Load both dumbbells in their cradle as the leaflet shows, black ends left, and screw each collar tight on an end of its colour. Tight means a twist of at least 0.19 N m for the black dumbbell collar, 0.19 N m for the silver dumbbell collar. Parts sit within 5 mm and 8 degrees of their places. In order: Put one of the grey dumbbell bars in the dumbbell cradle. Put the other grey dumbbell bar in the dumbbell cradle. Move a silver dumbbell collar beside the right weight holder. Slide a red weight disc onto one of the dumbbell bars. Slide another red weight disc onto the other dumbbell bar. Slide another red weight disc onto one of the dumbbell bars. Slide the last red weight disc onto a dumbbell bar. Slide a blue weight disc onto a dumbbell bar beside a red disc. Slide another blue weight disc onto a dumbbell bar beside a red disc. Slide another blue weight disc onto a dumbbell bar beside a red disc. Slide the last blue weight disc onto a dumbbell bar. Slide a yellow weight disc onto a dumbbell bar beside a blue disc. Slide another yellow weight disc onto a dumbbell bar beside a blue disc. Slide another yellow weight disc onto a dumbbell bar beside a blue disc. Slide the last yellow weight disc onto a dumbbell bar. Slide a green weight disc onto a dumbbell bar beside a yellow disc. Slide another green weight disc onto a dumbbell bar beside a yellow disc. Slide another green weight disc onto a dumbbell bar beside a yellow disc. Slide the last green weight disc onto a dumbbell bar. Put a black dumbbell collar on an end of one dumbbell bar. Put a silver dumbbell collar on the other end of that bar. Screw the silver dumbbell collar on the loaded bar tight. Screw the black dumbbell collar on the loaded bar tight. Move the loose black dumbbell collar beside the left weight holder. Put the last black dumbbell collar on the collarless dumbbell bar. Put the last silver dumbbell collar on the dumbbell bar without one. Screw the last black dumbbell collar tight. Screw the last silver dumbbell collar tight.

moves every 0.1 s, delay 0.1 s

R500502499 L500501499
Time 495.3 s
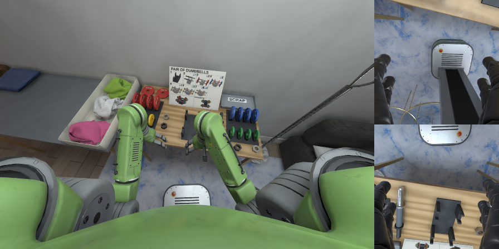C559 R517651304500600500400500497126t518426647i518574647m482574647r482426647e553617242 L453651311500600500600500503126t518574647i518426647m482426647r482574647e450615239 E499559

B501503494
B504512479
B509522462
B512529450
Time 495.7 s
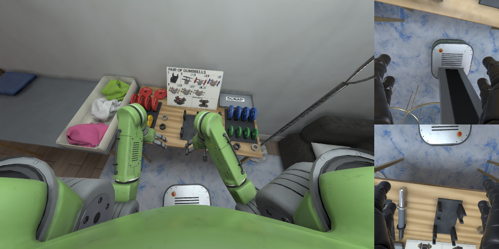C559 R516651304499600500400499497126t518426647i518574647m482574647r482426647e552618243 L452651312500600500600500503126t518574647i518426647m482426647r482574647e449615238 E498559

L494504502 B512530448
B510526456
B506516473
hold
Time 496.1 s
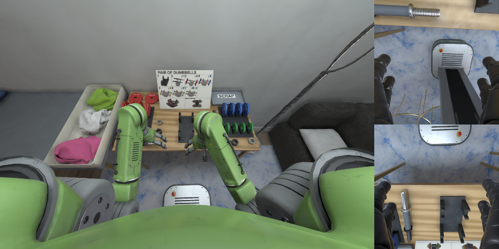C559 R518651304501600500400501497126t518426647i518574647m482574647r482426647e556618241 L454652311501600500600499503126t518574647i518426647m482426647r482574647e454615237 E499559

hold
hold
hold
hold
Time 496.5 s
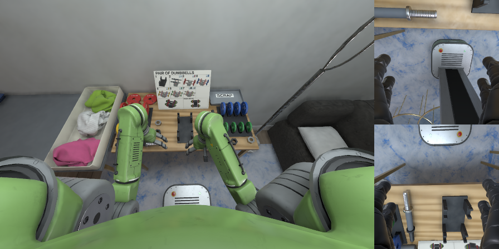C559 R517651304500600500400500497126t518426647i518574647m482574647r482426647e551618242 L453651311500600500600500503126t518574647i518426647m482426647r482574647e448615239 E498559

hold
hold
hold
hold
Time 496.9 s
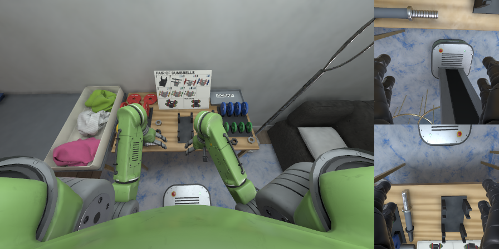C559 R518651304500600500400500497126t518426647i518574647m482574647r482426647e554618241 L454651311500600500600500503126t518574647i518426647m482426647r482574647e451615238 E499559

hold
E501499
E505497
E507495
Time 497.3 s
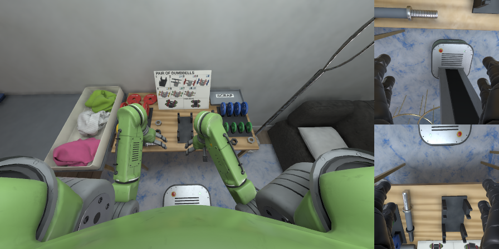C559 R517651304500600500400500497126t518426647i518574647m482574647r482426647e552618242 L453651312500600500600500503126t518574647i518426647m482426647r482574647e450615239 E499559

hold
hold
hold
hold
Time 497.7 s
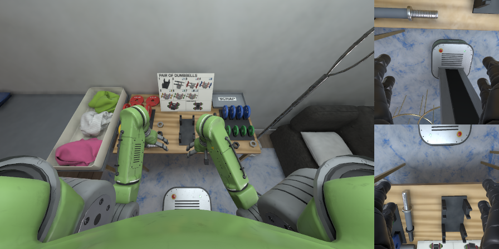C558 R519651303500600500400500500126t518426647i518574647m482574647r482426647e553618240 L455652312500600500600500501126t518574647i518426647m482426647r482574647e451615240 E500558

hold
hold
hold
R509508507505497495500t500504500i500496500m500496500r500504500 L501515498504505509500t500496500i500504500m500504500r500496500
R519513517512493490500t500509500i500491500m500491500r500509500 L501526497510510519500t500490500i500510500m500510500r500490500
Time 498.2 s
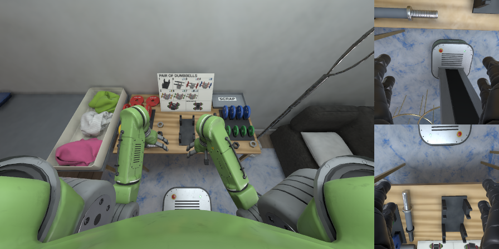C558 R519651303500600500400500500126t518426647i518574647m482574647r482426647e553618240 L455651312500600500600500501126t518574647i518426647m482426647r482574647e450615240 E500558

R527511530519489486500t500511500i500489500m500489500r500511500 L503523500518515526500t500488500i500512500m500512500r500488500
R531504540525486483500t500510500i500489500m500489500r500511500 L504513505525518528500t500490500i500511500m500511500r500489500
R529495547529485481500t500507500i500489500m500489500r500511500 L508496512533521525500t500493500i500511500m500511500r500489500
R525488551532486481500t500506500i500489500m500489500r500511500 L513481518539522521500t500495500i500511500m500511500r500489500
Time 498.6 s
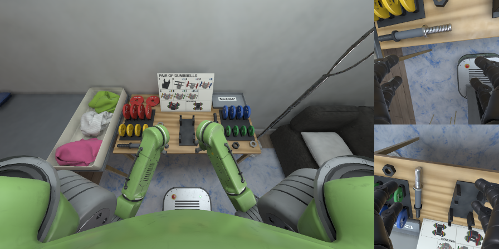C558 R530655316516595526403520487107t518438647i518561647m482561647r482439647e554627238 L455659314469591527592536485106t518561647i518439647m482439647r482561647e443626230 E500558

R520480552534487481500t500505500i500489500m500489500r500511500 L518466520541522515500t500495500i500511500m500511500r500489500
R516472551536487482500t500506500i500489500m500489500r500511500 L521455521541522509500t500494500i500511500m500511500r500489500
R513465547536488482500t500507500i500489500m500489500r500511500e507508485 L522450520539519505500t500493500i500511500m500511500r500489500
R511459543537488481500t500508500i500489500m500489500r500511500 L520448518537517502500t500492500i500511500m500511500r500489500
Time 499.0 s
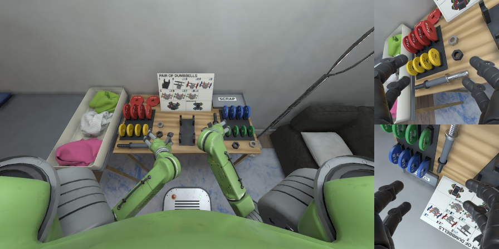C558 R539646340529566570416552486086t518446647i518548647m482548647r482452647e557635234 L463644324468551580575565489085t518554647i518453647m482453647r482547647e425628224 E500558

R509454536537488479500t500509500i500490500m500490500r500510500 L514447519535514501500t500491500i500510500m500510500r500490500
R506450531536487477500t500509500i500495500m500495500r500505500 L505449522533510502500t500491500i500505500m500505500r500495500
R502451525534486475500t500509500i500496500m500496500r500504500 L491456527530506504500t500491500i500504500m500504500r500496500
R499455521531486473500t500505500i500499500m500499500r500501500 L476465532525502506500t500499500
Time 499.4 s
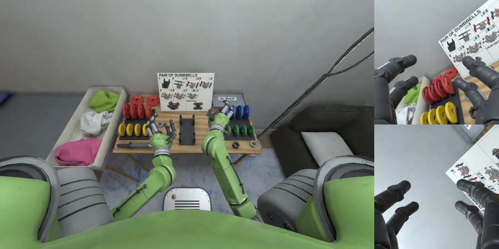C558 R543624357526513596436577507063t518457647i518536647m482536647r482464647e557638230 L469619333486503599573568508063t518543647i518464647m482464647r482536647e422630220 E500558

R497466519525485471500t500505499i500488498m500488498r500512498 L462476534520499508500t500494499i500512498m500512498r500488498
R496478520518485469500t500502500i500499500m500499500r500501500 L452484535515497510500t500497500i500501500m500501500r500499500
R498494521511484468500t500505499i500496499m500496499r500504499 L445492533509497512500t500498500i500499500m500499500r500501500
R501507522504484467500t500502500i500505500m500505500r500496500 L442500531504499514500t500498500i500495500m500495500r500505500
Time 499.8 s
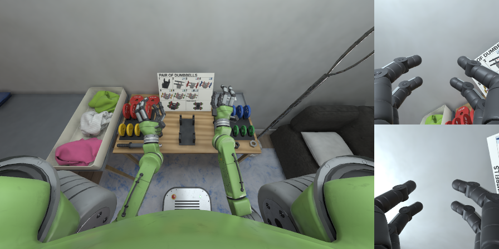C558 R541607366501472596468591527050t518464647i518529646m482529646r482470646e552642232 L456606347489472595565570528049t518536647i518471646m482471646r482529646e441636214 E500558

R505523522496484467500m500503500r500497500e493483527 L447511527496503515500i500497500m500497500r500503500
R508536522489483467500e499487533 L457524523489506514500
R511549519481483469500 L472541517480510513500
R513557513476483470500 L486550513473513512500
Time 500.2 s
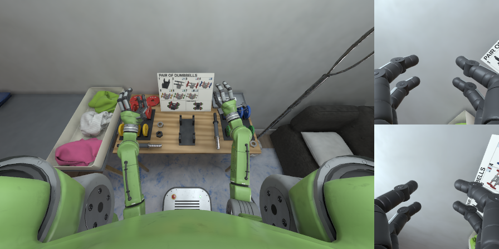C558 R542615376466483592509597522052t518466646i518534646m482533646r482467646e549638243 L436609359500474597550583523052t518534647i518466646m482466646r482534646e456645226 E500558

R513560505472482471500 L496558507468514511500
R511560499469482471500 L503560502465514509500
R509559492467481469500 L506561495462513508500
R506556487465479467500 L504559488460511509500
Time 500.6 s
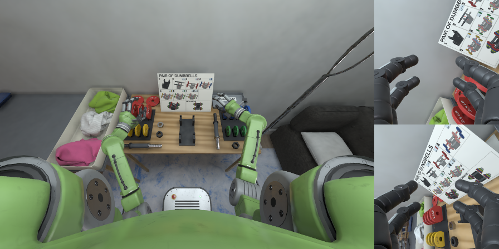C558 R546642379447535577548588493052t518466647i518534646m482534646r482466646e554633259 L434634363521518596536590475053t518534647i518466646m482466646r482534647e455644237 E500558

R506546483465478464500 L499555479458510510500
R507533482466478462500 L494549472457509512500
R508516485470479463500 L485537467457507514500
R508502489476482466500 L476524464458505516500
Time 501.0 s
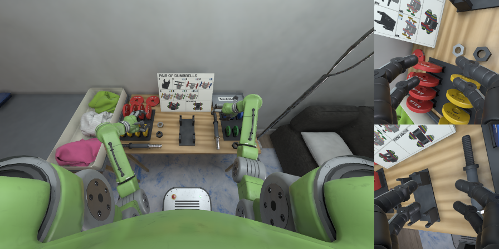C558 R550664371463588530588544480052t518466647i518534646m482534646r482466646e556624278 L434659354527571565518562424053t518534647i518466646m482466647r482534647e449642248 E500558

R506494493484486473500 L469508465463504518500
R503492497490490482500 L468497469469504517500
R501495498495495491500 L475491478478503513500
L485492486487502509500
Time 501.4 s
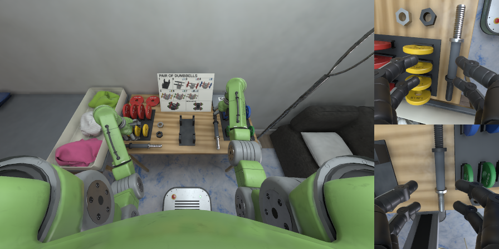C558 R554663367498600501600502494052t518466647i518534646m482534646r482466646e552615290 L421665338508598517504517401053t518534647i518466646m482466647r482534647e444634261 E500558

L494496493494501505500
Le500485503
R500501500e500498502 L501502500499501500500e500487501
Re500501503
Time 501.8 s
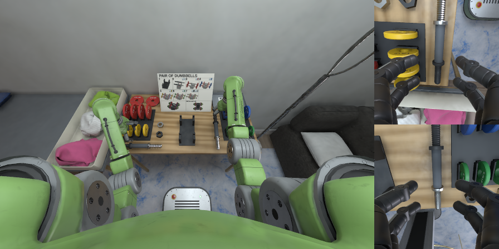C558 R554662367500600500600500495052t518466647i518534646m482534646r482466646e551614291 L416662334500600505502505400053t518534647i518466646m482466646r482534647e443630264 E500558

hold
R500501499
hold
hold
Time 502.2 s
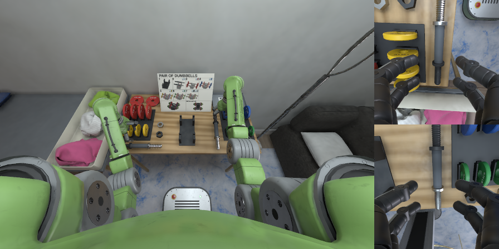C558 R554662367500600500600500495052t518466647i518534646m482534646r482466646e551615291 L417662334500600504501504400053t518534647i518466646m482466647r482534647e443628264 E500558

R500501498
L500503498
hold
R501501499
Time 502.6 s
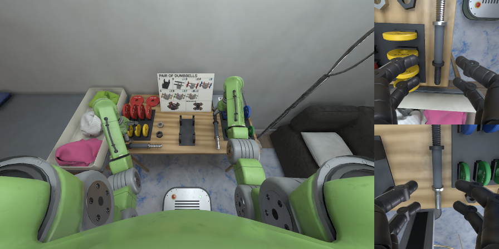C558 R554663367500600500600500495052t518466647i518534646m482534646r482466646e551615291 L417663334500600504501504400053t518534647i518466646m482466647r482534647e443628264 E500558

hold
hold
R500503499 L501503499
R500509499e500503502 L501508499e500503502
R500516499e500510502 L500516499e500510502
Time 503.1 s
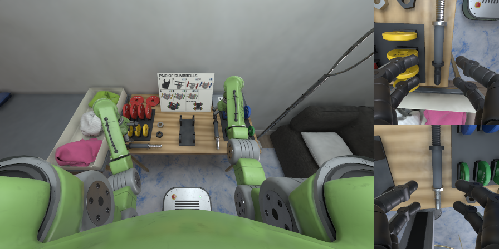C558 R554663367500600500600500495052t518466647i518534646m482534646r482466646e551616291 L417663334500600504501504400053t518534647i518466646m482466647r482534647e443629264 E500558

R500523499e500516501 L500524500e500516501
R500524500e500517501 L500524500e500517501
R500522499e500517502 L500522499e499517502
R500521499e500517502 L500521499e499517502
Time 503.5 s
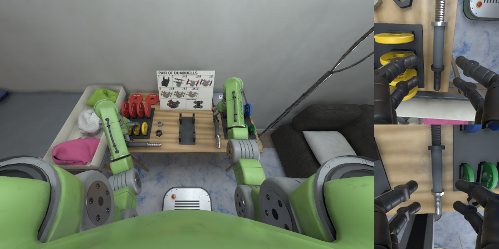C558 R554664367500600500600500495052t518466647i518534646m482534646r482466646e551616291 L417664334500600504501504400053t518534647i518466646m482466647r482534647e444629264 E500558

R500520499e500517502 L500521499e499517502
R500521499e500517502 L500521499e499516502
R501520499e500516502 L500521499e499516502
R501520499e500516502 L500521499e499516502
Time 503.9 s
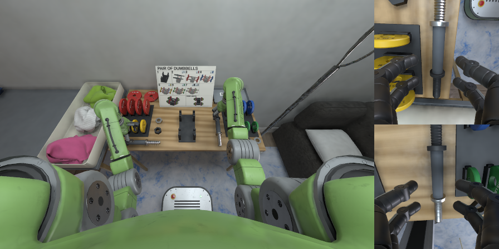C558 R554664367500600500600500495052t518466647i518534646m482534646r482466646e551616291 L417664334500600504501504400053t518534647i518466646m482466647r482534647e444629264 E500558

R500519499e500516502 L500519500e499515502
R500515500e500513502 L500515500e499512503
R500508500e501507503 L500508499e499506503
hold
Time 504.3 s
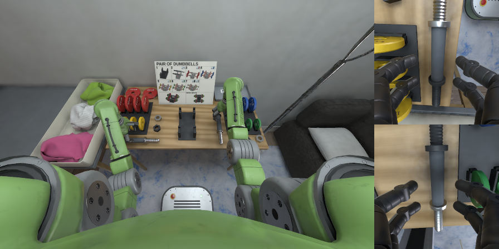C558 R554664367500600500600500495052t518466647i518534646m482534646r482466646e551616291 L417664334500600504501504400053t518534647i518466646m482466647r482534647e443629264 E500558

hold
hold
hold
hold
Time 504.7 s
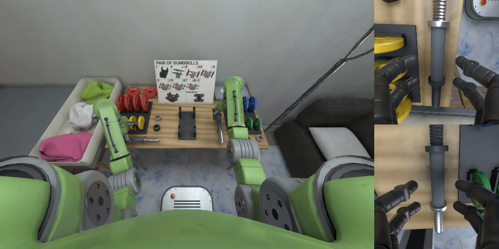C558 R554663367500600500600500495052t518466647i518534646m482534646r482466646e551616291 L417663334500600504501504400053t518534647i518466646m482466647r482534647e443629264 E500558

hold
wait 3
R501512499 L501513499
R502525499 L501526500e502506497
R502531499 L500532500
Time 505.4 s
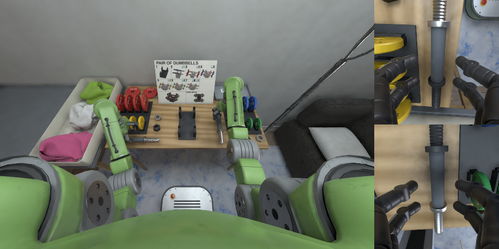C558 R554665367500600500600500495052t518466647i518534646m482534646r482466646e551616291 L417665334500600504501504400053t518534647i518466646m482466647r482534647e444630264 E500558

R501530500 L500531499
R501525500 L500525499
R501520499 L501520499
R500511498 L500511499
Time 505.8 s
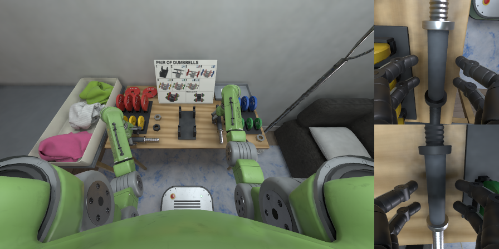C558 R555676367500600499600500495052t518466647i518534646m482534646r482466646e551621290 L417676334500600504501504400053t518534647i518466646m482466647r482534647e444633262 E500558

L500504499
L500501499
hold
hold
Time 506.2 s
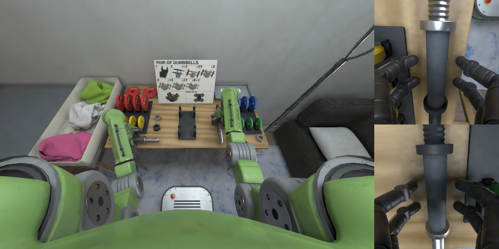C558 R555679367500600500600500495052t518466647i518534646m482534646r482466646e551622290 L417679334500600504501504400053t518534647i518466646m482466647r482534647e445635261 E500558

hold
R500501500
hold
R500501500
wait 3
Lt500494500i500505500m500505500r500495500
L500502500t500489500i500511500m500511500r500489500
Lt500488500i500512500m500512500r500488500
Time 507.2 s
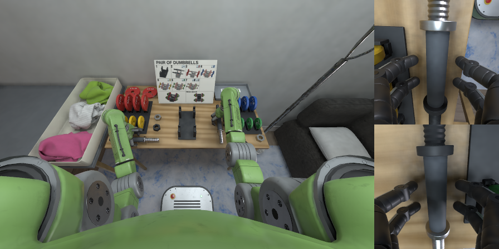C558 R555679367500600500600500495052t518466647i518534646m482534646r482466646e551622290 L417679334500600504501504400050t518533647i518467647m482467647r482533647e445635261 E500558

L500502499t500488500i500512500m500512500r500488500
L500502499t500497499i500504499m500504499r500496499
L500503499t500490496i500514495m500514495r500486495
Lt500482491i500526488m500526488r500475488
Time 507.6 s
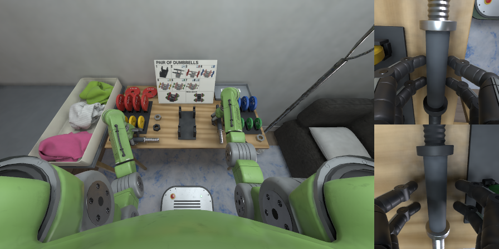C558 R555679367500600500600500495052t518466647i518534646m482534646r482466646e551622290 L417679334500600504501504400027t518521647i518478647m482478647r482521647e445635261 E500558

L500503500t500476489i500533484m500533484r500468484
Lt500478490r500469485
L500501499i500531485m500531485
L500489499t500478490
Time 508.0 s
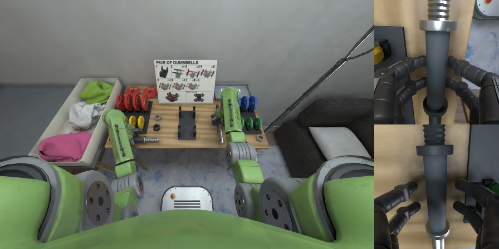C558 R555679367500600500600500495052t518466647i518534646m482534646r482466646e551622290 L417680334500600504501504400023t518520645i518480645m482480645r482520645e444635261 E500558

L500474499501500501500
L500453502503500501500
L503436501504500500500
L510440505
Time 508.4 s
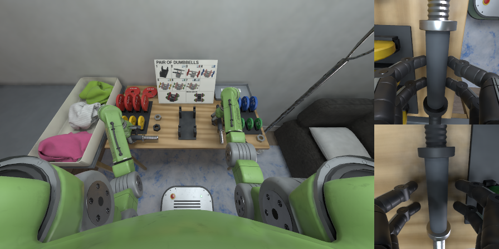C558 R555679366500600500600500495052t518466647i518534646m482534646r482466646e552622289 L418668333500600506501506400024t518520645i518480645m482480645r482520645e445631260 E500558

L519454511502500501500
L533473520
L544485528500500500500
L552493532499500499500
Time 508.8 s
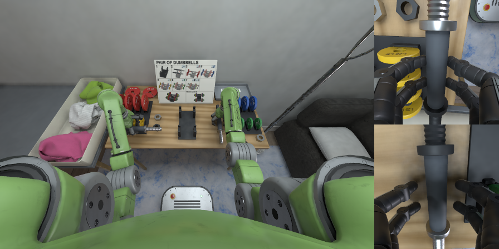C558 R555679367500600500600500495052t518466647i518534646m482534646r482466646e552622290 L425654339499600508501508400024t518520645i518480645m482480645r482520645e445622265 E500558

Re500498502 L555494533e512476525
L557496532500500500500e514478529
L558496532500500500500e516482534
L557496532500500499500e519484537
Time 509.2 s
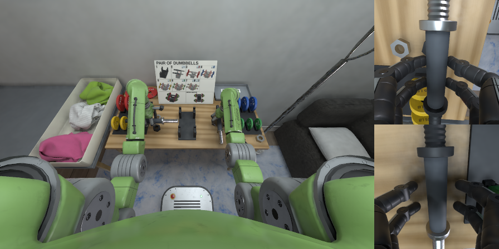C558 R555680366500600500600500495052t518466647i518534646m482534646r482466646e552623289 L451654354499600504501504400024t518520645i518480645m482480645r482520645e450616275 E500558

L556494534500500499500e521481539
L556494534e524478539
L557493534500500499500
L556493533500500499500
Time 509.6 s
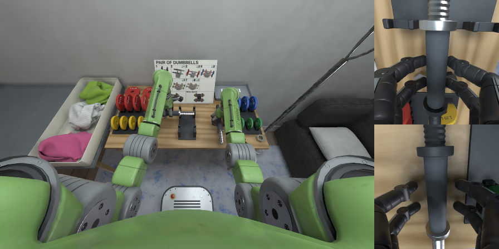C558 R555679366500600500600500495052t518466647i518534646m482534646r482466646e551623289 L475654369499600502501502400024t518520645i518480645m482480645r482520645e459610290 E500558

L554493532
L545495526501500499500
L534497520
L520502512501500499500
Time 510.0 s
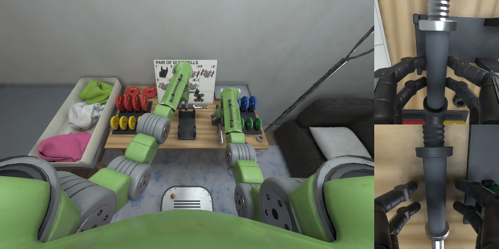C558 R554679366500600500600500495052t518466647i518534646m482534646r482466646e551623288 L495655381499600499501499400024t518520645i518480645m482480645r482520645e470600306 E500558

L508505506
L501503502
hold
hold
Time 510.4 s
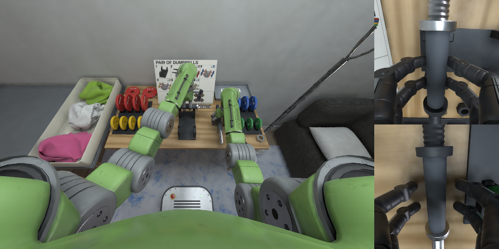C558 R555679366500600500600500495052t518466647i518534646m482534646r482466646e551623288 L500658383500600499501499400024t518520645i518480645m482480645r482520645e474597310 E500558

hold
L499502498
L499508498500501499500
L498512498
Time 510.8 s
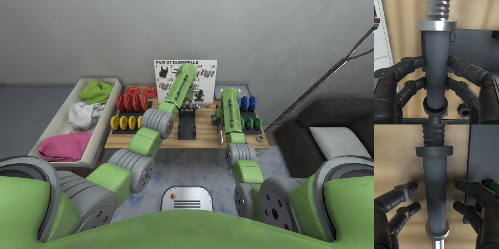C558 R555679366500600500600500495052t518466647i518534646m482534646r482466646e551623288 L499660384500600500501500400024t518520645i518480645m482480645r482520645e474598310 E500558

L499509500
L499508499501500500500
L500505498
L500503498
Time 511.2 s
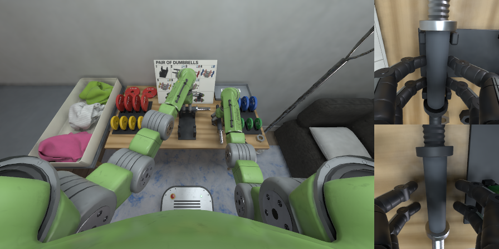C558 R555679366500600500600500495052t518466647i518534646m482534646r482466646e551623289 L499665384500600500500500400023t518520645i518480645m482480645r482520645e473600310 E500558

hold
hold
R500501499500499500500t500503500i500498500m500497500r500503500 L499501499t500483493i500524489m500524489r500476489
Rt500508500i500492500m500492500r500508500 L499500499t500494498i500509497m500509497r500491497
R500501499t500512500i500488500m500488500r500512500 L499499499t500501500i500499500m500499500r500500501
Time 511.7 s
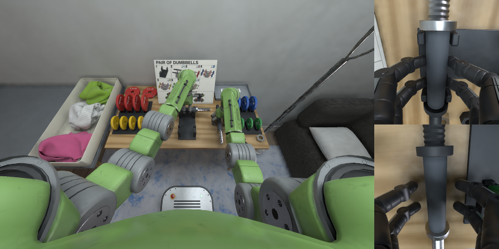C558 R555679366500600500600500496052t518467647i518534646m482533646r482467646e551623289 L499666384500600500500500400024t518520645i518480645m482480645r482520645e474601310 E500558

R500501500501500500500t500512500i500488500m500488500r500512500 L499499499t500501500i500499500m500499500r500501500
R499502500t500510500i500489500m500489500r500511500 L500499498t500501500i500498500m500498500r500501500
Rt500499500i500496500m500495500r500501500 L499498498t500501500i500498500m500498500r500501499
R500502499t500502499i500499500m500498499r500502499 L498490498t500505499i500494500m500494500r500505499
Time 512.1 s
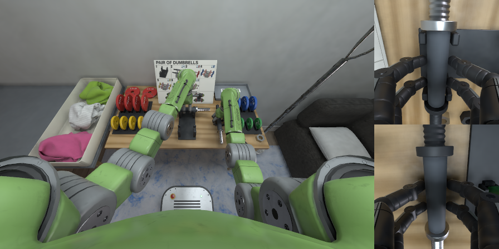C558 R555680367500600500600500496027t518479647i518521646m482521647r482478647e551623289 L499665384501600501500501400029t518523646i518478646m482478646r482523646e473601311 E500558

R500503499t500512496i500486495m500485494r500515494 L495480498500499500500t500508500i500492501m500492501r500508500
R500503499t500522492i500474489m500473488r500529488 L487476495500496500500i500493501m500493501
R500500499t500527488i500466483m500465482r500536482 L478477493499493500500e489496495
R500490499 L465485490499488500500i500498500m500497500
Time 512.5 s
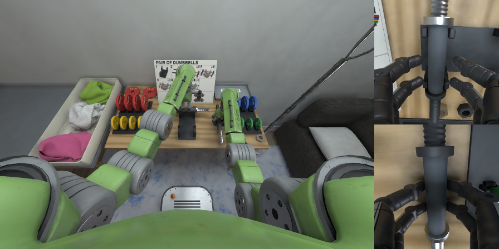C558 R554680367500600500600500496024t518480647i518520646m482519646r482479646e551623289 L497658384501600501503501400043t518530646i518471646m482471646r482529646e472599309 E500558

R500476499t500525488 L454494488499485501500i500498500
R499456501i500467483 L447500486499482501500i500499500m500499500
R498439501501499500500r500534483 L443502487499481500500
R493442498501495500500 L441506490500481500500
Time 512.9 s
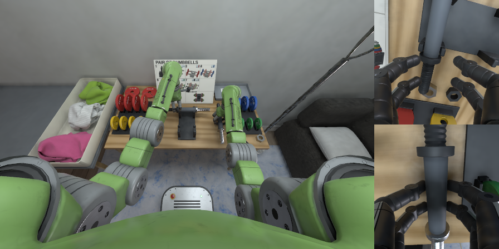C558 R554673365500600499600500496023t518481646i518520646m482519646r482480646e551620288 L479654379500600501524501403046t518531646i518469647m482469647r482531646e463602302 E500558

R487455496501490500500 L443509494500481501500
R480473494500484500500 L449512499499483501500
R473484493500478500500 L458512502499485500500
R467491490500473500500 L471510503500489500500
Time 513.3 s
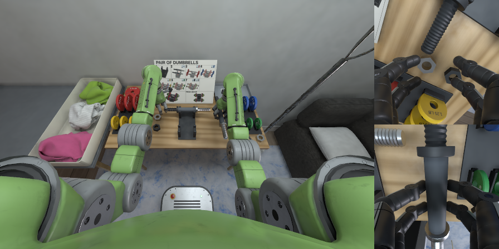C558 R550656364500600500600500510023t518481646i518520646m482519646r482480646e550613289 L456657378500600500549500413046t518531646i518469647m482469647r482531646e453604300 E500558

R463493488500469500500 L482506501501494501500
R461494486500468501500 L491503499501497501500
R461495485500468501500
R462495485501468500500
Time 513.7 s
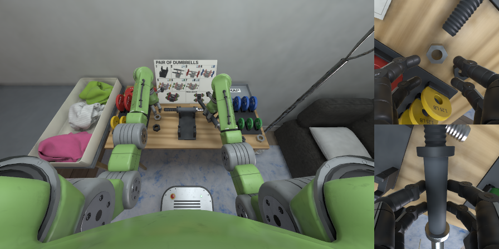C558 R535655359500600500586500551023t518481646i518520646m482519646r482480646e544614284 L447660378500600500559500419046t518531646i518469647m482469647r482531646e449605300 E500558

R462496486500468500500e487494496
R462496486500468501500e488492497 Le500500504
R462497486500468501500e488493497
R463497486500468500500e487493499
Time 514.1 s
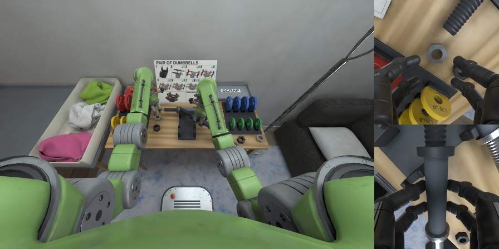C558 R519655353500600500552500585023t518481646i518520646m482519646r482480646e539615281 L447660379500600500559500419046t518531646i518469647m482469647r482531646e449606301 E500558

R465495487500470500500e487491500
R470496488500475501500e489492501 L500500498
R477498490500481501500e491494501
R487502494500488500500
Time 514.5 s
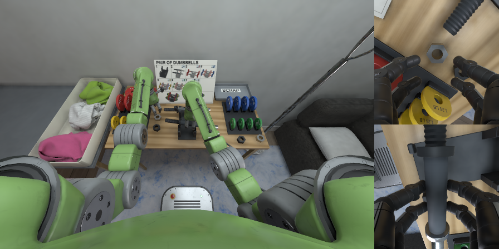C558 R504655348500600500511500599023t518481646i518520646m482520646r482480646e534615279 L447660379500600500559501419046t518531646i518469647m482469647r482531646e450606301 E500558

R494504497500494500500
R498503499
R500499499
hold
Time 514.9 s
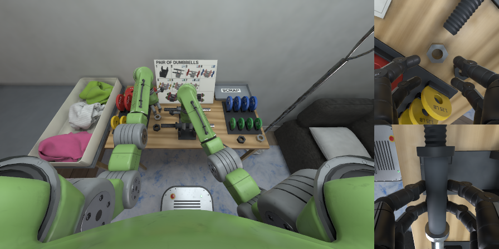C558 R500657346500600500499500600023t518481646i518520646m482519646r482480646e533616279 L447660379500600500559500419046t518531646i518469647m482469647r482531646e450606301 E500558

hold
hold
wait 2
L500499498
hold
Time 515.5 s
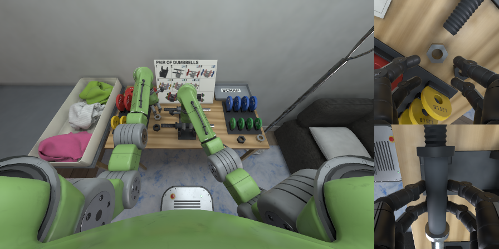C558 R500657346500600500499500600023t518481646i518520646m482519646r482480646e533616279 L447660379500600500559500419046t518531646i518469647m482469647r482531646e449606301 E500558

hold
hold
R499504499i500466482
R499511499
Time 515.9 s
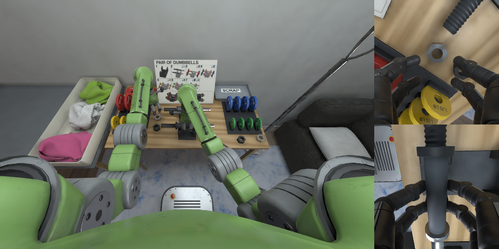C558 R500657346500600500499500600023t518481646i518520646m482519646r482480646e533616279 L447659378500600500559500419046t518531646i518469647m482469647r482531646e449606301 E500558

R499514499
R500512499
R500510499
R501508498
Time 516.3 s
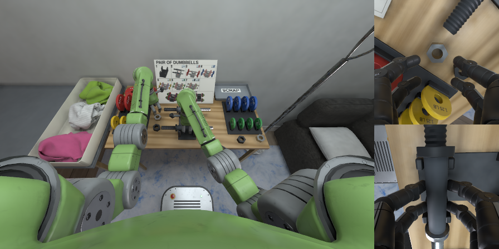C558 R500665346500600500499500600023t518481646i518520646m482519646r482480646e533619278 L447659378500600500559500419046t518531646i518469647m482469647r482531646e449606300 E500558

R501503498
hold
hold
R500499499 L501500499
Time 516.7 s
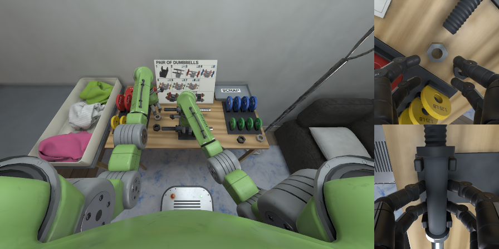C558 R500666347500600500499500600023t518481646i518520646m482520646r482480646e533621278 L447659378500600500559501419046t518531646i518469647m482469647r482531646e449606301 E500558

R500503499t500518492i500473488m500473488r500526489 L501502499
Rt500506498i500490497m500490497r500509497 L501510499
R500501499t500499500i500501500m500501500r500500501 L501520499
R500501499t500499500i500501500m500501500r500499500 L500528499
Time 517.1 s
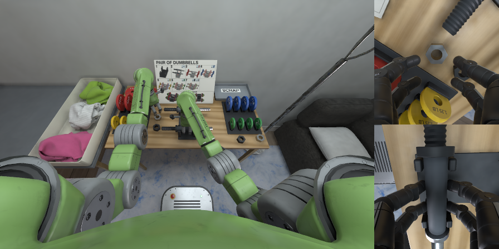C558 R499666347500600501499499600025t518480646i518520646m482520646r482479646e533621279 L447662379500600500559500419046t518531646i518469647m482469647r482531646e449606301 E500558

Rt500499500i500501500m500501500r500499500 L500531500500500500500
R501500499t500499500i500502500m500502500r500499499 L500530500
R501498499500499500500t500495500i500505500m500506500r500495500 L501526499
R502488499500498500500t500488500i500511500m500511500r500488500 L501520499
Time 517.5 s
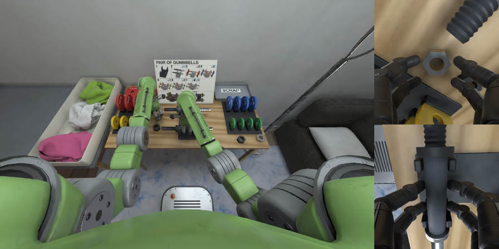C558 R500666347500600500499500600030t518477647i518523646m482523647r482477646e533620279 L447675379500600500559500419046t518531646i518469647m482469647r482531646e450611301 E500558

R505478500500496500500t500484500i500515500m500515500r500484500 L500515499
R514474504501490500500t500483500i500517500m500517500r500483500 L500508499
R525477509501481500500t500484500i500518500m500518500r500483500
R536486514501471499500t500484500i500519500m500518500r500482500e510488509
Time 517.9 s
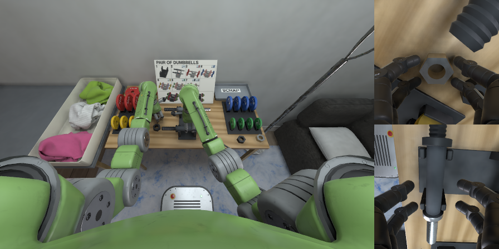C558 R504657348500600501487499599066t518458647i518540647m482540647r482460647e534617279 L447680379500600500559500419046t518531646i518469647m482469647r482531646e450613301 E500558

R545495518501463499500t500483500i500519500m500518500r500482500e513492510
R549499519501459499500t500483500i500518500m500518500r500482500e515495510
R551500519501457498500t500487500i500514500m500515500r500486500e515498511 L501501499
R550500517502456498500m500509499e515499512 Le500498501
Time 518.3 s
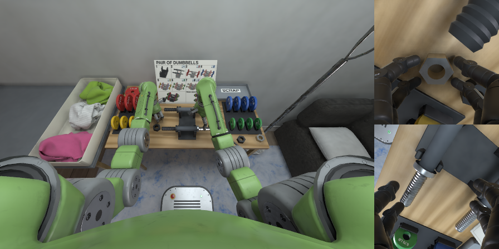C558 R522654356499600503437498578111t518436647i518564647m482563647r482437647e540616282 L447680379500600500559500419046t518531646i518469647m482469647r482531646e449613301 E500558

R550499514502456498500t500496499e516500511 Le500496502
R549497511502456497500t500499500e516498510 Le500494502
R550497508502456497500
R550497506501456497500e517496507
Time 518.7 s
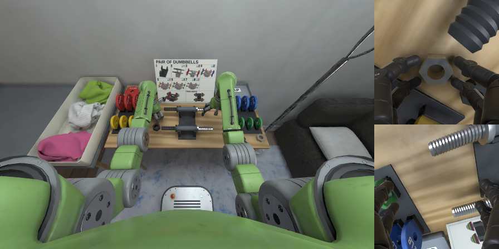C558 R544652362500600505403499523122t518431647i518569647m482569646r482431647e547615286 L447679378500600500559500419046t518531646i518469647m482469647r482531646e449612301 E500558

R549497504501456497500e517494506
R549496502502456497500
R550496501502456496500e519496506
R551496500502456496500e519494506
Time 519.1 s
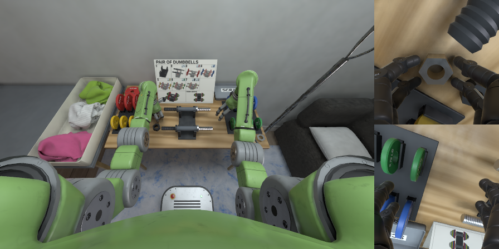C558 R565651364499600506409502459122t518431647i518569647m482569646r482431647e554616288 L447679379500600500559500419046t518531646i518469647m482469647r482531646e449612301 E500558

R551497498502456496500
R551496498502456495500
R551496498502457495500e522493508
R548497497501461496500e513491504 Le500500503
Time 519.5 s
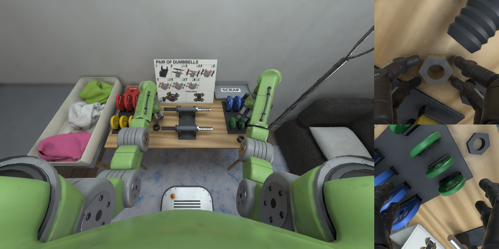C558 R585649365500600509446507416122t518431647i518569647m482569646r482431647e563616290 L447679379500600500559500419046t518531646i518469647m482469647r482531646e449612301 E500558

R542497497502466496500
R531498498501475497500
R520498499501484498500
R509500499501492498500
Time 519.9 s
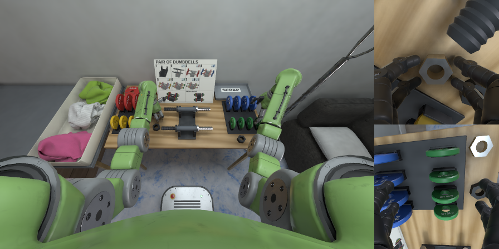C558 R604647364499600510496510401122t518431647i518569647m482569646r482431647e572614292 L447679379500600500559500419046t518531646i518469647m482469647r482531646e449613301 E500558

hold
hold
hold
hold
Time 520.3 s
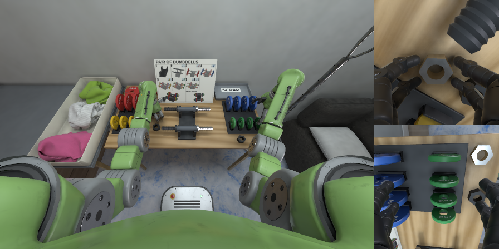C558 R605647364500599511501511401122t518431647i518569647m482569646r482431647e573614292 L447679379500600500559500419046t518531646i518469647m482469647r482531646e449613301 E500558

hold
L499501500
hold
L499501500
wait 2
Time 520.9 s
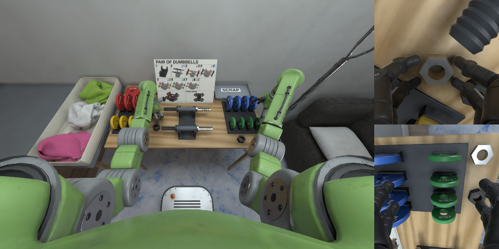C558 R605647364500599511501511401122t518431647i518569647m482569646r482431647e573614292 L447679379500600500559500419046t518531646i518469647m482469647r482531646e449613301 E500558

hold
Lt500495500i500506500m500506500r500495500
L499502499t500490500i500511500m500511500r500490500
Lt500489500i500512500m500512500r500489500
L500502499t500498500i500504499m500504499r500497500
L500502499t500492497i500514495m500514495r500487496
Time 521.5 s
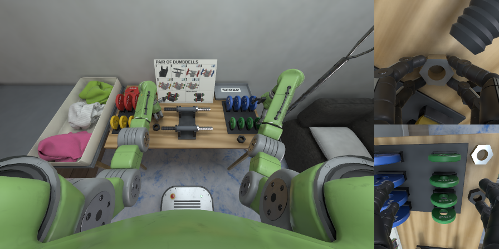C558 R605647364500599511501511401122t518431647i518569647m482569646r482431647e573614292 L447679379500600500559500419030t518523647i518477647m482477647r482523647e449613301 E500558

Lt500482493i500527488m500527488r500474489
L499502500i500525490m500525490
L499502500t500485494i500522491m500522491r500477491
L499503499t500484493i500524490m500523490r500476490
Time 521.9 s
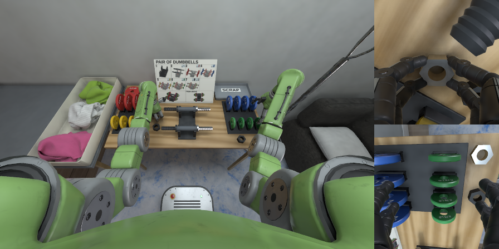C558 R605647364500599511501511401122t518431647i518569647m482569646r482431647e573614293 L447680379500600500559500419026t519521646i518479646m482479646r482522646e449613301 E500558

L500501499
L500490499t499482493i500527488m500527489r500473488
L499475498t499483494i500525490m500525490r500475490
L499457497t499484494i500524490m500523490r500476490
L501447494t500482493i500527488m500527488r500473488
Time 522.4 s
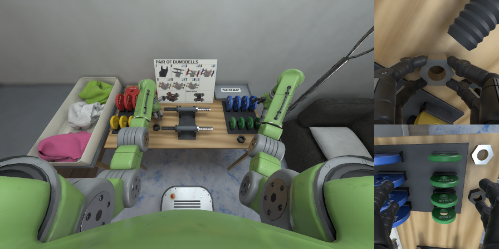C558 R605647364500599511501511401122t518431647i518569647m482569646r482431647e573614292 L447675378500600500559500419026t519521645i518479646m482479646r482522645e449611300 E500558

L508450491t500479491i500530486m500530486r500470486
L517461488t500478491i500532485m500531485r500468485
Re501495503 L532476485e513489494
L546489483
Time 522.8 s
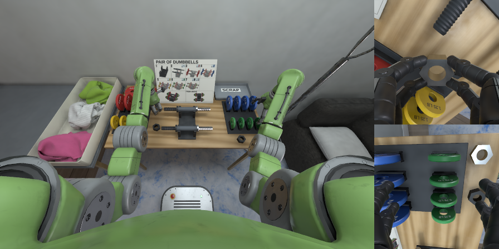C558 R605647364500599511501511401122t518431647i518569647m482569646r482431647e573614293 L451655375500600501559501419026t519521645i518479646m482479645r482521645e451604298 E500558

L556497480
L560499478
L561500477499500499500
L562500478
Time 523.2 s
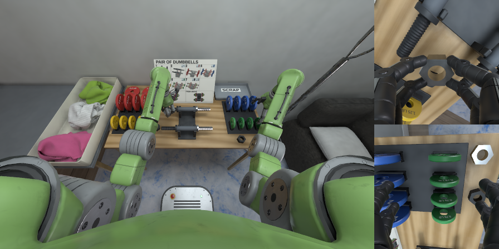C558 R605647364500599511501511401122t518431647i518569647m482569646r482431647e573614292 L473652367499600501559501419025t519521645i518479646m482479645r482521645e459603291 E500558

L561500478
L561500478
L561500478
L561500478
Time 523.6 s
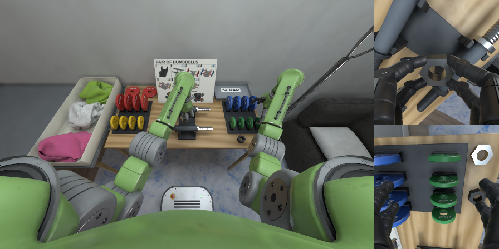C558 R605647364500599511501511401122t518431647i518569647m482569646r482431647e572614293 L499652359499600500559501419025t519521645i518479646m482479645r482521645e469601288 E500558

L560500478
L560500478
L560500478
L560500478
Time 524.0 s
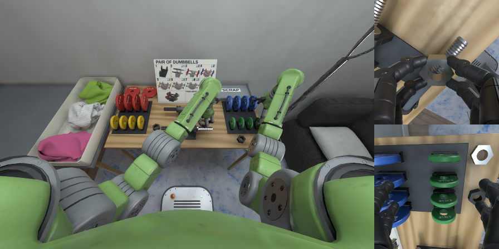C558 R605647364500599511501511401122t518431647i518569647m482569646r482431647e572614293 L526652350499600500559500419025t519521645i518479646m482479645r482521645e481598287 E500558

L557502479
L552506480
L540518484
L527530488
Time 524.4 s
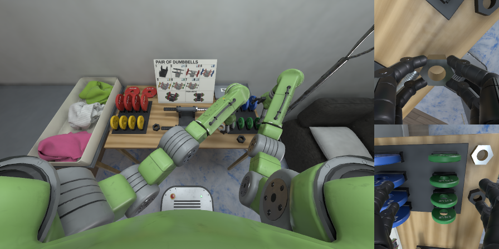C558 R605647364500599511501511401122t518431647i518569647m482569646r482431647e572614293 L551654341499600500559500419025t519521645i518479646m482479645r482521645e495593288 E500558

L514540493
L505544497
L501540498
L500529499
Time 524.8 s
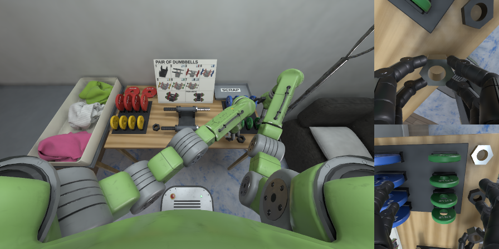C558 R605647364500599511501511401122t518431647i518569647m482569646r482431647e572614293 L559669337499600499559500419025t519521645i518479646m482479645r482521645e500598288 E500558

L499521500
L499516500
L499509500
Lt499479491i501532485m501531486r501468485
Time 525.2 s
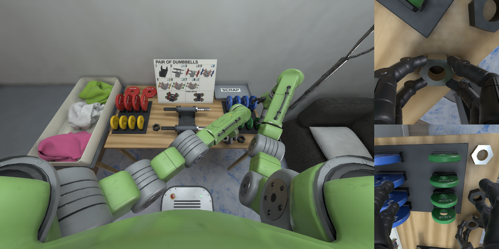C558 R605647364500599511501511401122t518431647i518569647m482569646r482431647e572614293 L559679337500600500559500419025t519521645i518479646m482479645r482521645e501602288 E500558

Li501532485m501531486r501468485
Li501532485m501531486r501468485
Lt499484494i501524490m501524491r501475490
Lt500494498i500509497m500509497r500491497
Lt500501500i500499500m500499500r500501500e500500501
L499500499t500501500i500499500m500499500r500501500
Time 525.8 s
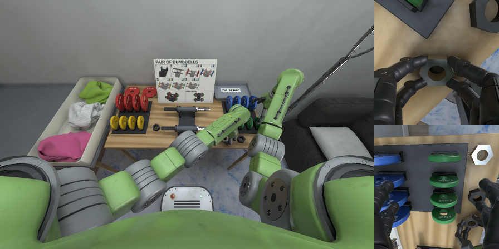C558 R605647364500599511501511401122t518431647i518569647m482569646r482431647e572614293 L559680337500600500559500419027t519521646i518479646m482479646r482522646e501602288 E500558

Re501495502 Lt500501500i500499500m500499500r500501500e500503500
L499499499t500502500i500498500m500498500r500501500
L499497499r500502500
L500487499
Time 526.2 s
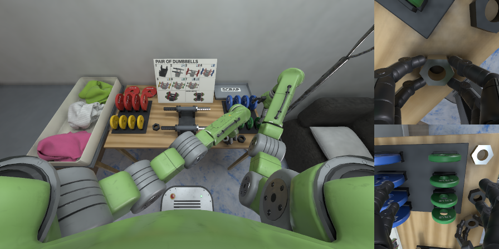C558 R605646364500599511501511401122t518431647i518569647m482569646r482431647e572613293 L559679337500600500559500419032t519524646i518476646m482476646r482524646e501603288 E500558

L501474499
L502459499501500500500t500501500i500498500m500498500
L501451499r500501500
L494454501501503500500t499502501
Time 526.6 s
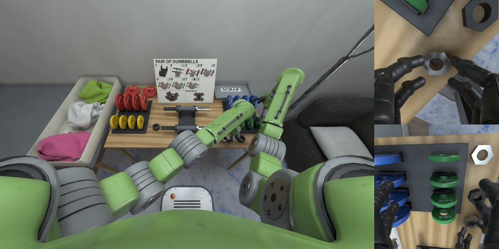C558 R605646364500599511501511401122t518431647i518569647m482569646r482431647e572613292 L560668337500600501559500419034t519525646i518475646m482475646r482526646e500599287 E500558

L484462503501507501500i500498501m500498501r500501501
L469475506500513501500
L456487510500518501500i500499500
L446496513500522501500
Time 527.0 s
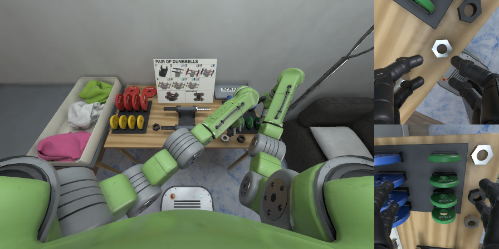C558 R605646364500599511501511401122t518431647i518569647m482569646r482431647e572613293 L553651339501600503550502413039t518527647i518473647m482473647r482527647e495594286 E500558

L440500514501524502500
L437502514501525502500
L438502514501526502500
L438502514500526502500
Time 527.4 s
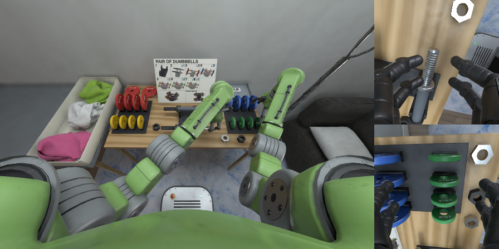C558 R605646364500599511501511401122t518431647i518569647m482569646r482431647e572613293 L530650345501600504518504402039t518527647i518473646m482472647r482527647e481600282 E500558

L437502514500526502500
L437501514501525502500
L437501514501525503500
L438502514501526503500
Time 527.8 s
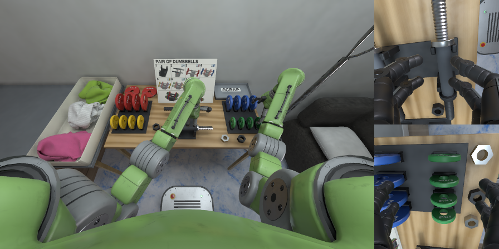C558 R605646364500599511501511401122t518431647i518569647m482569646r482431647e572613293 L504650351501600505480505402039t518527647i518473646m482472647r482527647e468605280 E500558

L438502515501526502500
L439501517501525502500
L440500520501526503500
L442498526502526503500
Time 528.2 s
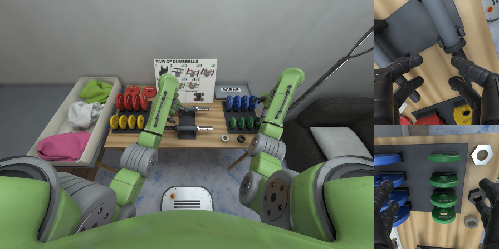C558 R605646364500599511501511401122t518431647i518569647m482569646r482431647e573613293 L478650358501600506445506417039t518527647i518473646m482472647r482527647e459608281 E500558

L446497531502526503500
L450496537502526503500
L453495541502525503500
L455493543502525503500
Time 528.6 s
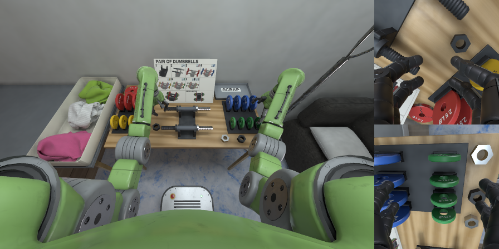C558 R605646364500599511501511401122t518431647i518569647m482569646r482431647e573613293 L455649371500600508417505444039t518527647i518473646m482472647r482527647e452608291 E500558

L456493544502525503500
L457493542502524503500
L460494539502523502500
L468497531503518502500
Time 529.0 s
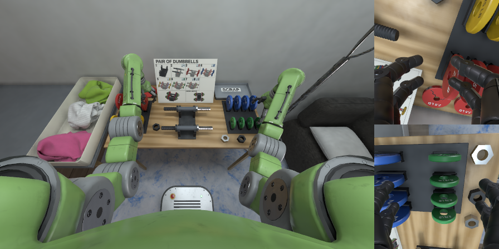C558 R605646364500599511501511401122t518431647i518569647m482569646r482431647e573613292 L436646389500600508402502478039t518527647i518473646m482472647r482527647e444601309 E500558

L477502523503513502500
L488513512502507502500
L495522505502503501500
L500524501
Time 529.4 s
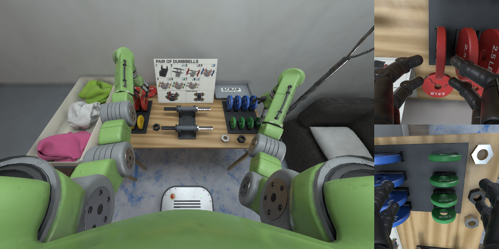C558 R605646364501599511501511401122t518431647i518569647m482569646r482431647e573613292 L426647400500600509400500499039t518527647i518473646m482472647r482527647e438595317 E500558

L501519500
L500511499
hold
hold
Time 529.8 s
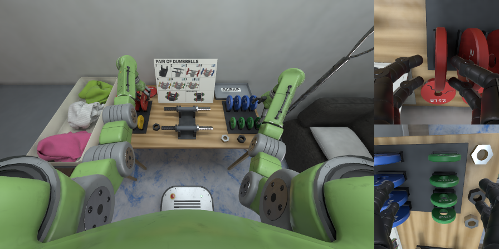C558 R605646364500599511501511401122t518431647i518569647m482569646r482431647e573613292 L425655400500599510400500500039t518527647i518473646m482472647r482527647e438598317 E500558

hold
hold
L499501499t500497500i500502500m500504500r500497500
L498501499t500495500i500505500m500506500r500494500
L497501499t500494500m500506500
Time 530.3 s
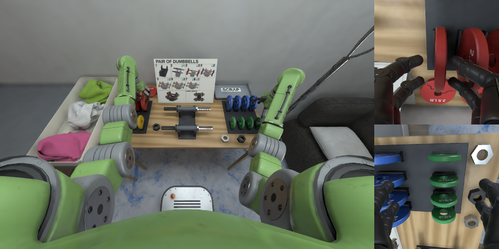C558 R605646364500599511501511401122t518431647i518569647m482569646r482431647e573613292 L425655400500599511400500499036t518525647i518473646m482474647r482526647e438598317 E500558

L497501499t500495500i500505500m500506500r500494500
L498502498t500495500i500504500m500506500r500494500
L499502498t500495500i500504500m500506500r500494500
Lt500495500i500504500m500506500r500494500
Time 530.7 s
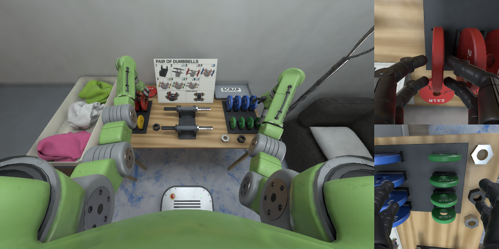C558 R605646364500599511501511401122t518431647i518569647m482569646r482431647e573613292 L424655400500599511400500499025t518519647i518479646m482481647r482519647e438598317 E500558

L499501499t500495500i500504500m500506500r500494500
L500502499t500497500i500504501m500506500r500499500
Lt500500499i500504500m500501499
L500503499i500505500r500500499
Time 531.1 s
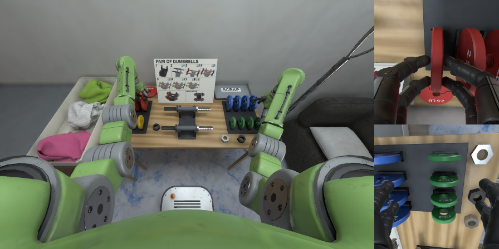C558 R605646364500599511501511401122t518431647i518569647m482569646r482431647e573613292 L424656400500599511400500499015t518515647i518484647m482486648r482515647e438599317 E500558

L500503499i500506500
L500503499i500501499m500502499r500497499
L500500499t500490496i500513494m500515494r500485494
L499489499t500481492i500525486m500527487r500472486
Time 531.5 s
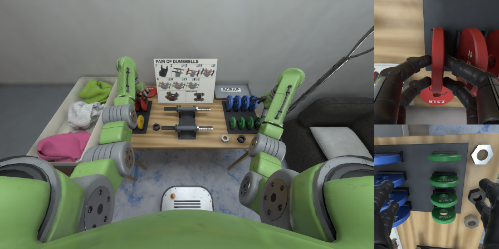C558 R605646364500599511501511401122t518431647i518569647m482569646r482431647e573613292 L424656400500599511400500499014t518516646i518486647m482486646r482515647e438599317 E500558

L500475499t500476487i500533480m500534480r500465479
L501463499t500477488r500466480
L505459497
L514464491
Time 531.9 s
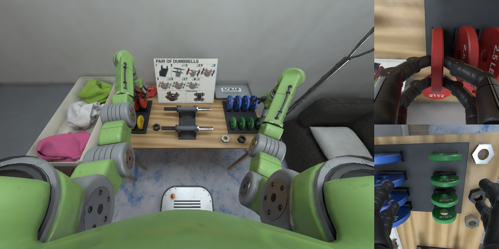C558 R605646363501599510501510401122t518431647i518569647m482569646r482431647e573613291 L425648399500599510400500499010t518513646i518488646m482488646r482513646e438596316 E500558

L525472485
L538477479501500500500
L548476475
L554475473501500500500
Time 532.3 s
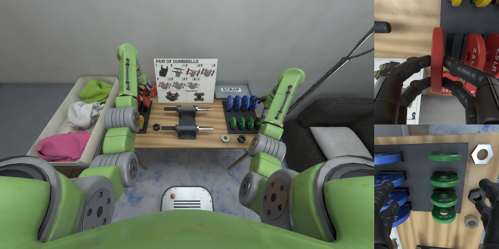C558 R605646363501599511501511401122t518431647i518569647m482569646r482431647e573613291 L437638393500599511400500499010t518513646i518488646m482488646r482513646e443596312 E500558

L555475473
L557478477501500499500
L560482481
L562487487
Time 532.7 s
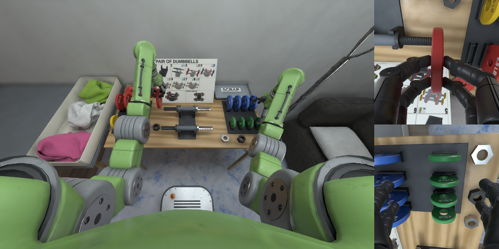C558 R605646364500599511501511401122t518431647i518569647m482569646r482431647e573613292 L460630383500599513400500499010t518513646i518488646m482488646r482513646e454596303 E500558

L563490493501500500500
L564493498
L564495499
L564496499501500499500
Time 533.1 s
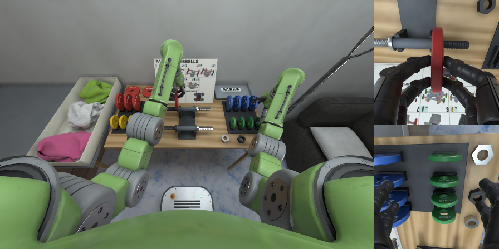C558 R605646364500599511501511401122t518431647i518569647m482569646r482431647e573613292 L488628381499599513400499499010t518513646i518488646m482488646r482513646e466593301 E500558

L564496499502500499500
L563496499
L563495499502501499500
L562495499
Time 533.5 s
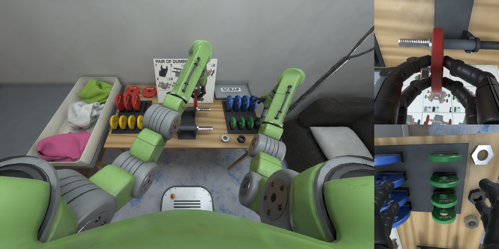C558 R605646363500599511501511401122t518431647i518569647m482569646r482431647e572613292 L515628381499599513400499499010t518513646i518488646m482488646r482513646e479587305 E500558

L561495499503500499500
L555499499
L545506499
L528519499
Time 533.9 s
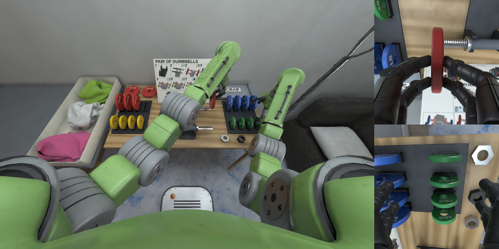C558 R605646363500599511501511401122t518431647i518569647m482569646r482431647e572613292 L537629382498599515400499499010t518513646i518488646m482488646r482513646e494578308 E500558

L513531499
L502540499503500499500
L496540499
L494532499
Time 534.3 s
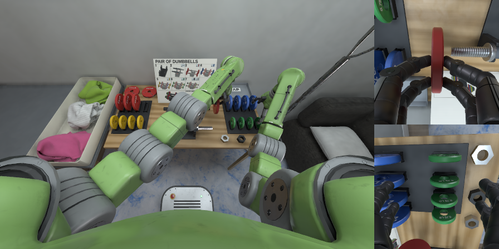C558 R604646363500599511501511401122t518431647i518569647m482569646r482431647e572613292 L545645382499599516400499499010t518513646i518488646m482488646r482513646e499579309 E500558

L494518499
L497506499
hold
hold
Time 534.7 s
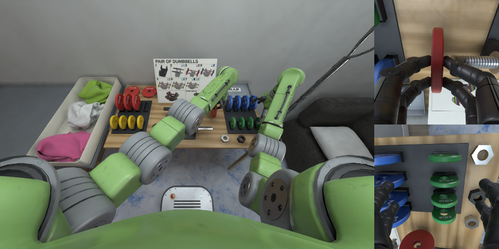C558 R605646363500599511501511401122t518431647i518569647m482569646r482431647e572613292 L544654382499599517400499499010t518513646i518488646m482488646r482513646e498586309 E500558

hold
hold
L498496498
L495496498e498493500
L489495498501501499500
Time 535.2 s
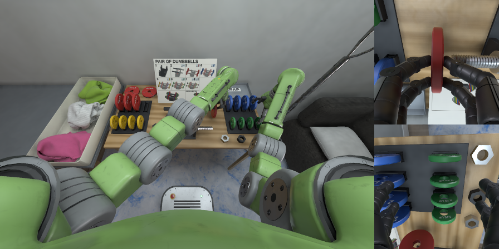C558 R605646363500599511501511401122t518431647i518569647m482569646r482431647e572613292 L544654382499599517400499499010t518513646i518488646m482488646r482513646e498586309 E500558

R499500498500500500500 L485495497
L483497497
L483496498
L483496498
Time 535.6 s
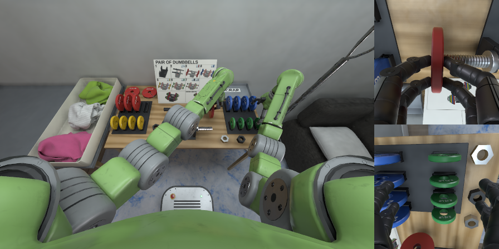C558 R605648363500599510501510401122t518431647i518569647m482569646r482431647e572614292 L539655382500598518400500500010t518513646i518488646m482488646r482513646e494592307 E500558

L479496498
L471496498
L467496498
L467497498
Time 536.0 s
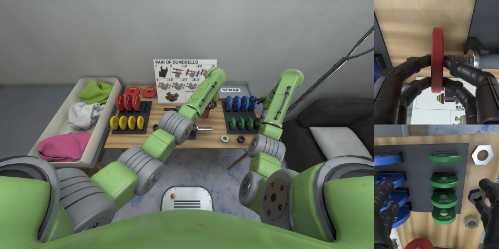C558 R605648363500599510501510401122t518431647i518569647m482569646r482431647e572614291 L530655382500598518400500500010t518513646i518488646m482488646r482513646e488598304 E500558

L472497498
L480497498
L489497498
hold
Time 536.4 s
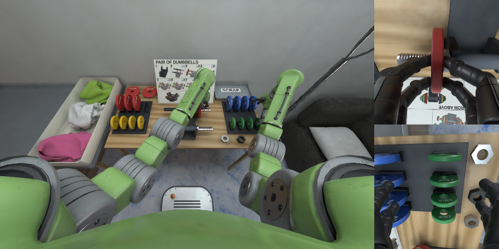C558 R605648363500599510501510401122t518431647i518569647m482569646r482431647e572614292 L519655382501598518400501500010t518513646i518488646m482488646r482513646e482602302 E500558

hold
hold
hold
L497500499500500500500t500489495i500518492m500518492r500482492
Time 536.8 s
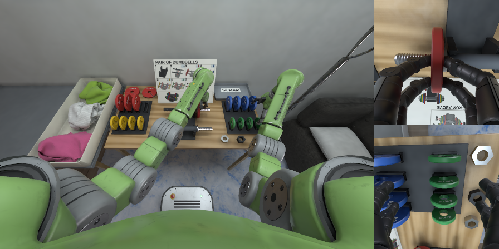C558 R605648363500599510501510401122t518431647i518569647m482569646r482431647e572614292 L518655382501598518400501500010t518513646i518488646m482488646r482513646e481603302 E500558

Lt500501500i500501500m500501500r500499500
L497498498i500499500m500499500r500501500
L498498498t500501500i500499500r500501500
L498501498t500502500i500499499m500500499r500502499
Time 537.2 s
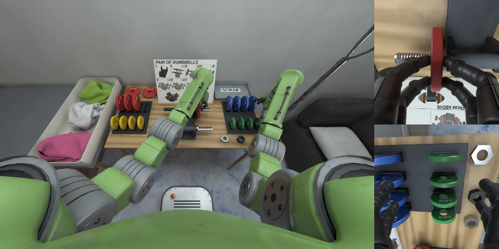C558 R605648364500599511501511401122t518431647i518569647m482569646r482431647e572614292 L518654382501598518400501500014t518515646i518485647m482485647r482514647e481602303 E500558

L498499498t500503500i500499499m500499499r500503500
L498489498t500507500i500493499m500493499r500508500
R499500499 L495479498499500500500i500493499m500493499
L485477497t500504501i500494500m500494500
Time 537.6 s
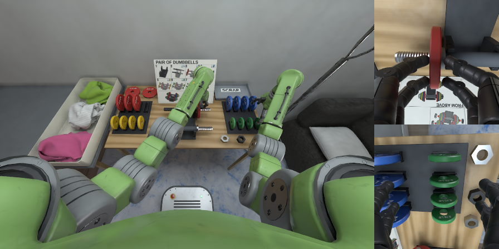C558 R605648364500599510501510401122t518431647i518569647m482569646r482431647e572614292 L518652382500598518400500500021t518518646i518481646m482481646r482518646e481601303 E500558

L471483497i500498501m500498500
L455492496499500500500
Re501495503 L443498495498500500500e473509495
L436501495
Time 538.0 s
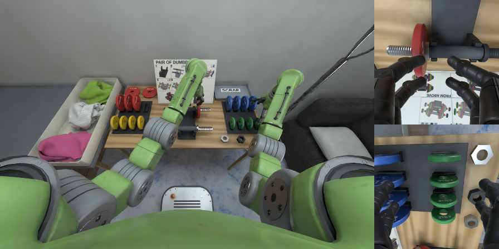C558 R605648364500599511501511401122t518431647i518569647m482569646r482431647e572614292 L506644381501599517400501500030t518522647i518476647m482476646r482523647e475601301 E500558

L434501496
L434501497498500501500
L434502499
L434502504
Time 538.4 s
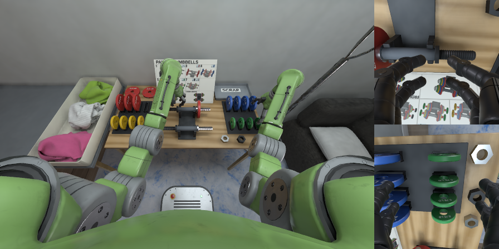C558 R605647364500599510501510401122t518431647i518569647m482569646r482431647e573614292 L479644380501599515400501500030t518522647i518477647m482476646r482523647e462606298 E500558

L435502509498499500500
L437501515
L438502519
L439502522499500501500
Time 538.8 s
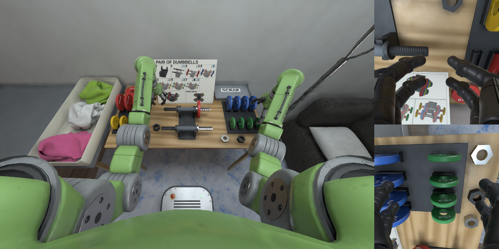C558 R605647364500599511501511401122t518431647i518569647m482569646r482431647e573614292 L455644383501599513400501500030t518522647i518477647m482476646r482523647e451605301 E500558

L439501523
L441501523500500501500
L443502521
L453503518
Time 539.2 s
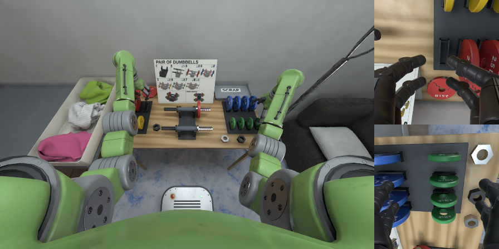C558 R605647364500599511501511401122t518431647i518569647m482569646r482431647e573614292 L426645393501599510400501500030t518522647i518477647m482476646r482523647e439598311 E500558

L465505513501500501500
L480515508
L492524503
L499525500
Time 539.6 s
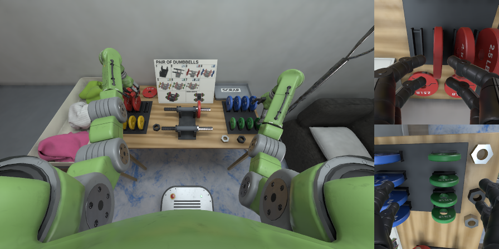C558 R605647364500599511501511401122t518431647i518569647m482569646r482431647e573614292 L410648399501599510400501500030t518522647i518477647m482476646r482523647e431591318 E500558

L500520500
L501511500
L501504499
hold
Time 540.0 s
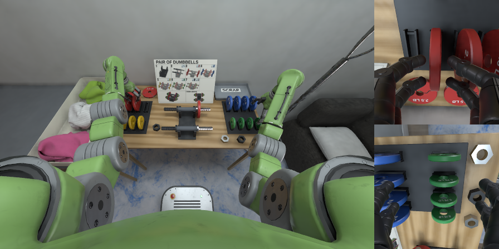C558 R605647364500599511501511401122t518431647i518569647m482569646r482431647e573614292 L410656400500599511400500500030t518522647i518477647m482476646r482523647e430594318 E500558

hold
hold
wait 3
L500500498
hold
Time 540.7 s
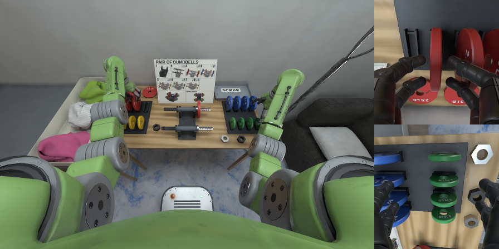C558 R605647364500599510501510401122t518431647i518569647m482569646r482431647e573614292 L410656400500599511400500500030t518522647i518477647m482476646r482523647e430594318 E500558

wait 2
L501501499t500495500i500505500m500504500r500495500
L501502500
L501502500t500495500i500505500m500504500r500495500
L501502500t500495500i500506500m500504500r500495500
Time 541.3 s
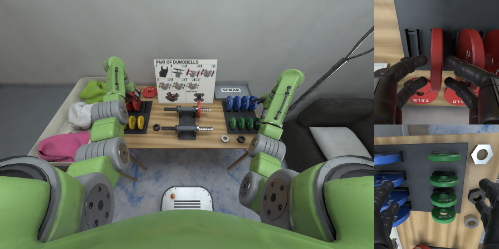C558 R605647364500599511501511401122t518431647i518569647m482569646r482431647e573614292 L410657400500599511400500500023t518519647i518480647m482479646r482520647e430594318 E500558

Lt500495500i500505500m500504500r500495500
L500502499t500495500i500506500m500504501r500495500
Lt500500499i500506500m500504501r500495500
L500502498t500501499i500501499m500505500r500500499
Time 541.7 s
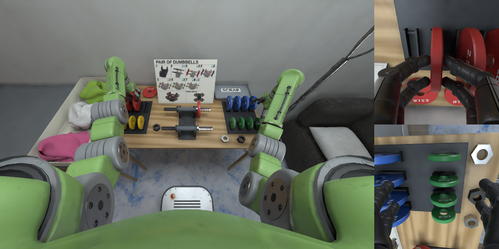C558 R605647364500599511501511401122t518431647i518569647m482569646r482431647e573614292 L410657400500599511400500500014t518514647i518485647m482483646r482515647e431594318 E500558

L501503498m500506500
L500501499t500493498i500510496m500508497r500490497
L500488499t500483493i500523490m500519490r500476490
L500475498t500476488i500533482m500531481r500465481
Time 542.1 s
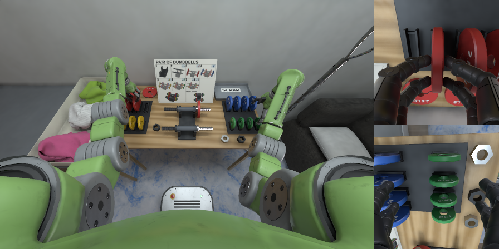C558 R605647364500599511501511401122t518431647i518569647m482569646r482431647e573614292 L410657400500599511400500500014t518516646i518486647m482486647r482516646e430594318 E500558

L501465499500500500500t500475487i500535480m500533480r500464479
L504460497i500535479e501483502
L515464490r500466479e507494497
L527476483
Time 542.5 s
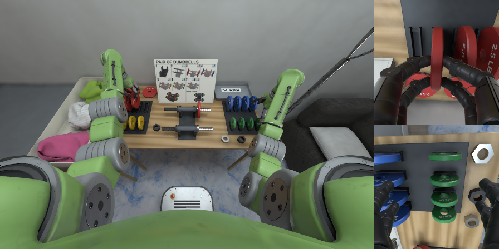C558 R605647363500599510501510401122t518431647i518569647m482569646r482431647e573614291 L411647399500600510400500500010t518513646i518487646m482487647r482512646e431591317 E500558

L541483478
L550484472
L555482470
L556482468499500500500
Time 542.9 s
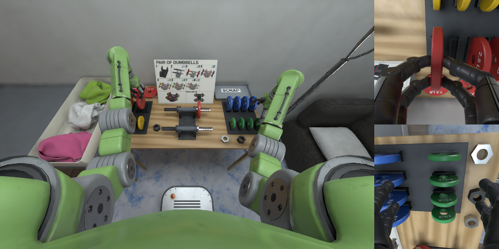C558 R605648363500599510501510401122t518431647i518569647m482569646r482431647e573614291 L427640390500599511400500500010t518513646i518487646m482487647r482512646e440598309 E500558

L558482468
L557483468499500499500
L558486470
L559489472
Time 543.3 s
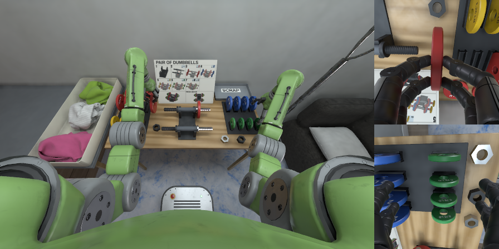C558 R605648363500599510501510401122t518431647i518569647m482569646r482431647e573614292 L451634377499599510400500500010t518513646i518487646m482487647r482512646e451599297 E500558

L560491474499500499500
L561493475m500534479
L562495476e524492492
L562496477499500499500
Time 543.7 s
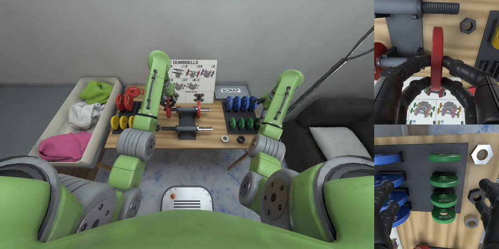C558 R605648364500599510501510401122t518431647i518569647m482569646r482431647e573614292 L476632367500600509400500499010t518513646i518487646m482487647r482512646e460598289 E500558

L563496479
L562495480
L562496480
L562497480
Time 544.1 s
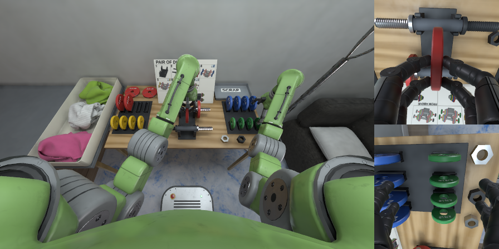C558 R605647364500599510501510401122t518431647i518569647m482569646r482431647e572614292 L500631359500600508400500499010t518513646i518487646m482487647r482512646e471595286 E500558

L562497481500500499500
Re501495503 L561497482e534488506
L557498483500500499500
L549502485
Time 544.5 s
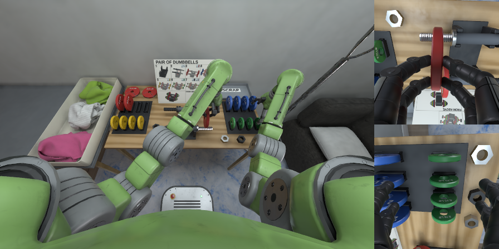C558 R605647364500599510501510401122t518431647i518569647m482569646r482431647e572613292 L530631351499600508400499499010t518513646i518487646m482487647r482512646e484592287 E500558

L535513489500500499500
L519526492
L504538496
L496541499
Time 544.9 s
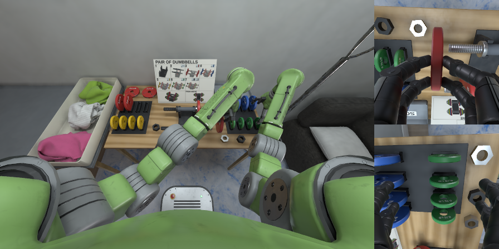C558 R604647364500599510501510401122t518431647i518569647m482569646r482431647e571613292 L546638346499600507400499499010t518513646i518487646m482487647r482512646e492592288 E500558

L492534500i500534480
L494521500
L496508499
hold
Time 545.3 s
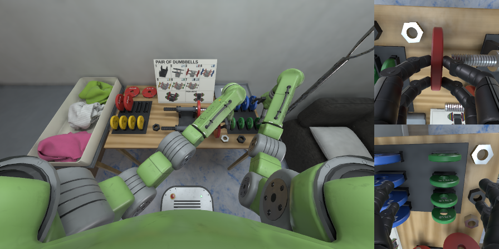C558 R605647364500599510501510401122t518431647i518569647m482569646r482431647e572613292 L545654346500600507400500499010t518513646i518487646m482487646r482512646e491601286 E500558

hold
hold
hold
hold
L498497499
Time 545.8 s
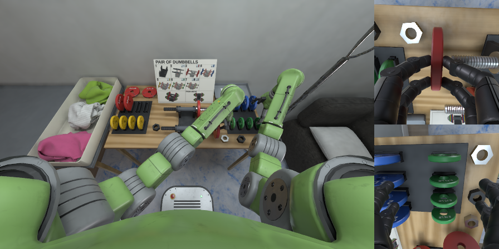C558 R605647364500599510501510401122t518431647i518569647m482569646r482431647e572613292 L544654346500600507400500499010t518513646i518487646m482487646r482512646e490602286 E500558

L498497499
L498497499
hold
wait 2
L497494499500500499500
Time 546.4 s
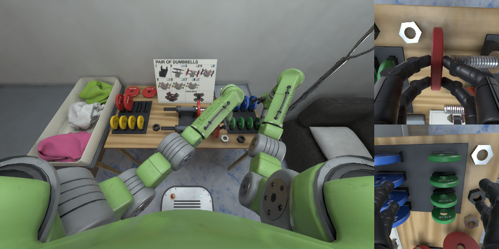C558 R605647364500599510501510401122t518431647i518569647m482569646r482431647e572613292 L544654346500600507400500499010t518513646i518487646m482487646r482512646e490602286 E500558

L494492499
L489493499500499499500
L485495499
L483496499
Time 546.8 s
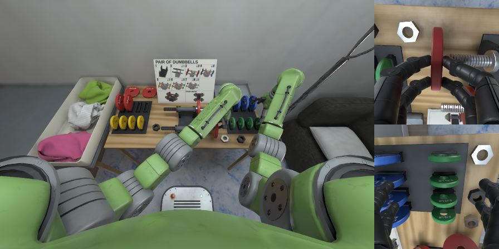C558 R605647364500599510501510401122t518431647i518569647m482569646r482431647e572613292 L541653346501600507400501498010t518513646i518487646m482487646r482512646e488602285 E500558

L482497499
L476498498
L469497499
L465497499
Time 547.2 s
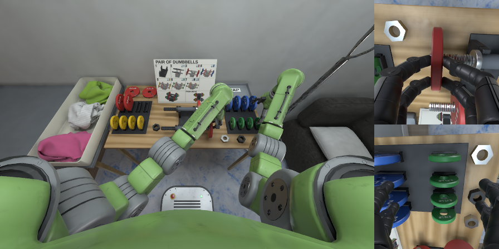C558 R605647364500599510501510401122t518431647i518569647m482569646r482431647e572613292 L532653346501600507400502498010t518513646i518487646m482487646r482512646e483604283 E500558

L465497499
L472498498
L481498498
L491497499
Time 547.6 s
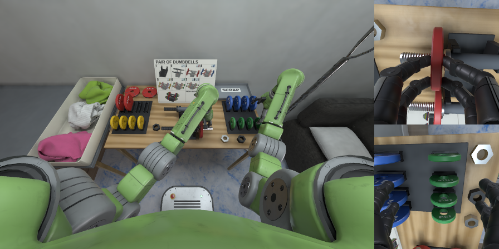C558 R605647364500599510501510401122t518431647i518569647m482569646r482431647e572613292 L519653346501600507400502498010t518513646i518487646m482487646r482512646e475607279 E500558

hold
L499498499
hold
hold
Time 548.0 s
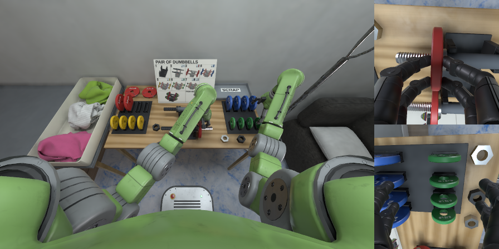C558 R605647364500599510501510401122t518431647i518569647m482569646r482431647e572613292 L518653346501600507400501498010t518513646i518487646m482487646r482512646e474607279 E500558

hold
L499500499t500488494i500518492m500519491r500481491
Lt500501500i500501500m500501500r500499500
L498498498i500499500m500499500r500501500
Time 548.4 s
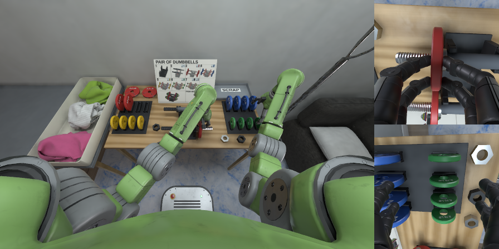C558 R605647364500599510501510401122t518431647i518569647m482569646r482431647e572613292 L518653346501600507400501498011t518513646i518487647m482486647r482513647e474607279 E500558

L498498498t500501500i500499500m500499500r500501500
Lt500501499i500499499m500499499r500501499
L499499499t500502499i500499499m500499499r500502499
L499489500t500508500i500492499m500493499r500508500
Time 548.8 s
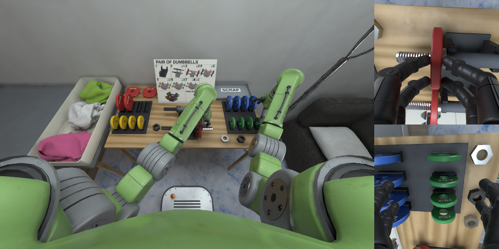C558 R605647364500599511501511401122t518431647i518569647m482569646r482431647e572613292 L518652346501600507400501498016t518515646i518484647m482483647r482515647e474607280 E500558

L496480501t500507501m500493500
L486480504m500495500
L474486508i500498500r500503500
L459493513501500500500
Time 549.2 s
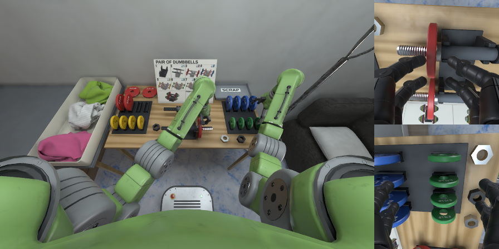C558 R605647364500599511501511401122t518431647i518569647m482569646r482431647e572613292 L514645348501600507400501498030t518522647i518477646m482477647r482522647e473603280 E500558

L447498516
L441501518
L440501519500500501500
L440501518
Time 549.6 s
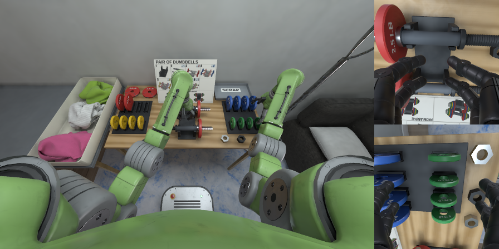C558 R605647364500599511501511401122t518431647i518569647m482569646r482431647e572613292 L492644355502600508400502498030t518522647i518477646m482477647r482523647e465604281 E500558

L440501519501500501500
L441501520
L441501522501500501500
L442501524
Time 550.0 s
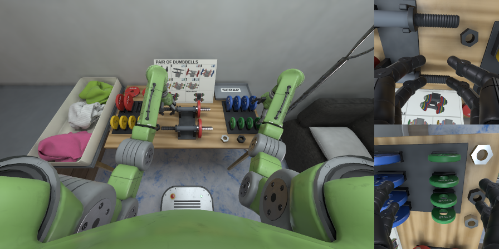C558 R605647364500599511501511401122t518431647i518569647m482569646r482431647e572613292 L467644364501600508400501499030t518522647i518477646m482477647r482523647e457605284 E500558

L442501526501500501500
L443501528
L444502528
L445501528502500501500
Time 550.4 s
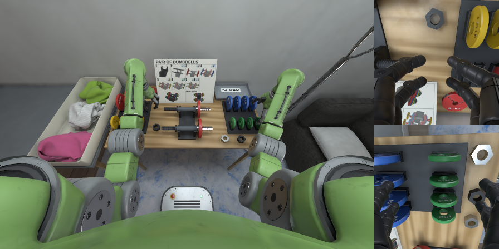C558 R605647364500599511501511401122t518431647i518569647m482569646r482431647e573613292 L442644375501600508400501499030t518522647i518477646m482477647r482523647e448603294 E500558

L445501529
L445501529
L445501529502500501500
L446501528
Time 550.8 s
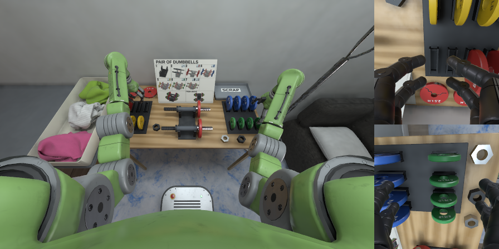C558 R605647364500599511501511401122t518431647i518569647m482569646r482431647e573613292 L419644388501600508400501499030t518522647i518477646m482477647r482523647e437598307 E500558

L449501527
L459502522
L471506516
L484515509
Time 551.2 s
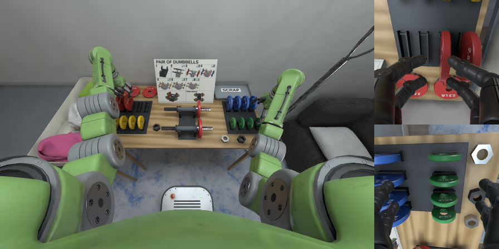C558 R605647364500599511501511401122t518431647i518569647m482569646r482431647e573613292 L399646398501600508400501499030t518522647i518477646m482477647r482523647e425586318 E500558

L494523503
L500524501
L501519501
L501510500
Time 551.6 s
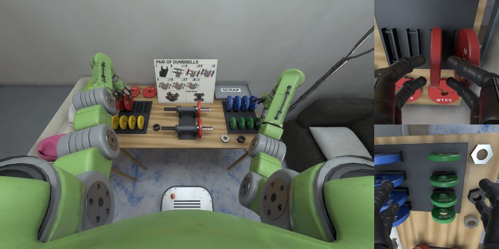C558 R605647364500599511501511401122t518431647i518569647m482569646r482431647e573613292 L396654400501600509400501499030t518522647i518477646m482477647r482523647e422584321 E500558

hold
hold
L501501498
Lt500497500i500502500m500503500r500497500
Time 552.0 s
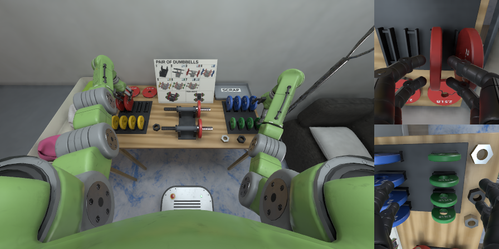C558 R605647364500599511501511401122t518431647i518569647m482569646r482431647e573613292 L396656400500600510400500499030t518522647i518477646m482477647r482523647e422584322 E500558

Lt500495500i500504500m500505500r500495500
L501502498t500495500i500504500r500495500
L501503498t500495500i500504500m500505500r500495500
Lt500495500i500504500m500505500r500495500
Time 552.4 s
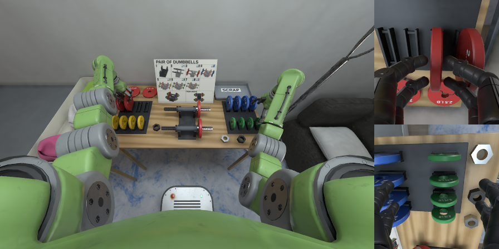C558 R605647364500599510501510401122t518431647i518569647m482569646r482431647e573613292 L396657400500600510400500499021t518517647i518480646m482481647r482519647e422584322 E500558

L501501498t500495500i500504500m500505500r500495500
L501502498t500495500i500504500m500505500r500495500
Lt501500500i500504501m500500499r500495500
L501502498t500501499i500501500m500500499r500500499
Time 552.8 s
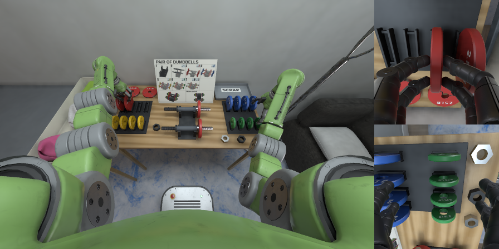C558 R605647364500599511501511401122t518431647i518569647m482569646r482431647e573613292 L396657400500600510400500499014t518514647i518484647m482485647r482514647e422585322 E500558

Lt500489495i500512495m500515494r500487494
L500500499t500479490i500524487m500527487r500474486
L500490499t500474487i500533481m500535481r500465480
L500477498
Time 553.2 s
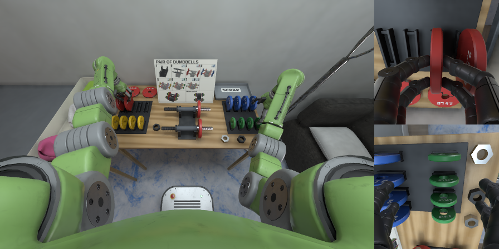C558 R605647364500599510501510401122t518431647i518569647m482569646r482431647e573613292 L396657400500600509400500499010t518512646i518486646m482486646r482512646e422584322 E500558

L501465499e502493497
L503461498m500534480e502490500
L510466495
L519477492500501501500
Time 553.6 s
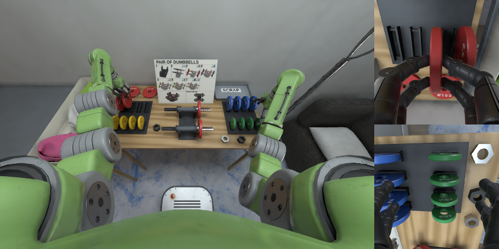C558 R605647363500599510501510401122t518431647i518569647m482569646r482431647e573613291 L397649399500600509400501499010t519511646i518486646m482486646r482512646e424585320 E500558

L532489488499501500500
L543494486499500500500
L551494484499500500500
L556494482498500500500
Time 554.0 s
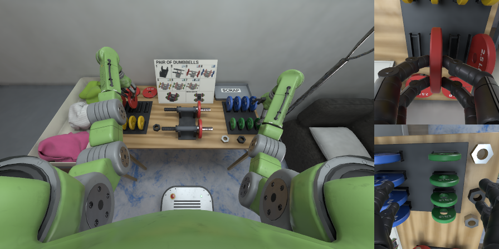C558 R605648363500599510501510401122t518431647i518569647m482569646r482431647e573614291 L412645394500600508400500500010t519511646i518486646m482486646r482512646e431591315 E500558

L558495481
L556498481498500499500e527508487
L552507482e524510489
L547515485498500500500
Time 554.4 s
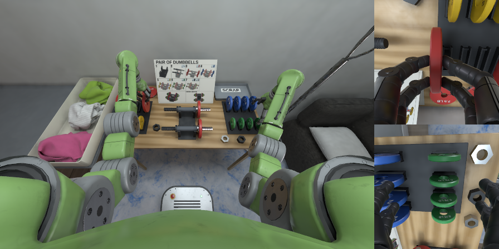C558 R605647363500599510501510401122t518431647i518569647m482569646r482431647e573613291 L435645387500600505400500500010t519511646i518486646m482486646r482512646e442598308 E500558

L539517490
L532515494
L524510497500500499500
L517506498
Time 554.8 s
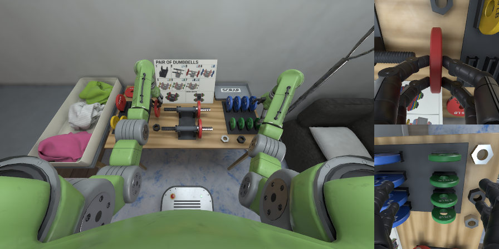C558 R605648363500599510501510401122t518431647i518569647m482569646r482431647e573614291 L451654383499600504400499500010t519511646i518486646m482486646r482512646e450604304 E500558

L508500499
L503497498
hold
Li500533481
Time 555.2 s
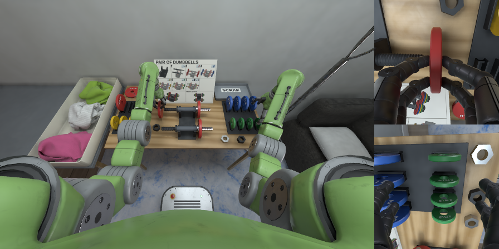C558 R605648363500599510501510401122t518431647i518569647m482569646r482431647e573614291 L455655383500600504400500500010t519511646i518486646m482486646r482512646e452605304 E500558

hold
hold
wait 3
L507496499500501500500
L514496499500502500500
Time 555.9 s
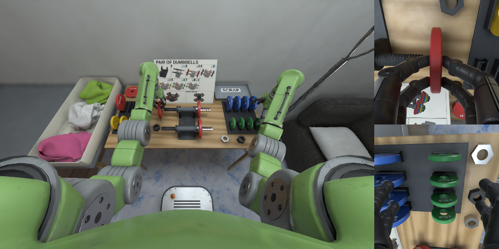C558 R605648363500599510501510401122t518431647i518569647m482569646r482431647e573614291 L455655383500600504400500500010t519511646i518486646m482486646r482512646e452605304 E500558

L517496499
L517497498
L523497498
L530497498
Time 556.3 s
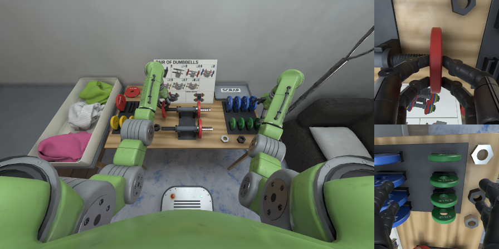C558 R605648363500599510501510401122t518431647i518569647m482569646r482431647e572614291 L462655383500600503400500501010t519511646i518486646m482486646r482512646e455604304 E500558

L535497498
L534497498
L527497498
L518497498t500477488i501533480r501467480
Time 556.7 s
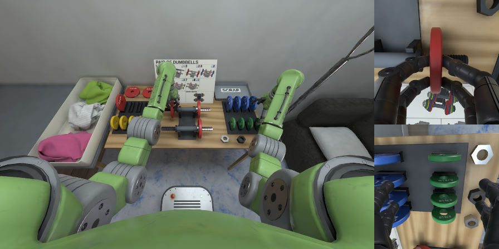C558 R605648363500599510501510401122t518431647i518569647m482569646r482431647e572614291 L476655383500600503400500501010t519511646i518486646m482486646r482512646e461602305 E500558

L508496499501500499500
L502497499
hold
hold
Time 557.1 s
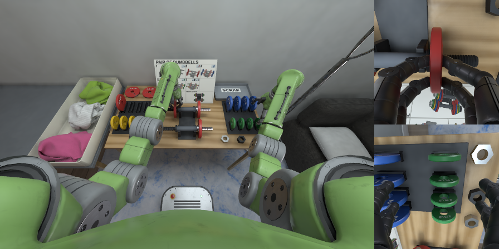C558 R605648363500599510501510401122t518431647i518569647m482569646r482431647e573614291 L480655383500600504400500501010t519512646i518486646m482486646r482512646e464602305 E500558

L501499499t500482492i501526486m501526487r501474486
Lt500494498i500509497m500510497r500490497
L500498498t500501500i500499500m500499500r500501500
L500498498i500499500m500499500
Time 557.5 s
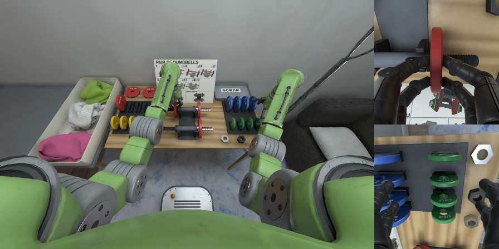C558 R605648364500599510501510401122t518431647i518569647m482569646r482431647e573614292 L480655384500600504400500501012t519513647i518486646m482486647r482513647e464602305 E500558

L500498498t500501499i500498500m500498500r500501499
L499498498t500501499i500498500m500498500r500501499
L497488498t500505499i500494500m500494500r500505499
L494476499501500500500t500508500i500493500m500493500r500508499
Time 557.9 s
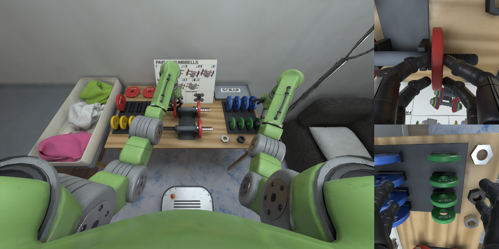C558 R605648364500599511501511401122t518431647i518569647m482569646r482431647e572614292 L480653384500600504400500501017t519516646i518483646m482484647r482516647e463601306 E500558

L484470500502500500500i500495500r500506500
L473472501502500500500t500503500
L458483504502500500500
L446495507502500500500
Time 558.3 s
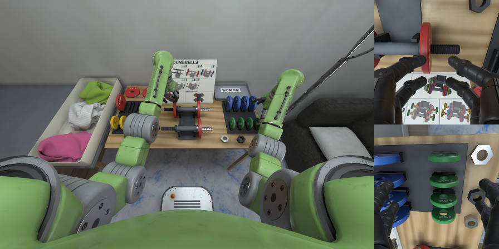C558 R605648364500599511501511401122t518431647i518569647m482569646r482431647e572614292 L472641385500600508400500501030t519523646i518478646m482477647r482523646e460597305 E500558

L438502508502500500500
L435504509503499500500
L435505509503499501500
L435505509503500501500
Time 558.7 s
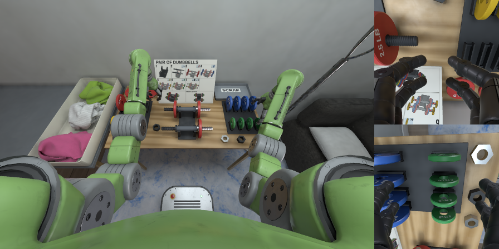C558 R605648364500599510501510401122t518431647i518569647m482569646r482431647e573614292 L445641389501599511400501501030t519523646i518477646m482477647r482523646e450598306 E500558

L435504509504500500500
L436505509504499500500
L436505509504499501500
L435504509504500501500
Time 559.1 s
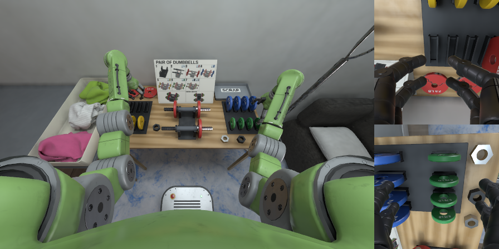C558 R605648364500599511501511401122t518431647i518569647m482569646r482431647e573614292 L418643393501599515400501500030t519523646i518477646m482477647r482523646e437597309 E500558

L436504509504500501500
L439505508504499501500
L449505507
L461507505503499501500
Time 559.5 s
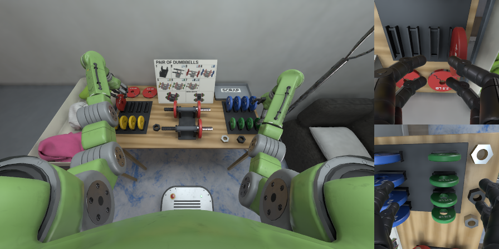C558 R605648364500599511501511401122t518431647i518569647m482569646r482431647e573614292 L391645397501598519400501500030t519523646i518477646m482477647r482523646e423592313 E500558

L477516503
L491525501
L499525501
L501520500
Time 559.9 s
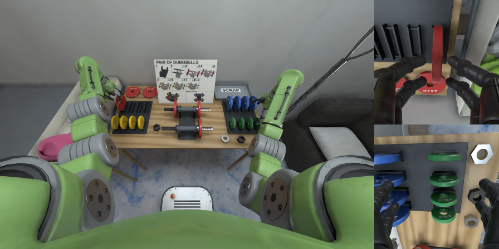C558 R605647364500599511501511401122t518431647i518569647m482569646r482431647e573614292 L382653398500598520400501499030t519523646i518477646m482477647r482523646e416589316 E500558

L501511500
L501504499
hold
hold
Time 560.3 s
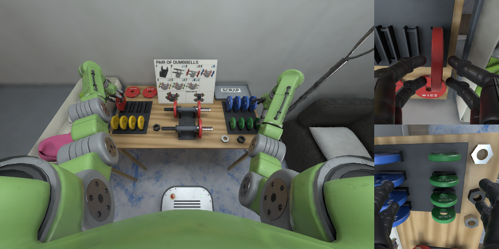C558 R605647364500599510501510401122t518431647i518569647m482569646r482431647e573614292 L382657398500598521400500499030t519523646i518477646m482477647r482523646e416591316 E500558

hold
hold
L501501499
L502501499
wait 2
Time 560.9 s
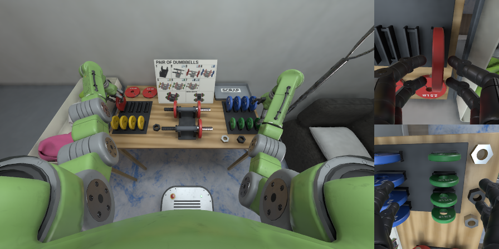C558 R605648364500599510501510401122t518431647i518569647m482569646r482431647e573614292 L383657399500598521400500499030t519523646i518477646m482477647r482523646e417591316 E500558

hold
Lt500496500i500504500m500506500r500495500
L499501499
Lt500496500i500504500m500506500
L500501499t500496500i500504500m500506500r500495500
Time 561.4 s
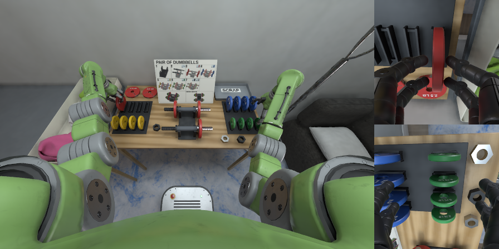C558 R605647364500599511501511401122t518431647i518569647m482569646r482431647e573614292 L383657399500598521400500499023t519519646i518481646m482482647r482519646e416591316 E500558

L500502498t500496500i500504500m500506500
Lt500496500i500504500m500506499r500495500
Lt500496500i500504500m500501499r500498500
L501502499t500501500i500504500r500501500
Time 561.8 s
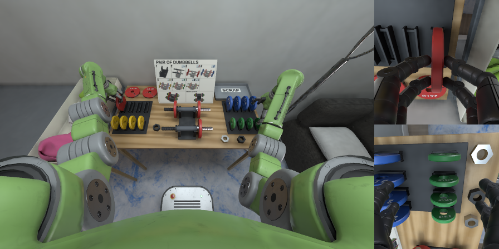C558 R605647364500599511501511401122t518431647i518569647m482569646r482431647e573614292 L382658399500598521400500499015t519516647i518485646m482486647r482515647e416591316 E500558

Li500502500r500501500
L501500499t500490496i500512495m500515494r500486494
L500488498t500480492i500524487m500527487r500472487
L500475498t500474487i500533480m500535480r500464480e500492499
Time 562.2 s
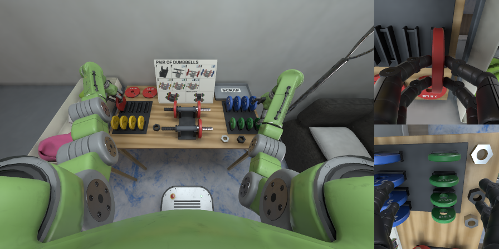C558 R605648364500599510501510401122t518431647i518569647m482569646r482431647e573614292 L383658399500598521400500499012t519515646i518487646m482488646r482515646e416591316 E500558

L501463500t500476488e500488502
L505460499m500535479e502486504
L515468495500500500500r500467480e507496501
L527481492
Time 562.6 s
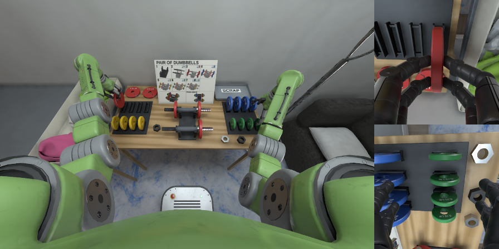C558 R606648363500599510501510401122t518431647i518569647m482569646r482431647e573614291 L384647398500598520400500499010t519513646i518488646m482488646r482514646e418590314 E500558

L543493489499501500500
L554495487
L561495486499500500500
L563495484498500500500
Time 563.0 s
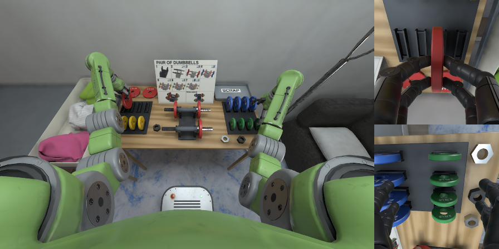C558 R605648363500599510501510401122t518431647i518569647m482569646r482431647e573614291 L403645393500598519400500500010t519513646i518488646m482488646r482514646e427599310 E500558

L565495482498500500500
Re501497503 L563496480498500500500e530503485
L556499471498500499500
L547502460498500499500
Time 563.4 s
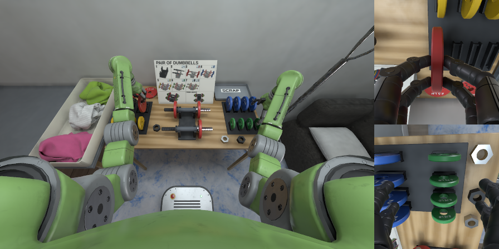C558 R605649363500599510501510401122t518431647i518569647m482569646r482431647e573614291 L426645387499599516400499499010t519513646i518488646m482488646r482514646e440606303 E500558

L534507448497500499500
L523507442
L517509439497500499500
L516509441
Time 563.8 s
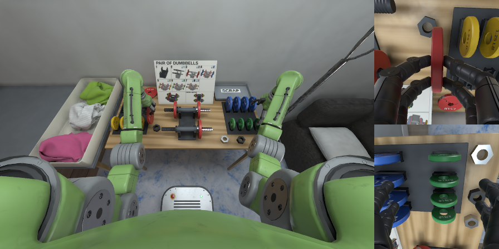C558 R605649363500599510501510401122t518431647i518569647m482569646r482431647e573615291 L443649363499599514400499499010t519513646i518488646m482488646r482514646e448613284 E500558

L519509453
L523509467498500500500
L523507482
L519505493
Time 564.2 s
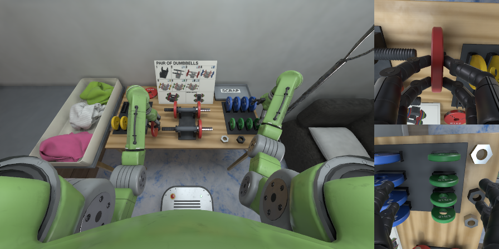C558 R605649364500599511501511401122t518431647i518569647m482569646r482431647e573615293 L451654346499599511400499499010t519513646i518488646m482488646r482514646e451618267 E500558

L511502499
hold
hold
hold
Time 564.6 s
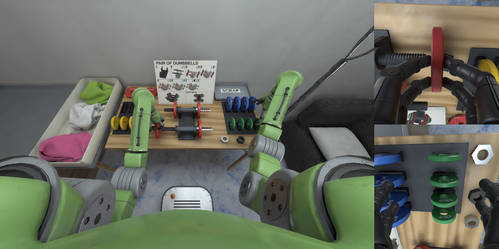C558 R605649364500599510501510401122t518431647i518569647m482569646r482431647e573615292 L455656345499599510400499499010t519513646i518488646m482488646r482514646e452619264 E500558

hold
hold
L499498499
hold
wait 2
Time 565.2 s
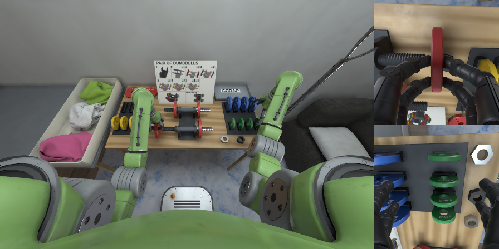C558 R605649364500599510501510401122t518431647i518569647m482569646r482431647e573615292 L455656345500599510400500499010t519513646i518488646m482488646r482514646e452619265 E500558

L506498498500501500500i500532481m500535478r500467481
L513498499500502499500
L516498499
L517497499
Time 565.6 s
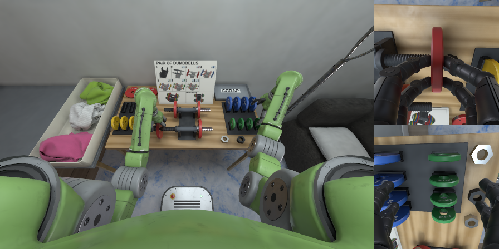C558 R605649364500599510501510401122t518431647i518569647m482569646r482431647e573615292 L459656345500599510400500501010t519513646i518488646m482488646r482514646e452618265 E500558

L523497499
L531497499
L534497498
L534497498
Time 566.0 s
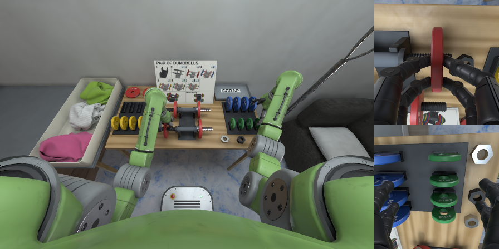C558 R605649364500599510501510401122t518431647i518569647m482569646r482431647e573615292 L470656345500599510400500501010t519513646i518487646m482488646r482514646e455618266 E500558

L527497498
L518497499
L508497499
hold
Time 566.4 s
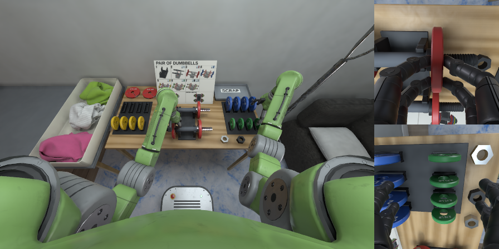C558 R605649364500599510501510401122t518431647i518569647m482569646r482431647e572615292 L480656345500599510400500501010t519513646i518488646m482488646r482514646e457616267 E500558

hold
hold
R491502508 L500500498t500483491i500525487m500528484r500474487
R481504520 Lt500494498i500509497m500510496r500491497
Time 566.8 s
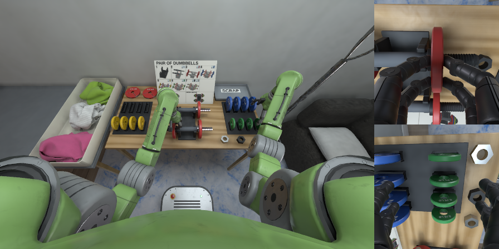C558 R605649364500599510501510401122t518431647i518569647m482569646r482431647e573615292 L480656345500599510400500501010t519513646i518488646m482488646r482514646e458616268 E500558

R471507531 L500498499t500501500i500499500m500499500r500501500
R463508539 Lt500501500i500499500
R459508544 L499498499t500501499i500498499m500498499r500500499
R457508546 L498499498500500500500t500501499i500498500m500498500r500500499
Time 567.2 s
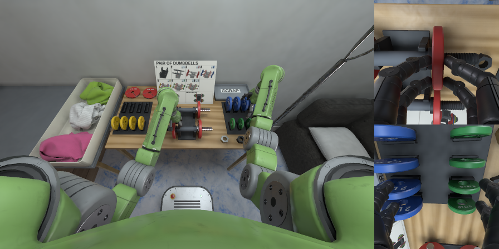C558 R592652379500600510501510400122t518431647i518569647m482569646r482431647e569613300 L480655346501599511400500501015t519516647i518486646m482487647r482517647e458616268 E500558

R458508545 L496488498503501500500t500505499i500494500m500493500r500504499
R461509542 L492477499505503501500t500507500i500493500m500491500r500507499
R468511533 L483473501506508502500t500505500i500494500m500493500r500506500
R477516523 L472476505505514503500
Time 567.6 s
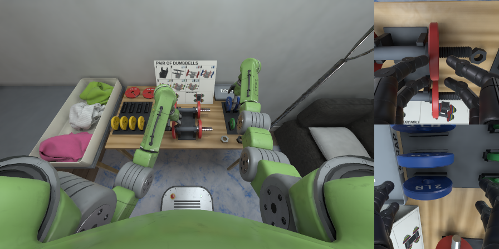C558 R576655395500600509501509400122t518431647i518569647m482569646r482431647e562604314 L479650346500599515400500503024t519521646i518481646m482481646r482520646e457615266 E500558

R488525512e495498510 L458488509502523504500
R495532505 L447499512499531506500
R499530501 L441506514498535507500
R500520501 L439506515498537507500
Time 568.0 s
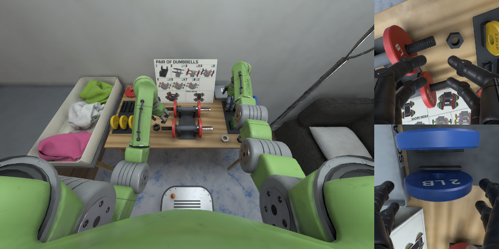C558 R570665402500600510501510400122t518431647i518569647m482569646r482431647e559600320 L459641351501598518409493541029t519523646i518478646m482477646r482523646e453614269 E500558

R500512499 L437507513498538507500e482494520
L436507512498538507500
L436507511498537506500
L437508511498536506500e476495524
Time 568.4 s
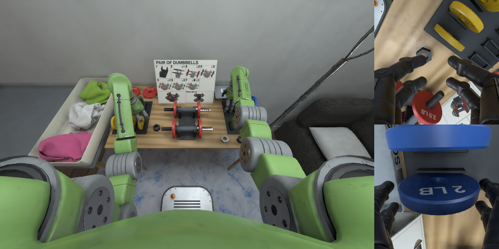C558 R570670402500599510501510401122t518431647i518569647m482569646r482431647e559602319 L432645356501599514446489584030t519523646i518478646m482477646r482523646e446615276 E500558

L442507510499534506500
L449506508499529505500
L463504506500521504500
L477503503500514502500
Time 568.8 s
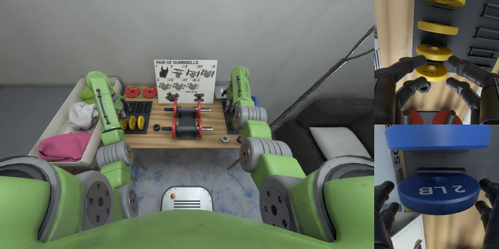C558 R570670402500599511501511401122t518431647i518569647m482569646r482431647e560602319 L408647360501599510490490599030t519523646i518478646m482477646r482523646e435615285 E500558

L489502501500507502500
hold
hold
hold
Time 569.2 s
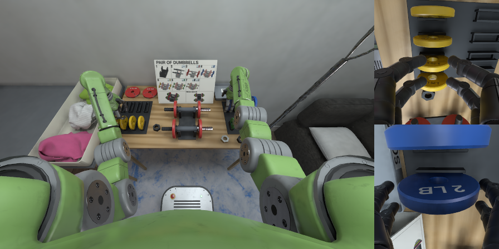C558 R570670402500599511501511401122t518431647i518569647m482569646r482431647e560602319 L404648361500599510500490599030t519523646i518478646m482477646r482523646e432615288 E500558

hold
hold
R500501499t500506500i500495500m500494501r500504500 Lt500507500i500493500m500493500r500506500
Rt500511500i500490500m500488501r500510500 Lt500512500i500487500m500487500r500512500
R501502498t500511499i500489499m500488500r500511499 Lt500516500i500483500m500483500r500516500
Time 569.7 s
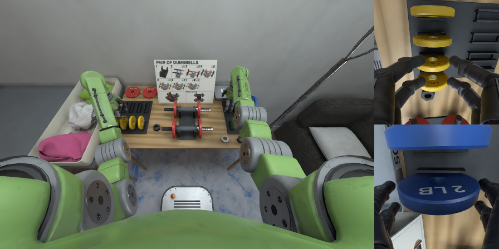C558 R570670402500599510501510401115t518435647i518566647m482566647r482434647e560602319 L404648361500599510500490599037t519527646i518474646m482474647r482526646e432615288 E500558

Rt500507499i500490499m500489499r500510499 Lt500517501i500482500m500482500r500518500
Rt500504500i500503500m500490500r500511500 Lt500517501i500482500m500482500r500518500
R500501499t500492500m500488500r500512500 Lt500517500i500482500m500482500r500518500
R500502499m500488500r500512500 Lt500515500i500484500m500484500r500516500
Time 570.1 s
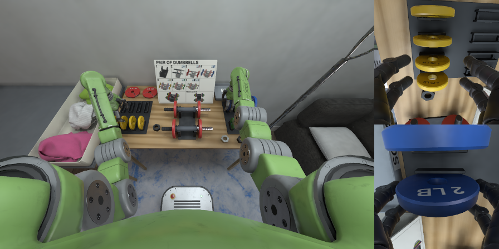C558 R570671402500599511501511401104t518443647i518562646m482551647r482448647e560602319 L404648361500599510500490599081t519549647i518452647m482452647r482548647e432615288 E500558

Rm500488500r500512500
R500502499t500510500i500491501m500495500r500505500
Rt500522501i500476502m500485498r500516498
Rt500509500i500497500m500497500r500503500
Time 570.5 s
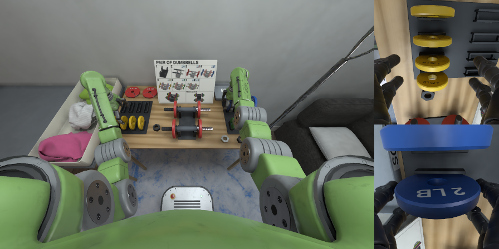C558 R570671402500599510501510401102t518442647i518560647m482539647r482460647e560602319 L404648361500599510500490599105t519561647i518440647m482439647r482560647e432615288 E500558

R500501499t500506501i500495501m500496500r500504500
R500502499t500514500i500480501m500488498r500512498
Rt500524499i500466500m500475493r500525493
R501502498t500525499i500462499m500475492r500525492
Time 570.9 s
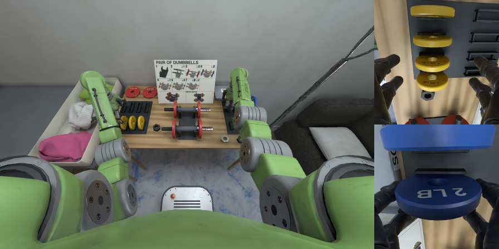C558 R570672402500599511501511401099t518445646i518560647m482527645r482473645e560602319 L404648361500599510500490599106t519561647i518439647m482439647r482561647e432615288 E500558

R501501498m500485495r500514495
R500490498m500496499r500504499
R500477498i500463499m500501501r500499501
R500464500i500463499
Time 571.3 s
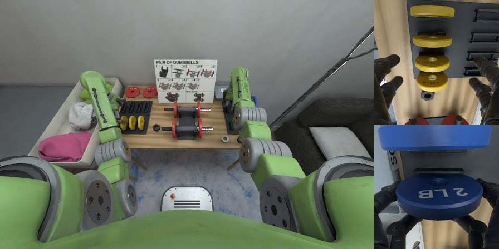C558 R570670401500600510501510400098t518446646i518561647m482508639r482491639e560602318 L404648361500599510500490599106t519561647i518439647m482439647r482561647e432615287 E500558

R497457497
R487462492502500500500
R476469487e488506490
R464472481502500499500
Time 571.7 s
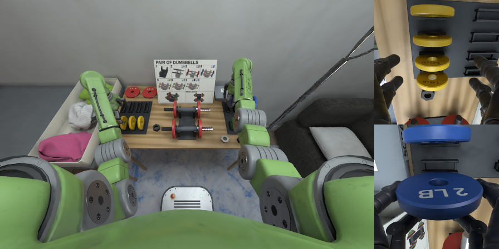C558 R567656399499599512500512401098t518446646i518561647m482509640r482490640e558602316 L404648361500599510500490599106t519561647i518439647m482439647r482561647e432615287 E500558

R456467478502500499500
R452465475502500500500
R451465475
R448468477501499500500 L500500498
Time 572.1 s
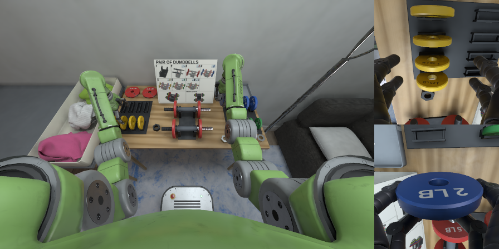C558 R548644390500599516500516401098t518446646i518561647m482509640r482490640e550608307 L404648361500599510500490599106t519561647i518439647m482439647r482561647e432615287 E500558

R445472481502499500500
R442479486502500500500
R439485491502500500500
R437491495
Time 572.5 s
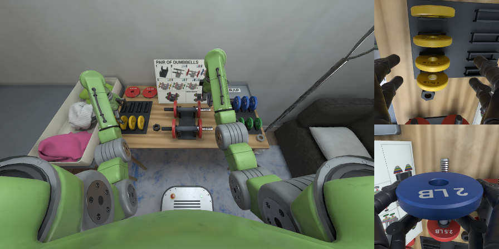C558 R525634383500598519501519402098t518447646i518561647m482509640r482490640e540606302 L404647361500599510500490599106t519561647i518439647m482439647r482561647e432615288 E500558

R437495498502500500500
R438497500502500500500
R439497500503500500500
R439496499503500500500
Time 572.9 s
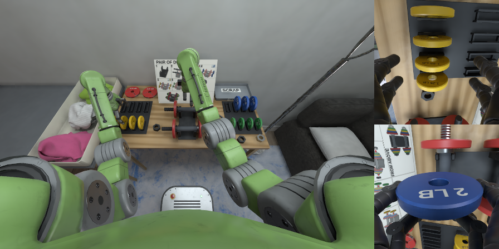C558 R498634383500598521501521402098t518447646i518561647m482509640r482490640e527602302 L404648361500599510500490599106t519561647i518439647m482439647r482561647e433615288 E500558

R438496499503500500500
R438496499503500500500
R439497499503500501500
R442498500503499501500
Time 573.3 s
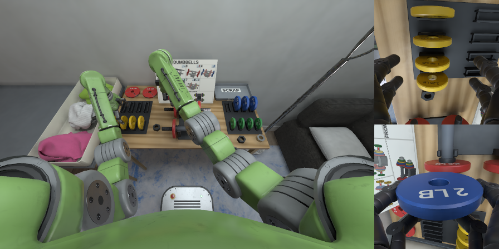C558 R471634383501597524500524403098t518447646i518561647m482509640r482490640e513595305 L404648361500599510500490599106t519561647i518439647m482439647r482561647e433615288 E500558

R447501500504499500500
R460510499504500500500
R474521498503500501500
R489537499503500501500
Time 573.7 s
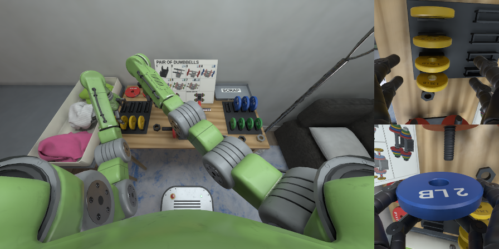C558 R451638383501596527501527404098t518447646i518561647m482509640r482490640e501586306 L405648361500599510500490599106t519561647i518439647m482439647r482561647e434615288 E500558

R499548499503500501500
R505551499503500500500
R506544500
R506532499502500500500
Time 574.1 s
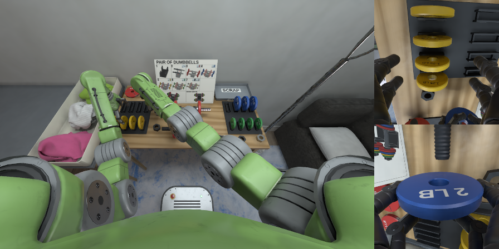C558 R449659383500596530501530404098t518447646i518561647m482509640r482490640e499591305 L405648361500599510500490599106t519561647i518439647m482439647r482561647e433615287 E500558

R506519499
R504506500
hold
R501497499
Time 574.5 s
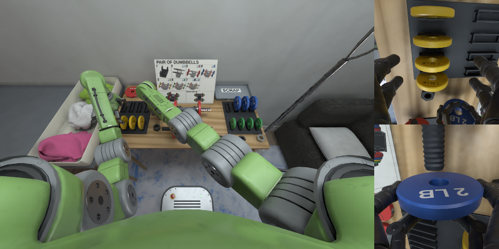C558 R451667384500595531500531405098t518447646i518561647m482509640r482490640e500594305 L405648361500599510500490599106t519561647i518439647m482439647r482561647e433615288 E500558

hold
hold
hold
hold
R502496497
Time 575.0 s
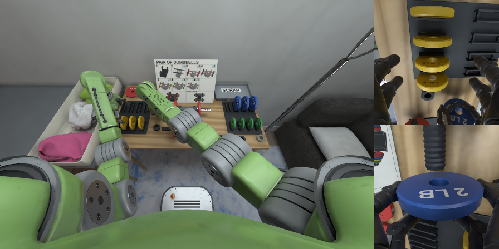C558 R451667384500595531500531405098t518447646i518561647m482509640r482490640e500594306 L405648361500599510500490599106t519561647i518439647m482439647r482561647e433615288 E500558

R503495496 L502499498
hold
L502500499
hold
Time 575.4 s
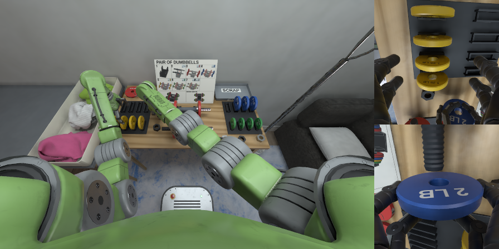C558 R451667383500595531500531405098t518447646i518561647m482509640r482490640e500596305 L405647361500599510500490599106t519561647i518439647m482439647r482561647e433614287 E500558

hold
Ri500468501m500509504r500491504
Rt500521499m500511504r500489504
Rm500511504r500489504
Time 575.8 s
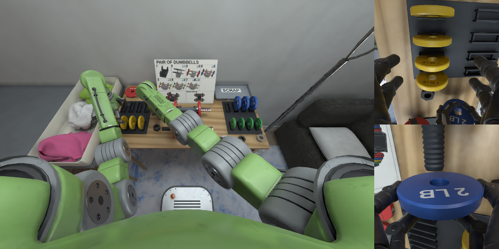C558 R451667383500595531500531405098t518448646i518562647m482514642r482486642e500596305 L405647361500599510500490599106t519561647i518439647m482439647r482561647e433614288 E500558

Rm500511503r500489503
Rm500512503r500489503
Rr500491502
hold
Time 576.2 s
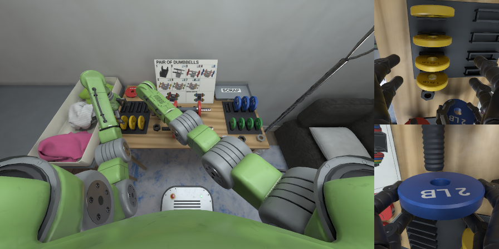C558 R451667383500595531500531405098t518449646i518563647m482528646r482472646e500596305 L405647361500599510500490599106t519561647i518439647m482439647r482561647e433614288 E500558

hold
hold
R503496501
R506495504
R510495503
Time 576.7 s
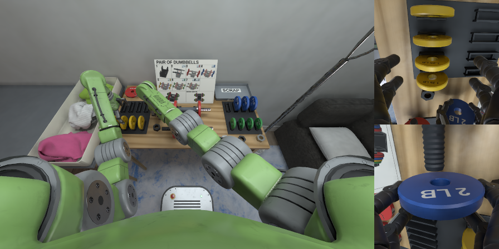C558 R451667384500595531500531405098t518449646i518563647m482531647r482469647e500595305 L405647361500599510500490599106t519561647i518439647m482439647r482561647e433614288 E500558

R513497500
R516498498
R517497498
R521498498
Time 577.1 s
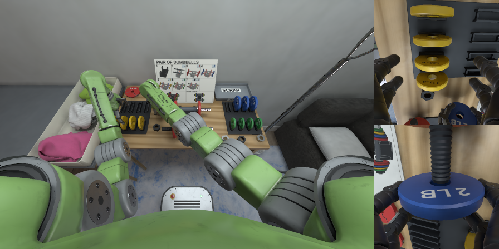C558 R456666385500595531500531405098t518449646i518563647m482531647r482469647e504600305 L405647361500599510500490599106t519561647i518439647m482439647r482561647e433614287 E500558

R524496498 L501500498
R528497498
R528497498
R523497498
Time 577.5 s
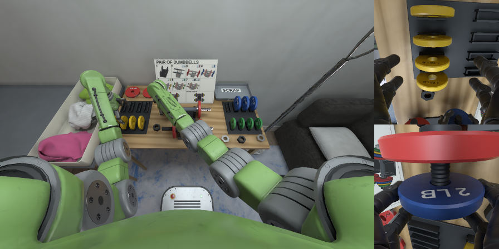C558 R466666385500595531500531405098t518449646i518563647m482531647r482469647e511608301 L405647361500599510500490599106t519561647i518439647m482439647r482561647e433614287 E500558

R516497498
R508497498
hold
hold
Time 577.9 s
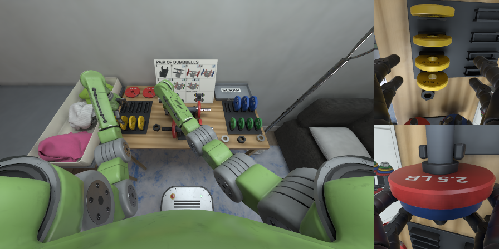C558 R472666385500595531500531405098t518449646i518563647m482531647r482469647e514612300 L405647361500599510500490599106t519561647i518439647m482439647r482561647e433614287 E500558

hold
R502499499t500515500i500474502
Rt500505500i500491501
Rt500499500i500501500
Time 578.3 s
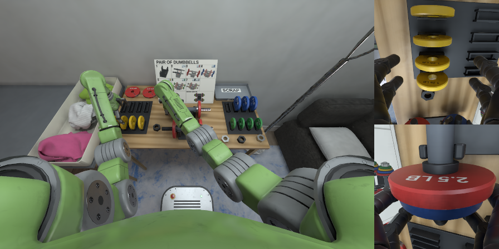C558 R472666385500595531500531405099t518449646i518563647m482531647r482469647e515612300 L405647361500599510500490599106t519561647i518439647m482439647r482561647e433615287 E500558

R502497498t500498500i500501500m500502500r500498500
Rt500498500i500500501m500503500r500497500
R501498498t500497500i500500501m500504500r500496500
R500489499t500495500i500503501m500508500r500492500
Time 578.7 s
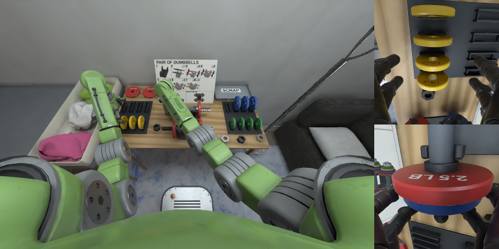C558 R472665386500595531500531405105t518446646i518567647m482533647r482467647e514611301 L405647361500599510500490599106t519561647i518439647m482439647r482561647e433615288 E500558

R500475499t500492500i500508500m500517500r500483500e496492505 Le499495503
R500462499499500500500t500489500i500507500m500526500r500474500e496486506
R502456498t500486500i500503500m500529500r500472500e496480509
R511459498499500500500t500491500i500499500m500520499e501483508
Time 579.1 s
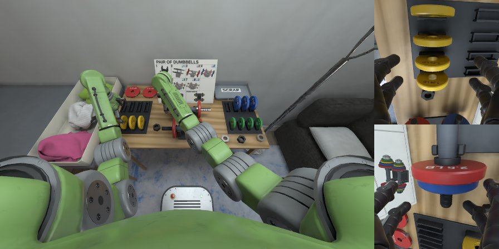C558 R472652385500595531500531405125t518435647i518576647m482554648r482445648e514609302 L405647361500599510500490599106t519561647i518439647m482439647r482561647e433614288 E500558

R523471497498500500500t500498500r500491499
R539485496t500502500r500497499
R552494496498500500500
R560500495
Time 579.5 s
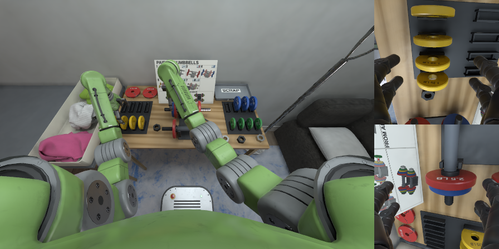C558 R484642385500596529500529404126t518430647i518574647m482569647r482431647e518608302 L405648361500599510500490599106t519561647i518439647m482439647r482561647e433614288 E500558

R563501494498500499500
R564502494497500499500
R564502495
R563505498498500500500
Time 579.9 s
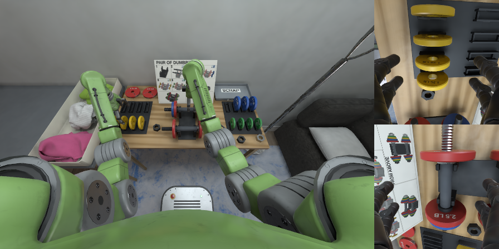C558 R510641383500596527501527404126t518431646i518574647m482569647r482431647e531614299 L404648361500599510500490599106t519561647i518439647m482439647r482561647e433614288 E500558

R563507501498500500500
R562509506i500499500
R561513510498500499500i500497500
R559515515i500496500
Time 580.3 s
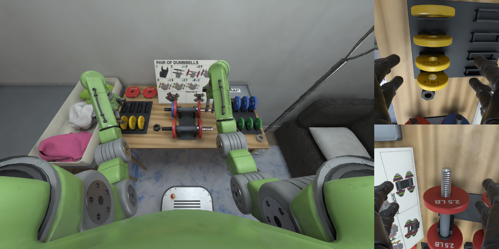C558 R536644385500597525501525403126t518431646i518573647m482569647r482431647e543616298 L404648361500599510500490599106t519561647i518439647m482439647r482561647e433614288 E500558

R558517519499500500500i500497500
R556518521499500500500i500498500
R556518521
R555517520500501499500
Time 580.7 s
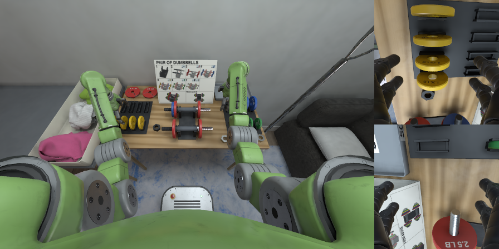C558 R561651393499598522501522402122t518431646i518569647m482569647r482431647e553615304 L404648361500599510500490599106t519561647i518439647m482439647r482561647e433614288 E500558

R553517519500501499500
R544516516500500499500
R533516512
R519521507
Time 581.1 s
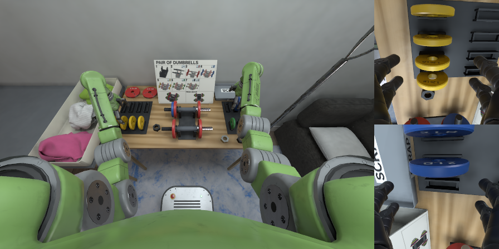C558 R581658401500598520501520402122t518431646i518569647m482569647r482431647e564608312 L404648361500599510500490599106t519561647i518439647m482439647r482561647e432615288 E500558

R508527503
R501526500
R499519499
R499511499
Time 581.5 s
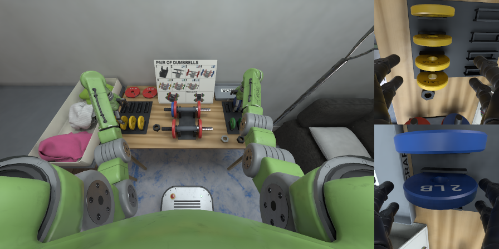C558 R585668402500598521501521402122t518431646i518569647m482569647r482431647e566608314 L404648361500599510500490599106t519561647i518439647m482439647r482561647e433614288 E500558

hold
hold
hold
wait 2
R498501500
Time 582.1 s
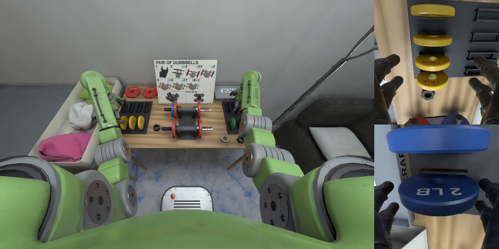C558 R585670402500598521501521402122t518431646i518569647m482569647r482431647e566609313 L404648361500599510500490599106t519561647i518439647m482439647r482561647e433614288 E500558

hold
hold
hold
R500501499t500505500i500496500m500495500r500505500
R501502498t500511500i500490500m500490500r500511500
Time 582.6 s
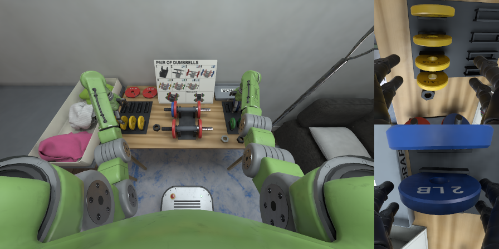C558 R584670402500598521501521402122t518431646i518569647m482569647r482431647e566609314 L404648361500599510500490599106t519561647i518439647m482439647r482561647e433614288 E500558

R501502498t500511500i500489500m500488500r500512500
Rt500508500i500489500m500489500r500511500
R500501499t500505500i500503500m500489500r500512500
Rt500493500m500489500r500512500
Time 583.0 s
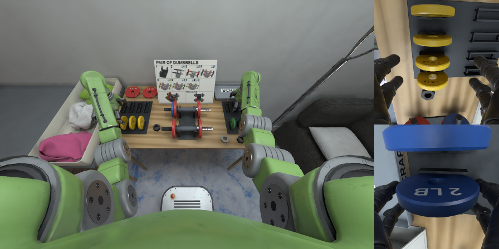C558 R584671402500598521501521402102t518442647i518560647m482556647r482444647e566609313 L404648361500599510500490599106t519561647i518439647m482439647r482561647e433614288 E500558

R500502499t500492500m500489500r500512500
Rm500488500r500511500
R500502499t500509500i500492501m500495500r500505500
R500502499t500522501i500476502m500484498r500516498
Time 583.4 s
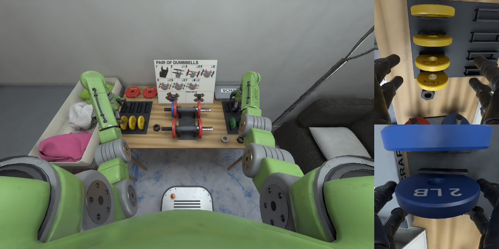C558 R584671402500598521501521402113t518435647i518564647m482543647r482458647e566609313 L404648361500599510500490599106t519561647i518439647m482439647r482561647e433614288 E500558

R500502499t500509500i500497500m500497500r500503500
R500502499t500506500i500496500m500496499r500504499
Rt500515500i500481501m500488498r500512498
R500502498t500524499i500467500m500475493r500525493
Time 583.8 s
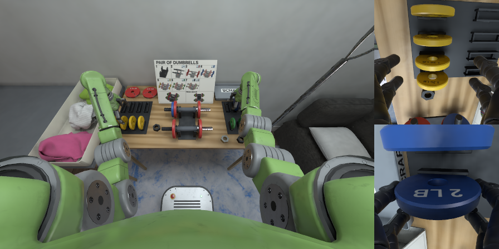C558 R584672402500598521501521402101t518443647i518560647m482534646r482467646e566609313 L404648361500599510500490599106t519561647i518439647m482439647r482561647e433614288 E500558

R500503498t500526499i500464499m500475493r500524493
R500501498m500485495r500514495
R500490498m500496499r500504499
R500477498i500464499m500501501r500500501
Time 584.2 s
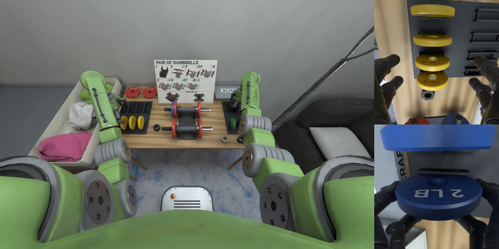C558 R584672402500598522501522402098t518445646i518559647m482509639r482491639e566609313 L404648361500599510500490599106t519561647i518439647m482439647r482561647e433614288 E500558

R500464500i500465499r500499501
R496458498500500500500
R486465492
R475474486e488504494
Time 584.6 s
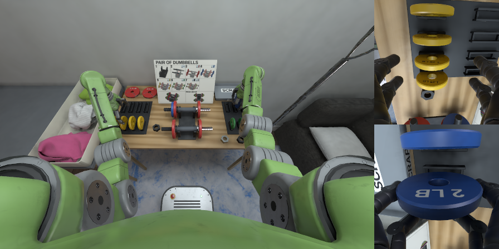C558 R583661401500598521501521402098t518446646i518560647m482510640r482491640e565608312 L404648361500599510500490599106t519561647i518439647m482439647r482561647e432614287 E500558

R462479479499500500500e482512490
R453476475e478510488
R449473472499500499500
R447473470498500499500
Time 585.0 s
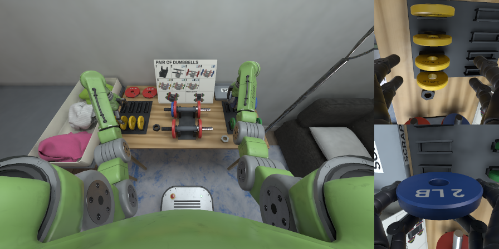C558 R569652393499598520500520402098t518446646i518560647m482510640r482491640e558614306 L404648361500600510500490600106t519561647i518439647m482439647r482561647e432614287 E500558

R446474470
R447475471498500500500
R446478472
R444481472498499501500
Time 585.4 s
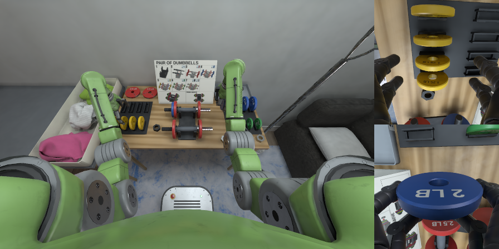C558 R547643380500598519500519402098t518446646i518560647m482510640r482491640e548616298 L404648361500599510500490599106t519561647i518439647m482439647r482561647e433615287 E500558

R443485473
R441488475498500500500
R440493477498500500500
R439496478498500500500
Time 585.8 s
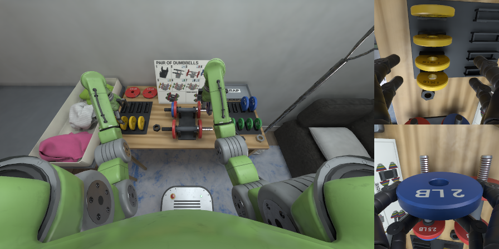C558 R523637369500598518500518402098t518446646i518560647m482510640r482491640e539613291 L404648361500599510500490599106t519561647i518439647m482439647r482561647e433615288 E500558

R439497478498500500500
R439497479
R439498480
R439498481499500501500
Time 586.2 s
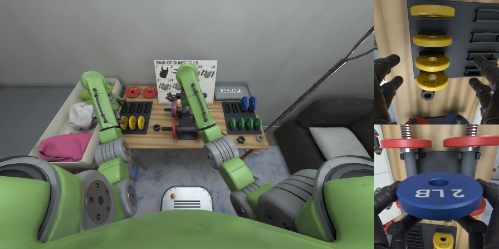C558 R497637360500599515500515401098t518446646i518560647m482510640r482491640e528609288 L404648361500599510500490599106t519561647i518439647m482439647r482561647e433615288 E500558

R440498481498500501500
R441497482
R441498482499499500500
R443499483
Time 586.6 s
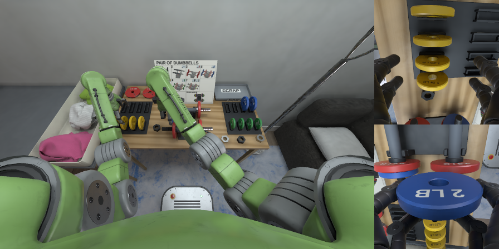C558 R471637353500599513500513401098t518446646i518560647m482510640r482491640e516605288 L405648361500599510500490599106t519561647i518439647m482439647r482561647e433615288 E500558

R454507486499500501500e474482502 Le499497503
R467517489e482491501
R484533493e492506500
R496544497500500500500
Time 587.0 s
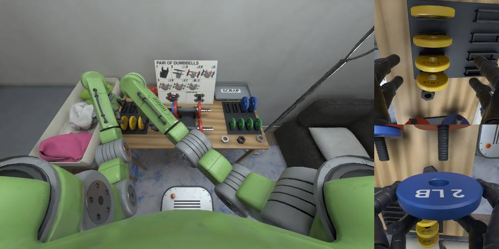C558 R451641347500599511500511401098t518446646i518560647m482510640r482491640e506600288 L405648361500599510500490599106t519561647i518439647m482439647r482561647e434615288 E500558

R503549499499500500500
R505545500
R506535500
R506521499
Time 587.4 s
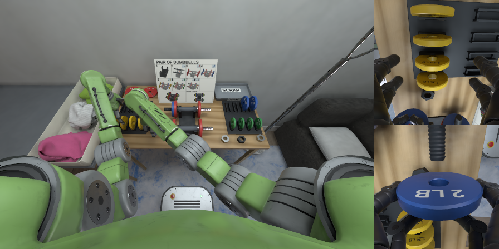C558 R449660346500600510500510400098t518446646i518560647m482510640r482491640e506608287 L405647361500599510500490599106t519561647i518439647m482439647r482561647e433614288 E500558

R504508499
hold
R501497500
hold
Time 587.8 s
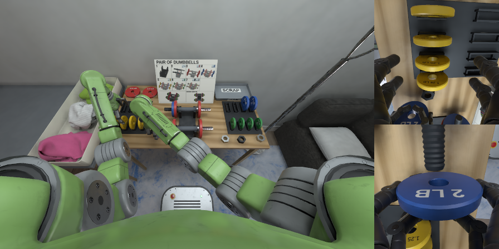C558 R451667346500599510500510401098t518446646i518560647m482510640r482491640e507611286 L405647361500599510500490599106t519561647i518439647m482439647r482561647e433614288 E500558

hold
hold
R502497499
hold
hold
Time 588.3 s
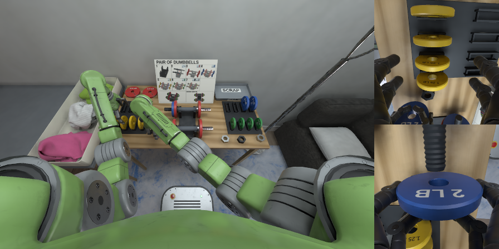C558 R451667346500599511500511401098t518446646i518560647m482510640r482491640e507611286 L405647361500599510500490599106t519561647i518439647m482439647r482561647e433614288 E500558

hold
Rt500523500m500511504r500489504
hold
Rm500511504r500489504
Rm500511503r500489503
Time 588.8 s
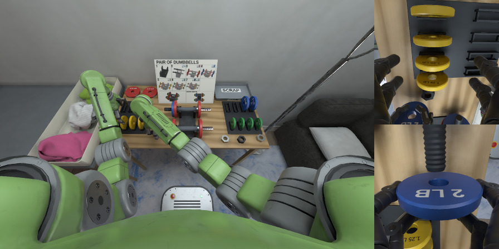C558 R451667346500599511500511401098t518446646i518560647m482519644r482482644e507611286 L405647361500599510500490599106t519561647i518439647m482439647r482561647e433614288 E500558

Rt500523499m500511502r500488502
hold
Rr500495501
hold
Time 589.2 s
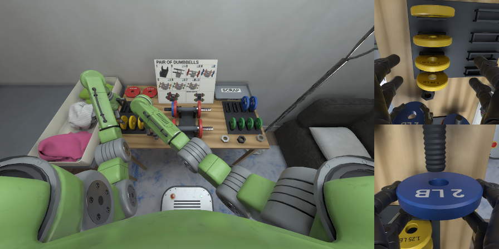C558 R451667346500599511500511401098t518446646i518560647m482530646r482470646e507611286 L405647361500599510500490599106t519561647i518439647m482439647r482561647e433614288 E500558

hold
R503497500500500499500
R505496502
R509496501
R513497500
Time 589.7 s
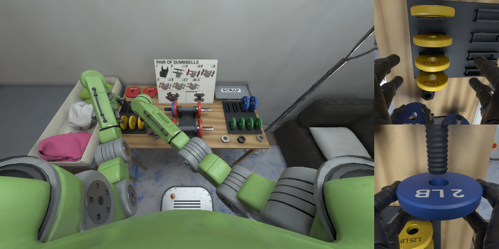C558 R452666347500599511501511401098t518446646i518560647m482531646r482469647e508611286 L405647361500599510500490599106t519561647i518439647m482439647r482561647e433614288 E500558

R516498499
R516497499
R520498499
R525498499
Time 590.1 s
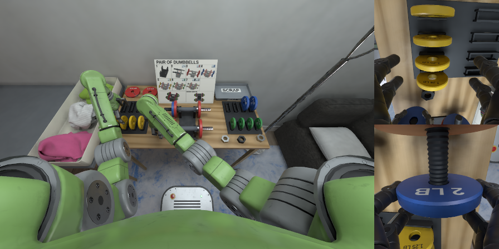C558 R459666347500599511500511401098t518446646i518560647m482531646r482469647e512614285 L405647361500599510500490599106t519561647i518439647m482439647r482561647e433614288 E500558

R528497499
R528498499
R522498499
R515497498
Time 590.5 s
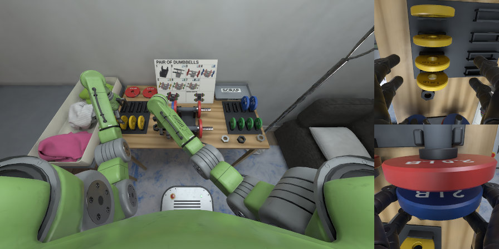C558 R470666347500599511500511401098t518446646i518560647m482531646r482469647e519617282 L405647361500599510500490599106t519561647i518439647m482439647r482561647e433614288 E500558

R508498499
hold
hold
R501497499500500499500
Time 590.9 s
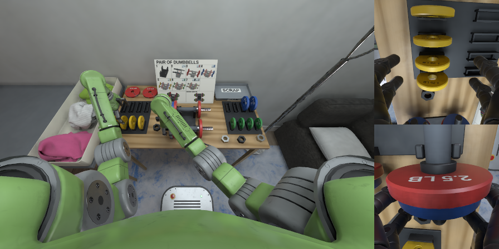C558 R472666347500599511501511401098t518446646i518560647m482531646r482469647e521618281 L405647361500599510500490599106t519561647i518439647m482439647r482561647e433614288 E500558

R502501499t500517500i500473501
R501500499500500500500t500506500i500491501
Rt500499500i500501500r500499500
R501498499t500499500i500501500m500502500r500498500
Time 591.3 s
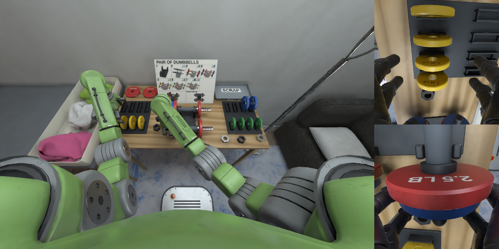C558 R472667347500599511501511401100t518445646i518561647m482531646r482469647e521618281 L405647361500599510500490599106t519561647i518439647m482439647r482561647e433614288 E500558

R502498499t500498500i500501500m500503500r500497500
R502500498t500498500i500501501m500504500r500497500
R501499499t500495500i500504501m500508500r500493500
R500488499t500489499i500511500m500518500r500482500
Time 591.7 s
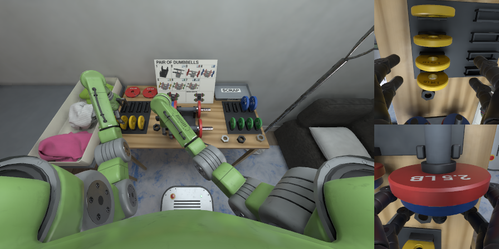C558 R472665348500599511501511401105t518443646i518564647m482534646r482466647e521618282 L405647361500599510500490599106t519561647i518439647m482439647r482561647e433615288 E500558

R499475499501500500500t500488500i500513499m500527501r500473500
R500464499502501500500t500488500i500506499m500528500r500472499
R504459501502504500500t500495500i500499500r500481499
R514464505502510501500t501500500m500509499
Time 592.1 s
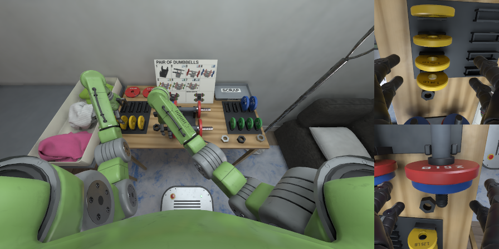C558 R472653348500599513499513401126t518428646i518576646m482564647r482436647e520614282 L405647361500599510500490599106t519561647i518439647m482439647r482561647e433615288 E500558

R526475510502516502500t501503500i500499500
R541487515502524504500
R552495519502530505500e522498503
R557499521502533505500e523500503
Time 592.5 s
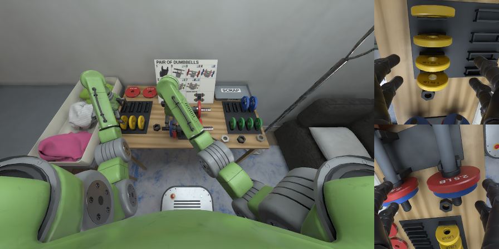C558 R485644353500599516471515406126t519430646i518574647m482569647r482431646e525609282 L405647361500599510500490599106t519561647i518439647m482439647r482561647e433614288 E500558

R559500521502533505500e522499503
R559500520502533506500e522498503
R559500519502533506500i500498500e521498504
R559501519502533506500i500497500e520497505
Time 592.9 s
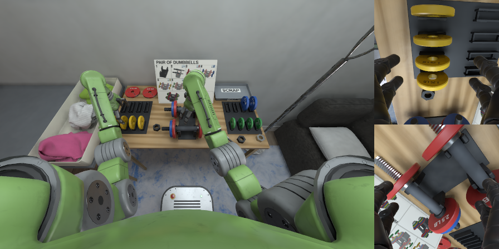C558 R510643362499598519428512432126t519430646i518573647m482569647r482431646e535610283 L404647361500599510500490599106t519561647i518439647m482439647r482561647e433615288 E500558

R560501519503533506500i500496500e520496507
R559503519503533506500e520496508
R559505520503533507500e519496510
R558506521503533507500e520496512
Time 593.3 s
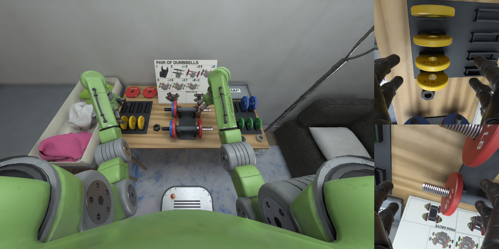C558 R535644371500598522403505475123t519430646i518569647m482569647r482431646e544611285 L404648361500599510500490599106t519561647i518439647m482439647r482561647e433615288 E500558

R558508521503533507500e520496514
R558509521503532508500e521495515
R558509520503532508500e522493516
R557509520503533508500e523493518 Le499495502
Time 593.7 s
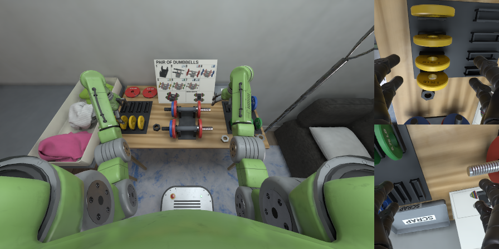C558 R560647381499597525403493523122t519430646i518569647m482569647r482431646e553609290 L404647361500599510500490599106t519561647i518439647m482439647r482561647e433615288 E500558

R557510520503533509500
R558511520503533509500
R558511519503533509500
R557511519503534509500
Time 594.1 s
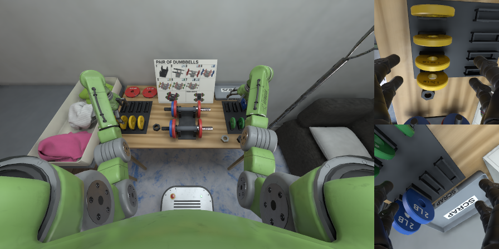C558 R585651390499596528428480566122t519430646i518569647m482569647r482431646e563606298 L404647361500599510500490599106t519561647i518439647m482439647r482561647e433614288 E500558

R557511519504534510500
R556511519504533510500
R553511517503532510500
R543510514503527508500
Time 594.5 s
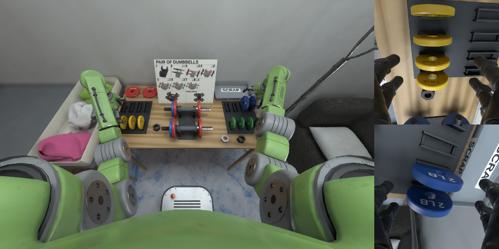C558 R609656398499595531473469591122t519430646i518569647m482569647r482431646e576599307 L404647361500599510500490599106t519561647i518439647m482439647r482561647e432614288 E500558

R532512511503520506500
R517519506502511503500
R506525502501504500500
R500525501501501499500
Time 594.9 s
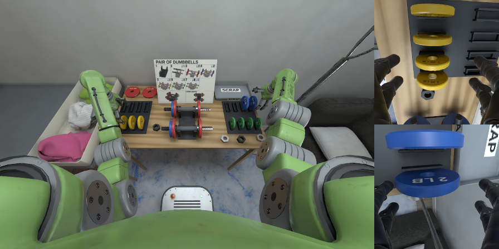C558 R621663402499594534499466594122t519430646i518569647m482569647r482431646e586591313 L404647361500599510500490599106t519561647i518439647m482439647r482561647e432614288 E500558

R498519501
R498510500e500502502 Le499495503
hold
R499501499500500500500
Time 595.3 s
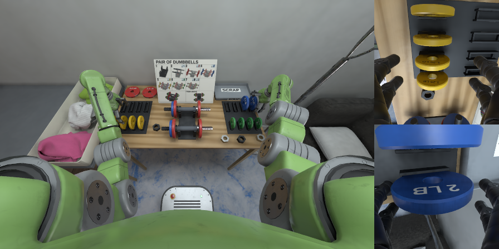C558 R622669403500594534500466594122t519430646i518569647m482569647r482431646e586593314 L404647361500599510500490599106t519561647i518439647m482439647r482561647e432614288 E500558

R499500499
hold
Rt500503500i500497500m500497500r500503500
Rt500509500i500492500m500492500r500509500
R500501499t500512500i500488500m500488500r500512500
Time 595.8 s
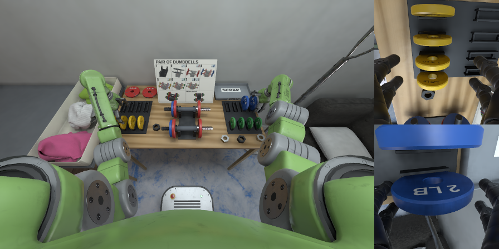C558 R621669403500594534500466594121t519431646i518568647m482568647r482432647e586593315 L404647361500599510500490599106t519561647i518439647m482439647r482561647e432614288 E500558

Rt500510500i500489500m500489500r500512500
R500501499t500495501i500489500m500489500r500512500
R499501499i500495500m500488500r500512500
R499502499i500502500m500489500r500512500
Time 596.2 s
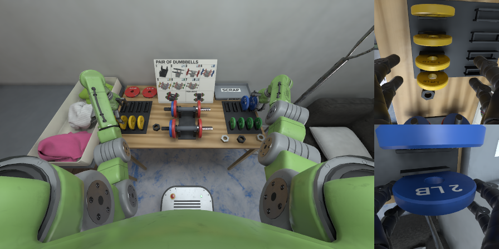C558 R621669403500594534500466594102t519438646i518556647m482554647r482447647e586593315 L404647361500599510500490599106t519561647i518439647m482439647r482561647e432614288 E500558

Rm500488500r500512500
R500502498t500508500i500493501m500496500r500504500
Rt500520501i500476500m500485499r500515499
R500502499t500528500i500464497m500474495r500526495
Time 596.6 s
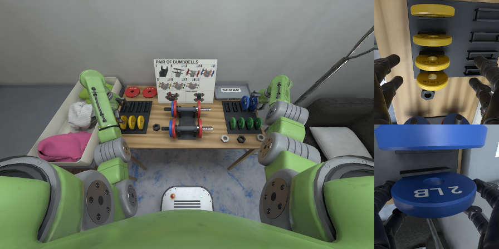C558 R621670402500594534500466594105t519435647i518556647m482541647r482460647e586593315 L404647361500599510500490599106t519561647i518439647m482439647r482561647e432614288 E500558

Rt500527500i500460495m500472493r500528493
R499502499t500525500i500459495m500483495r500517495
Ri500460495m500494498r500506498
R500503499m500500501r500500501
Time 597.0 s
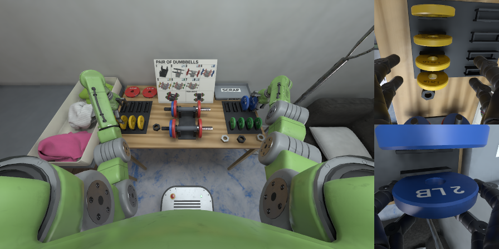C558 R622670403500594534500466594098t519441647i518556647m482514641r482487641e587593315 L404647361500599510500490599106t519561647i518439647m482439647r482561647e432614288 E500558

hold
R499501499
R500490500
R500476500e498495497
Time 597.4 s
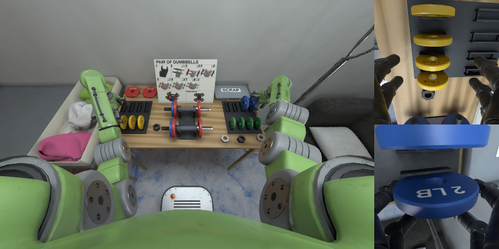C558 R622670403500594534500466594098t519442646i518556646m482514642r482487642e587593315 L404647361500599510500490599106t519561647i518439647m482439647r482561647e433614288 E500558

R500456501500500500500e498490499
R498439499499500500500
R494437497498500500500
R489443496498500500500e495482504
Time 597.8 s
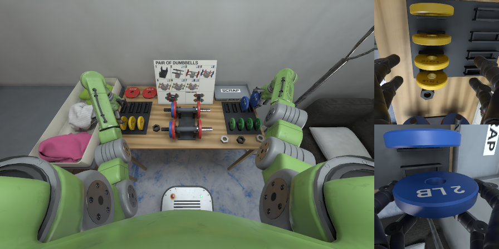C558 R621658402500595533499467595098t519442646i518556647m482514642r482487642e584593312 L404648361500599510500490599106t519561647i518439647m482439647r482561647e432615287 E500558

R477458494498500500500e489493500 Le499498504
R464473491497500501500
R451485488497500501500
R442491485497500500500
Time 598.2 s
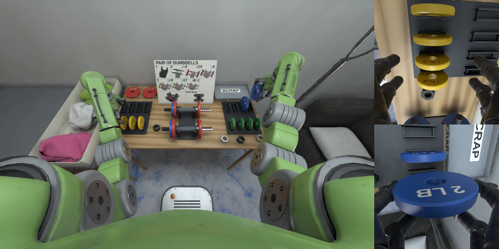C558 R612642399500596529500471596098t519442646i518556647m482514642r482487642e579592311 L404648361500599510500490599106t519561647i518439647m482439647r482561647e432615287 E500558

R437495483497500500500
R436495484497500501500
R437497484496500501500
R440501484496500501500
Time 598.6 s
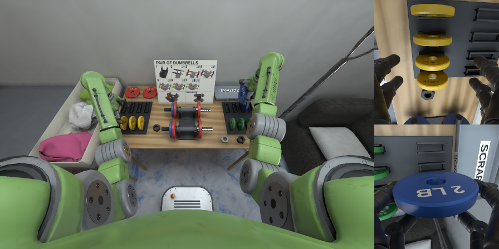C558 R591641394501597526500474597098t519442646i518556647m482514642r482487642e566598304 L404648361500599510500490599106t519561647i518439647m482439647r482561647e432615287 E500558

R446513485497499501500
R454525487497499501500
R463535489497500501500
R470539491498500502500
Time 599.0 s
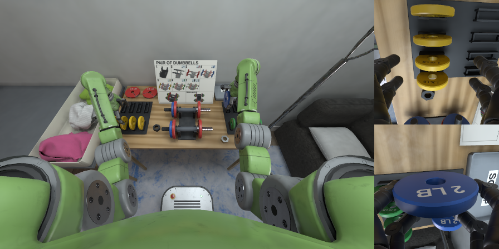C558 R565647387501598520499480598098t519442646i518556647m482514642r482487642e556603298 L404648361500599510500490599106t519561647i518439647m482439647r482561647e433615288 E500558

R475536493498500502500
R478528496499500501500
R482519498
R486513498e495506501
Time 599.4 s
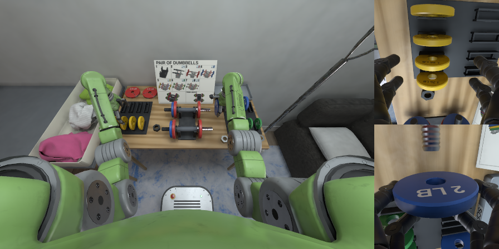C558 R553663384500599517499483599098t519442646i518556647m482514642r482487642e551609296 L404648361500599510500490599106t519561647i518439647m482439647r482561647e433615287 E500558

R492505498
hold
hold
hold
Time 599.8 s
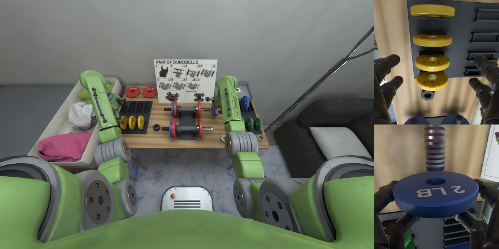C558 R549666384501599517499483599098t519442646i518556647m482514642r482487642e549611295 L404647361500599510500490599106t519561647i518439647m482439647r482561647e433614288 E500558

Rm500504503r500495503
Rt500520501i500460495m500511503r500489503
R500498499m500511503r500489503
Rm500511502r500489502
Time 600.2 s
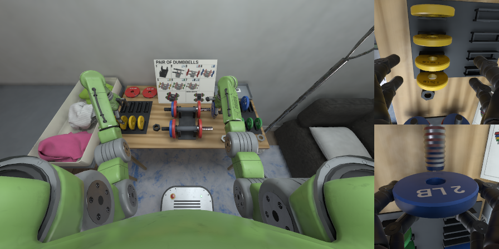C558 R549667384500599517499483599098t519442646i518556647m482518644r482482644e549611296 L404647361500599510500490599106t519561647i518439647m482439647r482561647e433615288 E500558

Rm500508502r500491502
hold
R500498498500500501500
hold
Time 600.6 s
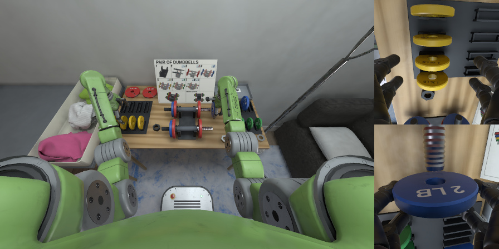C558 R549667384500599517499483599098t519442646i518556647m482530647r482470646e549611296 L404647361500599510500490599106t519561647i518439647m482439647r482561647e433615288 E500558

hold
R501497499
hold
hold
hold
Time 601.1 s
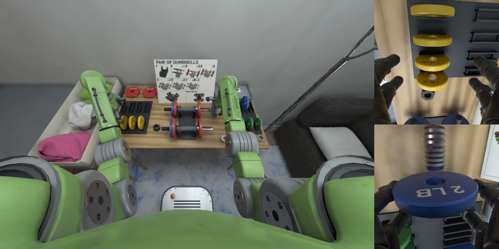C558 R549667384500599517499483599098t519441646i518556647m482530647r482469647e550611296 L404647361500599510500490599106t519561647i518439647m482439647r482561647e433615288 E500558

hold
R499498498
hold
hold
R500497499
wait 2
R498496499
R496495499500501502500
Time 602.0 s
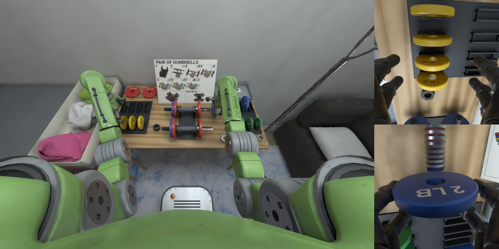C558 R549667384500599517499483599098t519441646i518556647m482530647r482469647e549611296 L404647361500599510500490599106t519561647i518439647m482439647r482561647e433615288 E500558

R492496499
R488497498
R486497498
R486497499
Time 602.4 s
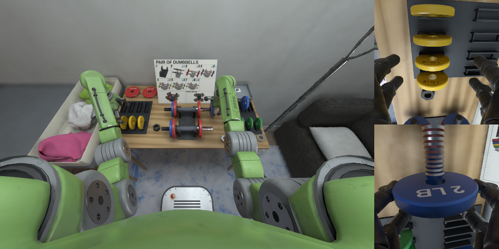C558 R546666384499599517500483599098t519441646i518556647m482530647r482469647e548611296 L404647361500599510500490599106t519561647i518439647m482439647r482561647e432615288 E500558

R481498499
R476497499
R472497498
R473497498
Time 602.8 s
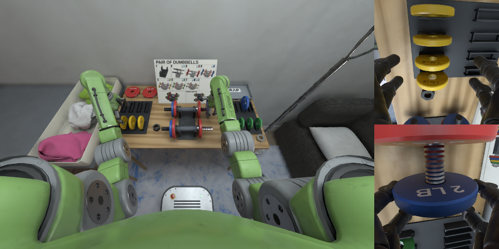C558 R537666384499599517500483599098t519441646i518556647m482530647r482469647e545610296 L404647361500599510500490599106t519561647i518439647m482439647r482561647e432615288 E500558

R479497499
R486497499
R493498498
hold
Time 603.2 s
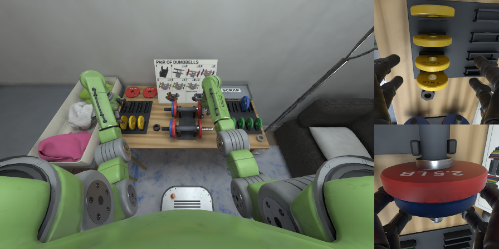C558 R529666384499599517500483599098t519441646i518556647m482530647r482469647e541609296 L404647361500599510500490599106t519561647i518439647m482439647r482561647e433615288 E500558

hold
hold
R500500499t500515501i500470498
R500499499t500505501i500490501
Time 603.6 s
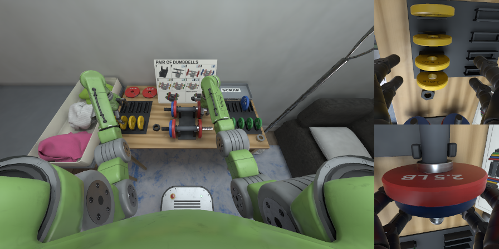C558 R528666384499599517501483599098t519441646i518556647m482530647r482469647e541609296 L404647361500599510500490599106t519561647i518439647m482439647r482561647e432615288 E500558

Rt500499500i500501500
R500497498t500499500i500502500m500502500r500498500
R500499498500500500500t500499500i500502500m500503500r500497500
R502500498t500499500i500502500m500504500r500496500
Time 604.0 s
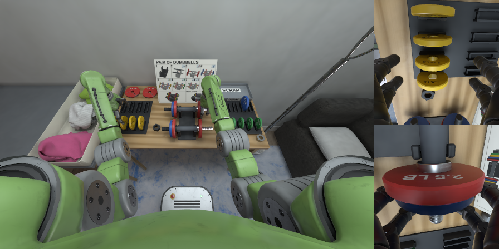C558 R528665384499598517500483598102t519439646i518557647m482531647r482469647e541609297 L404647361500599510500490599106t519561647i518439647m482439647r482561647e433615288 E500558

R512495499500500500500t500497500i500506500m500508500r500492500
R525488499t500494500i500512500m500517500r500482500
R540483501501500500500t500492501i500515500m500526500r500473500
R553482504t500492501i500510500m500529500r500472500
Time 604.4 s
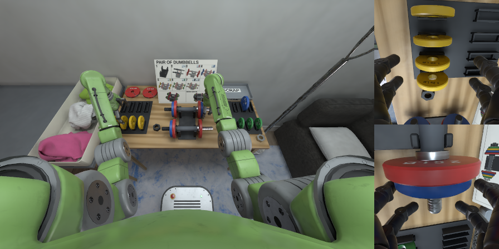C558 R531663384499598518500482598109t519436646i518562647m482537647r482463647e544608296 L404647361500599510500490599106t519561647i518439647m482439647r482561647e433615288 E500558

R560489508501500500500m500520499r500481499
R562496512502500500500t500497500
R563500515t500500499
R563502517502500499500t500504500
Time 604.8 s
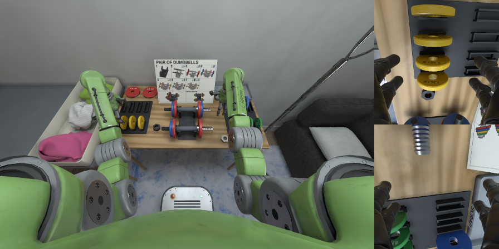C558 R557657388498598520500480598126t519427647i518575647m482568647r482432647e553606299 L404647361500599510500490599106t519561647i518439647m482439647r482561647e433615288 E500558

R563503517i500499500
R563502516502500499500t500503500i500497500
R562501516503500499500i500496500
R559502515i500496500
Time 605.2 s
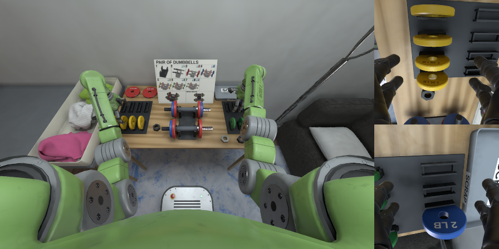C558 R584658396499598521500479598126t519431647i518573647m482568647r482431646e566601307 L404647361500599510500490599106t519561647i518439647m482439647r482561647e433615288 E500558

R549503512502500499500
R536506509502500499500
R521516505
R509524502
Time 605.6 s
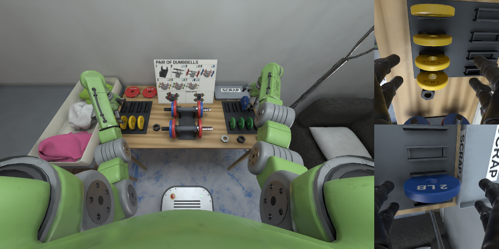C558 R603659401499597523500477597122t519431646i518569647m482568647r482431646e577593315 L404647361500599510500490599106t519561647i518439647m482439647r482561647e432615288 E500558

R502525500
R499520500
R498512500
hold
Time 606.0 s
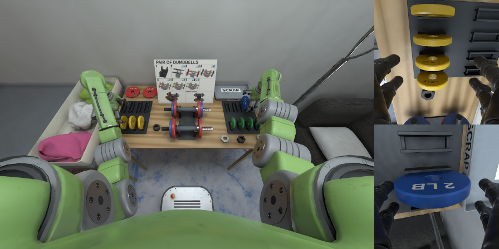C558 R607669402499597524499476597122t519431646i518569647m482568647r482431646e579593317 L404647361500599510500490599106t519561647i518439647m482439647r482561647e432615288 E500558

hold
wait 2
R500500499t500502500i500498500m500497500r500503500
Rt500508500i500493500m500492500r500509500
R500501498t500511500i500489500m500488500r500512500
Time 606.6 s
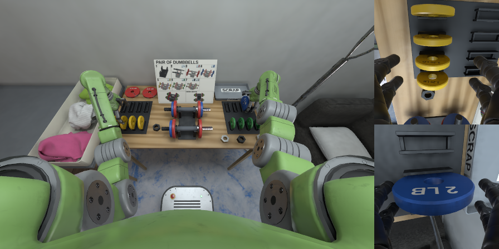C558 R607670402500597524499476597120t519432646i518568647m482568647r482432646e579594317 L404647361500599510500490599106t519561647i518439647m482439647r482561647e432615288 E500558

Rt500510500i500489500m500488500r500512500
Rt500495500i500490499m500488500r500512500
Ri500502499m500488500r500512500
Rm500488500r500512500
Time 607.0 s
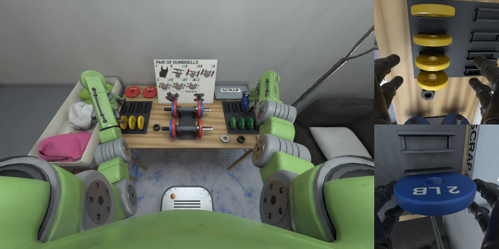C558 R607670402499597524499476597103t519438646i518557647m482553647r482447647e579594317 L404647361500599510500490599106t519561647i518439647m482439647r482561647e432615288 E500558

Ri500503500m500488500r500512500
Rt500511501i500488501m500494500r500506500
Rt500522501i500473500m500484498r500517498
Rt500509500i500499500m500497500r500503500
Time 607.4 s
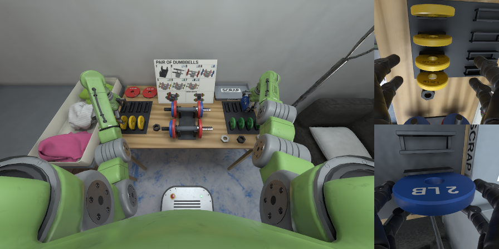C558 R607670402500597524499476597105t519436647i518557647m482540647r482460647e579594317 L404647361500599510500490599106t519561647i518439647m482439647r482561647e432615288 E500558

Rt500511501i500488501m500491499r500508499
Rt500520501i500474500m500484497r500516497
Rt500527500i500461497m500473492r500526492
Rm500479493
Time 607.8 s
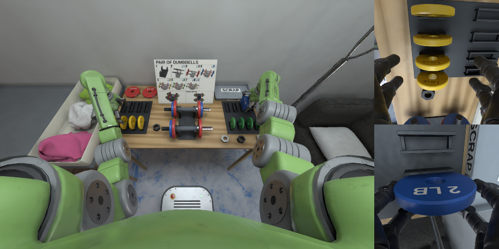C558 R607670402499597524499476597101t519440646i518557646m482527645r482473645e579594317 L404647361500599510500490599106t519561647i518439647m482439647r482561647e432615288 E500558

Rm500490497r500510497
Rm500499500r500501500
R500501500i500462497m500502501r500499501
hold
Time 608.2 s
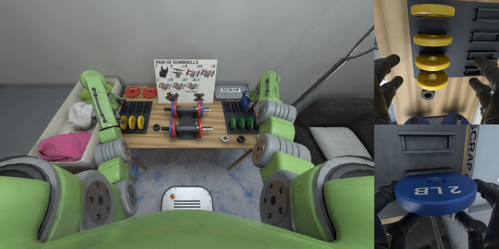C558 R607670402499597524499476597099t519442646i518557646m482508639r482492639e579594317 L404647361500599510500490599106t519561647i518439647m482439647r482561647e432615288 E500558

R500502499
hold
R500503499
hold
R500504500
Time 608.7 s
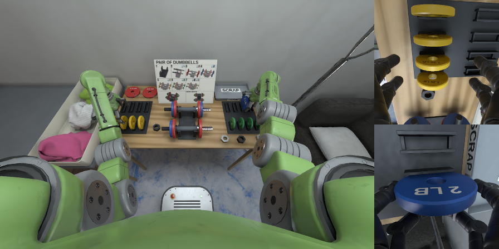C558 R607670402499597524499476597099t519442646i518557646m482510640r482491640e579594317 L404647361500599510500490599106t519561647i518439647m482439647r482561647e433615288 E500558

hold
R500505499
hold
R500506499
R499504499
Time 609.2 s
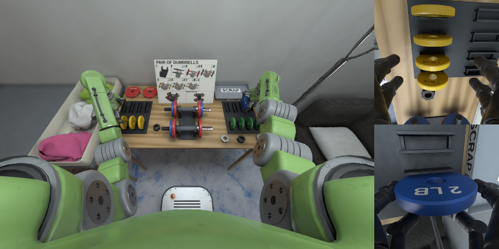C558 R608670403499597524499476597099t519442646i518557646m482510640r482491640e579594318 L404647361500599510500490599106t519561647i518439647m482439647r482561647e433615289 E500558

R499494499
R500481499
R500464500e498491498
R499454499500500499500e498486501
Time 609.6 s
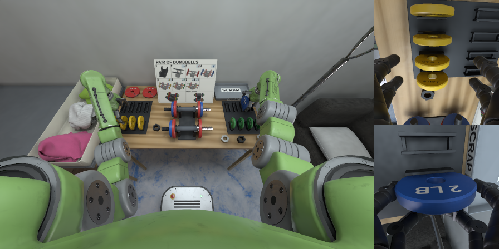C558 R607668402499597523499477597098t519442646i518556647m482510640r482491640e578594316 L404647361500599510500490599106t519561647i518439647m482439647r482561647e432614287 E500558

R492458496499500500500e496485500 Le499496502
R483468492
R470482489498500500500
R458492486497500500500
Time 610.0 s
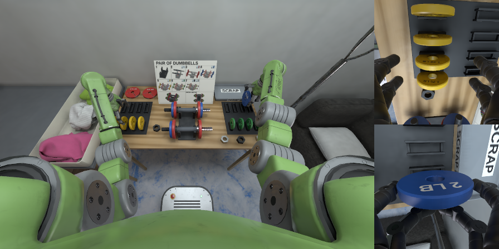C558 R604655401500597522499478597098t519442646i518555647m482510640r482491640e576594314 L404649361500599510500490599106t519561647i518439647m482439647r482561647e432616287 E500558

R448497483497500501500
R444496480497500501500
R444497475497500501500
R447499469496500501500
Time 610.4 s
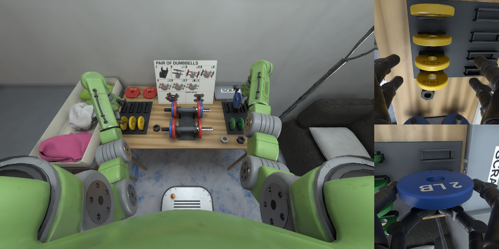C558 R584653393500598518499482598098t519442646i518555647m482510640r482491640e565600306 L404649361500600510500490600106t519561647i518439647m482439647r482561647e432616287 E500558

R455504460496500501500
R466508453496500501500
R476511446496500501500t500525500i500465497
R483511444496500501500
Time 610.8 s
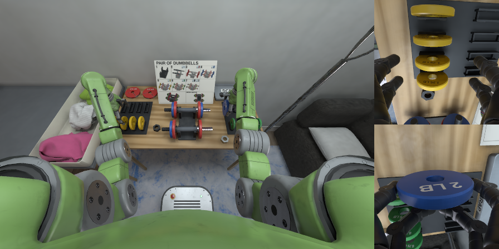C558 R565656377501599514499486599098t519442646i518556647m482510640r482491640e556607292 L404649361500599510500490599106t519561647i518439647m482439647r482561647e433616287 E500558

R486513443496500501500
R485513447496500501500e493515461
R481514460
R478514474497500501500
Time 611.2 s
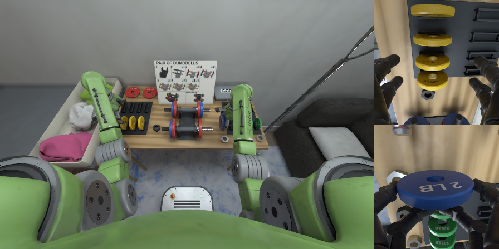C558 R558660354501600510500490600098t519442646i518556647m482510640r482491640e552613272 L404648361500599510500490599106t519561647i518439647m482439647r482561647e432615288 E500558

R479511486
R484509494
R491504498
hold
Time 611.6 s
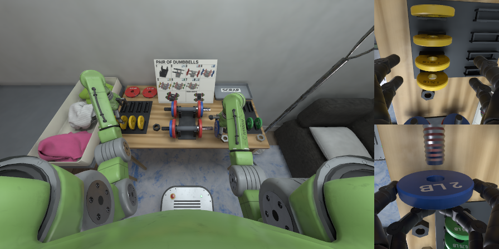C558 R550665347501600508500492600098t519442646i518556647m482510640r482491640e550616266 L404647361500599510500490599106t519561647i518439647m482439647r482561647e433615288 E500558

hold
hold
hold
R500499499
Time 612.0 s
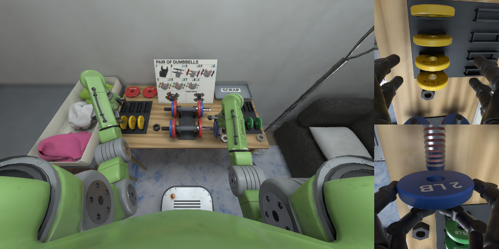C558 R549666347500600507500493600098t519442646i518556647m482510640r482491640e549616266 L404647361500599510500490599106t519561647i518439647m482439647r482561647e432615288 E500558

hold
R501499499
hold
hold
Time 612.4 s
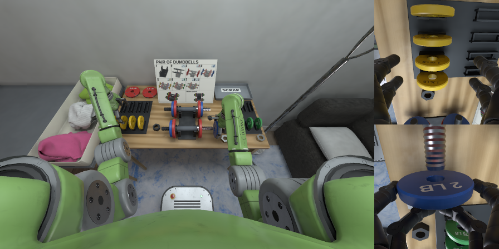C558 R549666347500600507500493600098t519442646i518556647m482510640r482491640e550616266 L404647361500599510500490599106t519561647i518439647m482439647r482561647e432615288 E500558

R500498499
Rm500501502r500498502
Rm500511504r500489504
Rm500511504r500489504
Rm500511503r500489503
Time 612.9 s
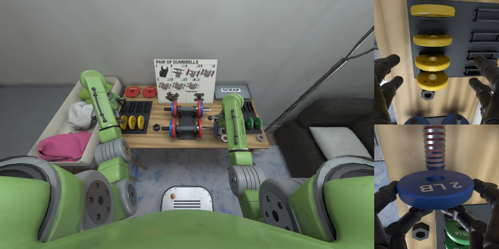C558 R549666347500600507500493600098t519442646i518556647m482515643r482485643e549616266 L404647361500599510500490599106t519561647i518439647m482439647r482561647e432615288 E500558

Rm500511503r500489503
Rm500511502r500489502
hold
hold
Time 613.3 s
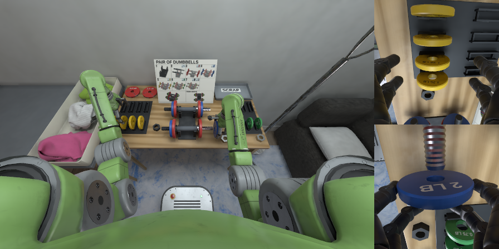C558 R549666347500600507500493600098t519442646i518556647m482529646r482472646e549616266 L404647361500599510500490599106t519561647i518439647m482439647r482561647e432615288 E500558

hold
hold
R498491499500499501500
R496485499
R492488499
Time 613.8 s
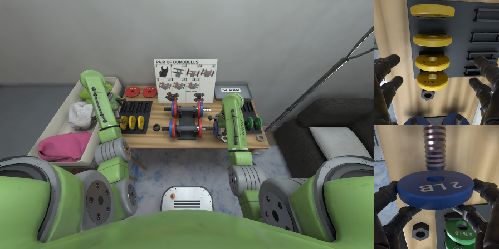C558 R549665347500600507499493600098t519442646i518556647m482531646r482470646e549615266 L404647361500599510500490599106t519561647i518439647m482439647r482561647e432615288 E500558

R488495498500500501500
R486498498
R485498499
R481499499
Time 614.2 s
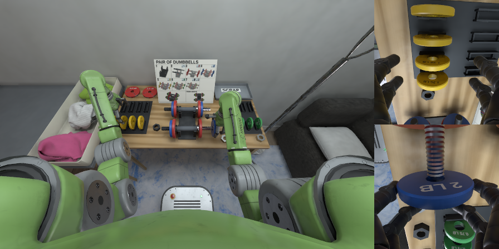C558 R544663347500600507499493600097t519442646i518556647m482531646r482469646e549614266 L404647361500599510500490599106t519561647i518439647m482439647r482561647e432615288 E500558

R476498499
R473497499
R473498498
R478498498
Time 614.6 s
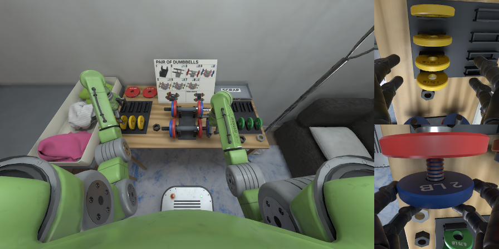C558 R535663347500600507499493600098t519442646i518556647m482531646r482469646e546613267 L404647361500599510500490599106t519561647i518439647m482439647r482561647e432615288 E500558

R485498499
R493498499
R498498498
hold
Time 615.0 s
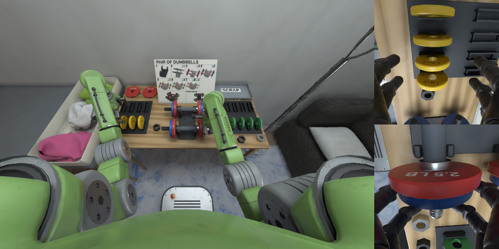C558 R528663347500600507499493600098t519442646i518556647m482531646r482469646e545613267 L404647361500599510500490599106t519561647i518439647m482439647r482561647e433615288 E500558

hold
hold
R500500499t500514501i500480500 L511507499
Rt500501500i500498500 L524514499
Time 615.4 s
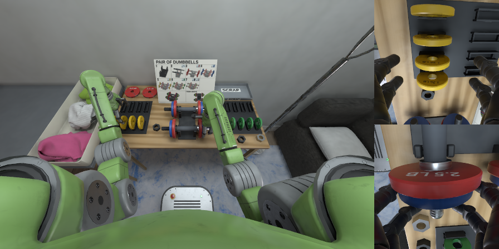C558 R528663347500600507499493600098t519442646i518556647m482531646r482469646e545613267 L405647361500599510500490599106t519561647i518439647m482439647r482561647e432615288 E500558

R500498499t500499500i500501500m500501500r500499500e499502503 L538520499e508502498
Rt500498500i500501500m500502500r500498500 L545524499
R500499499t500498500i500501500m500503500r500497500 L543526498
R502499499t500498500i500502500m500504500r500496500 L536526499
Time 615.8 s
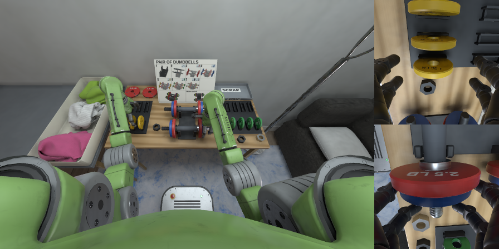C558 R528662347499600507499493600102t518440646i518558647m482532646r482468646e545614268 L421656361500599510500490599106t519561647i518439647m482439647r482561647e439619285 E500558

R511494499t500496500i500508500m500512500r500488500 L522528500
R523488499500499500500t500493500i500514500m500522500r500478500 L509531500
R535482501501494499500t500491500i500513500m500529500r500471500 L503526500
R541481503501488499500t500491501m500525500r500475500 L501519499
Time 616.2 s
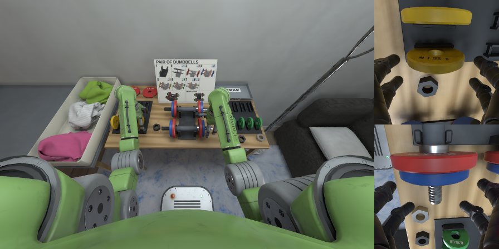C558 R534658347499600508497492600120t518433646i518570647m482549647r482452647e546613268 L429668362500600510500490600106t519561647i518439647m482439647r482561647e444625282 E500558

R539484506500478498500t500496501 L500510499
R533491509500469497500t500501500 L500504499
R529495511501462496500t500504500r500498500
R528497512501457496500t500503500e504498509 L500501499e499502502
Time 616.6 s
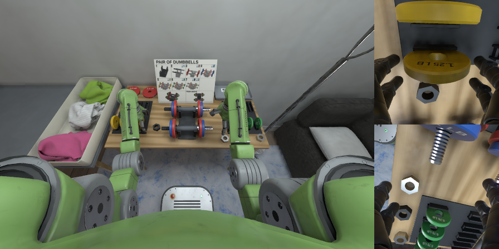C558 R550652351499600508461492592126t518428647i518574647m482569647r482432647e549611271 L429671362500599510500490599106t519561647i518439647m482439647r482561647e444627281 E500558

R527497512501455495500i500499500
R526497511500455495500i500498500
R525497511501455496500i500497500
R525498509501454496500i500496500
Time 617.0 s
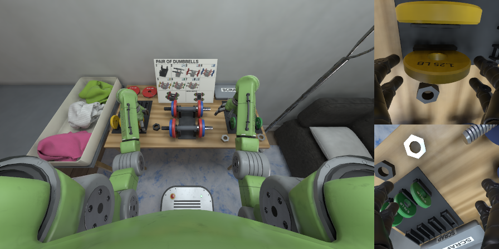C558 R561649356499600508412495547126t518431647i518572647m482569647r482431647e553611277 L429671361500599510500490599106t519561647i518439647m482439647r482561647e444627281 E500558

R524497508501454495500
R524497507501455495500
R524497506501455495500
R524498505501454495500
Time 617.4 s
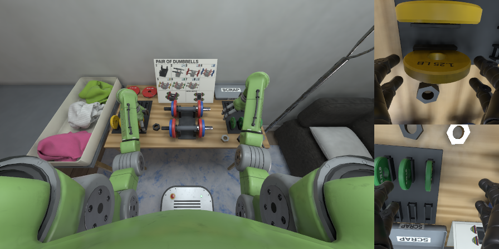C558 R572648360499600509402501481122t518431647i518569647m482569647r482431647e557613283 L429671361500599510500490599106t519561647i518439647m482439647r482561647e444627281 E500558

R525498503501454495500
R526498502501455495500e511494509
R526498502501455495500e511491507
R527498501501455495500e512494508 Le500496502
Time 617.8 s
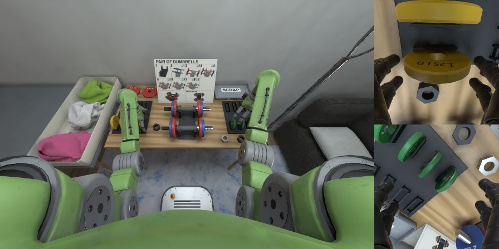C558 R583647362500600509436507424122t518431647i518569647m482569647r482431647e561614287 L429671361500599510500490599106t519561647i518439647m482439647r482561647e444628281 E500558

R526499500501458496500e512494506
R523498500501464496500
R517499499501473497500
R511500499501483497500
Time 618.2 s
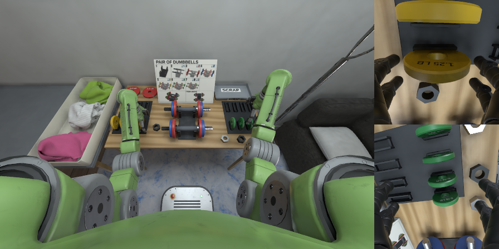C558 R593646363500600510489510401122t518431647i518569647m482569647r482431647e566613289 L429671361500599510500490599106t519561647i518439647m482439647r482561647e444627281 E500558

R505500500500492498500
hold
R500501499500500500500
hold
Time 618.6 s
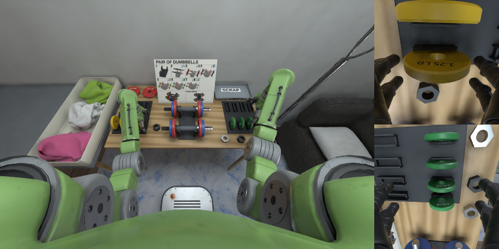C558 R595646363500600510500510400122t518431647i518569647m482569647r482431647e568614290 L429671361500599510500490599106t519561647i518439647m482439647r482561647e444627281 E500558

hold
hold
hold
R499500499 L499501500
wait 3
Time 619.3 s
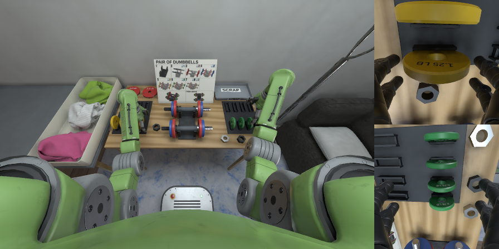C558 R595646363500600510500510400122t518431647i518569647m482569647r482431647e568614290 L429671362500599510500490599106t519561647i518439647m482439647r482561647e444627281 E500558

Rt500505500i500495500m500495500r500505500 L499502499t500494500i500505500m500505500r500495500
Rt500511500i500489500m500489500r500511500 L500503499t500488500i500511500m500510500r500489500
Rt500511500i500489500m500489500r500511500 L500503499t500489500i500512500m500511500r500488500
Rt500508500i500491500m500491500r500509500 L500503499t500493500i500512500m500511500r500488500
Rt500505500i500496500m500496500r500504500 Lt500505500i500499500m500511500r500488500
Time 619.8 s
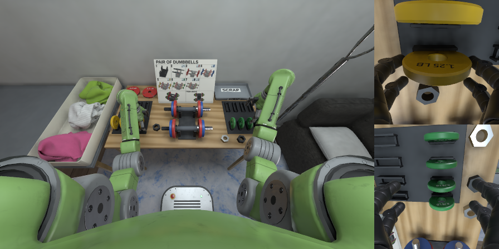C558 R595646363500600510500510400100t518442647i518558647m482558647r482442647e568614290 L429672361500599510500490599086t519551647i518449647m482449647r482550647e444627281 E500558

Rt500498500 L500502499t500506500i500501500m500501500r500499500
Rt500499500i500492500m500492500r500508500 L500503500t499500500i500508500m500503500r500497500
Ri500499500m500498500r500501500 Lt500489500i500519499m500512499r500488499
Rt500502500i500498500m500498500r500502500 L499502500t500486500i500522499m500517498r500483498
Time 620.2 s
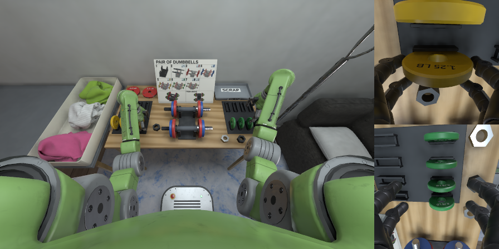C558 R595646363500600510500510400092t518443647i518551647m482552647r482448647e568614290 L429673361500599510500490599087t518554647i518451646m482456647r482543647e444628281 E500558

Rt500503500i500503500m500503500r500497500
L500502499t500485499i500523498m500510498r500490498
L500500499m500506499r500494499e500500502
L499489499e499496504
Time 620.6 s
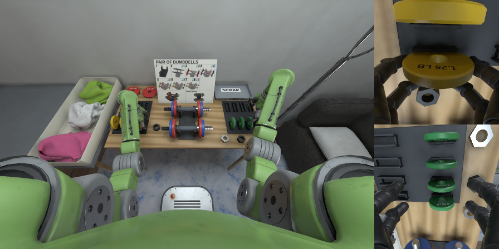C558 R595646363500600510500510400092t518446647i518553647m482554647r482446647e567614290 L429673361500599510500490599083t519551647i518452646m482473645r482526644e444628281 E500558

L499475500t500487500r500499500e498490507
L501465501501500500500
L505463500501500500500
L517467501501500500500
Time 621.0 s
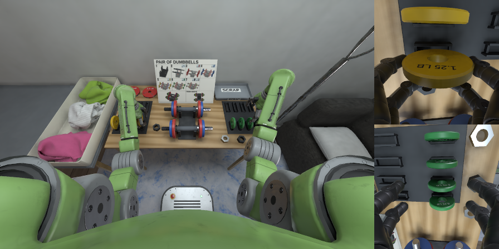C558 R595646362500600510500510400092t518446647i518554647m482554647r482446647e568614289 L429665361500599511499489599083t519551646i518452647m482475644r482524644e444626281 E500558

L529473504501500500500
L541474506502500500500
L550471508502500500500
L555470508502500500500
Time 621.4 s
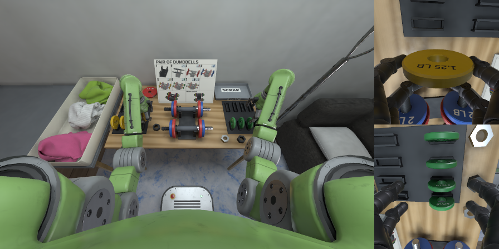C558 R595646362500600510500510400092t518446647i518554647m482554647r482446647e568614289 L443651364500599513499487599083t519551646i518452647m482475644r482524644e447620283 E500558

L556471508503500500500
L558475509
L560481510502501500500
L561488511503501500500
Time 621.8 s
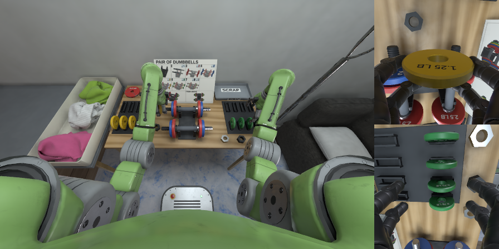C558 R595646362500600510500510400092t518446647i518554647m482554647r482446647e567614289 L468640368500599516499484599083t519550646i518452647m482475644r482524644e456613287 E500558

L562494512503500499500
R500501499 L562498511503500499500
L562498511503500500500
L562499511503500500500
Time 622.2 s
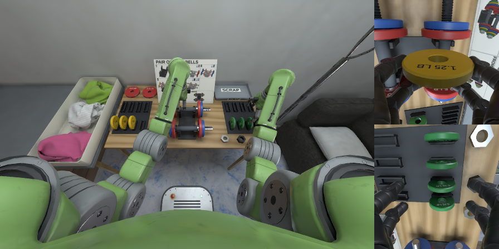C558 R595646362500600510500510400092t518446647i518554647m482554647r482446647e567614289 L495638374500598519500481598083t519550646i518452647m482475644r482524644e468608293 E500558

L561499511504500499500
L561499510504500499500
L561498509504500499500
L562498509504500499500
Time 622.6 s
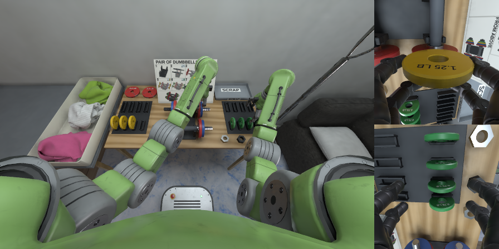C558 R595646362500600510500510400092t518446647i518554647m482554647r482446647e567614289 L522638379500597523499477597083t519550646i518452647m482475644r482524644e482602300 E500558

L560499509504500500500
L551505508504501500500
L539513506
L523528504503500499500
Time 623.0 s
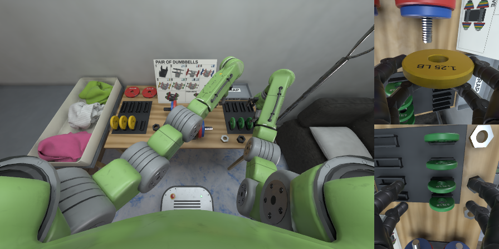C558 R595646362500600510500510400092t518446647i518554647m482554647r482446647e567614289 L546640383499597526500474597083t519550646i518452647m482475644r482524644e496589305 E500558

L509539502504500499500
L499548500504500499500
L494546500
L493536500
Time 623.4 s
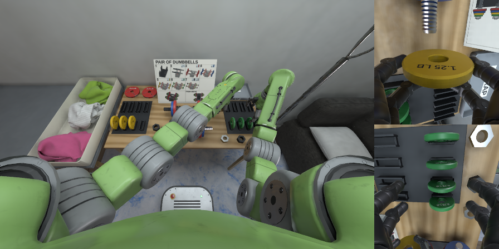C558 R595646362500600510500510400092t518446647i518554647m482554647r482446647e567614289 L550657384500596530500470596083t519550646i518452647m482475644r482524644e501590306 E500558

L494522501
L495511500
hold
L498498499501500500500
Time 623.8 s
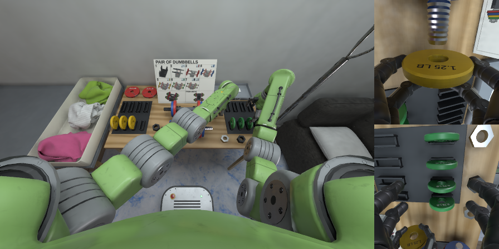C558 R595646362500600510500510400092t518446647i518554647m482554647r482446647e567614289 L549667384500595530499470595083t519550646i518452647m482475644r482524644e500593306 E500558

hold
hold
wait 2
R498500499 L498498498
L498497498
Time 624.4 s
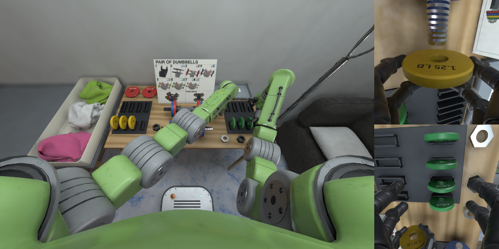C558 R595646362500600510500510400092t518446647i518554647m482554647r482446647e567614289 L549666384500595531499469595083t519550646i518452647m482475644r482524644e500594305 E500558

hold
hold
L498499498
hold
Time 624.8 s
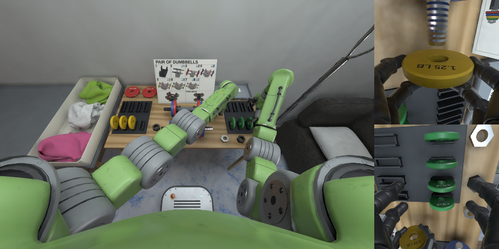C558 R594646362500600510500510400092t518446647i518554647m482554647r482446647e567614289 L548666384500595531499469595083t519550646i518452647m482475644r482524644e500595305 E500558

L497499498500500501500
L496499497500501502500
L492500497
L488499497
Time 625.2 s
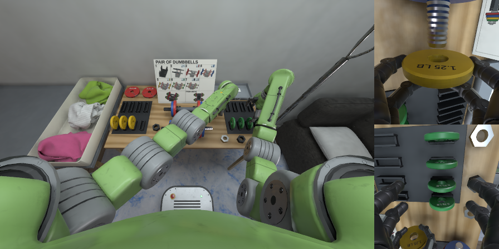C558 R594646362500600510500510400092t518446647i518554647m482554647r482446647e567614289 L548666384499595531500469595083t519550646i518452647m482475644r482524644e499595305 E500558

L484499498501500501500
L483498499
L479499499t500487500i501523497e487515496
L474498499e484518495
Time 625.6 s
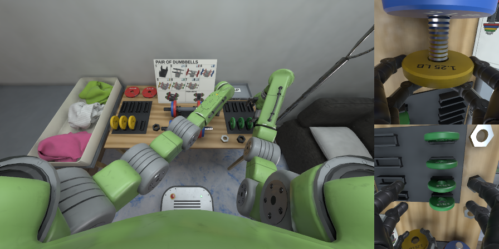C558 R594646362500600510500510400092t518446647i518554647m482554647r482446647e567614289 L542667384499595531501469595083t519550646i518452647m482475644r482524644e495602303 E500558

L473499498e484516496
L478499499i501523497
L486499499i501523497
Li501523497
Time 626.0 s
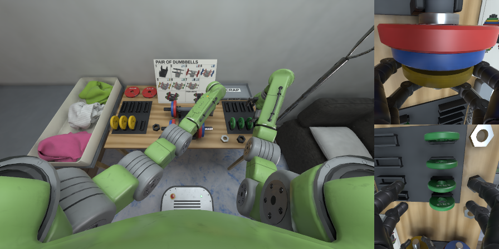C558 R595646362500600510500510400092t518446647i518554647m482554647r482446647e567614289 L532667384499595531501469595083t519550646i518452647m482475644r482524644e488611300 E500558

Li501523497
Li501523497
Li501523497
Li501523497
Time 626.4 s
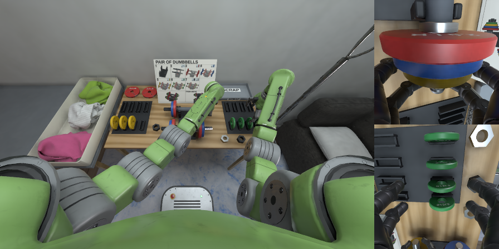C558 R595646362500600510500510400092t518446647i518554647m482554647r482446647e567614289 L531667384498595531501469595083t519550646i518452646m482475644r482524644e488611300 E500558

Li501523497
L498499499i501523497
Li501523497
Li501523497
Li501523497
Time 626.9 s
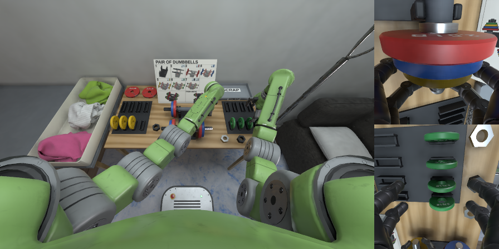C558 R594646362500600510500510400092t518446647i518554647m482554647r482446647e567614289 L531667384498595531501469595083t519550646i518452646m482475644r482524644e488611300 E500558

Li501523497
L498501499500500500500t500490500i501517499
Lt500497500i500506500
L498499498t500501500i500499500m500499500
L498498498t500501500i500499500m500498500r500502500
Lt500502500i500499500m500497500r500503500
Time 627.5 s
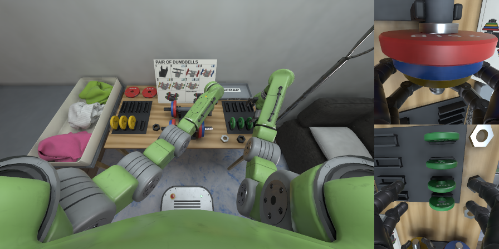C558 R594646362500600510500510400092t518446647i518554647m482554647r482446647e567614289 L531667384499595531501469595085t518551646i518451647m482475644r482524644e488611300 E500558

Lt500502500i500499500m500497500r500503500
L499498499t500505500i500495500m500492501r500508501
L500487499499500500500t500512500i500489500m500480502r500520502
L500474499t500515499i500482499m500471502r500530502
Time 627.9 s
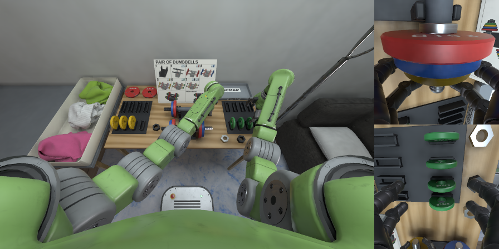C558 R594646362500600510500510400092t518446647i518554647m482554647r482446647e567614289 L531666384499595531501469595089t518553646i518449647m482472644r482527644e488611300 E500558

L499462499498500500500t500509500i500482499m500475501r500526501
L497457498497500500500t500501500i500494500r500516500
L487462496t500496500i500504500
L474474494497500500500t500495501i500508501
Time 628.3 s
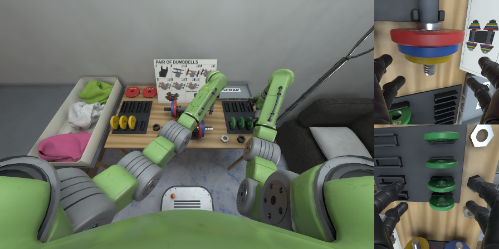C558 R595646362500600510500510400092t518446647i518554647m482554647r482446647e567614289 L531651384499596529501471596123t518567646i518428646m482441647r482558647e489605302 E500558

L458487491t500496500i500506500
L446495490497500500500i500505500
L439500488496500500500i500503500
L437501488496500500500
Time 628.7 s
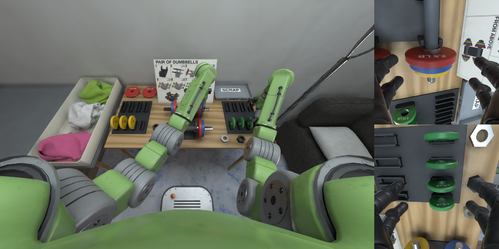C558 R594646362500600510500510400092t518446647i518554647m482554647r482446647e567614289 L515643380499596526501474596108t518561647i518438647m482440647r482560647e480608299 E500558

L437502488497500500500
L437502488497499500500
L437503488496499501500
L438505488496500501500e474504493
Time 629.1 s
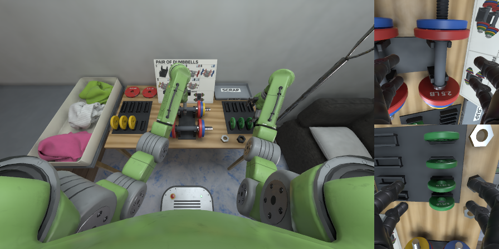C558 R595646362500600510500510400092t518446647i518554647m482554647r482446647e567614290 L489643376500597523500477597107t518561646i518439647m482440647r482560647e466614293 E500558

L438509488497500500500e474506493
L437512488497500500500e475506493
R499500499 L438515488497500500500e476505494
Re500495502 L440518488496500501500e478506496
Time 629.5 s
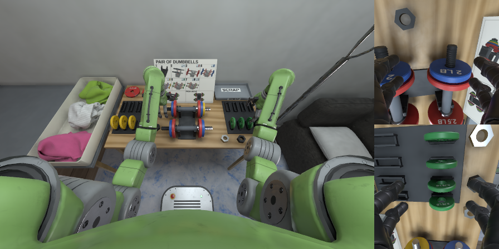C558 R595646363500600510500510400092t518446647i518554647m482554647r482446647e567614290 L462646371500598519500481598107t518561646i518439647m482440647r482560647e455618289 E500558

L440519488497499501500
L441519489497499500500
L442519489497500500500
L444519489498500501500
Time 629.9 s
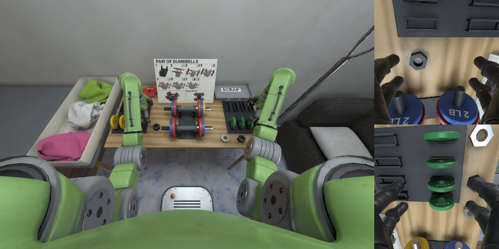C558 R595645362500600510500510400092t518446647i518554647m482554647r482446647e567613290 L437653366501599514500486599107t518561646i518439647m482440647r482560647e445621286 E500558

L453518490498500501500
L464518492
L479523495
L492527498
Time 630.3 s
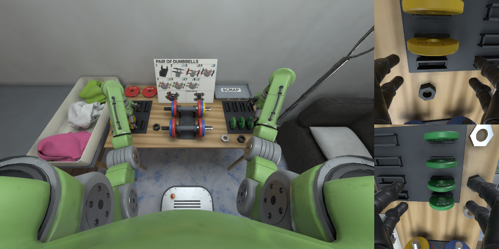C558 R595645362500600510500510400092t518446647i518554647m482554647r482446647e568613290 L417660362501599511500489599107t518561646i518439647m482440647r482560647e438624285 E500558

L498526499
L500519499
L500510499
L500504499
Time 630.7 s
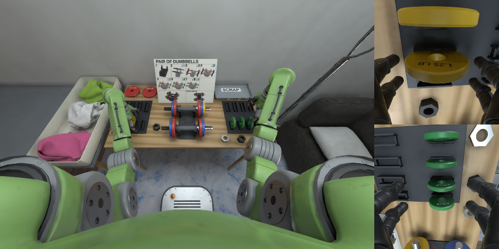C558 R595645362500600510500510400092t518446647i518554647m482554647r482446647e567613290 L414670361500599511500489599107t518561646i518439647m482440647r482560647e438628283 E500558

hold
hold
hold
L501501500
L502501500
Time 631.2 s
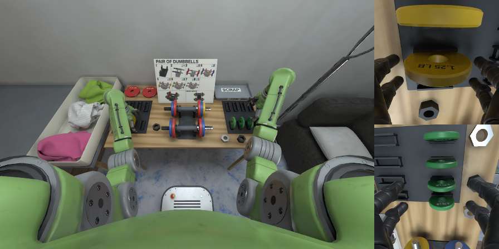C558 R595645362500600510500510400092t518446647i518554647m482554647r482446647e567613290 L414671361500599511500489599107t518561646i518439647m482440647r482560647e438629283 E500558

hold
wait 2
Lt500495500i500506500m500505500r500495500
L500502500t500489500i500511500m500511500r500490500
Lt500489500i500512500m500511500r500489500
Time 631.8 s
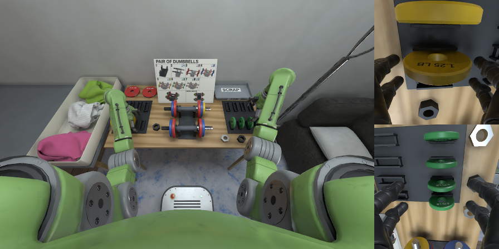C558 R595645362500600510500510400092t518446647i518554647m482554647r482446647e567613290 L415671361500599511500489599106t518561646i518439647m482440647r482560647e438629283 E500558

Lt500492500i500512500m500511500r500489500
Lt500498500i500501500m500512500r500489500
Lt500506500i500502500m500501500r500499500
Lt500501501i500509501m500504500r500497500
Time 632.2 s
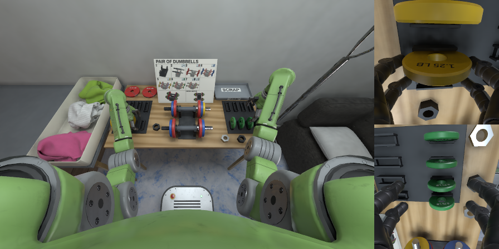C558 R595645362500600510500510400092t518446647i518554647m482554647r482446647e567613290 L415671361500599511500489599086t518551646i518449646m482455647r482545647e438629283 E500558

Lt500495501i500516500m500508500r500491500
Lt500491500i500518499m500513499r500487499
Lt500491500
Lt500483499i500523498m500513498r500487498
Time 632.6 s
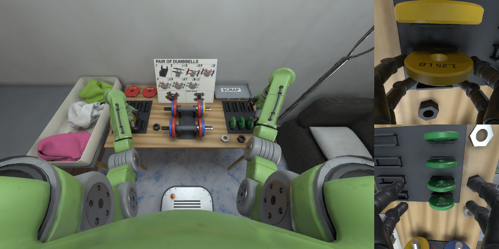C558 R595645363500600510500510400092t518446647i518554647m482554647r482446647e567613290 L415671361500599511500489599085t518553647i518452647m482463647r482537647e438629283 E500558

L500501500t500484499
L500502500
hold
L499502499
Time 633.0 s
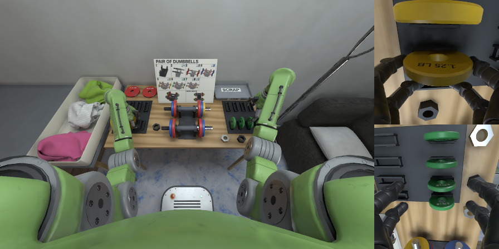C558 R595645363500600510500510400092t518446647i518554647m482554647r482446647e568613290 L415671361500599511500489599083t518551646i518452647m482475645r482526645e438629283 E500558

L499503499
hold
L500504499
hold
L500504499
L500497499
L499484499
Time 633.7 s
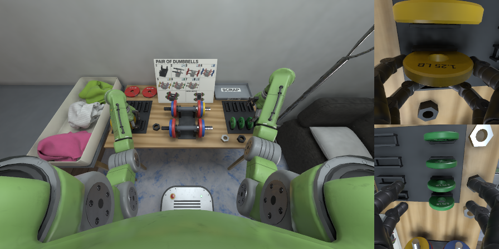C558 R595645363500600510500510400092t518446647i518554647m482554647r482446647e567613290 L415672362500599511500489599083t518551646i518452647m482476645r482524645e438629283 E500558

L500472500
L502464500
L511465497501500500500
L523472497502500500500
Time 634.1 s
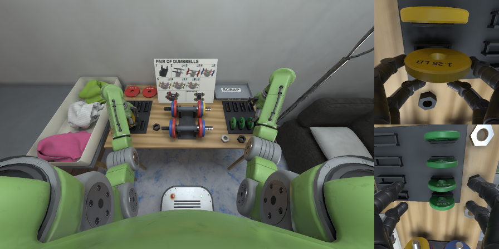C558 R595645362500600510500510400092t518446647i518554647m482554647r482446647e568613289 L415664361500599511500489599083t518551646i518452647m482476645r482524645e438625284 E500558

L537477497502500500500
L549476497502500500500
L556473496503500500500
L559472495503500500500
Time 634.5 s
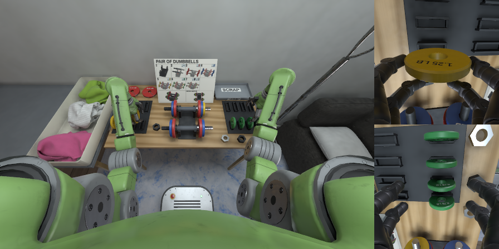C558 R595645362500600510500510400092t518446647i518554647m482554647r482446647e568613289 L430651360500599514500486599083t518551646i518452647m482476645r482524645e444621282 E500558

Re501497502 L560473495503500500500e520477494
Re501498503 L560474495503500500500e520475496
L561477494
L562483493
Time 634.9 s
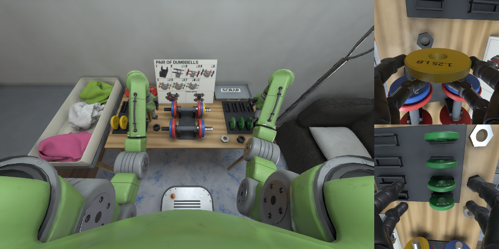C558 R595646362500600510500510400092t518446647i518554647m482554647r482446647e567614290 L452643359500598518500482598083t518551646i518452647m482476645r482524645e452616278 E500558

L563488492
L563493491499500499500
L564496490
L563498490498500499500
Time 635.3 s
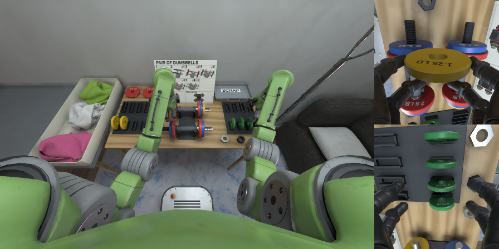C558 R595647362500600510500510400092t518446647i518554647m482554647r482446647e567615290 L482637356499598519499481598083t518551646i518452647m482476645r482524645e461611278 E500558

L563499490
L563499490498501500500
L563499491498500500500
L563499491498500499500
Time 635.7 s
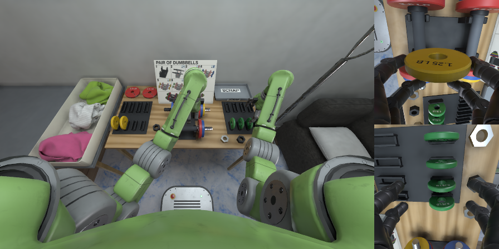C558 R595647362500600510500510400092t518446647i518554647m482554647r482446647e567615290 L510636352499599516500484599083t518551646i518452647m482476645r482524645e473606281 E500558

L563499491498500499500
L562499492498500499500
L555503493498500499500
L543511494
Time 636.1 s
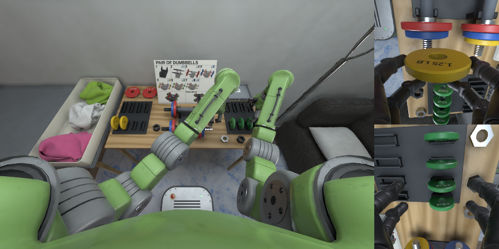C558 R595647362500600510500510400092t518446647i518554647m482554647r482446647e567615289 L537637349499599512499488599083t518551646i518452647m482476645r482524645e488599286 E500558

L527525495499501499500
L512540497499501499500
L501549499499500499500
L496550500499500499500
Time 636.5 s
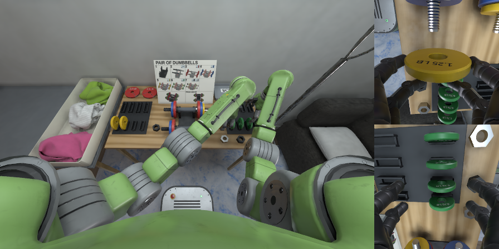C558 R594647362500600510500510400092t518446647i518554647m482554647r482446647e566615290 L550647347499600509500491600083t518551646i518452647m482476645r482524645e495599289 E500558

L494542501499500499500
L494530501
L495517500
L496506499
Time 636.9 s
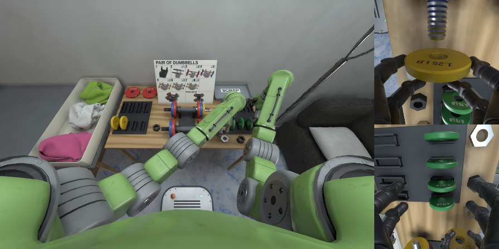C558 R594647362500600510500510400092t518446647i518554647m482554647r482446647e567615289 L549666347500600506499494600083t518551646i518452647m482476645r482524645e494607288 E500558

hold
hold
hold
hold
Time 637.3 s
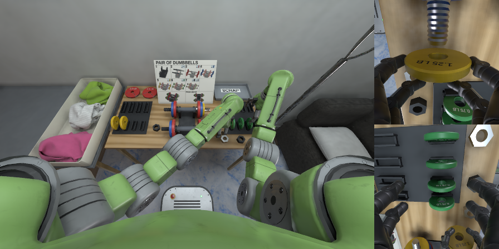C558 R594647362500600510500510400092t518446647i518554647m482554647r482446647e567615290 L549667347500600507499493600083t518551646i518452647m482476645r482524645e493609288 E500558

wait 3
L497495498500500502500
L494492497500500503500
L490493497
L486497498
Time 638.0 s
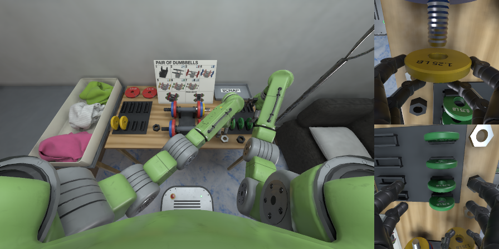C558 R594647362500600510500510400092t518446647i518554647m482554647r482446647e567615289 L548666347498600507500493600083t518551646i518452647m482476645r482524645e493608288 E500558

L483499499
L481499499
L477499499
L473499499
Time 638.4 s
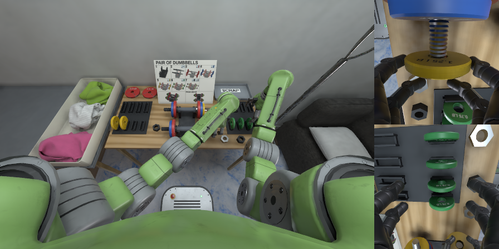C558 R594647362500600510500510400092t518446647i518554647m482554647r482446647e567615290 L541665347498600507500493600083t518551646i518452647m482476645r482524645e489610286 E500558

L475499499
L482499499
L490499499
hold
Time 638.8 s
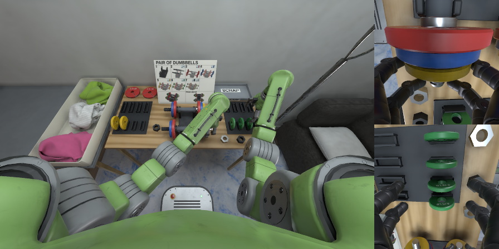C558 R595647362500600510500510400092t518446647i518554647m482554647r482446647e567615290 L532666347498600507500493600083t518551646i518452647m482476645r482524645e483614283 E500558

L499499499
hold
hold
hold
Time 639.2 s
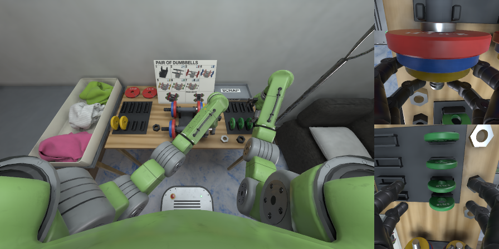C558 R595647362500600510500510400092t518446647i518554647m482554647r482446647e567615289 L531666346498600507500493600083t518551646i518452647m482476645r482524645e482614283 E500558

hold
L498499498
hold
hold
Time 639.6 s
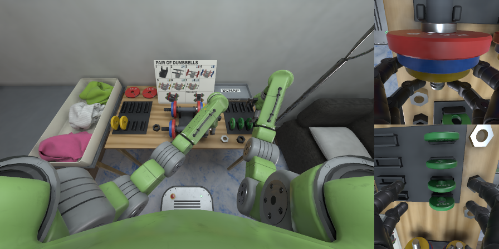C558 R594647362500600510500510400092t518446647i518554647m482554647r482446647e567615289 L531666346498600507499493600083t518551646i518452647m482476645r482524645e482614283 E500558

hold
L499501499t500493500i500512499
L499500499t500499500i500500501
Lt500501500i500499500m500499500r500501500
L498498499t500501500i500499500m500498500r500502500
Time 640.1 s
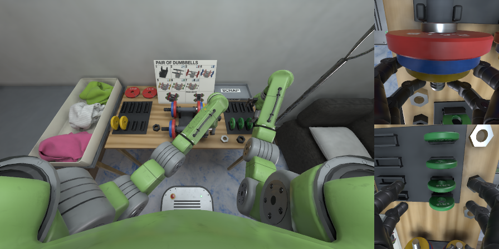C558 R594647362500600510500510400092t518446647i518554647m482554647r482446647e567615290 L531666346498600507499493600084t518551646i518452647m482476645r482524645e482614283 E500558

Lt500502500i500498500m500497500r500503500
L499497499t500503500i500498500m500496500r500504500
L500487499t500508500i500491499m500486501r500514501
L500474499t500513500i500483499m500475502r500525502
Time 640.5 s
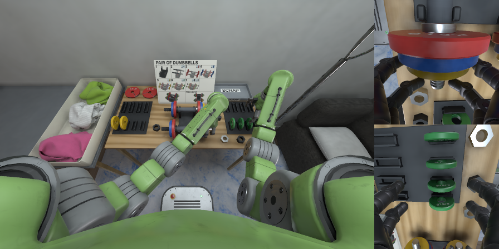C558 R594647362500600510500510400092t518446647i518554647m482554647r482446647e567615290 L531665347498600507499493600089t518554646i518449647m482473645r482527645e482613283 E500558

L498464500500497499500t500512500i500480498m500470501r500530501
L493460501500494499500t500506500i500491499m500478500
L480467505501487499500t500499500i500501500
L466479508501479499500t500496501i500505501r500504500
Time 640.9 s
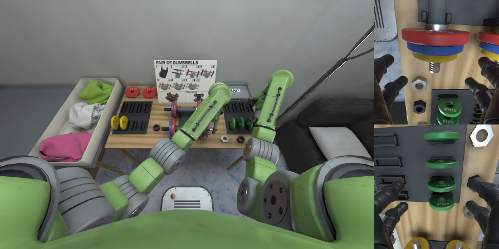C558 R595647362500600510500510400092t518446647i518554647m482554647r482446647e567615290 L530650347498600507495492600122t518568646i518430646m482443647r482557647e483606284 E500558

L451490511500471498500t500495500i500505500
L441497514500466497500t500496500i500505500
L436501514500464497500i500504500
L436501514500463497500e474500500
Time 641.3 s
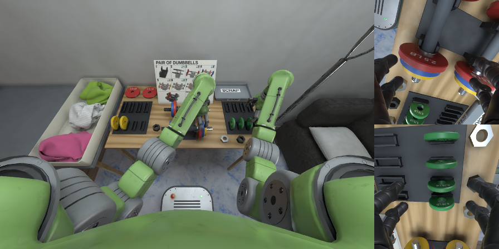C558 R595647363500600510500510400092t518446647i518554647m482554647r482446647e567615290 L511644352499600508457492590109t518562647i518437646m482440646r482561647e473604283 E500558

L436501513501463498500e476500501
L436501513501464498500e477501503
L436502511501464497500e478500503
L436504510501464497500e478499503
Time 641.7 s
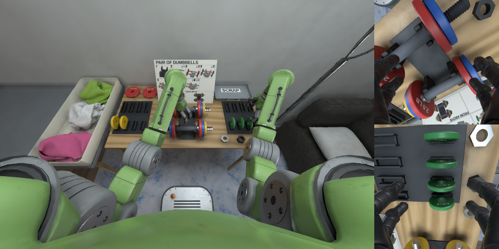C558 R595647363500600510500510400092t518446647i518554647m482554647r482446647e567615290 L484643358499600508416495554107t518561647i518439647m482440646r482561647e462605282 E500558

L436505508500465498500e479500503
Re500493501 L435508506500465498500e479502504
L435510504501464497500e479501503
L436511502501464497500e479499502
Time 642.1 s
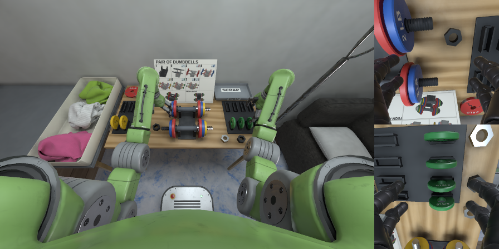C558 R595646363500600510500510400092t518446647i518554647m482554647r482446647e567614290 L460644361499600508401499510107t518561647i518439647m482440646r482561647e453606282 E500558

L437513500501465498500
L437512500501465498500
L437513500501464497500
L436514499501464497500
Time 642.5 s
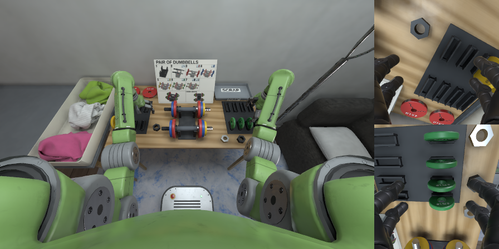C558 R595646363500600510500510400092t518446647i518554647m482554647r482446647e567614290 L433649362500600509409503458107t518561647i518439647m482440646r482561647e443607283 E500558

L436513499501464497500
L437513498501463497500
L438513498501463497500
L440513497501464498500
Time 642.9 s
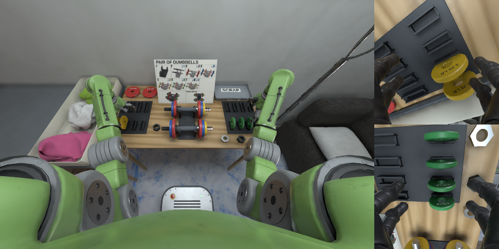C558 R595646362500600510500510400092t518446647i518554647m482554647r482446647e568614290 L402656362501600509451508413107t518561647i518439647m482440646r482561647e432606286 E500558

L450513497501470498500
L461514498501476499500
L477520499501486500500
L490526500501494501500
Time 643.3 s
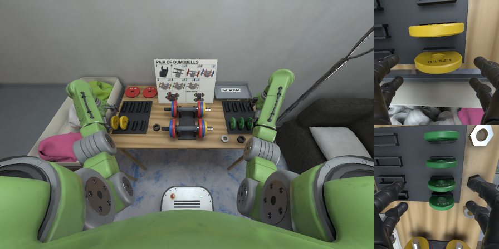C558 R595646362500600510500510400092t518446647i518554647m482554647r482446647e568614290 L380661361501600509495510401107t518561647i518439647m482440646r482561647e422604290 E500558

L499526500
L501520500
L501511499
hold
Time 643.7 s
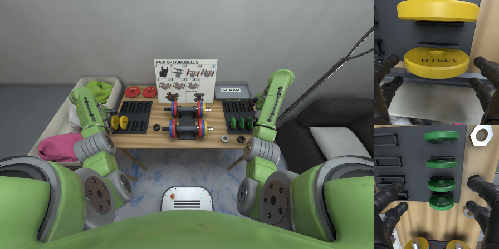C558 R595646362500600510500510400092t518446647i518554647m482554647r482446647e568614290 L377671361500600510501510400107t518561647i518439647m482440646r482561647e420607290 E500558

L501501500
hold
Lt500498500i500503500m500503500r500498500
L501501500t500493500i500509500m500509500r500492500
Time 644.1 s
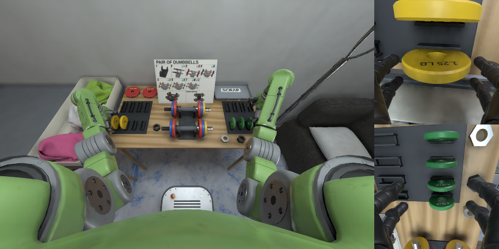C558 R595646362500600510500510400092t518446647i518554647m482554647r482446647e568614290 L377672361500599510500510401106t518561647i518439647m482440646r482561647e421608290 E500558

Lt500489500i500512500m500513500r500488500
L502502500t500490500i500512500m500513500r500488500
L502502500t500493500i500512500m500513500r500488500
L502502500t500507500i500500501m500505500r500489500
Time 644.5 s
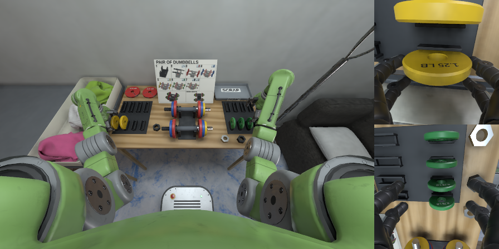C558 R595646362500600510500510400092t518446647i518554647m482554647r482446647e568614290 L378672361500599510500510401086t518552647i518450646m482454646r482548647e421608290 E500558

L501502500i500499500m500505500r500495500
Lt500503500i500501500m500501500r500499500
L500502499t500491500i500509500m500508500r500494500
Lt500485500i500516500m500514499r500487499e499500501
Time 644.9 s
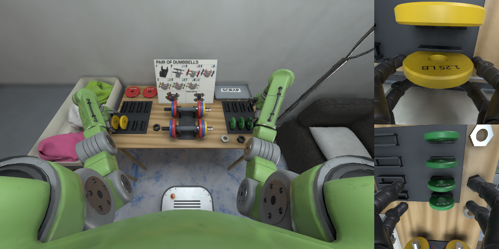C558 R595646362500600510500510400092t518446647i518554647m482554647r482446647e568614290 L378673362500599510500510401090t518557647i518450647m482459646r482541647e421608291 E500558

L500502498t500485500i500519499m500517498r500483498
L500502499i500519499r500488498
L500500499t500485499i500523498m500510498r500491498
L500490499
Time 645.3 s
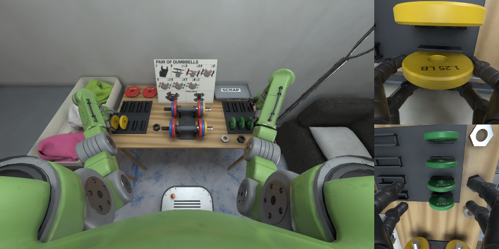C558 R595646362500600510500510400092t518446647i518554647m482554647r482446647e568614290 L378673362500599510500510401083t518551647i518452647m482476645r482525645e421608291 E500558

L500477499i500522498m500503499
L500460501
L501449499
L503446500499500499500
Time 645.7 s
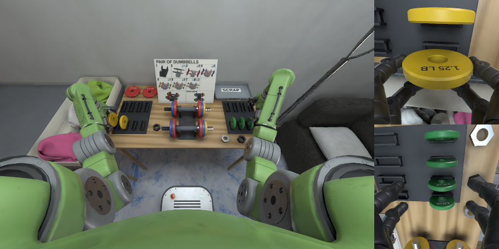C558 R595646362500600510500510400092t518446647i518554647m482554647r482446647e568614289 L378665361500599510500510401083t518551646i518452647m482480644r482521644e422605290 E500558

L507451501
L516464505498500500500
L526479509
L537494513
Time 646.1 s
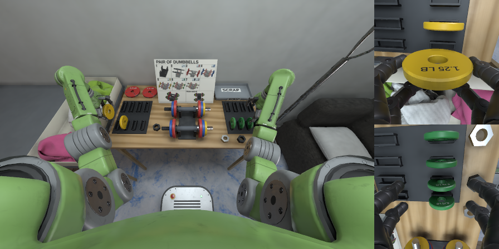C558 R595646362500600510500510400092t518446647i518554647m482554647r482446647e568614290 L383645363499600508500508400083t518551646i518452647m482480643r482521644e422595292 E500558

L547505516499500499500e519499508
L553511517
L555513518499500499500
L556514518499500499500
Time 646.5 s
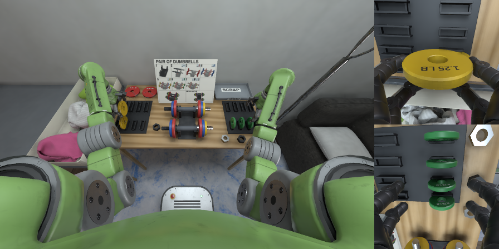C558 R595645362500600510500510400092t518446647i518554647m482554647r482446647e568614289 L403647370499600507501507400083t518551646i518452647m482480643r482521644e430595294 E500558

L556514518499500499500
L556513519499500499500
L554513518
L551515516499500499500
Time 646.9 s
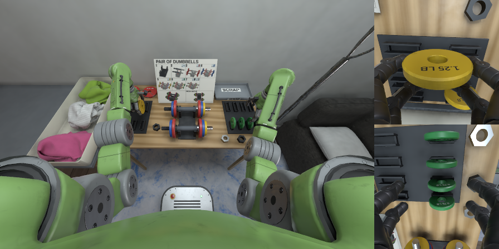C558 R595645362500600510500510400092t518446647i518554647m482554647r482446647e568614289 L424653378500600505501505400083t518551646i518452647m482480643r482521644e440596299 E500558

L546515513
L539517508
L530517504
L520515501
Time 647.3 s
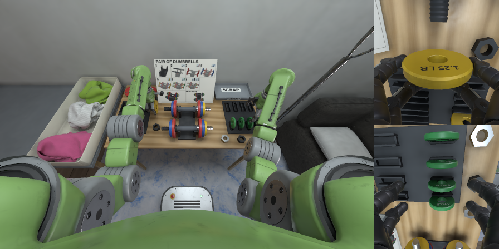C558 R595646362500600510500510400092t518446647i518554647m482554647r482446647e567614289 L445661384500600503501503400083t518551646i518452647m482480643r482521644e447597304 E500558

L513511500
L507506499
hold
hold
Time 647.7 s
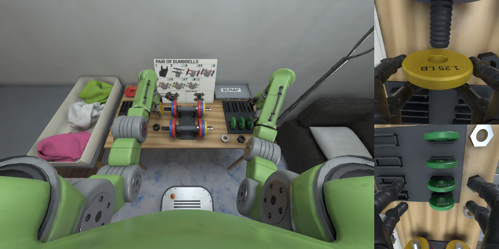C558 R595646362500600510500510400092t518446647i518554647m482554647r482446647e567614289 L450666384500600503501503400083t518551646i518452647m482480643r482521644e450599305 E500558

hold
L506498498500501500500
L513498497500501501500
L516498498
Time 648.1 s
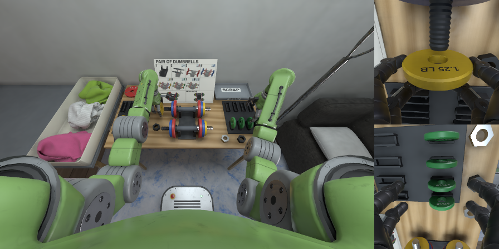C558 R595646362500600510500510400092t518446647i518554647m482554647r482446647e568614289 L452666384500600504500504400083t518551646i518452647m482480643r482521644e451599304 E500558

L517499499
L522498499
L527499498
L524499499
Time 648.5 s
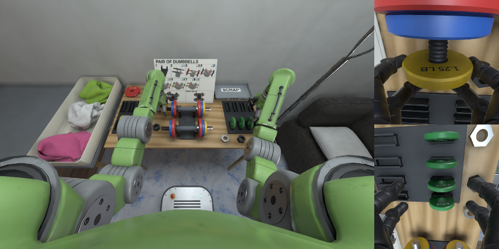C558 R595646362500600510500510400092t518446647i518554647m482554647r482446647e567614289 L461666384499600504500504400083t518551646i518452647m482480643r482521644e455598304 E500558

L518499499
L509499499
hold
hold
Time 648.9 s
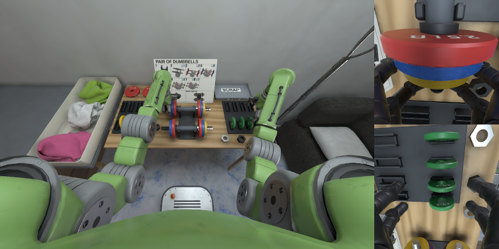C558 R595646362500600510500510400092t518446647i518554647m482554647r482446647e567614289 L467666384499600503500503400083t518551646i518452647m482480643r482521644e458598305 E500558

hold
hold
L500499499500500500500t500492500i500512499
Lt500499500i500501500e500499502
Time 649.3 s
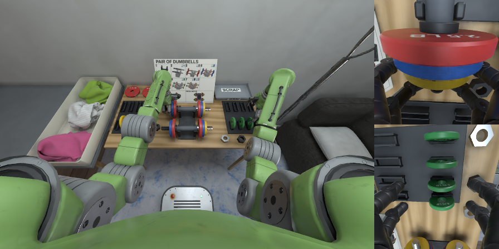C558 R595646362500600510500510400092t518446647i518554647m482554647r482446647e567614289 L467666384499600503500503400083t518551646i518452647m482480643r482521644e458598305 E500558

L499498499t500501500i500499500m500499500r500501500
Re501495503 L499498498t500501500i500499500m500498500r500502500e500502501
L499498499t500501500i500498500m500497500r500503500
L497499499t500502500i500498500m500497500r500503500
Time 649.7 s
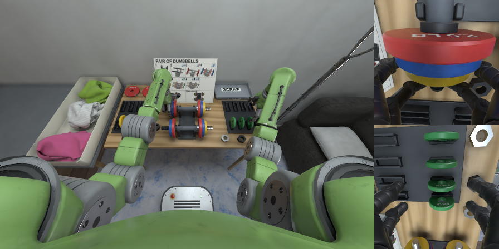C558 R595645362500600510500510400092t518446647i518554647m482554647r482446647e567613290 L467664384499600504500504400088t518553646i518449647m482479644r482523644e458598305 E500558

L488493499t500506500i500493500m500486502r500513502
L476487497501500500500t500511500i500488500m500474503r500525502
L462481493t500513500i500485500m500466502r500533502
L451480487501500500500t500507501i500491500m500474501
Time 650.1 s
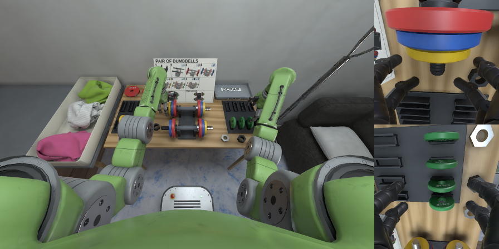C558 R595645362500600510500510400092t518446647i518554647m482554647r482446647e567613289 L460660384499600505500505400107t518562646i518440647m482460647r482541647e456598304 E500558

L446486476501500500500t500501501i500497500r500514500
L446494467501500499500t500496500i500502500
L444501466501500499500t500496500i500504500
L442504470501500500500t500496500i500504500
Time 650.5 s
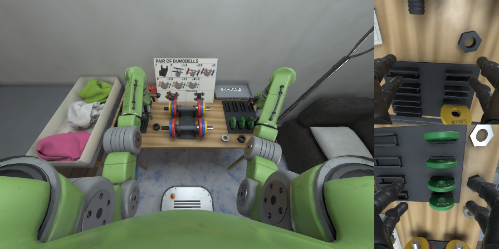C558 R595645362500600510500510400092t518446647i518554647m482554647r482446647e568613290 L438654374500600507500507400114t518564647i518435647m482440647r482560647e447599294 E500558

L440507478i500503500
L438508484500499500500
L437508487501499500500
L440508488
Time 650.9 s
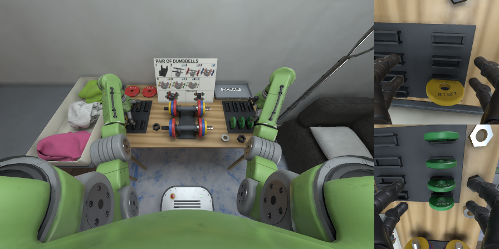C558 R595645363500600510500510400092t518446647i518554647m482554647r482446647e567613290 L412656365501600509501509400107t518562647i518439647m482440647r482560647e438602287 E500558

L450508490501500501500
L462510492501500501500
L478518495501500501500
L490526498
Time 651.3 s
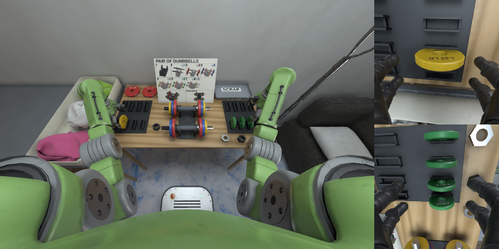C558 R595644362500600510500510400092t518446647i518554647m482554647r482446647e568613290 L393660361501599510500510401107t518562647i518439647m482440647r482560647e429603287 E500558

L498526499
L500519499
L501511499
hold
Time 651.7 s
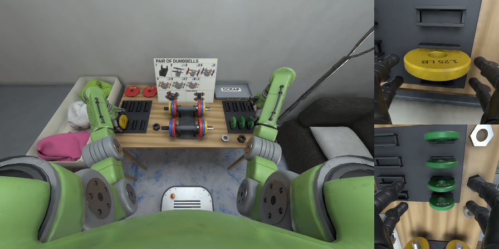C558 R595645362500600510500510400092t518446647i518554647m482554647r482446647e568613290 L391670361501599510501510401107t518562647i518439647m482440647r482560647e428607287 E500558

hold
hold
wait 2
L501501500
hold
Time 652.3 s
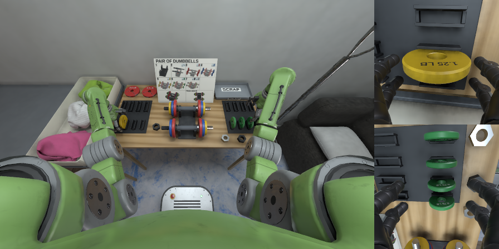C558 R595645362500600510500510400092t518446647i518554647m482554647r482446647e568613290 L391670361500599510500510401107t518562647i518439647m482440647r482560647e428608287 E500558

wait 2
Lt500495500i500505500m500505500r500496500
L501501499t500490500i500510500m500510500r500490500
L501502500t500490500i500511500m500511500r500489500
Lt500492500i500511500m500511500r500489500
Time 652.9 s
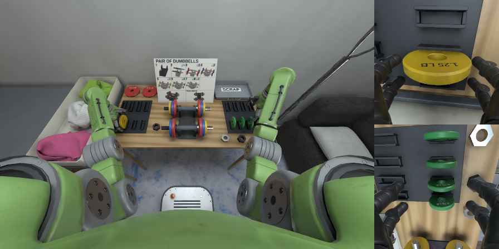C558 R595645362500600510500510400092t518446647i518554647m482554647r482446647e568613290 L392670361500599510500510401097t518556647i518444647m482444647r482556647e428608287 E500558

L500502499t500497500i500511500m500511500r500489500
Lt500505500i500501500m500500499r500500499
L500502499t500501500i500506500m500503500r500497500
L500503499t500495501i500513500m500508500r500492500
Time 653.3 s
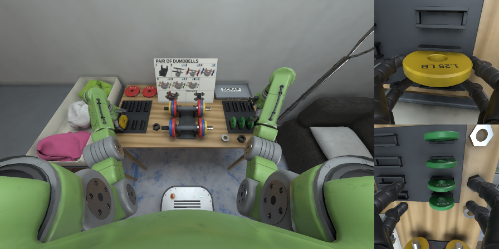C558 R595645362500600510500510400092t518446647i518554647m482554647r482446647e568613290 L392671362500599510500510401087t518553647i518450647m482456647r482544647e428608287 E500558

Lt500491500i500517499m500514499r500486499
L500502498m500511499
L500503498t500484499i500524498m500514498r500486498
L500501499
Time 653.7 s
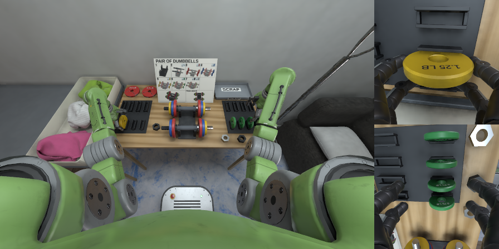C558 R595645362500600510500510400092t518446647i518554647m482554647r482446647e568613290 L392671362500599511501511401084t518552647i518452647m482466646r482534646e428608287 E500558

L500489499
L500476499
L501466500
L505466498500500500500
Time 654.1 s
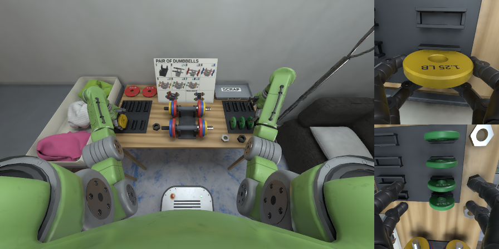C558 R595644362500600510500510400092t518446647i518554647m482554647r482446647e568613289 L392667361500599510500510401083t518551647i518452647m482476645r482524645e429607286 E500558

L514477495499500500500
L525491492
L540501488498500499500e519503487
L551503485498500499500
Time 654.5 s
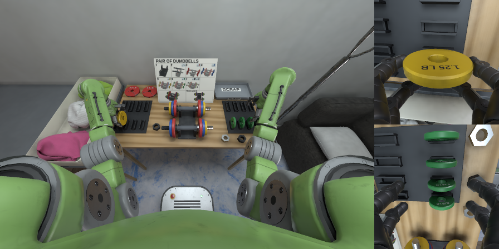C558 R595644362500600510500510400092t518446647i518554647m482554647r482446647e568613290 L398658360500600510500510400083t518551647i518452647m482476645r482524645e432603284 E500558

L559504482498500500500
L562504481498500500500
L562505481497500499500
L560506482497500498500
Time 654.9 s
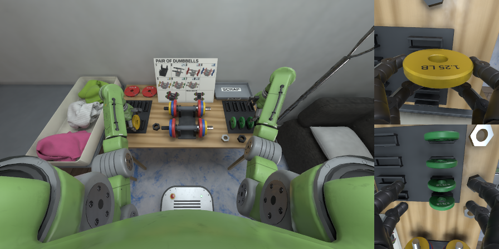C558 R595644362500600510500510400092t518446647i518554647m482554647r482446647e568612290 L421660353499600507501507400083t518551647i518452647m482476645r482524645e443606273 E500558

L553507486
L544507490498500499500
L533506495
L522505498
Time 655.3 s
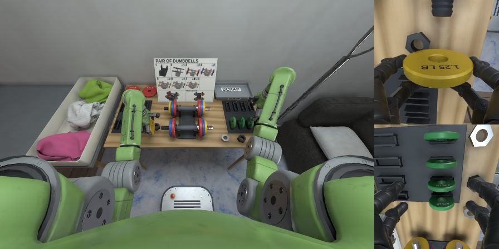C558 R595644363500600510500510400092t518446647i518554647m482554647r482446647e567612290 L444663347499600504501504400083t518551647i518452647m482476645r482524645e449609267 E500558

L511503499
Le500522504
hold
hold
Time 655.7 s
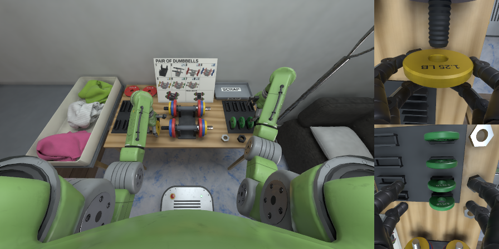C558 R595644362500600510500510400092t518446647i518554647m482554647r482446647e567612290 L450664346499600503501503400083t518551647i518452647m482476645r482524645e451610267 E500558

hold
L507499499500500499500
L514499499
L517498499
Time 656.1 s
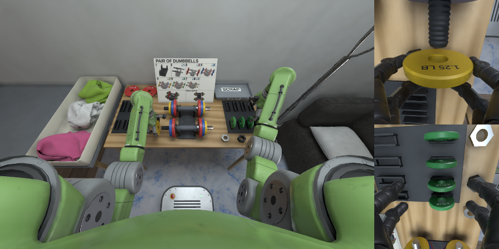C558 R595644362500600510500510400092t518446647i518554647m482554647r482446647e568612290 L451664346500600503501503400083t518551647i518452647m482476645r482524645e451610267 E500558

L518499499
L522499499
L526499499
L524499499
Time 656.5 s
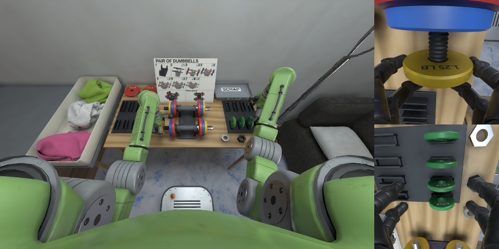C558 R595644362500600510500510400092t518446647i518554647m482554647r482446647e567612290 L459664347500600503501503400083t518551647i518452647m482476645r482524645e453609267 E500558

L518500499
L510499499
hold
hold
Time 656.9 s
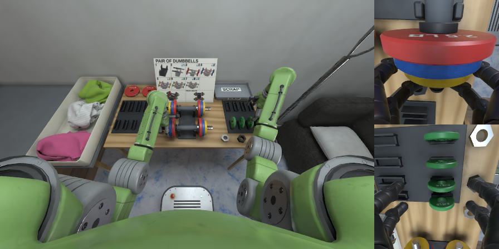C558 R595644362500600510500510400092t518446647i518554647m482554647r482446647e567612290 L467664347499600503501503400083t518551647i518452647m482476645r482524645e454609268 E500558

hold
R489507499 Lt500487500i500521498
R476515499e495499499 L500500500t500494500i500510500e500503502
R463523499e492499497 Lt500501500i500499500e500504503
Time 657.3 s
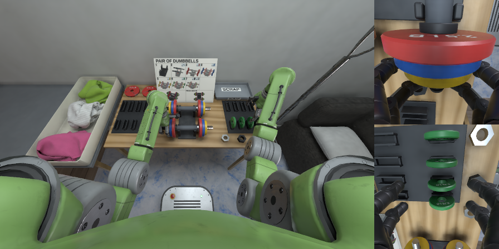C558 R593645362500600510500510400092t518446647i518554647m482554647r482446647e567613289 L467664347500600503501503400083t518551647i518452647m482476645r482524645e454609268 E500558

R456528499 L500498499t500501500m500499500r500501500
R456529498e488507493 Lt500501500i500498500m500498500r500502500e500500502
R464528498 L498499498t500502500i500498500m500497500r500503500
R477530499e493503496 L489495499t500504500i500497500m500495500r500505500e498502502
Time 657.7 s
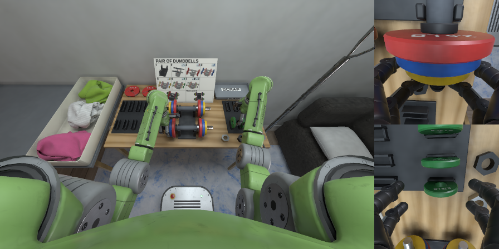C558 R578655363500600510500510400092t518446647i518554647m482554647r482446647e559617284 L468664347500600504501504400087t518553647i518450647m482476645r482524645e455611269 E500558

R490531499e497500497 L478490499500499500500t500508500i500490500m500483502r500517502e495502502
R497527499e499497498 L464485499500495500500t500511500i500486500m500472502r500528502e492502503
R499520499e500496498 L453483498499489500500t501510500i500487499m500471501r500529501e489502506
R499510499e500495499 L446485497499479500500t501505500i500494500e487501507
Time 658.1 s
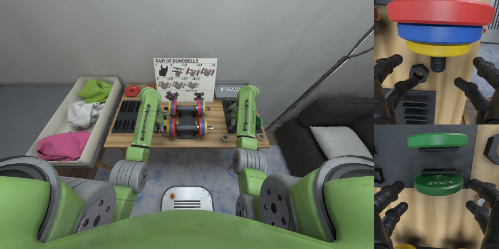C558 R570668362500600509500509400092t518446647i518554647m482554647r482446647e556619281 L458659347500600504504504400106t518562647i518440647m482459647r482541647e452613269 E500558

L442490496499470500500t500499500i500500499e486497507
R500501499 L440492495499464500500t500496500i500503500m500496500e485491507
L440494495499460500500t500495500i500504500e483491508
L440494495499458500500r500501500e482490510
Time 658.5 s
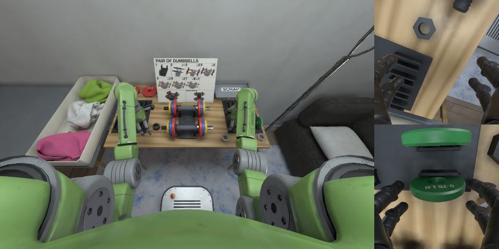C558 R570670362500600510500510400092t518446647i518554647m482554647r482446647e556618281 L438654346500600503536502407114t518566647i518436647m482440647r482560647e447613271 E500558

Re500498501 L442495495499459500500i500502500e481487511
Re500499502 L447495495499463500500t500499500e481486510
Re500527505 L454496495499468501500
L466497496500476501500
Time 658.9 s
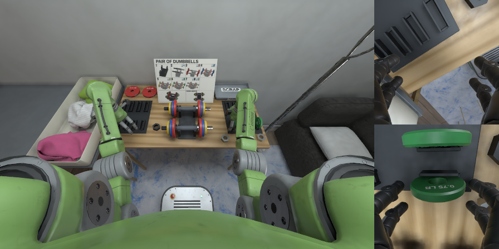C558 R570671362500600510500510400092t518446647i518554647m482554647r482446647e556619281 L410651344501600501586500449107t518561647i518439647m482439647r482561647e439610274 E500558

L479498498500485501500
L491499498500493501500
L498500499
Re500525505
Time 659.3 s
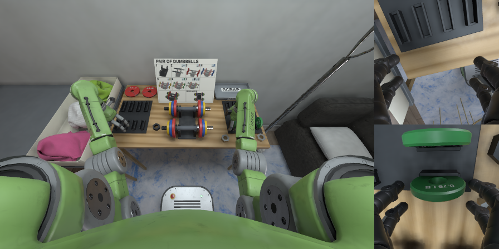C558 R570671362500600510500510400092t518446647i518554647m482554647r482446647e556619281 L400650343500600500596500472106t518561647i518439647m482439647r482561647e435608276 E500558

hold
hold
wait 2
R501501500
hold
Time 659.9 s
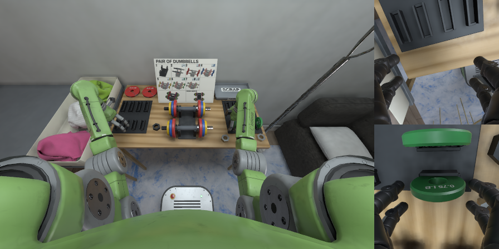C558 R570671362500600510500510400092t518446647i518554647m482554647r482446647e556619281 L400650343500600500596500472106t518561647i518439647m482439647r482561647e435608276 E500558

R501501499
hold
hold
R500501499t500506500i500496500m500495500r500505500 Lt500495500i500505500m500505500r500494500
R500502499t500512500i500490500m500490500r500510500 Lt500489500i500511500m500511500r500489500
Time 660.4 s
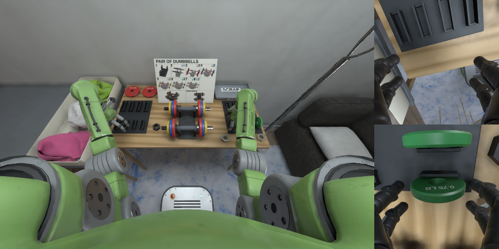C558 R570671363500600510500510400091t518446647i518554647m482554647r482446647e556619281 L400650343500600500596500472106t518561647i518439647m482439647r482561647e435608276 E500558

R500503498t500511500i500489500m500489500r500511500 Lt500489500i500512500m500512500r500488500
Ri500489500m500489500r500511500 Lt500493500i500512500m500512500r500488500
R501502499t500503500i500501500m500489500r500511500 Lt500496500i500512500m500512500r500488500
R501502499t500495500i500497500m500498500r500502500 Lt500496500i500512500m500512500r500488500
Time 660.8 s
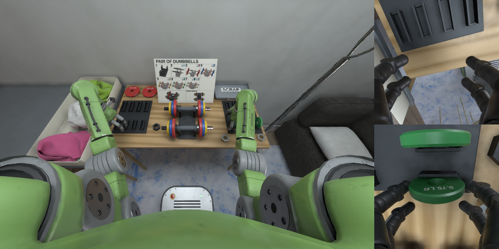C558 R570672362500600510500510400072t518457647i518545647m482541647r482459647e556620280 L400650343500600500596500472080t518549647i518453647m482453647r482546647e435608276 E500558

Rt500499499i500491499m500496499r500505499 Lt500494500i500512500m500512500r500488500
R500503499t500501500i500487499m500495499r500506499 Lt500492500i500505500m500505500r500495500
Rt500506499i500484498m500489498r500511498 Lt500491500i500505500m500505500r500495500
R500502500t500511500i500485499m500490499r500510499 Lt500489500i500504500m500504500
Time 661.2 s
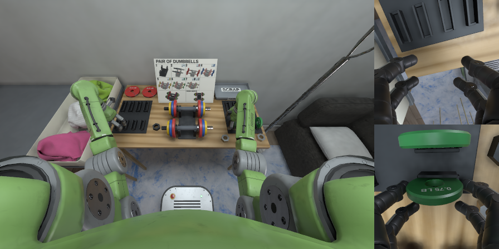C558 R571672362500600510500510400072t518454647i518542646m482536646r482465646e556620280 L400650343500600500596500472062t518543647i518465647m482464647r482535647e435608276 E500558

R500503500t500512499m500492499r500507499 Lt500498499i500506499m500506499r500494499
R500501499 Lt500495499i500512498m500512498r500488498
R500489499t500510499i500485498m500498500 Lt500499500i500501500m500501500r500499500
R500476499i500484498 Lt500494500i500503500m500503500r500497500
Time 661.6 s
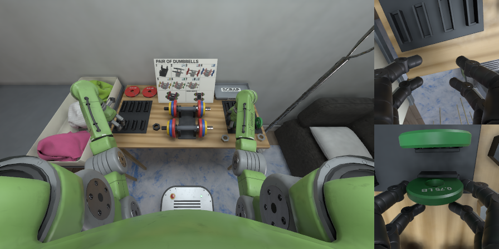C558 R570672362500600510500510400070t518456647i518542647m482526645r482474645e556620280 L400650343500600500596500472044t518534646i518474646m482473646r482526645e435608276 E500558

R499466500 Lt500498500i500495501m500495501r500505501
R495464500501500500500
R484468502502500500500 Lt500501500
R471474504
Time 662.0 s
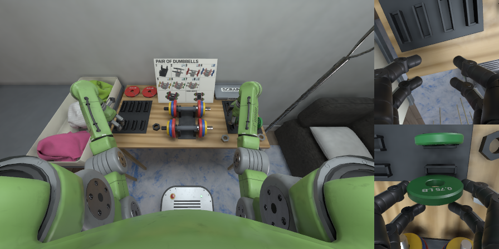C558 R569658362500599511500511401070t518456647i518542647m482525645r482474645e556615281 L400650343500600500596500472045t518531646i518470646m482470647r482530646e434608276 E500558

R459474506501500500500 Lr500501500
R451469508502499500500
R446468508503499500500
R444470508503500500500
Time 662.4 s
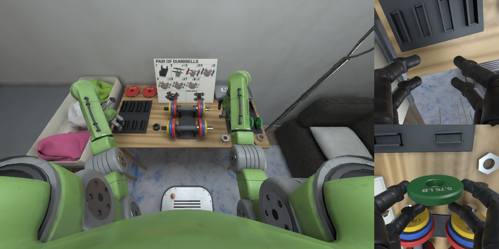C558 R550647365500599514501514401070t518456647i518542647m482525645r482474645e551609282 L400650343500600500596500472046t518531646i518469647m482469647r482531646e435608276 E500558

R442474509
R441481510502500501500
R440488511503500501500
R439494511503500501500
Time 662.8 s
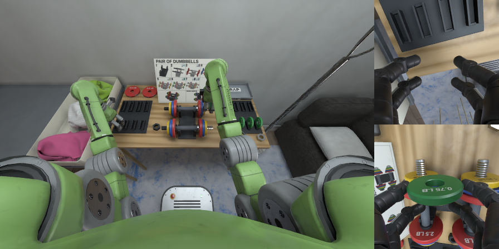C558 R525637370500599517500517401070t518456647i518542647m482525645r482474645e542602287 L400650343500600500596500472046t518531646i518469647m482469647r482531646e435608276 E500558

R438497511503500500500
R437499511503500500500
R437499511503500501500
R438499511503499501500
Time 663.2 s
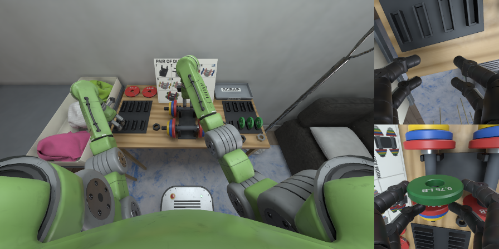C558 R498636375501598520500520402070t518456647i518542647m482525645r482474645e530598293 L400650342500600500596500472046t518531646i518469647m482469647r482531646e435608276 E500558

R439499510504499501500
R438499510504500501500
R439500510504500501500
R441500509504500501500
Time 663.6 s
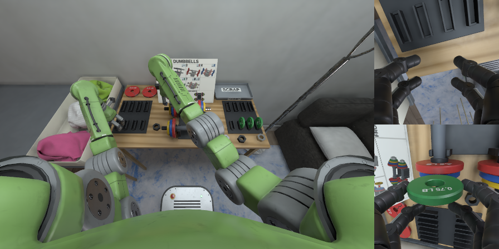C558 R471636380501597524500524403070t518456647i518542647m482525645r482475645e515591300 L400650342500600500596500472046t518531646i518469647m482469647r482531646e435608276 E500558

R449506507504500501500e466478514 Le499495502
R460514506
R477528504503499501500
R491540502504499501500
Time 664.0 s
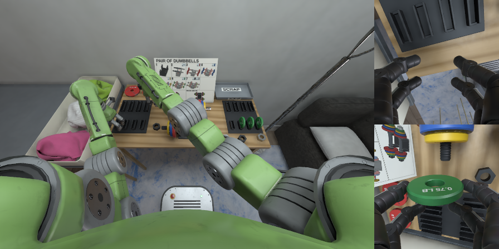C558 R450640383500596527500527404070t518456647i518542647m482525645r482475645e501582306 L400649342500600501596500472046t518531646i518469647m482469647r482531646e436607275 E500558

R501549500
R505547500503500501500
R507536501
R507525500
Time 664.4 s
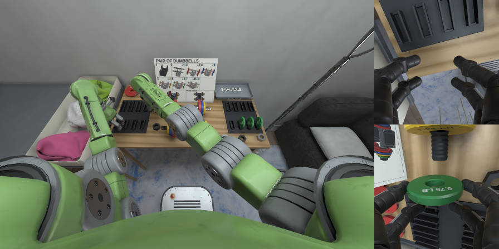C558 R449659383500596530501530404070t518456647i518542647m482525645r482475645e499589306 L400649342500600500596500472046t518531646i518469647m482469647r482531646e435607275 E500558

R505512500501500500500
hold
hold
hold
hold
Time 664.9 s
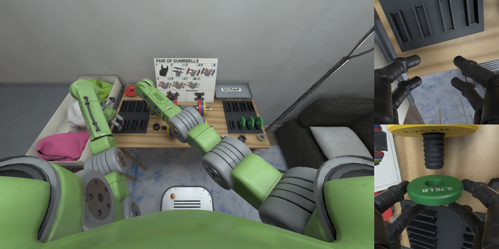C558 R451664384500595530501530405070t518456647i518542647m482525645r482475645e500592306 L400649342500600500596500472046t518531646i518469647m482469647r482531646e435607275 E500558

hold
R502498499 L502500499
hold
R502499499
hold
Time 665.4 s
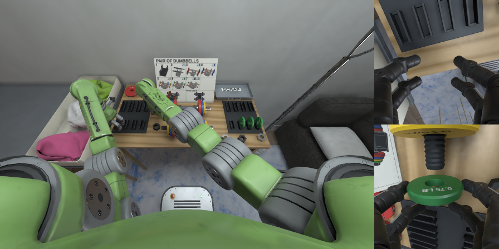C558 R451663384500595531501531405070t518456647i518542647m482525645r482475645e500592306 L400649342500600500596500472046t518531646i518469647m482469647r482531646e436607275 E500558

hold
R507498499e504496499
R513498498500501500500e509504498
R517499498e511508495 Le499496502
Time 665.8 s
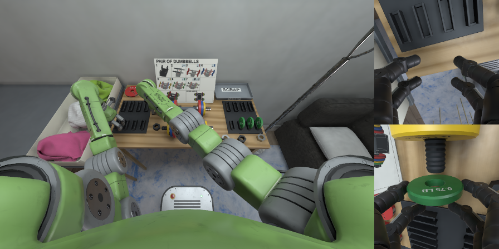C558 R453665384500595531500531405070t518456647i518542647m482525645r482475645e501594305 L400651342500600500596500472046t518531646i518469647m482469647r482531646e436608275 E500558

R517500498e511510496 Le499500502
R519499499 L501500499
R521500499
R519499499
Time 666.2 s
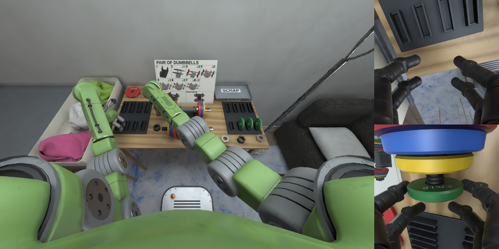C558 R460666384500595530500530405070t518456647i518542647m482525645r482475645e506601303 L400652342500600500596500472046t518531646i518469647m482469647r482531646e436610275 E500558

R516499499
R509499498
hold
hold
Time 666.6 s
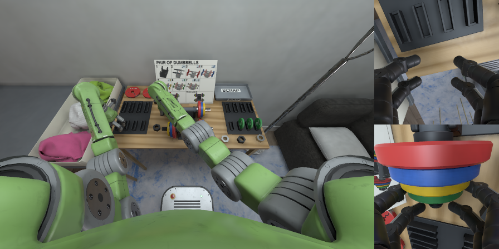C558 R465666384500595530500530405070t518456647i518542647m482525645r482475645e510606301 L400652342500600500596500472046t518531646i518469647m482469647r482531646e435610275 E500558

R501500499t500507500i500488499
Rt500502500i500496500
R502499499t500499500i500501500m500501500r500499500
R502498499t500499500i500501500m500502500r500498500
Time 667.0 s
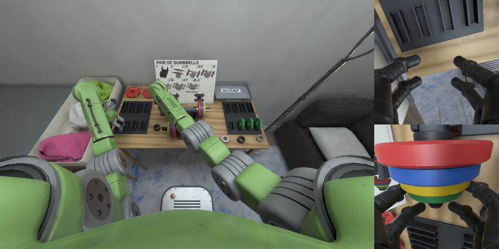C558 R465666384500595530500530405071t518455647i518543647m482525645r482475645e510605301 L400652342500600500596500472046t518531646i518469647m482469647r482531646e436610275 E500558

R501498499t500498500i500501500m500503500r500497500
R501497499t500497500i500502500m500503500r500497500
R500487499t500494500i500505500m500508501r500492501
R500475499499500501500t500490500i500511499m500519501r500481501
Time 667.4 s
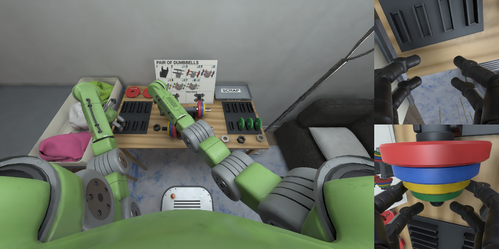C558 R465665384500595531500531405076t518453647i518545647m482528645r482472645e510605301 L400652342500600500596500472046t518531646i518469647m482469647r482531646e436610276 E500558

R502464499t500490500i500515499m500524501r500477501
R507461498498500500500t500495500i500508500r500482501
R519469495497500499500t501500500i500501500
R533480493497500499500t500503500i500496500
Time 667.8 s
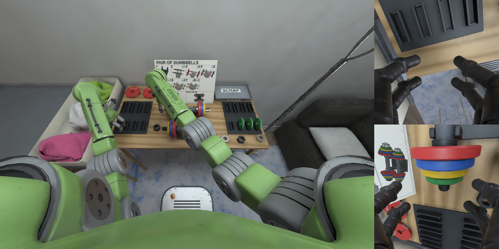C558 R466649383499596529500529404100t518443647i518558647m482552647r482448647e511601302 L400652342500600500596500472046t518531646i518469647m482469647r482531646e435610276 E500558

R548492491497500500500t500503500i500496500
R558498490497500500500
R563502489497500500500
R564502489496500499500
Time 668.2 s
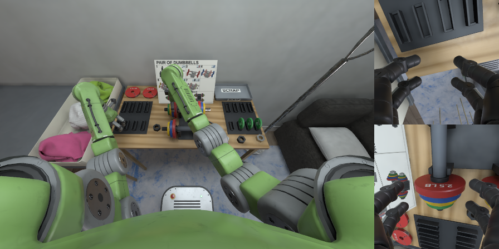C558 R487645380499597526500526403093t518446647i518554647m482553647r482447647e521605298 L400652342500600500596500472046t518531646i518469647m482469647r482531646e435610276 E500558

R564502489496500499500
R563502489496500499500
R563504488
R563505488497500500500
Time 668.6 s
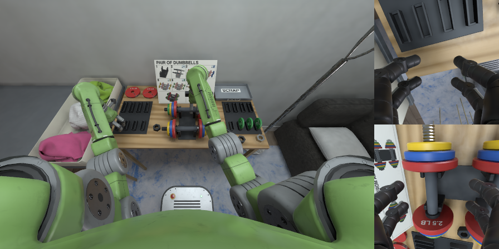C558 R513645376499598522500522402092t518446647i518554647m482553646r482447647e534610292 L400652343500600500596500472046t518531646i518469647m482469647r482531646e435610276 E500558

R563508488496500500500
R563511489496500499500
R561515489497500499500
R560517488497500499500
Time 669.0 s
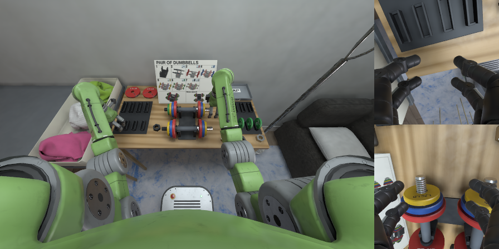C558 R540649371500598518500518402092t518446647i518554647m482553646r482447647e545613287 L400652343500600500596500472046t518531646i518469647m482469647r482531646e435610276 E500558

R560519488497500499500
R559518488497500499500
R558518488
R556518489498500500500
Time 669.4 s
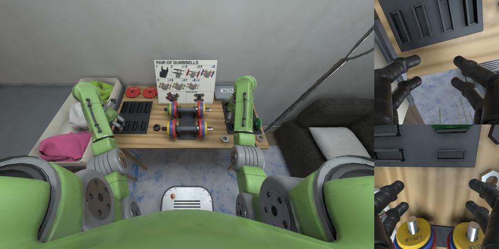C558 R565656366500599513501513401092t518446647i518554647m482553646r482447647e554617284 L400652343500600500596500472046t518531646i518469647m482469647r482531646e435610276 E500558

R547517491498500500500
R536517493498500499500
R520522495
R508528497
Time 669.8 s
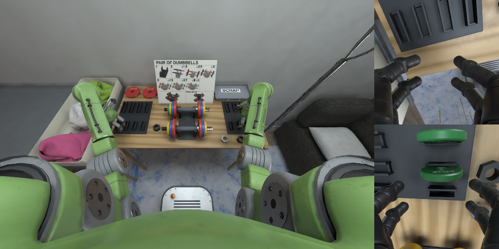C558 R584664363499599510501510401092t518446647i518554647m482553646r482447647e561619284 L400652343500600500596500472046t518531646i518469647m482469647r482531646e435610276 E500558

R502525499
R501519499
R500511499
hold
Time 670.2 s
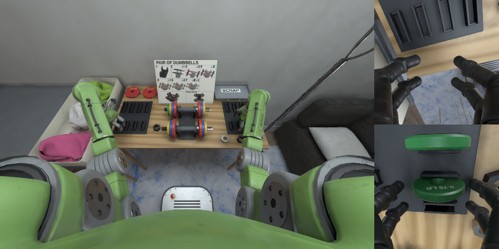C558 R585673362500599510501510401092t518446647i518554647m482553646r482447647e562623283 L400652343500600500596500472046t518531646i518469647m482469647r482531646e435610276 E500558

hold
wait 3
R499501500
hold
hold
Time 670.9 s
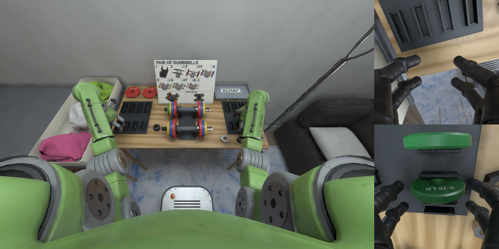C558 R585673363500599511501511401092t518446647i518554647m482553646r482447647e561624283 L400652343500600500596500472046t518531646i518469647m482469647r482531646e435610276 E500558

hold
R500501499t500505500i500495500m500494500r500505500
R500502498t500510500i500489500m500489500r500510500
R500503498t500510500i500488500m500488500r500511500
Rt500508500i500488500m500488500r500511500
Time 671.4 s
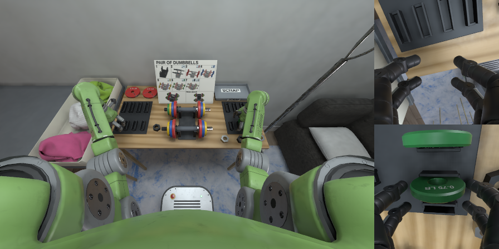C558 R584674362500599511501511401078t518453647i518547647m482546646r482453647e561624283 L400652343500600500596500472046t518531646i518469647m482469647r482531646e435610276 E500558

R500502499t500505500i500501500m500495500r500510500
Rt500493500m500495500r500505500
R500503500t500496500i500498500m500498500r500501500
Rt500503500i500489500m500491500r500507499
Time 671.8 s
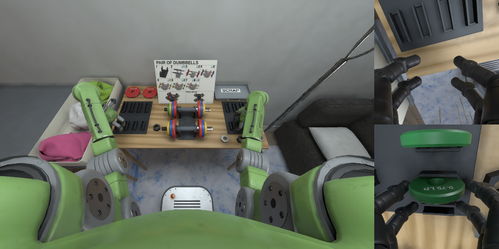C558 R584674362500599511501511401077t518453647i518546647m482538647r482463647e561624283 L400652343500600500596500472046t518531646i518469647m482469647r482531646e435610276 E500558

R500502499t500510499i500483499m500487498r500512498
R500502499r500511498
Rt500510499i500485498m500491498r500509498
R500500499r500505499
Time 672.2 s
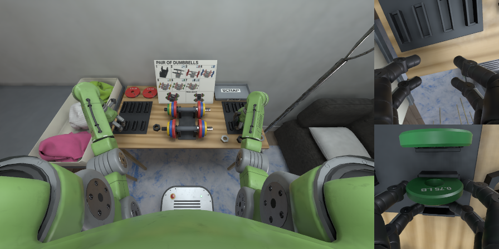C558 R584675362500599511501511401070t518455646i518541647m482526645r482474645e561624283 L400652343500600500596500472046t518531646i518469647m482469647r482531646e435610276 E500558

R500489499
R500476499
R499467500
R496466499
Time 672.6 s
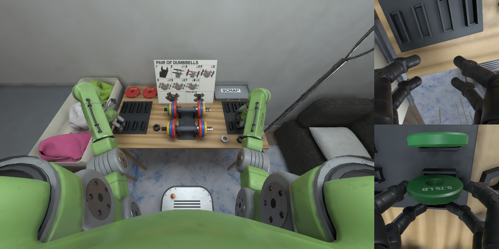C558 R584668362500599511501511401070t518455646i518541647m482522644r482477644e561622282 L400652342500600500596500472046t518531646i518469647m482469647r482531646e435610275 E500558

R484471498
R471478498
R458479497499500500500
R449476496
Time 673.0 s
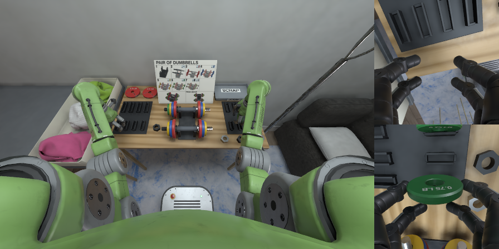C558 R577658362500599511501511401070t518455646i518541647m482522644r482477644e559618282 L400652343500600500596500472046t518531646i518469647m482469647r482531646e435610276 E500558

R443475496
R441475495
R440475495
R440477495499500501500
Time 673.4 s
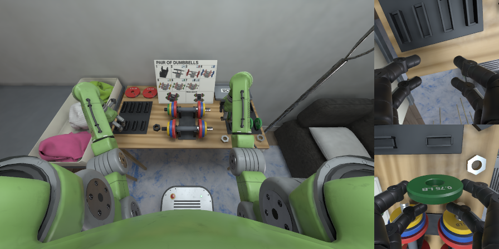C558 R551646360501599511501511401070t518455646i518541647m482522644r482477644e551612280 L400652343500600500596500472046t518531646i518469647m482469647r482531646e435610276 E500558

R440481494
R439485493e479485506
R437491491499500500500e478487505 Le499498502
R437496490
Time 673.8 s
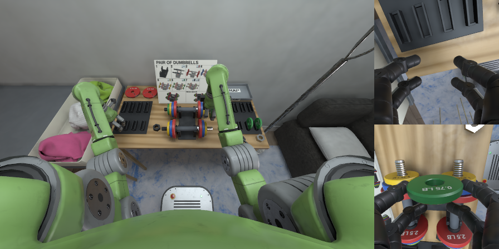C558 R525638357500600510501510400070t518455646i518541647m482522644r482477644e543606281 L400652343500600500596500472046t518531646i518469647m482469647r482531646e435610276 E500558

R437498490
R438499489
R437499490499500501500
R437500490
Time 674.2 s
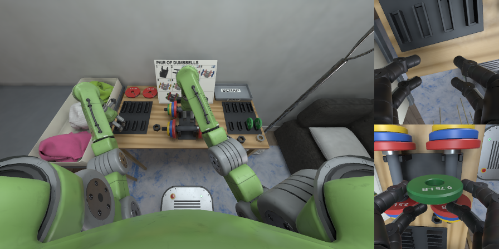C558 R498638353501600509500509400070t518455646i518541647m482522644r482477644e532602282 L400652343500600500596500472046t518531646i518469647m482469647r482531646e435610276 E500558

R438500491
R438500491
R438499491
R440500491
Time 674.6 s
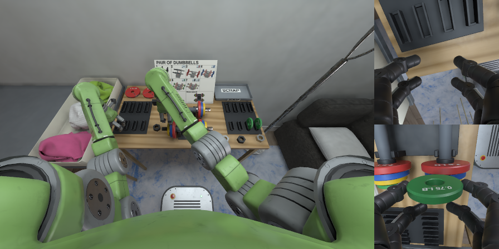C558 R471638349501600507500507400070t518455646i518541647m482522644r482477644e519598286 L400652343500600500596500472046t518531646i518469647m482469647r482531646e435610276 E500558

R449506492
R461515494
R477529496500500501500
R490541498
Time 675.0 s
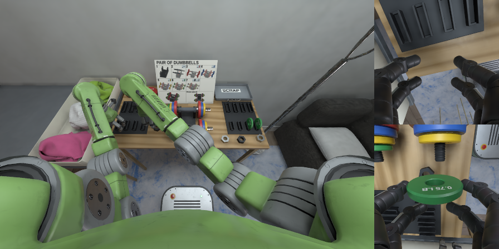C558 R450643347501600507500507400070t518455646i518541647m482522644r482477644e506594289 L400652343500600500596500472046t518531646i518469647m482469647r482531646e436610276 E500558

R500548499
R505547500
R506537500
R506524500
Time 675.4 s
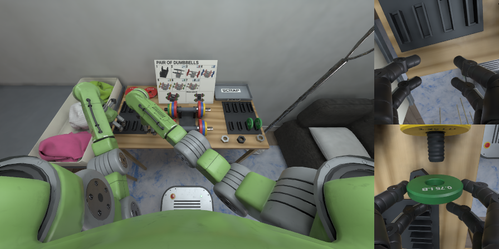C558 R450662346501600507500507400070t518455646i518541647m482522644r482477644e505602288 L400652342500600500596500472046t518531646i518469647m482469647r482531646e435610276 E500558

R504512500
hold
hold
R502499499
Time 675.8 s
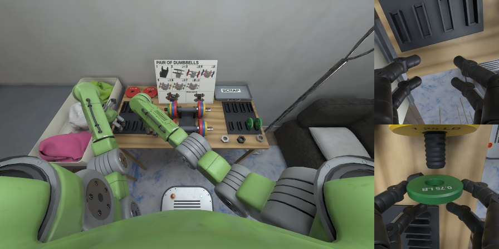C558 R450666346500600507500507400070t518455646i518541647m482522644r482477644e506606288 L400652343500600500596500472046t518531646i518469647m482469647r482531646e435610276 E500558

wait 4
R501500499
hold
hold
R502499499
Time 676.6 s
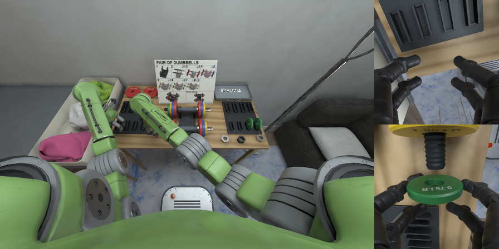C558 R451666346500600507500507400070t518455646i518541647m482522644r482477644e506606288 L400652343500600500596500472046t518531646i518469647m482469647r482531646e435610276 E500558

hold
hold
R502498498
R505497497
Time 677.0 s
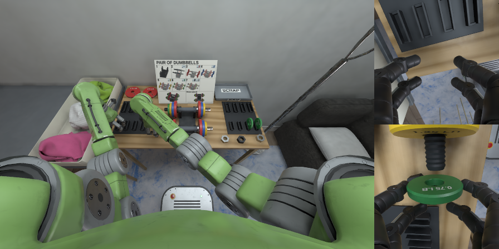C558 R451666346500600507500507400070t518455646i518541647m482522644r482477644e506606288 L400652343500600500596500472046t518531646i518469647m482469647r482531646e435610276 E500558

R510498497
R513499498
R514500499
R515500499
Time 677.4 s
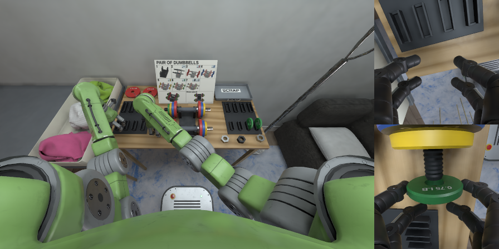C558 R455666346500600507500507400070t518455646i518541647m482522644r482477644e509607286 L400652343500600500596500472046t518531646i518469647m482469647r482531646e435610276 E500558

R518500499
R520499499
R518500499
R514500499
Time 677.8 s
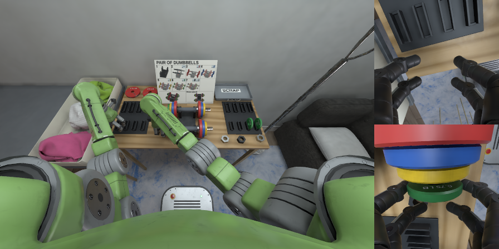C558 R462666346500600507500507400070t518455646i518541647m482522644r482477644e514610284 L400652343500600500596500472046t518531646i518469647m482469647r482531646e435610276 E500558

R508500499
hold
R502500499500500499500
hold
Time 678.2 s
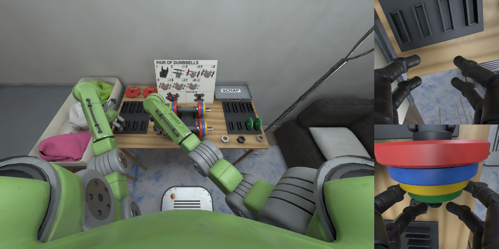C558 R465666346500600507500507400070t518455646i518541647m482522644r482477644e516611283 L400652343500600500596500472046t518531646i518469647m482469647r482531646e435610276 E500558

hold
R501500499500500500500t500505500i500492499
Rt500501500i500499500
R501499499t500499500i500501500m500501500r500499500
R501498499t500499500i500502500m500502500r500498500
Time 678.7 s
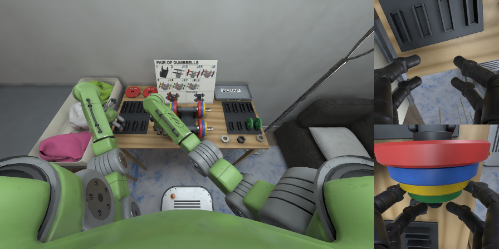C558 R465666346501600507501507400071t518455647i518542647m482522644r482477644e516611284 L400652343500600500596500472046t518531646i518469647m482469647r482531646e435610276 E500558

Rt500498500i500502500m500503500r500497500
R501497499t500498500i500503500m500504500r500496500
R501487499t500492500i500509500m500513501r500487501
R500475500t500484500i500514500m500525502r500475502e498492502 Le499492501
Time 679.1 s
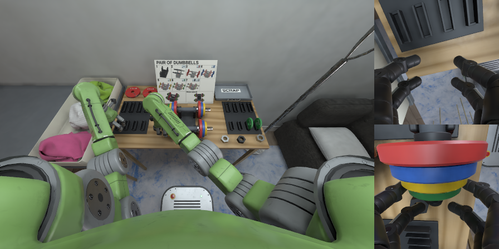C558 R465664346501600507501507400077t518452647i518545647m482526644r482473644e516610284 L400652343500600500596500472046t518531646i518469647m482469647r482531646e435610276 E500558

R500464500500501500500t500487500i500511500m500525502r500476502
R503458501500504500500t500497500i500504500m500517501r500483501
R514464503500510501500t500504500i500499500m500508500
R528476506500517502500t500506500
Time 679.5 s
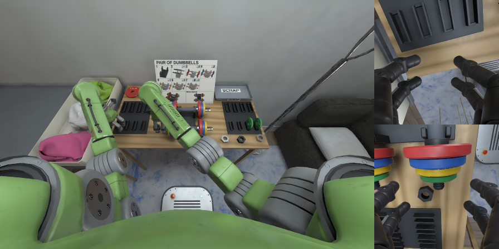C558 R466648347500600508496508400101t518440647i518556647m482552647r482448647e515605285 L400652343500600500596500472046t518531646i518469647m482469647r482531646e435609276 E500558

R543488510500525502500t500505500
R554496513500531502500
R560500513500534502500
R561501513500534502500
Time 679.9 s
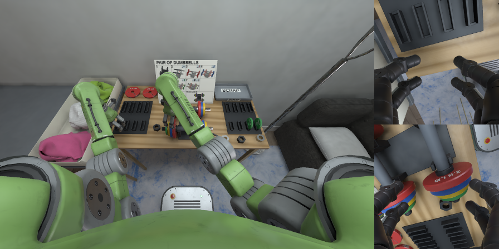C558 R485643351500600508458508409094t518445647i518555647m482553647r482446647e524602284 L400652343500600500596500472046t518531646i518469647m482469647r482531646e435609276 E500558

R561500513500534502500e525500500
R562501513500535503500e523503501
R562501512500534503500e522503501
R562501511500533502500e521503503 Le499495502
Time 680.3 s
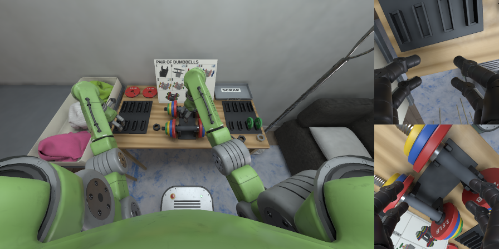C558 R507642357500600509423505437093t518445647i518555647m482553647r482446647e535603282 L400651343500600500596500472046t518531646i518469647m482469647r482531646e435609276 E500558

R562503509500534502500e520500502
R562506507500534502500e520497501
R562508506500533502500
R562510504501533502500
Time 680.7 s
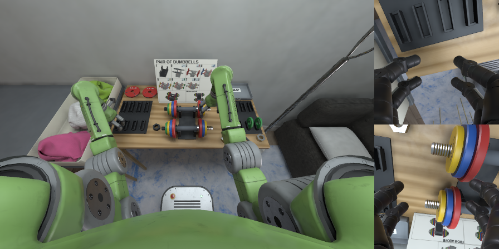C558 R534643361499600509402501482093t518445647i518555647m482553647r482446647e545604282 L400651343500600500596500472046t518531646i518469647m482469647r482531646e435608276 E500558

R561511503501534502500
R561513502501534502500
R561514501501533503500
R561514500501533503500
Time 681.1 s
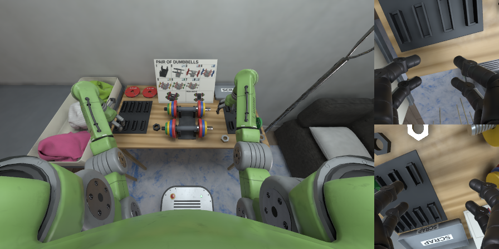C558 R563648363500600509408496538093t518445647i518555647m482553647r482446647e553605283 L400651343500600500596500472046t518531646i518469647m482469647r482531646e435608276 E500558

R561513499501534502500
R561514499500534502500
R560514499501534503500
R560514499501535503500
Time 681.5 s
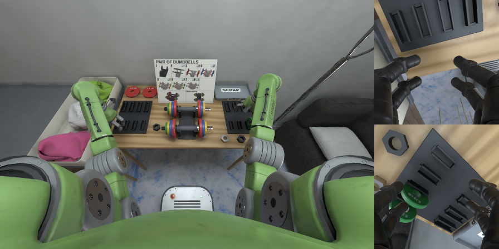C558 R590654363499600509438492578093t518445647i518555647m482553647r482446647e563605285 L400651343500600501596500472046t518531646i518469647m482469647r482531646e435608276 E500558

R559514498501534502500
R556513498501533502500
R547513498501528502500
R535514498501520501500
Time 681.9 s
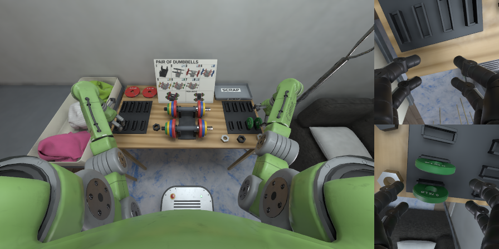C558 R614659363499600510484490598093t518445647i518555647m482553647r482446647e574603289 L400651343500600501596500472046t518531646i518469647m482469647r482531646e435608276 E500558

R520521499501512500500
R507526500501505499500
R500525500
R498519500
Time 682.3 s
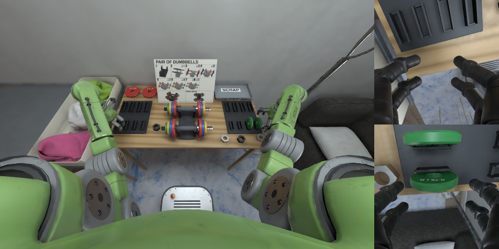C558 R622667362499599510500490599093t518445647i518555647m482553647r482446647e580604292 L400651343500600500596500472046t518531646i518469647m482469647r482531646e434608276 E500558

R499510500
hold
R500501499500500500500
hold
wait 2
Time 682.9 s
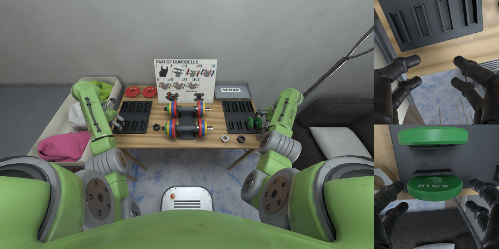C558 R622672362500599510500490599093t518445647i518555647m482553647r482446647e580606292 L400651343500600500596500472046t518531646i518469647m482469647r482531646e435608276 E500558

hold
R499501500
R498501500
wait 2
R500500499
hold
Rt500505500i500496500m500495500r500505500
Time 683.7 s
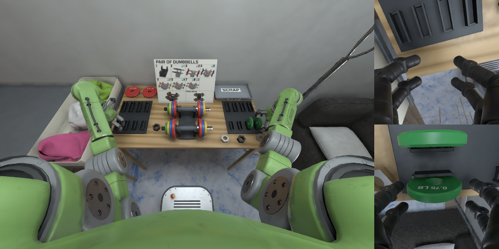C558 R621672363500599510500490599093t518445647i518555647m482553647r482446647e579606292 L400651343500600500596500472046t518531646i518469647m482469647r482531646e435608276 E500558

R500501499t500511500i500490500m500489500r500510500
R500502499t500511500i500489500m500488500r500511500
R500502499t500508500i500489500m500488500r500511500
R500502499t500493500i500489500m500495500r500510500
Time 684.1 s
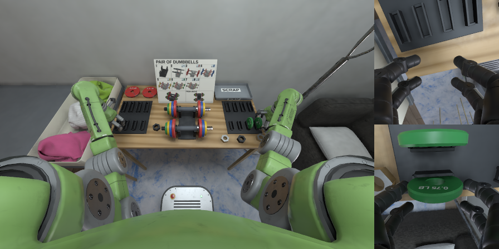C558 R621673363500599510500490599074t518455647i518545647m482543647r482456647e579606292 L400651343500600500596500472046t518531646i518469647m482469647r482531646e435608276 E500558

R500502499i500501500m500495500r500505500
R500503499t500497500i500500499m500499500r500501500
Rt500507500i500494499m500493499r500505499
R500502499t500512499i500487498m500488498r500511498
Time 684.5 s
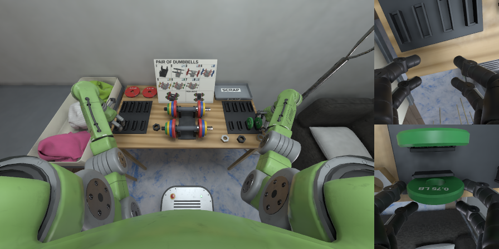C558 R622673362500599510500490599078t518450647i518543647m482538647r482463647e579607291 L400651343500600500596500472046t518531646i518469647m482469647r482531646e435608276 E500558

Ri500487499m500489498r500511498
Rt500510499i500485498m500490498r500510498
R500502499m500494499r500506499
R500495499i500485499
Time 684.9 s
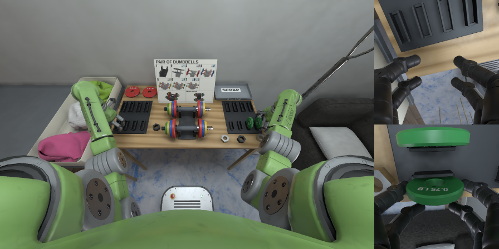C558 R622674363500599510500490599070t518455646i518541646m482525644r482475645e579607291 L400651343500600500596500472046t518531646i518469647m482469647r482531646e435608276 E500558

R500482498
R500466499
R499452500500500500500e501485503 Le499495502
R496451501499500500500
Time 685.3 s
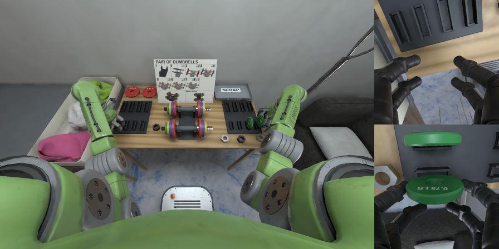C558 R621664362500599510500490599070t518455646i518541647m482522644r482477644e579604291 L400651342500600500596500472046t518531646i518469647m482469647r482531646e434608275 E500558

R492457503
R482470506
R470486510498500501500
R457500514
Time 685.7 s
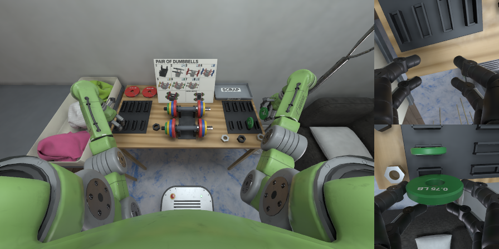C558 R616648364500600509500491600070t518455646i518541647m482522644r482477644e577598292 L400650343500600500596500472046t518531646i518469647m482469647r482531646e434607276 E500558

R447506518498500500500
R441510519
R440511520499500500500
R441511519499500501500
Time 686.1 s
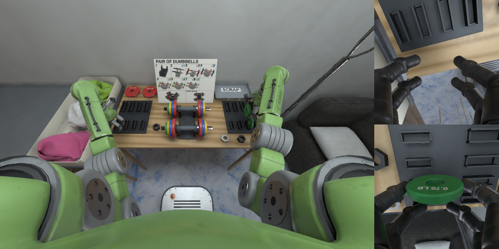C558 R593652372501600506500494600070t518455646i518541647m482522644r482477644e568597295 L400650342500600500596500472046t518531646i518469647m482469647r482531646e435607275 E500558

R441511519499499501500
R442512519499499501500
R443511519499500501500
R449512515
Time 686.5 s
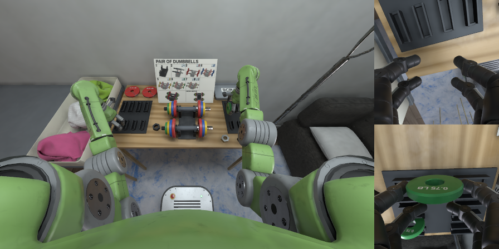C558 R568657380501600504499496600070t518455646i518541647m482522644r482477644e558597300 L400650342500600500596500472046t518531646i518469647m482469647r482531646e435607275 E500558

R458514509
R469514504
R479511501
R488508499
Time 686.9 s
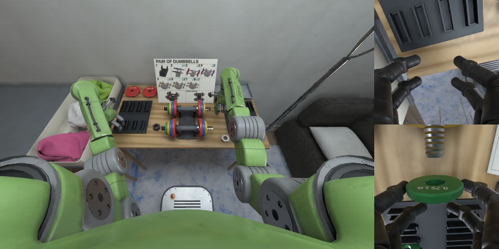C558 R552663384500600503499497600070t518455646i518541647m482522644r482477644e551598304 L400650342500600500596500472046t518531646i518469647m482469647r482531646e435607275 E500558

R495504499
hold
hold
hold
hold
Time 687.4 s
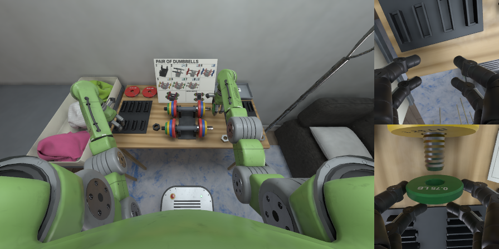C558 R549665384500600504500496600070t518455646i518541647m482522644r482477644e549599304 L400650342500600500596500472046t518531646i518469647m482469647r482531646e435607275 E500558

hold
R501499498
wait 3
R495499500500501502500
R489499500500501503500
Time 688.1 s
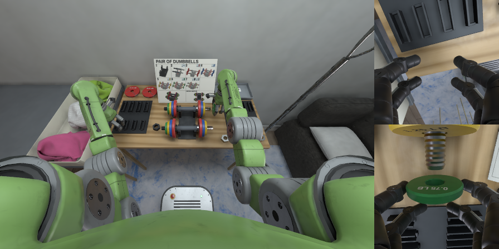C558 R549664384500600504500496600070t518455646i518541647m482522644r482477644e550599304 L400650342500600500596500472046t518531646i518469647m482469647r482531646e435607275 E500558

R486499499
R485499499
R482500499
R480500499
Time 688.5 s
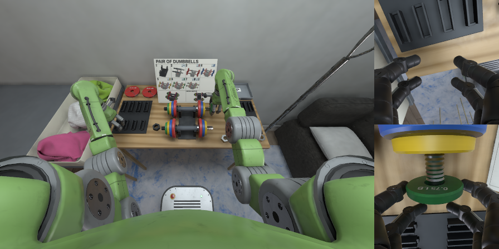C558 R545664384498600504500496600070t518455646i518541647m482522644r482477644e548598304 L400650342500600500596500472046t518531646i518469647m482469647r482531646e435607275 E500558

R482500499
R486500499
R493500499
hold
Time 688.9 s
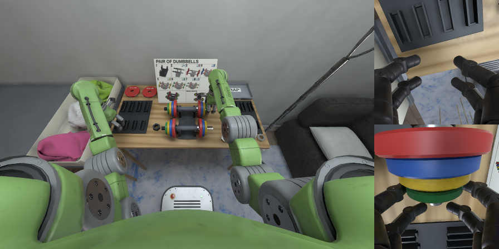C558 R536664384498600504500496600070t518455646i518541647m482522644r482477644e545598305 L400650342500600500596500472046t518531646i518469647m482469647r482531646e435607275 E500558

hold
Rt500507500i500489498
Rt500502500i500496500e500499502
R500499499t500499500i500501500m500501500r500499500
R500498499t500499500i500501500m500502500r500498500
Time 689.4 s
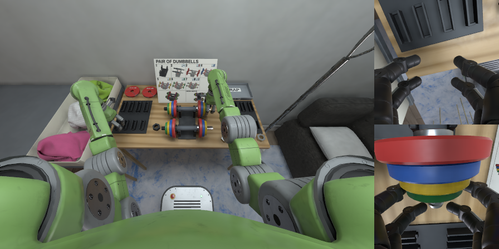C558 R536664384498600504500496600071t518454647i518541647m482522644r482477644e544598305 L400650342500600500596500472046t518531646i518469647m482469647r482531646e435607275 E500558

Rt500498500i500502500m500503500r500497500
R503499498t500498500i500502500m500503500r500497500
R511494499t500494500i500506500m500508501r500492501
R523487499t500490500i500511500m500520502r500480502
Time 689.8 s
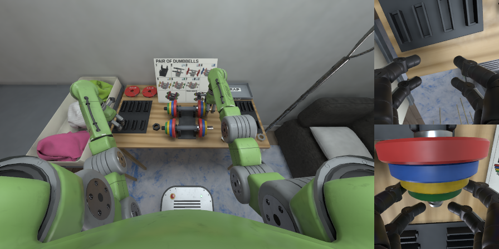C558 R536663385497600504501496600075t518452646i518543647m482525644r482475644e544597305 L400650342500600500596500472046t518531646i518469647m482469647r482531646e435607275 E500558

R537482496501500500500t500490500i500511500m500526502r500475502
R548483492501500499500t500495500i500506499r500480501
R555489487501500499500t501500500m500511500r500489500
R558497482501500499500t500503500m500505500
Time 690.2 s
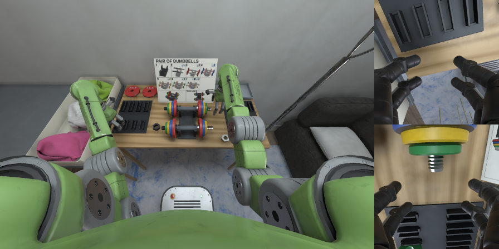C558 R550656383498600505500495600097t518441647i518554647m482549647r482451647e551596302 L400650342500600500596500472046t518531646i518469647m482469647r482531646e435607275 E500558

R558503478501500499500t500504500
R558506477502500499500r500499500
R558507477
R557507477501500499500
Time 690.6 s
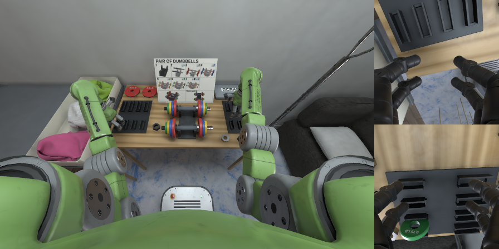C558 R575656375499600508500492600093t518445647i518554646m482554647r482447647e560599295 L400650342500600500596500472046t518531646i518469647m482469647r482531646e435607276 E500558

R555507477501500499500
R552507479501500499500
R542508483501500499500
R531510487
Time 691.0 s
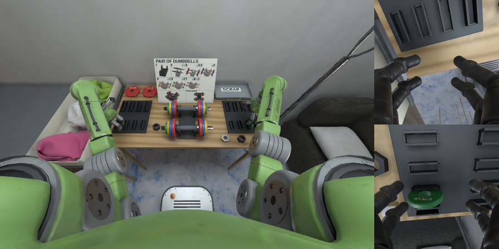C558 R599659366499600509500491600093t518446647i518554646m482554647r482447647e568602289 L400650343500600500596500472046t518531646i518469647m482469647r482531646e435607276 E500558

R518518492
R507525497
R501525498
R500519499
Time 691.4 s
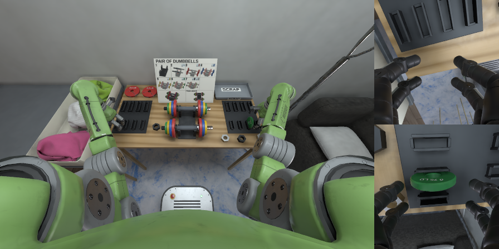C558 R608666363499600510500490600093t518446647i518554646m482554647r482447647e572605288 L400650343500600500596500472046t518531646i518469647m482469647r482531646e435607276 E500558

R500510499
R500503499
R499501499
hold
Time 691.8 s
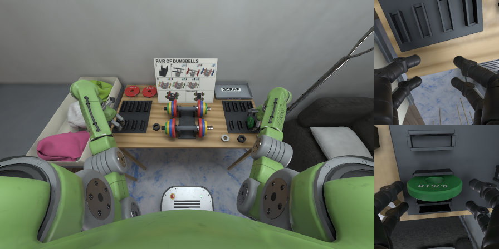C558 R608671362500600510500490600093t518446647i518554646m482554647r482447647e572607288 L400650343500600500596500472046t518531646i518469647m482469647r482531646e435607276 E500558

Re499518500
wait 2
R500501500
hold
Re499517500
Re499518500
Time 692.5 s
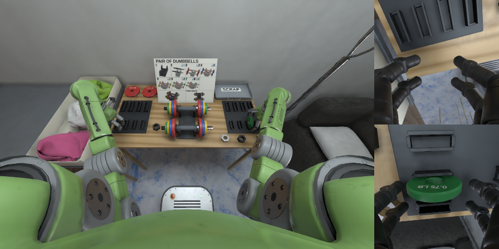C558 R608671363500600510500490600093t518446647i518554646m482554647r482447647e572607288 L400650343500600500596500472046t518531646i518469647m482469647r482531646e435607276 E500558

Re499518500
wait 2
R499501499t500506500i500494500m500495500r500505500
Rt500511500i500488500m500489500r500511500
R500502499t500511500i500487500m500488500r500512500
Rt500507500i500487500m500488500r500512500
R500502499t500495500i500499500m500499500r500501500
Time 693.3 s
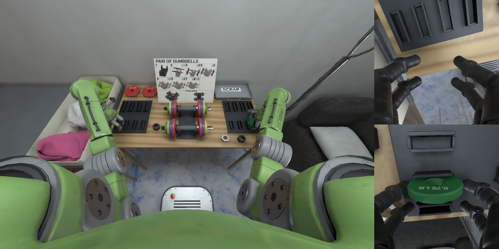C558 R607671363500600510500490600072t518455647i518543646m482543647r482457647e572607288 L400650343500600500596500472046t518531646i518469647m482469647r482531646e435607276 E500558

Rt500499500i500495500m500497500r500503500
R500503499t500504500i500491499m500493499r500507499
Rt500505500i500490499
R500502498t500510499i500485498m500489498r500511498
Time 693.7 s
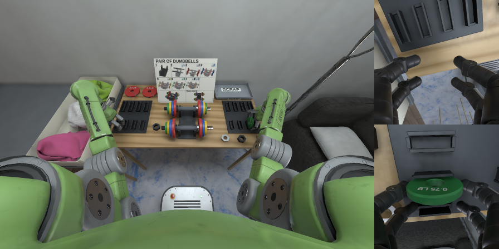C558 R607672363500600510500490600071t518454647i518541646m482537646r482464646e572608288 L400650343500600500596500472046t518531646i518469647m482469647r482531646e435607276 E500558

Rt500511499i500484499m500491499r500509499
R500502499
R500501499
R500489499
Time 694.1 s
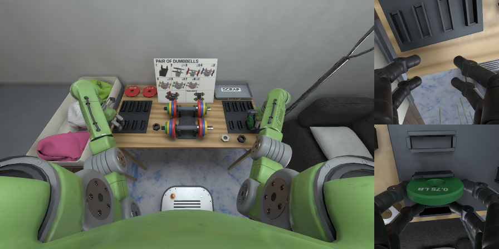C558 R607672363500599510500490599070t518455646i518541646m482527645r482473645e572608288 L400650343500600500596500472046t518531646i518469647m482469647r482531646e435607276 E500558

R500476499
R499467500
R496469498
R486480495499499500500
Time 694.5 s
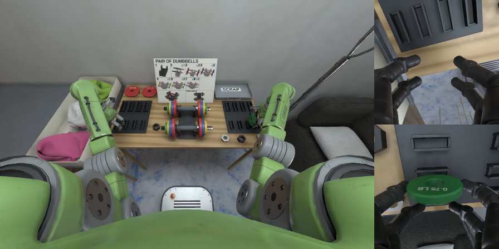C558 R607662362500599510500490599070t518455646i518541647m482526645r482474645e571604287 L400650342500600500596500472046t518531646i518469647m482469647r482531646e434607275 E500558

R475492492
R460500489498500500500e481505487
R449503485
R441504482498500501500
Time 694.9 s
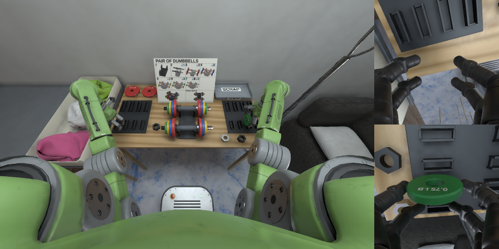C558 R594659359501600508499492600070t518455646i518541647m482526645r482474645e566603283 L400649343500600500596500472046t518531646i518469647m482469647r482531646e435606275 E500558

R438504481497500501500
R438505482497500501500
R440505483497500501500
R447505486
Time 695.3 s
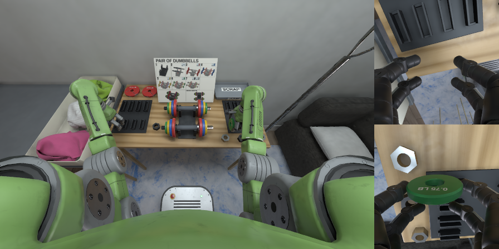C558 R568660351501600506500494600070t518455646i518541647m482526645r482474645e555606273 L400649343500600500596500472046t518531646i518469647m482469647r482531646e435606276 E500558

R456506491
R467506495
R477504497
R488502499
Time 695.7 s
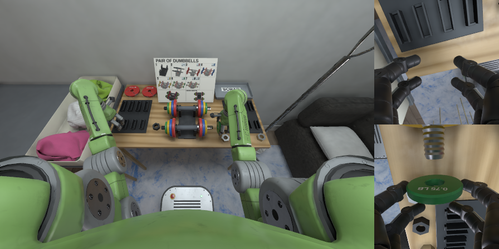C558 R551662348501600504499496600070t518455646i518541647m482526645r482474645e550609268 L400649343500600500596500472046t518531646i518469647m482469647r482531646e435606276 E500558

hold
hold
hold
hold
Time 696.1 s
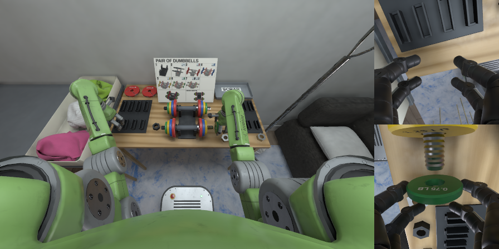C558 R549663348500600504500496600070t518455646i518541647m482526645r482474645e549609268 L400649343500600500596500472046t518531646i518469647m482469647r482531646e435606276 E500558

R499500499500500501500
R496499500500500502500e500502504 Le499495502
R492499500e498503505 Le499494502
R489500500
R487500499
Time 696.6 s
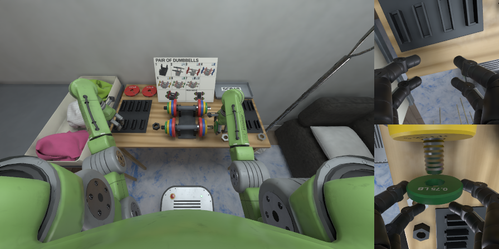C558 R547662348499600504500496600070t518455646i518541647m482526645r482474645e549610269 L400648343500600500596500472046t518531646i518469647m482469647r482531646e435605276 E500558

R486500498
R484500499
R482500499
R483500499
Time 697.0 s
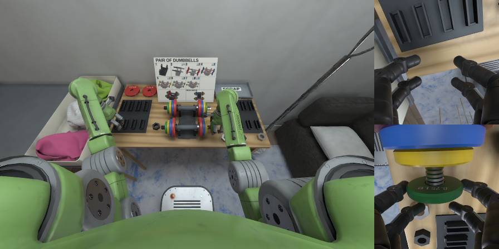C558 R541662348499600504500496600070t518455646i518541647m482526645r482474645e548610269 L400648343500600500596500472046t518531646i518469647m482469647r482531646e435605276 E500558

R487500499
R493500499
hold
hold
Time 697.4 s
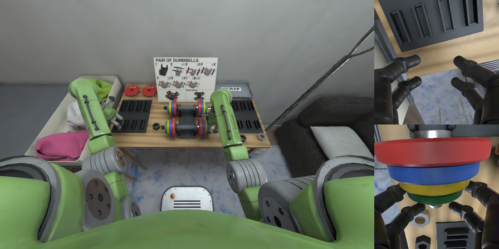C558 R535662348499600504500496600070t518455646i518541647m482526645r482474645e547610269 L400648343500600500596500472046t518531646i518469647m482469647r482531646e435605276 E500558

hold
R500500499500500500500t500506500i500490499 L510504502500506500500
Rt500501500i500498500e500496502 L522507506500513500500e506507503
R501499499t500499500i500501500m500501500r500499500e500495502 L534510509500521500500e510511504
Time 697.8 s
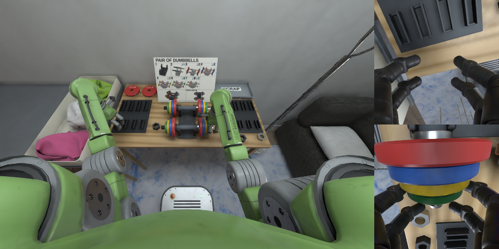C558 R535662348499600504500496600070t518455646i518541647m482526645r482474645e546610269 L401648343500600500595500469046t518531646i518469647m482469647r482531646e436605276 E500558

R501498499t500499500i500502500m500502500r500498500 L542512512500526500500
Rt500498500i500502500m500503500r500497500 L548514514500530500500
R502499499t500497500i500502500m500503500r500497500 L551516515500531500500
R511494499499500500500t500493500i500507500m500511501r500489501 L552516516500532499500
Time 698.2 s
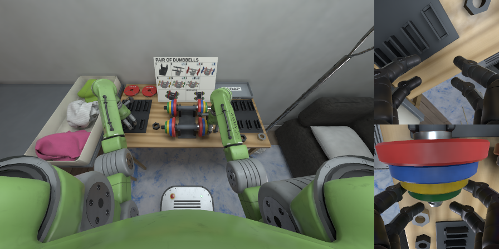C558 R535661348499600504500496600074t518453646i518543647m482528645r482473645e546609269 L416652348500600500581500442046t518531646i518469647m482469647r482531646e441611277 E500558

R522488499499499500500t500489500i500512499m500523501r500477501 L550515516500531499500
R530484498499496500500i500509499m500522501r500478501 L545513513501528499500
R533484497499491499500t500497500r500485500 L538511511501524499500
R528490495499482499500t500502500i500501500 L528508508501517499500
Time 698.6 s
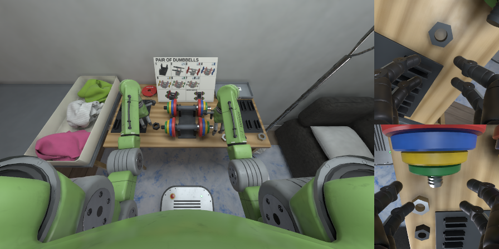C558 R543656347499600503497497600095t518442647i518553647m482548647r482453647e548608270 L439659355500600500542500409046t518531646i518469647m482469647r482531646e447614280 E500558

R519498494499473499500t500504500 L517505505500511500500
R513505492499465499500m500501500 L508503502
R510509490499459499500m500501500
R509510489500456499500 L500502499501500499500
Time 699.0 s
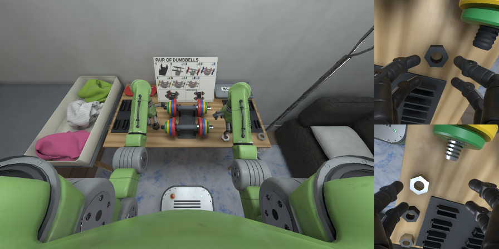C558 R552654345499600501460498592093t518445647i518554646m482553646r482447646e550610269 L448661358500600500524500403046t518531646i518469647m482469647r482531646e450615282 E500558

R509511489500455499500
R509511490500455499500
R509510490499455499500
R508509491499459499500
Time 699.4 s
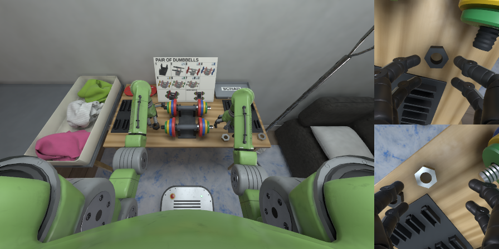C558 R557658341499600501412499547092t518446647i518554646m482554646r482447646e551616266 L448661358500600501524500403046t518531646i518469647m482469647r482531646e450616282 E500558

R507509492500464500500
R505507493500474500500
R503505495500483499500
R501503497500491499500
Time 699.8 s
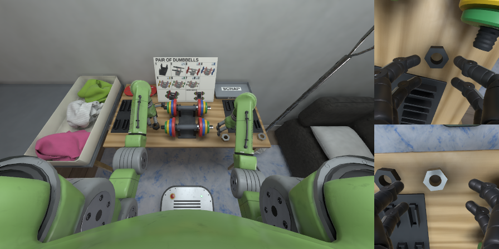C558 R560661338500600500400500497092t518446647i518554646m482554646r482447646e551621264 L448661358501600501524500403046t518531646i518469647m482469647r482531646e450616282 E500558

hold
R500501500
hold
hold
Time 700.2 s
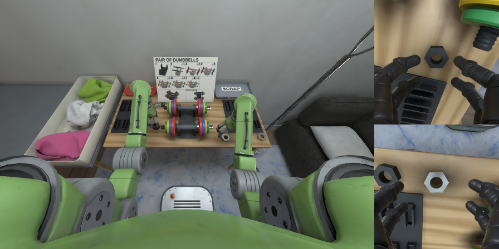C558 R560661338500600500401500489092t518446647i518554646m482554646r482447646e551621264 L448661358500600501524500403046t518531646i518469647m482469647r482531646e450616282 E500558

hold
L499501499
hold
R500501499 L499501499
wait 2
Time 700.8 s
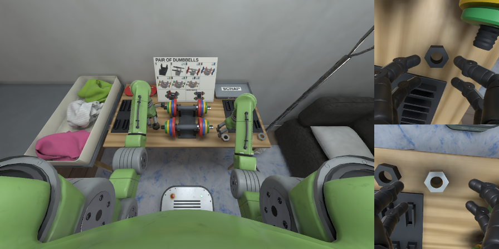C558 R560661338500600500401500489092t518446647i518554646m482554646r482447646e551621264 L448661358500600501524500403046t518531646i518469647m482469647r482531646e450616282 E500558

hold
R500505499t500506500i500494500m500494500r500506500 L500511499
R500510499t500512500i500488500m500488500r500512500 L500521499
R501511499t500511500i500488500m500488500r500513500 L500526500
R501511499t500507500i500488500m500488500r500512500 L500526500500500500500
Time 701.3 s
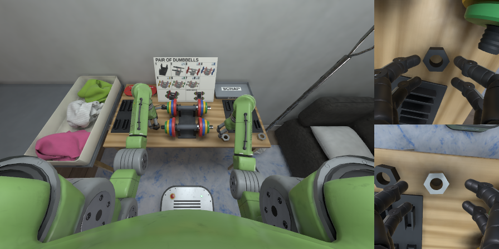C558 R560664338500600500401500489076t518454647i518546646m482546646r482455646e551622263 L448667358501600500524500403046t518531646i518469647m482469647r482531646e450618282 E500558

R500511499t500504500i500488500m500488500r500512500 L500523499
R500512499t500504500i500495500m500495500r500505500 L500517499
R500512499t500507500i500495500m500495500r500505500 L501509499
R500513499500500501500t500505500i500496500m500497500
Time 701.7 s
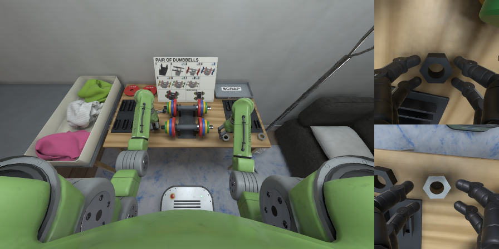C558 R560668337500600500401500489058t518461647i518535647m482535646r482466646e551624263 L448676358500600500524500403046t518531646i518469647m482469647r482531646e450621281 E500558

R500512499t500505500m500497500 L500501500
R500511499t500502500i500497500m500497500r500503500
R500509500t500509499i500488498m500488498r500513498
R500507500t500501500i500498500m500498500r500502500
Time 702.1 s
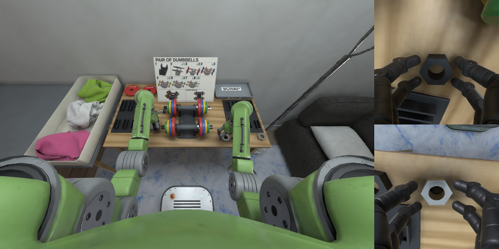C558 R560673337500600499401499489048t518467647i518531647m482531646r482469646e551627262 L448676358500600500524500403046t518531646i518469647m482469647r482531646e450622281 E500558

R500507499t500501500i500503500m500503500r500497500
R500507499t500498500i500506501
hold
R500502499
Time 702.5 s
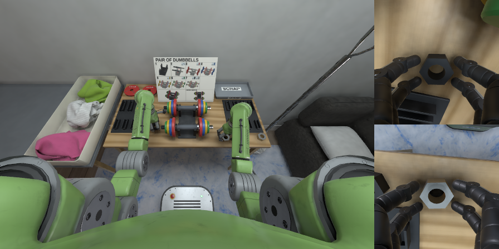C558 R560675338500600500401500489046t518469646i518531647m482531646r482470646e551628262 L448676358500600500524500403046t518531646i518469647m482469647r482531646e450622281 E500558

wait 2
R500502499t500502501i500497500m500498501r500502501 L500501499t500498500i500503500m500503500r500497500
R500502499500500499500t500508501i500491500m500492501r500508501 L500502499500500501500t500492500i500508500m500508500r500492500
R500502499t500512500i500488500m500488500r500512500 Lt500489500i500512500m500512500r500488500
R500502499t500509500i500492500m500491500r500508500 Lt500489500i500510500m500511500r500489500
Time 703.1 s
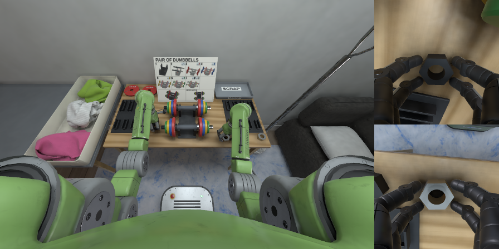C558 R560676337500600500401500489036t518474647i518526647m482527647r482473647e551628262 L448676358500600500524500403036t518526646i518474647m482474647r482526646e450622281 E500558

R500503499t500507498i500490497m500490497r500510497 L500502500t500495499i500509498m500509498r500492498
Rt500515494i500477491m500478491r500522491 Lt500487494i500521491m500521491r500480491
R500503499t500524489i500466484m500467484r500533484 L500503499t500478490i500532484m500532484r500468484
R500503499t500524489i500466483m500466483r500534483 L500503499t500480491i500529486m500529486r500470486
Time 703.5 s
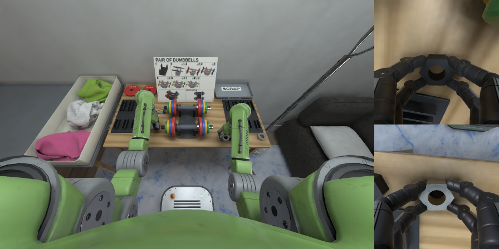C558 R560676337501600500401500489026t518479646i518521646m482522646r482478646e551628262 L448676358500600500524500403027t519522646i518479646m482479646r482522646e450622281 E500558

R500503499m500467484 Lt500486494i500522491m500522491r500477491
R500501499r500533484 L500501499t499483493i500525489m500525489r500474489
R499491500500500502500 L500491499500498498500t499481492i500529487m500528487r500471487
R497480501500500505500 L500481498500496495500t499480492i500530486m500530486r500469486
R493477502501499512500 L499477497499491490500t500478490i500532484m500531484r500468484
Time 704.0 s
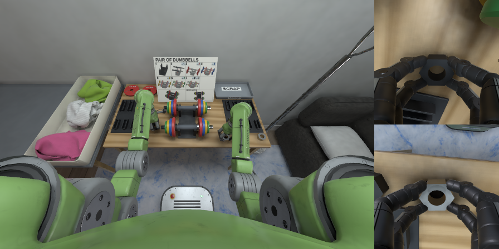C558 R560673337498600499401498489025t519480646i518521646m482521646r482479646e551628262 L448674358502600500526500403026t519521645i518479646m482479646r482521646e450621281 E500558

R489481503501497521500 L499482495498484485500
R489485506501496531500 L500486494495477479500t499479491
R490487509501495539500 L500490493492472473500
R492490510503495544500 L500492492489471470500
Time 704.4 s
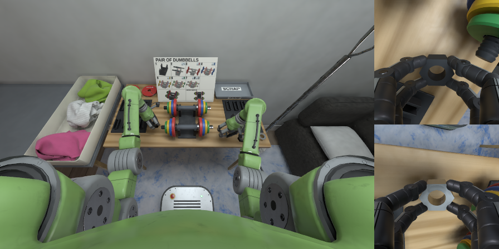C558 R554665340463593500408464484025t519480646i518521646m482521646r482479646e555622266 L449666356527596499549486414026t519521645i518479646m482480646r482521646e446616281 E500558

R494493510504495546500 L500493492485471469500
R494497510505496546500 L500494491482472468500
R493501510505497545500 L500496491479474468500e479492507
R493504509505498542500 L501499491476478469500
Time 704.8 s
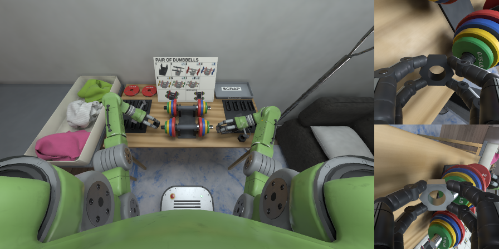C558 R549662344414550499452416476025t519480646i518521646m482521646r482479646e566617276 L450663352567574500563443448026t519521645i518479646m482479646r482521645e437610281 E500558

R494505508505500537500 L501500492473481469500
R495504506504501527500 L501502492471484468500
R497503503503501516500 L501504491470487469500
R498502501501500507500 L502505491472491472500
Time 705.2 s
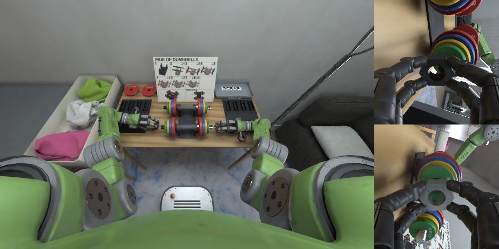C558 R547661346400504499496405470025t519480646i518521646m482521646r482479646e576617291 L451661349594535499535406494026t519521645i518479646m482479646r482521645e428609286 E500558

R499502500500500502500 L502504493475494475500
L502503495481497482500
L501503497488499489500
L501502498494500494500
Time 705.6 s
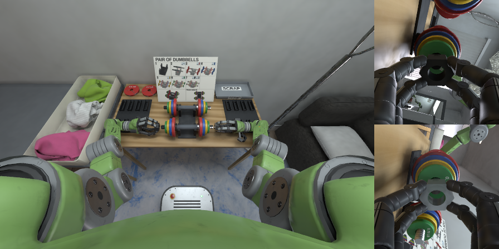C558 R546662347400500499500405469025t519480646i518521646m482521646r482479646e578618293 L453661347600503500503404528026t519521645i518479646m482479646r482521645e423617291 E500558

hold
hold
R500500499
Re496511493
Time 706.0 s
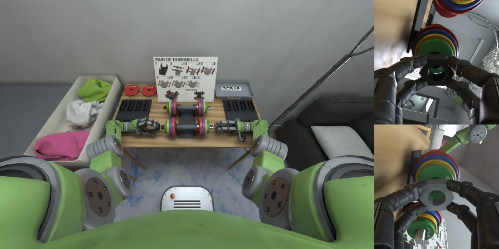C558 R546662347400500499500405470025t519480646i518521646m482521646r482479646e578618293 L453661346600500500500405531026t519521645i518479646m482479646r482521645e422618292 E500558

hold
hold
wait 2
L500502500
L500502501
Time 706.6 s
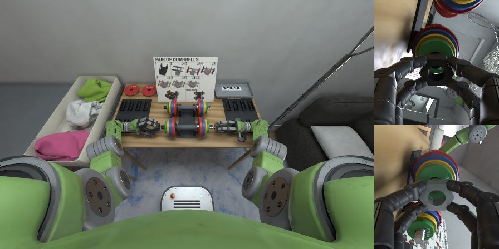C558 R546661347400500499500405470025t519480646i518521646m482521646r482479646e577618293 L453661346600500500500405531026t519521645i518479646m482479646r482521645e422618292 E500558

hold
hold
hold
R496502500 L505501499500499500500
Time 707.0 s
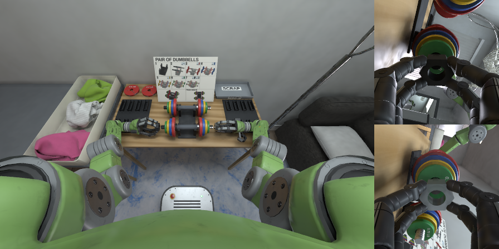C558 R546661347400501499500405470025t519480646i518521646m482521646r482479646e577618293 L453662346600500500500405531026t519521645i518479646m482479646r482521645e422618293 E500558

R491502500 L509501499
R489502500 L511501499
R491501500501500501500 L509501499
R495501500 L505501499
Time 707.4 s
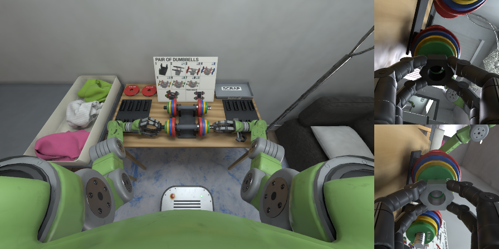C558 R543662347400501499500405470025t519480646i518521646m482521646r482479646e575620291 L456662346600500501500405531026t519521645i518479646m482479646r482521645e425619291 E500558

R498500501497500500500i501467483m501468484r501533484 L502501499504500500500
R497500501478500500500i501467483m501468484r501533484 L502501499522500500500
R497500501458500500500i501467484m501468485r501533485 L502501499542500500500
R497501501448500500500i501467483m501468485r501533484 L503501499552500500500
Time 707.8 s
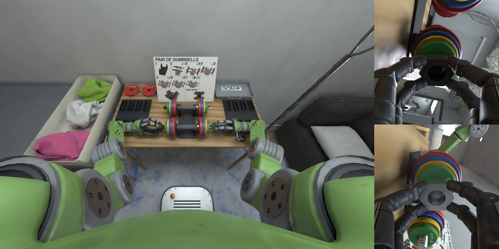C558 R542662347400500499500402482025t519480646i518520646m482521646r482479646e575619292 L457662346600500501500402518026t519521645i518479646m482479645r482521645e426620289 E500558

R497501500447500500500i501467483m501468485r501533484 L503501499554500500500
R497501500446500500500i501467483m501468485r501533484 L503501499554500500500
R497501501446500500500i501467483m501468485r501533484 L503501499554500500500e503505497
R497501501446500500500i502467483m502468485r502533484e494511492 L502501499554501500500e501498501
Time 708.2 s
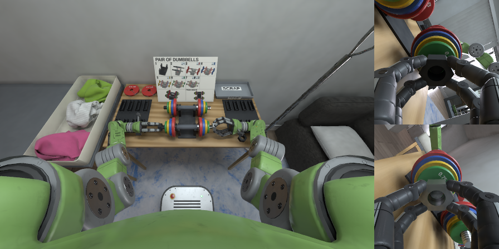C558 R542662347400500499499417555025t519480646i518520646m482521646r482479646e575618293 L457662346600500502501417445026t519521645i518479646m482479645r482521645e427626286 E500558

R497501500446500500500i502467483m502468485r502533484 L502501499554501500500e501498501
R497501500446501500500i502467484m502469485r502533484e494512491 L503501499554500500500e502499499
R497501500447500499500i502467484m502468485r502533485 L502501500554500500500m501532485r501469486
R497501500447500499500i502468484m502469485r502533484 L502501499554501500500
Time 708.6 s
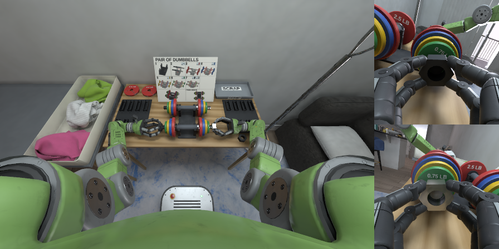C558 R542662347400500499499481598025t519479646i518520645m482521645r482478646e574621291 L457662346600500502502481402026t519521645i518479645m482479645r482521645e427626286 E500558

R497501500446500500500i502467484m502468485r502533485 L502501499554501500500
R497501500446501500500i502468484m502469485r502533484 L502501499554500500500
R497501500446501500500i502467484m502468485r502533484 L502501499554500501500
R497501500446500499500i502468484m502468485r502533484 L502501499554500501500
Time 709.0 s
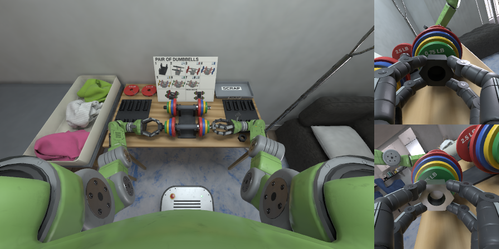C558 R542661347400500499499556583025t519480646i518520645m482521646r482479646e575618293 L457662346600500501501557418026t519521645i518479645m482479645r482521645e428629285 E500558

R497501500446500499500i502467484m502468485r502533485 L502501499554500500500
R497501500446500500500i502467484m502468485r502533485 L502501499554500500500
R498501500450500500500i502467484m502468485r502533485 L502501499550500500500
R501501500468500500500i502467484m502468485r502533485 L499501499532500500500
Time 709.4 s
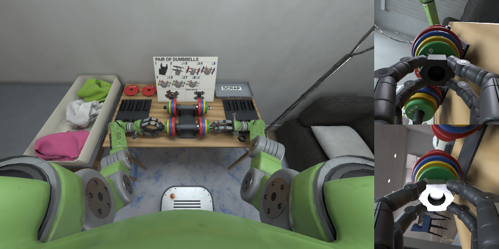C558 R542661347400500499500598518025t519480646i518520645m482521646r482479646e575618293 L457662346600500501500598482026t519521645i518479645m482479645r482521645e429633283 E500558

R503500500i502467484m502468485r502533485 L496501499
R504500500498500499500i502467484m502468485r502533484
Ri502467483m502468484r502533484
R503500500500500500500i502467483m502468484r502533484 L496501499501500500500
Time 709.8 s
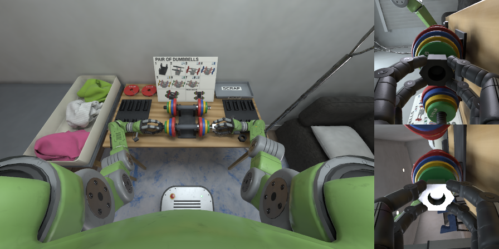C558 R542662347400500499500600490025t519480646i518520646m482521646r482479646e575618293 L457662346600500501500600510026t519521645i518479646m482479645r482521646e429634283 E500558

Ri502467483m502468484r502533484
Ri502467483m502468484r502533484
Rt499519492i502473487m502473488r502527488 Lt499483493i501526489m501526489r501473489
R504501500t500507498i501489497m501489497r501511497 Lt500493498i500510497m500510497r500489497
Rt500499500i500500501m500501500r500499500 L495501499t500501500i500499500m500499500r500501500
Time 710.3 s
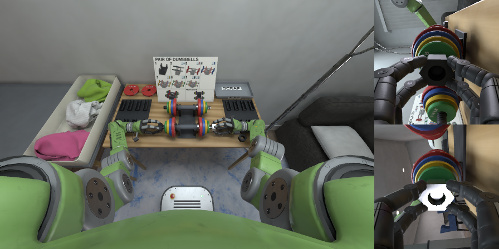C558 R542661347400500499500599490025t519480646i518521646m482521646r482479646e575618293 L457661346600500501500599511026t519521645i518479646m482479646r482521646e429634283 E500558

R505500500t500499500i500501500
R505500500t500499499i500501499m500501499r500499499e500504496 L496502500e496492504
R506501500i500500499e500505496 L494502501
R507501500502500500500e502503498 L493501500497500501500e491475512
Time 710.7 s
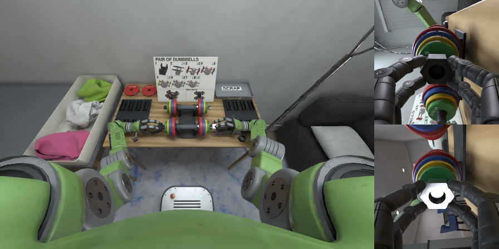C558 R543662347400500499500599490030t519478646i518524647m482524646r482477646e575619293 L456662346600500501500599511030t519523646i518477646m482477646r482524646e428633284 E500558

R505501500520500500500e499507496 L495501499479500500500r500499500
R502502499541500500500t500499501i500501500m500500501r500500501 L498501499459500500500t500501500i500498500m500499500r500501500
R500503499552500500500m500501501r500499501 L500503499448501500500t500502501i500498501m500498501
R500501500554500501500t499499501e498505497 L500501500447501500500i500498501r500502501e498492505
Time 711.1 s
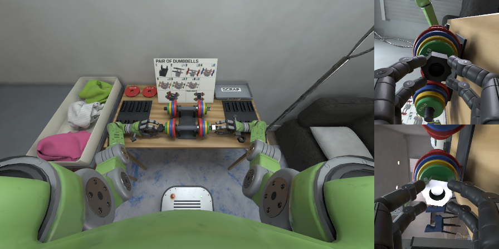C558 R545664347400500499500598520030t519477646i518523646m482524646r482476646e575626291 L454665346600500501501598480029t519522645i518478646m482478646r482523646e425627288 E500558

R500502500555500501500t499499500 L500501500446500500500e500497501
R500502500554500501500 L500501500446500500500m500499500
R500501500555500501500 L500501500445500499500e501498500
R500500501555500500500 L500501501446500499500e502503498
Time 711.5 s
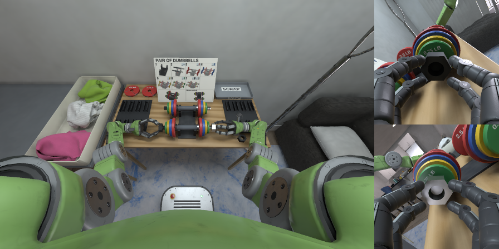C558 R545663347400500499499553585033t518476646i518524646m482524646r482476646e574628289 L454663346600500501501553415033t519524646i518476647m482476647r482525647e424623289 E500558

R499502500554500500500 L500502500446500500500e502501498
R499501500554500501500 L500500500446500500500e501497500
R500501500554500501500 L500501499445500499500e501498499
R500501500554500500500 L500502500446500499500e501499500
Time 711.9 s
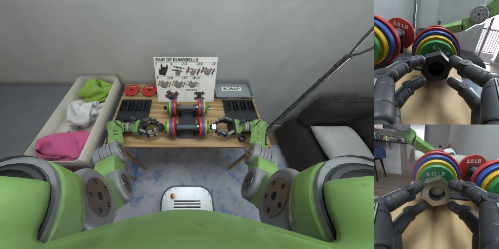C558 R545662347400500499499475597033t518475646i518524646m482524646r482476646e574628289 L454662346600500501501475403033t519524646i518476647m482476646r482525647e425623289 E500558

R500502500555500500500 L500501500446500500500e501498500
R500501501555500501500 L500501500445500500500e500496500
R500501500554500501500 L500501500446500500500e500496500
R499502500552500500500 L501501500448500500500e501497500
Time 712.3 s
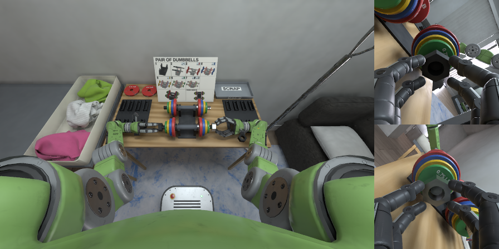C558 R545662347400500499500413549033t518475646i518524646m482524646r482476646e574628288 L454662346600500501500413451033t519524646i518476647m482476646r482525647e425623289 E500558

R494502500534500499500 L505501500466500500500
R489501500511500500500 L510502500490500500500
R491501500481500500500 L509502500519500500500
R496501500457500500500 L504501500543500500500
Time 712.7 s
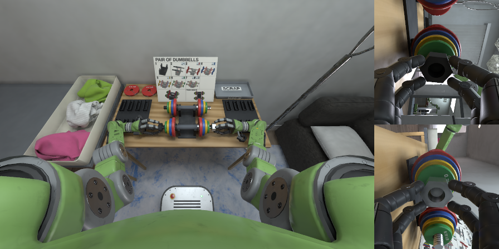C558 R543662347400500499500400501033t518475646i518524646m482524646r482475647e572630287 L456662346600500501500400499033t519524646i518476647m482476646r482525647e426623288 E500558

R499501500446500500500 L501501499554500500500
R499501500444500500500e501492503 L501501500557499500500e503504496
R499501500444500499500e499498501 L501501500557499500500e501499499
R500501500444500499500e499500499 L500501500556500500500e500498500
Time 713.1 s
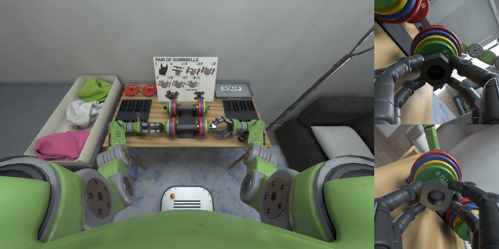C558 R542662347400500499499426567035t518474647i518524646m482525647r482475647e572627288 L457662346600500501501426433035t519524646i518473647m482475646r482526647e428627286 E500558

R500501500444500500500t500503499i500497499m500496499r500504499e499501499 L500501499556500501500i500503499r500498499e500498501
R500501500444500500500t500506498i500492498m500491497r500509497 L500501500557500501500
R500501500444500500500t500508498i500490498m500489497r500510497e501494503 L501501500557500500500i500504499e500498501
R500501500444500499500i500493498e500498501 L501501499556501500500i500504499e500495502
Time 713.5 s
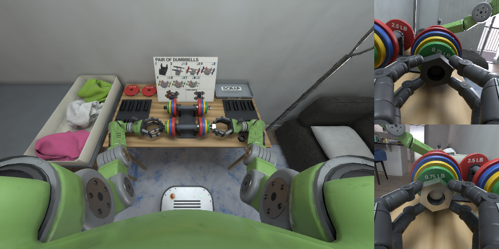C558 R542662347400500499499489599033t518474646i518523646m482525647r482476646e572627288 L457662346600500502502489401036t519524646i518473647m482475646r482526647e428628285 E500558

R500501500444500499500t500506499i500495499e499500500 L500501499556500501500i500505499e500497501
R500501500444501499500t500505499i500496499m500492498r500506499e499500499 L500501500557500501500r500497499e501499499
R500501500444501500500t500504499i500497500m500494499r500505499e499500498 L500501500557500500500e501499500
R500500500444500500500t500503499i500499500m500495499r500504499 L500501500556500500500i500505498
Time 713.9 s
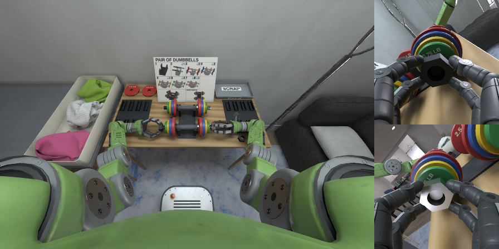C558 R541662347400500499499574567031t518475646i518521646m482524646r482477646e572627288 L458662346600500501501574433035t519524646i518474647m482475646r482526647e428627286 E500558

R500500500443500499500m500496499r500502500 L500501500556500500500i500505499m500501501r500497500
R500501500446500499500t500502500i500499500m500496499r500501500e502487505 L500501499554500501500i500505499r500496500
R506501500465500500500t500501500m500496499 L495501499535500501500e498500500
R511501500489500500500i500499500m500497499e507495505 L489502500511500500500m500500499r500495499e492489507
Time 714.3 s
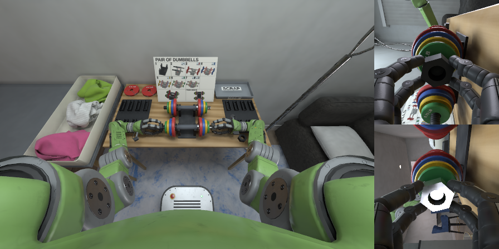C558 R541662347400500499500600491032t518475646i518523646m482525647r482477646e573623290 L458662346600500501500600509034t519524646i518475647m482475647r482527647e429630284 E500558

R509501501519500500500t500501500r500501500 L490501501482500500500
R504502500543500500500i500502500m500499500r500498500 L496501500457500500500
R501501500554500500500m500502500e498506496 L500501499446500500500i500498500r500501500
R500501499556500500500 L500501499444500499500e497486506
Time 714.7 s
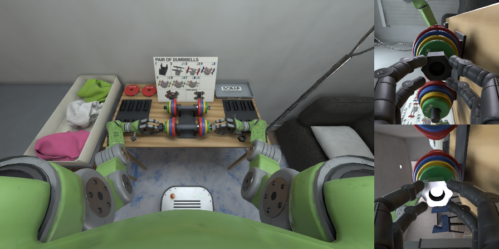C558 R545662348400500499500599510031t518476646i518523646m482523646r482477646e575624290 L454662346600500501500599490030t519524646i518479646m482475646r482522646e426626287 E500558

R500501500556500501500m500501500e499499500 L500501500444500499500i500497501e499492503
R500502500557500501500 L500502500443500500500r500502500e500497501
R500501500557500500500e500494502 L500501500444501500500e501497500
R499502499556500500500e501494503 L500502500444500499500e501500500
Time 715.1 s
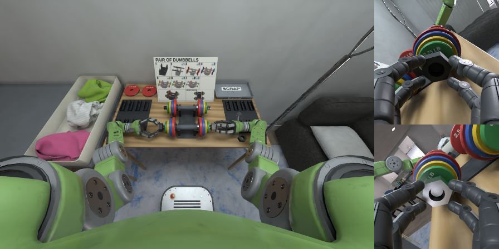C558 R545662348400500499499559581033t518476647i518525646m482525646r482476646e574627289 L455662346600500501501559419033t519524646i518476647m482475646r482524646e425623289 E500558

R500501500556500501500 L500501500444500500500e500497500
R500502500556500501500e500498501 L500502499444500500500e501498500
R500501500556500500500e501493503 L500501500444500500500e501499500
R500501500557500500500 L500501500444500499500e500497500
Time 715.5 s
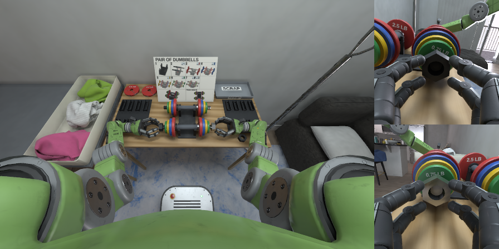C558 R545662348400500499499480598033t518476647i518525646m482525646r482476646e574626289 L455662346600500501501480402033t519524646i518476647m482475646r482525646e425623289 E500558

R500502500557500500500e500498501 L500502500444500499500e501498500
R500501500556500500500 L500501500444500500500e501498499
R500501500556500500500 L500500500444500500500e501499498
R499502500554499500500e501494503 L500502499446500500500e501498499
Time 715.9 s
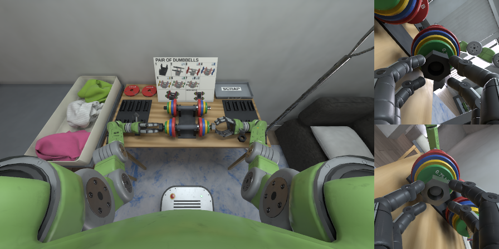C558 R545662348400500499500413550033t518476647i518525646m482525646r482476646e574627289 L455662346600500501500414449033t519524646i518476647m482475646r482525646e425624289 E500558

R500501500535499500500 L500501500465500500500
R500500500514500500500 L499500501487500500500
L500503500
R500501500 L500501500
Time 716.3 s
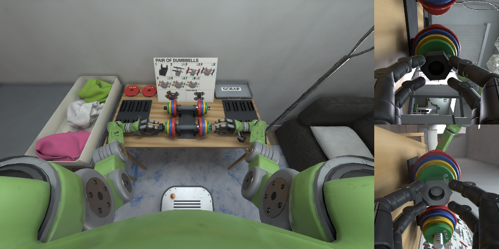C558 R545663347400500499500400500033t518476647i518525646m482525646r482476646e574626290 L455663346600500501500400500033t519524646i518476647m482475646r482525646e425623289 E500558

hold
hold
hold
R500502501
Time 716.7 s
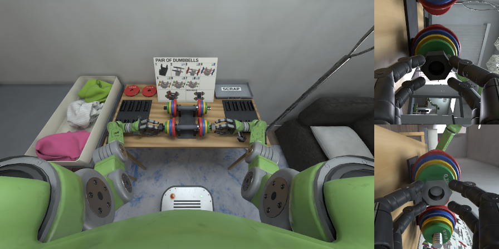C558 R545663347400500499500400499033t518476647i518525646m482525646r482476646e574626290 L455663346600500501500400500033t519524646i518476647m482475646r482525646e425623289 E500558

hold
hold
hold
R494501499e498491502 L506501500e504495499
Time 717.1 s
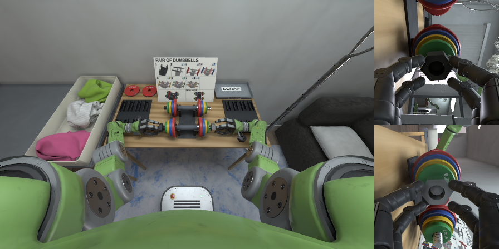C558 R545663348400500499500400500033t518476647i518525646m482525646r482476646e574626290 L455663346600500501500400500033t519524646i518476647m482475646r482525646e425623289 E500558

R489501500496500500500e495490501 L511501500504500500500
R491502500477500500500 L509501500523500500500
R496502500456500500500e500490503 L504502500544500500500
R500501500446500499500e501492503 L501501500554499500500e503506495
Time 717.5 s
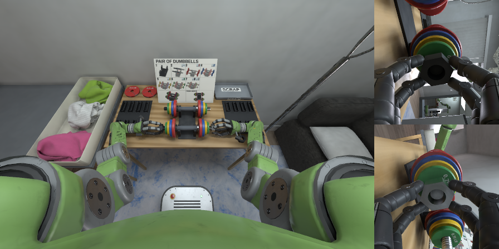C558 R541665348400500499500403523034t518475647i518525646m482525646r482476646e573625291 L458665346600500501500403477035t519524646i518473647m482475646r482526646e427626288 E500558

R500501500444500499500m500499500e500496501 L500501499556499500500r500499500e504511492
R500501500444500500500 L500501499556500500500i500503499
R500501500444500500500 L500501500556500501500r500498500
R500501500444500499500i500499500m500498500 L501501500556500500500i500505498
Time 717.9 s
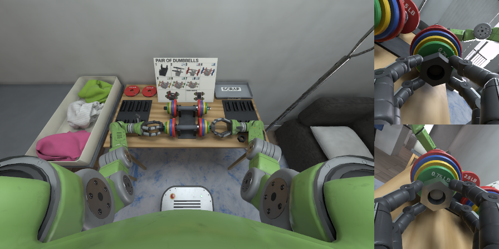C558 R541664348400500499499452588036t518474647i518525647m482526647r482476646e574622292 L458664346600500501501452413036t519524646i518472647m482475646r482526646e428630285 E500558

R500501500444500499500t500503499 L501501500556500500500
R500501500444500500500 L500501500557500500500i500506498
R500501500444500500500t500504499m500498500 L500501499557500500500i500506499r500498500
R500501500444500499500 L500501499556500501500
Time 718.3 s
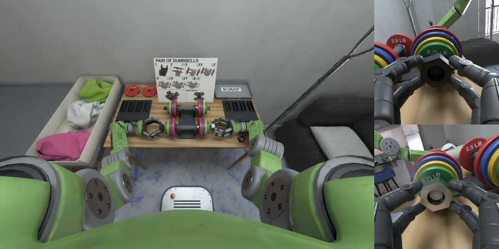C558 R541664348400500499499533595035t518474647i518525647m482525647r482475646e575619294 L458664346600500501501533406035t519524646i518473646m482475646r482526647e429633284 E500558

R500501500444500499500t500504499 L500501500556500501500m500501501
R500501500443501499500m500498500r500500501 L500502500557500500500i500506499r500497500
R500501500444501500500t500504499 L501502499556500500500
R500502500444500500500 L501501499556500501500
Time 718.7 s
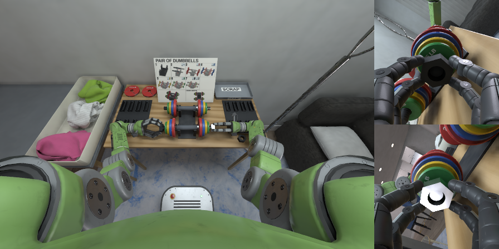C558 R541664348400500499500592539034t518474647i518524646m482526647r482475647e575619294 L458664346600500501501592461034t519524646i518475647m482475647r482526647e430635283 E500558

R501502501448500500500t500504499m500497499 L500501500552500501500r500496499
R505501501467500499500r500500499e497514491 L495502500534500500500m500502499e496494504
R510501500 L489502500512500500500e491486509
R509502499514500500500m500496499r500501499 L490501500485500500500r500495498
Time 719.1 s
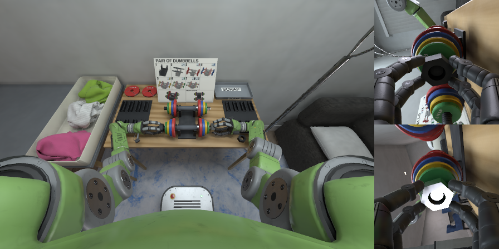C558 R542664348400501499501598480033t518476646i518524646m482526647r482475647e575622293 L457664346600500501500598521033t519524646i518476647m482475647r482526647e429636283 E500558

R504502500539500501500e499508496 L496501500461500500500
R501502500553500501500t500498500m500501500e496510494 L500502500448500500500i500498501m500499500r500501500
R500501500556500500500t500497501 L500501500444500500500i500496501
R500501500556500500500 L500501500444500499500
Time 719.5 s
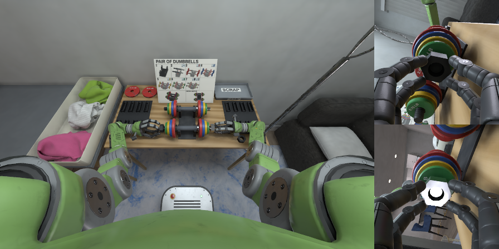C558 R544665348400500499500593537031t518477646i518524646m482523646r482475646e575627291 L455666346600500501500593464030t519524646i518478646m482476646r482523646e427633285 E500558

R500502500556500501500 L500501500444500499500
R500501501557500501500 L500501500443500500500
R500501500557500500500 L500501500443500500500r500501500
R500502500556500500500 L500501500444500499500
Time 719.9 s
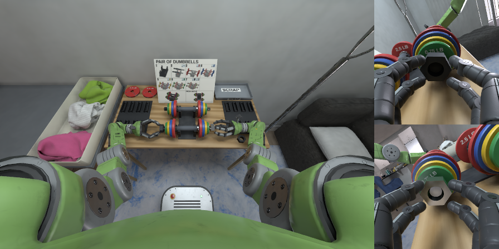C558 R544665348400500499499534594033t518475647i518524646m482524646r482475646e574630289 L455665346600500501501534406033t519524646i518476646m482475647r482524646e426629287 E500558

R500502500555500501500 L500502500445500499500e497488506
R500501500556500501500e499506498 L500502500444500500500e499493503
R500501500556500500500e500502499 L500502500444500500500e500496501
R500501500557500500500e499498500 L500501500444500499500e500497501
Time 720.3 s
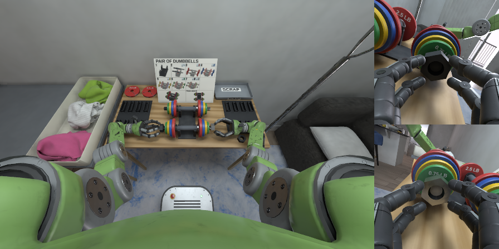C558 R544665348400500499499454589033t518475647i518524646m482524646r482475646e573633287 L455665346600500501501454411033t519524646i518476646m482475647r482525646e425624289 E500558

R499502500556499500500 L500501500444500499500e500498500
R499502500556499500500 L500501500444500500500e501498500
R500501501556500501500 L500501500445500500500e501498499
R496501500540500501500 L504501500461500500500
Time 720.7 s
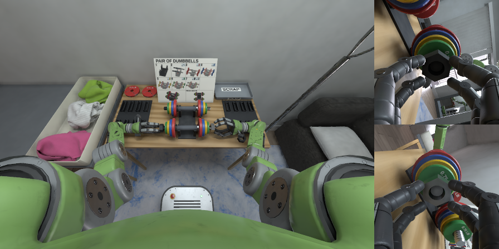C558 R544664348400500499499403525033t518475647i518524646m482524646r482475646e573633287 L455664346600500501500403475033t519524646i518476647m482475647r482525646e425623290 E500558

R490501500e497501498 L510501500484500500500e507502496
R489501500487500500500 L510501500513500500500
R495501500461500499500 L505502499539500500500
R499502500447500499500 L501501500553500500500
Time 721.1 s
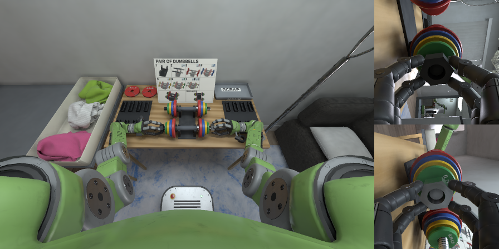C558 R541665348400500499500401517034t518474647i518524647m482525646r482475646e571634287 L458665346600500501500402483035t519524646i518474647m482475647r482525646e427625288 E500558

R500502500444500499500 L500501500556500500500
R499502500444501500500t500502499 L500501500556500500500
R499501500444501500500t500503499 L500501500556500500500i500504499
R500501500444500500500 L500501500556500500500
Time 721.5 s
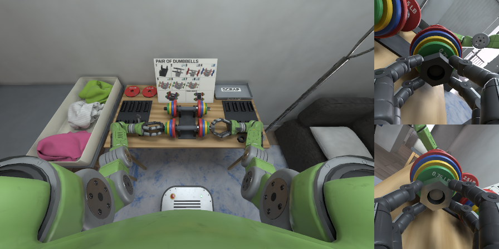C558 R541665348400500499499446584035t518473647i518525647m482526647r482475646e571631287 L459665346600500501501446416036t519524646i518473647m482475647r482526646e428630286 E500558

R500501500444500500500m500498500 L501501499557500500500i500505499
R500501501444500499500t500504499e505479510 L501501499557500500500r500498501
R500501500444500499500e504482509 L500501499556500501500i500505499e503507496
R500501500444500500500e501492504 L500501500556500501500i500506499m500501500r500499500e502504497
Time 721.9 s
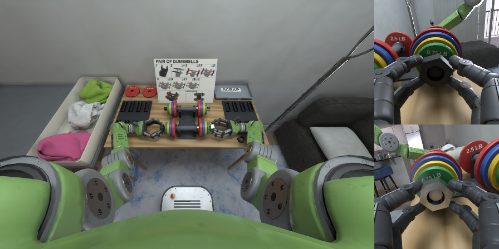C558 R541665348400500499499527596035t518474647i518525647m482525647r482475646e573626290 L459665346600500501501527404035t519524646i518473647m482474647r482525647e429633284 E500558

R500501500444500500500t500504499e499499500 L501502500556500500500e501500499
R500501501444500499500t500505499 L501502500556500500500m500502500e502505498
R500501501444500499500r500500501 L500502500556500500500i500505499
R500502500444500500500e498501498 L500501499556500501500e501503499
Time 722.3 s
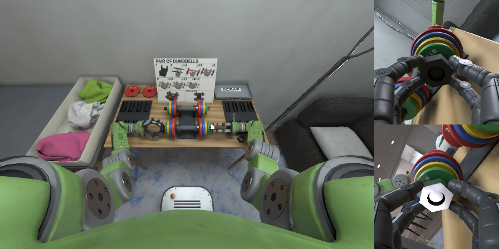C558 R540664348400500499500589545034t518475647i518525647m482525647r482475646e573623292 L459664346600500501501589455034t519524646i518475647m482475647r482526647e430634284 E500558

R500502500445500500500r500501500e496507494 L500501500556500501500r500498499e501497499
R504502500460500499500 L496502500540500500500
R510501500m500497499 L490502500517500500500r500497499
R510501500513500500500e504500500 L490501500487500500500r500496499
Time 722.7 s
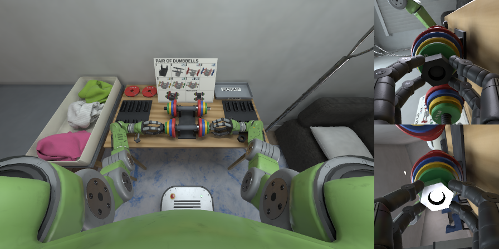C558 R541664348400500499501598480033t518476647i518525647m482526647r482475647e574623292 L458664346600500501500598520033t519524646i518475647m482475647r482527647e430635284 E500558

R505502500539500501500r500501500e499507495 L495501500461500500500
R501502500553500501500t500498500m500501500e497510494 L499501500448500500500i500499500r500500501e496484507
R500501500556500500500t500497501 L500501500445500500500i500497501m500499500r500501501
R500501500556500500500 L501501500444500499500
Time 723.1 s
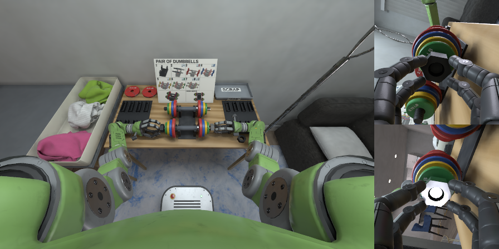C558 R544665348400500499500596527031t518478646i518525647m482523646r482476647e575626291 L456665346600500501500596473030t519524646i518479646m482476647r482523646e427631285 E500558

R500502499556500500500 L501502499443500499500i500498500
R500501500556500501500 L500501500444501500500
R499502500556500501500 L500501500444500500500i500499500e497487506
R500501501557500501500e497505497 L500501500444500500500e499493502
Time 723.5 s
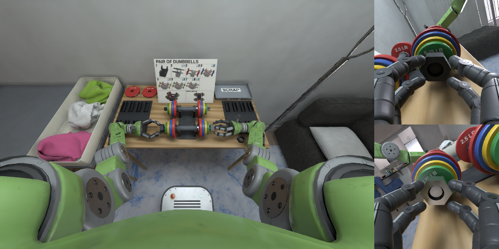C558 R544665348400500499499535594033t518475647i518525647m482525646r482476647e573631289 L456665346600500501501535406033t519524646i518476646m482475647r482524647e426626289 E500558

R500501500556500500500e498501500 L500502499444500499500e500497501
R500501500556500500500e501498500 L499500501445500499500e500497501
R500502500557500500500e499499500 L500502500444500500500e500498500
R500501501557499500500e500498500 L500502500444500500500e501498499
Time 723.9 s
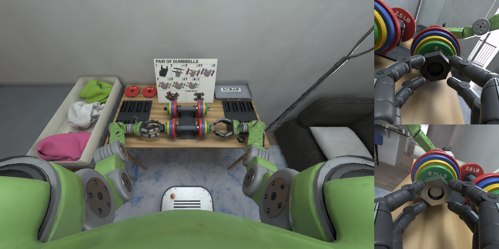C558 R543665348400500499499454589033t518475647i518525647m482525646r482476647e573632288 L456665346600500501501454411033t519524646i518475647m482475647r482524647e425624289 E500558

R500501500556499500500e500499502 L500501500444500500500e501498499
R500502500556500501500e501499500 L500501500444500500500e501499499
R500502500555500501500e500498500 L500501500444500499500e501499499
R500501500540500500500 L500501500460500499500
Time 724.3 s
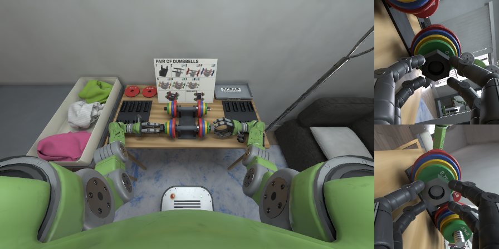C558 R544665348400500499500403525033t518475647i518525647m482525646r482476647e573632288 L456665346600500501500403475033t519524646i518475647m482475647r482524647e425624289 E500558

R499501500517500500500 L499501500483500500500
Le502501497
R500502500500500500500
hold
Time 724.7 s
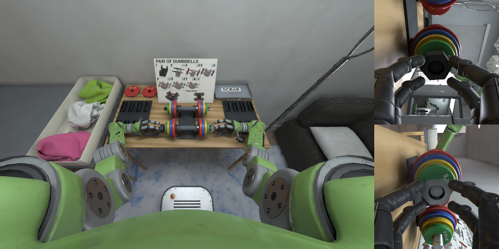C558 R543665348400500499500400500033t518475647i518525647m482525646r482476647e573632288 L456665346600500501500400501033t519524646i518475647m482475647r482524647e425624289 E500558

L500501500
hold
R498501501e500490503 L502502500e500494502
R492501500e496493501 L507501500
R489501500493500500500e493499497 L511501500507500500500
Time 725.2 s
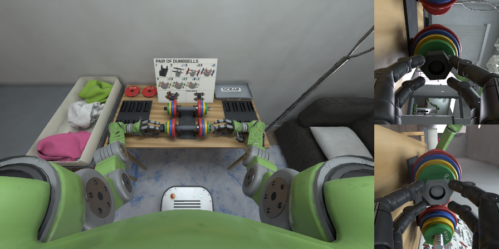C558 R543665348400500499500400500033t518475647i518525647m482525646r482476647e573631288 L456665346600500501500400500033t519524646i518475647m482475647r482524647e425625289 E500558

R492503499472500500500e495501497 L508503499528500500500
R498501500454500499500e499496500 L503501500547500500500
R500501500445500499500 L501501500555500500500
R500501501444500500500 L500501500556499500500t499500500i500503499
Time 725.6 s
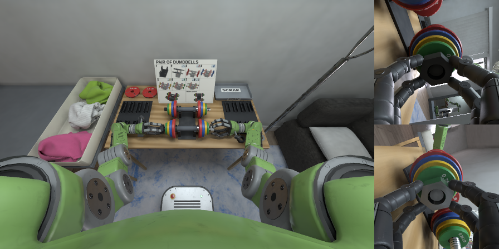C558 R540666348400500499499407536035t518474647i518525647m482526646r482476647e571631288 L459666346600500501500407463036t519525646i518473647m482475647r482525647e428629287 E500558

R499501500444500500500t500502499m500499500 L500501500557499500500i500504499r500500499
R499501500444500500500e501490504 L500501500557500500500i500505499
R500501500444500500500t500503499 L500501500556500501500
R500501500444500499500t500504499 L500501500556500501500i500506499m500501500
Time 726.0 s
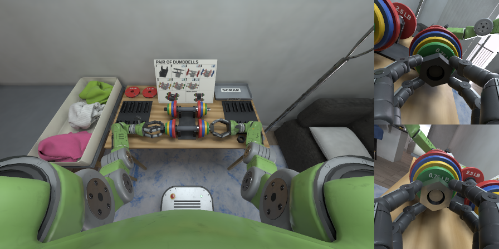C558 R540666348400500499499465594036t518473647i518525647m482526646r482476647e572627290 L459666346600500501501465406036t518525646i518472647m482475647r482525646e429632285 E500558

R500501501444500499500m500499500e501491503 L500501499557500500500r500499500e501501499
R500501501444500499500e499499499 L501501499557500500500t501500500i500506498e500498500
R500501500444500500500t500505499 L501502499556500500500i500506498
R500501500444501500500r500500499e500497500 L501502499556500501500m500502499e501500500
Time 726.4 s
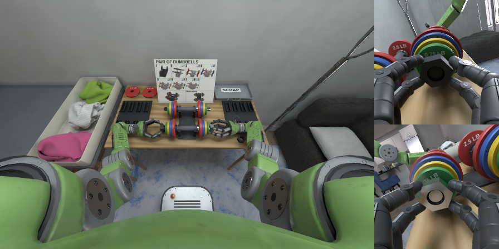C558 R540666348400500499499546589035t518473647i518525647m482525647r482475647e573624292 L459666346600500501501547412035t518525646i518474647m482474647r482526646e430634284 E500558

R500502501444500499500 L500502500556500501500r500498500
R500502500444500499500t500504499 L500502500556500501500i500505499
R500501500443500499500r500501500 L500502500557500500500
R502502500451500500500e502490504 L498501500549500500500e501506498
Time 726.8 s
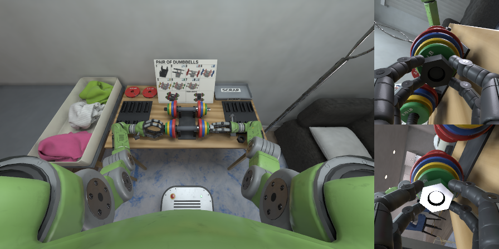C558 R540666348400500499500597525033t518475647i518525647m482525647r482475646e574621294 L460666346600500501500597475034t519525646i518475646m482475647r482526647e430635284 E500558

R507502500472500500500m500498500e498514491 L493501500528500500500r500497500e501503498
R511502500498500500500e499517489 L489501500503500500500e495496503
R508501499527500500500e499512492 L492501500474500500500r500496499e495494504
R503501500547500500500t500501500e498507495 L498501500453501500500i500501500e498495502
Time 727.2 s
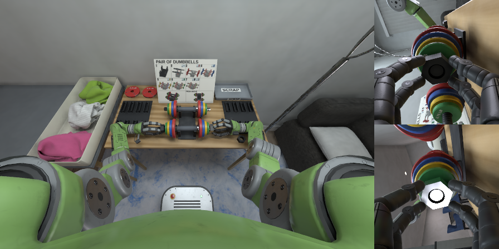C558 R542666348400500499500599483032t518477646i518525647m482525647r482475647e575624293 L457666346600499501500599517031t519525646i518477646m482475646r482525647e429635284 E500558

R500502500555500500500t500498501 L500502500445501500500i500497501m500499500r500501500
R500502500557500501500t500497501e498503499 L500501500444500500500
R500501500557500501500e500497501 L500501500443500500500e501497500
R500501500556500500500e500497502 L500502500443500499500i500498500
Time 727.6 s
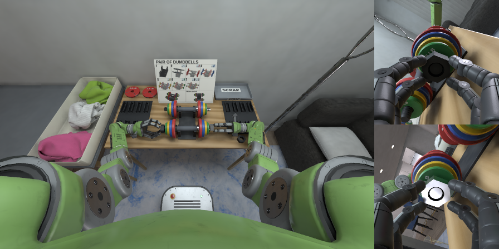C558 R543666348400500499500583555032t518477647i518525647m482524647r482475646e574627291 L456666346600500501500584445032t519525646i518477646m482475646r482524647e428634285 E500558

R500502500556500500500e499499500 L500502500444500499500e500499501
R500501501556500500500e500498501 L500500500445500500500
R500502500556500501500e500498501 L500502500444500500500e500497500
R500501500557500501500 L500501500444500500500
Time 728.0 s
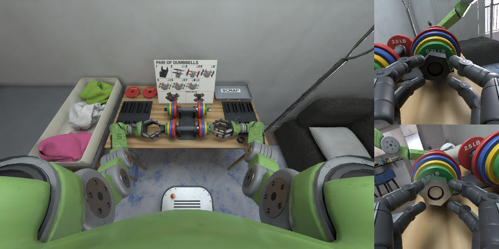C558 R543667348400500499499515599033t518476647i518525647m482524647r482475646e574628291 L456667346600500501501515401033t519525646i518475646m482475646r482525647e428633286 E500558

R500502500557500500500 L500502500443500500500
R500501500556500500500 L500501500444500500500
R500501500556500500500 L500501500444500499500
R500502501556500500500 L500501500444500499500
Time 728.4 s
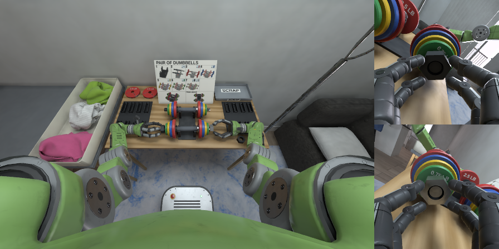C558 R543667348400500499499436577033t518476647i518525647m482524647r482475646e574630289 L456667346600500501501436423034t519525646i518475646m482475646r482525647e427631287 E500558

R500502501556499500500 L500502500444500500500
R498502500549499500500 L502502500451500500500
R492501500529500500500 L508501500472500500500
R489501499503500500500 L511501500498500500500
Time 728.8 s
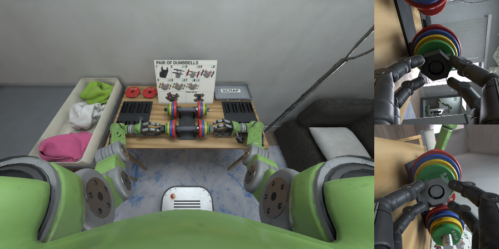C558 R543667348400500499499400508033t518476647i518525647m482524647r482475646e573632289 L457667346600499501500400492034t519525646i518475646m482475646r482525647e425625290 E500558

R493502499473500500500e495503497 L507501500527500501500e503493501
R497502500453501500500e499502499 L502501500547500500500e502497499
R499501501445501500500m500500499 L500501500556500500500t499500500i500503500
R499501500444500500500 L500502500557500500500
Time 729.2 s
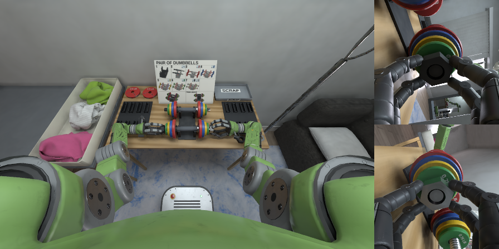C558 R540667348400500499499407536035t518474647i518525647m482525647r482475646e571634287 L460667346600500501500407464037t519525646i518472647m482475646r482525647e427625289 E500558

R500501500444500500500t500502499 L500501500556500500500i500505499
R500501500444500499500m500499500 L501501499556500500500i500506499
R500501501443500499500t500503499 L501501499557500500500
R500501501443500500500t500504499 L500501499557500500500i500507499m500501500
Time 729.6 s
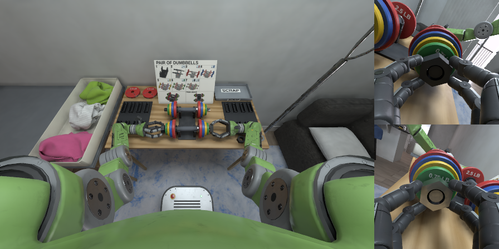C558 R539667348400500499499464593036t518473647i518525647m482525646r482475646e571632288 L460667346600500501501465406037t518525647i518472647m482474646r482525647e429630286 E500558

R500501500444500500500 L500501500556500500500
R500501500444500500500t500505499e504481509 L501502500556500500500i500507499m500502500e504511494
R499501501444500499500t500505499e502486506 L501502499556500501500
R500501501444500499500t500505499e500494502 L500502499556500501500m500502500e503506495
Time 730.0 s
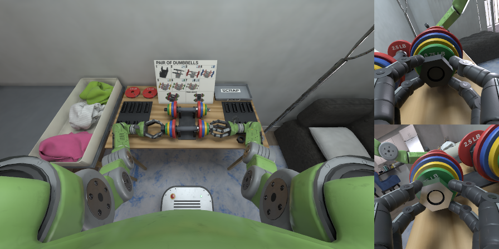C558 R539667348400500499499546589035t518474647i518525647m482525646r482475647e573627291 L460667346600499501501546411034t518525647i518475647m482474646r482525647e430634285 E500558

R500501500444500499500e499497500 L501502499556500500500
R500501500444500499500e499498499 L501502500556500500500e502502498
R499502500444500500500t500504499m500499500e499501498 L500502500556500500500i500504498m500502500e501500499
R502502500451501500500e500498500 L498501500550500500500e500497500
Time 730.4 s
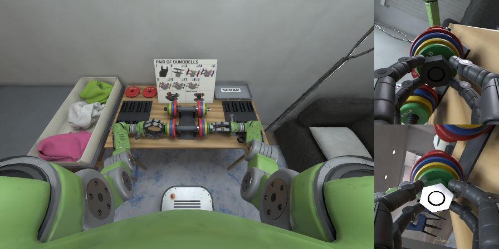C558 R539666348400500499500597525033t519475647i518525647m482526647r482475647e573624292 L460666346600500501500597475033t518525647i518476647m482475647r482526647e431636283 E500558

R508502500471500500500t500503499m500498500 L493501500529500500500m500502500r500498499
R511502500498500500500 L489501500503500500500r500497499
R508502501527500500500 L492502500473500500500
R503501500547500500500t500499500 L497501500453500500500i500499501m500500499e499497501
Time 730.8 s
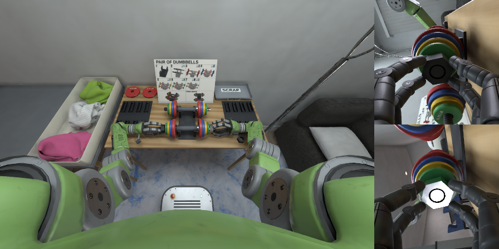C558 R541666348400500499500598480032t519477646i518525647m482526647r482475647e575623293 L458666346600499501500598520032t518525647i518477646m482476647r482527647e429634284 E500558

R500501500555500500500t500497501 L500501500445500500500i500497501m500499500r500500501
R499502499557500500500 L501501500444500500500i500496501r500501500
R500501500556500501500e497504496 L501501500444500499500e500494502
R500501500556500501500 L500501500444500499500
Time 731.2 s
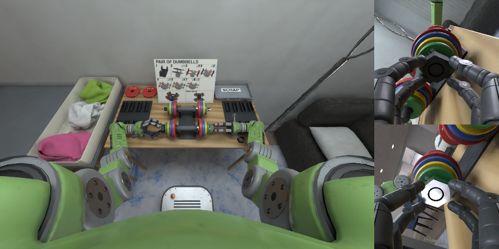C558 R542666348400500499500583556032t519476646i518525647m482524647r482475646e573628290 L457666346600500501501583445032t518525647i518477646m482476647r482525647e428632285 E500558

R500502501556500501500 L500502500444500499500
R500502500556500500500 L500502500444500500500
R500501500556500500500 L500501500444500500500
R500501500556500500500 L500501500444500499500
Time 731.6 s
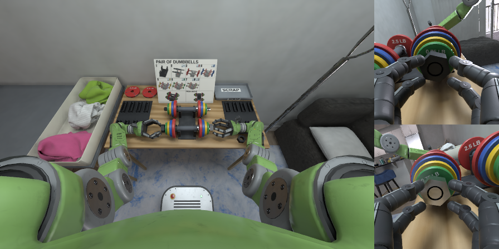C558 R542666348400500499499525597033t519476647i518525647m482524647r482475646e573631289 L457666346600500502502525403034t518525647i518475646m482475647r482525646e427629286 E500558

R500501500557500501500e499501499 L500501499444500499500e496486507
R500502500556499501500e500498500 L500501500444501500500e498491504
R500502500556500500500e500498502 L500501500444500500500e500496501
R500501501557500500500e499497500 L500502500444500500500e501498499
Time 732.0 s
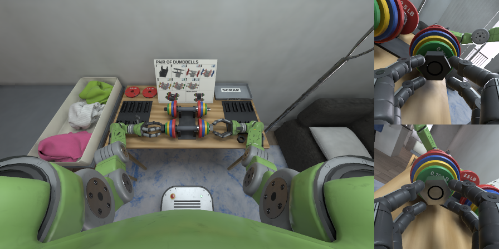C558 R542666348400500499499437577033t519476647i518525647m482524647r482475646e572632288 L457666346600500501501436423034t518525647i518475646m482475647r482525646e426624289 E500558

R500501500557500500500e500497500 L499501500444500500500e501499499
R500502500550500500500 L499501500451500500500e500499500
R500502500528500500500 L500501500472500500500
R500501500509500500500 L500502500490500500500
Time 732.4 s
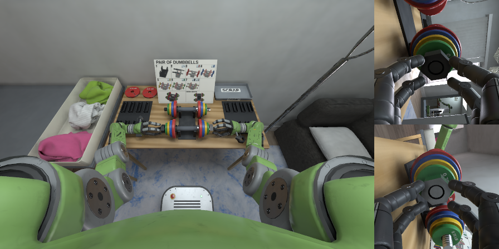C558 R542666348400500499500400508033t519476647i518525647m482524647r482475646e572632288 L457666346600500501500400492034t518525647i518475646m482475647r482525646e426625289 E500558

L500501500
hold
hold
R493502500 L506501500
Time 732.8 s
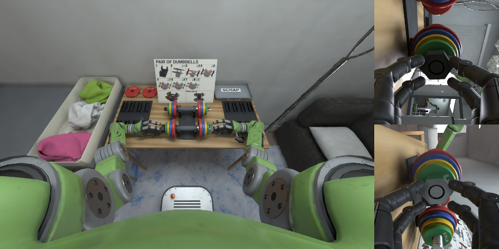C558 R542666348400500499500400500033t519476647i518525647m482524647r482475646e572633288 L457666346600500501500400501034t518525647i518475646m482475647r482525646e426624289 E500558

R488502500496500500500 L511502500504500500500
R491502500477500500500 L509502499524500500500
R497501500456500500500 L503501500545500500500i500501500
R499501500446500500500 L501501500554500500500t501499500
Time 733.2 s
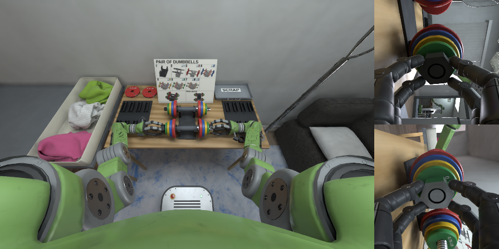C558 R539666348400500499499401514034t519475647i518525647m482525647r482475646e570634287 L460666346600500501500401486036t518525647i518474647m482475647r482525646e428626287 E500558

R499501500444500500500 L501501500556500500500i500503500
R499501500444500500500 L501501499557500500500i500504499
R500501500444500500500 L500501499557500500500i500505499
R500501500444500499500t500503499 L500501500556500500500i500506499
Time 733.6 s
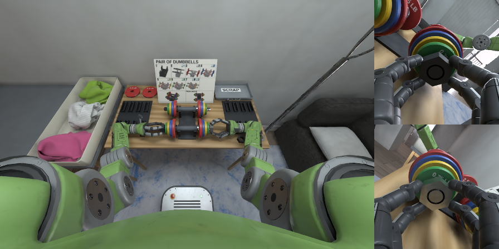C558 R539666348400500499499443582036t519473647i518525647m482525647r482475646e571631288 L461666346600500501501443418037t519524647i518472647m482475647r482525646e430631285 E500558

R500501500443500499500t500504499 L501501500556500500500
R499501500444500500500e502488505 L501501499556500500500i500507499
R500501501444500500500t500505499 L500501499557500500500
R500501501444500499500e501493503 L500502499557500501500i500506498e501502498
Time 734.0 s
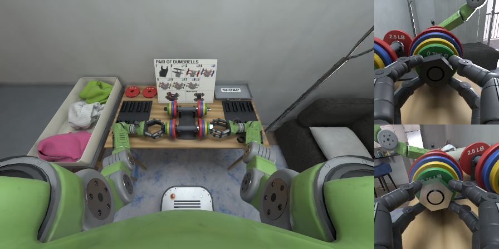C558 R539666348400500499499523597035t519473647i518525647m482525647r482475646e572626290 L461665346600500501501522403035t519524647i518474647m482474647r482525646e431634283 E500558

R500501501444500499500 L500502499556500501500m500502499e502504498
R499502500444500500500t500504499e499500498 L501502499556500500500i500505499e502503498
R500501500444500500500e498501497 L501502500556500500500i500505499e501500499
R500501500444500499500t500504499 L500502500556500501500
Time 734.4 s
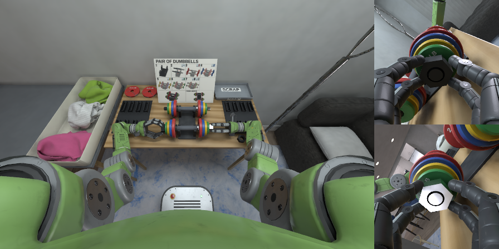C558 R538665348400500499499587549033t519475647i518525647m482525647r482474647e572624292 L461665346600500501501588452033t519524647i518476646m482474647r482525646e431635283 E500558

R501502500447500499500r500502500 L499502499553500501500m500502500r500499500
R506502500467500499500m500499499 L494501500533500501500r500498500
R511501500492500500500 L489501500509500500500i500503499
R509501500521500500500t499502499m500498499 L491501500479500500500r500497500
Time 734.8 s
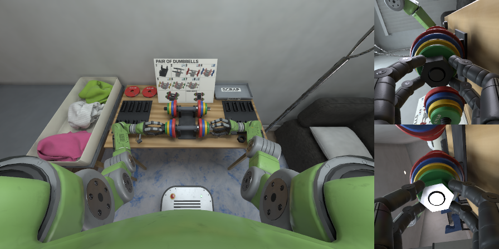C558 R539665348400500499500598481032t519476646i518525647m482526647r482475647e574620294 L460665346600500501500598519032t519524647i518477646m482475647r482527647e431636283 E500558

R504502500544500500500t499500500 L496501500456500500500i500501500
R500502499555500500500t500497501r500499500 L500501500445500499500i500497501m500499500r500499500
R500501500557500501500 L501501499444500499500r500501500
R500501500557500501500e495514492 L500501500444501500500i500497501r500501500
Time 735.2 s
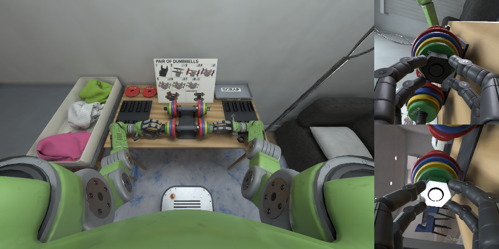C558 R542665348400500499500595533031t518477646i518525647m482525646r482476647e574623292 L458665346600500501501595467030t519524647i518478646m482476646r482524647e429633284 E500558

R500501501556500501500 L500501500444501500500
R500502500556500500500 L500502500443500499500i500499500
R500501500556500500500 L500502500444500499500
R500502499556500501500 L500501500444500500500
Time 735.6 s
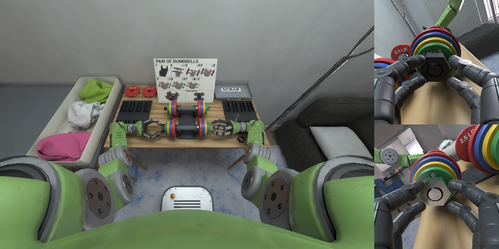C558 R542665348400500499499539592033t518476647i518525647m482525646r482475647e573629289 L458665345600500501501539408033t519524647i518476647m482475647r482525647e428629286 E500558

R500501500556500501500 L500501500444500500500
R500501500556500501500 L500501500444500500500
R500501500556500500500 L500501500444500500500
R500502500556500500500 L500502499444500500500
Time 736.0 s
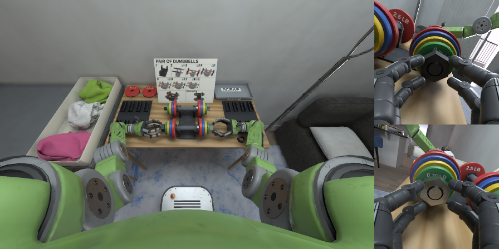C558 R542665348400500499499457591033t518476647i518525647m482525646r482475647e572632288 L458665346600500501501457410034t519524647i518475647m482475647r482525647e426622290 E500558

R500502501557500500500 L500502500444500500500
R500501500557500500500e499500500 L500501500444500500500e507516489
R499501500552500500500 L501500500448500499500
R493501500533500500500 L506501499467500499500
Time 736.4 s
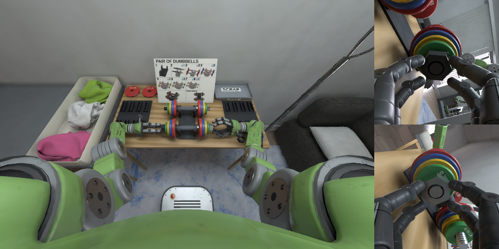C558 R542665348400500499500404529033t518476647i518525647m482524646r482475647e572633287 L458665346600500501501404471033t519524647i518475647m482475647r482525647e426622290 E500558

R489501500509499500500 L510501500492500500500
R491502499478500500500 L509502499522500500500t499500500
R497501500455500500500 L507502499545500500500t499499500
R500501500446500500500 L503501499555500501500
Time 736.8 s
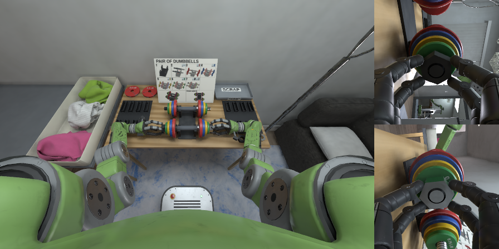C558 R539665348400500499499401514035t518475647i518525647m482525646r482475647e570635285 L461665346600500501500401486037t519526647i518473647m482474647r482525647e428623288 E500558

R500501501444500500500 L501501499556500501500i500502500
R500501500443500499500m500500501 L500502500556500500500i500503500
R500501500444500499500t500503499 L500501500557500499500i500505499
R500501500444501499500t500504499 L500501499557500500500i500506499
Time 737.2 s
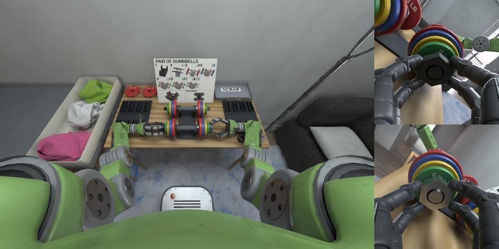C558 R538665348400500499499443582036t518473647i518525647m482525646r482475647e570632287 L461665346600500501501442418037t518525647i518472647m482475647r482525647e430629285 E500558

R499501500444501500500 L501501499557500500500
R500501500444500500500t500506499 L501501499556500500500i500507498m500501500
R500501501444500500500t500506498m500500499 L500501500556500501500i500508498
R500501501443500499500 L500502500556500501500m500502500
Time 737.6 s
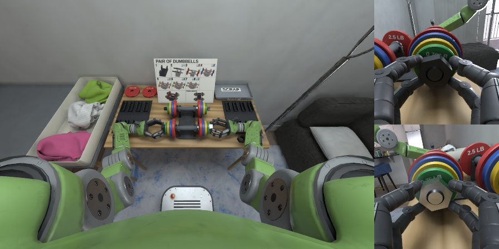C558 R538665348400500499499522597035t518473647i518525647m482525647r482475647e571628289 L461665346600499501501523403036t518525647i518473647m482474647r482525647e431633284 E500558

R500501501443500499500t500506498r500501500 L500502499557500500500
R500501501444500500500 L501502499557500500500m500503500
R500501500444500500500 L501502500556500501500i500506499
R500502500444500499500r500502499 L500502500556500501500m500503499
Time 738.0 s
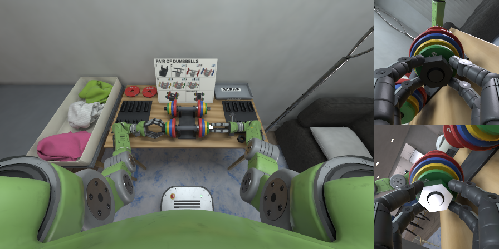C558 R538665348400500499499587548033t518476646i518525647m482525646r482474647e573621293 L461665346600499501501588452033t518525647i518476647m482474647r482525647e431635283 E500558

R501502500448500499500r500502499 L499501499552500500500r500499500
R506502500467500499500t500502500 L494501499533500500500i500504499
R511502500492500500500m500498500 L489502500508500500500r500497500
R509501500521500500500r500502500 L491502500479500500500r500496499
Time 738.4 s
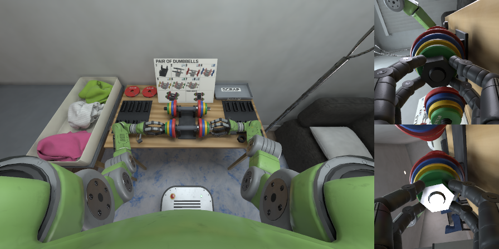C558 R539665348400500499500598481032t518477646i518525647m482526646r482475646e574619295 L461665346600499501500598519032t518525647i518477647m482475647r482527647e431636282 E500558

R504501500543500500500t501500500r500501500 L496501500457500500500i500502499
R501501500553500500500t500498500 L500501499448500500500i500497501m500499501r500500499
R500501500555500501500t500497501r500499500 L500500500446500500500i500496501m500499500r500501500
R500501500554500501500 L501501500446500499500i500496501m500499500
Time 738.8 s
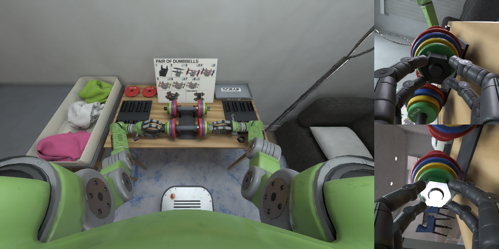C558 R541665348400501499500595531031t519477646i518525647m482524646r482476646e574622292 L458665345600500501500595469030t518525647i518479646m482476646r482524646e430634283 E500558

R500502500554500500500e498504496 L500501500446500499500e500495502
R500502500554500500500 L500502500445500499500
R500501500554500501500 L500501500446500500500
R500501500555500501500e498503497 L500501500446500500500e499493503
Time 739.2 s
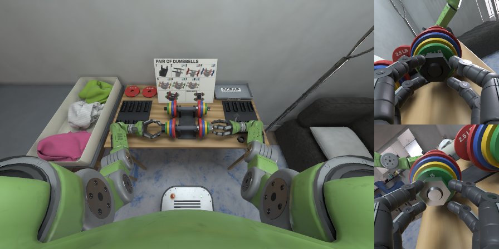C558 R541665348400501499499543590033t519475647i518525647m482524646r482475646e573626290 L458665346600500501501543410033t518525647i518476647m482475646r482525646e429632284 E500558

R500501500555500500500 L500501500446500499500
R500502500554500500500 L500501500445500499500
R499502500554499501500 L500502499445500500500
R500501500555499501500e499501501 L500501500446500500500e498488505
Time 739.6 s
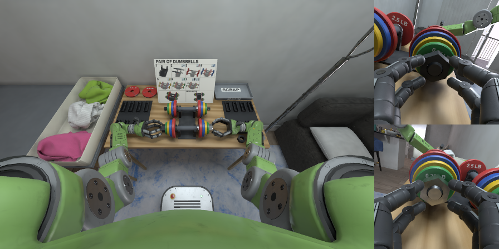C558 R541665348400500499499464593033t519475647i518525647m482524646r482475646e572630289 L458665346600500501501464407034t518525647i518475647m482475646r482525646e428629286 E500558

R500501500555500500500 L500502500446500500500e498490504
R500501500554501500500e497505495 L500501500446500500500e498490505
R498502500550500501500e498500497 L501501500450500499500e500494502
R493501500532500500500 L507501500468500500500
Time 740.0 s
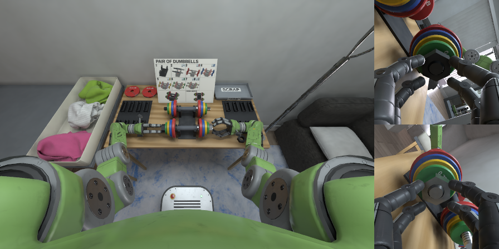C558 R541665348400500499500408538033t519475647i518525647m482524646r482475646e572632288 L458665345600500501501407462034t518525647i518475647m482475646r482525646e427625288 E500558

R487502500512500500500 L513502499488500500500
R490501500 L510501499
L504501500
L501501500
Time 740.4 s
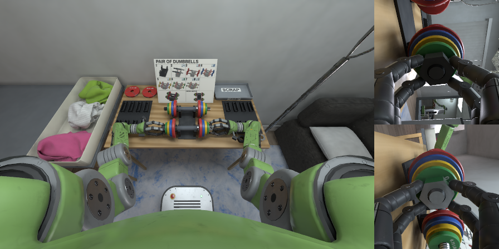C558 R537665348400500499500401510035t519475647i518525647m482524646r482475646e569633287 L462665345600500501500400490036t518525647i518474647m482475646r482525646e429625287 E500558

Rt500501499 Li500502499
Li500503499
Rm500498500r500502500 Li500502499m500502500r500498500
R500501500498500500500m500496500r500504500 L500501500502500500500i500501500m500505500r500495500
R500501500496500500500t499500500m500496500r500504500 L500501500504500500500
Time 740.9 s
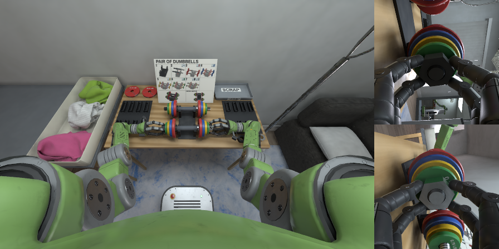C558 R537665348400500499500401511035t519474646i518525647m482524646r482475646e569633286 L462665346600500501500401490036t518525647i518474647m482476646r482524646e429625287 E500558

R500501500496500500500m500501500r500504500 L500501500505500500500m500505500r500501500
R500502500496500500500m500501500r500504500 L500502500505500500500t500495498i500507498m500506498r500493498
R500502500495500500500t501509497i500487496m500486495r500511496 L500501500505500500500t500485495i500521493m500519493r500479492
R500501500492500500500t501519494i500474490m500472489r500523490 L500501500508500500500t500477491i500533486m500530486r500466485
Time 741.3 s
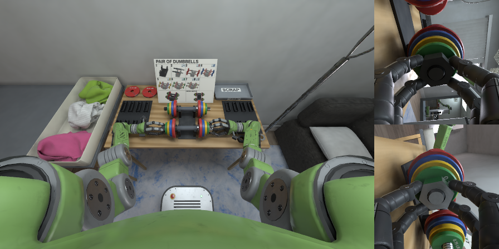C558 R537665348400500499500401516036t518473647i518525647m482524647r482479647e570633287 L462665346600500501500401484035t518525647i518474647m482480647r482523647e429626287 E500558

R500501500475500500500t500526490i500464483m500463482r500532484 L499501500525500500500t500475490i500536484m500533483r500464482
R500501500457500499500t500524490 L499501500543500500500t500477490
R500501499449500499500i500467484m500467483r500531484 L499501500552500500500
R500501499447500500500m500467484 L499500500554500501500
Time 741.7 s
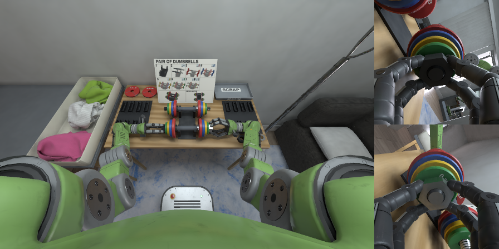C558 R537665348400500499499413550030t519476646i518522646m482520646r482481646e570632287 L462665345600500501500413450030t519521646i518476646m482481646r482520646e430628285 E500558

R500500500447500500500t499524490 L499500499554500500500i500535484
R500500500447500500500 L499500499554500500500
R500499500447501500500 L499499499554500500500
R500499501447501499500e502487505 L500499499554500500500
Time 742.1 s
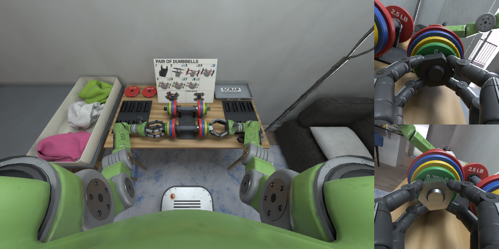C558 R537666347400500498498475597030t519476646i518522646m482519646r482481645e570627289 L463666345600500501501474403029t519520645i518475646m482481646r482520646e431632283 E500558

R500498501447500499500e501494503 L500499499554500500500e502504498
R500498501448500500500e500498501 L499499499554500500500e501499500
R500498502448501500500 L500498499554501500500
R500498502449501500500 L500498498552501500500
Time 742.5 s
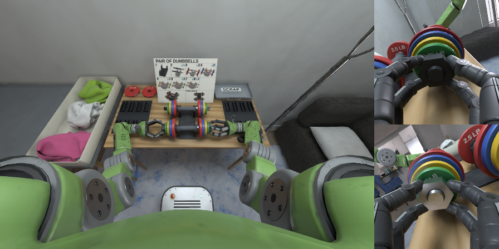C558 R536665347400500498498543590030t519476646i518522646m482519646r482481645e571625289 L463665345600500502501542409029t519520645i518476646m482481646r482520646e432634282 E500558

R501498502456501499500 L500499498544501500500
R501498503465501499500 L500499497536500500500
R501499503472501500500i500469485m500468484e502490505 L500499497529500500500e502506496
R501499504476501500500e494518489 L499500497525501500500e502503497
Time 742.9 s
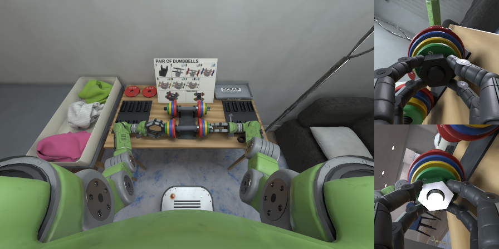C558 R536665347400500498500593537030t519476646i518521646m482519646r482481645e573620292 L463665346600500501501593463028t519520645i518476646m482481646r482521646e432635281 E500558

R501499504480501500500e493520487 L499500497521501500500e500499500
R501499504484501500500e497508495 L500500496516500500500e500498500
R501499504490501500500i500468484m500467483r500532484e500498501 L499501496509500500500e501502497
L499501496e501504497
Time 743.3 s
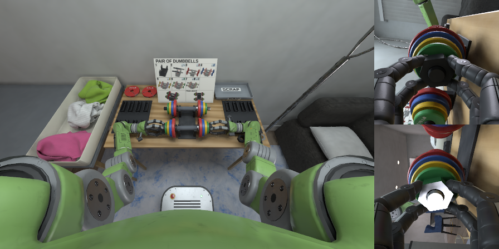C558 R536665347400500498500600508030t518475646i518520645m482520646r482481645e571625289 L463665346600500501500600493028t520521645i518477646m482482646r482521646e432636282 E500558

Le501502499
hold
L499501496500501499500
L499501496502501499500
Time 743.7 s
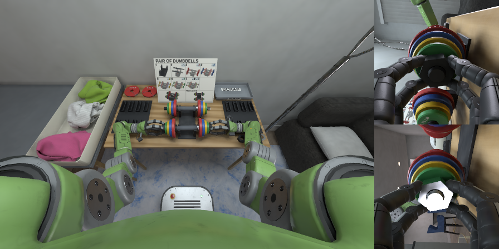C558 R536665347400500498500600507030t518474646i518520645m482520646r482481645e571625289 L463664346600500502500600496028t520521645i518477646m482482646r482521646e432636281 E500558

L499501496505500500500
L499501496506500500500
L499501496505501500500
L499501496503501499500
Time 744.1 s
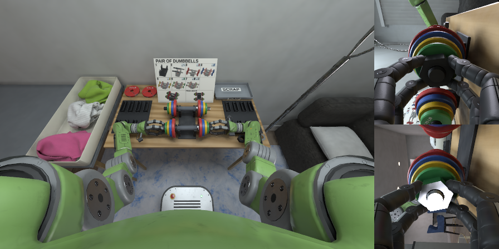C558 R536665347400500498500600507030t518475646i518520645m482520646r482481645e571625289 L463664346600500502500600502028t520521645i518477646m482482646r482521646e432636281 E500558

hold
hold
L499501496502500500500
L499501496504500500500
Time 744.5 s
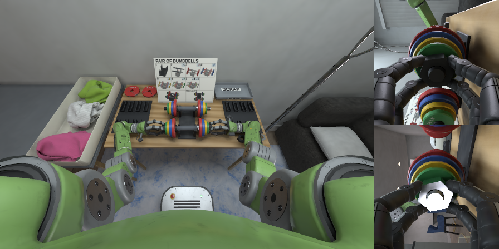C558 R536665347400500498500600507030t518475646i518520645m482520646r482481645e571625289 L463664346600500501500600505028t520521645i518477646m482482646r482522646e432636282 E500558

L499501496506501500500
L499502496505501499500
L499502496503500499500
hold
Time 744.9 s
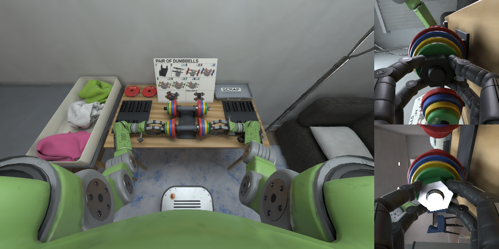C558 R536665347400500498500600507030t518475646i518520645m482520646r482481645e571625289 L463664346600500501500599512028t520521645i518477646m482482646r482522646e432636282 E500558

hold
R501500504497501500500 L499502496502501500500
R501500504496501500500 L499502496504501500500
R501499504496501499500 L499502496505501500500
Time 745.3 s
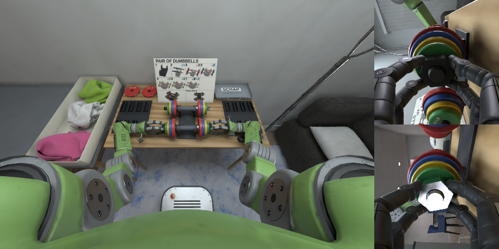C558 R536665347400500498500600506030t518475646i518520645m482520646r482481646e571625290 L463664346600500502499599515028t520521645i518477646m482482646r482522646e432636281 E500558

R501499504496501499500 L499502496505501499500
L499502496503500499500
R501500504497501500500
hold
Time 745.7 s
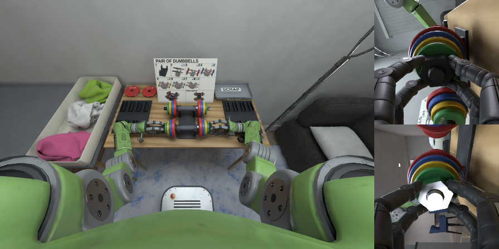C558 R536665347400500498500600504030t518475646i518520645m482520646r482481645e571624289 L463664346600500501500598522028t520521645i518477646m482482646r482522646e432636281 E500558

L499502496500501500500
hold
hold
R501500504497501500500 L499502496502501499500
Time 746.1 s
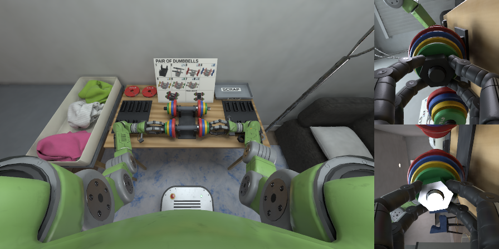C558 R536665347400500498500600503030t518475646i518520645m482520646r482481646e571624290 L463664346600500501499597522028t520521645i518478646m482482646r482522646e432636282 E500558

L499502496504501499500
R501500504496501500500 L499502496505500500500
L499502496505500500500
hold
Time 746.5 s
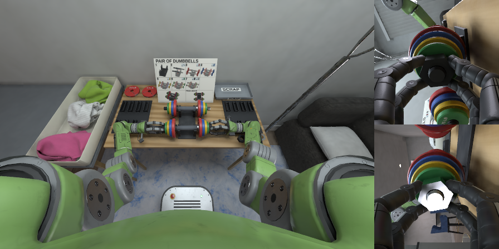C558 R536665347400500498500600502030t518475646i518520645m482520646r482481646e571624290 L463664346600500501500596526028t520521645i518478646m482482646r482522646e432637281 E500558

hold
L498502496497501499500t499483494i500525490m500524489r500472489
L498502496495501499500t500494498i500509497m500509497r500490497
L497503496496500500500t500501500i500499500m500499500r500500501
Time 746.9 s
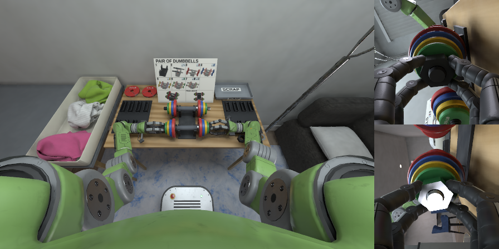C558 R536665347400500498500600501030t518475646i518520645m482520646r482481646e571624290 L463664346600500501500596529028t520522646i518478646m482482646r482522646e432637282 E500558

Li500498500m500499500r500501500
L497503498r500499499
L497502500499501499500
L493502500i500501500
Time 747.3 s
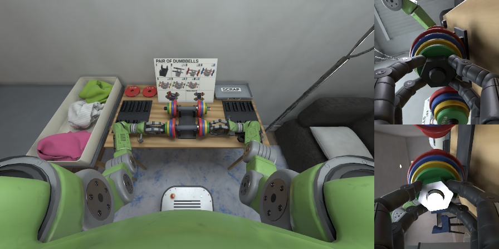C558 R536665348400500498500600501030t518475646i518520645m482520646r482481645e571624291 L462664346600500502499597526031t520523646i518476646m482478647r482526647e432637282 E500558

L489502500496500500500i500501500r500496499
L491502500480500500500m500504499r500495499
L497502501463500500500t500499500m500503499
L500502501455500500500t499500500i500499500m500497500r500501500
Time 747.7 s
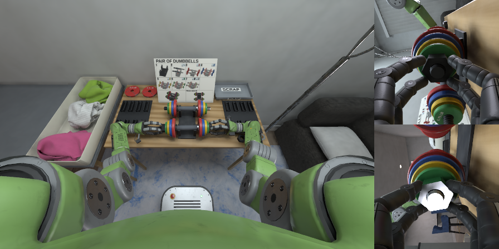C558 R536665348400500498500600500030t518475646i518521645m482520646r482481645e571624291 L459664346600500501500599514030t520523646i518477646m482480646r482524646e430635284 E500558

L501502501453500500500t499501500m500495500
L500502501453500499500t499502501m500495501
L500502501453500499500
L500502501453500500500
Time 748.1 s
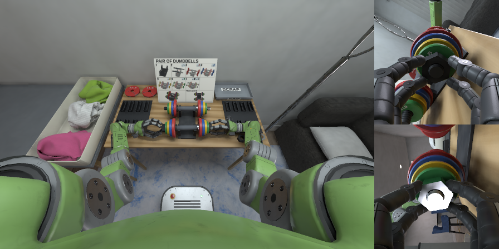C558 R536665348400500498500600500030t518475646i518520645m482520646r482481645e571624291 L459664346600500501501585448032t519524646i518476646m482477646r482524646e429633285 E500558

L501502501454500500500m500499500
L501502501454500499500
L500502500453500499500
L500501501453500500500
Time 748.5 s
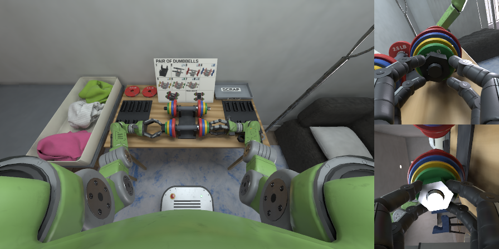C558 R536665348400500498500600500030t518475646i518520645m482520646r482481645e571624291 L459664346600500501501532405033t518524647i518476646m482476646r482524646e429629286 E500558

L501502501457500500500
L507502500473500500500
L513503500i500499501
L512503500
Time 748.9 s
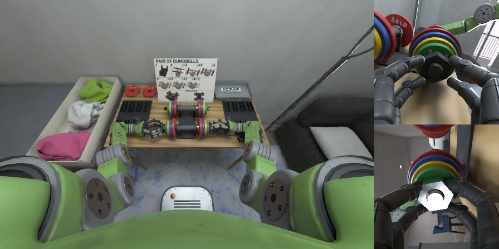C558 R536665348400500498500600499029t519475646i518521645m482520646r482481645e571624291 L460664346600500502502475403033t518524647i518475646m482475646r482524646e428625288 E500558

L509503499500501500500i500499502
L507503499
Li500504500m500502500
Lt500497500i500502499m500501500r500497500
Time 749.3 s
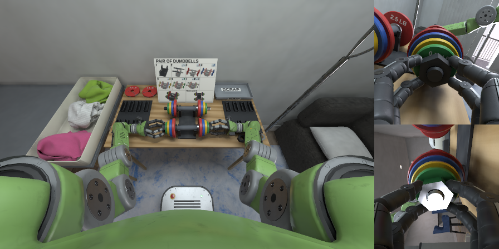C558 R536665348400500498500600499029t519475646i518521645m482520646r482481645e571624291 L462664346600500502502473404037t518524647i518471648m482473647r482525647e430626287 E500558

L500502500503501500500t500495500m500499500r500495500
L501502500505500500500t500495500m500499500r500499500
L501501501505500500500t500496499i500509498m500507499r500494499
L500501501505500500500t500488495i500524493m500522493r500481493
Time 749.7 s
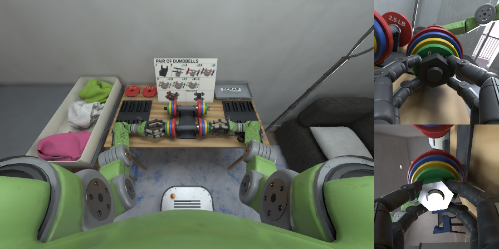C558 R536665348400500498500600499029t519475646i518521645m482520646r482481645e571624291 L463664346600500501501475403036t519522647i518470647m482473647r482524647e430627287 E500558

L500502501505500500500t500483493i500531489m500529489r500474489
L500502500506500500500t500484493i500530488m500528489r500473488
L500501500510500500500t499483492i500533486m500529487r500469486
L500501500514500500500t499481491i500536484m500532485r500467484
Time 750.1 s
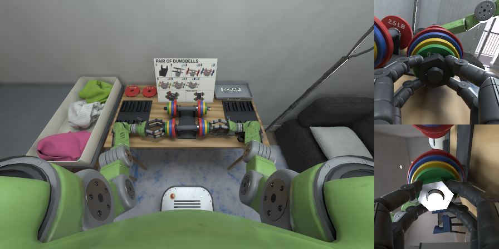C558 R536665348400500498500600499029t519475646i518521645m482519646r482481645e571624291 L463664346600500501501483401029t519518645i518473647m482477646r482522646e430627286 E500558

L499502500516500500500t499481491i500537484m500534485r500465483
L499502500517500500500
L499501500517500500500i500536484
L499501500517500500500
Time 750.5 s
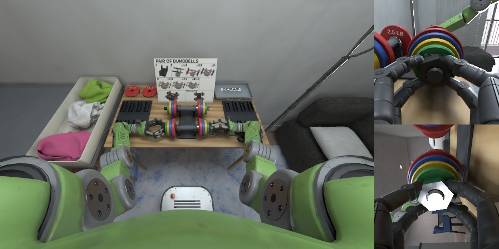C558 R536665348400500498500600499029t519475646i518521645m482519646r482481645e571624291 L463664346600500502502505400027t519517645i518474646m482477646r482522646e430628286 E500558

L499501500518500500500
L499501500518500500500
L499501500518500500500
L499501500518501500500
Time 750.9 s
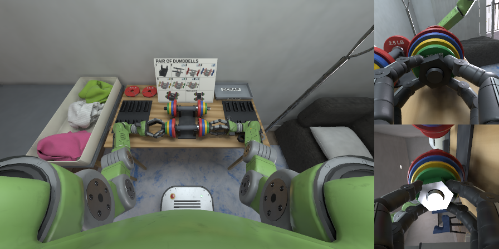C558 R536665348400500498500600499029t519475646i518521645m482520646r482481645e571624291 L463665346600500502502528404027t520517645i518474646m482477646r482522646e431630285 E500558

L499500500518501500500
L499500500518500500500
L499500500518500500500
L499500499519500500500
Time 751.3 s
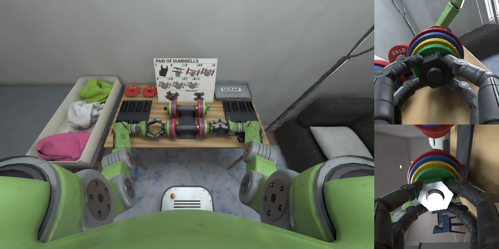C558 R536665347400500498500600499029t519475646i518520645m482520646r482481645e571624290 L463665346600500501501549413027t521516645i518473646m482478646r482522646e431631284 E500558

L499499498516500500500t496481491m500530485r500468484
L499499497512501499500
R500501499500500500500 L500501499499500500500
hold
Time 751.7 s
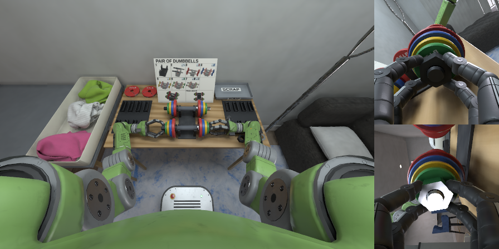C558 R536665347400500498500600500030t518475646i518520645m482520646r482481646e571624290 L463665346600500502501563422026t524515644i518473646m482480646r482517645e431632283 E500558

hold
hold
hold
R500501500497500500500 L500501499504500500500
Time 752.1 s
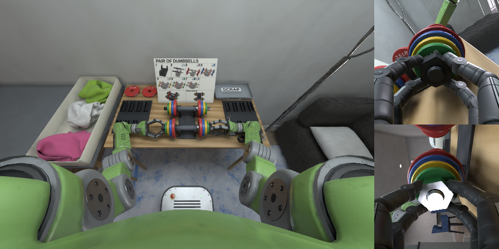C558 R536665347400500498500600501030t519475646i518521645m482520646r482481645e571624290 L463665346600501502501559419026t524516645i518473646m482481645r482517645e431632283 E500558

R500501500495500500500e499499499 L500501499506500500500
R500501500494500500500e498501498 L500501499506500499500
R500501500494500500500 L500501499507500500500
hold
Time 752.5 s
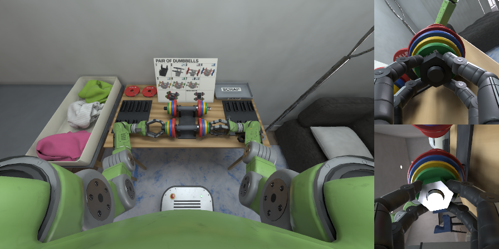C558 R536664347400500498500600497030t518475646i518521645m482520646r482481645e571624289 L463664346600501502501562421026t524515644i518473646m482481645r482517645e432632283 E500558

hold
R500502500498500500500t500519494i500475490m500474489r500524490 L500501499502501499500t495482492i500535485m500528486r500472486
R500502500500500500500t500507498i500491497m500490497r500509497 L500501499501501499500t495488494i500527490m500519491r500481491
R500501500501500500500t500499500i500501500m500501500r500500501 L499501499500500500500t495503500i500509498m500502499r500499499
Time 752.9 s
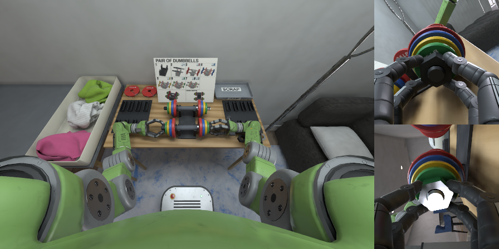C558 R536664347400500498500600497030t518475646i518521646m482520646r482481645e571624289 L463664346600501502501562422026t524516645i518474646m482481645r482517645e432632283 E500558

R501501500500500500500t500499500i500501500m500501500r500499500 L499501499500500500500t495514502i500497500m500489501r500513501
R501501500500500500500t500499500i500501500m500501500r500499500 L499501498500500500500t495516502i500495500m500486501r500514501
R502501500t500498500i500501500m500502500r500499499 L497501499t497512501i500495500m500487501r500514501
R506502500t500494500i500506500m500507500r500494499 L494501500t498506500i500496500m500491500r500507501
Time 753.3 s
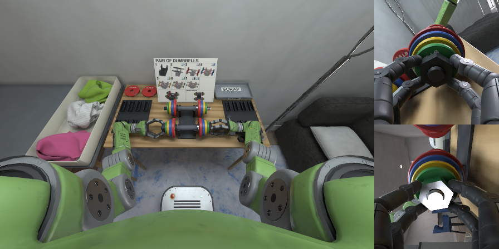C558 R537664347400499498499600500035t518472646i518524646m482523646r482478646e571624289 L463664346600501502501560420042t520528647i518470647m482473646r482527646e431631283 E500558

R511502500501500499500i500508500m500509500r500490500 L490501500500500500500t499500500i500499500m500498500r500501500
R516501500503500498500t500498500m500507500r500490500 L484500500498500501500t500498500m500502500
R519500499506500497500t500501500i500503500m500503500r500495500e508495501 L480499500495500504500i500501500e489485506
R516499498513499493500r500498500e502499493 L483496500489499509500r500499500
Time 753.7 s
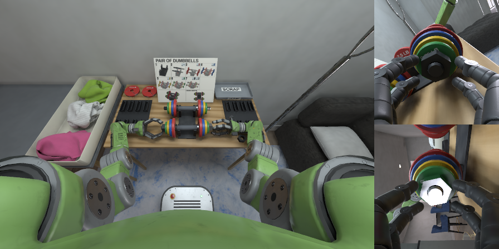C558 R541664347400501498501600502048t518467646i518531646m482531646r482470646e573623291 L458664346600501502501560420049t518533647i518467646m482467647r482533646e429630284 E500558

R509498497521498489500 L487492500483499513500
R505497495530496485500 L488489500476496518500
R504495495537493482500 L485486501471493523500
R504495495539489480500 L480486500469490525500
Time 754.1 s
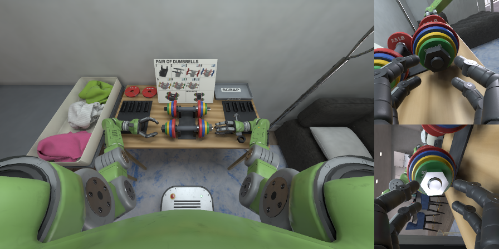C558 R546665346401517498515594531047t518468646i518532646m482531646r482468646e572627285 L452663346598521503495537407048t518532647i518468646m482468647r482532646e428626282 E500558

R504496495538486479500 L475486501468487526500
R505497496537483480500 L470487501469483526500
R506497496536480480500 L466488501472480526500
R508497495534478480500 L461489501474477526500
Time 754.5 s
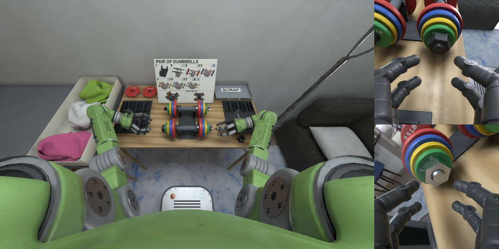C558 R548663344412547498527553580047t518468646i518532646m482531646r482468646e567630277 L441658347582557502509491401048t519532647i518468646m482468647r482532646e429617280 E500558

R511498495532475479500 L456490501476475527500
R515499495530472479500 L452491500479473527500
R519500495527470480500 L450492500482471527500
R523500495525468480500 L448493500485469527500
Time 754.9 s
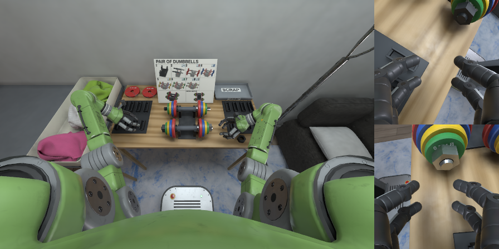C558 R553663342429570499507508599047t518468646i518532646m482531646r482468646e563627273 L424654347558582502546470416048t519532647i518468646m482468647r482532646e429609281 E500558

R526501495523466479500 L447495501488469527500
R528502495520464479500 L449496501492470525500
R529503495517463479500 L456497500496474522500e498494504
R530503495514461479500 L467498500498481516500
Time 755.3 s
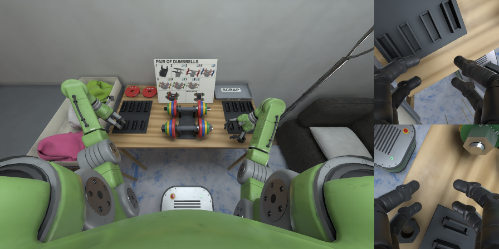C558 R566663340457590500451477584047t518469646i518532646m482531646r482468646e561625271 L398651347518598501589484458048t519532647i518468646m482468647r482532646e427607283 E500558

R531504494511461479500 L480500500499488511500
R530504495507463480500 L491501500500494506500
R527504496505467482500
R520504497502476487500 L500501499
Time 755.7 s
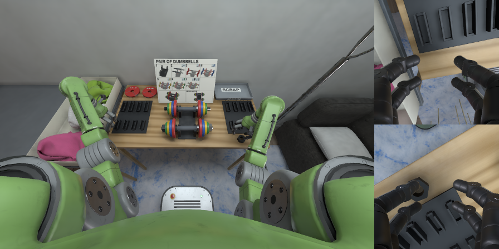C558 R580664338486599500409487539047t518469646i518532646m482531646r482468646e560628270 L387650348501600500598499478048t519532647i518468646m482468647r482532646e427606283 E500558

R513503497501485491500
R507503498500492495500
hold
hold
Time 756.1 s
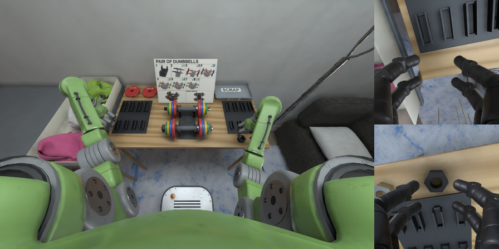C558 R586664337501600500401500514047t518469646i518532646m482531646r482468646e559632270 L387650347500600501598500478048t519532647i518468646m482468647r482532646e427606283 E500558

R500502500
hold
hold
hold
R501502499 L501500499
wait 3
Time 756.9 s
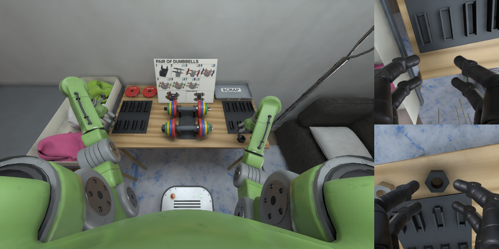C558 R586664337501600500401501514047t518469646i518532646m482531646r482468646e559632270 L387650347500600501597500478048t519532647i518468646m482468647r482532646e427606283 E500558

R500512500
R500522500500501501500e499503496 L500501499
R500527500
R500527499501500500500
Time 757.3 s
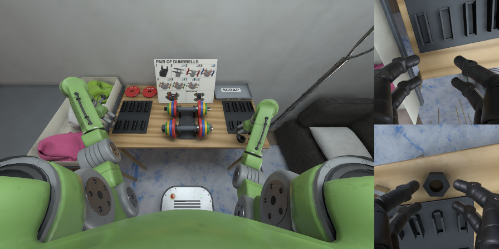C558 R586671337500600500401500515047t518469646i518532646m482531646r482468646e559634269 L387651347500600501597500478048t519532647i518468646m482468647r482532646e427607283 E500558

R500524499e498504495
R501518499e499500497
R501509499
hold
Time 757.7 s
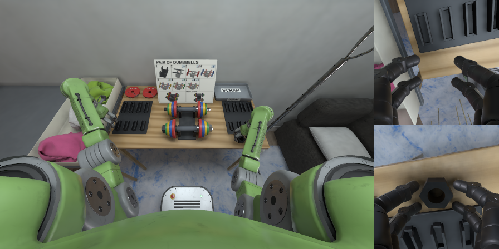C558 R586680337500600500401500514047t518469646i518532646m482531646r482468646e558637267 L387651347500600501597500478048t519532647i518468646m482468647r482532646e427607283 E500558

hold
hold
R500502499t500502500i500498500m500498500r500502500
R500503499t500508500i500492500m500492500r500507500
Rt500512500i500489500m500488500r500511500
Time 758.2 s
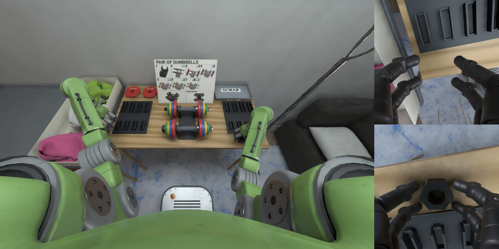C558 R586680337500600501401500514045t518470646i518531646m482530646r482469646e558637267 L387651347500600501597500478048t519532647i518468646m482468647r482532646e427607283 E500558

R500502500500501500500t500511500i500489500m500489500r500511500
R500502500t500502499i500497499m500497499r500503499
R500503500t500508496i500487495m500487495r500511496
Rt500517492i500476489m500475489r500523490
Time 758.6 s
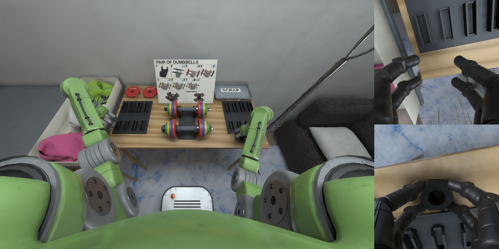C558 R586680337500600501401500515030t518477647i518523646m482523646r482477646e558637267 L387651347500600501597500478048t519532647i518468646m482468647r482532646e427607283 E500558

R501503499t500522491i500470487m500470486r500529487
R501503499i500472488
R501501499i500470487m500470486r500529487
R500490500t499521491i500469486r500529487
R499475502t499519492i500473488m500473488r500526489
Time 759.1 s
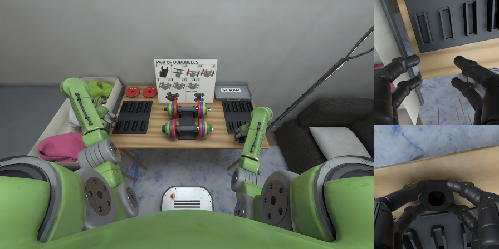C558 R586681337500600500401500515026t519479645i518521645m482521645r482479645e558637267 L387651347500600501597500478048t519532647i518468646m482468647r482532646e427607283 E500558

R496459507t499515494i500478491m500478491r500521492
R491450512t500518493i500474489m500474489r500525490
R483447517t500520492i500471488m500471487r500528488
R475451520t500522491i500470486m500470486r500530487
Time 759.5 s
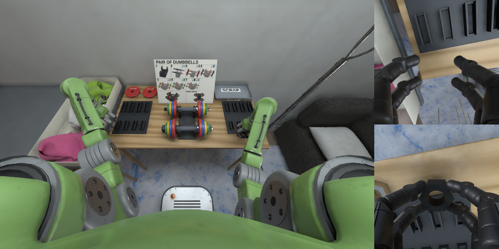C558 R584665340500600501401500515026t519479645i518521645m482521645r482479645e559630271 L387651347500600501597500478048t519532647i518468646m482468647r482532646e427607283 E500558

R462464522
R451476523t499521491
R444485522
R442489521
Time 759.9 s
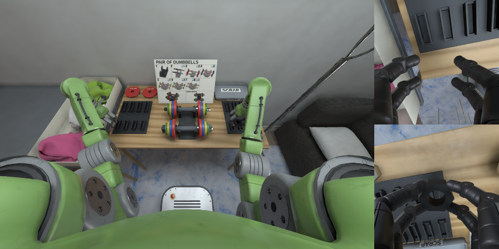C558 R568649349501600500401501515026t519480645i518521645m482521645r482479645e555616278 L387651347500600501597500478048t519532647i518468646m482468647r482532646e427607283 E500558

R440491520
R440492518
R438494514
R437496509
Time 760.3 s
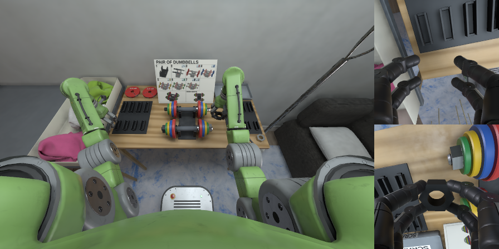C558 R546645357501600500401501515026t519479645i518521645m482521645r482479645e547609285 L387651347500600501597500478048t519532647i518468646m482468647r482532646e427607283 E500558

R437498505
R437499502
R436500500
R437500499
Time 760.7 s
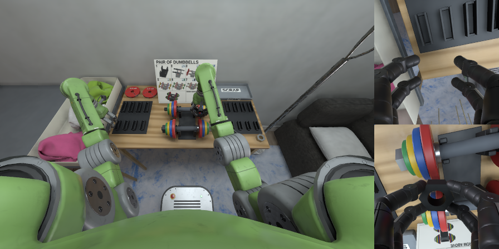C558 R515643361501600500401501515026t519479645i518521645m482521645r482479645e536605290 L387651347500600501597500478048t519532647i518468646m482468647r482532646e428607283 E500558

R437500499
R437501499e469474511 Le499497502
R437501497e468475511
R437501493
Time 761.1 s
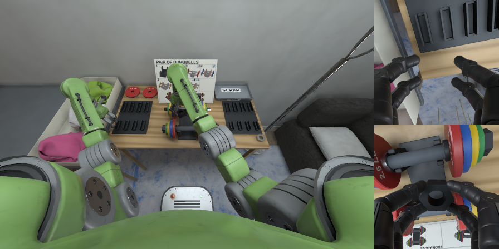C558 R488644360501600500401501515026t519479645i518521645m482521645r482479645e523599294 L387652347500600500597500478048t519532647i518468646m482468647r482532646e428608283 E500558

R439503485
R442504477e469492496
R447507467e473498490 Le499493502
R452509462
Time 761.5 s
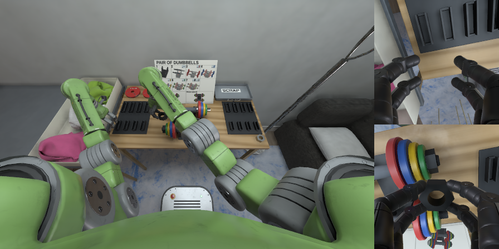C558 R461645354501600500401501515026t519479645i518521645m482521645r482479645e510594295 L388652347500600501597500478048t519532647i518468646m482468647r482532646e428608282 E500558

R460515463
R469524468
R480534479
R489543488
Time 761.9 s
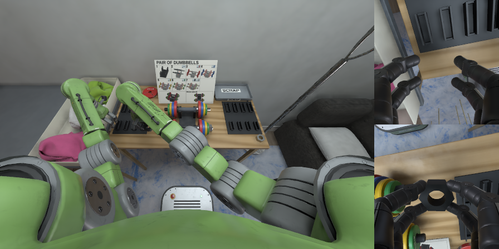C558 R443651340501600501401501515026t519479645i518521645m482521645r482479645e501597289 L388652347500600501597500478048t519532647i518468646m482468647r482532646e428607283 E500558

R497548495
R500547499
R502539500
R502529500
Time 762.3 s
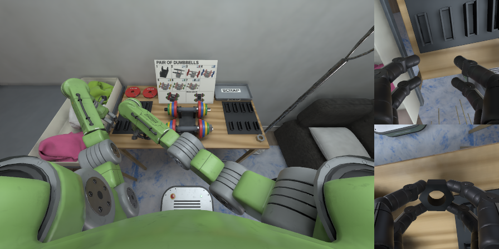C558 R440671336501600500401501515026t519479645i518521645m482521645r482479645e500604287 L388652347500600501597500478048t519532647i518468646m482468647r482532646e428607283 E500558

R501520500
R501515499
R501509499
Ri501470486m501470486r501530487
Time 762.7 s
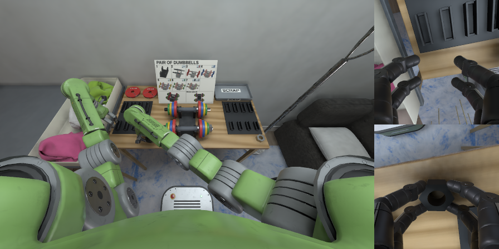C558 R440681336501600500401500515026t519479645i518521645m482521645r482479645e499607288 L388652347500600501597500478048t519532647i518468646m482468647r482532646e428607283 E500558

Ri501470486m501470486r501530486
Ri501470486m501470486r501530487
R501501500t499516494i501476491m501477491r501523491
Rt500506499i500492498m500492498r500508498
R501500500t500499500i500501500m500501500r500499500
Rt500499500i500501500m500501500
R501500499t500498500i500501500m500501500r500499500
R501499499i500501500m500501500r500498500
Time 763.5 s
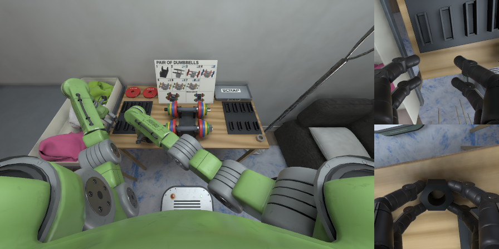C558 R440681337500600500401500515029t519478646i518523646m482523646r482477645e499608288 L388652347500600501597500478048t519532647i518468646m482468647r482532646e428607283 E500558

R501497499t500494500i500505500m500506500r500494500
R500487499t499493500i500508500m500508500r500492500
R499474499i500506501r500494501
R498458499501500500500
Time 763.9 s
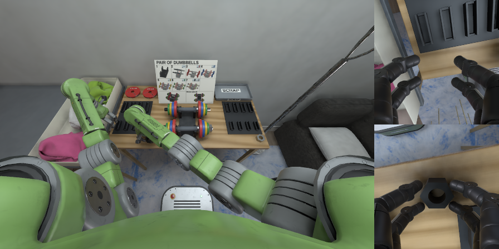C558 R440680336500600500401500515037t519473646i518527646m482526646r482473646e500607287 L388652347500600501597500478048t519532647i518468646m482468647r482532646e428607283 E500558

R499448499502500500500m500501501e499482498
R500444499502500500500t500499500
R503446500502500500500 L503501498
R514458501502501499500 L512503497
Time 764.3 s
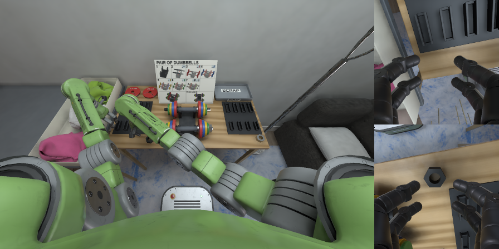C558 R439658337499600503401499515046t518469646i518531647m482531647r482469646e500601286 L388652347500600501597500478048t519532647i518468646m482468647r482532646e428607283 E500558

R526471502502501499500 L524506494500499500500
R542485504502502499500 L537510491
R555494506502503500500 L547512489500499500500
R562500507501504500500 L553514488500498500500
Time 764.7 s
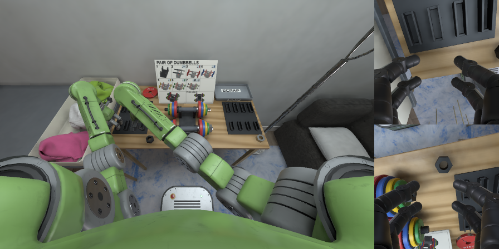C558 R450644338500600507401498517047t518469646i518531647m482531647r482469646e508599283 L397655345500600501598500479048t519532647i518468646m482468647r482532646e434609278 E500558

R564501507501504499500e519501496 L555515487e523511479
R564502507502504499500e516497498 L555516487500499499500e520514480
R564503507502504500500 L554517488499498499500e518509480
R564502506503504501500 L549514489
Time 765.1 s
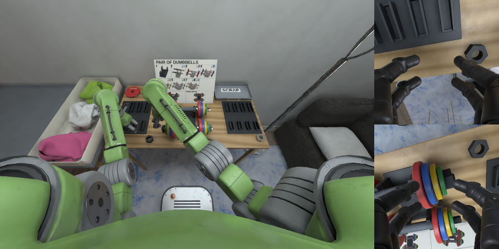C558 R475642342500600509403498522047t518469646i518531647m482531647r482469646e522602279 L419659340499600501598501481048t519532647i518468646m482468647r482532646e443615268 E500558

R565502506503503500500 L543512490500499499500
R565502507502504499500 L532509493
R564502507502504499500e513498495 L520507495e503507497
R564503507502504499500 L509504498
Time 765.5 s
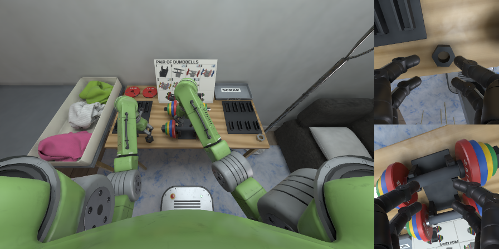C558 R502642345499599514404495527047t518469646i518531647m482531647r482469646e536607272 L437664337500600501598501482048t519532647i518468646m482468647r482532646e448616261 E500558

R564504506502504500500
R564506504501504500500 L500501499
R564508501500504499500
R563511498499504499500
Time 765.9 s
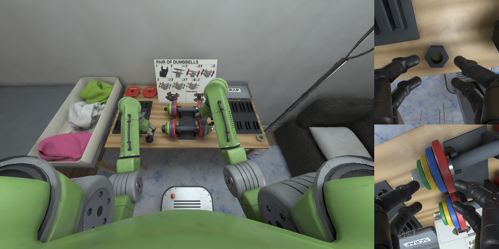C558 R529643348499599516406494532047t518469646i518531647m482531647r482469646e545610267 L440665336500600501598500482048t519532647i518468646m482468647r482532646e449619261 E500558

R562514496498504500500
R562517494497503500500
R562518493496503499500
R562518492496504499500
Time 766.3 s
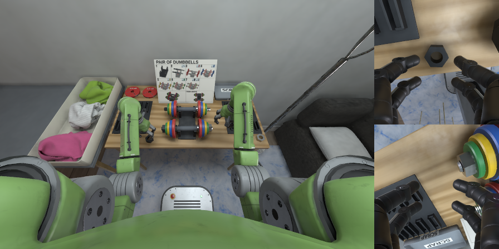C558 R555648347499599513407494537047t518469646i518531647m482531647r482469646e551612265 L439665336500600501598500482048t519532647i518468646m482468647r482532646e449619261 E500558

R561518492496504499500
R561518492497504499500
R561518493497504499500
R562518492496504499500
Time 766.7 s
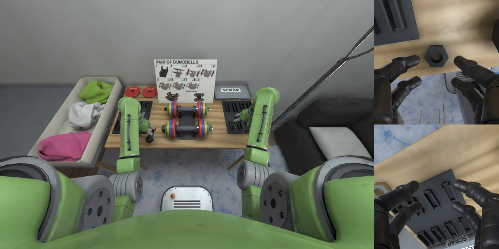C558 R581655344499600508409496542047t518469646i518531647m482531647r482469646e557614268 L439665336500600501598500482048t519532647i518468646m482468647r482532646e449619261 E500558

R561518492496504499500
R555517493497504499500
R548514494498503499500
R536510495498502499500
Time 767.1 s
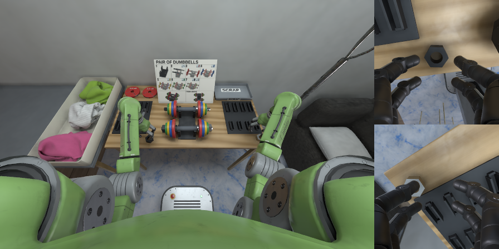C558 R606662341499600502412498547047t518469646i518531647m482531647r482469646e567615275 L439665336500600501598500482048t519532647i518468646m482468647r482532646e449619260 E500558

R523507496
R511504498
hold
hold
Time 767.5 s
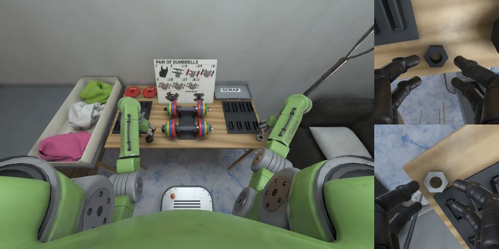C558 R617665340499600500413499549047t518469646i518531647m482531647r482469646e572615278 L439665336500600501598500482048t519532647i518468646m482468647r482532646e448619260 E500558

R499501499
hold
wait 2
R499500499 L499502499
hold
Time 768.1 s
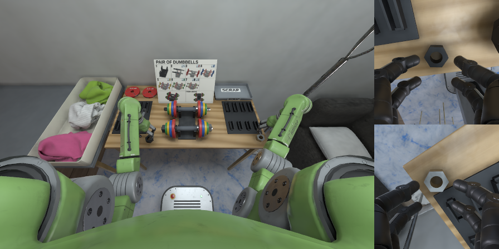C558 R617665340500600500413500549047t518469646i518531647m482531647r482469646e572615278 L439665336500600501598500482048t519532647i518468646m482468647r482532646e449619260 E500558

hold
hold
R500510499500501500500 L499511500
R500520498 L499521500
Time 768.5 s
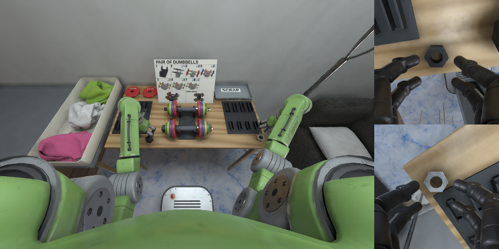C558 R617665340500600500413500549047t518469646i518531647m482531647r482469646e572615278 L439665336500600501598500482048t519532647i518468646m482468647r482532646e449619260 E500558

R499526498 L499527500500501500500
R499527499 L500527500
R500523500 L500523499
R500516499 L500517499
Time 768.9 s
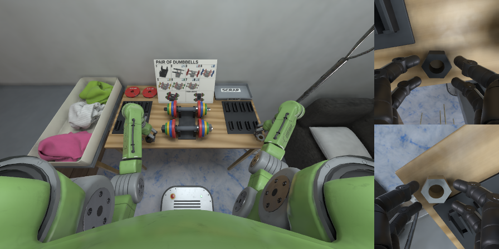C558 R617676339500600500413500550047t518469646i518531647m482531647r482469646e572619277 L439676336500600500598500482048t519532647i518468646m482468647r482532646e449623260 E500558

R500508499 L499509499
R500503499 L499504499500500500500
hold
R499501499 L500501499
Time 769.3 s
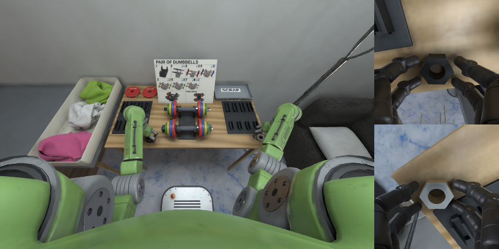C558 R617679339500600500413500550047t518469646i518531647m482531647r482469646e572621277 L439679336500600500598500482048t519532647i518468646m482468647r482532646e449624260 E500558

Rt500502501i500497500m500497500r500503500 Lt500497500i500503500m500503500r500498500
Rt500507501i500491500m500491500r500508500 Lt500491500i500508500m500508500r500492500
R499501499500501500500t500511500i500488500m500487500r500512500 L499502499500499500500t500488500i500512500m500512500r500488500
R499502499i500492500m500492500r500508500 L499503499t500489500i500511500m500511500r500488500
Rt500507498i500490497m500490497r500509498 Lt500494498i500508498m500508498r500492498
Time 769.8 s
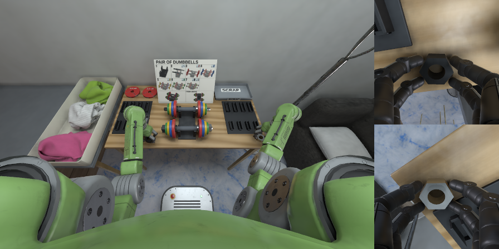C558 R617679339500600500414500550033t518475647i518524647m482524647r482475647e572621277 L439679336500600500598500482033t519524647i518475647m482475647r482525646e449624260 E500558

R499503500t500515494i500479491m500477490r500522491 L499503499t500487494i500519492m500519492r500482493
Rt500521491i500470486m500469485r500530486 L499504499t500479490i500530486m500530486r500472487
R500503499t500518493i500475489m500474488r500526489 Lt500484494i500522491m500522491r500479491
R500503499t500516494i500478491m500476490r500524491 L500503499t499483493i500524490m500523490r500477490
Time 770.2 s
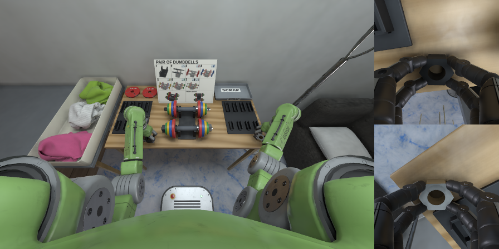C558 R617680339500600500414500550026t519479646i518521646m482521646r482478646e572621277 L439680337500600500598500482026t519521646i518479646m482479646r482521646e449625260 E500558

Rt500518493i500474489m500473488r500527489 L500504499t499481492i500527488m500527488r500474488
R499502499t500520492i500471487m500470486r500530487 L500502500t499478491i500530486m500530486r500471487
R497493500500499501500t499523490i500468484m500467483r500533484 L500491500500499499500t500477490i500532485m500532485r500469486
R493482501500498503500 L502480501500498495500
R483477502501496507500t499520492i500471487m500470486r500530487 L505475504500496487500t499480491i500529487m500528487r500473487
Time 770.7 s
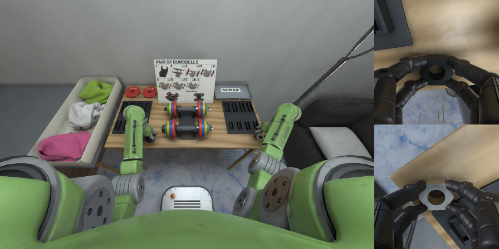C558 R616678339499600500413499550025t519479646i518520646m482520646r482478646e571620277 L439677337502600500599498483026t519521646i518479646m482479646r482521645e449624260 E500558

R471480502501493513500t499522490i500468484m500467483r500533484 L508478507499494478500t499478490i500532485m500531485r500469485
R459484505501490519500 L508481511497491468500
R451486508502488523500m500467484e503486506 L507483515496489461500e477481529
R446488509504487526500e502494505 L506486517494488457500e472483533
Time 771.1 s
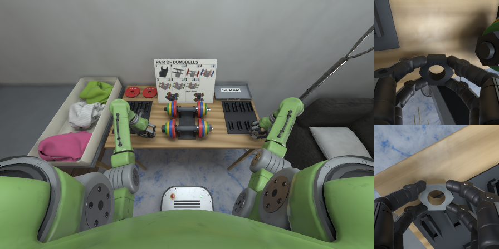C558 R602670341478598500410480539025t519479646i518520646m482520646r482479646e571615278 L444668341538593499592462494026t519520646i518479646m482479646r482521645e445617266 E500558

R445489509505487528500 L505489517492488455500
R445490509507486529500 L505492517490490454500e466491538
R445492509509487531500e504479511 L506495516489492455500e467505539
R447492510512487533500e504481508 L506498515489494459500e472510537
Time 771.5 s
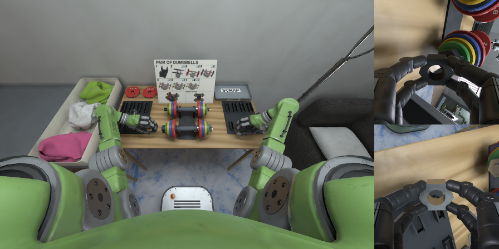C558 R577665345442581500420443518025t519479646i518520645m482520646r482479646e572613280 L449663347587550499550414515026t519520646i518479646m482479646r482521645e432613280 E500558

R449494510514488535500 L505501513490496465500
R455497511516489537500 L505502510492497473500
R462498512518491538500e507499515 L503500507495498483500e490504520
R472500510517494535500e507502514 L502502502497499491500e497505508
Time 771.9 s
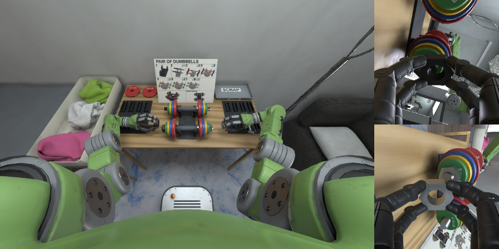C558 R556661349409542500458410492025t519479646i518520645m482520646r482478646e575609286 L452660352600505500504404529026t519520646i518479646m482479646r482521645e421614296 E500558

R482501509515496530500 L501501500
R489501507512498523500
R494501505508500515500
R497501502504501507500e496520497 Le500496501
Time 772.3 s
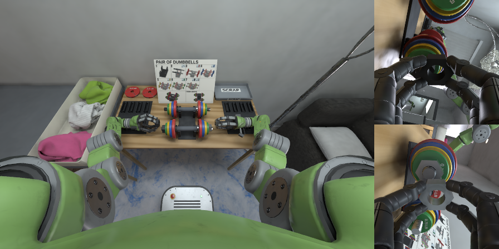C558 R547661353400504499497404472025t519479646i518520645m482520646r482478646e579614298 L452661353600500501500405531026t519520646i518479646m482479646r482521645e420617298 E500558

R499501501
hold
hold
hold
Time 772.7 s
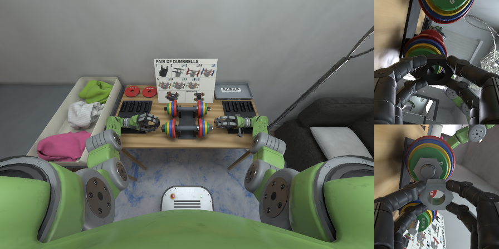C558 R547659353400500500500405470025t519479646i518520645m482520646r482478646e578619297 L452660353600500501500405531026t519520646i518479646m482479646r482521645e420616298 E500558

hold
R501501501
R501502501 L500501501
hold
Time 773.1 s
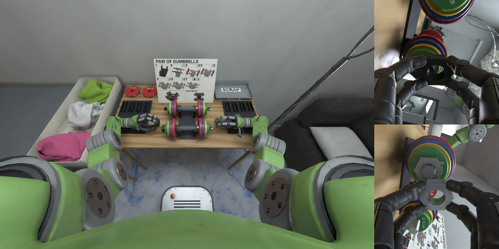C558 R547660353400500500500405470025t519479646i518520645m482520646r482478646e578619297 L452660353600500501500405531026t519520646i518479646m482479646r482521645e420616298 E500558

hold
hold
B502500500
Ri501469485m501467484r501533484 B511500500
B523500500
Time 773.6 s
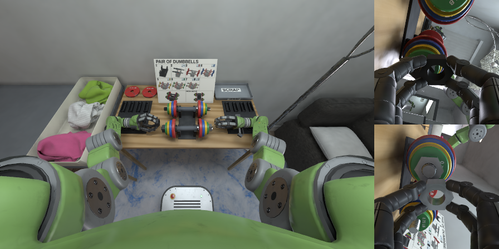C558 R547660354400500500500405470025t519479646i518520645m482520646r482478646e579619297 L452660353600500501500405531026t519520646i518479646m482479646r482521645e420616299 E500558

B533500500
B541500500
B545499500
B543499500
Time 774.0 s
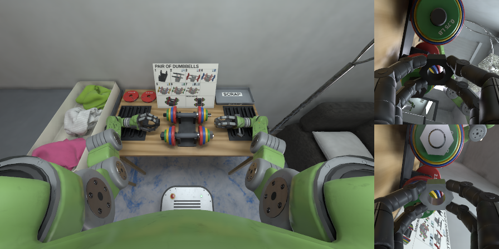C558 R547660354400500500500405470025t519479646i518520645m482520646r482478646e579619295 L452660354600500501500405531026t519520646i518479646m482479646r482521645e420616296 E500558

B537500500
B528500500
B516500500
hold
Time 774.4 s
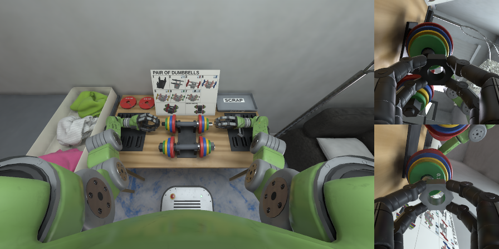C558 R547660352400500500500405470025t519479646i518520645m482520646r482478646e578619294 L452660352600500501500405531026t519520646i518479646m482479646r482521645e420616295 E500558

hold
hold
hold
hold
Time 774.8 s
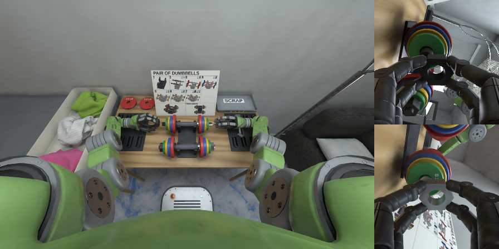C558 R547660354400500500500405469025t519479646i518520645m482520646r482478646e578619298 L452660353600500501500405530026t519520646i518479646m482479646r482521645e420616299 E500558

hold
Li501532484m501532484r501470485
Ri501469485m501467484r501533483
Ri501469485m501467484r501533483
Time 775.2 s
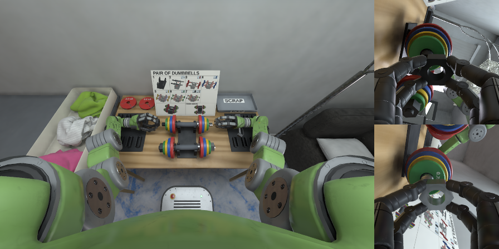C558 R547660353400500500500405470025t519479646i518520645m482520646r482478646e579619297 L452660353600500501500405531026t519520646i518479646m482479646r482521645e420616298 E500558

Ri501469485m501467484r501533484 Li501532485m501532485r501470486
Ri501469485m501467484r501533484 Li501532485m501532485r501470486
Ri501469485m501467484r501533484 Li501532484m501532484r501470485
Ri501469485m501467484r501533484 Li501532484m501532484r501470485
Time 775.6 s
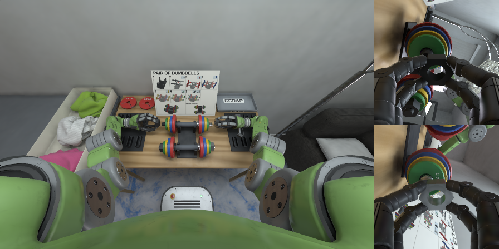C558 R547660354400500500500405470025t519479646i518520645m482521646r482479645e579619297 L452660353600500501500405531026t519520646i518479646m482479646r482521645e420616298 E500558

Ri501469485m501467484r501533484 Li501532485m501532485r501470486
Ri501469485m501467484r501533484 Li501532485m501532485r501470486
R499504499i501469485m501467484r501533484 L501504500i501532484m501532484r501470485
R496511500i501469485m501467484r501533484 L503511501i501532484m501532484r501470485
R494515500i501469485m501467484r501533484e499500503 L506515501500501500500i501532485m501532485r501470486e503511503
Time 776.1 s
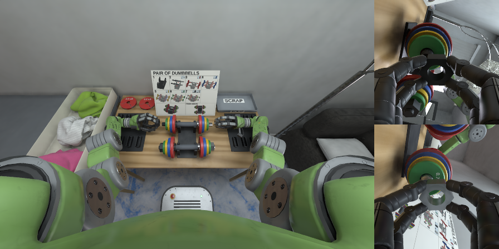C558 R547660353400500500500405470025t519479646i518520645m482521646r482479645e578619297 L452660353600500501500405531026t519520646i518479646m482479646r482521645e420616298 E500558

R492512501501500500500i501469485m501467484r501533484 L508512501i501532485m501532485r501470486
R491507500i501469485m501467484r501533484e493509495 L508506501i501532484m501532485r501470486e504502499
R492502500i501469485m501467484r501533484 L508502500i501532484m501532485r501470486e506501497
R493502499i502469485m501467484r501533484 L507502499i501532484m501532485r501470486e506502496
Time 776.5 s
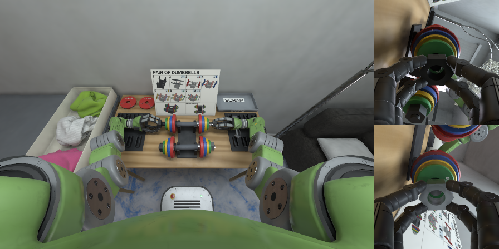C558 R544664353400500500500405469025t519479646i518520645m482521646r482479645e577621297 L455664353600500500500405531026t519520646i518479646m482479646r482521645e422619298 E500558

Ri502469485m502467484r501533484 Le504501498
R497501500492500500500i502469485m502467484r502533484e498500499 L502501499508500500500
R497501500472500500500i502469485m502467484r502533484e498498501 L502501499528500500500e503501497
R497501501454500501500i502469485m502467484r502533484 L503501499546500499500
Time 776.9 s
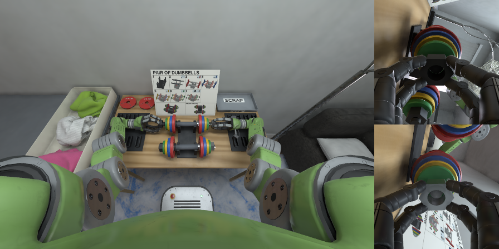C558 R543664353400500500500405470025t519479646i518520645m482521646r482479645e576622296 L456664353600500500500404530026t519520645i518478646m482479646r482520645e423621297 E500558

R497501501447500501500i502469485m502467484r502533484 L503501500553500499500
R497501500446500500500i502469485m502467484r502533484 L503501500554500499500
R497501500446500500500i502469485m502467484r502533484 L503501500554500500500
R497501500446500500500i502469485m502467484r502533484 L502501500554500500500
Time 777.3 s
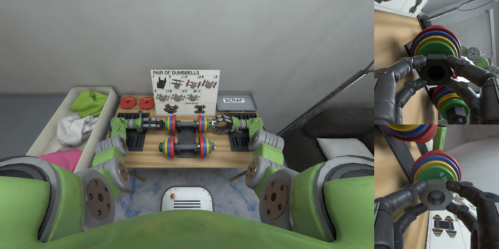C558 R542664353400500500500410543025t519479645i518520645m482521646r482479645e578617300 L457664353600500500500410457026t519520645i518478646m482479646r482520645e424624295 E500558

R497501500446500500500i502469486m502467484r502533484 L502501500554501499500
R497501500446500500500i502469486m502467484r502533484e491519487 L502500500554501499500e501500502
R497501500446500501500i502469486m502467484r502533484e491519487 L502500500554500500500e502498501
R497501500447500501500i502469486m502468484r502533484 L502500500554500500500
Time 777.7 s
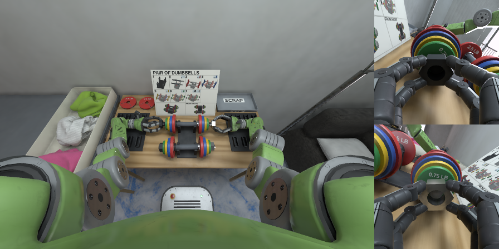C558 R542664353400500500500468595025t519479646i518520645m482520646r482479645e577620298 L457664353600500500500468405026t519520645i518478645m482479646r482520645e425626294 E500558

R497501500447500500500i502469486m502467484r502533484 L502500500554500499500
R497501500446500500500i502469486m502467484r502533484 L502500499554501499500
R497501500446500500500i502469486m502467484r502533484e494511492 L502500499554500500500e502501499
R497500500446500500500i502469486m502467484r502533484 L503500499555500500500
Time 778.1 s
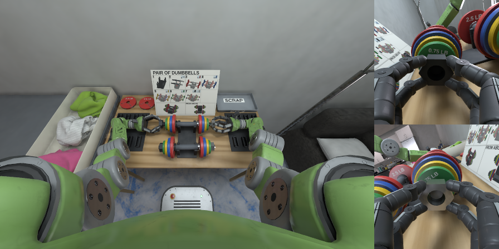C558 R542664353400500500500544590025t519479645i518520645m482520646r482479645e577617300 L457665353600500500500544410026t519520645i518478645m482479646r482520645e425628293 E500558

R497500499446500500500i502470486m502468484r502533484 L503500499555500500500e503506498
R497501500446500501500i502469486m502467484r502533484 L502500500554501500500
R497500500446500500500i502469486m502467484r502533484e494512492 L502500499554501500500e502501500
R498500500455500500500i502469486m502467485r502533484 L501500499546500500500
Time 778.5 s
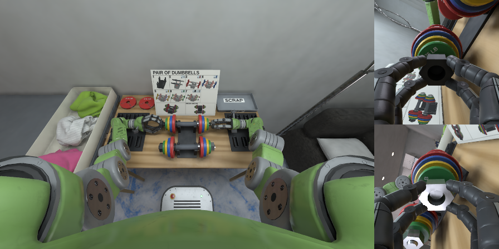C558 R542664353400500500500595531025t519479645i518520645m482521646r482479645e577617300 L457664353600500500500595469026t519520645i518479645m482479646r482521645e426629292 E500558

R501500500475500500500i502469486m502467484r502533484 L498500499526500499500i500531486m500531485r500469485
R503500500i502469485m502467484r502533484 L496501499
R503500500i502469486m502467484r502533484
Ri502469486m502467484r502533484
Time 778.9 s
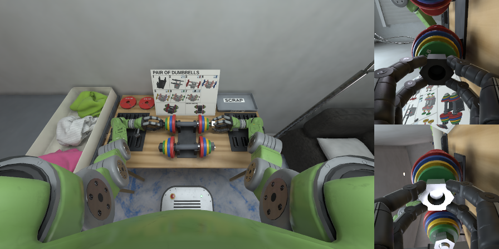C558 R542664353400500500500599490025t519479645i518520646m482521646r482479645e576620298 L457664353600500500500599510026t519520645i518479645m482480646r482521645e425628293 E500558

Ri502469485m502467483r502533483
Ri502469485m502467484r502533484e500503498 Le498497501
Ri502469485m502467484r502533484
Ri502469485m502467484r502533484
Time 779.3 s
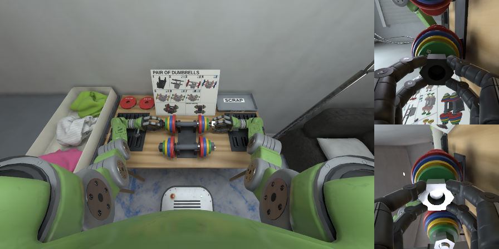C558 R542664353400500500500599490025t519479645i518520646m482521646r482479645e576621297 L457664353600500500500599510026t519520645i518479645m482480646r482521645e425628293 E500558

Ri502469485m502467484r502533484
Rt499514495i501480493m501479492r501521492 Lt499486495i500520493m500520493r500480493
R504500500t500502499i500496499m500496499r500504499 L495501499t500498499i500504499m500504499r500496499
Rt500499500i500501500m500501500r500499500e502499500 Lt500501500i500499500m500499500r500501500
R504500500 L495501499
R505501500 L495501499
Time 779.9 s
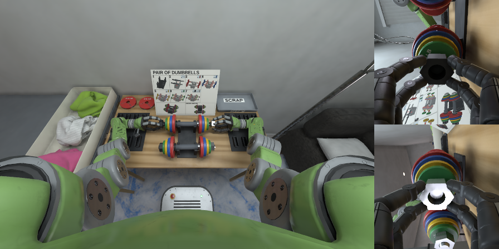C558 R542664354400500500500599490029t519478646i518522646m482523647r482477646e576622297 L456664353600500500500599511029t519523646i518478646m482478646r482523646e425628293 E500558

R507501500 L494501500
R508501500508500500500 L494501500492500500500
R505502500529500500500 L496501501471500501500m500499500
R501501501547500500500i500501500m500501500 L499502500453500501500t500501500i500499500m500498500r500501500
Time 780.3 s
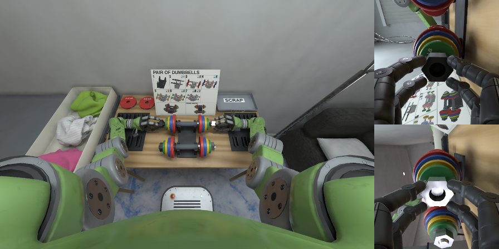C558 R545664354400500500500600494029t519478645i518522646m482523646r482477646e578621298 L454664353600500500500600506029t519522646i518478646m482478646r482523646e423626295 E500558

R500501500553500500500t500499501i500502501r500499501 L500502500447500500500t499502501i500498501r500502501
R500502500554500500500t500498501m500502501 L500501500446500500500m500498501
R500501501554500500500m500501500 L500501500446500500500t499502501e496484509
R499502500554500500500i500501500m500501500r500499500e498503498 L500502500446500500500t500501500e497491506
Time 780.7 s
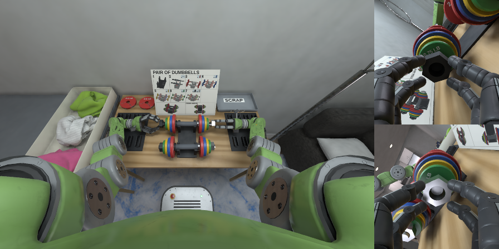C558 R545664354400500500500577563031t519477646i518524647m482524646r482476646e577625296 L454664353600500500500578437032t519524646i518476646m482476646r482524646e422622297 E500558

R500502500555500500500e497505496 L499502500446500500500e499497502
R500502500555500500500e498504498 L499501501445500500500e500499501
R500501500554500500500e499500500 L500501500445500500500e500499500
R500501500554500500500e500496501 L500501500446500500500e500497502
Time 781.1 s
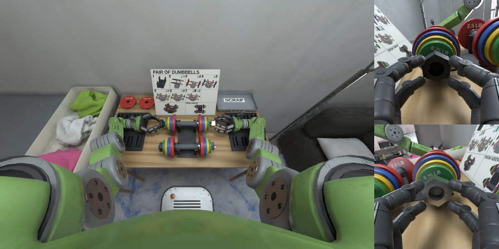C558 R545663354400500500500517599032t519476646i518524647m482525647r482476646e576627294 L454663353600500500500518402033t518525647i518476647m482475647r482524647e421620298 E500558

R500501500555500500500e500496501 L500502500446500500500e500497502
R500501501555500500500e500497501 L499502500446500500500e500498501
R500502501554500499500e500497501 L499502500446500500500e500498500
R500502500554500499500 L499501501446500501500e500498500
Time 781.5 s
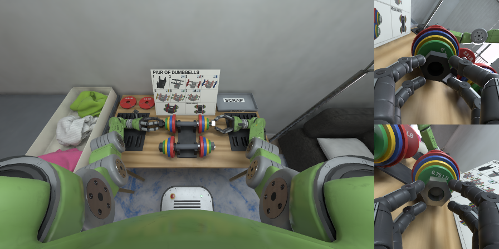C558 R545663354400500500501433574033t519476646i518524647m482525647r482475646e576627295 L454664353600500500500433426033t519525646i518476647m482475647r482524647e421620298 E500558

R501502500555500500500e498504497 L500501501446500501500e500495502
R498502500547499500500 L503502500454500500500
R492500501526500500500 L508501500474500500500
R489502500499500500500 L510501500501500500500
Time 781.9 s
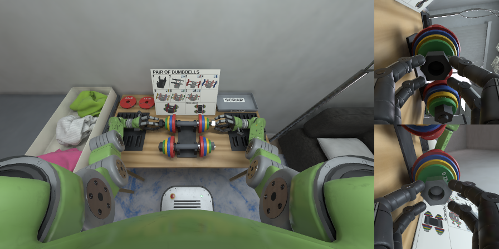C558 R545663354400500500500400506033t519476646i518524647m482525647r482475646e576628294 L454663353600500500500400493034t519525646i518475647m482475647r482524647e421618299 E500558

R493501500470500500500 L506502500529500500500
R498501500451500500500 L502501500549500500500
R500501500445500500500 L501501500556500499500
R500501500444500500500 L501502499556500499500
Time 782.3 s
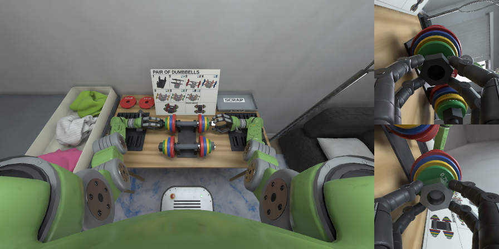C558 R542663354400500500500408539035t519474647i518525647m482525647r482475646e574628293 L457663353600501500500408461035t519525646i518473647m482475647r482525647e424622296 E500558

R500501500444500500500 L500501500556500500500i500503499
R500501500444500500500 L500501500556500500500
R500501500444500501500t500503500 L500501500557500499500i500504499
R500501500444500500500m500498500 L500501500557500499500
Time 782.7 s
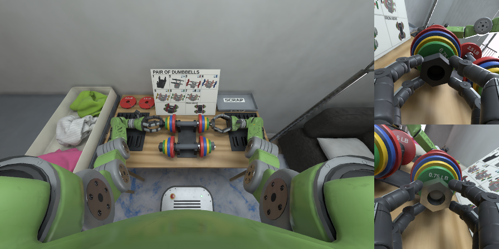C558 R542663354400500500500457590035t519474647i518525647m482526647r482475646e575624295 L457663353600500500500457410036t519525646i518473647m482475647r482526647e426627293 E500558

R500501500444500500500t500503499 L500501500556500500500i500505499
R500501500444500500500 L500501500556500500500i500505499
R500501500444500500500 L501501500556500500500i500505499m500501499r500498499
R500501500444500500500m500497499 L501501500557500500500i500505499
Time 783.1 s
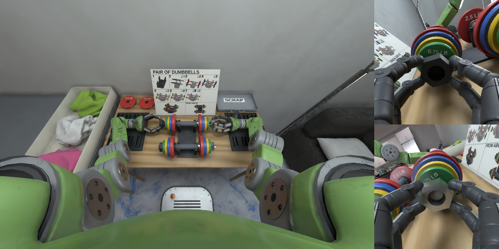C558 R542663354400500500500548588034t519475647i518525647m482526647r482475646e577617300 L457663353600500500500548412035t519525646i518474647m482475647r482526647e426629292 E500558

R500501500444500500500 L500501499557501500500i500505499r500497499
R500501500444500500500t499503499 L500501499556501500500r500496500
R500501500444500500500m500496499 L500502500556500500500
R502501500452500500500 L498502500548500499500r500495499
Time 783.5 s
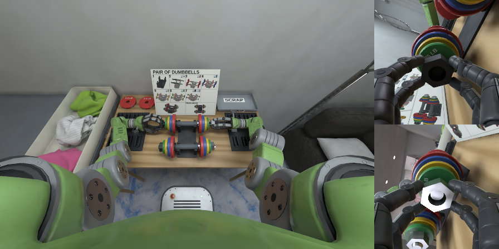C558 R541663354400500500500597523034t518475646i518525647m482527647r482475646e577616300 L458663353600500500500597477034t519525646i518475647m482475646r482527647e427630292 E500558

R508501500474500500500t500503500m500495499e493532481 L492501500527500500500m500501500r500494499e494491506
R512502500501500500500e496530482 L489501500500500500500e492489507
R508502498529500500500m500494499e498518489 L492501500471500500500e495493504
R503501500548500500500t501501500 L498502500451500500500i500500499m500500501e499497502
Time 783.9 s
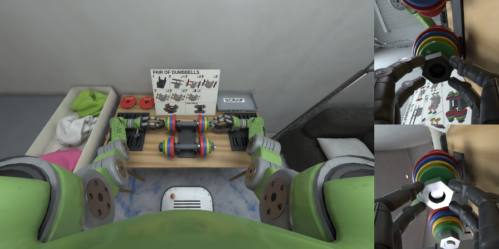C558 R543663354400500500500598481033t518476647i518525647m482526647r482475646e576624296 L456663353600500500500598520033t519525646i518476646m482475646r482526647e425628293 E500558

R500501500555500500500t501498500m500501500 L500502500444500500500i500497500r500501500
R500502500556500500500t500498500m500503500e498503497 L500501501444500501500i500497501r500503500e500498501
R500502500556500500500t500498500 L500501501444500501500
R500501501556500500500e499500499 L500502500444500500500e500498501
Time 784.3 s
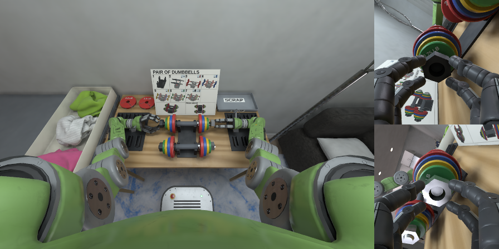C558 R545663354400500500500582557033t519476647i518525647m482523646r482475646e576627294 L454663353600500500500582443032t519525646i518476646m482475647r482523646e424627294 E500558

R500501501557500500500 L500502500443500500500
R500502500557500500500e499500500 L499501500444500500500e499495503
R500501500556500500500 L500501500444500500500
R500501500556500500500 L500501500444500500500
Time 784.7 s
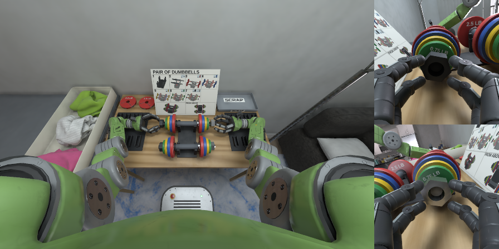C558 R545663354400500500500512599034t519475647i518525647m482525646r482475646e575628294 L454663353600500500500513401033t519525646i518476647m482476647r482525646e424626295 E500558

R500501500556500500500e499501499 L500502500444500500500e498489505
R500502500556500500500 L500502500444500501500m500500499
R500502500556500500500e500499501 L499501501444500501500e498490505
R500501501557500499500e500498501 L499501501444500500500e499494502
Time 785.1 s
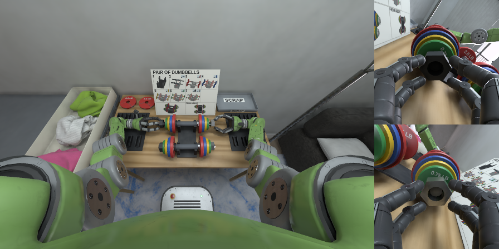C558 R545663354400500500500443582034t519475647i518525647m482525646r482475646e575629293 L455664353600500500500443418033t519525646i518476647m482475647r482525646e422622297 E500558

R501501501557500499500 L500502500444500500500e500496501
R500502500548500500500e499502499 L500502500453500500500e501499499
R500502500526500500500 L500502500474500500500
hold
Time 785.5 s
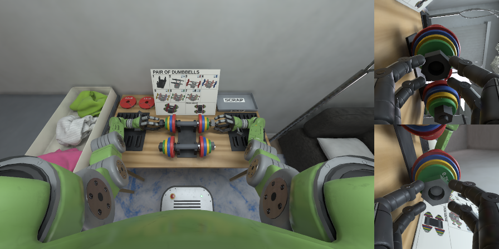C558 R545663354400500500500400507034t519475647i518525647m482525646r482475646e575629293 L455663353600500500500400493033t519525646i518475647m482475646r482525646e422621298 E500558

hold
R494501500 L506501500
R489501500496500500500 L511501500504500500500
R491502500477500500500 L509501500524500500500
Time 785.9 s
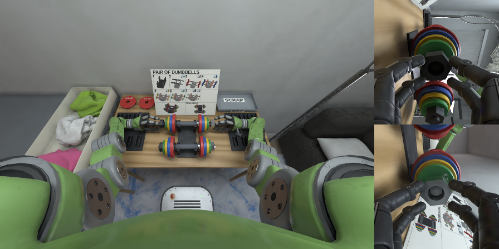C558 R544663354400500500500400500034t519475647i518525647m482525646r482475646e574630293 L456663353600500500500400500034t519525646i518475647m482475646r482525646e423621297 E500558

R497501500456500500500 L503501500545500500500
R499501500446500500500 L501501500555500500500
R500501500444500501500t500502500m500499501 L500501500556500499500
R500501500444500501500i500498499m500499500r500501499 L500501500556500499500i500504499
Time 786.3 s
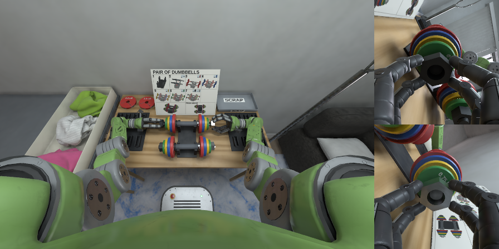C558 R541663354400501500500414552036t519473647i518525647m482526646r482475646e573630292 L458663353600500500500415448036t519525646i518473647m482475646r482525646e425625294 E500558

R500501500444500500500t500506498i500493498m500494498r500506498 L500501500556500500500
R499501500444500500500t500508498i500490498m500491498r500509498 L501501500556500500500i500505499r500499500
R499501500444500500500t500507498i500493499m500492498r500507499e501491503 L500501500556500499500
R500501500444500500500i500496499m500493498 L500501500557500499500i500505498
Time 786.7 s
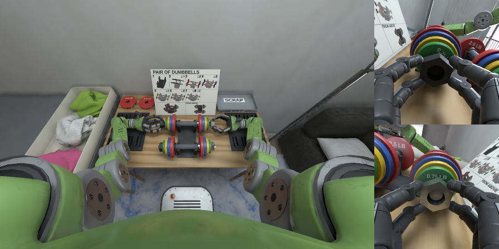C558 R541663354400500500500481598031t519474647i518522646m482524646r482477646e574627294 L458663353600500500500481402036t519525646i518473647m482475646r482526646e426629292 E500558

R500501500444500500500t500504499i500497499m500495499r500504499 L500501500556500500500r500498500
R500501500443500500500t500503499i500499499m500497499r500502499e502490505 L500501499557500500500i500505499m500501501e501501499
R500501500444500500500t500502500m500498500r500501500e500497501 L500502499557500500500r500497500e500498500
R500501500444500500500i500500501r500501500e499499499 L501502499556500500500
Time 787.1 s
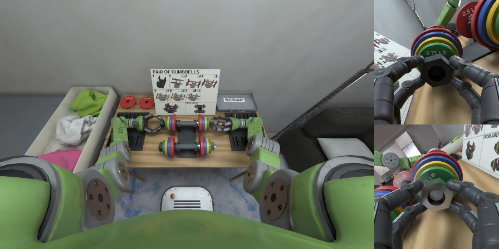C558 R541663354400500500500561580031t519475647i518522646m482525646r482477646e575622296 L458663353600500500500561420034t519525646i518475646m482475647r482526647e427630291 E500558

R500501500444501500500t500502499i500499500e499498500 L501501500556500500500i500505499e502505497
R500501500444501500500e500495502 L501501500556501500500r500496499e501501499
R501501501448500500500t500501499m500498499r500501500 L499501500553501500500m500501499
R506501501467500500500i500499500 L494502500534500500500m500501499r500495499
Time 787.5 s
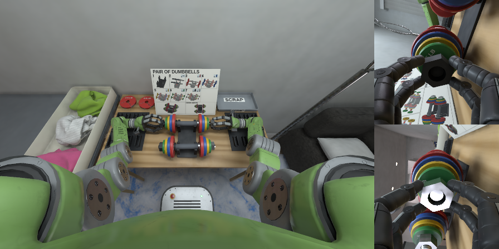C558 R541663354400500500500600509032t519475646i518523646m482526647r482477646e575621296 L458663353600500500500600491033t519525646i518476646m482475647r482527647e427631291 E500558

R511501500492500500500t500503499i500497499m500495498r500503499 L489502500508500500500
R509501500521500500500i500496499m500492498r500505499 L491501500479500500500r500494499
R504501500544500500500t500503500i500496499m500495499 L497501500456500500500i500502500
R501502499555500500500t500499501i500504501m500503501r500497501 L499501500445500500500i500498501r500501500
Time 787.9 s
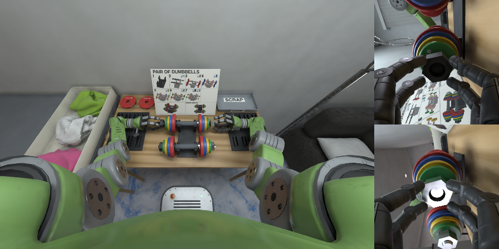C558 R544663354400500500500600493028t519477645i518521646m482522645r482479646e577619299 L455663353600500500500600507030t519525646i518479646m482476646r482523646e425629293 E500558

R500501500557500500500r500495501e497505496 L500501500444500500500i500497501r500503500e500499501
R500501500556500500500 L500501500444500500500m500499500
R500502500556500500500e498502498 L500502500444500500500i500498500e500498501
R500502500556500500500 L500502501444500500500
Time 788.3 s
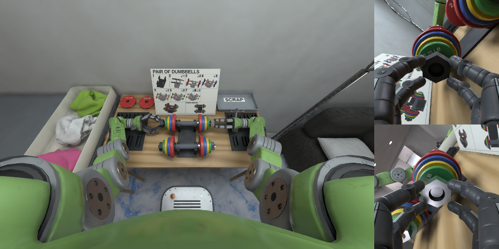C558 R544662354400500500500580560031t519476646i518523646m482524646r482477646e576623296 L455662353600500500500580440032t519525646i518477647m482476646r482524646e425628293 E500558

R500501500556500500500e499502498 L500501500443500500500e500496502
R500501500556500500500 L500501500444500501500
R500501500557500500500e499501499 L500502500444500501500e499495502
R500502500556500500500 L500501500444500500500
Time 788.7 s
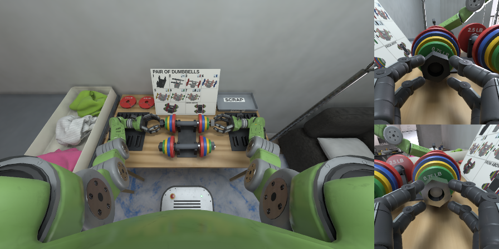C558 R544662354400500500500498600032t519476646i518524647m482525646r482475646e576625295 L455663353600500500500498400034t519525646i518475646m482475647r482525646e424626294 E500558

R500502500556500500500 L500501500444500500500
R500501500556500499500 L500502500444500500500e497488506
R501501501556500499500 L499501501444500500500
R500501500556500500500e499501500 L499501500444500501500e498489505
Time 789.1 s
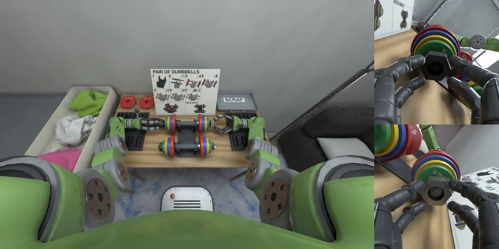C558 R544662354400500500500424566032t519476646i518524647m482525646r482475646e575628293 L455663353600500500500424435034t519525646i518475646m482475647r482525646e423623296 E500558

R499501500553500500500 L500501500448500501500
R494502500533500500500 L506502500468500500500
R489502500508500500500e491510494 L511501500493500500500
R491502500479500500500 L509502500522500500500
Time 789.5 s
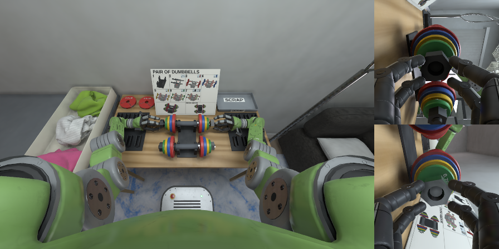C558 R543663354400500500500400502033t519476646i518524647m482525646r482475646e574629293 L456663353600500500500400498034t519525646i518475647m482475647r482525646e422619298 E500558

R496501500456500500500 L504501500544500500500
R499501500445500500500 L500501500554500500500
R500501500444500500500 L500501500556500499500i500503500
R500501500444500500500t499502500m500499500 L500501500557500499500
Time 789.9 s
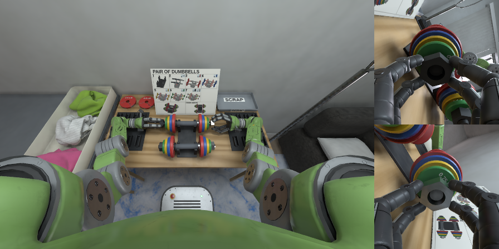C558 R541662354400500500500414552035t519474647i518525647m482526646r482475646e572630292 L458662353600501500500414449036t519525646i518473647m482475647r482526647e426623294 E500558

R500501500444500501500m500498500 L500501500557500499500i500504499m500501500
R500500500444501501500 L500501499556500500500i500505499r500498500
R500500501444500500500t500503499 L500501500556500500500i500506499
R499501500444500500500t500504499m500498500 L500501499557500500500
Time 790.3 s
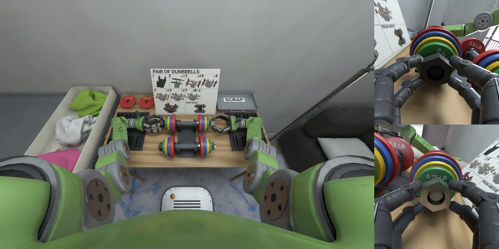C558 R541662354400500500500481598036t518473647i518525647m482525647r482475647e573626293 L459662353600500500500481402036t519525646i518473647m482475647r482526647e427628292 E500558

R499501500444500500500 L500501500557500500500i500506499
R500502500444500500500r500501500 L501502499556500499500i500506499
R500501500444500500500t501504499m500498500 L501501500556501499500m500502500r500497500
R500501500444500500500 L500501500556500500500i500506498
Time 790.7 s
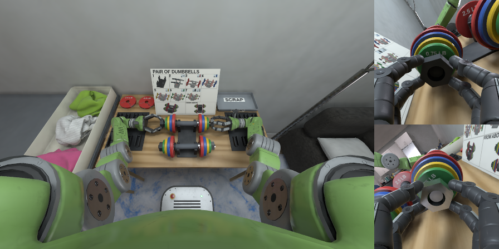C558 R540662354400500500500552586034t518474647i518525647m482525647r482474647e575620297 L459662353600500500500552415035t519525646i518474647m482474647r482526647e427630291 E500558

R500501500444500500500 L500502500556500500500r500497499
R500501500444500500500m500497500 L500502499556500500500r500496499
R501501500447500500500 L499501500553500500500
R506501500467500500500m500496499e494528484 L494501500533500500500r500495499e496494503
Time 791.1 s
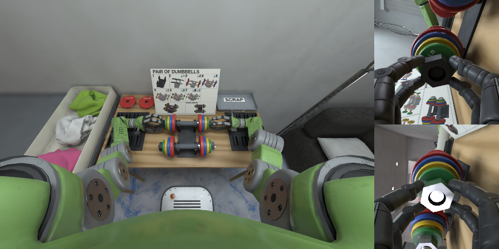C558 R540662354400500500500598519033t519476647i518525647m482526647r482475647e576617299 L459662353600500500500598481034t519525646i518475647m482475647r482526647e428631291 E500558

R511501500492500500500 L489501500508500500500i500504499e493490506
R509501499521500500500t499502499m500495498 L491501500479500500500r500495498e494492505
R504501500544500500500t499501500m500495499e501502499 L496501500456500500500i500501500m500499500r500496499e498497503
R500502500554500500500t500498500m500500499 L500502500446500500500i500497501m500499500r500501500e500498501
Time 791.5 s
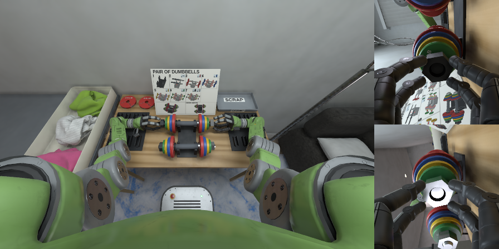C558 R543662354400500500500600493031t519478646i518525647m482523646r482475647e576624295 L456662353600500500500600507030t519525646i518479646m482476647r482523646e425629292 E500558

R500502500556500500500m500502501 L500501500444500500500r500503501
R500502500556500500500t500498501e499503498 L500501500444500500500i500497501e500497502
R500501500557500500500 L500502500444500501500
R500501500556500500500e499501499 L500501500444500500500e500496503
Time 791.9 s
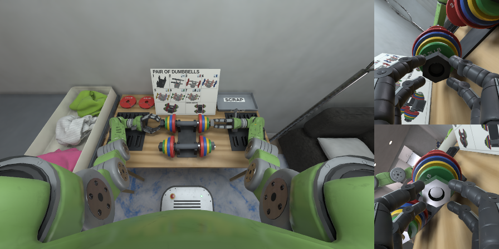C558 R543662354400500500500573568033t519476646i518525647m482524647r482475647e575626294 L456662353600500500500573432033t519525646i518476647m482475647r482524647e425628293 E500558

R500501500556500500500 L500501500444500500500
R500502500556500500500 L500501500444500500500e499493504
R500502500556500500500 L500502500444500500500
R500501500556500500500e499502499 L500502500444500500500e498490505
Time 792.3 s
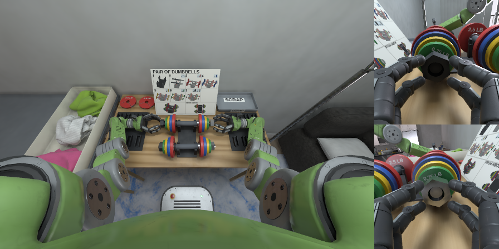C558 R543663354400500500500498600034t518475647i518525647m482525647r482475647e574628293 L456662353600500500500498400033t519525646i518476647m482475647r482525647e425626294 E500558

R500501500556500500500 L500501501444500500500
R500502500556500499500e500499500 L500501500444500500500e497488506
R500502500557500499500 L500501500444500501500e499492503
R500501500557500500500e498503498 L499501500444500501500e500496501
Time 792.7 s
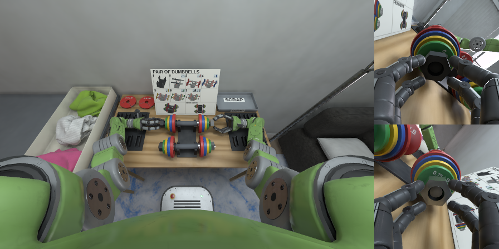C558 R543663354400500500500425566034t518475647i518525647m482525647r482475647e574629293 L456663353600499500500424435033t519525646i518476647m482475647r482525647e423622296 E500558

R500501500553500500500e499500500 L499502500448500500500e500498501
R501500501533500500500 L500501500468500500500
L500501500488500500500
R500502500
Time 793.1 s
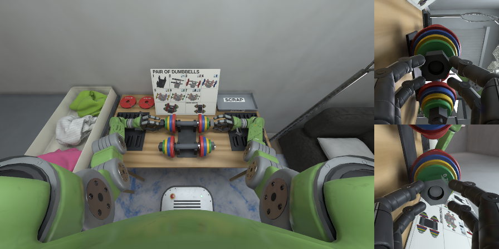C558 R543662354400500500500400501034t518475647i518525647m482525647r482475647e574630293 L456663353600500500500400498034t519525646i518475647m482475647r482525647e423621297 E500558

hold
R499501500500500500500 L501502500
R494501500 L506502500e506504496
R489502500496500500500 L511501500504500500500e510508492
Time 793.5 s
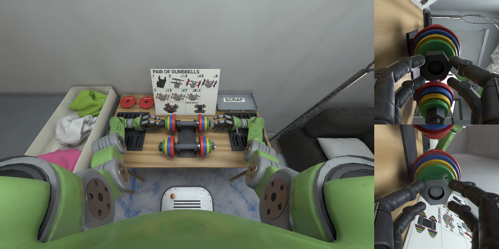C558 R543663354400500500500400500034t518475647i518525647m482525647r482475647e574630293 L456663353600500500500400500034t519525646i518475647m482475647r482525647e423621297 E500558

R491502500477500500500 L508501500523500500500e509510492
R496501500456500500500 L503501500544500500500
R499501500446500500500t500501499m500500499 L500501500555500499500
R500501500444500500500 L500501500557500499500i500503499
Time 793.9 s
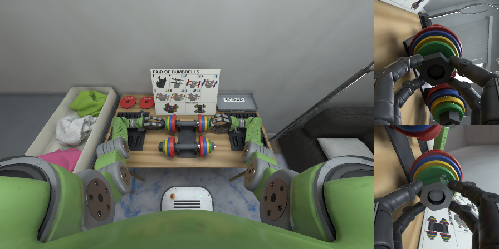C558 R540663354400500500500406533035t518474647i518525647m482525647r482475647e572631292 L459663353600500500500405467036t519525646i518473647m482475647r482525647e426625293 E500558

R500501500444500500500t500503499m500499499 L500501500556500500500i500504499
R500501500444500501500 L501501500556500500500
R500501500444500501500t500504499 L501501499556500499500i500505498
R500501500444500500500e501492502 L500501499557500499500i500506498
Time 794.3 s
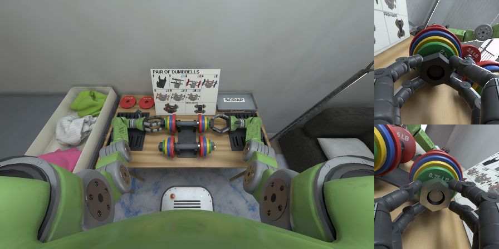C558 R540663354400500500500452588036t518473647i518525647m482525646r482475647e573628293 L459663353600500500500452413037t519525646i518472647m482475647r482526647e427629292 E500558

R500500500444500500500t500505499 L500501499556500500500
R500500500443500500500m500498500 L500501500556500500500i500506499m500501500
R500501500444500500500e502487506 L500501500557500500500m500502499
R500501501444500500500t501504499e501494502 L500502500557500500500i500506499e501504498
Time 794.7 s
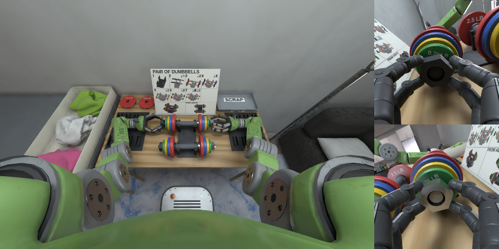C558 R540662354400500500500543590034t518475647i518525647m482526646r482475647e574624295 L459662353600500500500542409035t519525646i518474646m482474647r482526647e428631291 E500558

R500501501444500500500e500498500 L501502499556500500500r500498499e501500499
R500501500444500500500e499498500 L501502499556501500500e501497500
R500502500444500500500e499499499 L500502500556501500500r500497499e500498501
R501502500447500500500m500496499r500501500 L499501500553500500500
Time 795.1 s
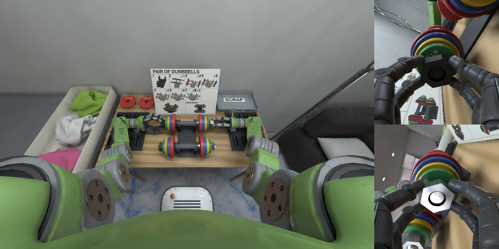C558 R540662354400500500500592539033t519476646i518525647m482526647r482475647e574622296 L460662353600500500500592461033t519525646i518476646m482475646r482527647e428631290 E500558

R506501500467500500500t499503499 L494501500533500500500
R511501500492500500500 L489501500508500500500r500496499
R509501500522500500500t499502499m500495499 L490501500479500500500i500503499r500495499
R503501500544500500500t499500500 L496501500456500500500i500501500
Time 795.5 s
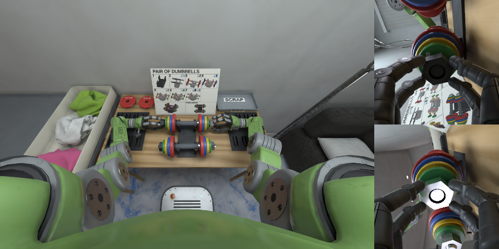C558 R541662354400500500500598480032t519476646i518525647m482527647r482475647e576620298 L458662353600500500500598520033t519525646i518476646m482475646r482527647e427631291 E500558

R500502500554500500500t500498501m500500501e497505496 L500502500446500500500i500497501m500500501r500500501e500499501
R500502499557500500500t500497501m500502501 L501501500444500500500r500502501
R500501500556500500500m500502500 L500501500444500500500
R500501500556500500500 L500501500444500500500i500498500
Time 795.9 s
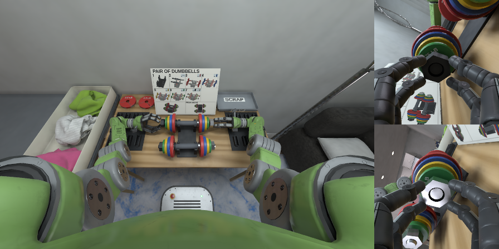C558 R543662354400500500500586552032t518476646i518525647m482524647r482476647e575623296 L456662353600500500500586449032t519525646i518477646m482476647r482524647e426629292 E500558

R500501500556500500500 L500502500444500500500i500499500
R500502500557500500500 L500501500444500500500
R500502500556500500500 L500501500444500500500
R500501500556500500500 L500501500444500500500
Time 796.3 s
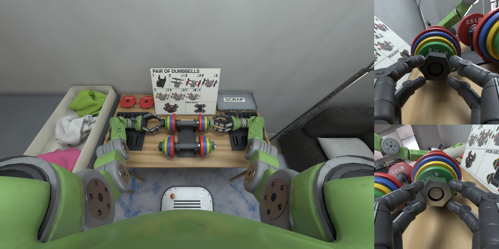C558 R543662354400500500500519598033t518475647i518525647m482525646r482476647e574627294 L456662353600500500500519402033t519525646i518476646m482476647r482525647e425626293 E500558

R500501500557500500500 L500501500444500501500
R500501500556500500500 L500502500444501501500
R500501500556500500500 L500501500444500500500
R500501500556500500500 L499501500444500500500
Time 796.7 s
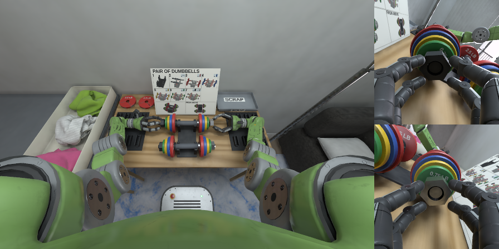C558 R543662354400500500500440580033t518475647i518525647m482525646r482476647e574630292 L456662353600500500500440420034t519525646i518475647m482475647r482525647e423619297 E500558

R500502500556500500500 L499502500444500501500
R499502500552500500500 L501501500448500501500
R494501500533500500500 L506501500467500500500
R489501500509500500500 L511501500492500500500
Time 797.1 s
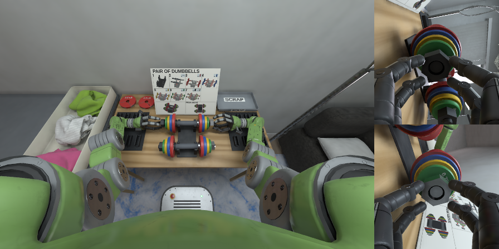C558 R543662354400500500500401511033t518475647i518525647m482525646r482476647e573631292 L457662353600500500500401489034t519525646i518475647m482475647r482525647e422616299 E500558

R492501500479500500500 L509502500522500500500
R497501500456500500500 L503501500545500500500
R500501500446500500500 L500501499555500499500
R500501500444500500500 L500501499556500499500
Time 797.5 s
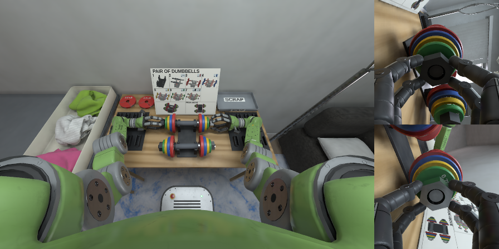C558 R539662354400500500500405532035t518473647i518525647m482525646r482476647e571632291 L460662353600500500500406467036t519525646i518473647m482475647r482526647e425620296 E500558

R499501500443500500500t501503499 L500501500556500499500i500504499
R499500500444500500500 L500501500556500500500i500505499
R500501500444501500500t501504499 L500501500557500500500m500500499
R500501500444501500500t500504499 L500501499556500499500i500506499
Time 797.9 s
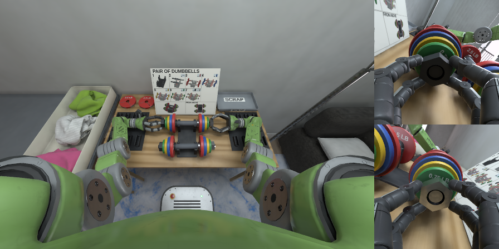C558 R539662354400500500500461592036t519473647i518525647m482525646r482475647e572630291 L460662353600500500500461408036t519525646i518473647m482475647r482525647e427625293 E500558

R500501500443500500500t500505499 L500501499556500499500
R500500500443500501500 L500501500557500500500i500506499
R500501501444500500500r500500499 L501501500557500500500i500506499
R500501500444500500500t499504499 L501501499556500500500i500506499
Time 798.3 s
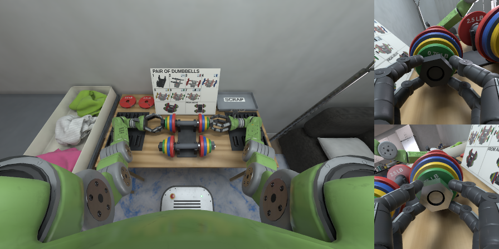C558 R539662354400500500500543590034t519475647i518525647m482525646r482475647e572627292 L460662353600500500500543410035t519525646i518474647m482474646r482525647e428629291 E500558

R500501500444500500500 L500502499556500500500
R500502500444500500500r500501500 L500502500556500500500m500502500
R500502500444500500500t500503500 L500501500556500500500r500498499
R501501500448500500500m500498500 L499501500552501500500
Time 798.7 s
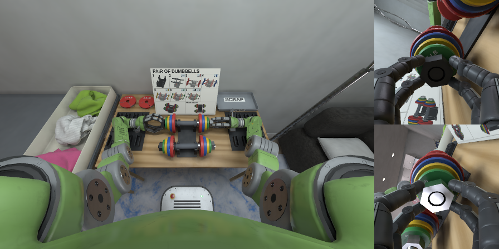C558 R539662354400500500500596529033t518476646i518525647m482526647r482475646e574621296 L460662353600500500500596471033t519525646i518476647m482475646r482526647e429631290 E500558

R506501500468500500500 L494501500533501500500
R511501500492500500500t500502499m500497500 L489501500509500500500i500503499r500497499
R509501500521500500500 L491501500479499500500r500496499
R504501500545500499500t500501499m500496499 L496501500456500500500i500501499m500499500
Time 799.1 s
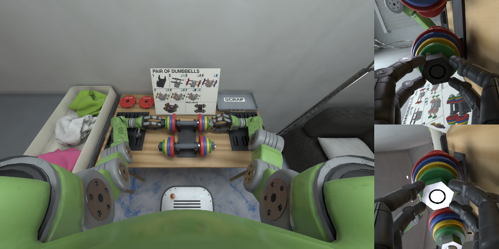C558 R540662354400500500500598480032t518476647i518525647m482527647r482475646e577616299 L459662353600500499500598520032t519525646i518477647m482476646r482527647e427631291 E500558

R500502499555500499500t500498500m500499499 L500501500446500500500i500497500m500499500r500500501
R500501500556500500500t500497501m500501500 L500501500444500500500
R500501500556500500500 L500502499444500500500i500497501
R500501500556500500500 L500501500444500500500
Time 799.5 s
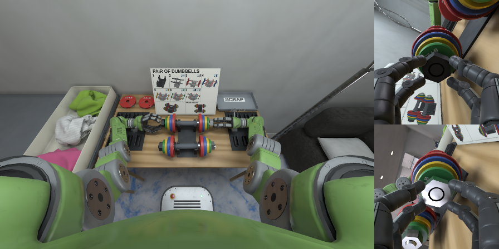C558 R542662354400500500500586552032t518476646i518525647m482524646r482475646e575622296 L457662353600500500500586449032t519525646i518477646m482475646r482524647e426629292 E500558

R500502500556500500500 L501502500444500500500
R500502500556500500500 L500501500444500500500
R500501500556500500500 L500501500444500500500
R500501500556500500500 L500501500444500500500
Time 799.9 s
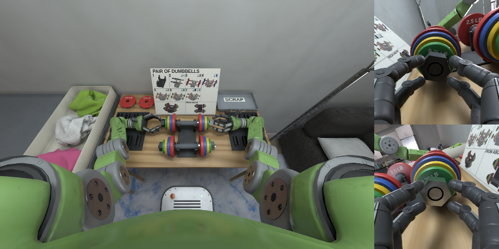C558 R542662354400500500500519598034t518475647i518525647m482525647r482475646e574627293 L457662353600500500500519402034t519525646i518475647m482475646r482524647e425625293 E500558

R500501500556499500500 L500501500444501500500
R500501500557500500500 L500501500444501501500
R500501501556500500500 L499501500444500501500
R500502500556500499500 L499502500444500501500
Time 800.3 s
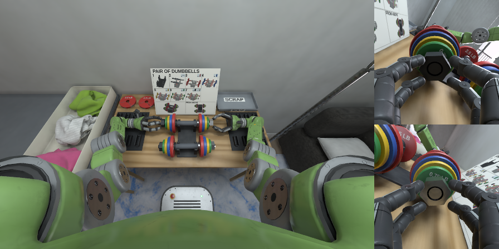C558 R542661354400500500500439579034t518475647i518525647m482525647r482475646e573629292 L457662353600500500500440420034t519525646i518475647m482475647r482524647e423617298 E500558

R500501500556500499500 L500502500444500500500
R500501499552500500500 L500501500448500500500
R500501500533500500500 L500501500468500500500
R500502500512500500500 L500501500489500500500
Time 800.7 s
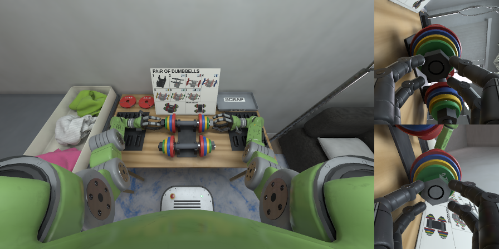C558 R542662354400500500500401511034t518475647i518525647m482525647r482475646e573631292 L457662353600500500500401490034t519525646i518475647m482475647r482524647e423616299 E500558

hold
hold
hold
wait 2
R499500499
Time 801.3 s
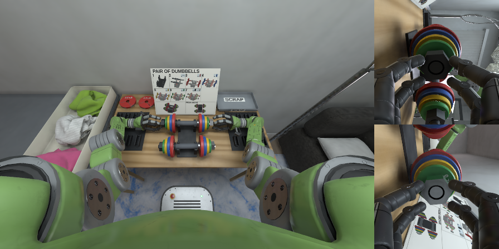C558 R542662354400500500500400500034t518475647i518525647m482525647r482475646e573631292 L457662353600500500500400500034t519525646i518475647m482475647r482524647e423616299 E500558

hold
R500501500
hold
hold
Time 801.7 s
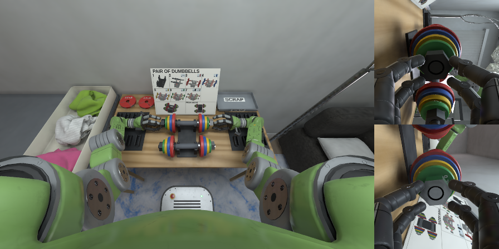C558 R542661354400500500500400500034t518475647i518525647m482525647r482475646e573631291 L457662353600500500500400500034t519525646i518475647m482475647r482524647e423616299 E500558

R494502500 L506501500e507505493
R488501500497500500500 L511501500504500500500e511510489
R491501499477500500500 L509501499523500500500e510512490
R497501500456500500500 L503501500544500500500
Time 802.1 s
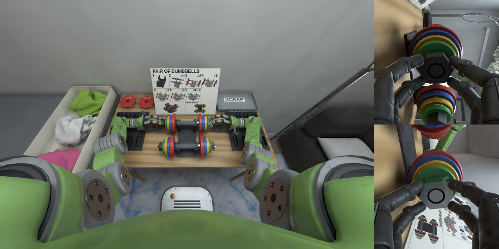C558 R539662354400500500500400506034t518474647i518525647m482525647r482475646e571632290 L460662353600500500500400493035t519525646i518474647m482475647r482524647e425619296 E500558

R499501500446500500500 L500501500554500500500
R500501500444500500500t500503499 L500501500556500499500i500504499
R500501500444501500500e499500499 L500501500556500499500i500505499r500500499
R500501500443501501500t500504499m500499500 L500501500557500499500
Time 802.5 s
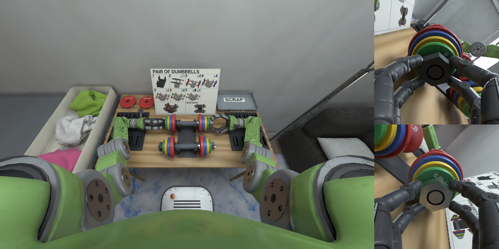C558 R538662354400500500499434576036t518473647i518525647m482525647r482475646e571631291 L460662353600500500500434424037t519525646i518472647m482475647r482525647e427625293 E500558

R500500500444500501500 L501501499557500499500i500506499
R500500500444500501500t500505499 L501501499557500500500m500501500
R499501500444500500500 L500501499556500500500i500507498
R500501500444500500500 L500501499556500500500m500502500
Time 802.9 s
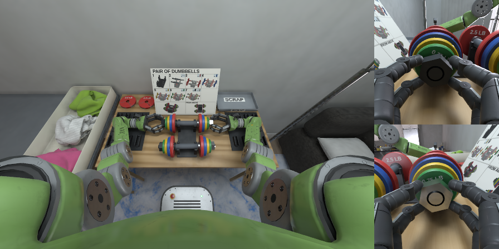C558 R538662354400500500500512599035t518474647i518525647m482525647r482475646e571629291 L461662353600500500500513401036t519525646i518473647m482474647r482525646e428629291 E500558

R500501500444500500500 L500502500556500499500
R500501500444500500500t500504498r500501500e501490504 L500502500556500499500i500506499
R499501500443500500500 L501502499556500500500m500502500
R499501500443500500500 L501501499556500500500r500499500
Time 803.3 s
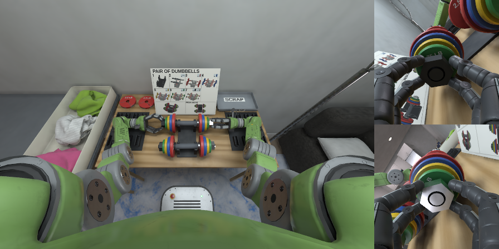C558 R538661354400500500500582557033t518476646i518525647m482526647r482475646e572625293 L461661353600500500500582443034t519525646i518476646m482475647r482526646e429631290 E500558

R500501500444500500500m500498499 L500501499556500500500
R501502500448500500500t500502500 L499501500553500500500m500502499
R507501500468500500500m500497499 L494502500533500500500i500503499r500497500
R512501500492500500500m500496499 L489501500508500500500
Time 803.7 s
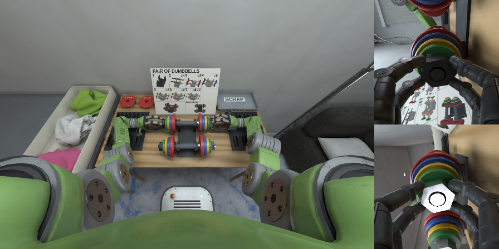C558 R538661354400500500500599483033t518476646i518525647m482527647r482475646e574618297 L460661353600500500500599517032t519525646i518477646m482476647r482527647e429633289 E500558

R509501500521500500500 L491501500479500500500i500502499r500496500
R503501500545500500500t500501500m500496499 L496501500456500501500i500499500
R500502499555500500500t500498501m500499500 L500501500446500501500i500497501m500499501r500499500
R500501500556500500500m500501501 L500501500444500500500i500497501r500501500
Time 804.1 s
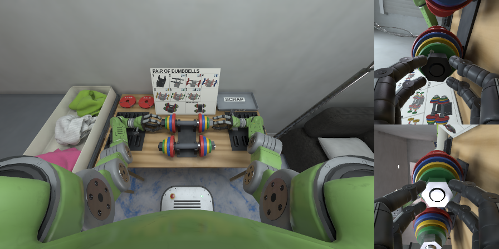C558 R541661354400500500500597523031t518478646i518525647m482523646r482475646e575619297 L457661353600500500500597477031t519525646i518478646m482476646r482523647e427631290 E500558

R500501500556500499500 L500501500444500500500
R500501500557500500500t500499500 L500501500443500500500
R500502500556500500500 L500502500444500500500i500499500
R500501500556500500500 L500501500444500500500
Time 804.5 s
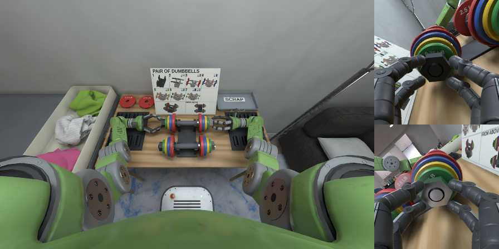C558 R541661354400500500500548588033t518476647i518525647m482525647r482476646e574625294 L458661353600500500500548412033t519525646i518476646m482475647r482524647e427629291 E500558

R500501500556500500500 L500501500444500500500
R500501500556500500500 L500501500444500500500
R500502500556500500500 L500501500444500500500
R500501500556500500500 L500502500444500501500
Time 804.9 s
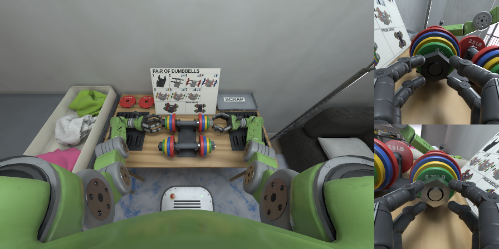C558 R541661354400500500500467594033t518475647i518525647m482525647r482475647e573629292 L458661353600500500500467406034t519525646i518475646m482475647r482525647e425624294 E500558

R500501500556500500500 L500502500444500501500
R500501500557500500500 L500501500444500500500
R500501500556500500500 L500500500445500500500
R499501500552500499500 L501501500448500501500
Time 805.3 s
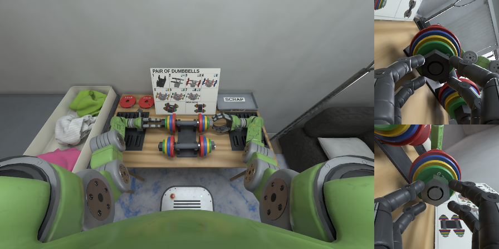C558 R541661354400500500500408539033t518475647i518525647m482525647r482475647e573631291 L458661353600500500500408461034t519525646i518475647m482475647r482525647e423617298 E500558

R494501499533500499500 L506502499467500501500
R489501499508500500500 L510501499492500500500
R491502500479500501500 L508501499522500499500
R497501501456500500500 L505501500545500499500i500503500
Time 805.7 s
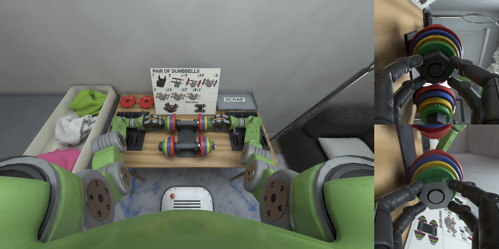C558 R538661354400500500500400506034t518474647i518525647m482525647r482475647e571633290 L460661353600500500500400494037t519525647i518472647m482475647r482525647e425617297 E500558

R500501500446500500500 L502501500555500500500i500504500
R500501499443500500500 L501501499557500500500i500505499
R500500500444500500500t500503499 L500501499557500500500i500506499
R500500500444500500500t500504499 L500501500556500499500i500507499r500499499
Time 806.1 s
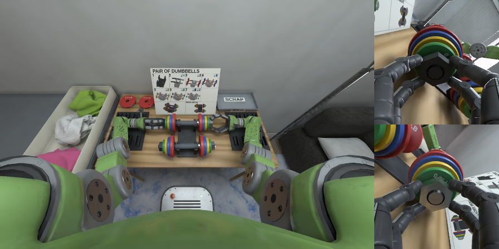C558 R538661354400500500500427568036t518473647i518525647m482525647r482475647e571631290 L461662353600500500500427432038t519525647i518471647m482475647r482525647e427623293 E500558

R500501500444501501500 L501501500556500499500
R500501500444501501500t500505499 L501501499557500500500i500508499m500501499
R500500500444500500500 L501501499556500500500i500508498
R500501500444500500500t500505499 L500501499556501500500
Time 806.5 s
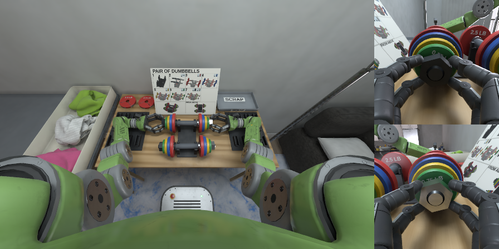C558 R538661354400500500500512599035t518474647i518525647m482525647r482475647e571629291 L461661353600500500500513401036t519525646i518473647m482474647r482525646e428628291 E500558

R500501500444500500500 L500501499556501500500
R500501500444500500500t500504499m500500499 L500502499556500500500m500502499r500500501
R499501500444500500500 L500502499556500499500
R499501500443500500500m500499499 L500502499557500500500m500502499
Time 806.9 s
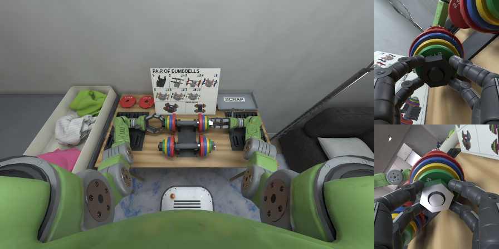C558 R538661354400500500500582557033t518476647i518525647m482526647r482475647e572624293 L461661353600500500500582443034t519525646i518476647m482474646r482526647e429631290 E500558

R500501500443500500500 L500501500557500500500m500503500
R501502500448500500500m500497499 L499501500552500500500r500498499
R506501500468500500500 L494501500533500500500
R511501500492500500500 L489501500508500500500i500503499r500497499
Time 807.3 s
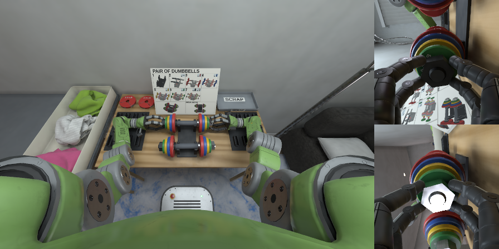C558 R538661354400500500500599483032t518476646i518525647m482527646r482475647e574617298 L461661353600500500500599516032t519525646i518477646m482476647r482527647e429632289 E500558

R509501500521500500500m500496500 L491501500480500500500r500496499
R504501500543500500500t500501500m500495500 L497501500457500500500i500499500m500500499
R501502500553500500500t500498500m500499500 L500501500447500500500i500497501m500499500r500499500
R500501500555500499500m500501500 L500502499446500500500i500496501r500501500
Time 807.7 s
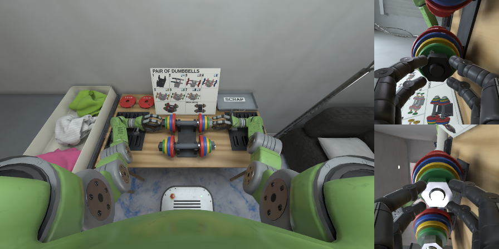C558 R541661354400500500500598521031t518478646i518525647m482523646r482475647e575619297 L458661353600500500500598479030t519525646i518479646m482477646r482524646e427631290 E500558

R500501500554500500500t500498500 L500502500446500500500
R500501500554500500500 L500501500446500500500
R500501500554500500500 L500501500445500500500
R500502499554500500500 L500501500446500500500
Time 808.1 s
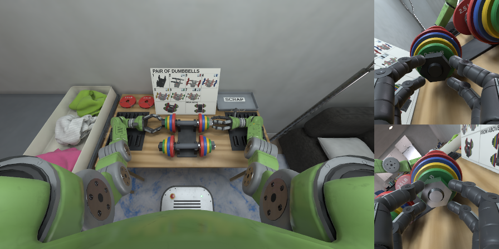C558 R541661354400500500500552586033t518476646i518525647m482524646r482475647e574625294 L458662353600500500500552414033t519525646i518476646m482475647r482525646e427628292 E500558

R500501500555500500500 L500501500446500500500
R500501500554500500500 L500501500446500500500
R500501500554500500500 L500501500446501501500
R500502500554500500500 L500502500446501501500
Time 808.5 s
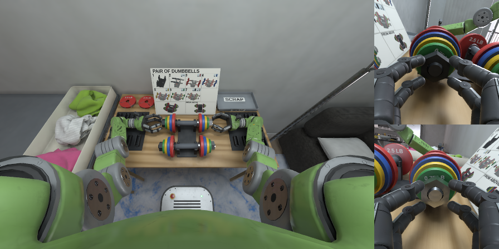C558 R541661354400500500500474597033t518476646i518525647m482524646r482475647e573628292 L458661353600500500500474404034t519525646i518475646m482475647r482525646e426623294 E500558

R500501500555500500500 L500501500446500500500
R500501500555500500500 L500501500446499500500
R500501500554500500500 L499501500446500501500
R499501500551500499500 L501502499449500501500
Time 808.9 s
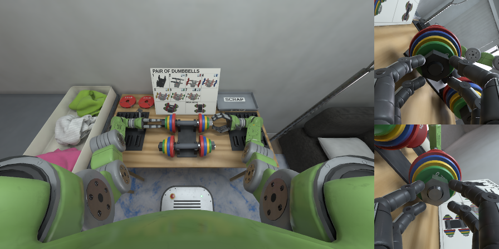C558 R541661354400500500500412547033t518476646i518525647m482524646r482475647e572631291 L458661353600500500500412452034t519525646i518475646m482475647r482525646e424616298 E500558

R493501500532500499500 L507501499468500500500
R487502499512500500500 L513501499489500500500
R490501500t500500501 L510501500
hold
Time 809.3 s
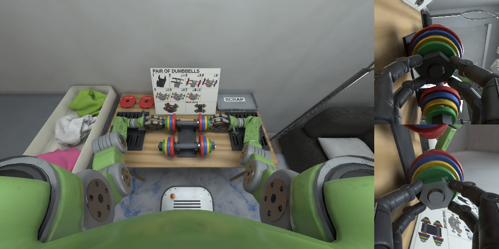C558 R537661354400500500500400510034t518474646i518525647m482524646r482475647e571632290 L462662353600500500500401490037t519526647i518472647m482475647r482525646e426617297 E500558

Li500504500
R500501500
R499501500499500500500i500497500m500498500r500503500 Li500502500m500503500
R500501500498500500500i500495500m500496500r500505500 L501501499502500500500i500501499m500505500e502502498
R500501499496500500500i500499500m500496500r500505500 L501501499504500500500e503504496
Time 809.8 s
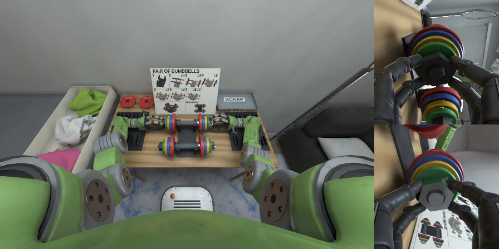C558 R537661354400500500500401511034t518474647i518524647m482524646r482477647e570633290 L462661353600500500500401489038t519526647i518472647m482477647r482525646e426617297 E500558

R500501499495500500500m500501500r500502500 L500501500505500500500m500505500
R500501500495500500500t500512496i500486495m500487496r500512496 L500501500505500500500t500491497i500515496m500512496r500488496
R500501500496500500500t500519493i500475490m500476490r500523490 L500501500505500500500t500483495i500525492m500522491r500477492
R500501500493500500500t500520492i500473489m500474489r500525489 L500501500508500500500t500482493i500527490m500524489r500475490
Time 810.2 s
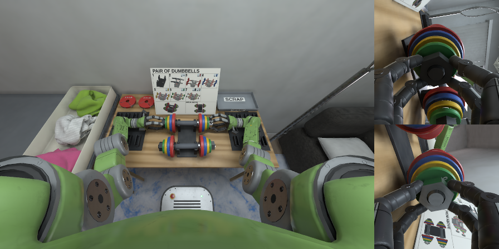C558 R537661354400500500500402518031t519475647i518522646m482522646r482480646e570633289 L462661353600500500500402482035t519524646i518473646m482480646r482523646e427619295 E500558

R500501500475500500500t500519493i500475490m500476490r500524490 L500500500525500499500t499481493i500529489m500523489
R501500500457500500500 L500500500543500499500t499479492i500532487m500525488r500478491
R501500500449500500500t499520493i500474489m500475490r500525489 L499500501552500500500t498477491i500536485m500528486r500476490
R501500499448500501500t499522491i500471487m500472487r500528487 L500499500553500500500t498476490i500537483m500529485r500474488
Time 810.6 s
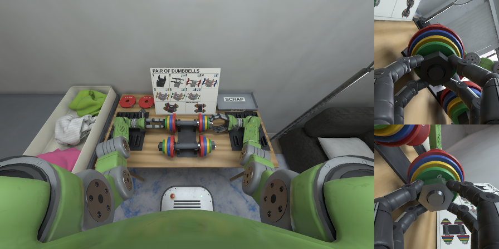C558 R537661354400500500499419558029t519476646i518521646m482521646r482480646e570632289 L462662352600500500500419442033t520523646i518474646m482483645r482518644e428622293 E500558

R501500500447500501500t499525490i500468485m500469485r500531485 L500499500554500499500
R501499500447500500500t500526489i500466483m500467484r500533483 L500498500553500499500i500536484
R501499500447501500500i500467484 L500498500554500500500
R501499500447501500500 L500497499554500500500
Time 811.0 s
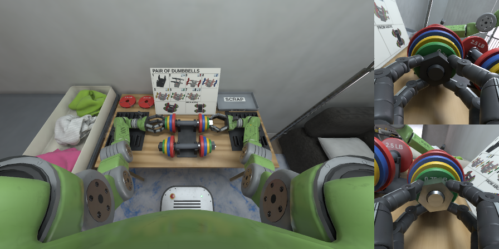C558 R536662354400500499499485599028t519476646i518520646m482520645r482480646e570630290 L463662352600500500500484401033t520522646i518473646m482483645r482518644e429627290 E500558

R501498500448501500500 L500497499553501499500
R501498500447500501500 L500497499554501499500m500530484r500472486
R501498500447501501500 L500497499554500499500
R501498500449501500500 L500497498552500499500
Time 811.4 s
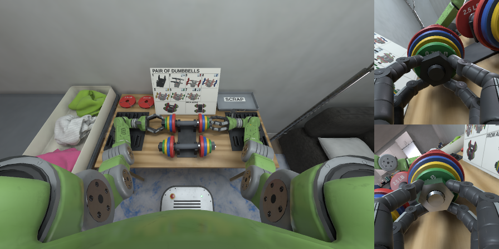C558 R536662353400500499499560580028t520476646i518521646m482520646r482480646e571627291 L463662352600500500500559419033t520523646i518474646m482483645r482518645e430630288 E500558

R501498500457501500500 L500497498545501499500
R501498500466500500500 L500498497535501500500
R501498500472500500500 L500498497528501500500
R501499501476501500500 L500499497525501499500
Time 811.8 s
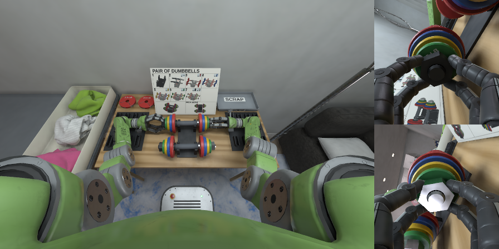C558 R536662353400500499500595532028t519477646i518521646m482520646r482481645e572622293 L463662353600501501499595468033t520523646i518474646m482483645r482518645e430632287 E500558

R501499501480501500500 L500500496521501499500
R501499501484501500500 L499500496516501499500
R501499501490501500500 L499500496509501500500
Ri501467484m501466484r501532485e497513494
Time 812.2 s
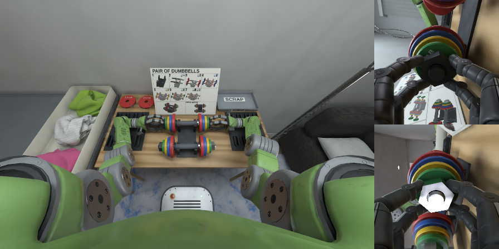C558 R536662353400500499500600509028t519476646i518521646m482521646r482481645e572620295 L463661353600500501500600493033t520523646i518474646m482484645r482518645e430632288 E500558

hold
L500501496500501499500
hold
hold
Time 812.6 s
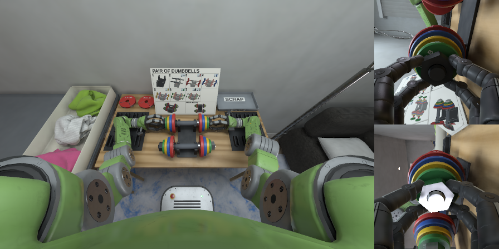C558 R536662353400501499501600506028t519476646i518521646m482521646r482481645e572619295 L463661353600500501500600496033t520523646i518475646m482484645r482519645e430633288 E500558

R501499501497501501500 L499501496503501500500
L499501496505501499500
R501500501497501500500 L499501496506501499500
R501499501496501500500 L499501496506501500500
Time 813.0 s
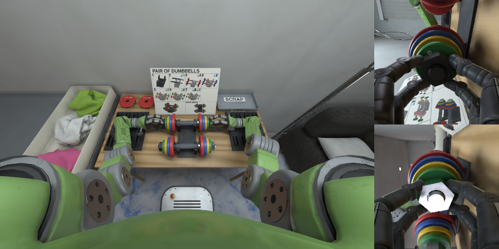C558 R536662353400500500500600505028t519476646i518521646m482521646r482481646e572619295 L463661353600500501500600500033t520523646i518475646m482484645r482518645e430633288 E500558

hold
hold
L499502496503501499500
Rt499525489i501466483m501466483r501531484 L499502496505501499500
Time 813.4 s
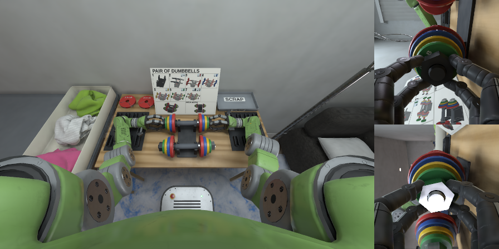C558 R536661353400500500500600503028t519476646i518521646m482522646r482481646e572619295 L463661353600500501500600504033t521523646i518475646m482485645r482518645e430633288 E500558

L499502496506501500500
Ri501466483m501466483r501531484 L499502495506501500500
Ri501466483m501466483r501531484 L499502495
Ri501467483m501466483r501531484
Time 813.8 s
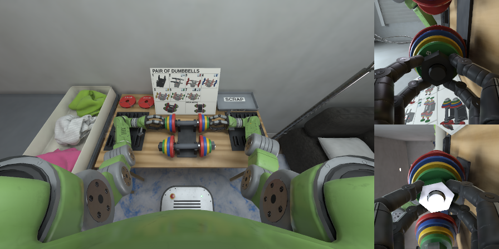C558 R536661353400500500500600503028t518476646i518521646m482522646r482481646e572619295 L463661353600500500500600510033t522523646i518475646m482486645r482517645e430633288 E500558

Rt500525490i501467484m501466483r501531485
Ri501467484m501466483r501531485
R500500499500500500500i501466484m501466483r501531485 L500500499500500500500
Ri501467484m501466483r501531485
Rt499525490i501466484m501465483r501531485
Ri501466484m501465483r501531485
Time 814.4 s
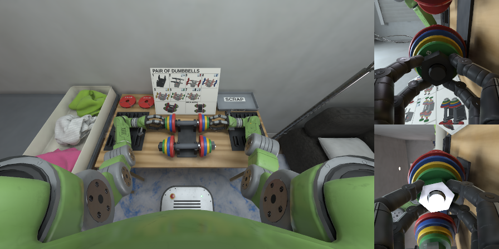C558 R536661354400500499500600505028t519477646i518521646m482522646r482481646e572619296 L463661353600500501500600508033t522523646i518475646m482486644r482517644e430633288 E500558

R500501499500500500500i501466483m501466483r501531485 L500501499500500500500
Ri501466483m501466483r501531485
Ri501466483m501465482r501531484
Ri501466483m501465482r501531484
R500501499500500500500i501466484m501466483r501531485 L500501499500500500500
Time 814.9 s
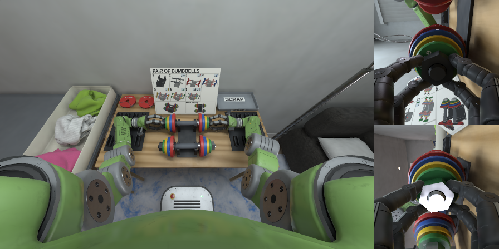C558 R536661354400501499500600506028t519477646i518521646m482521646r482481646e572619296 L463661354600501501499600507033t522523646i518475646m482486644r482516644e430633288 E500558

Ri501466483m501466483r501531484
Ri501466483m501465482r501531484
Ri501466483m501465482r501531484
Ri501466483m501465482r501531484
R501501500t500514495i501480492m501480492r501518493 L500501498t498486495i500521493m500516493r500485494
R501500501498501500500t500501500i500498500m500498500r500502500 L500501496502501499500t500499500i500502500m500502500r500498500
R502500501499501501500t500499500i500501500m500501500r500499500 L499502495t500501500i500499500m500499500r500501500
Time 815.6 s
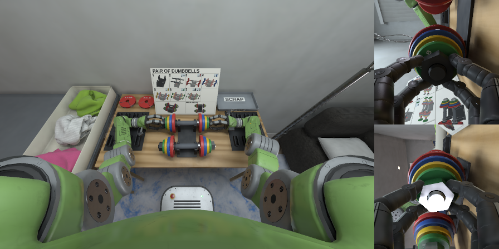C558 R536662354400501499501600507029t519476646i518521646m482521646r482481646e573619296 L463661354600501501499600507033t522524646i518475646m482486644r482516645e430633288 E500558

R502499501501501501500t500499500i500502500m500501500 L499502495499501500500t500501500i500498500m500498500r500501500
R502499501502500500500t500499500i500502500m500501500r500500499 Lt499501500i500498500m500498500
R502500500t500498500i500502500m500501500r500499500 L499503496498500500500t499502500i500498500m500498500r500501500
R504500500501500500500t500493500i500508500m500508500r500491500 L496503496t498508500i500493500m500487501r500511500
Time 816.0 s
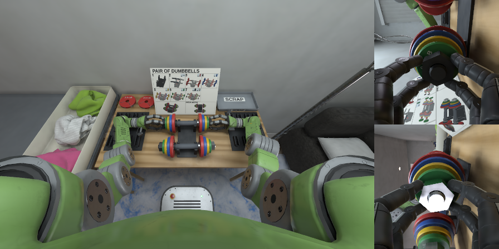C558 R536661354400500500500600507034t519474647i518524647m482524646r482477646e573619296 L462661353600500500500600507038t522526646i518472646m482483645r482520645e430632288 E500558

R508500499t500487500i500513500m500515500r500483500 L493502497t498515499i500488500m500477500r500520500
R514499499t500491500i500512500m500512500 L486500497t498510500i500491500m500476500r500520500
R522498499500500498500r500492500 L477498499499500502500t498503500i500496500m500488500r500512500
R526495500500500496500m500502500r500498500 L473495500500500504500m500498500r500502500
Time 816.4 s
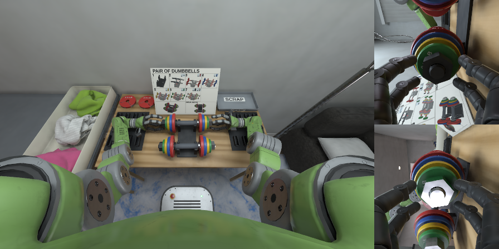C558 R540661354400500500500600508056t519463647i518535647m482536647r482464646e575618298 L459661353600500500500600506061t520539646i518463646m482463646r482537646e428631290 E500558

R524491498500500492500e502511483 L476491499500500508500m500503500r500497500e488478504
R522488496500500489500 L479488496500500510500m500503501r500497501
R521487493501500488500 L480486494500500511500
R519488495500499490500 L482488494500500511500
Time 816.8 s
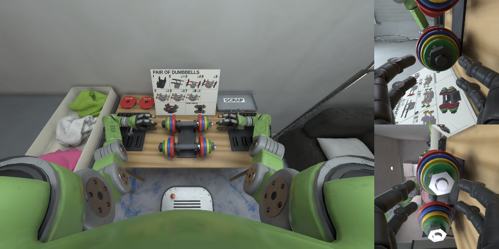C558 R550660353401511500511599508059t519463647i518538647m482538647r482462646e577621293 L448660352599510501490599505060t519538646i518462646m482461646r482539646e423626290 E500558

R516488497500499491500 L484488497500501510500
R510493499500499493500 L490493499500501507500
L496498500
R500501500500500500500
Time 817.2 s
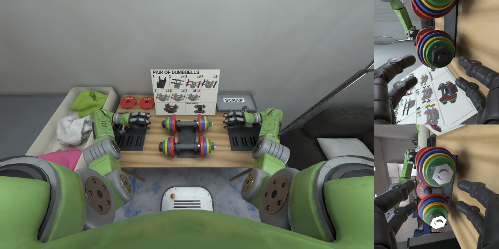C558 R557655352403523500523597509059t519463647i518538647m482538647r482462646e578618291 L442655351597523501477597505060t519538646i518462646m482462647r482538647e421617290 E500558

hold
hold
hold
hold
L500501499
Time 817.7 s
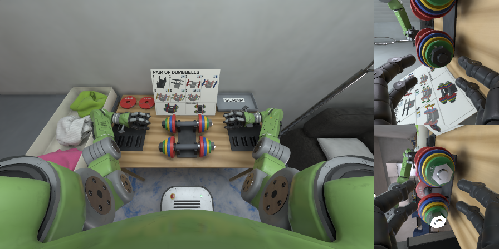C558 R557655352403524500524597509059t519463647i518538647m482538647r482462646e578617291 L442655350597524500476597505060t519538646i518462646m482462647r482538647e421616289 E500558

hold
hold
hold
hold
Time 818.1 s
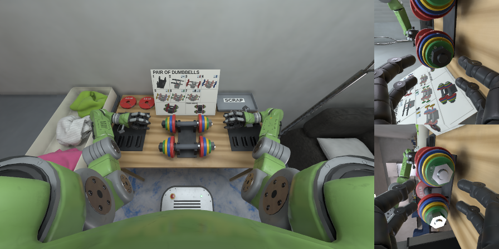C558 R557655352403524500524597509059t519463647i518538647m482538647r482462646e578617290 L442655350597524500476597505060t519538646i518462646m482462647r482538647e421616289 E500558

hold
hold
hold
hold
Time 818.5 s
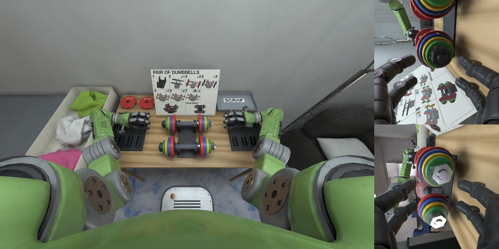C558 R557655352403524500524597509059t519463647i518538647m482538647r482462646e578617290 L442655350597524500476597505060t519538646i518462646m482462647r482538647e421616289 E500558

done
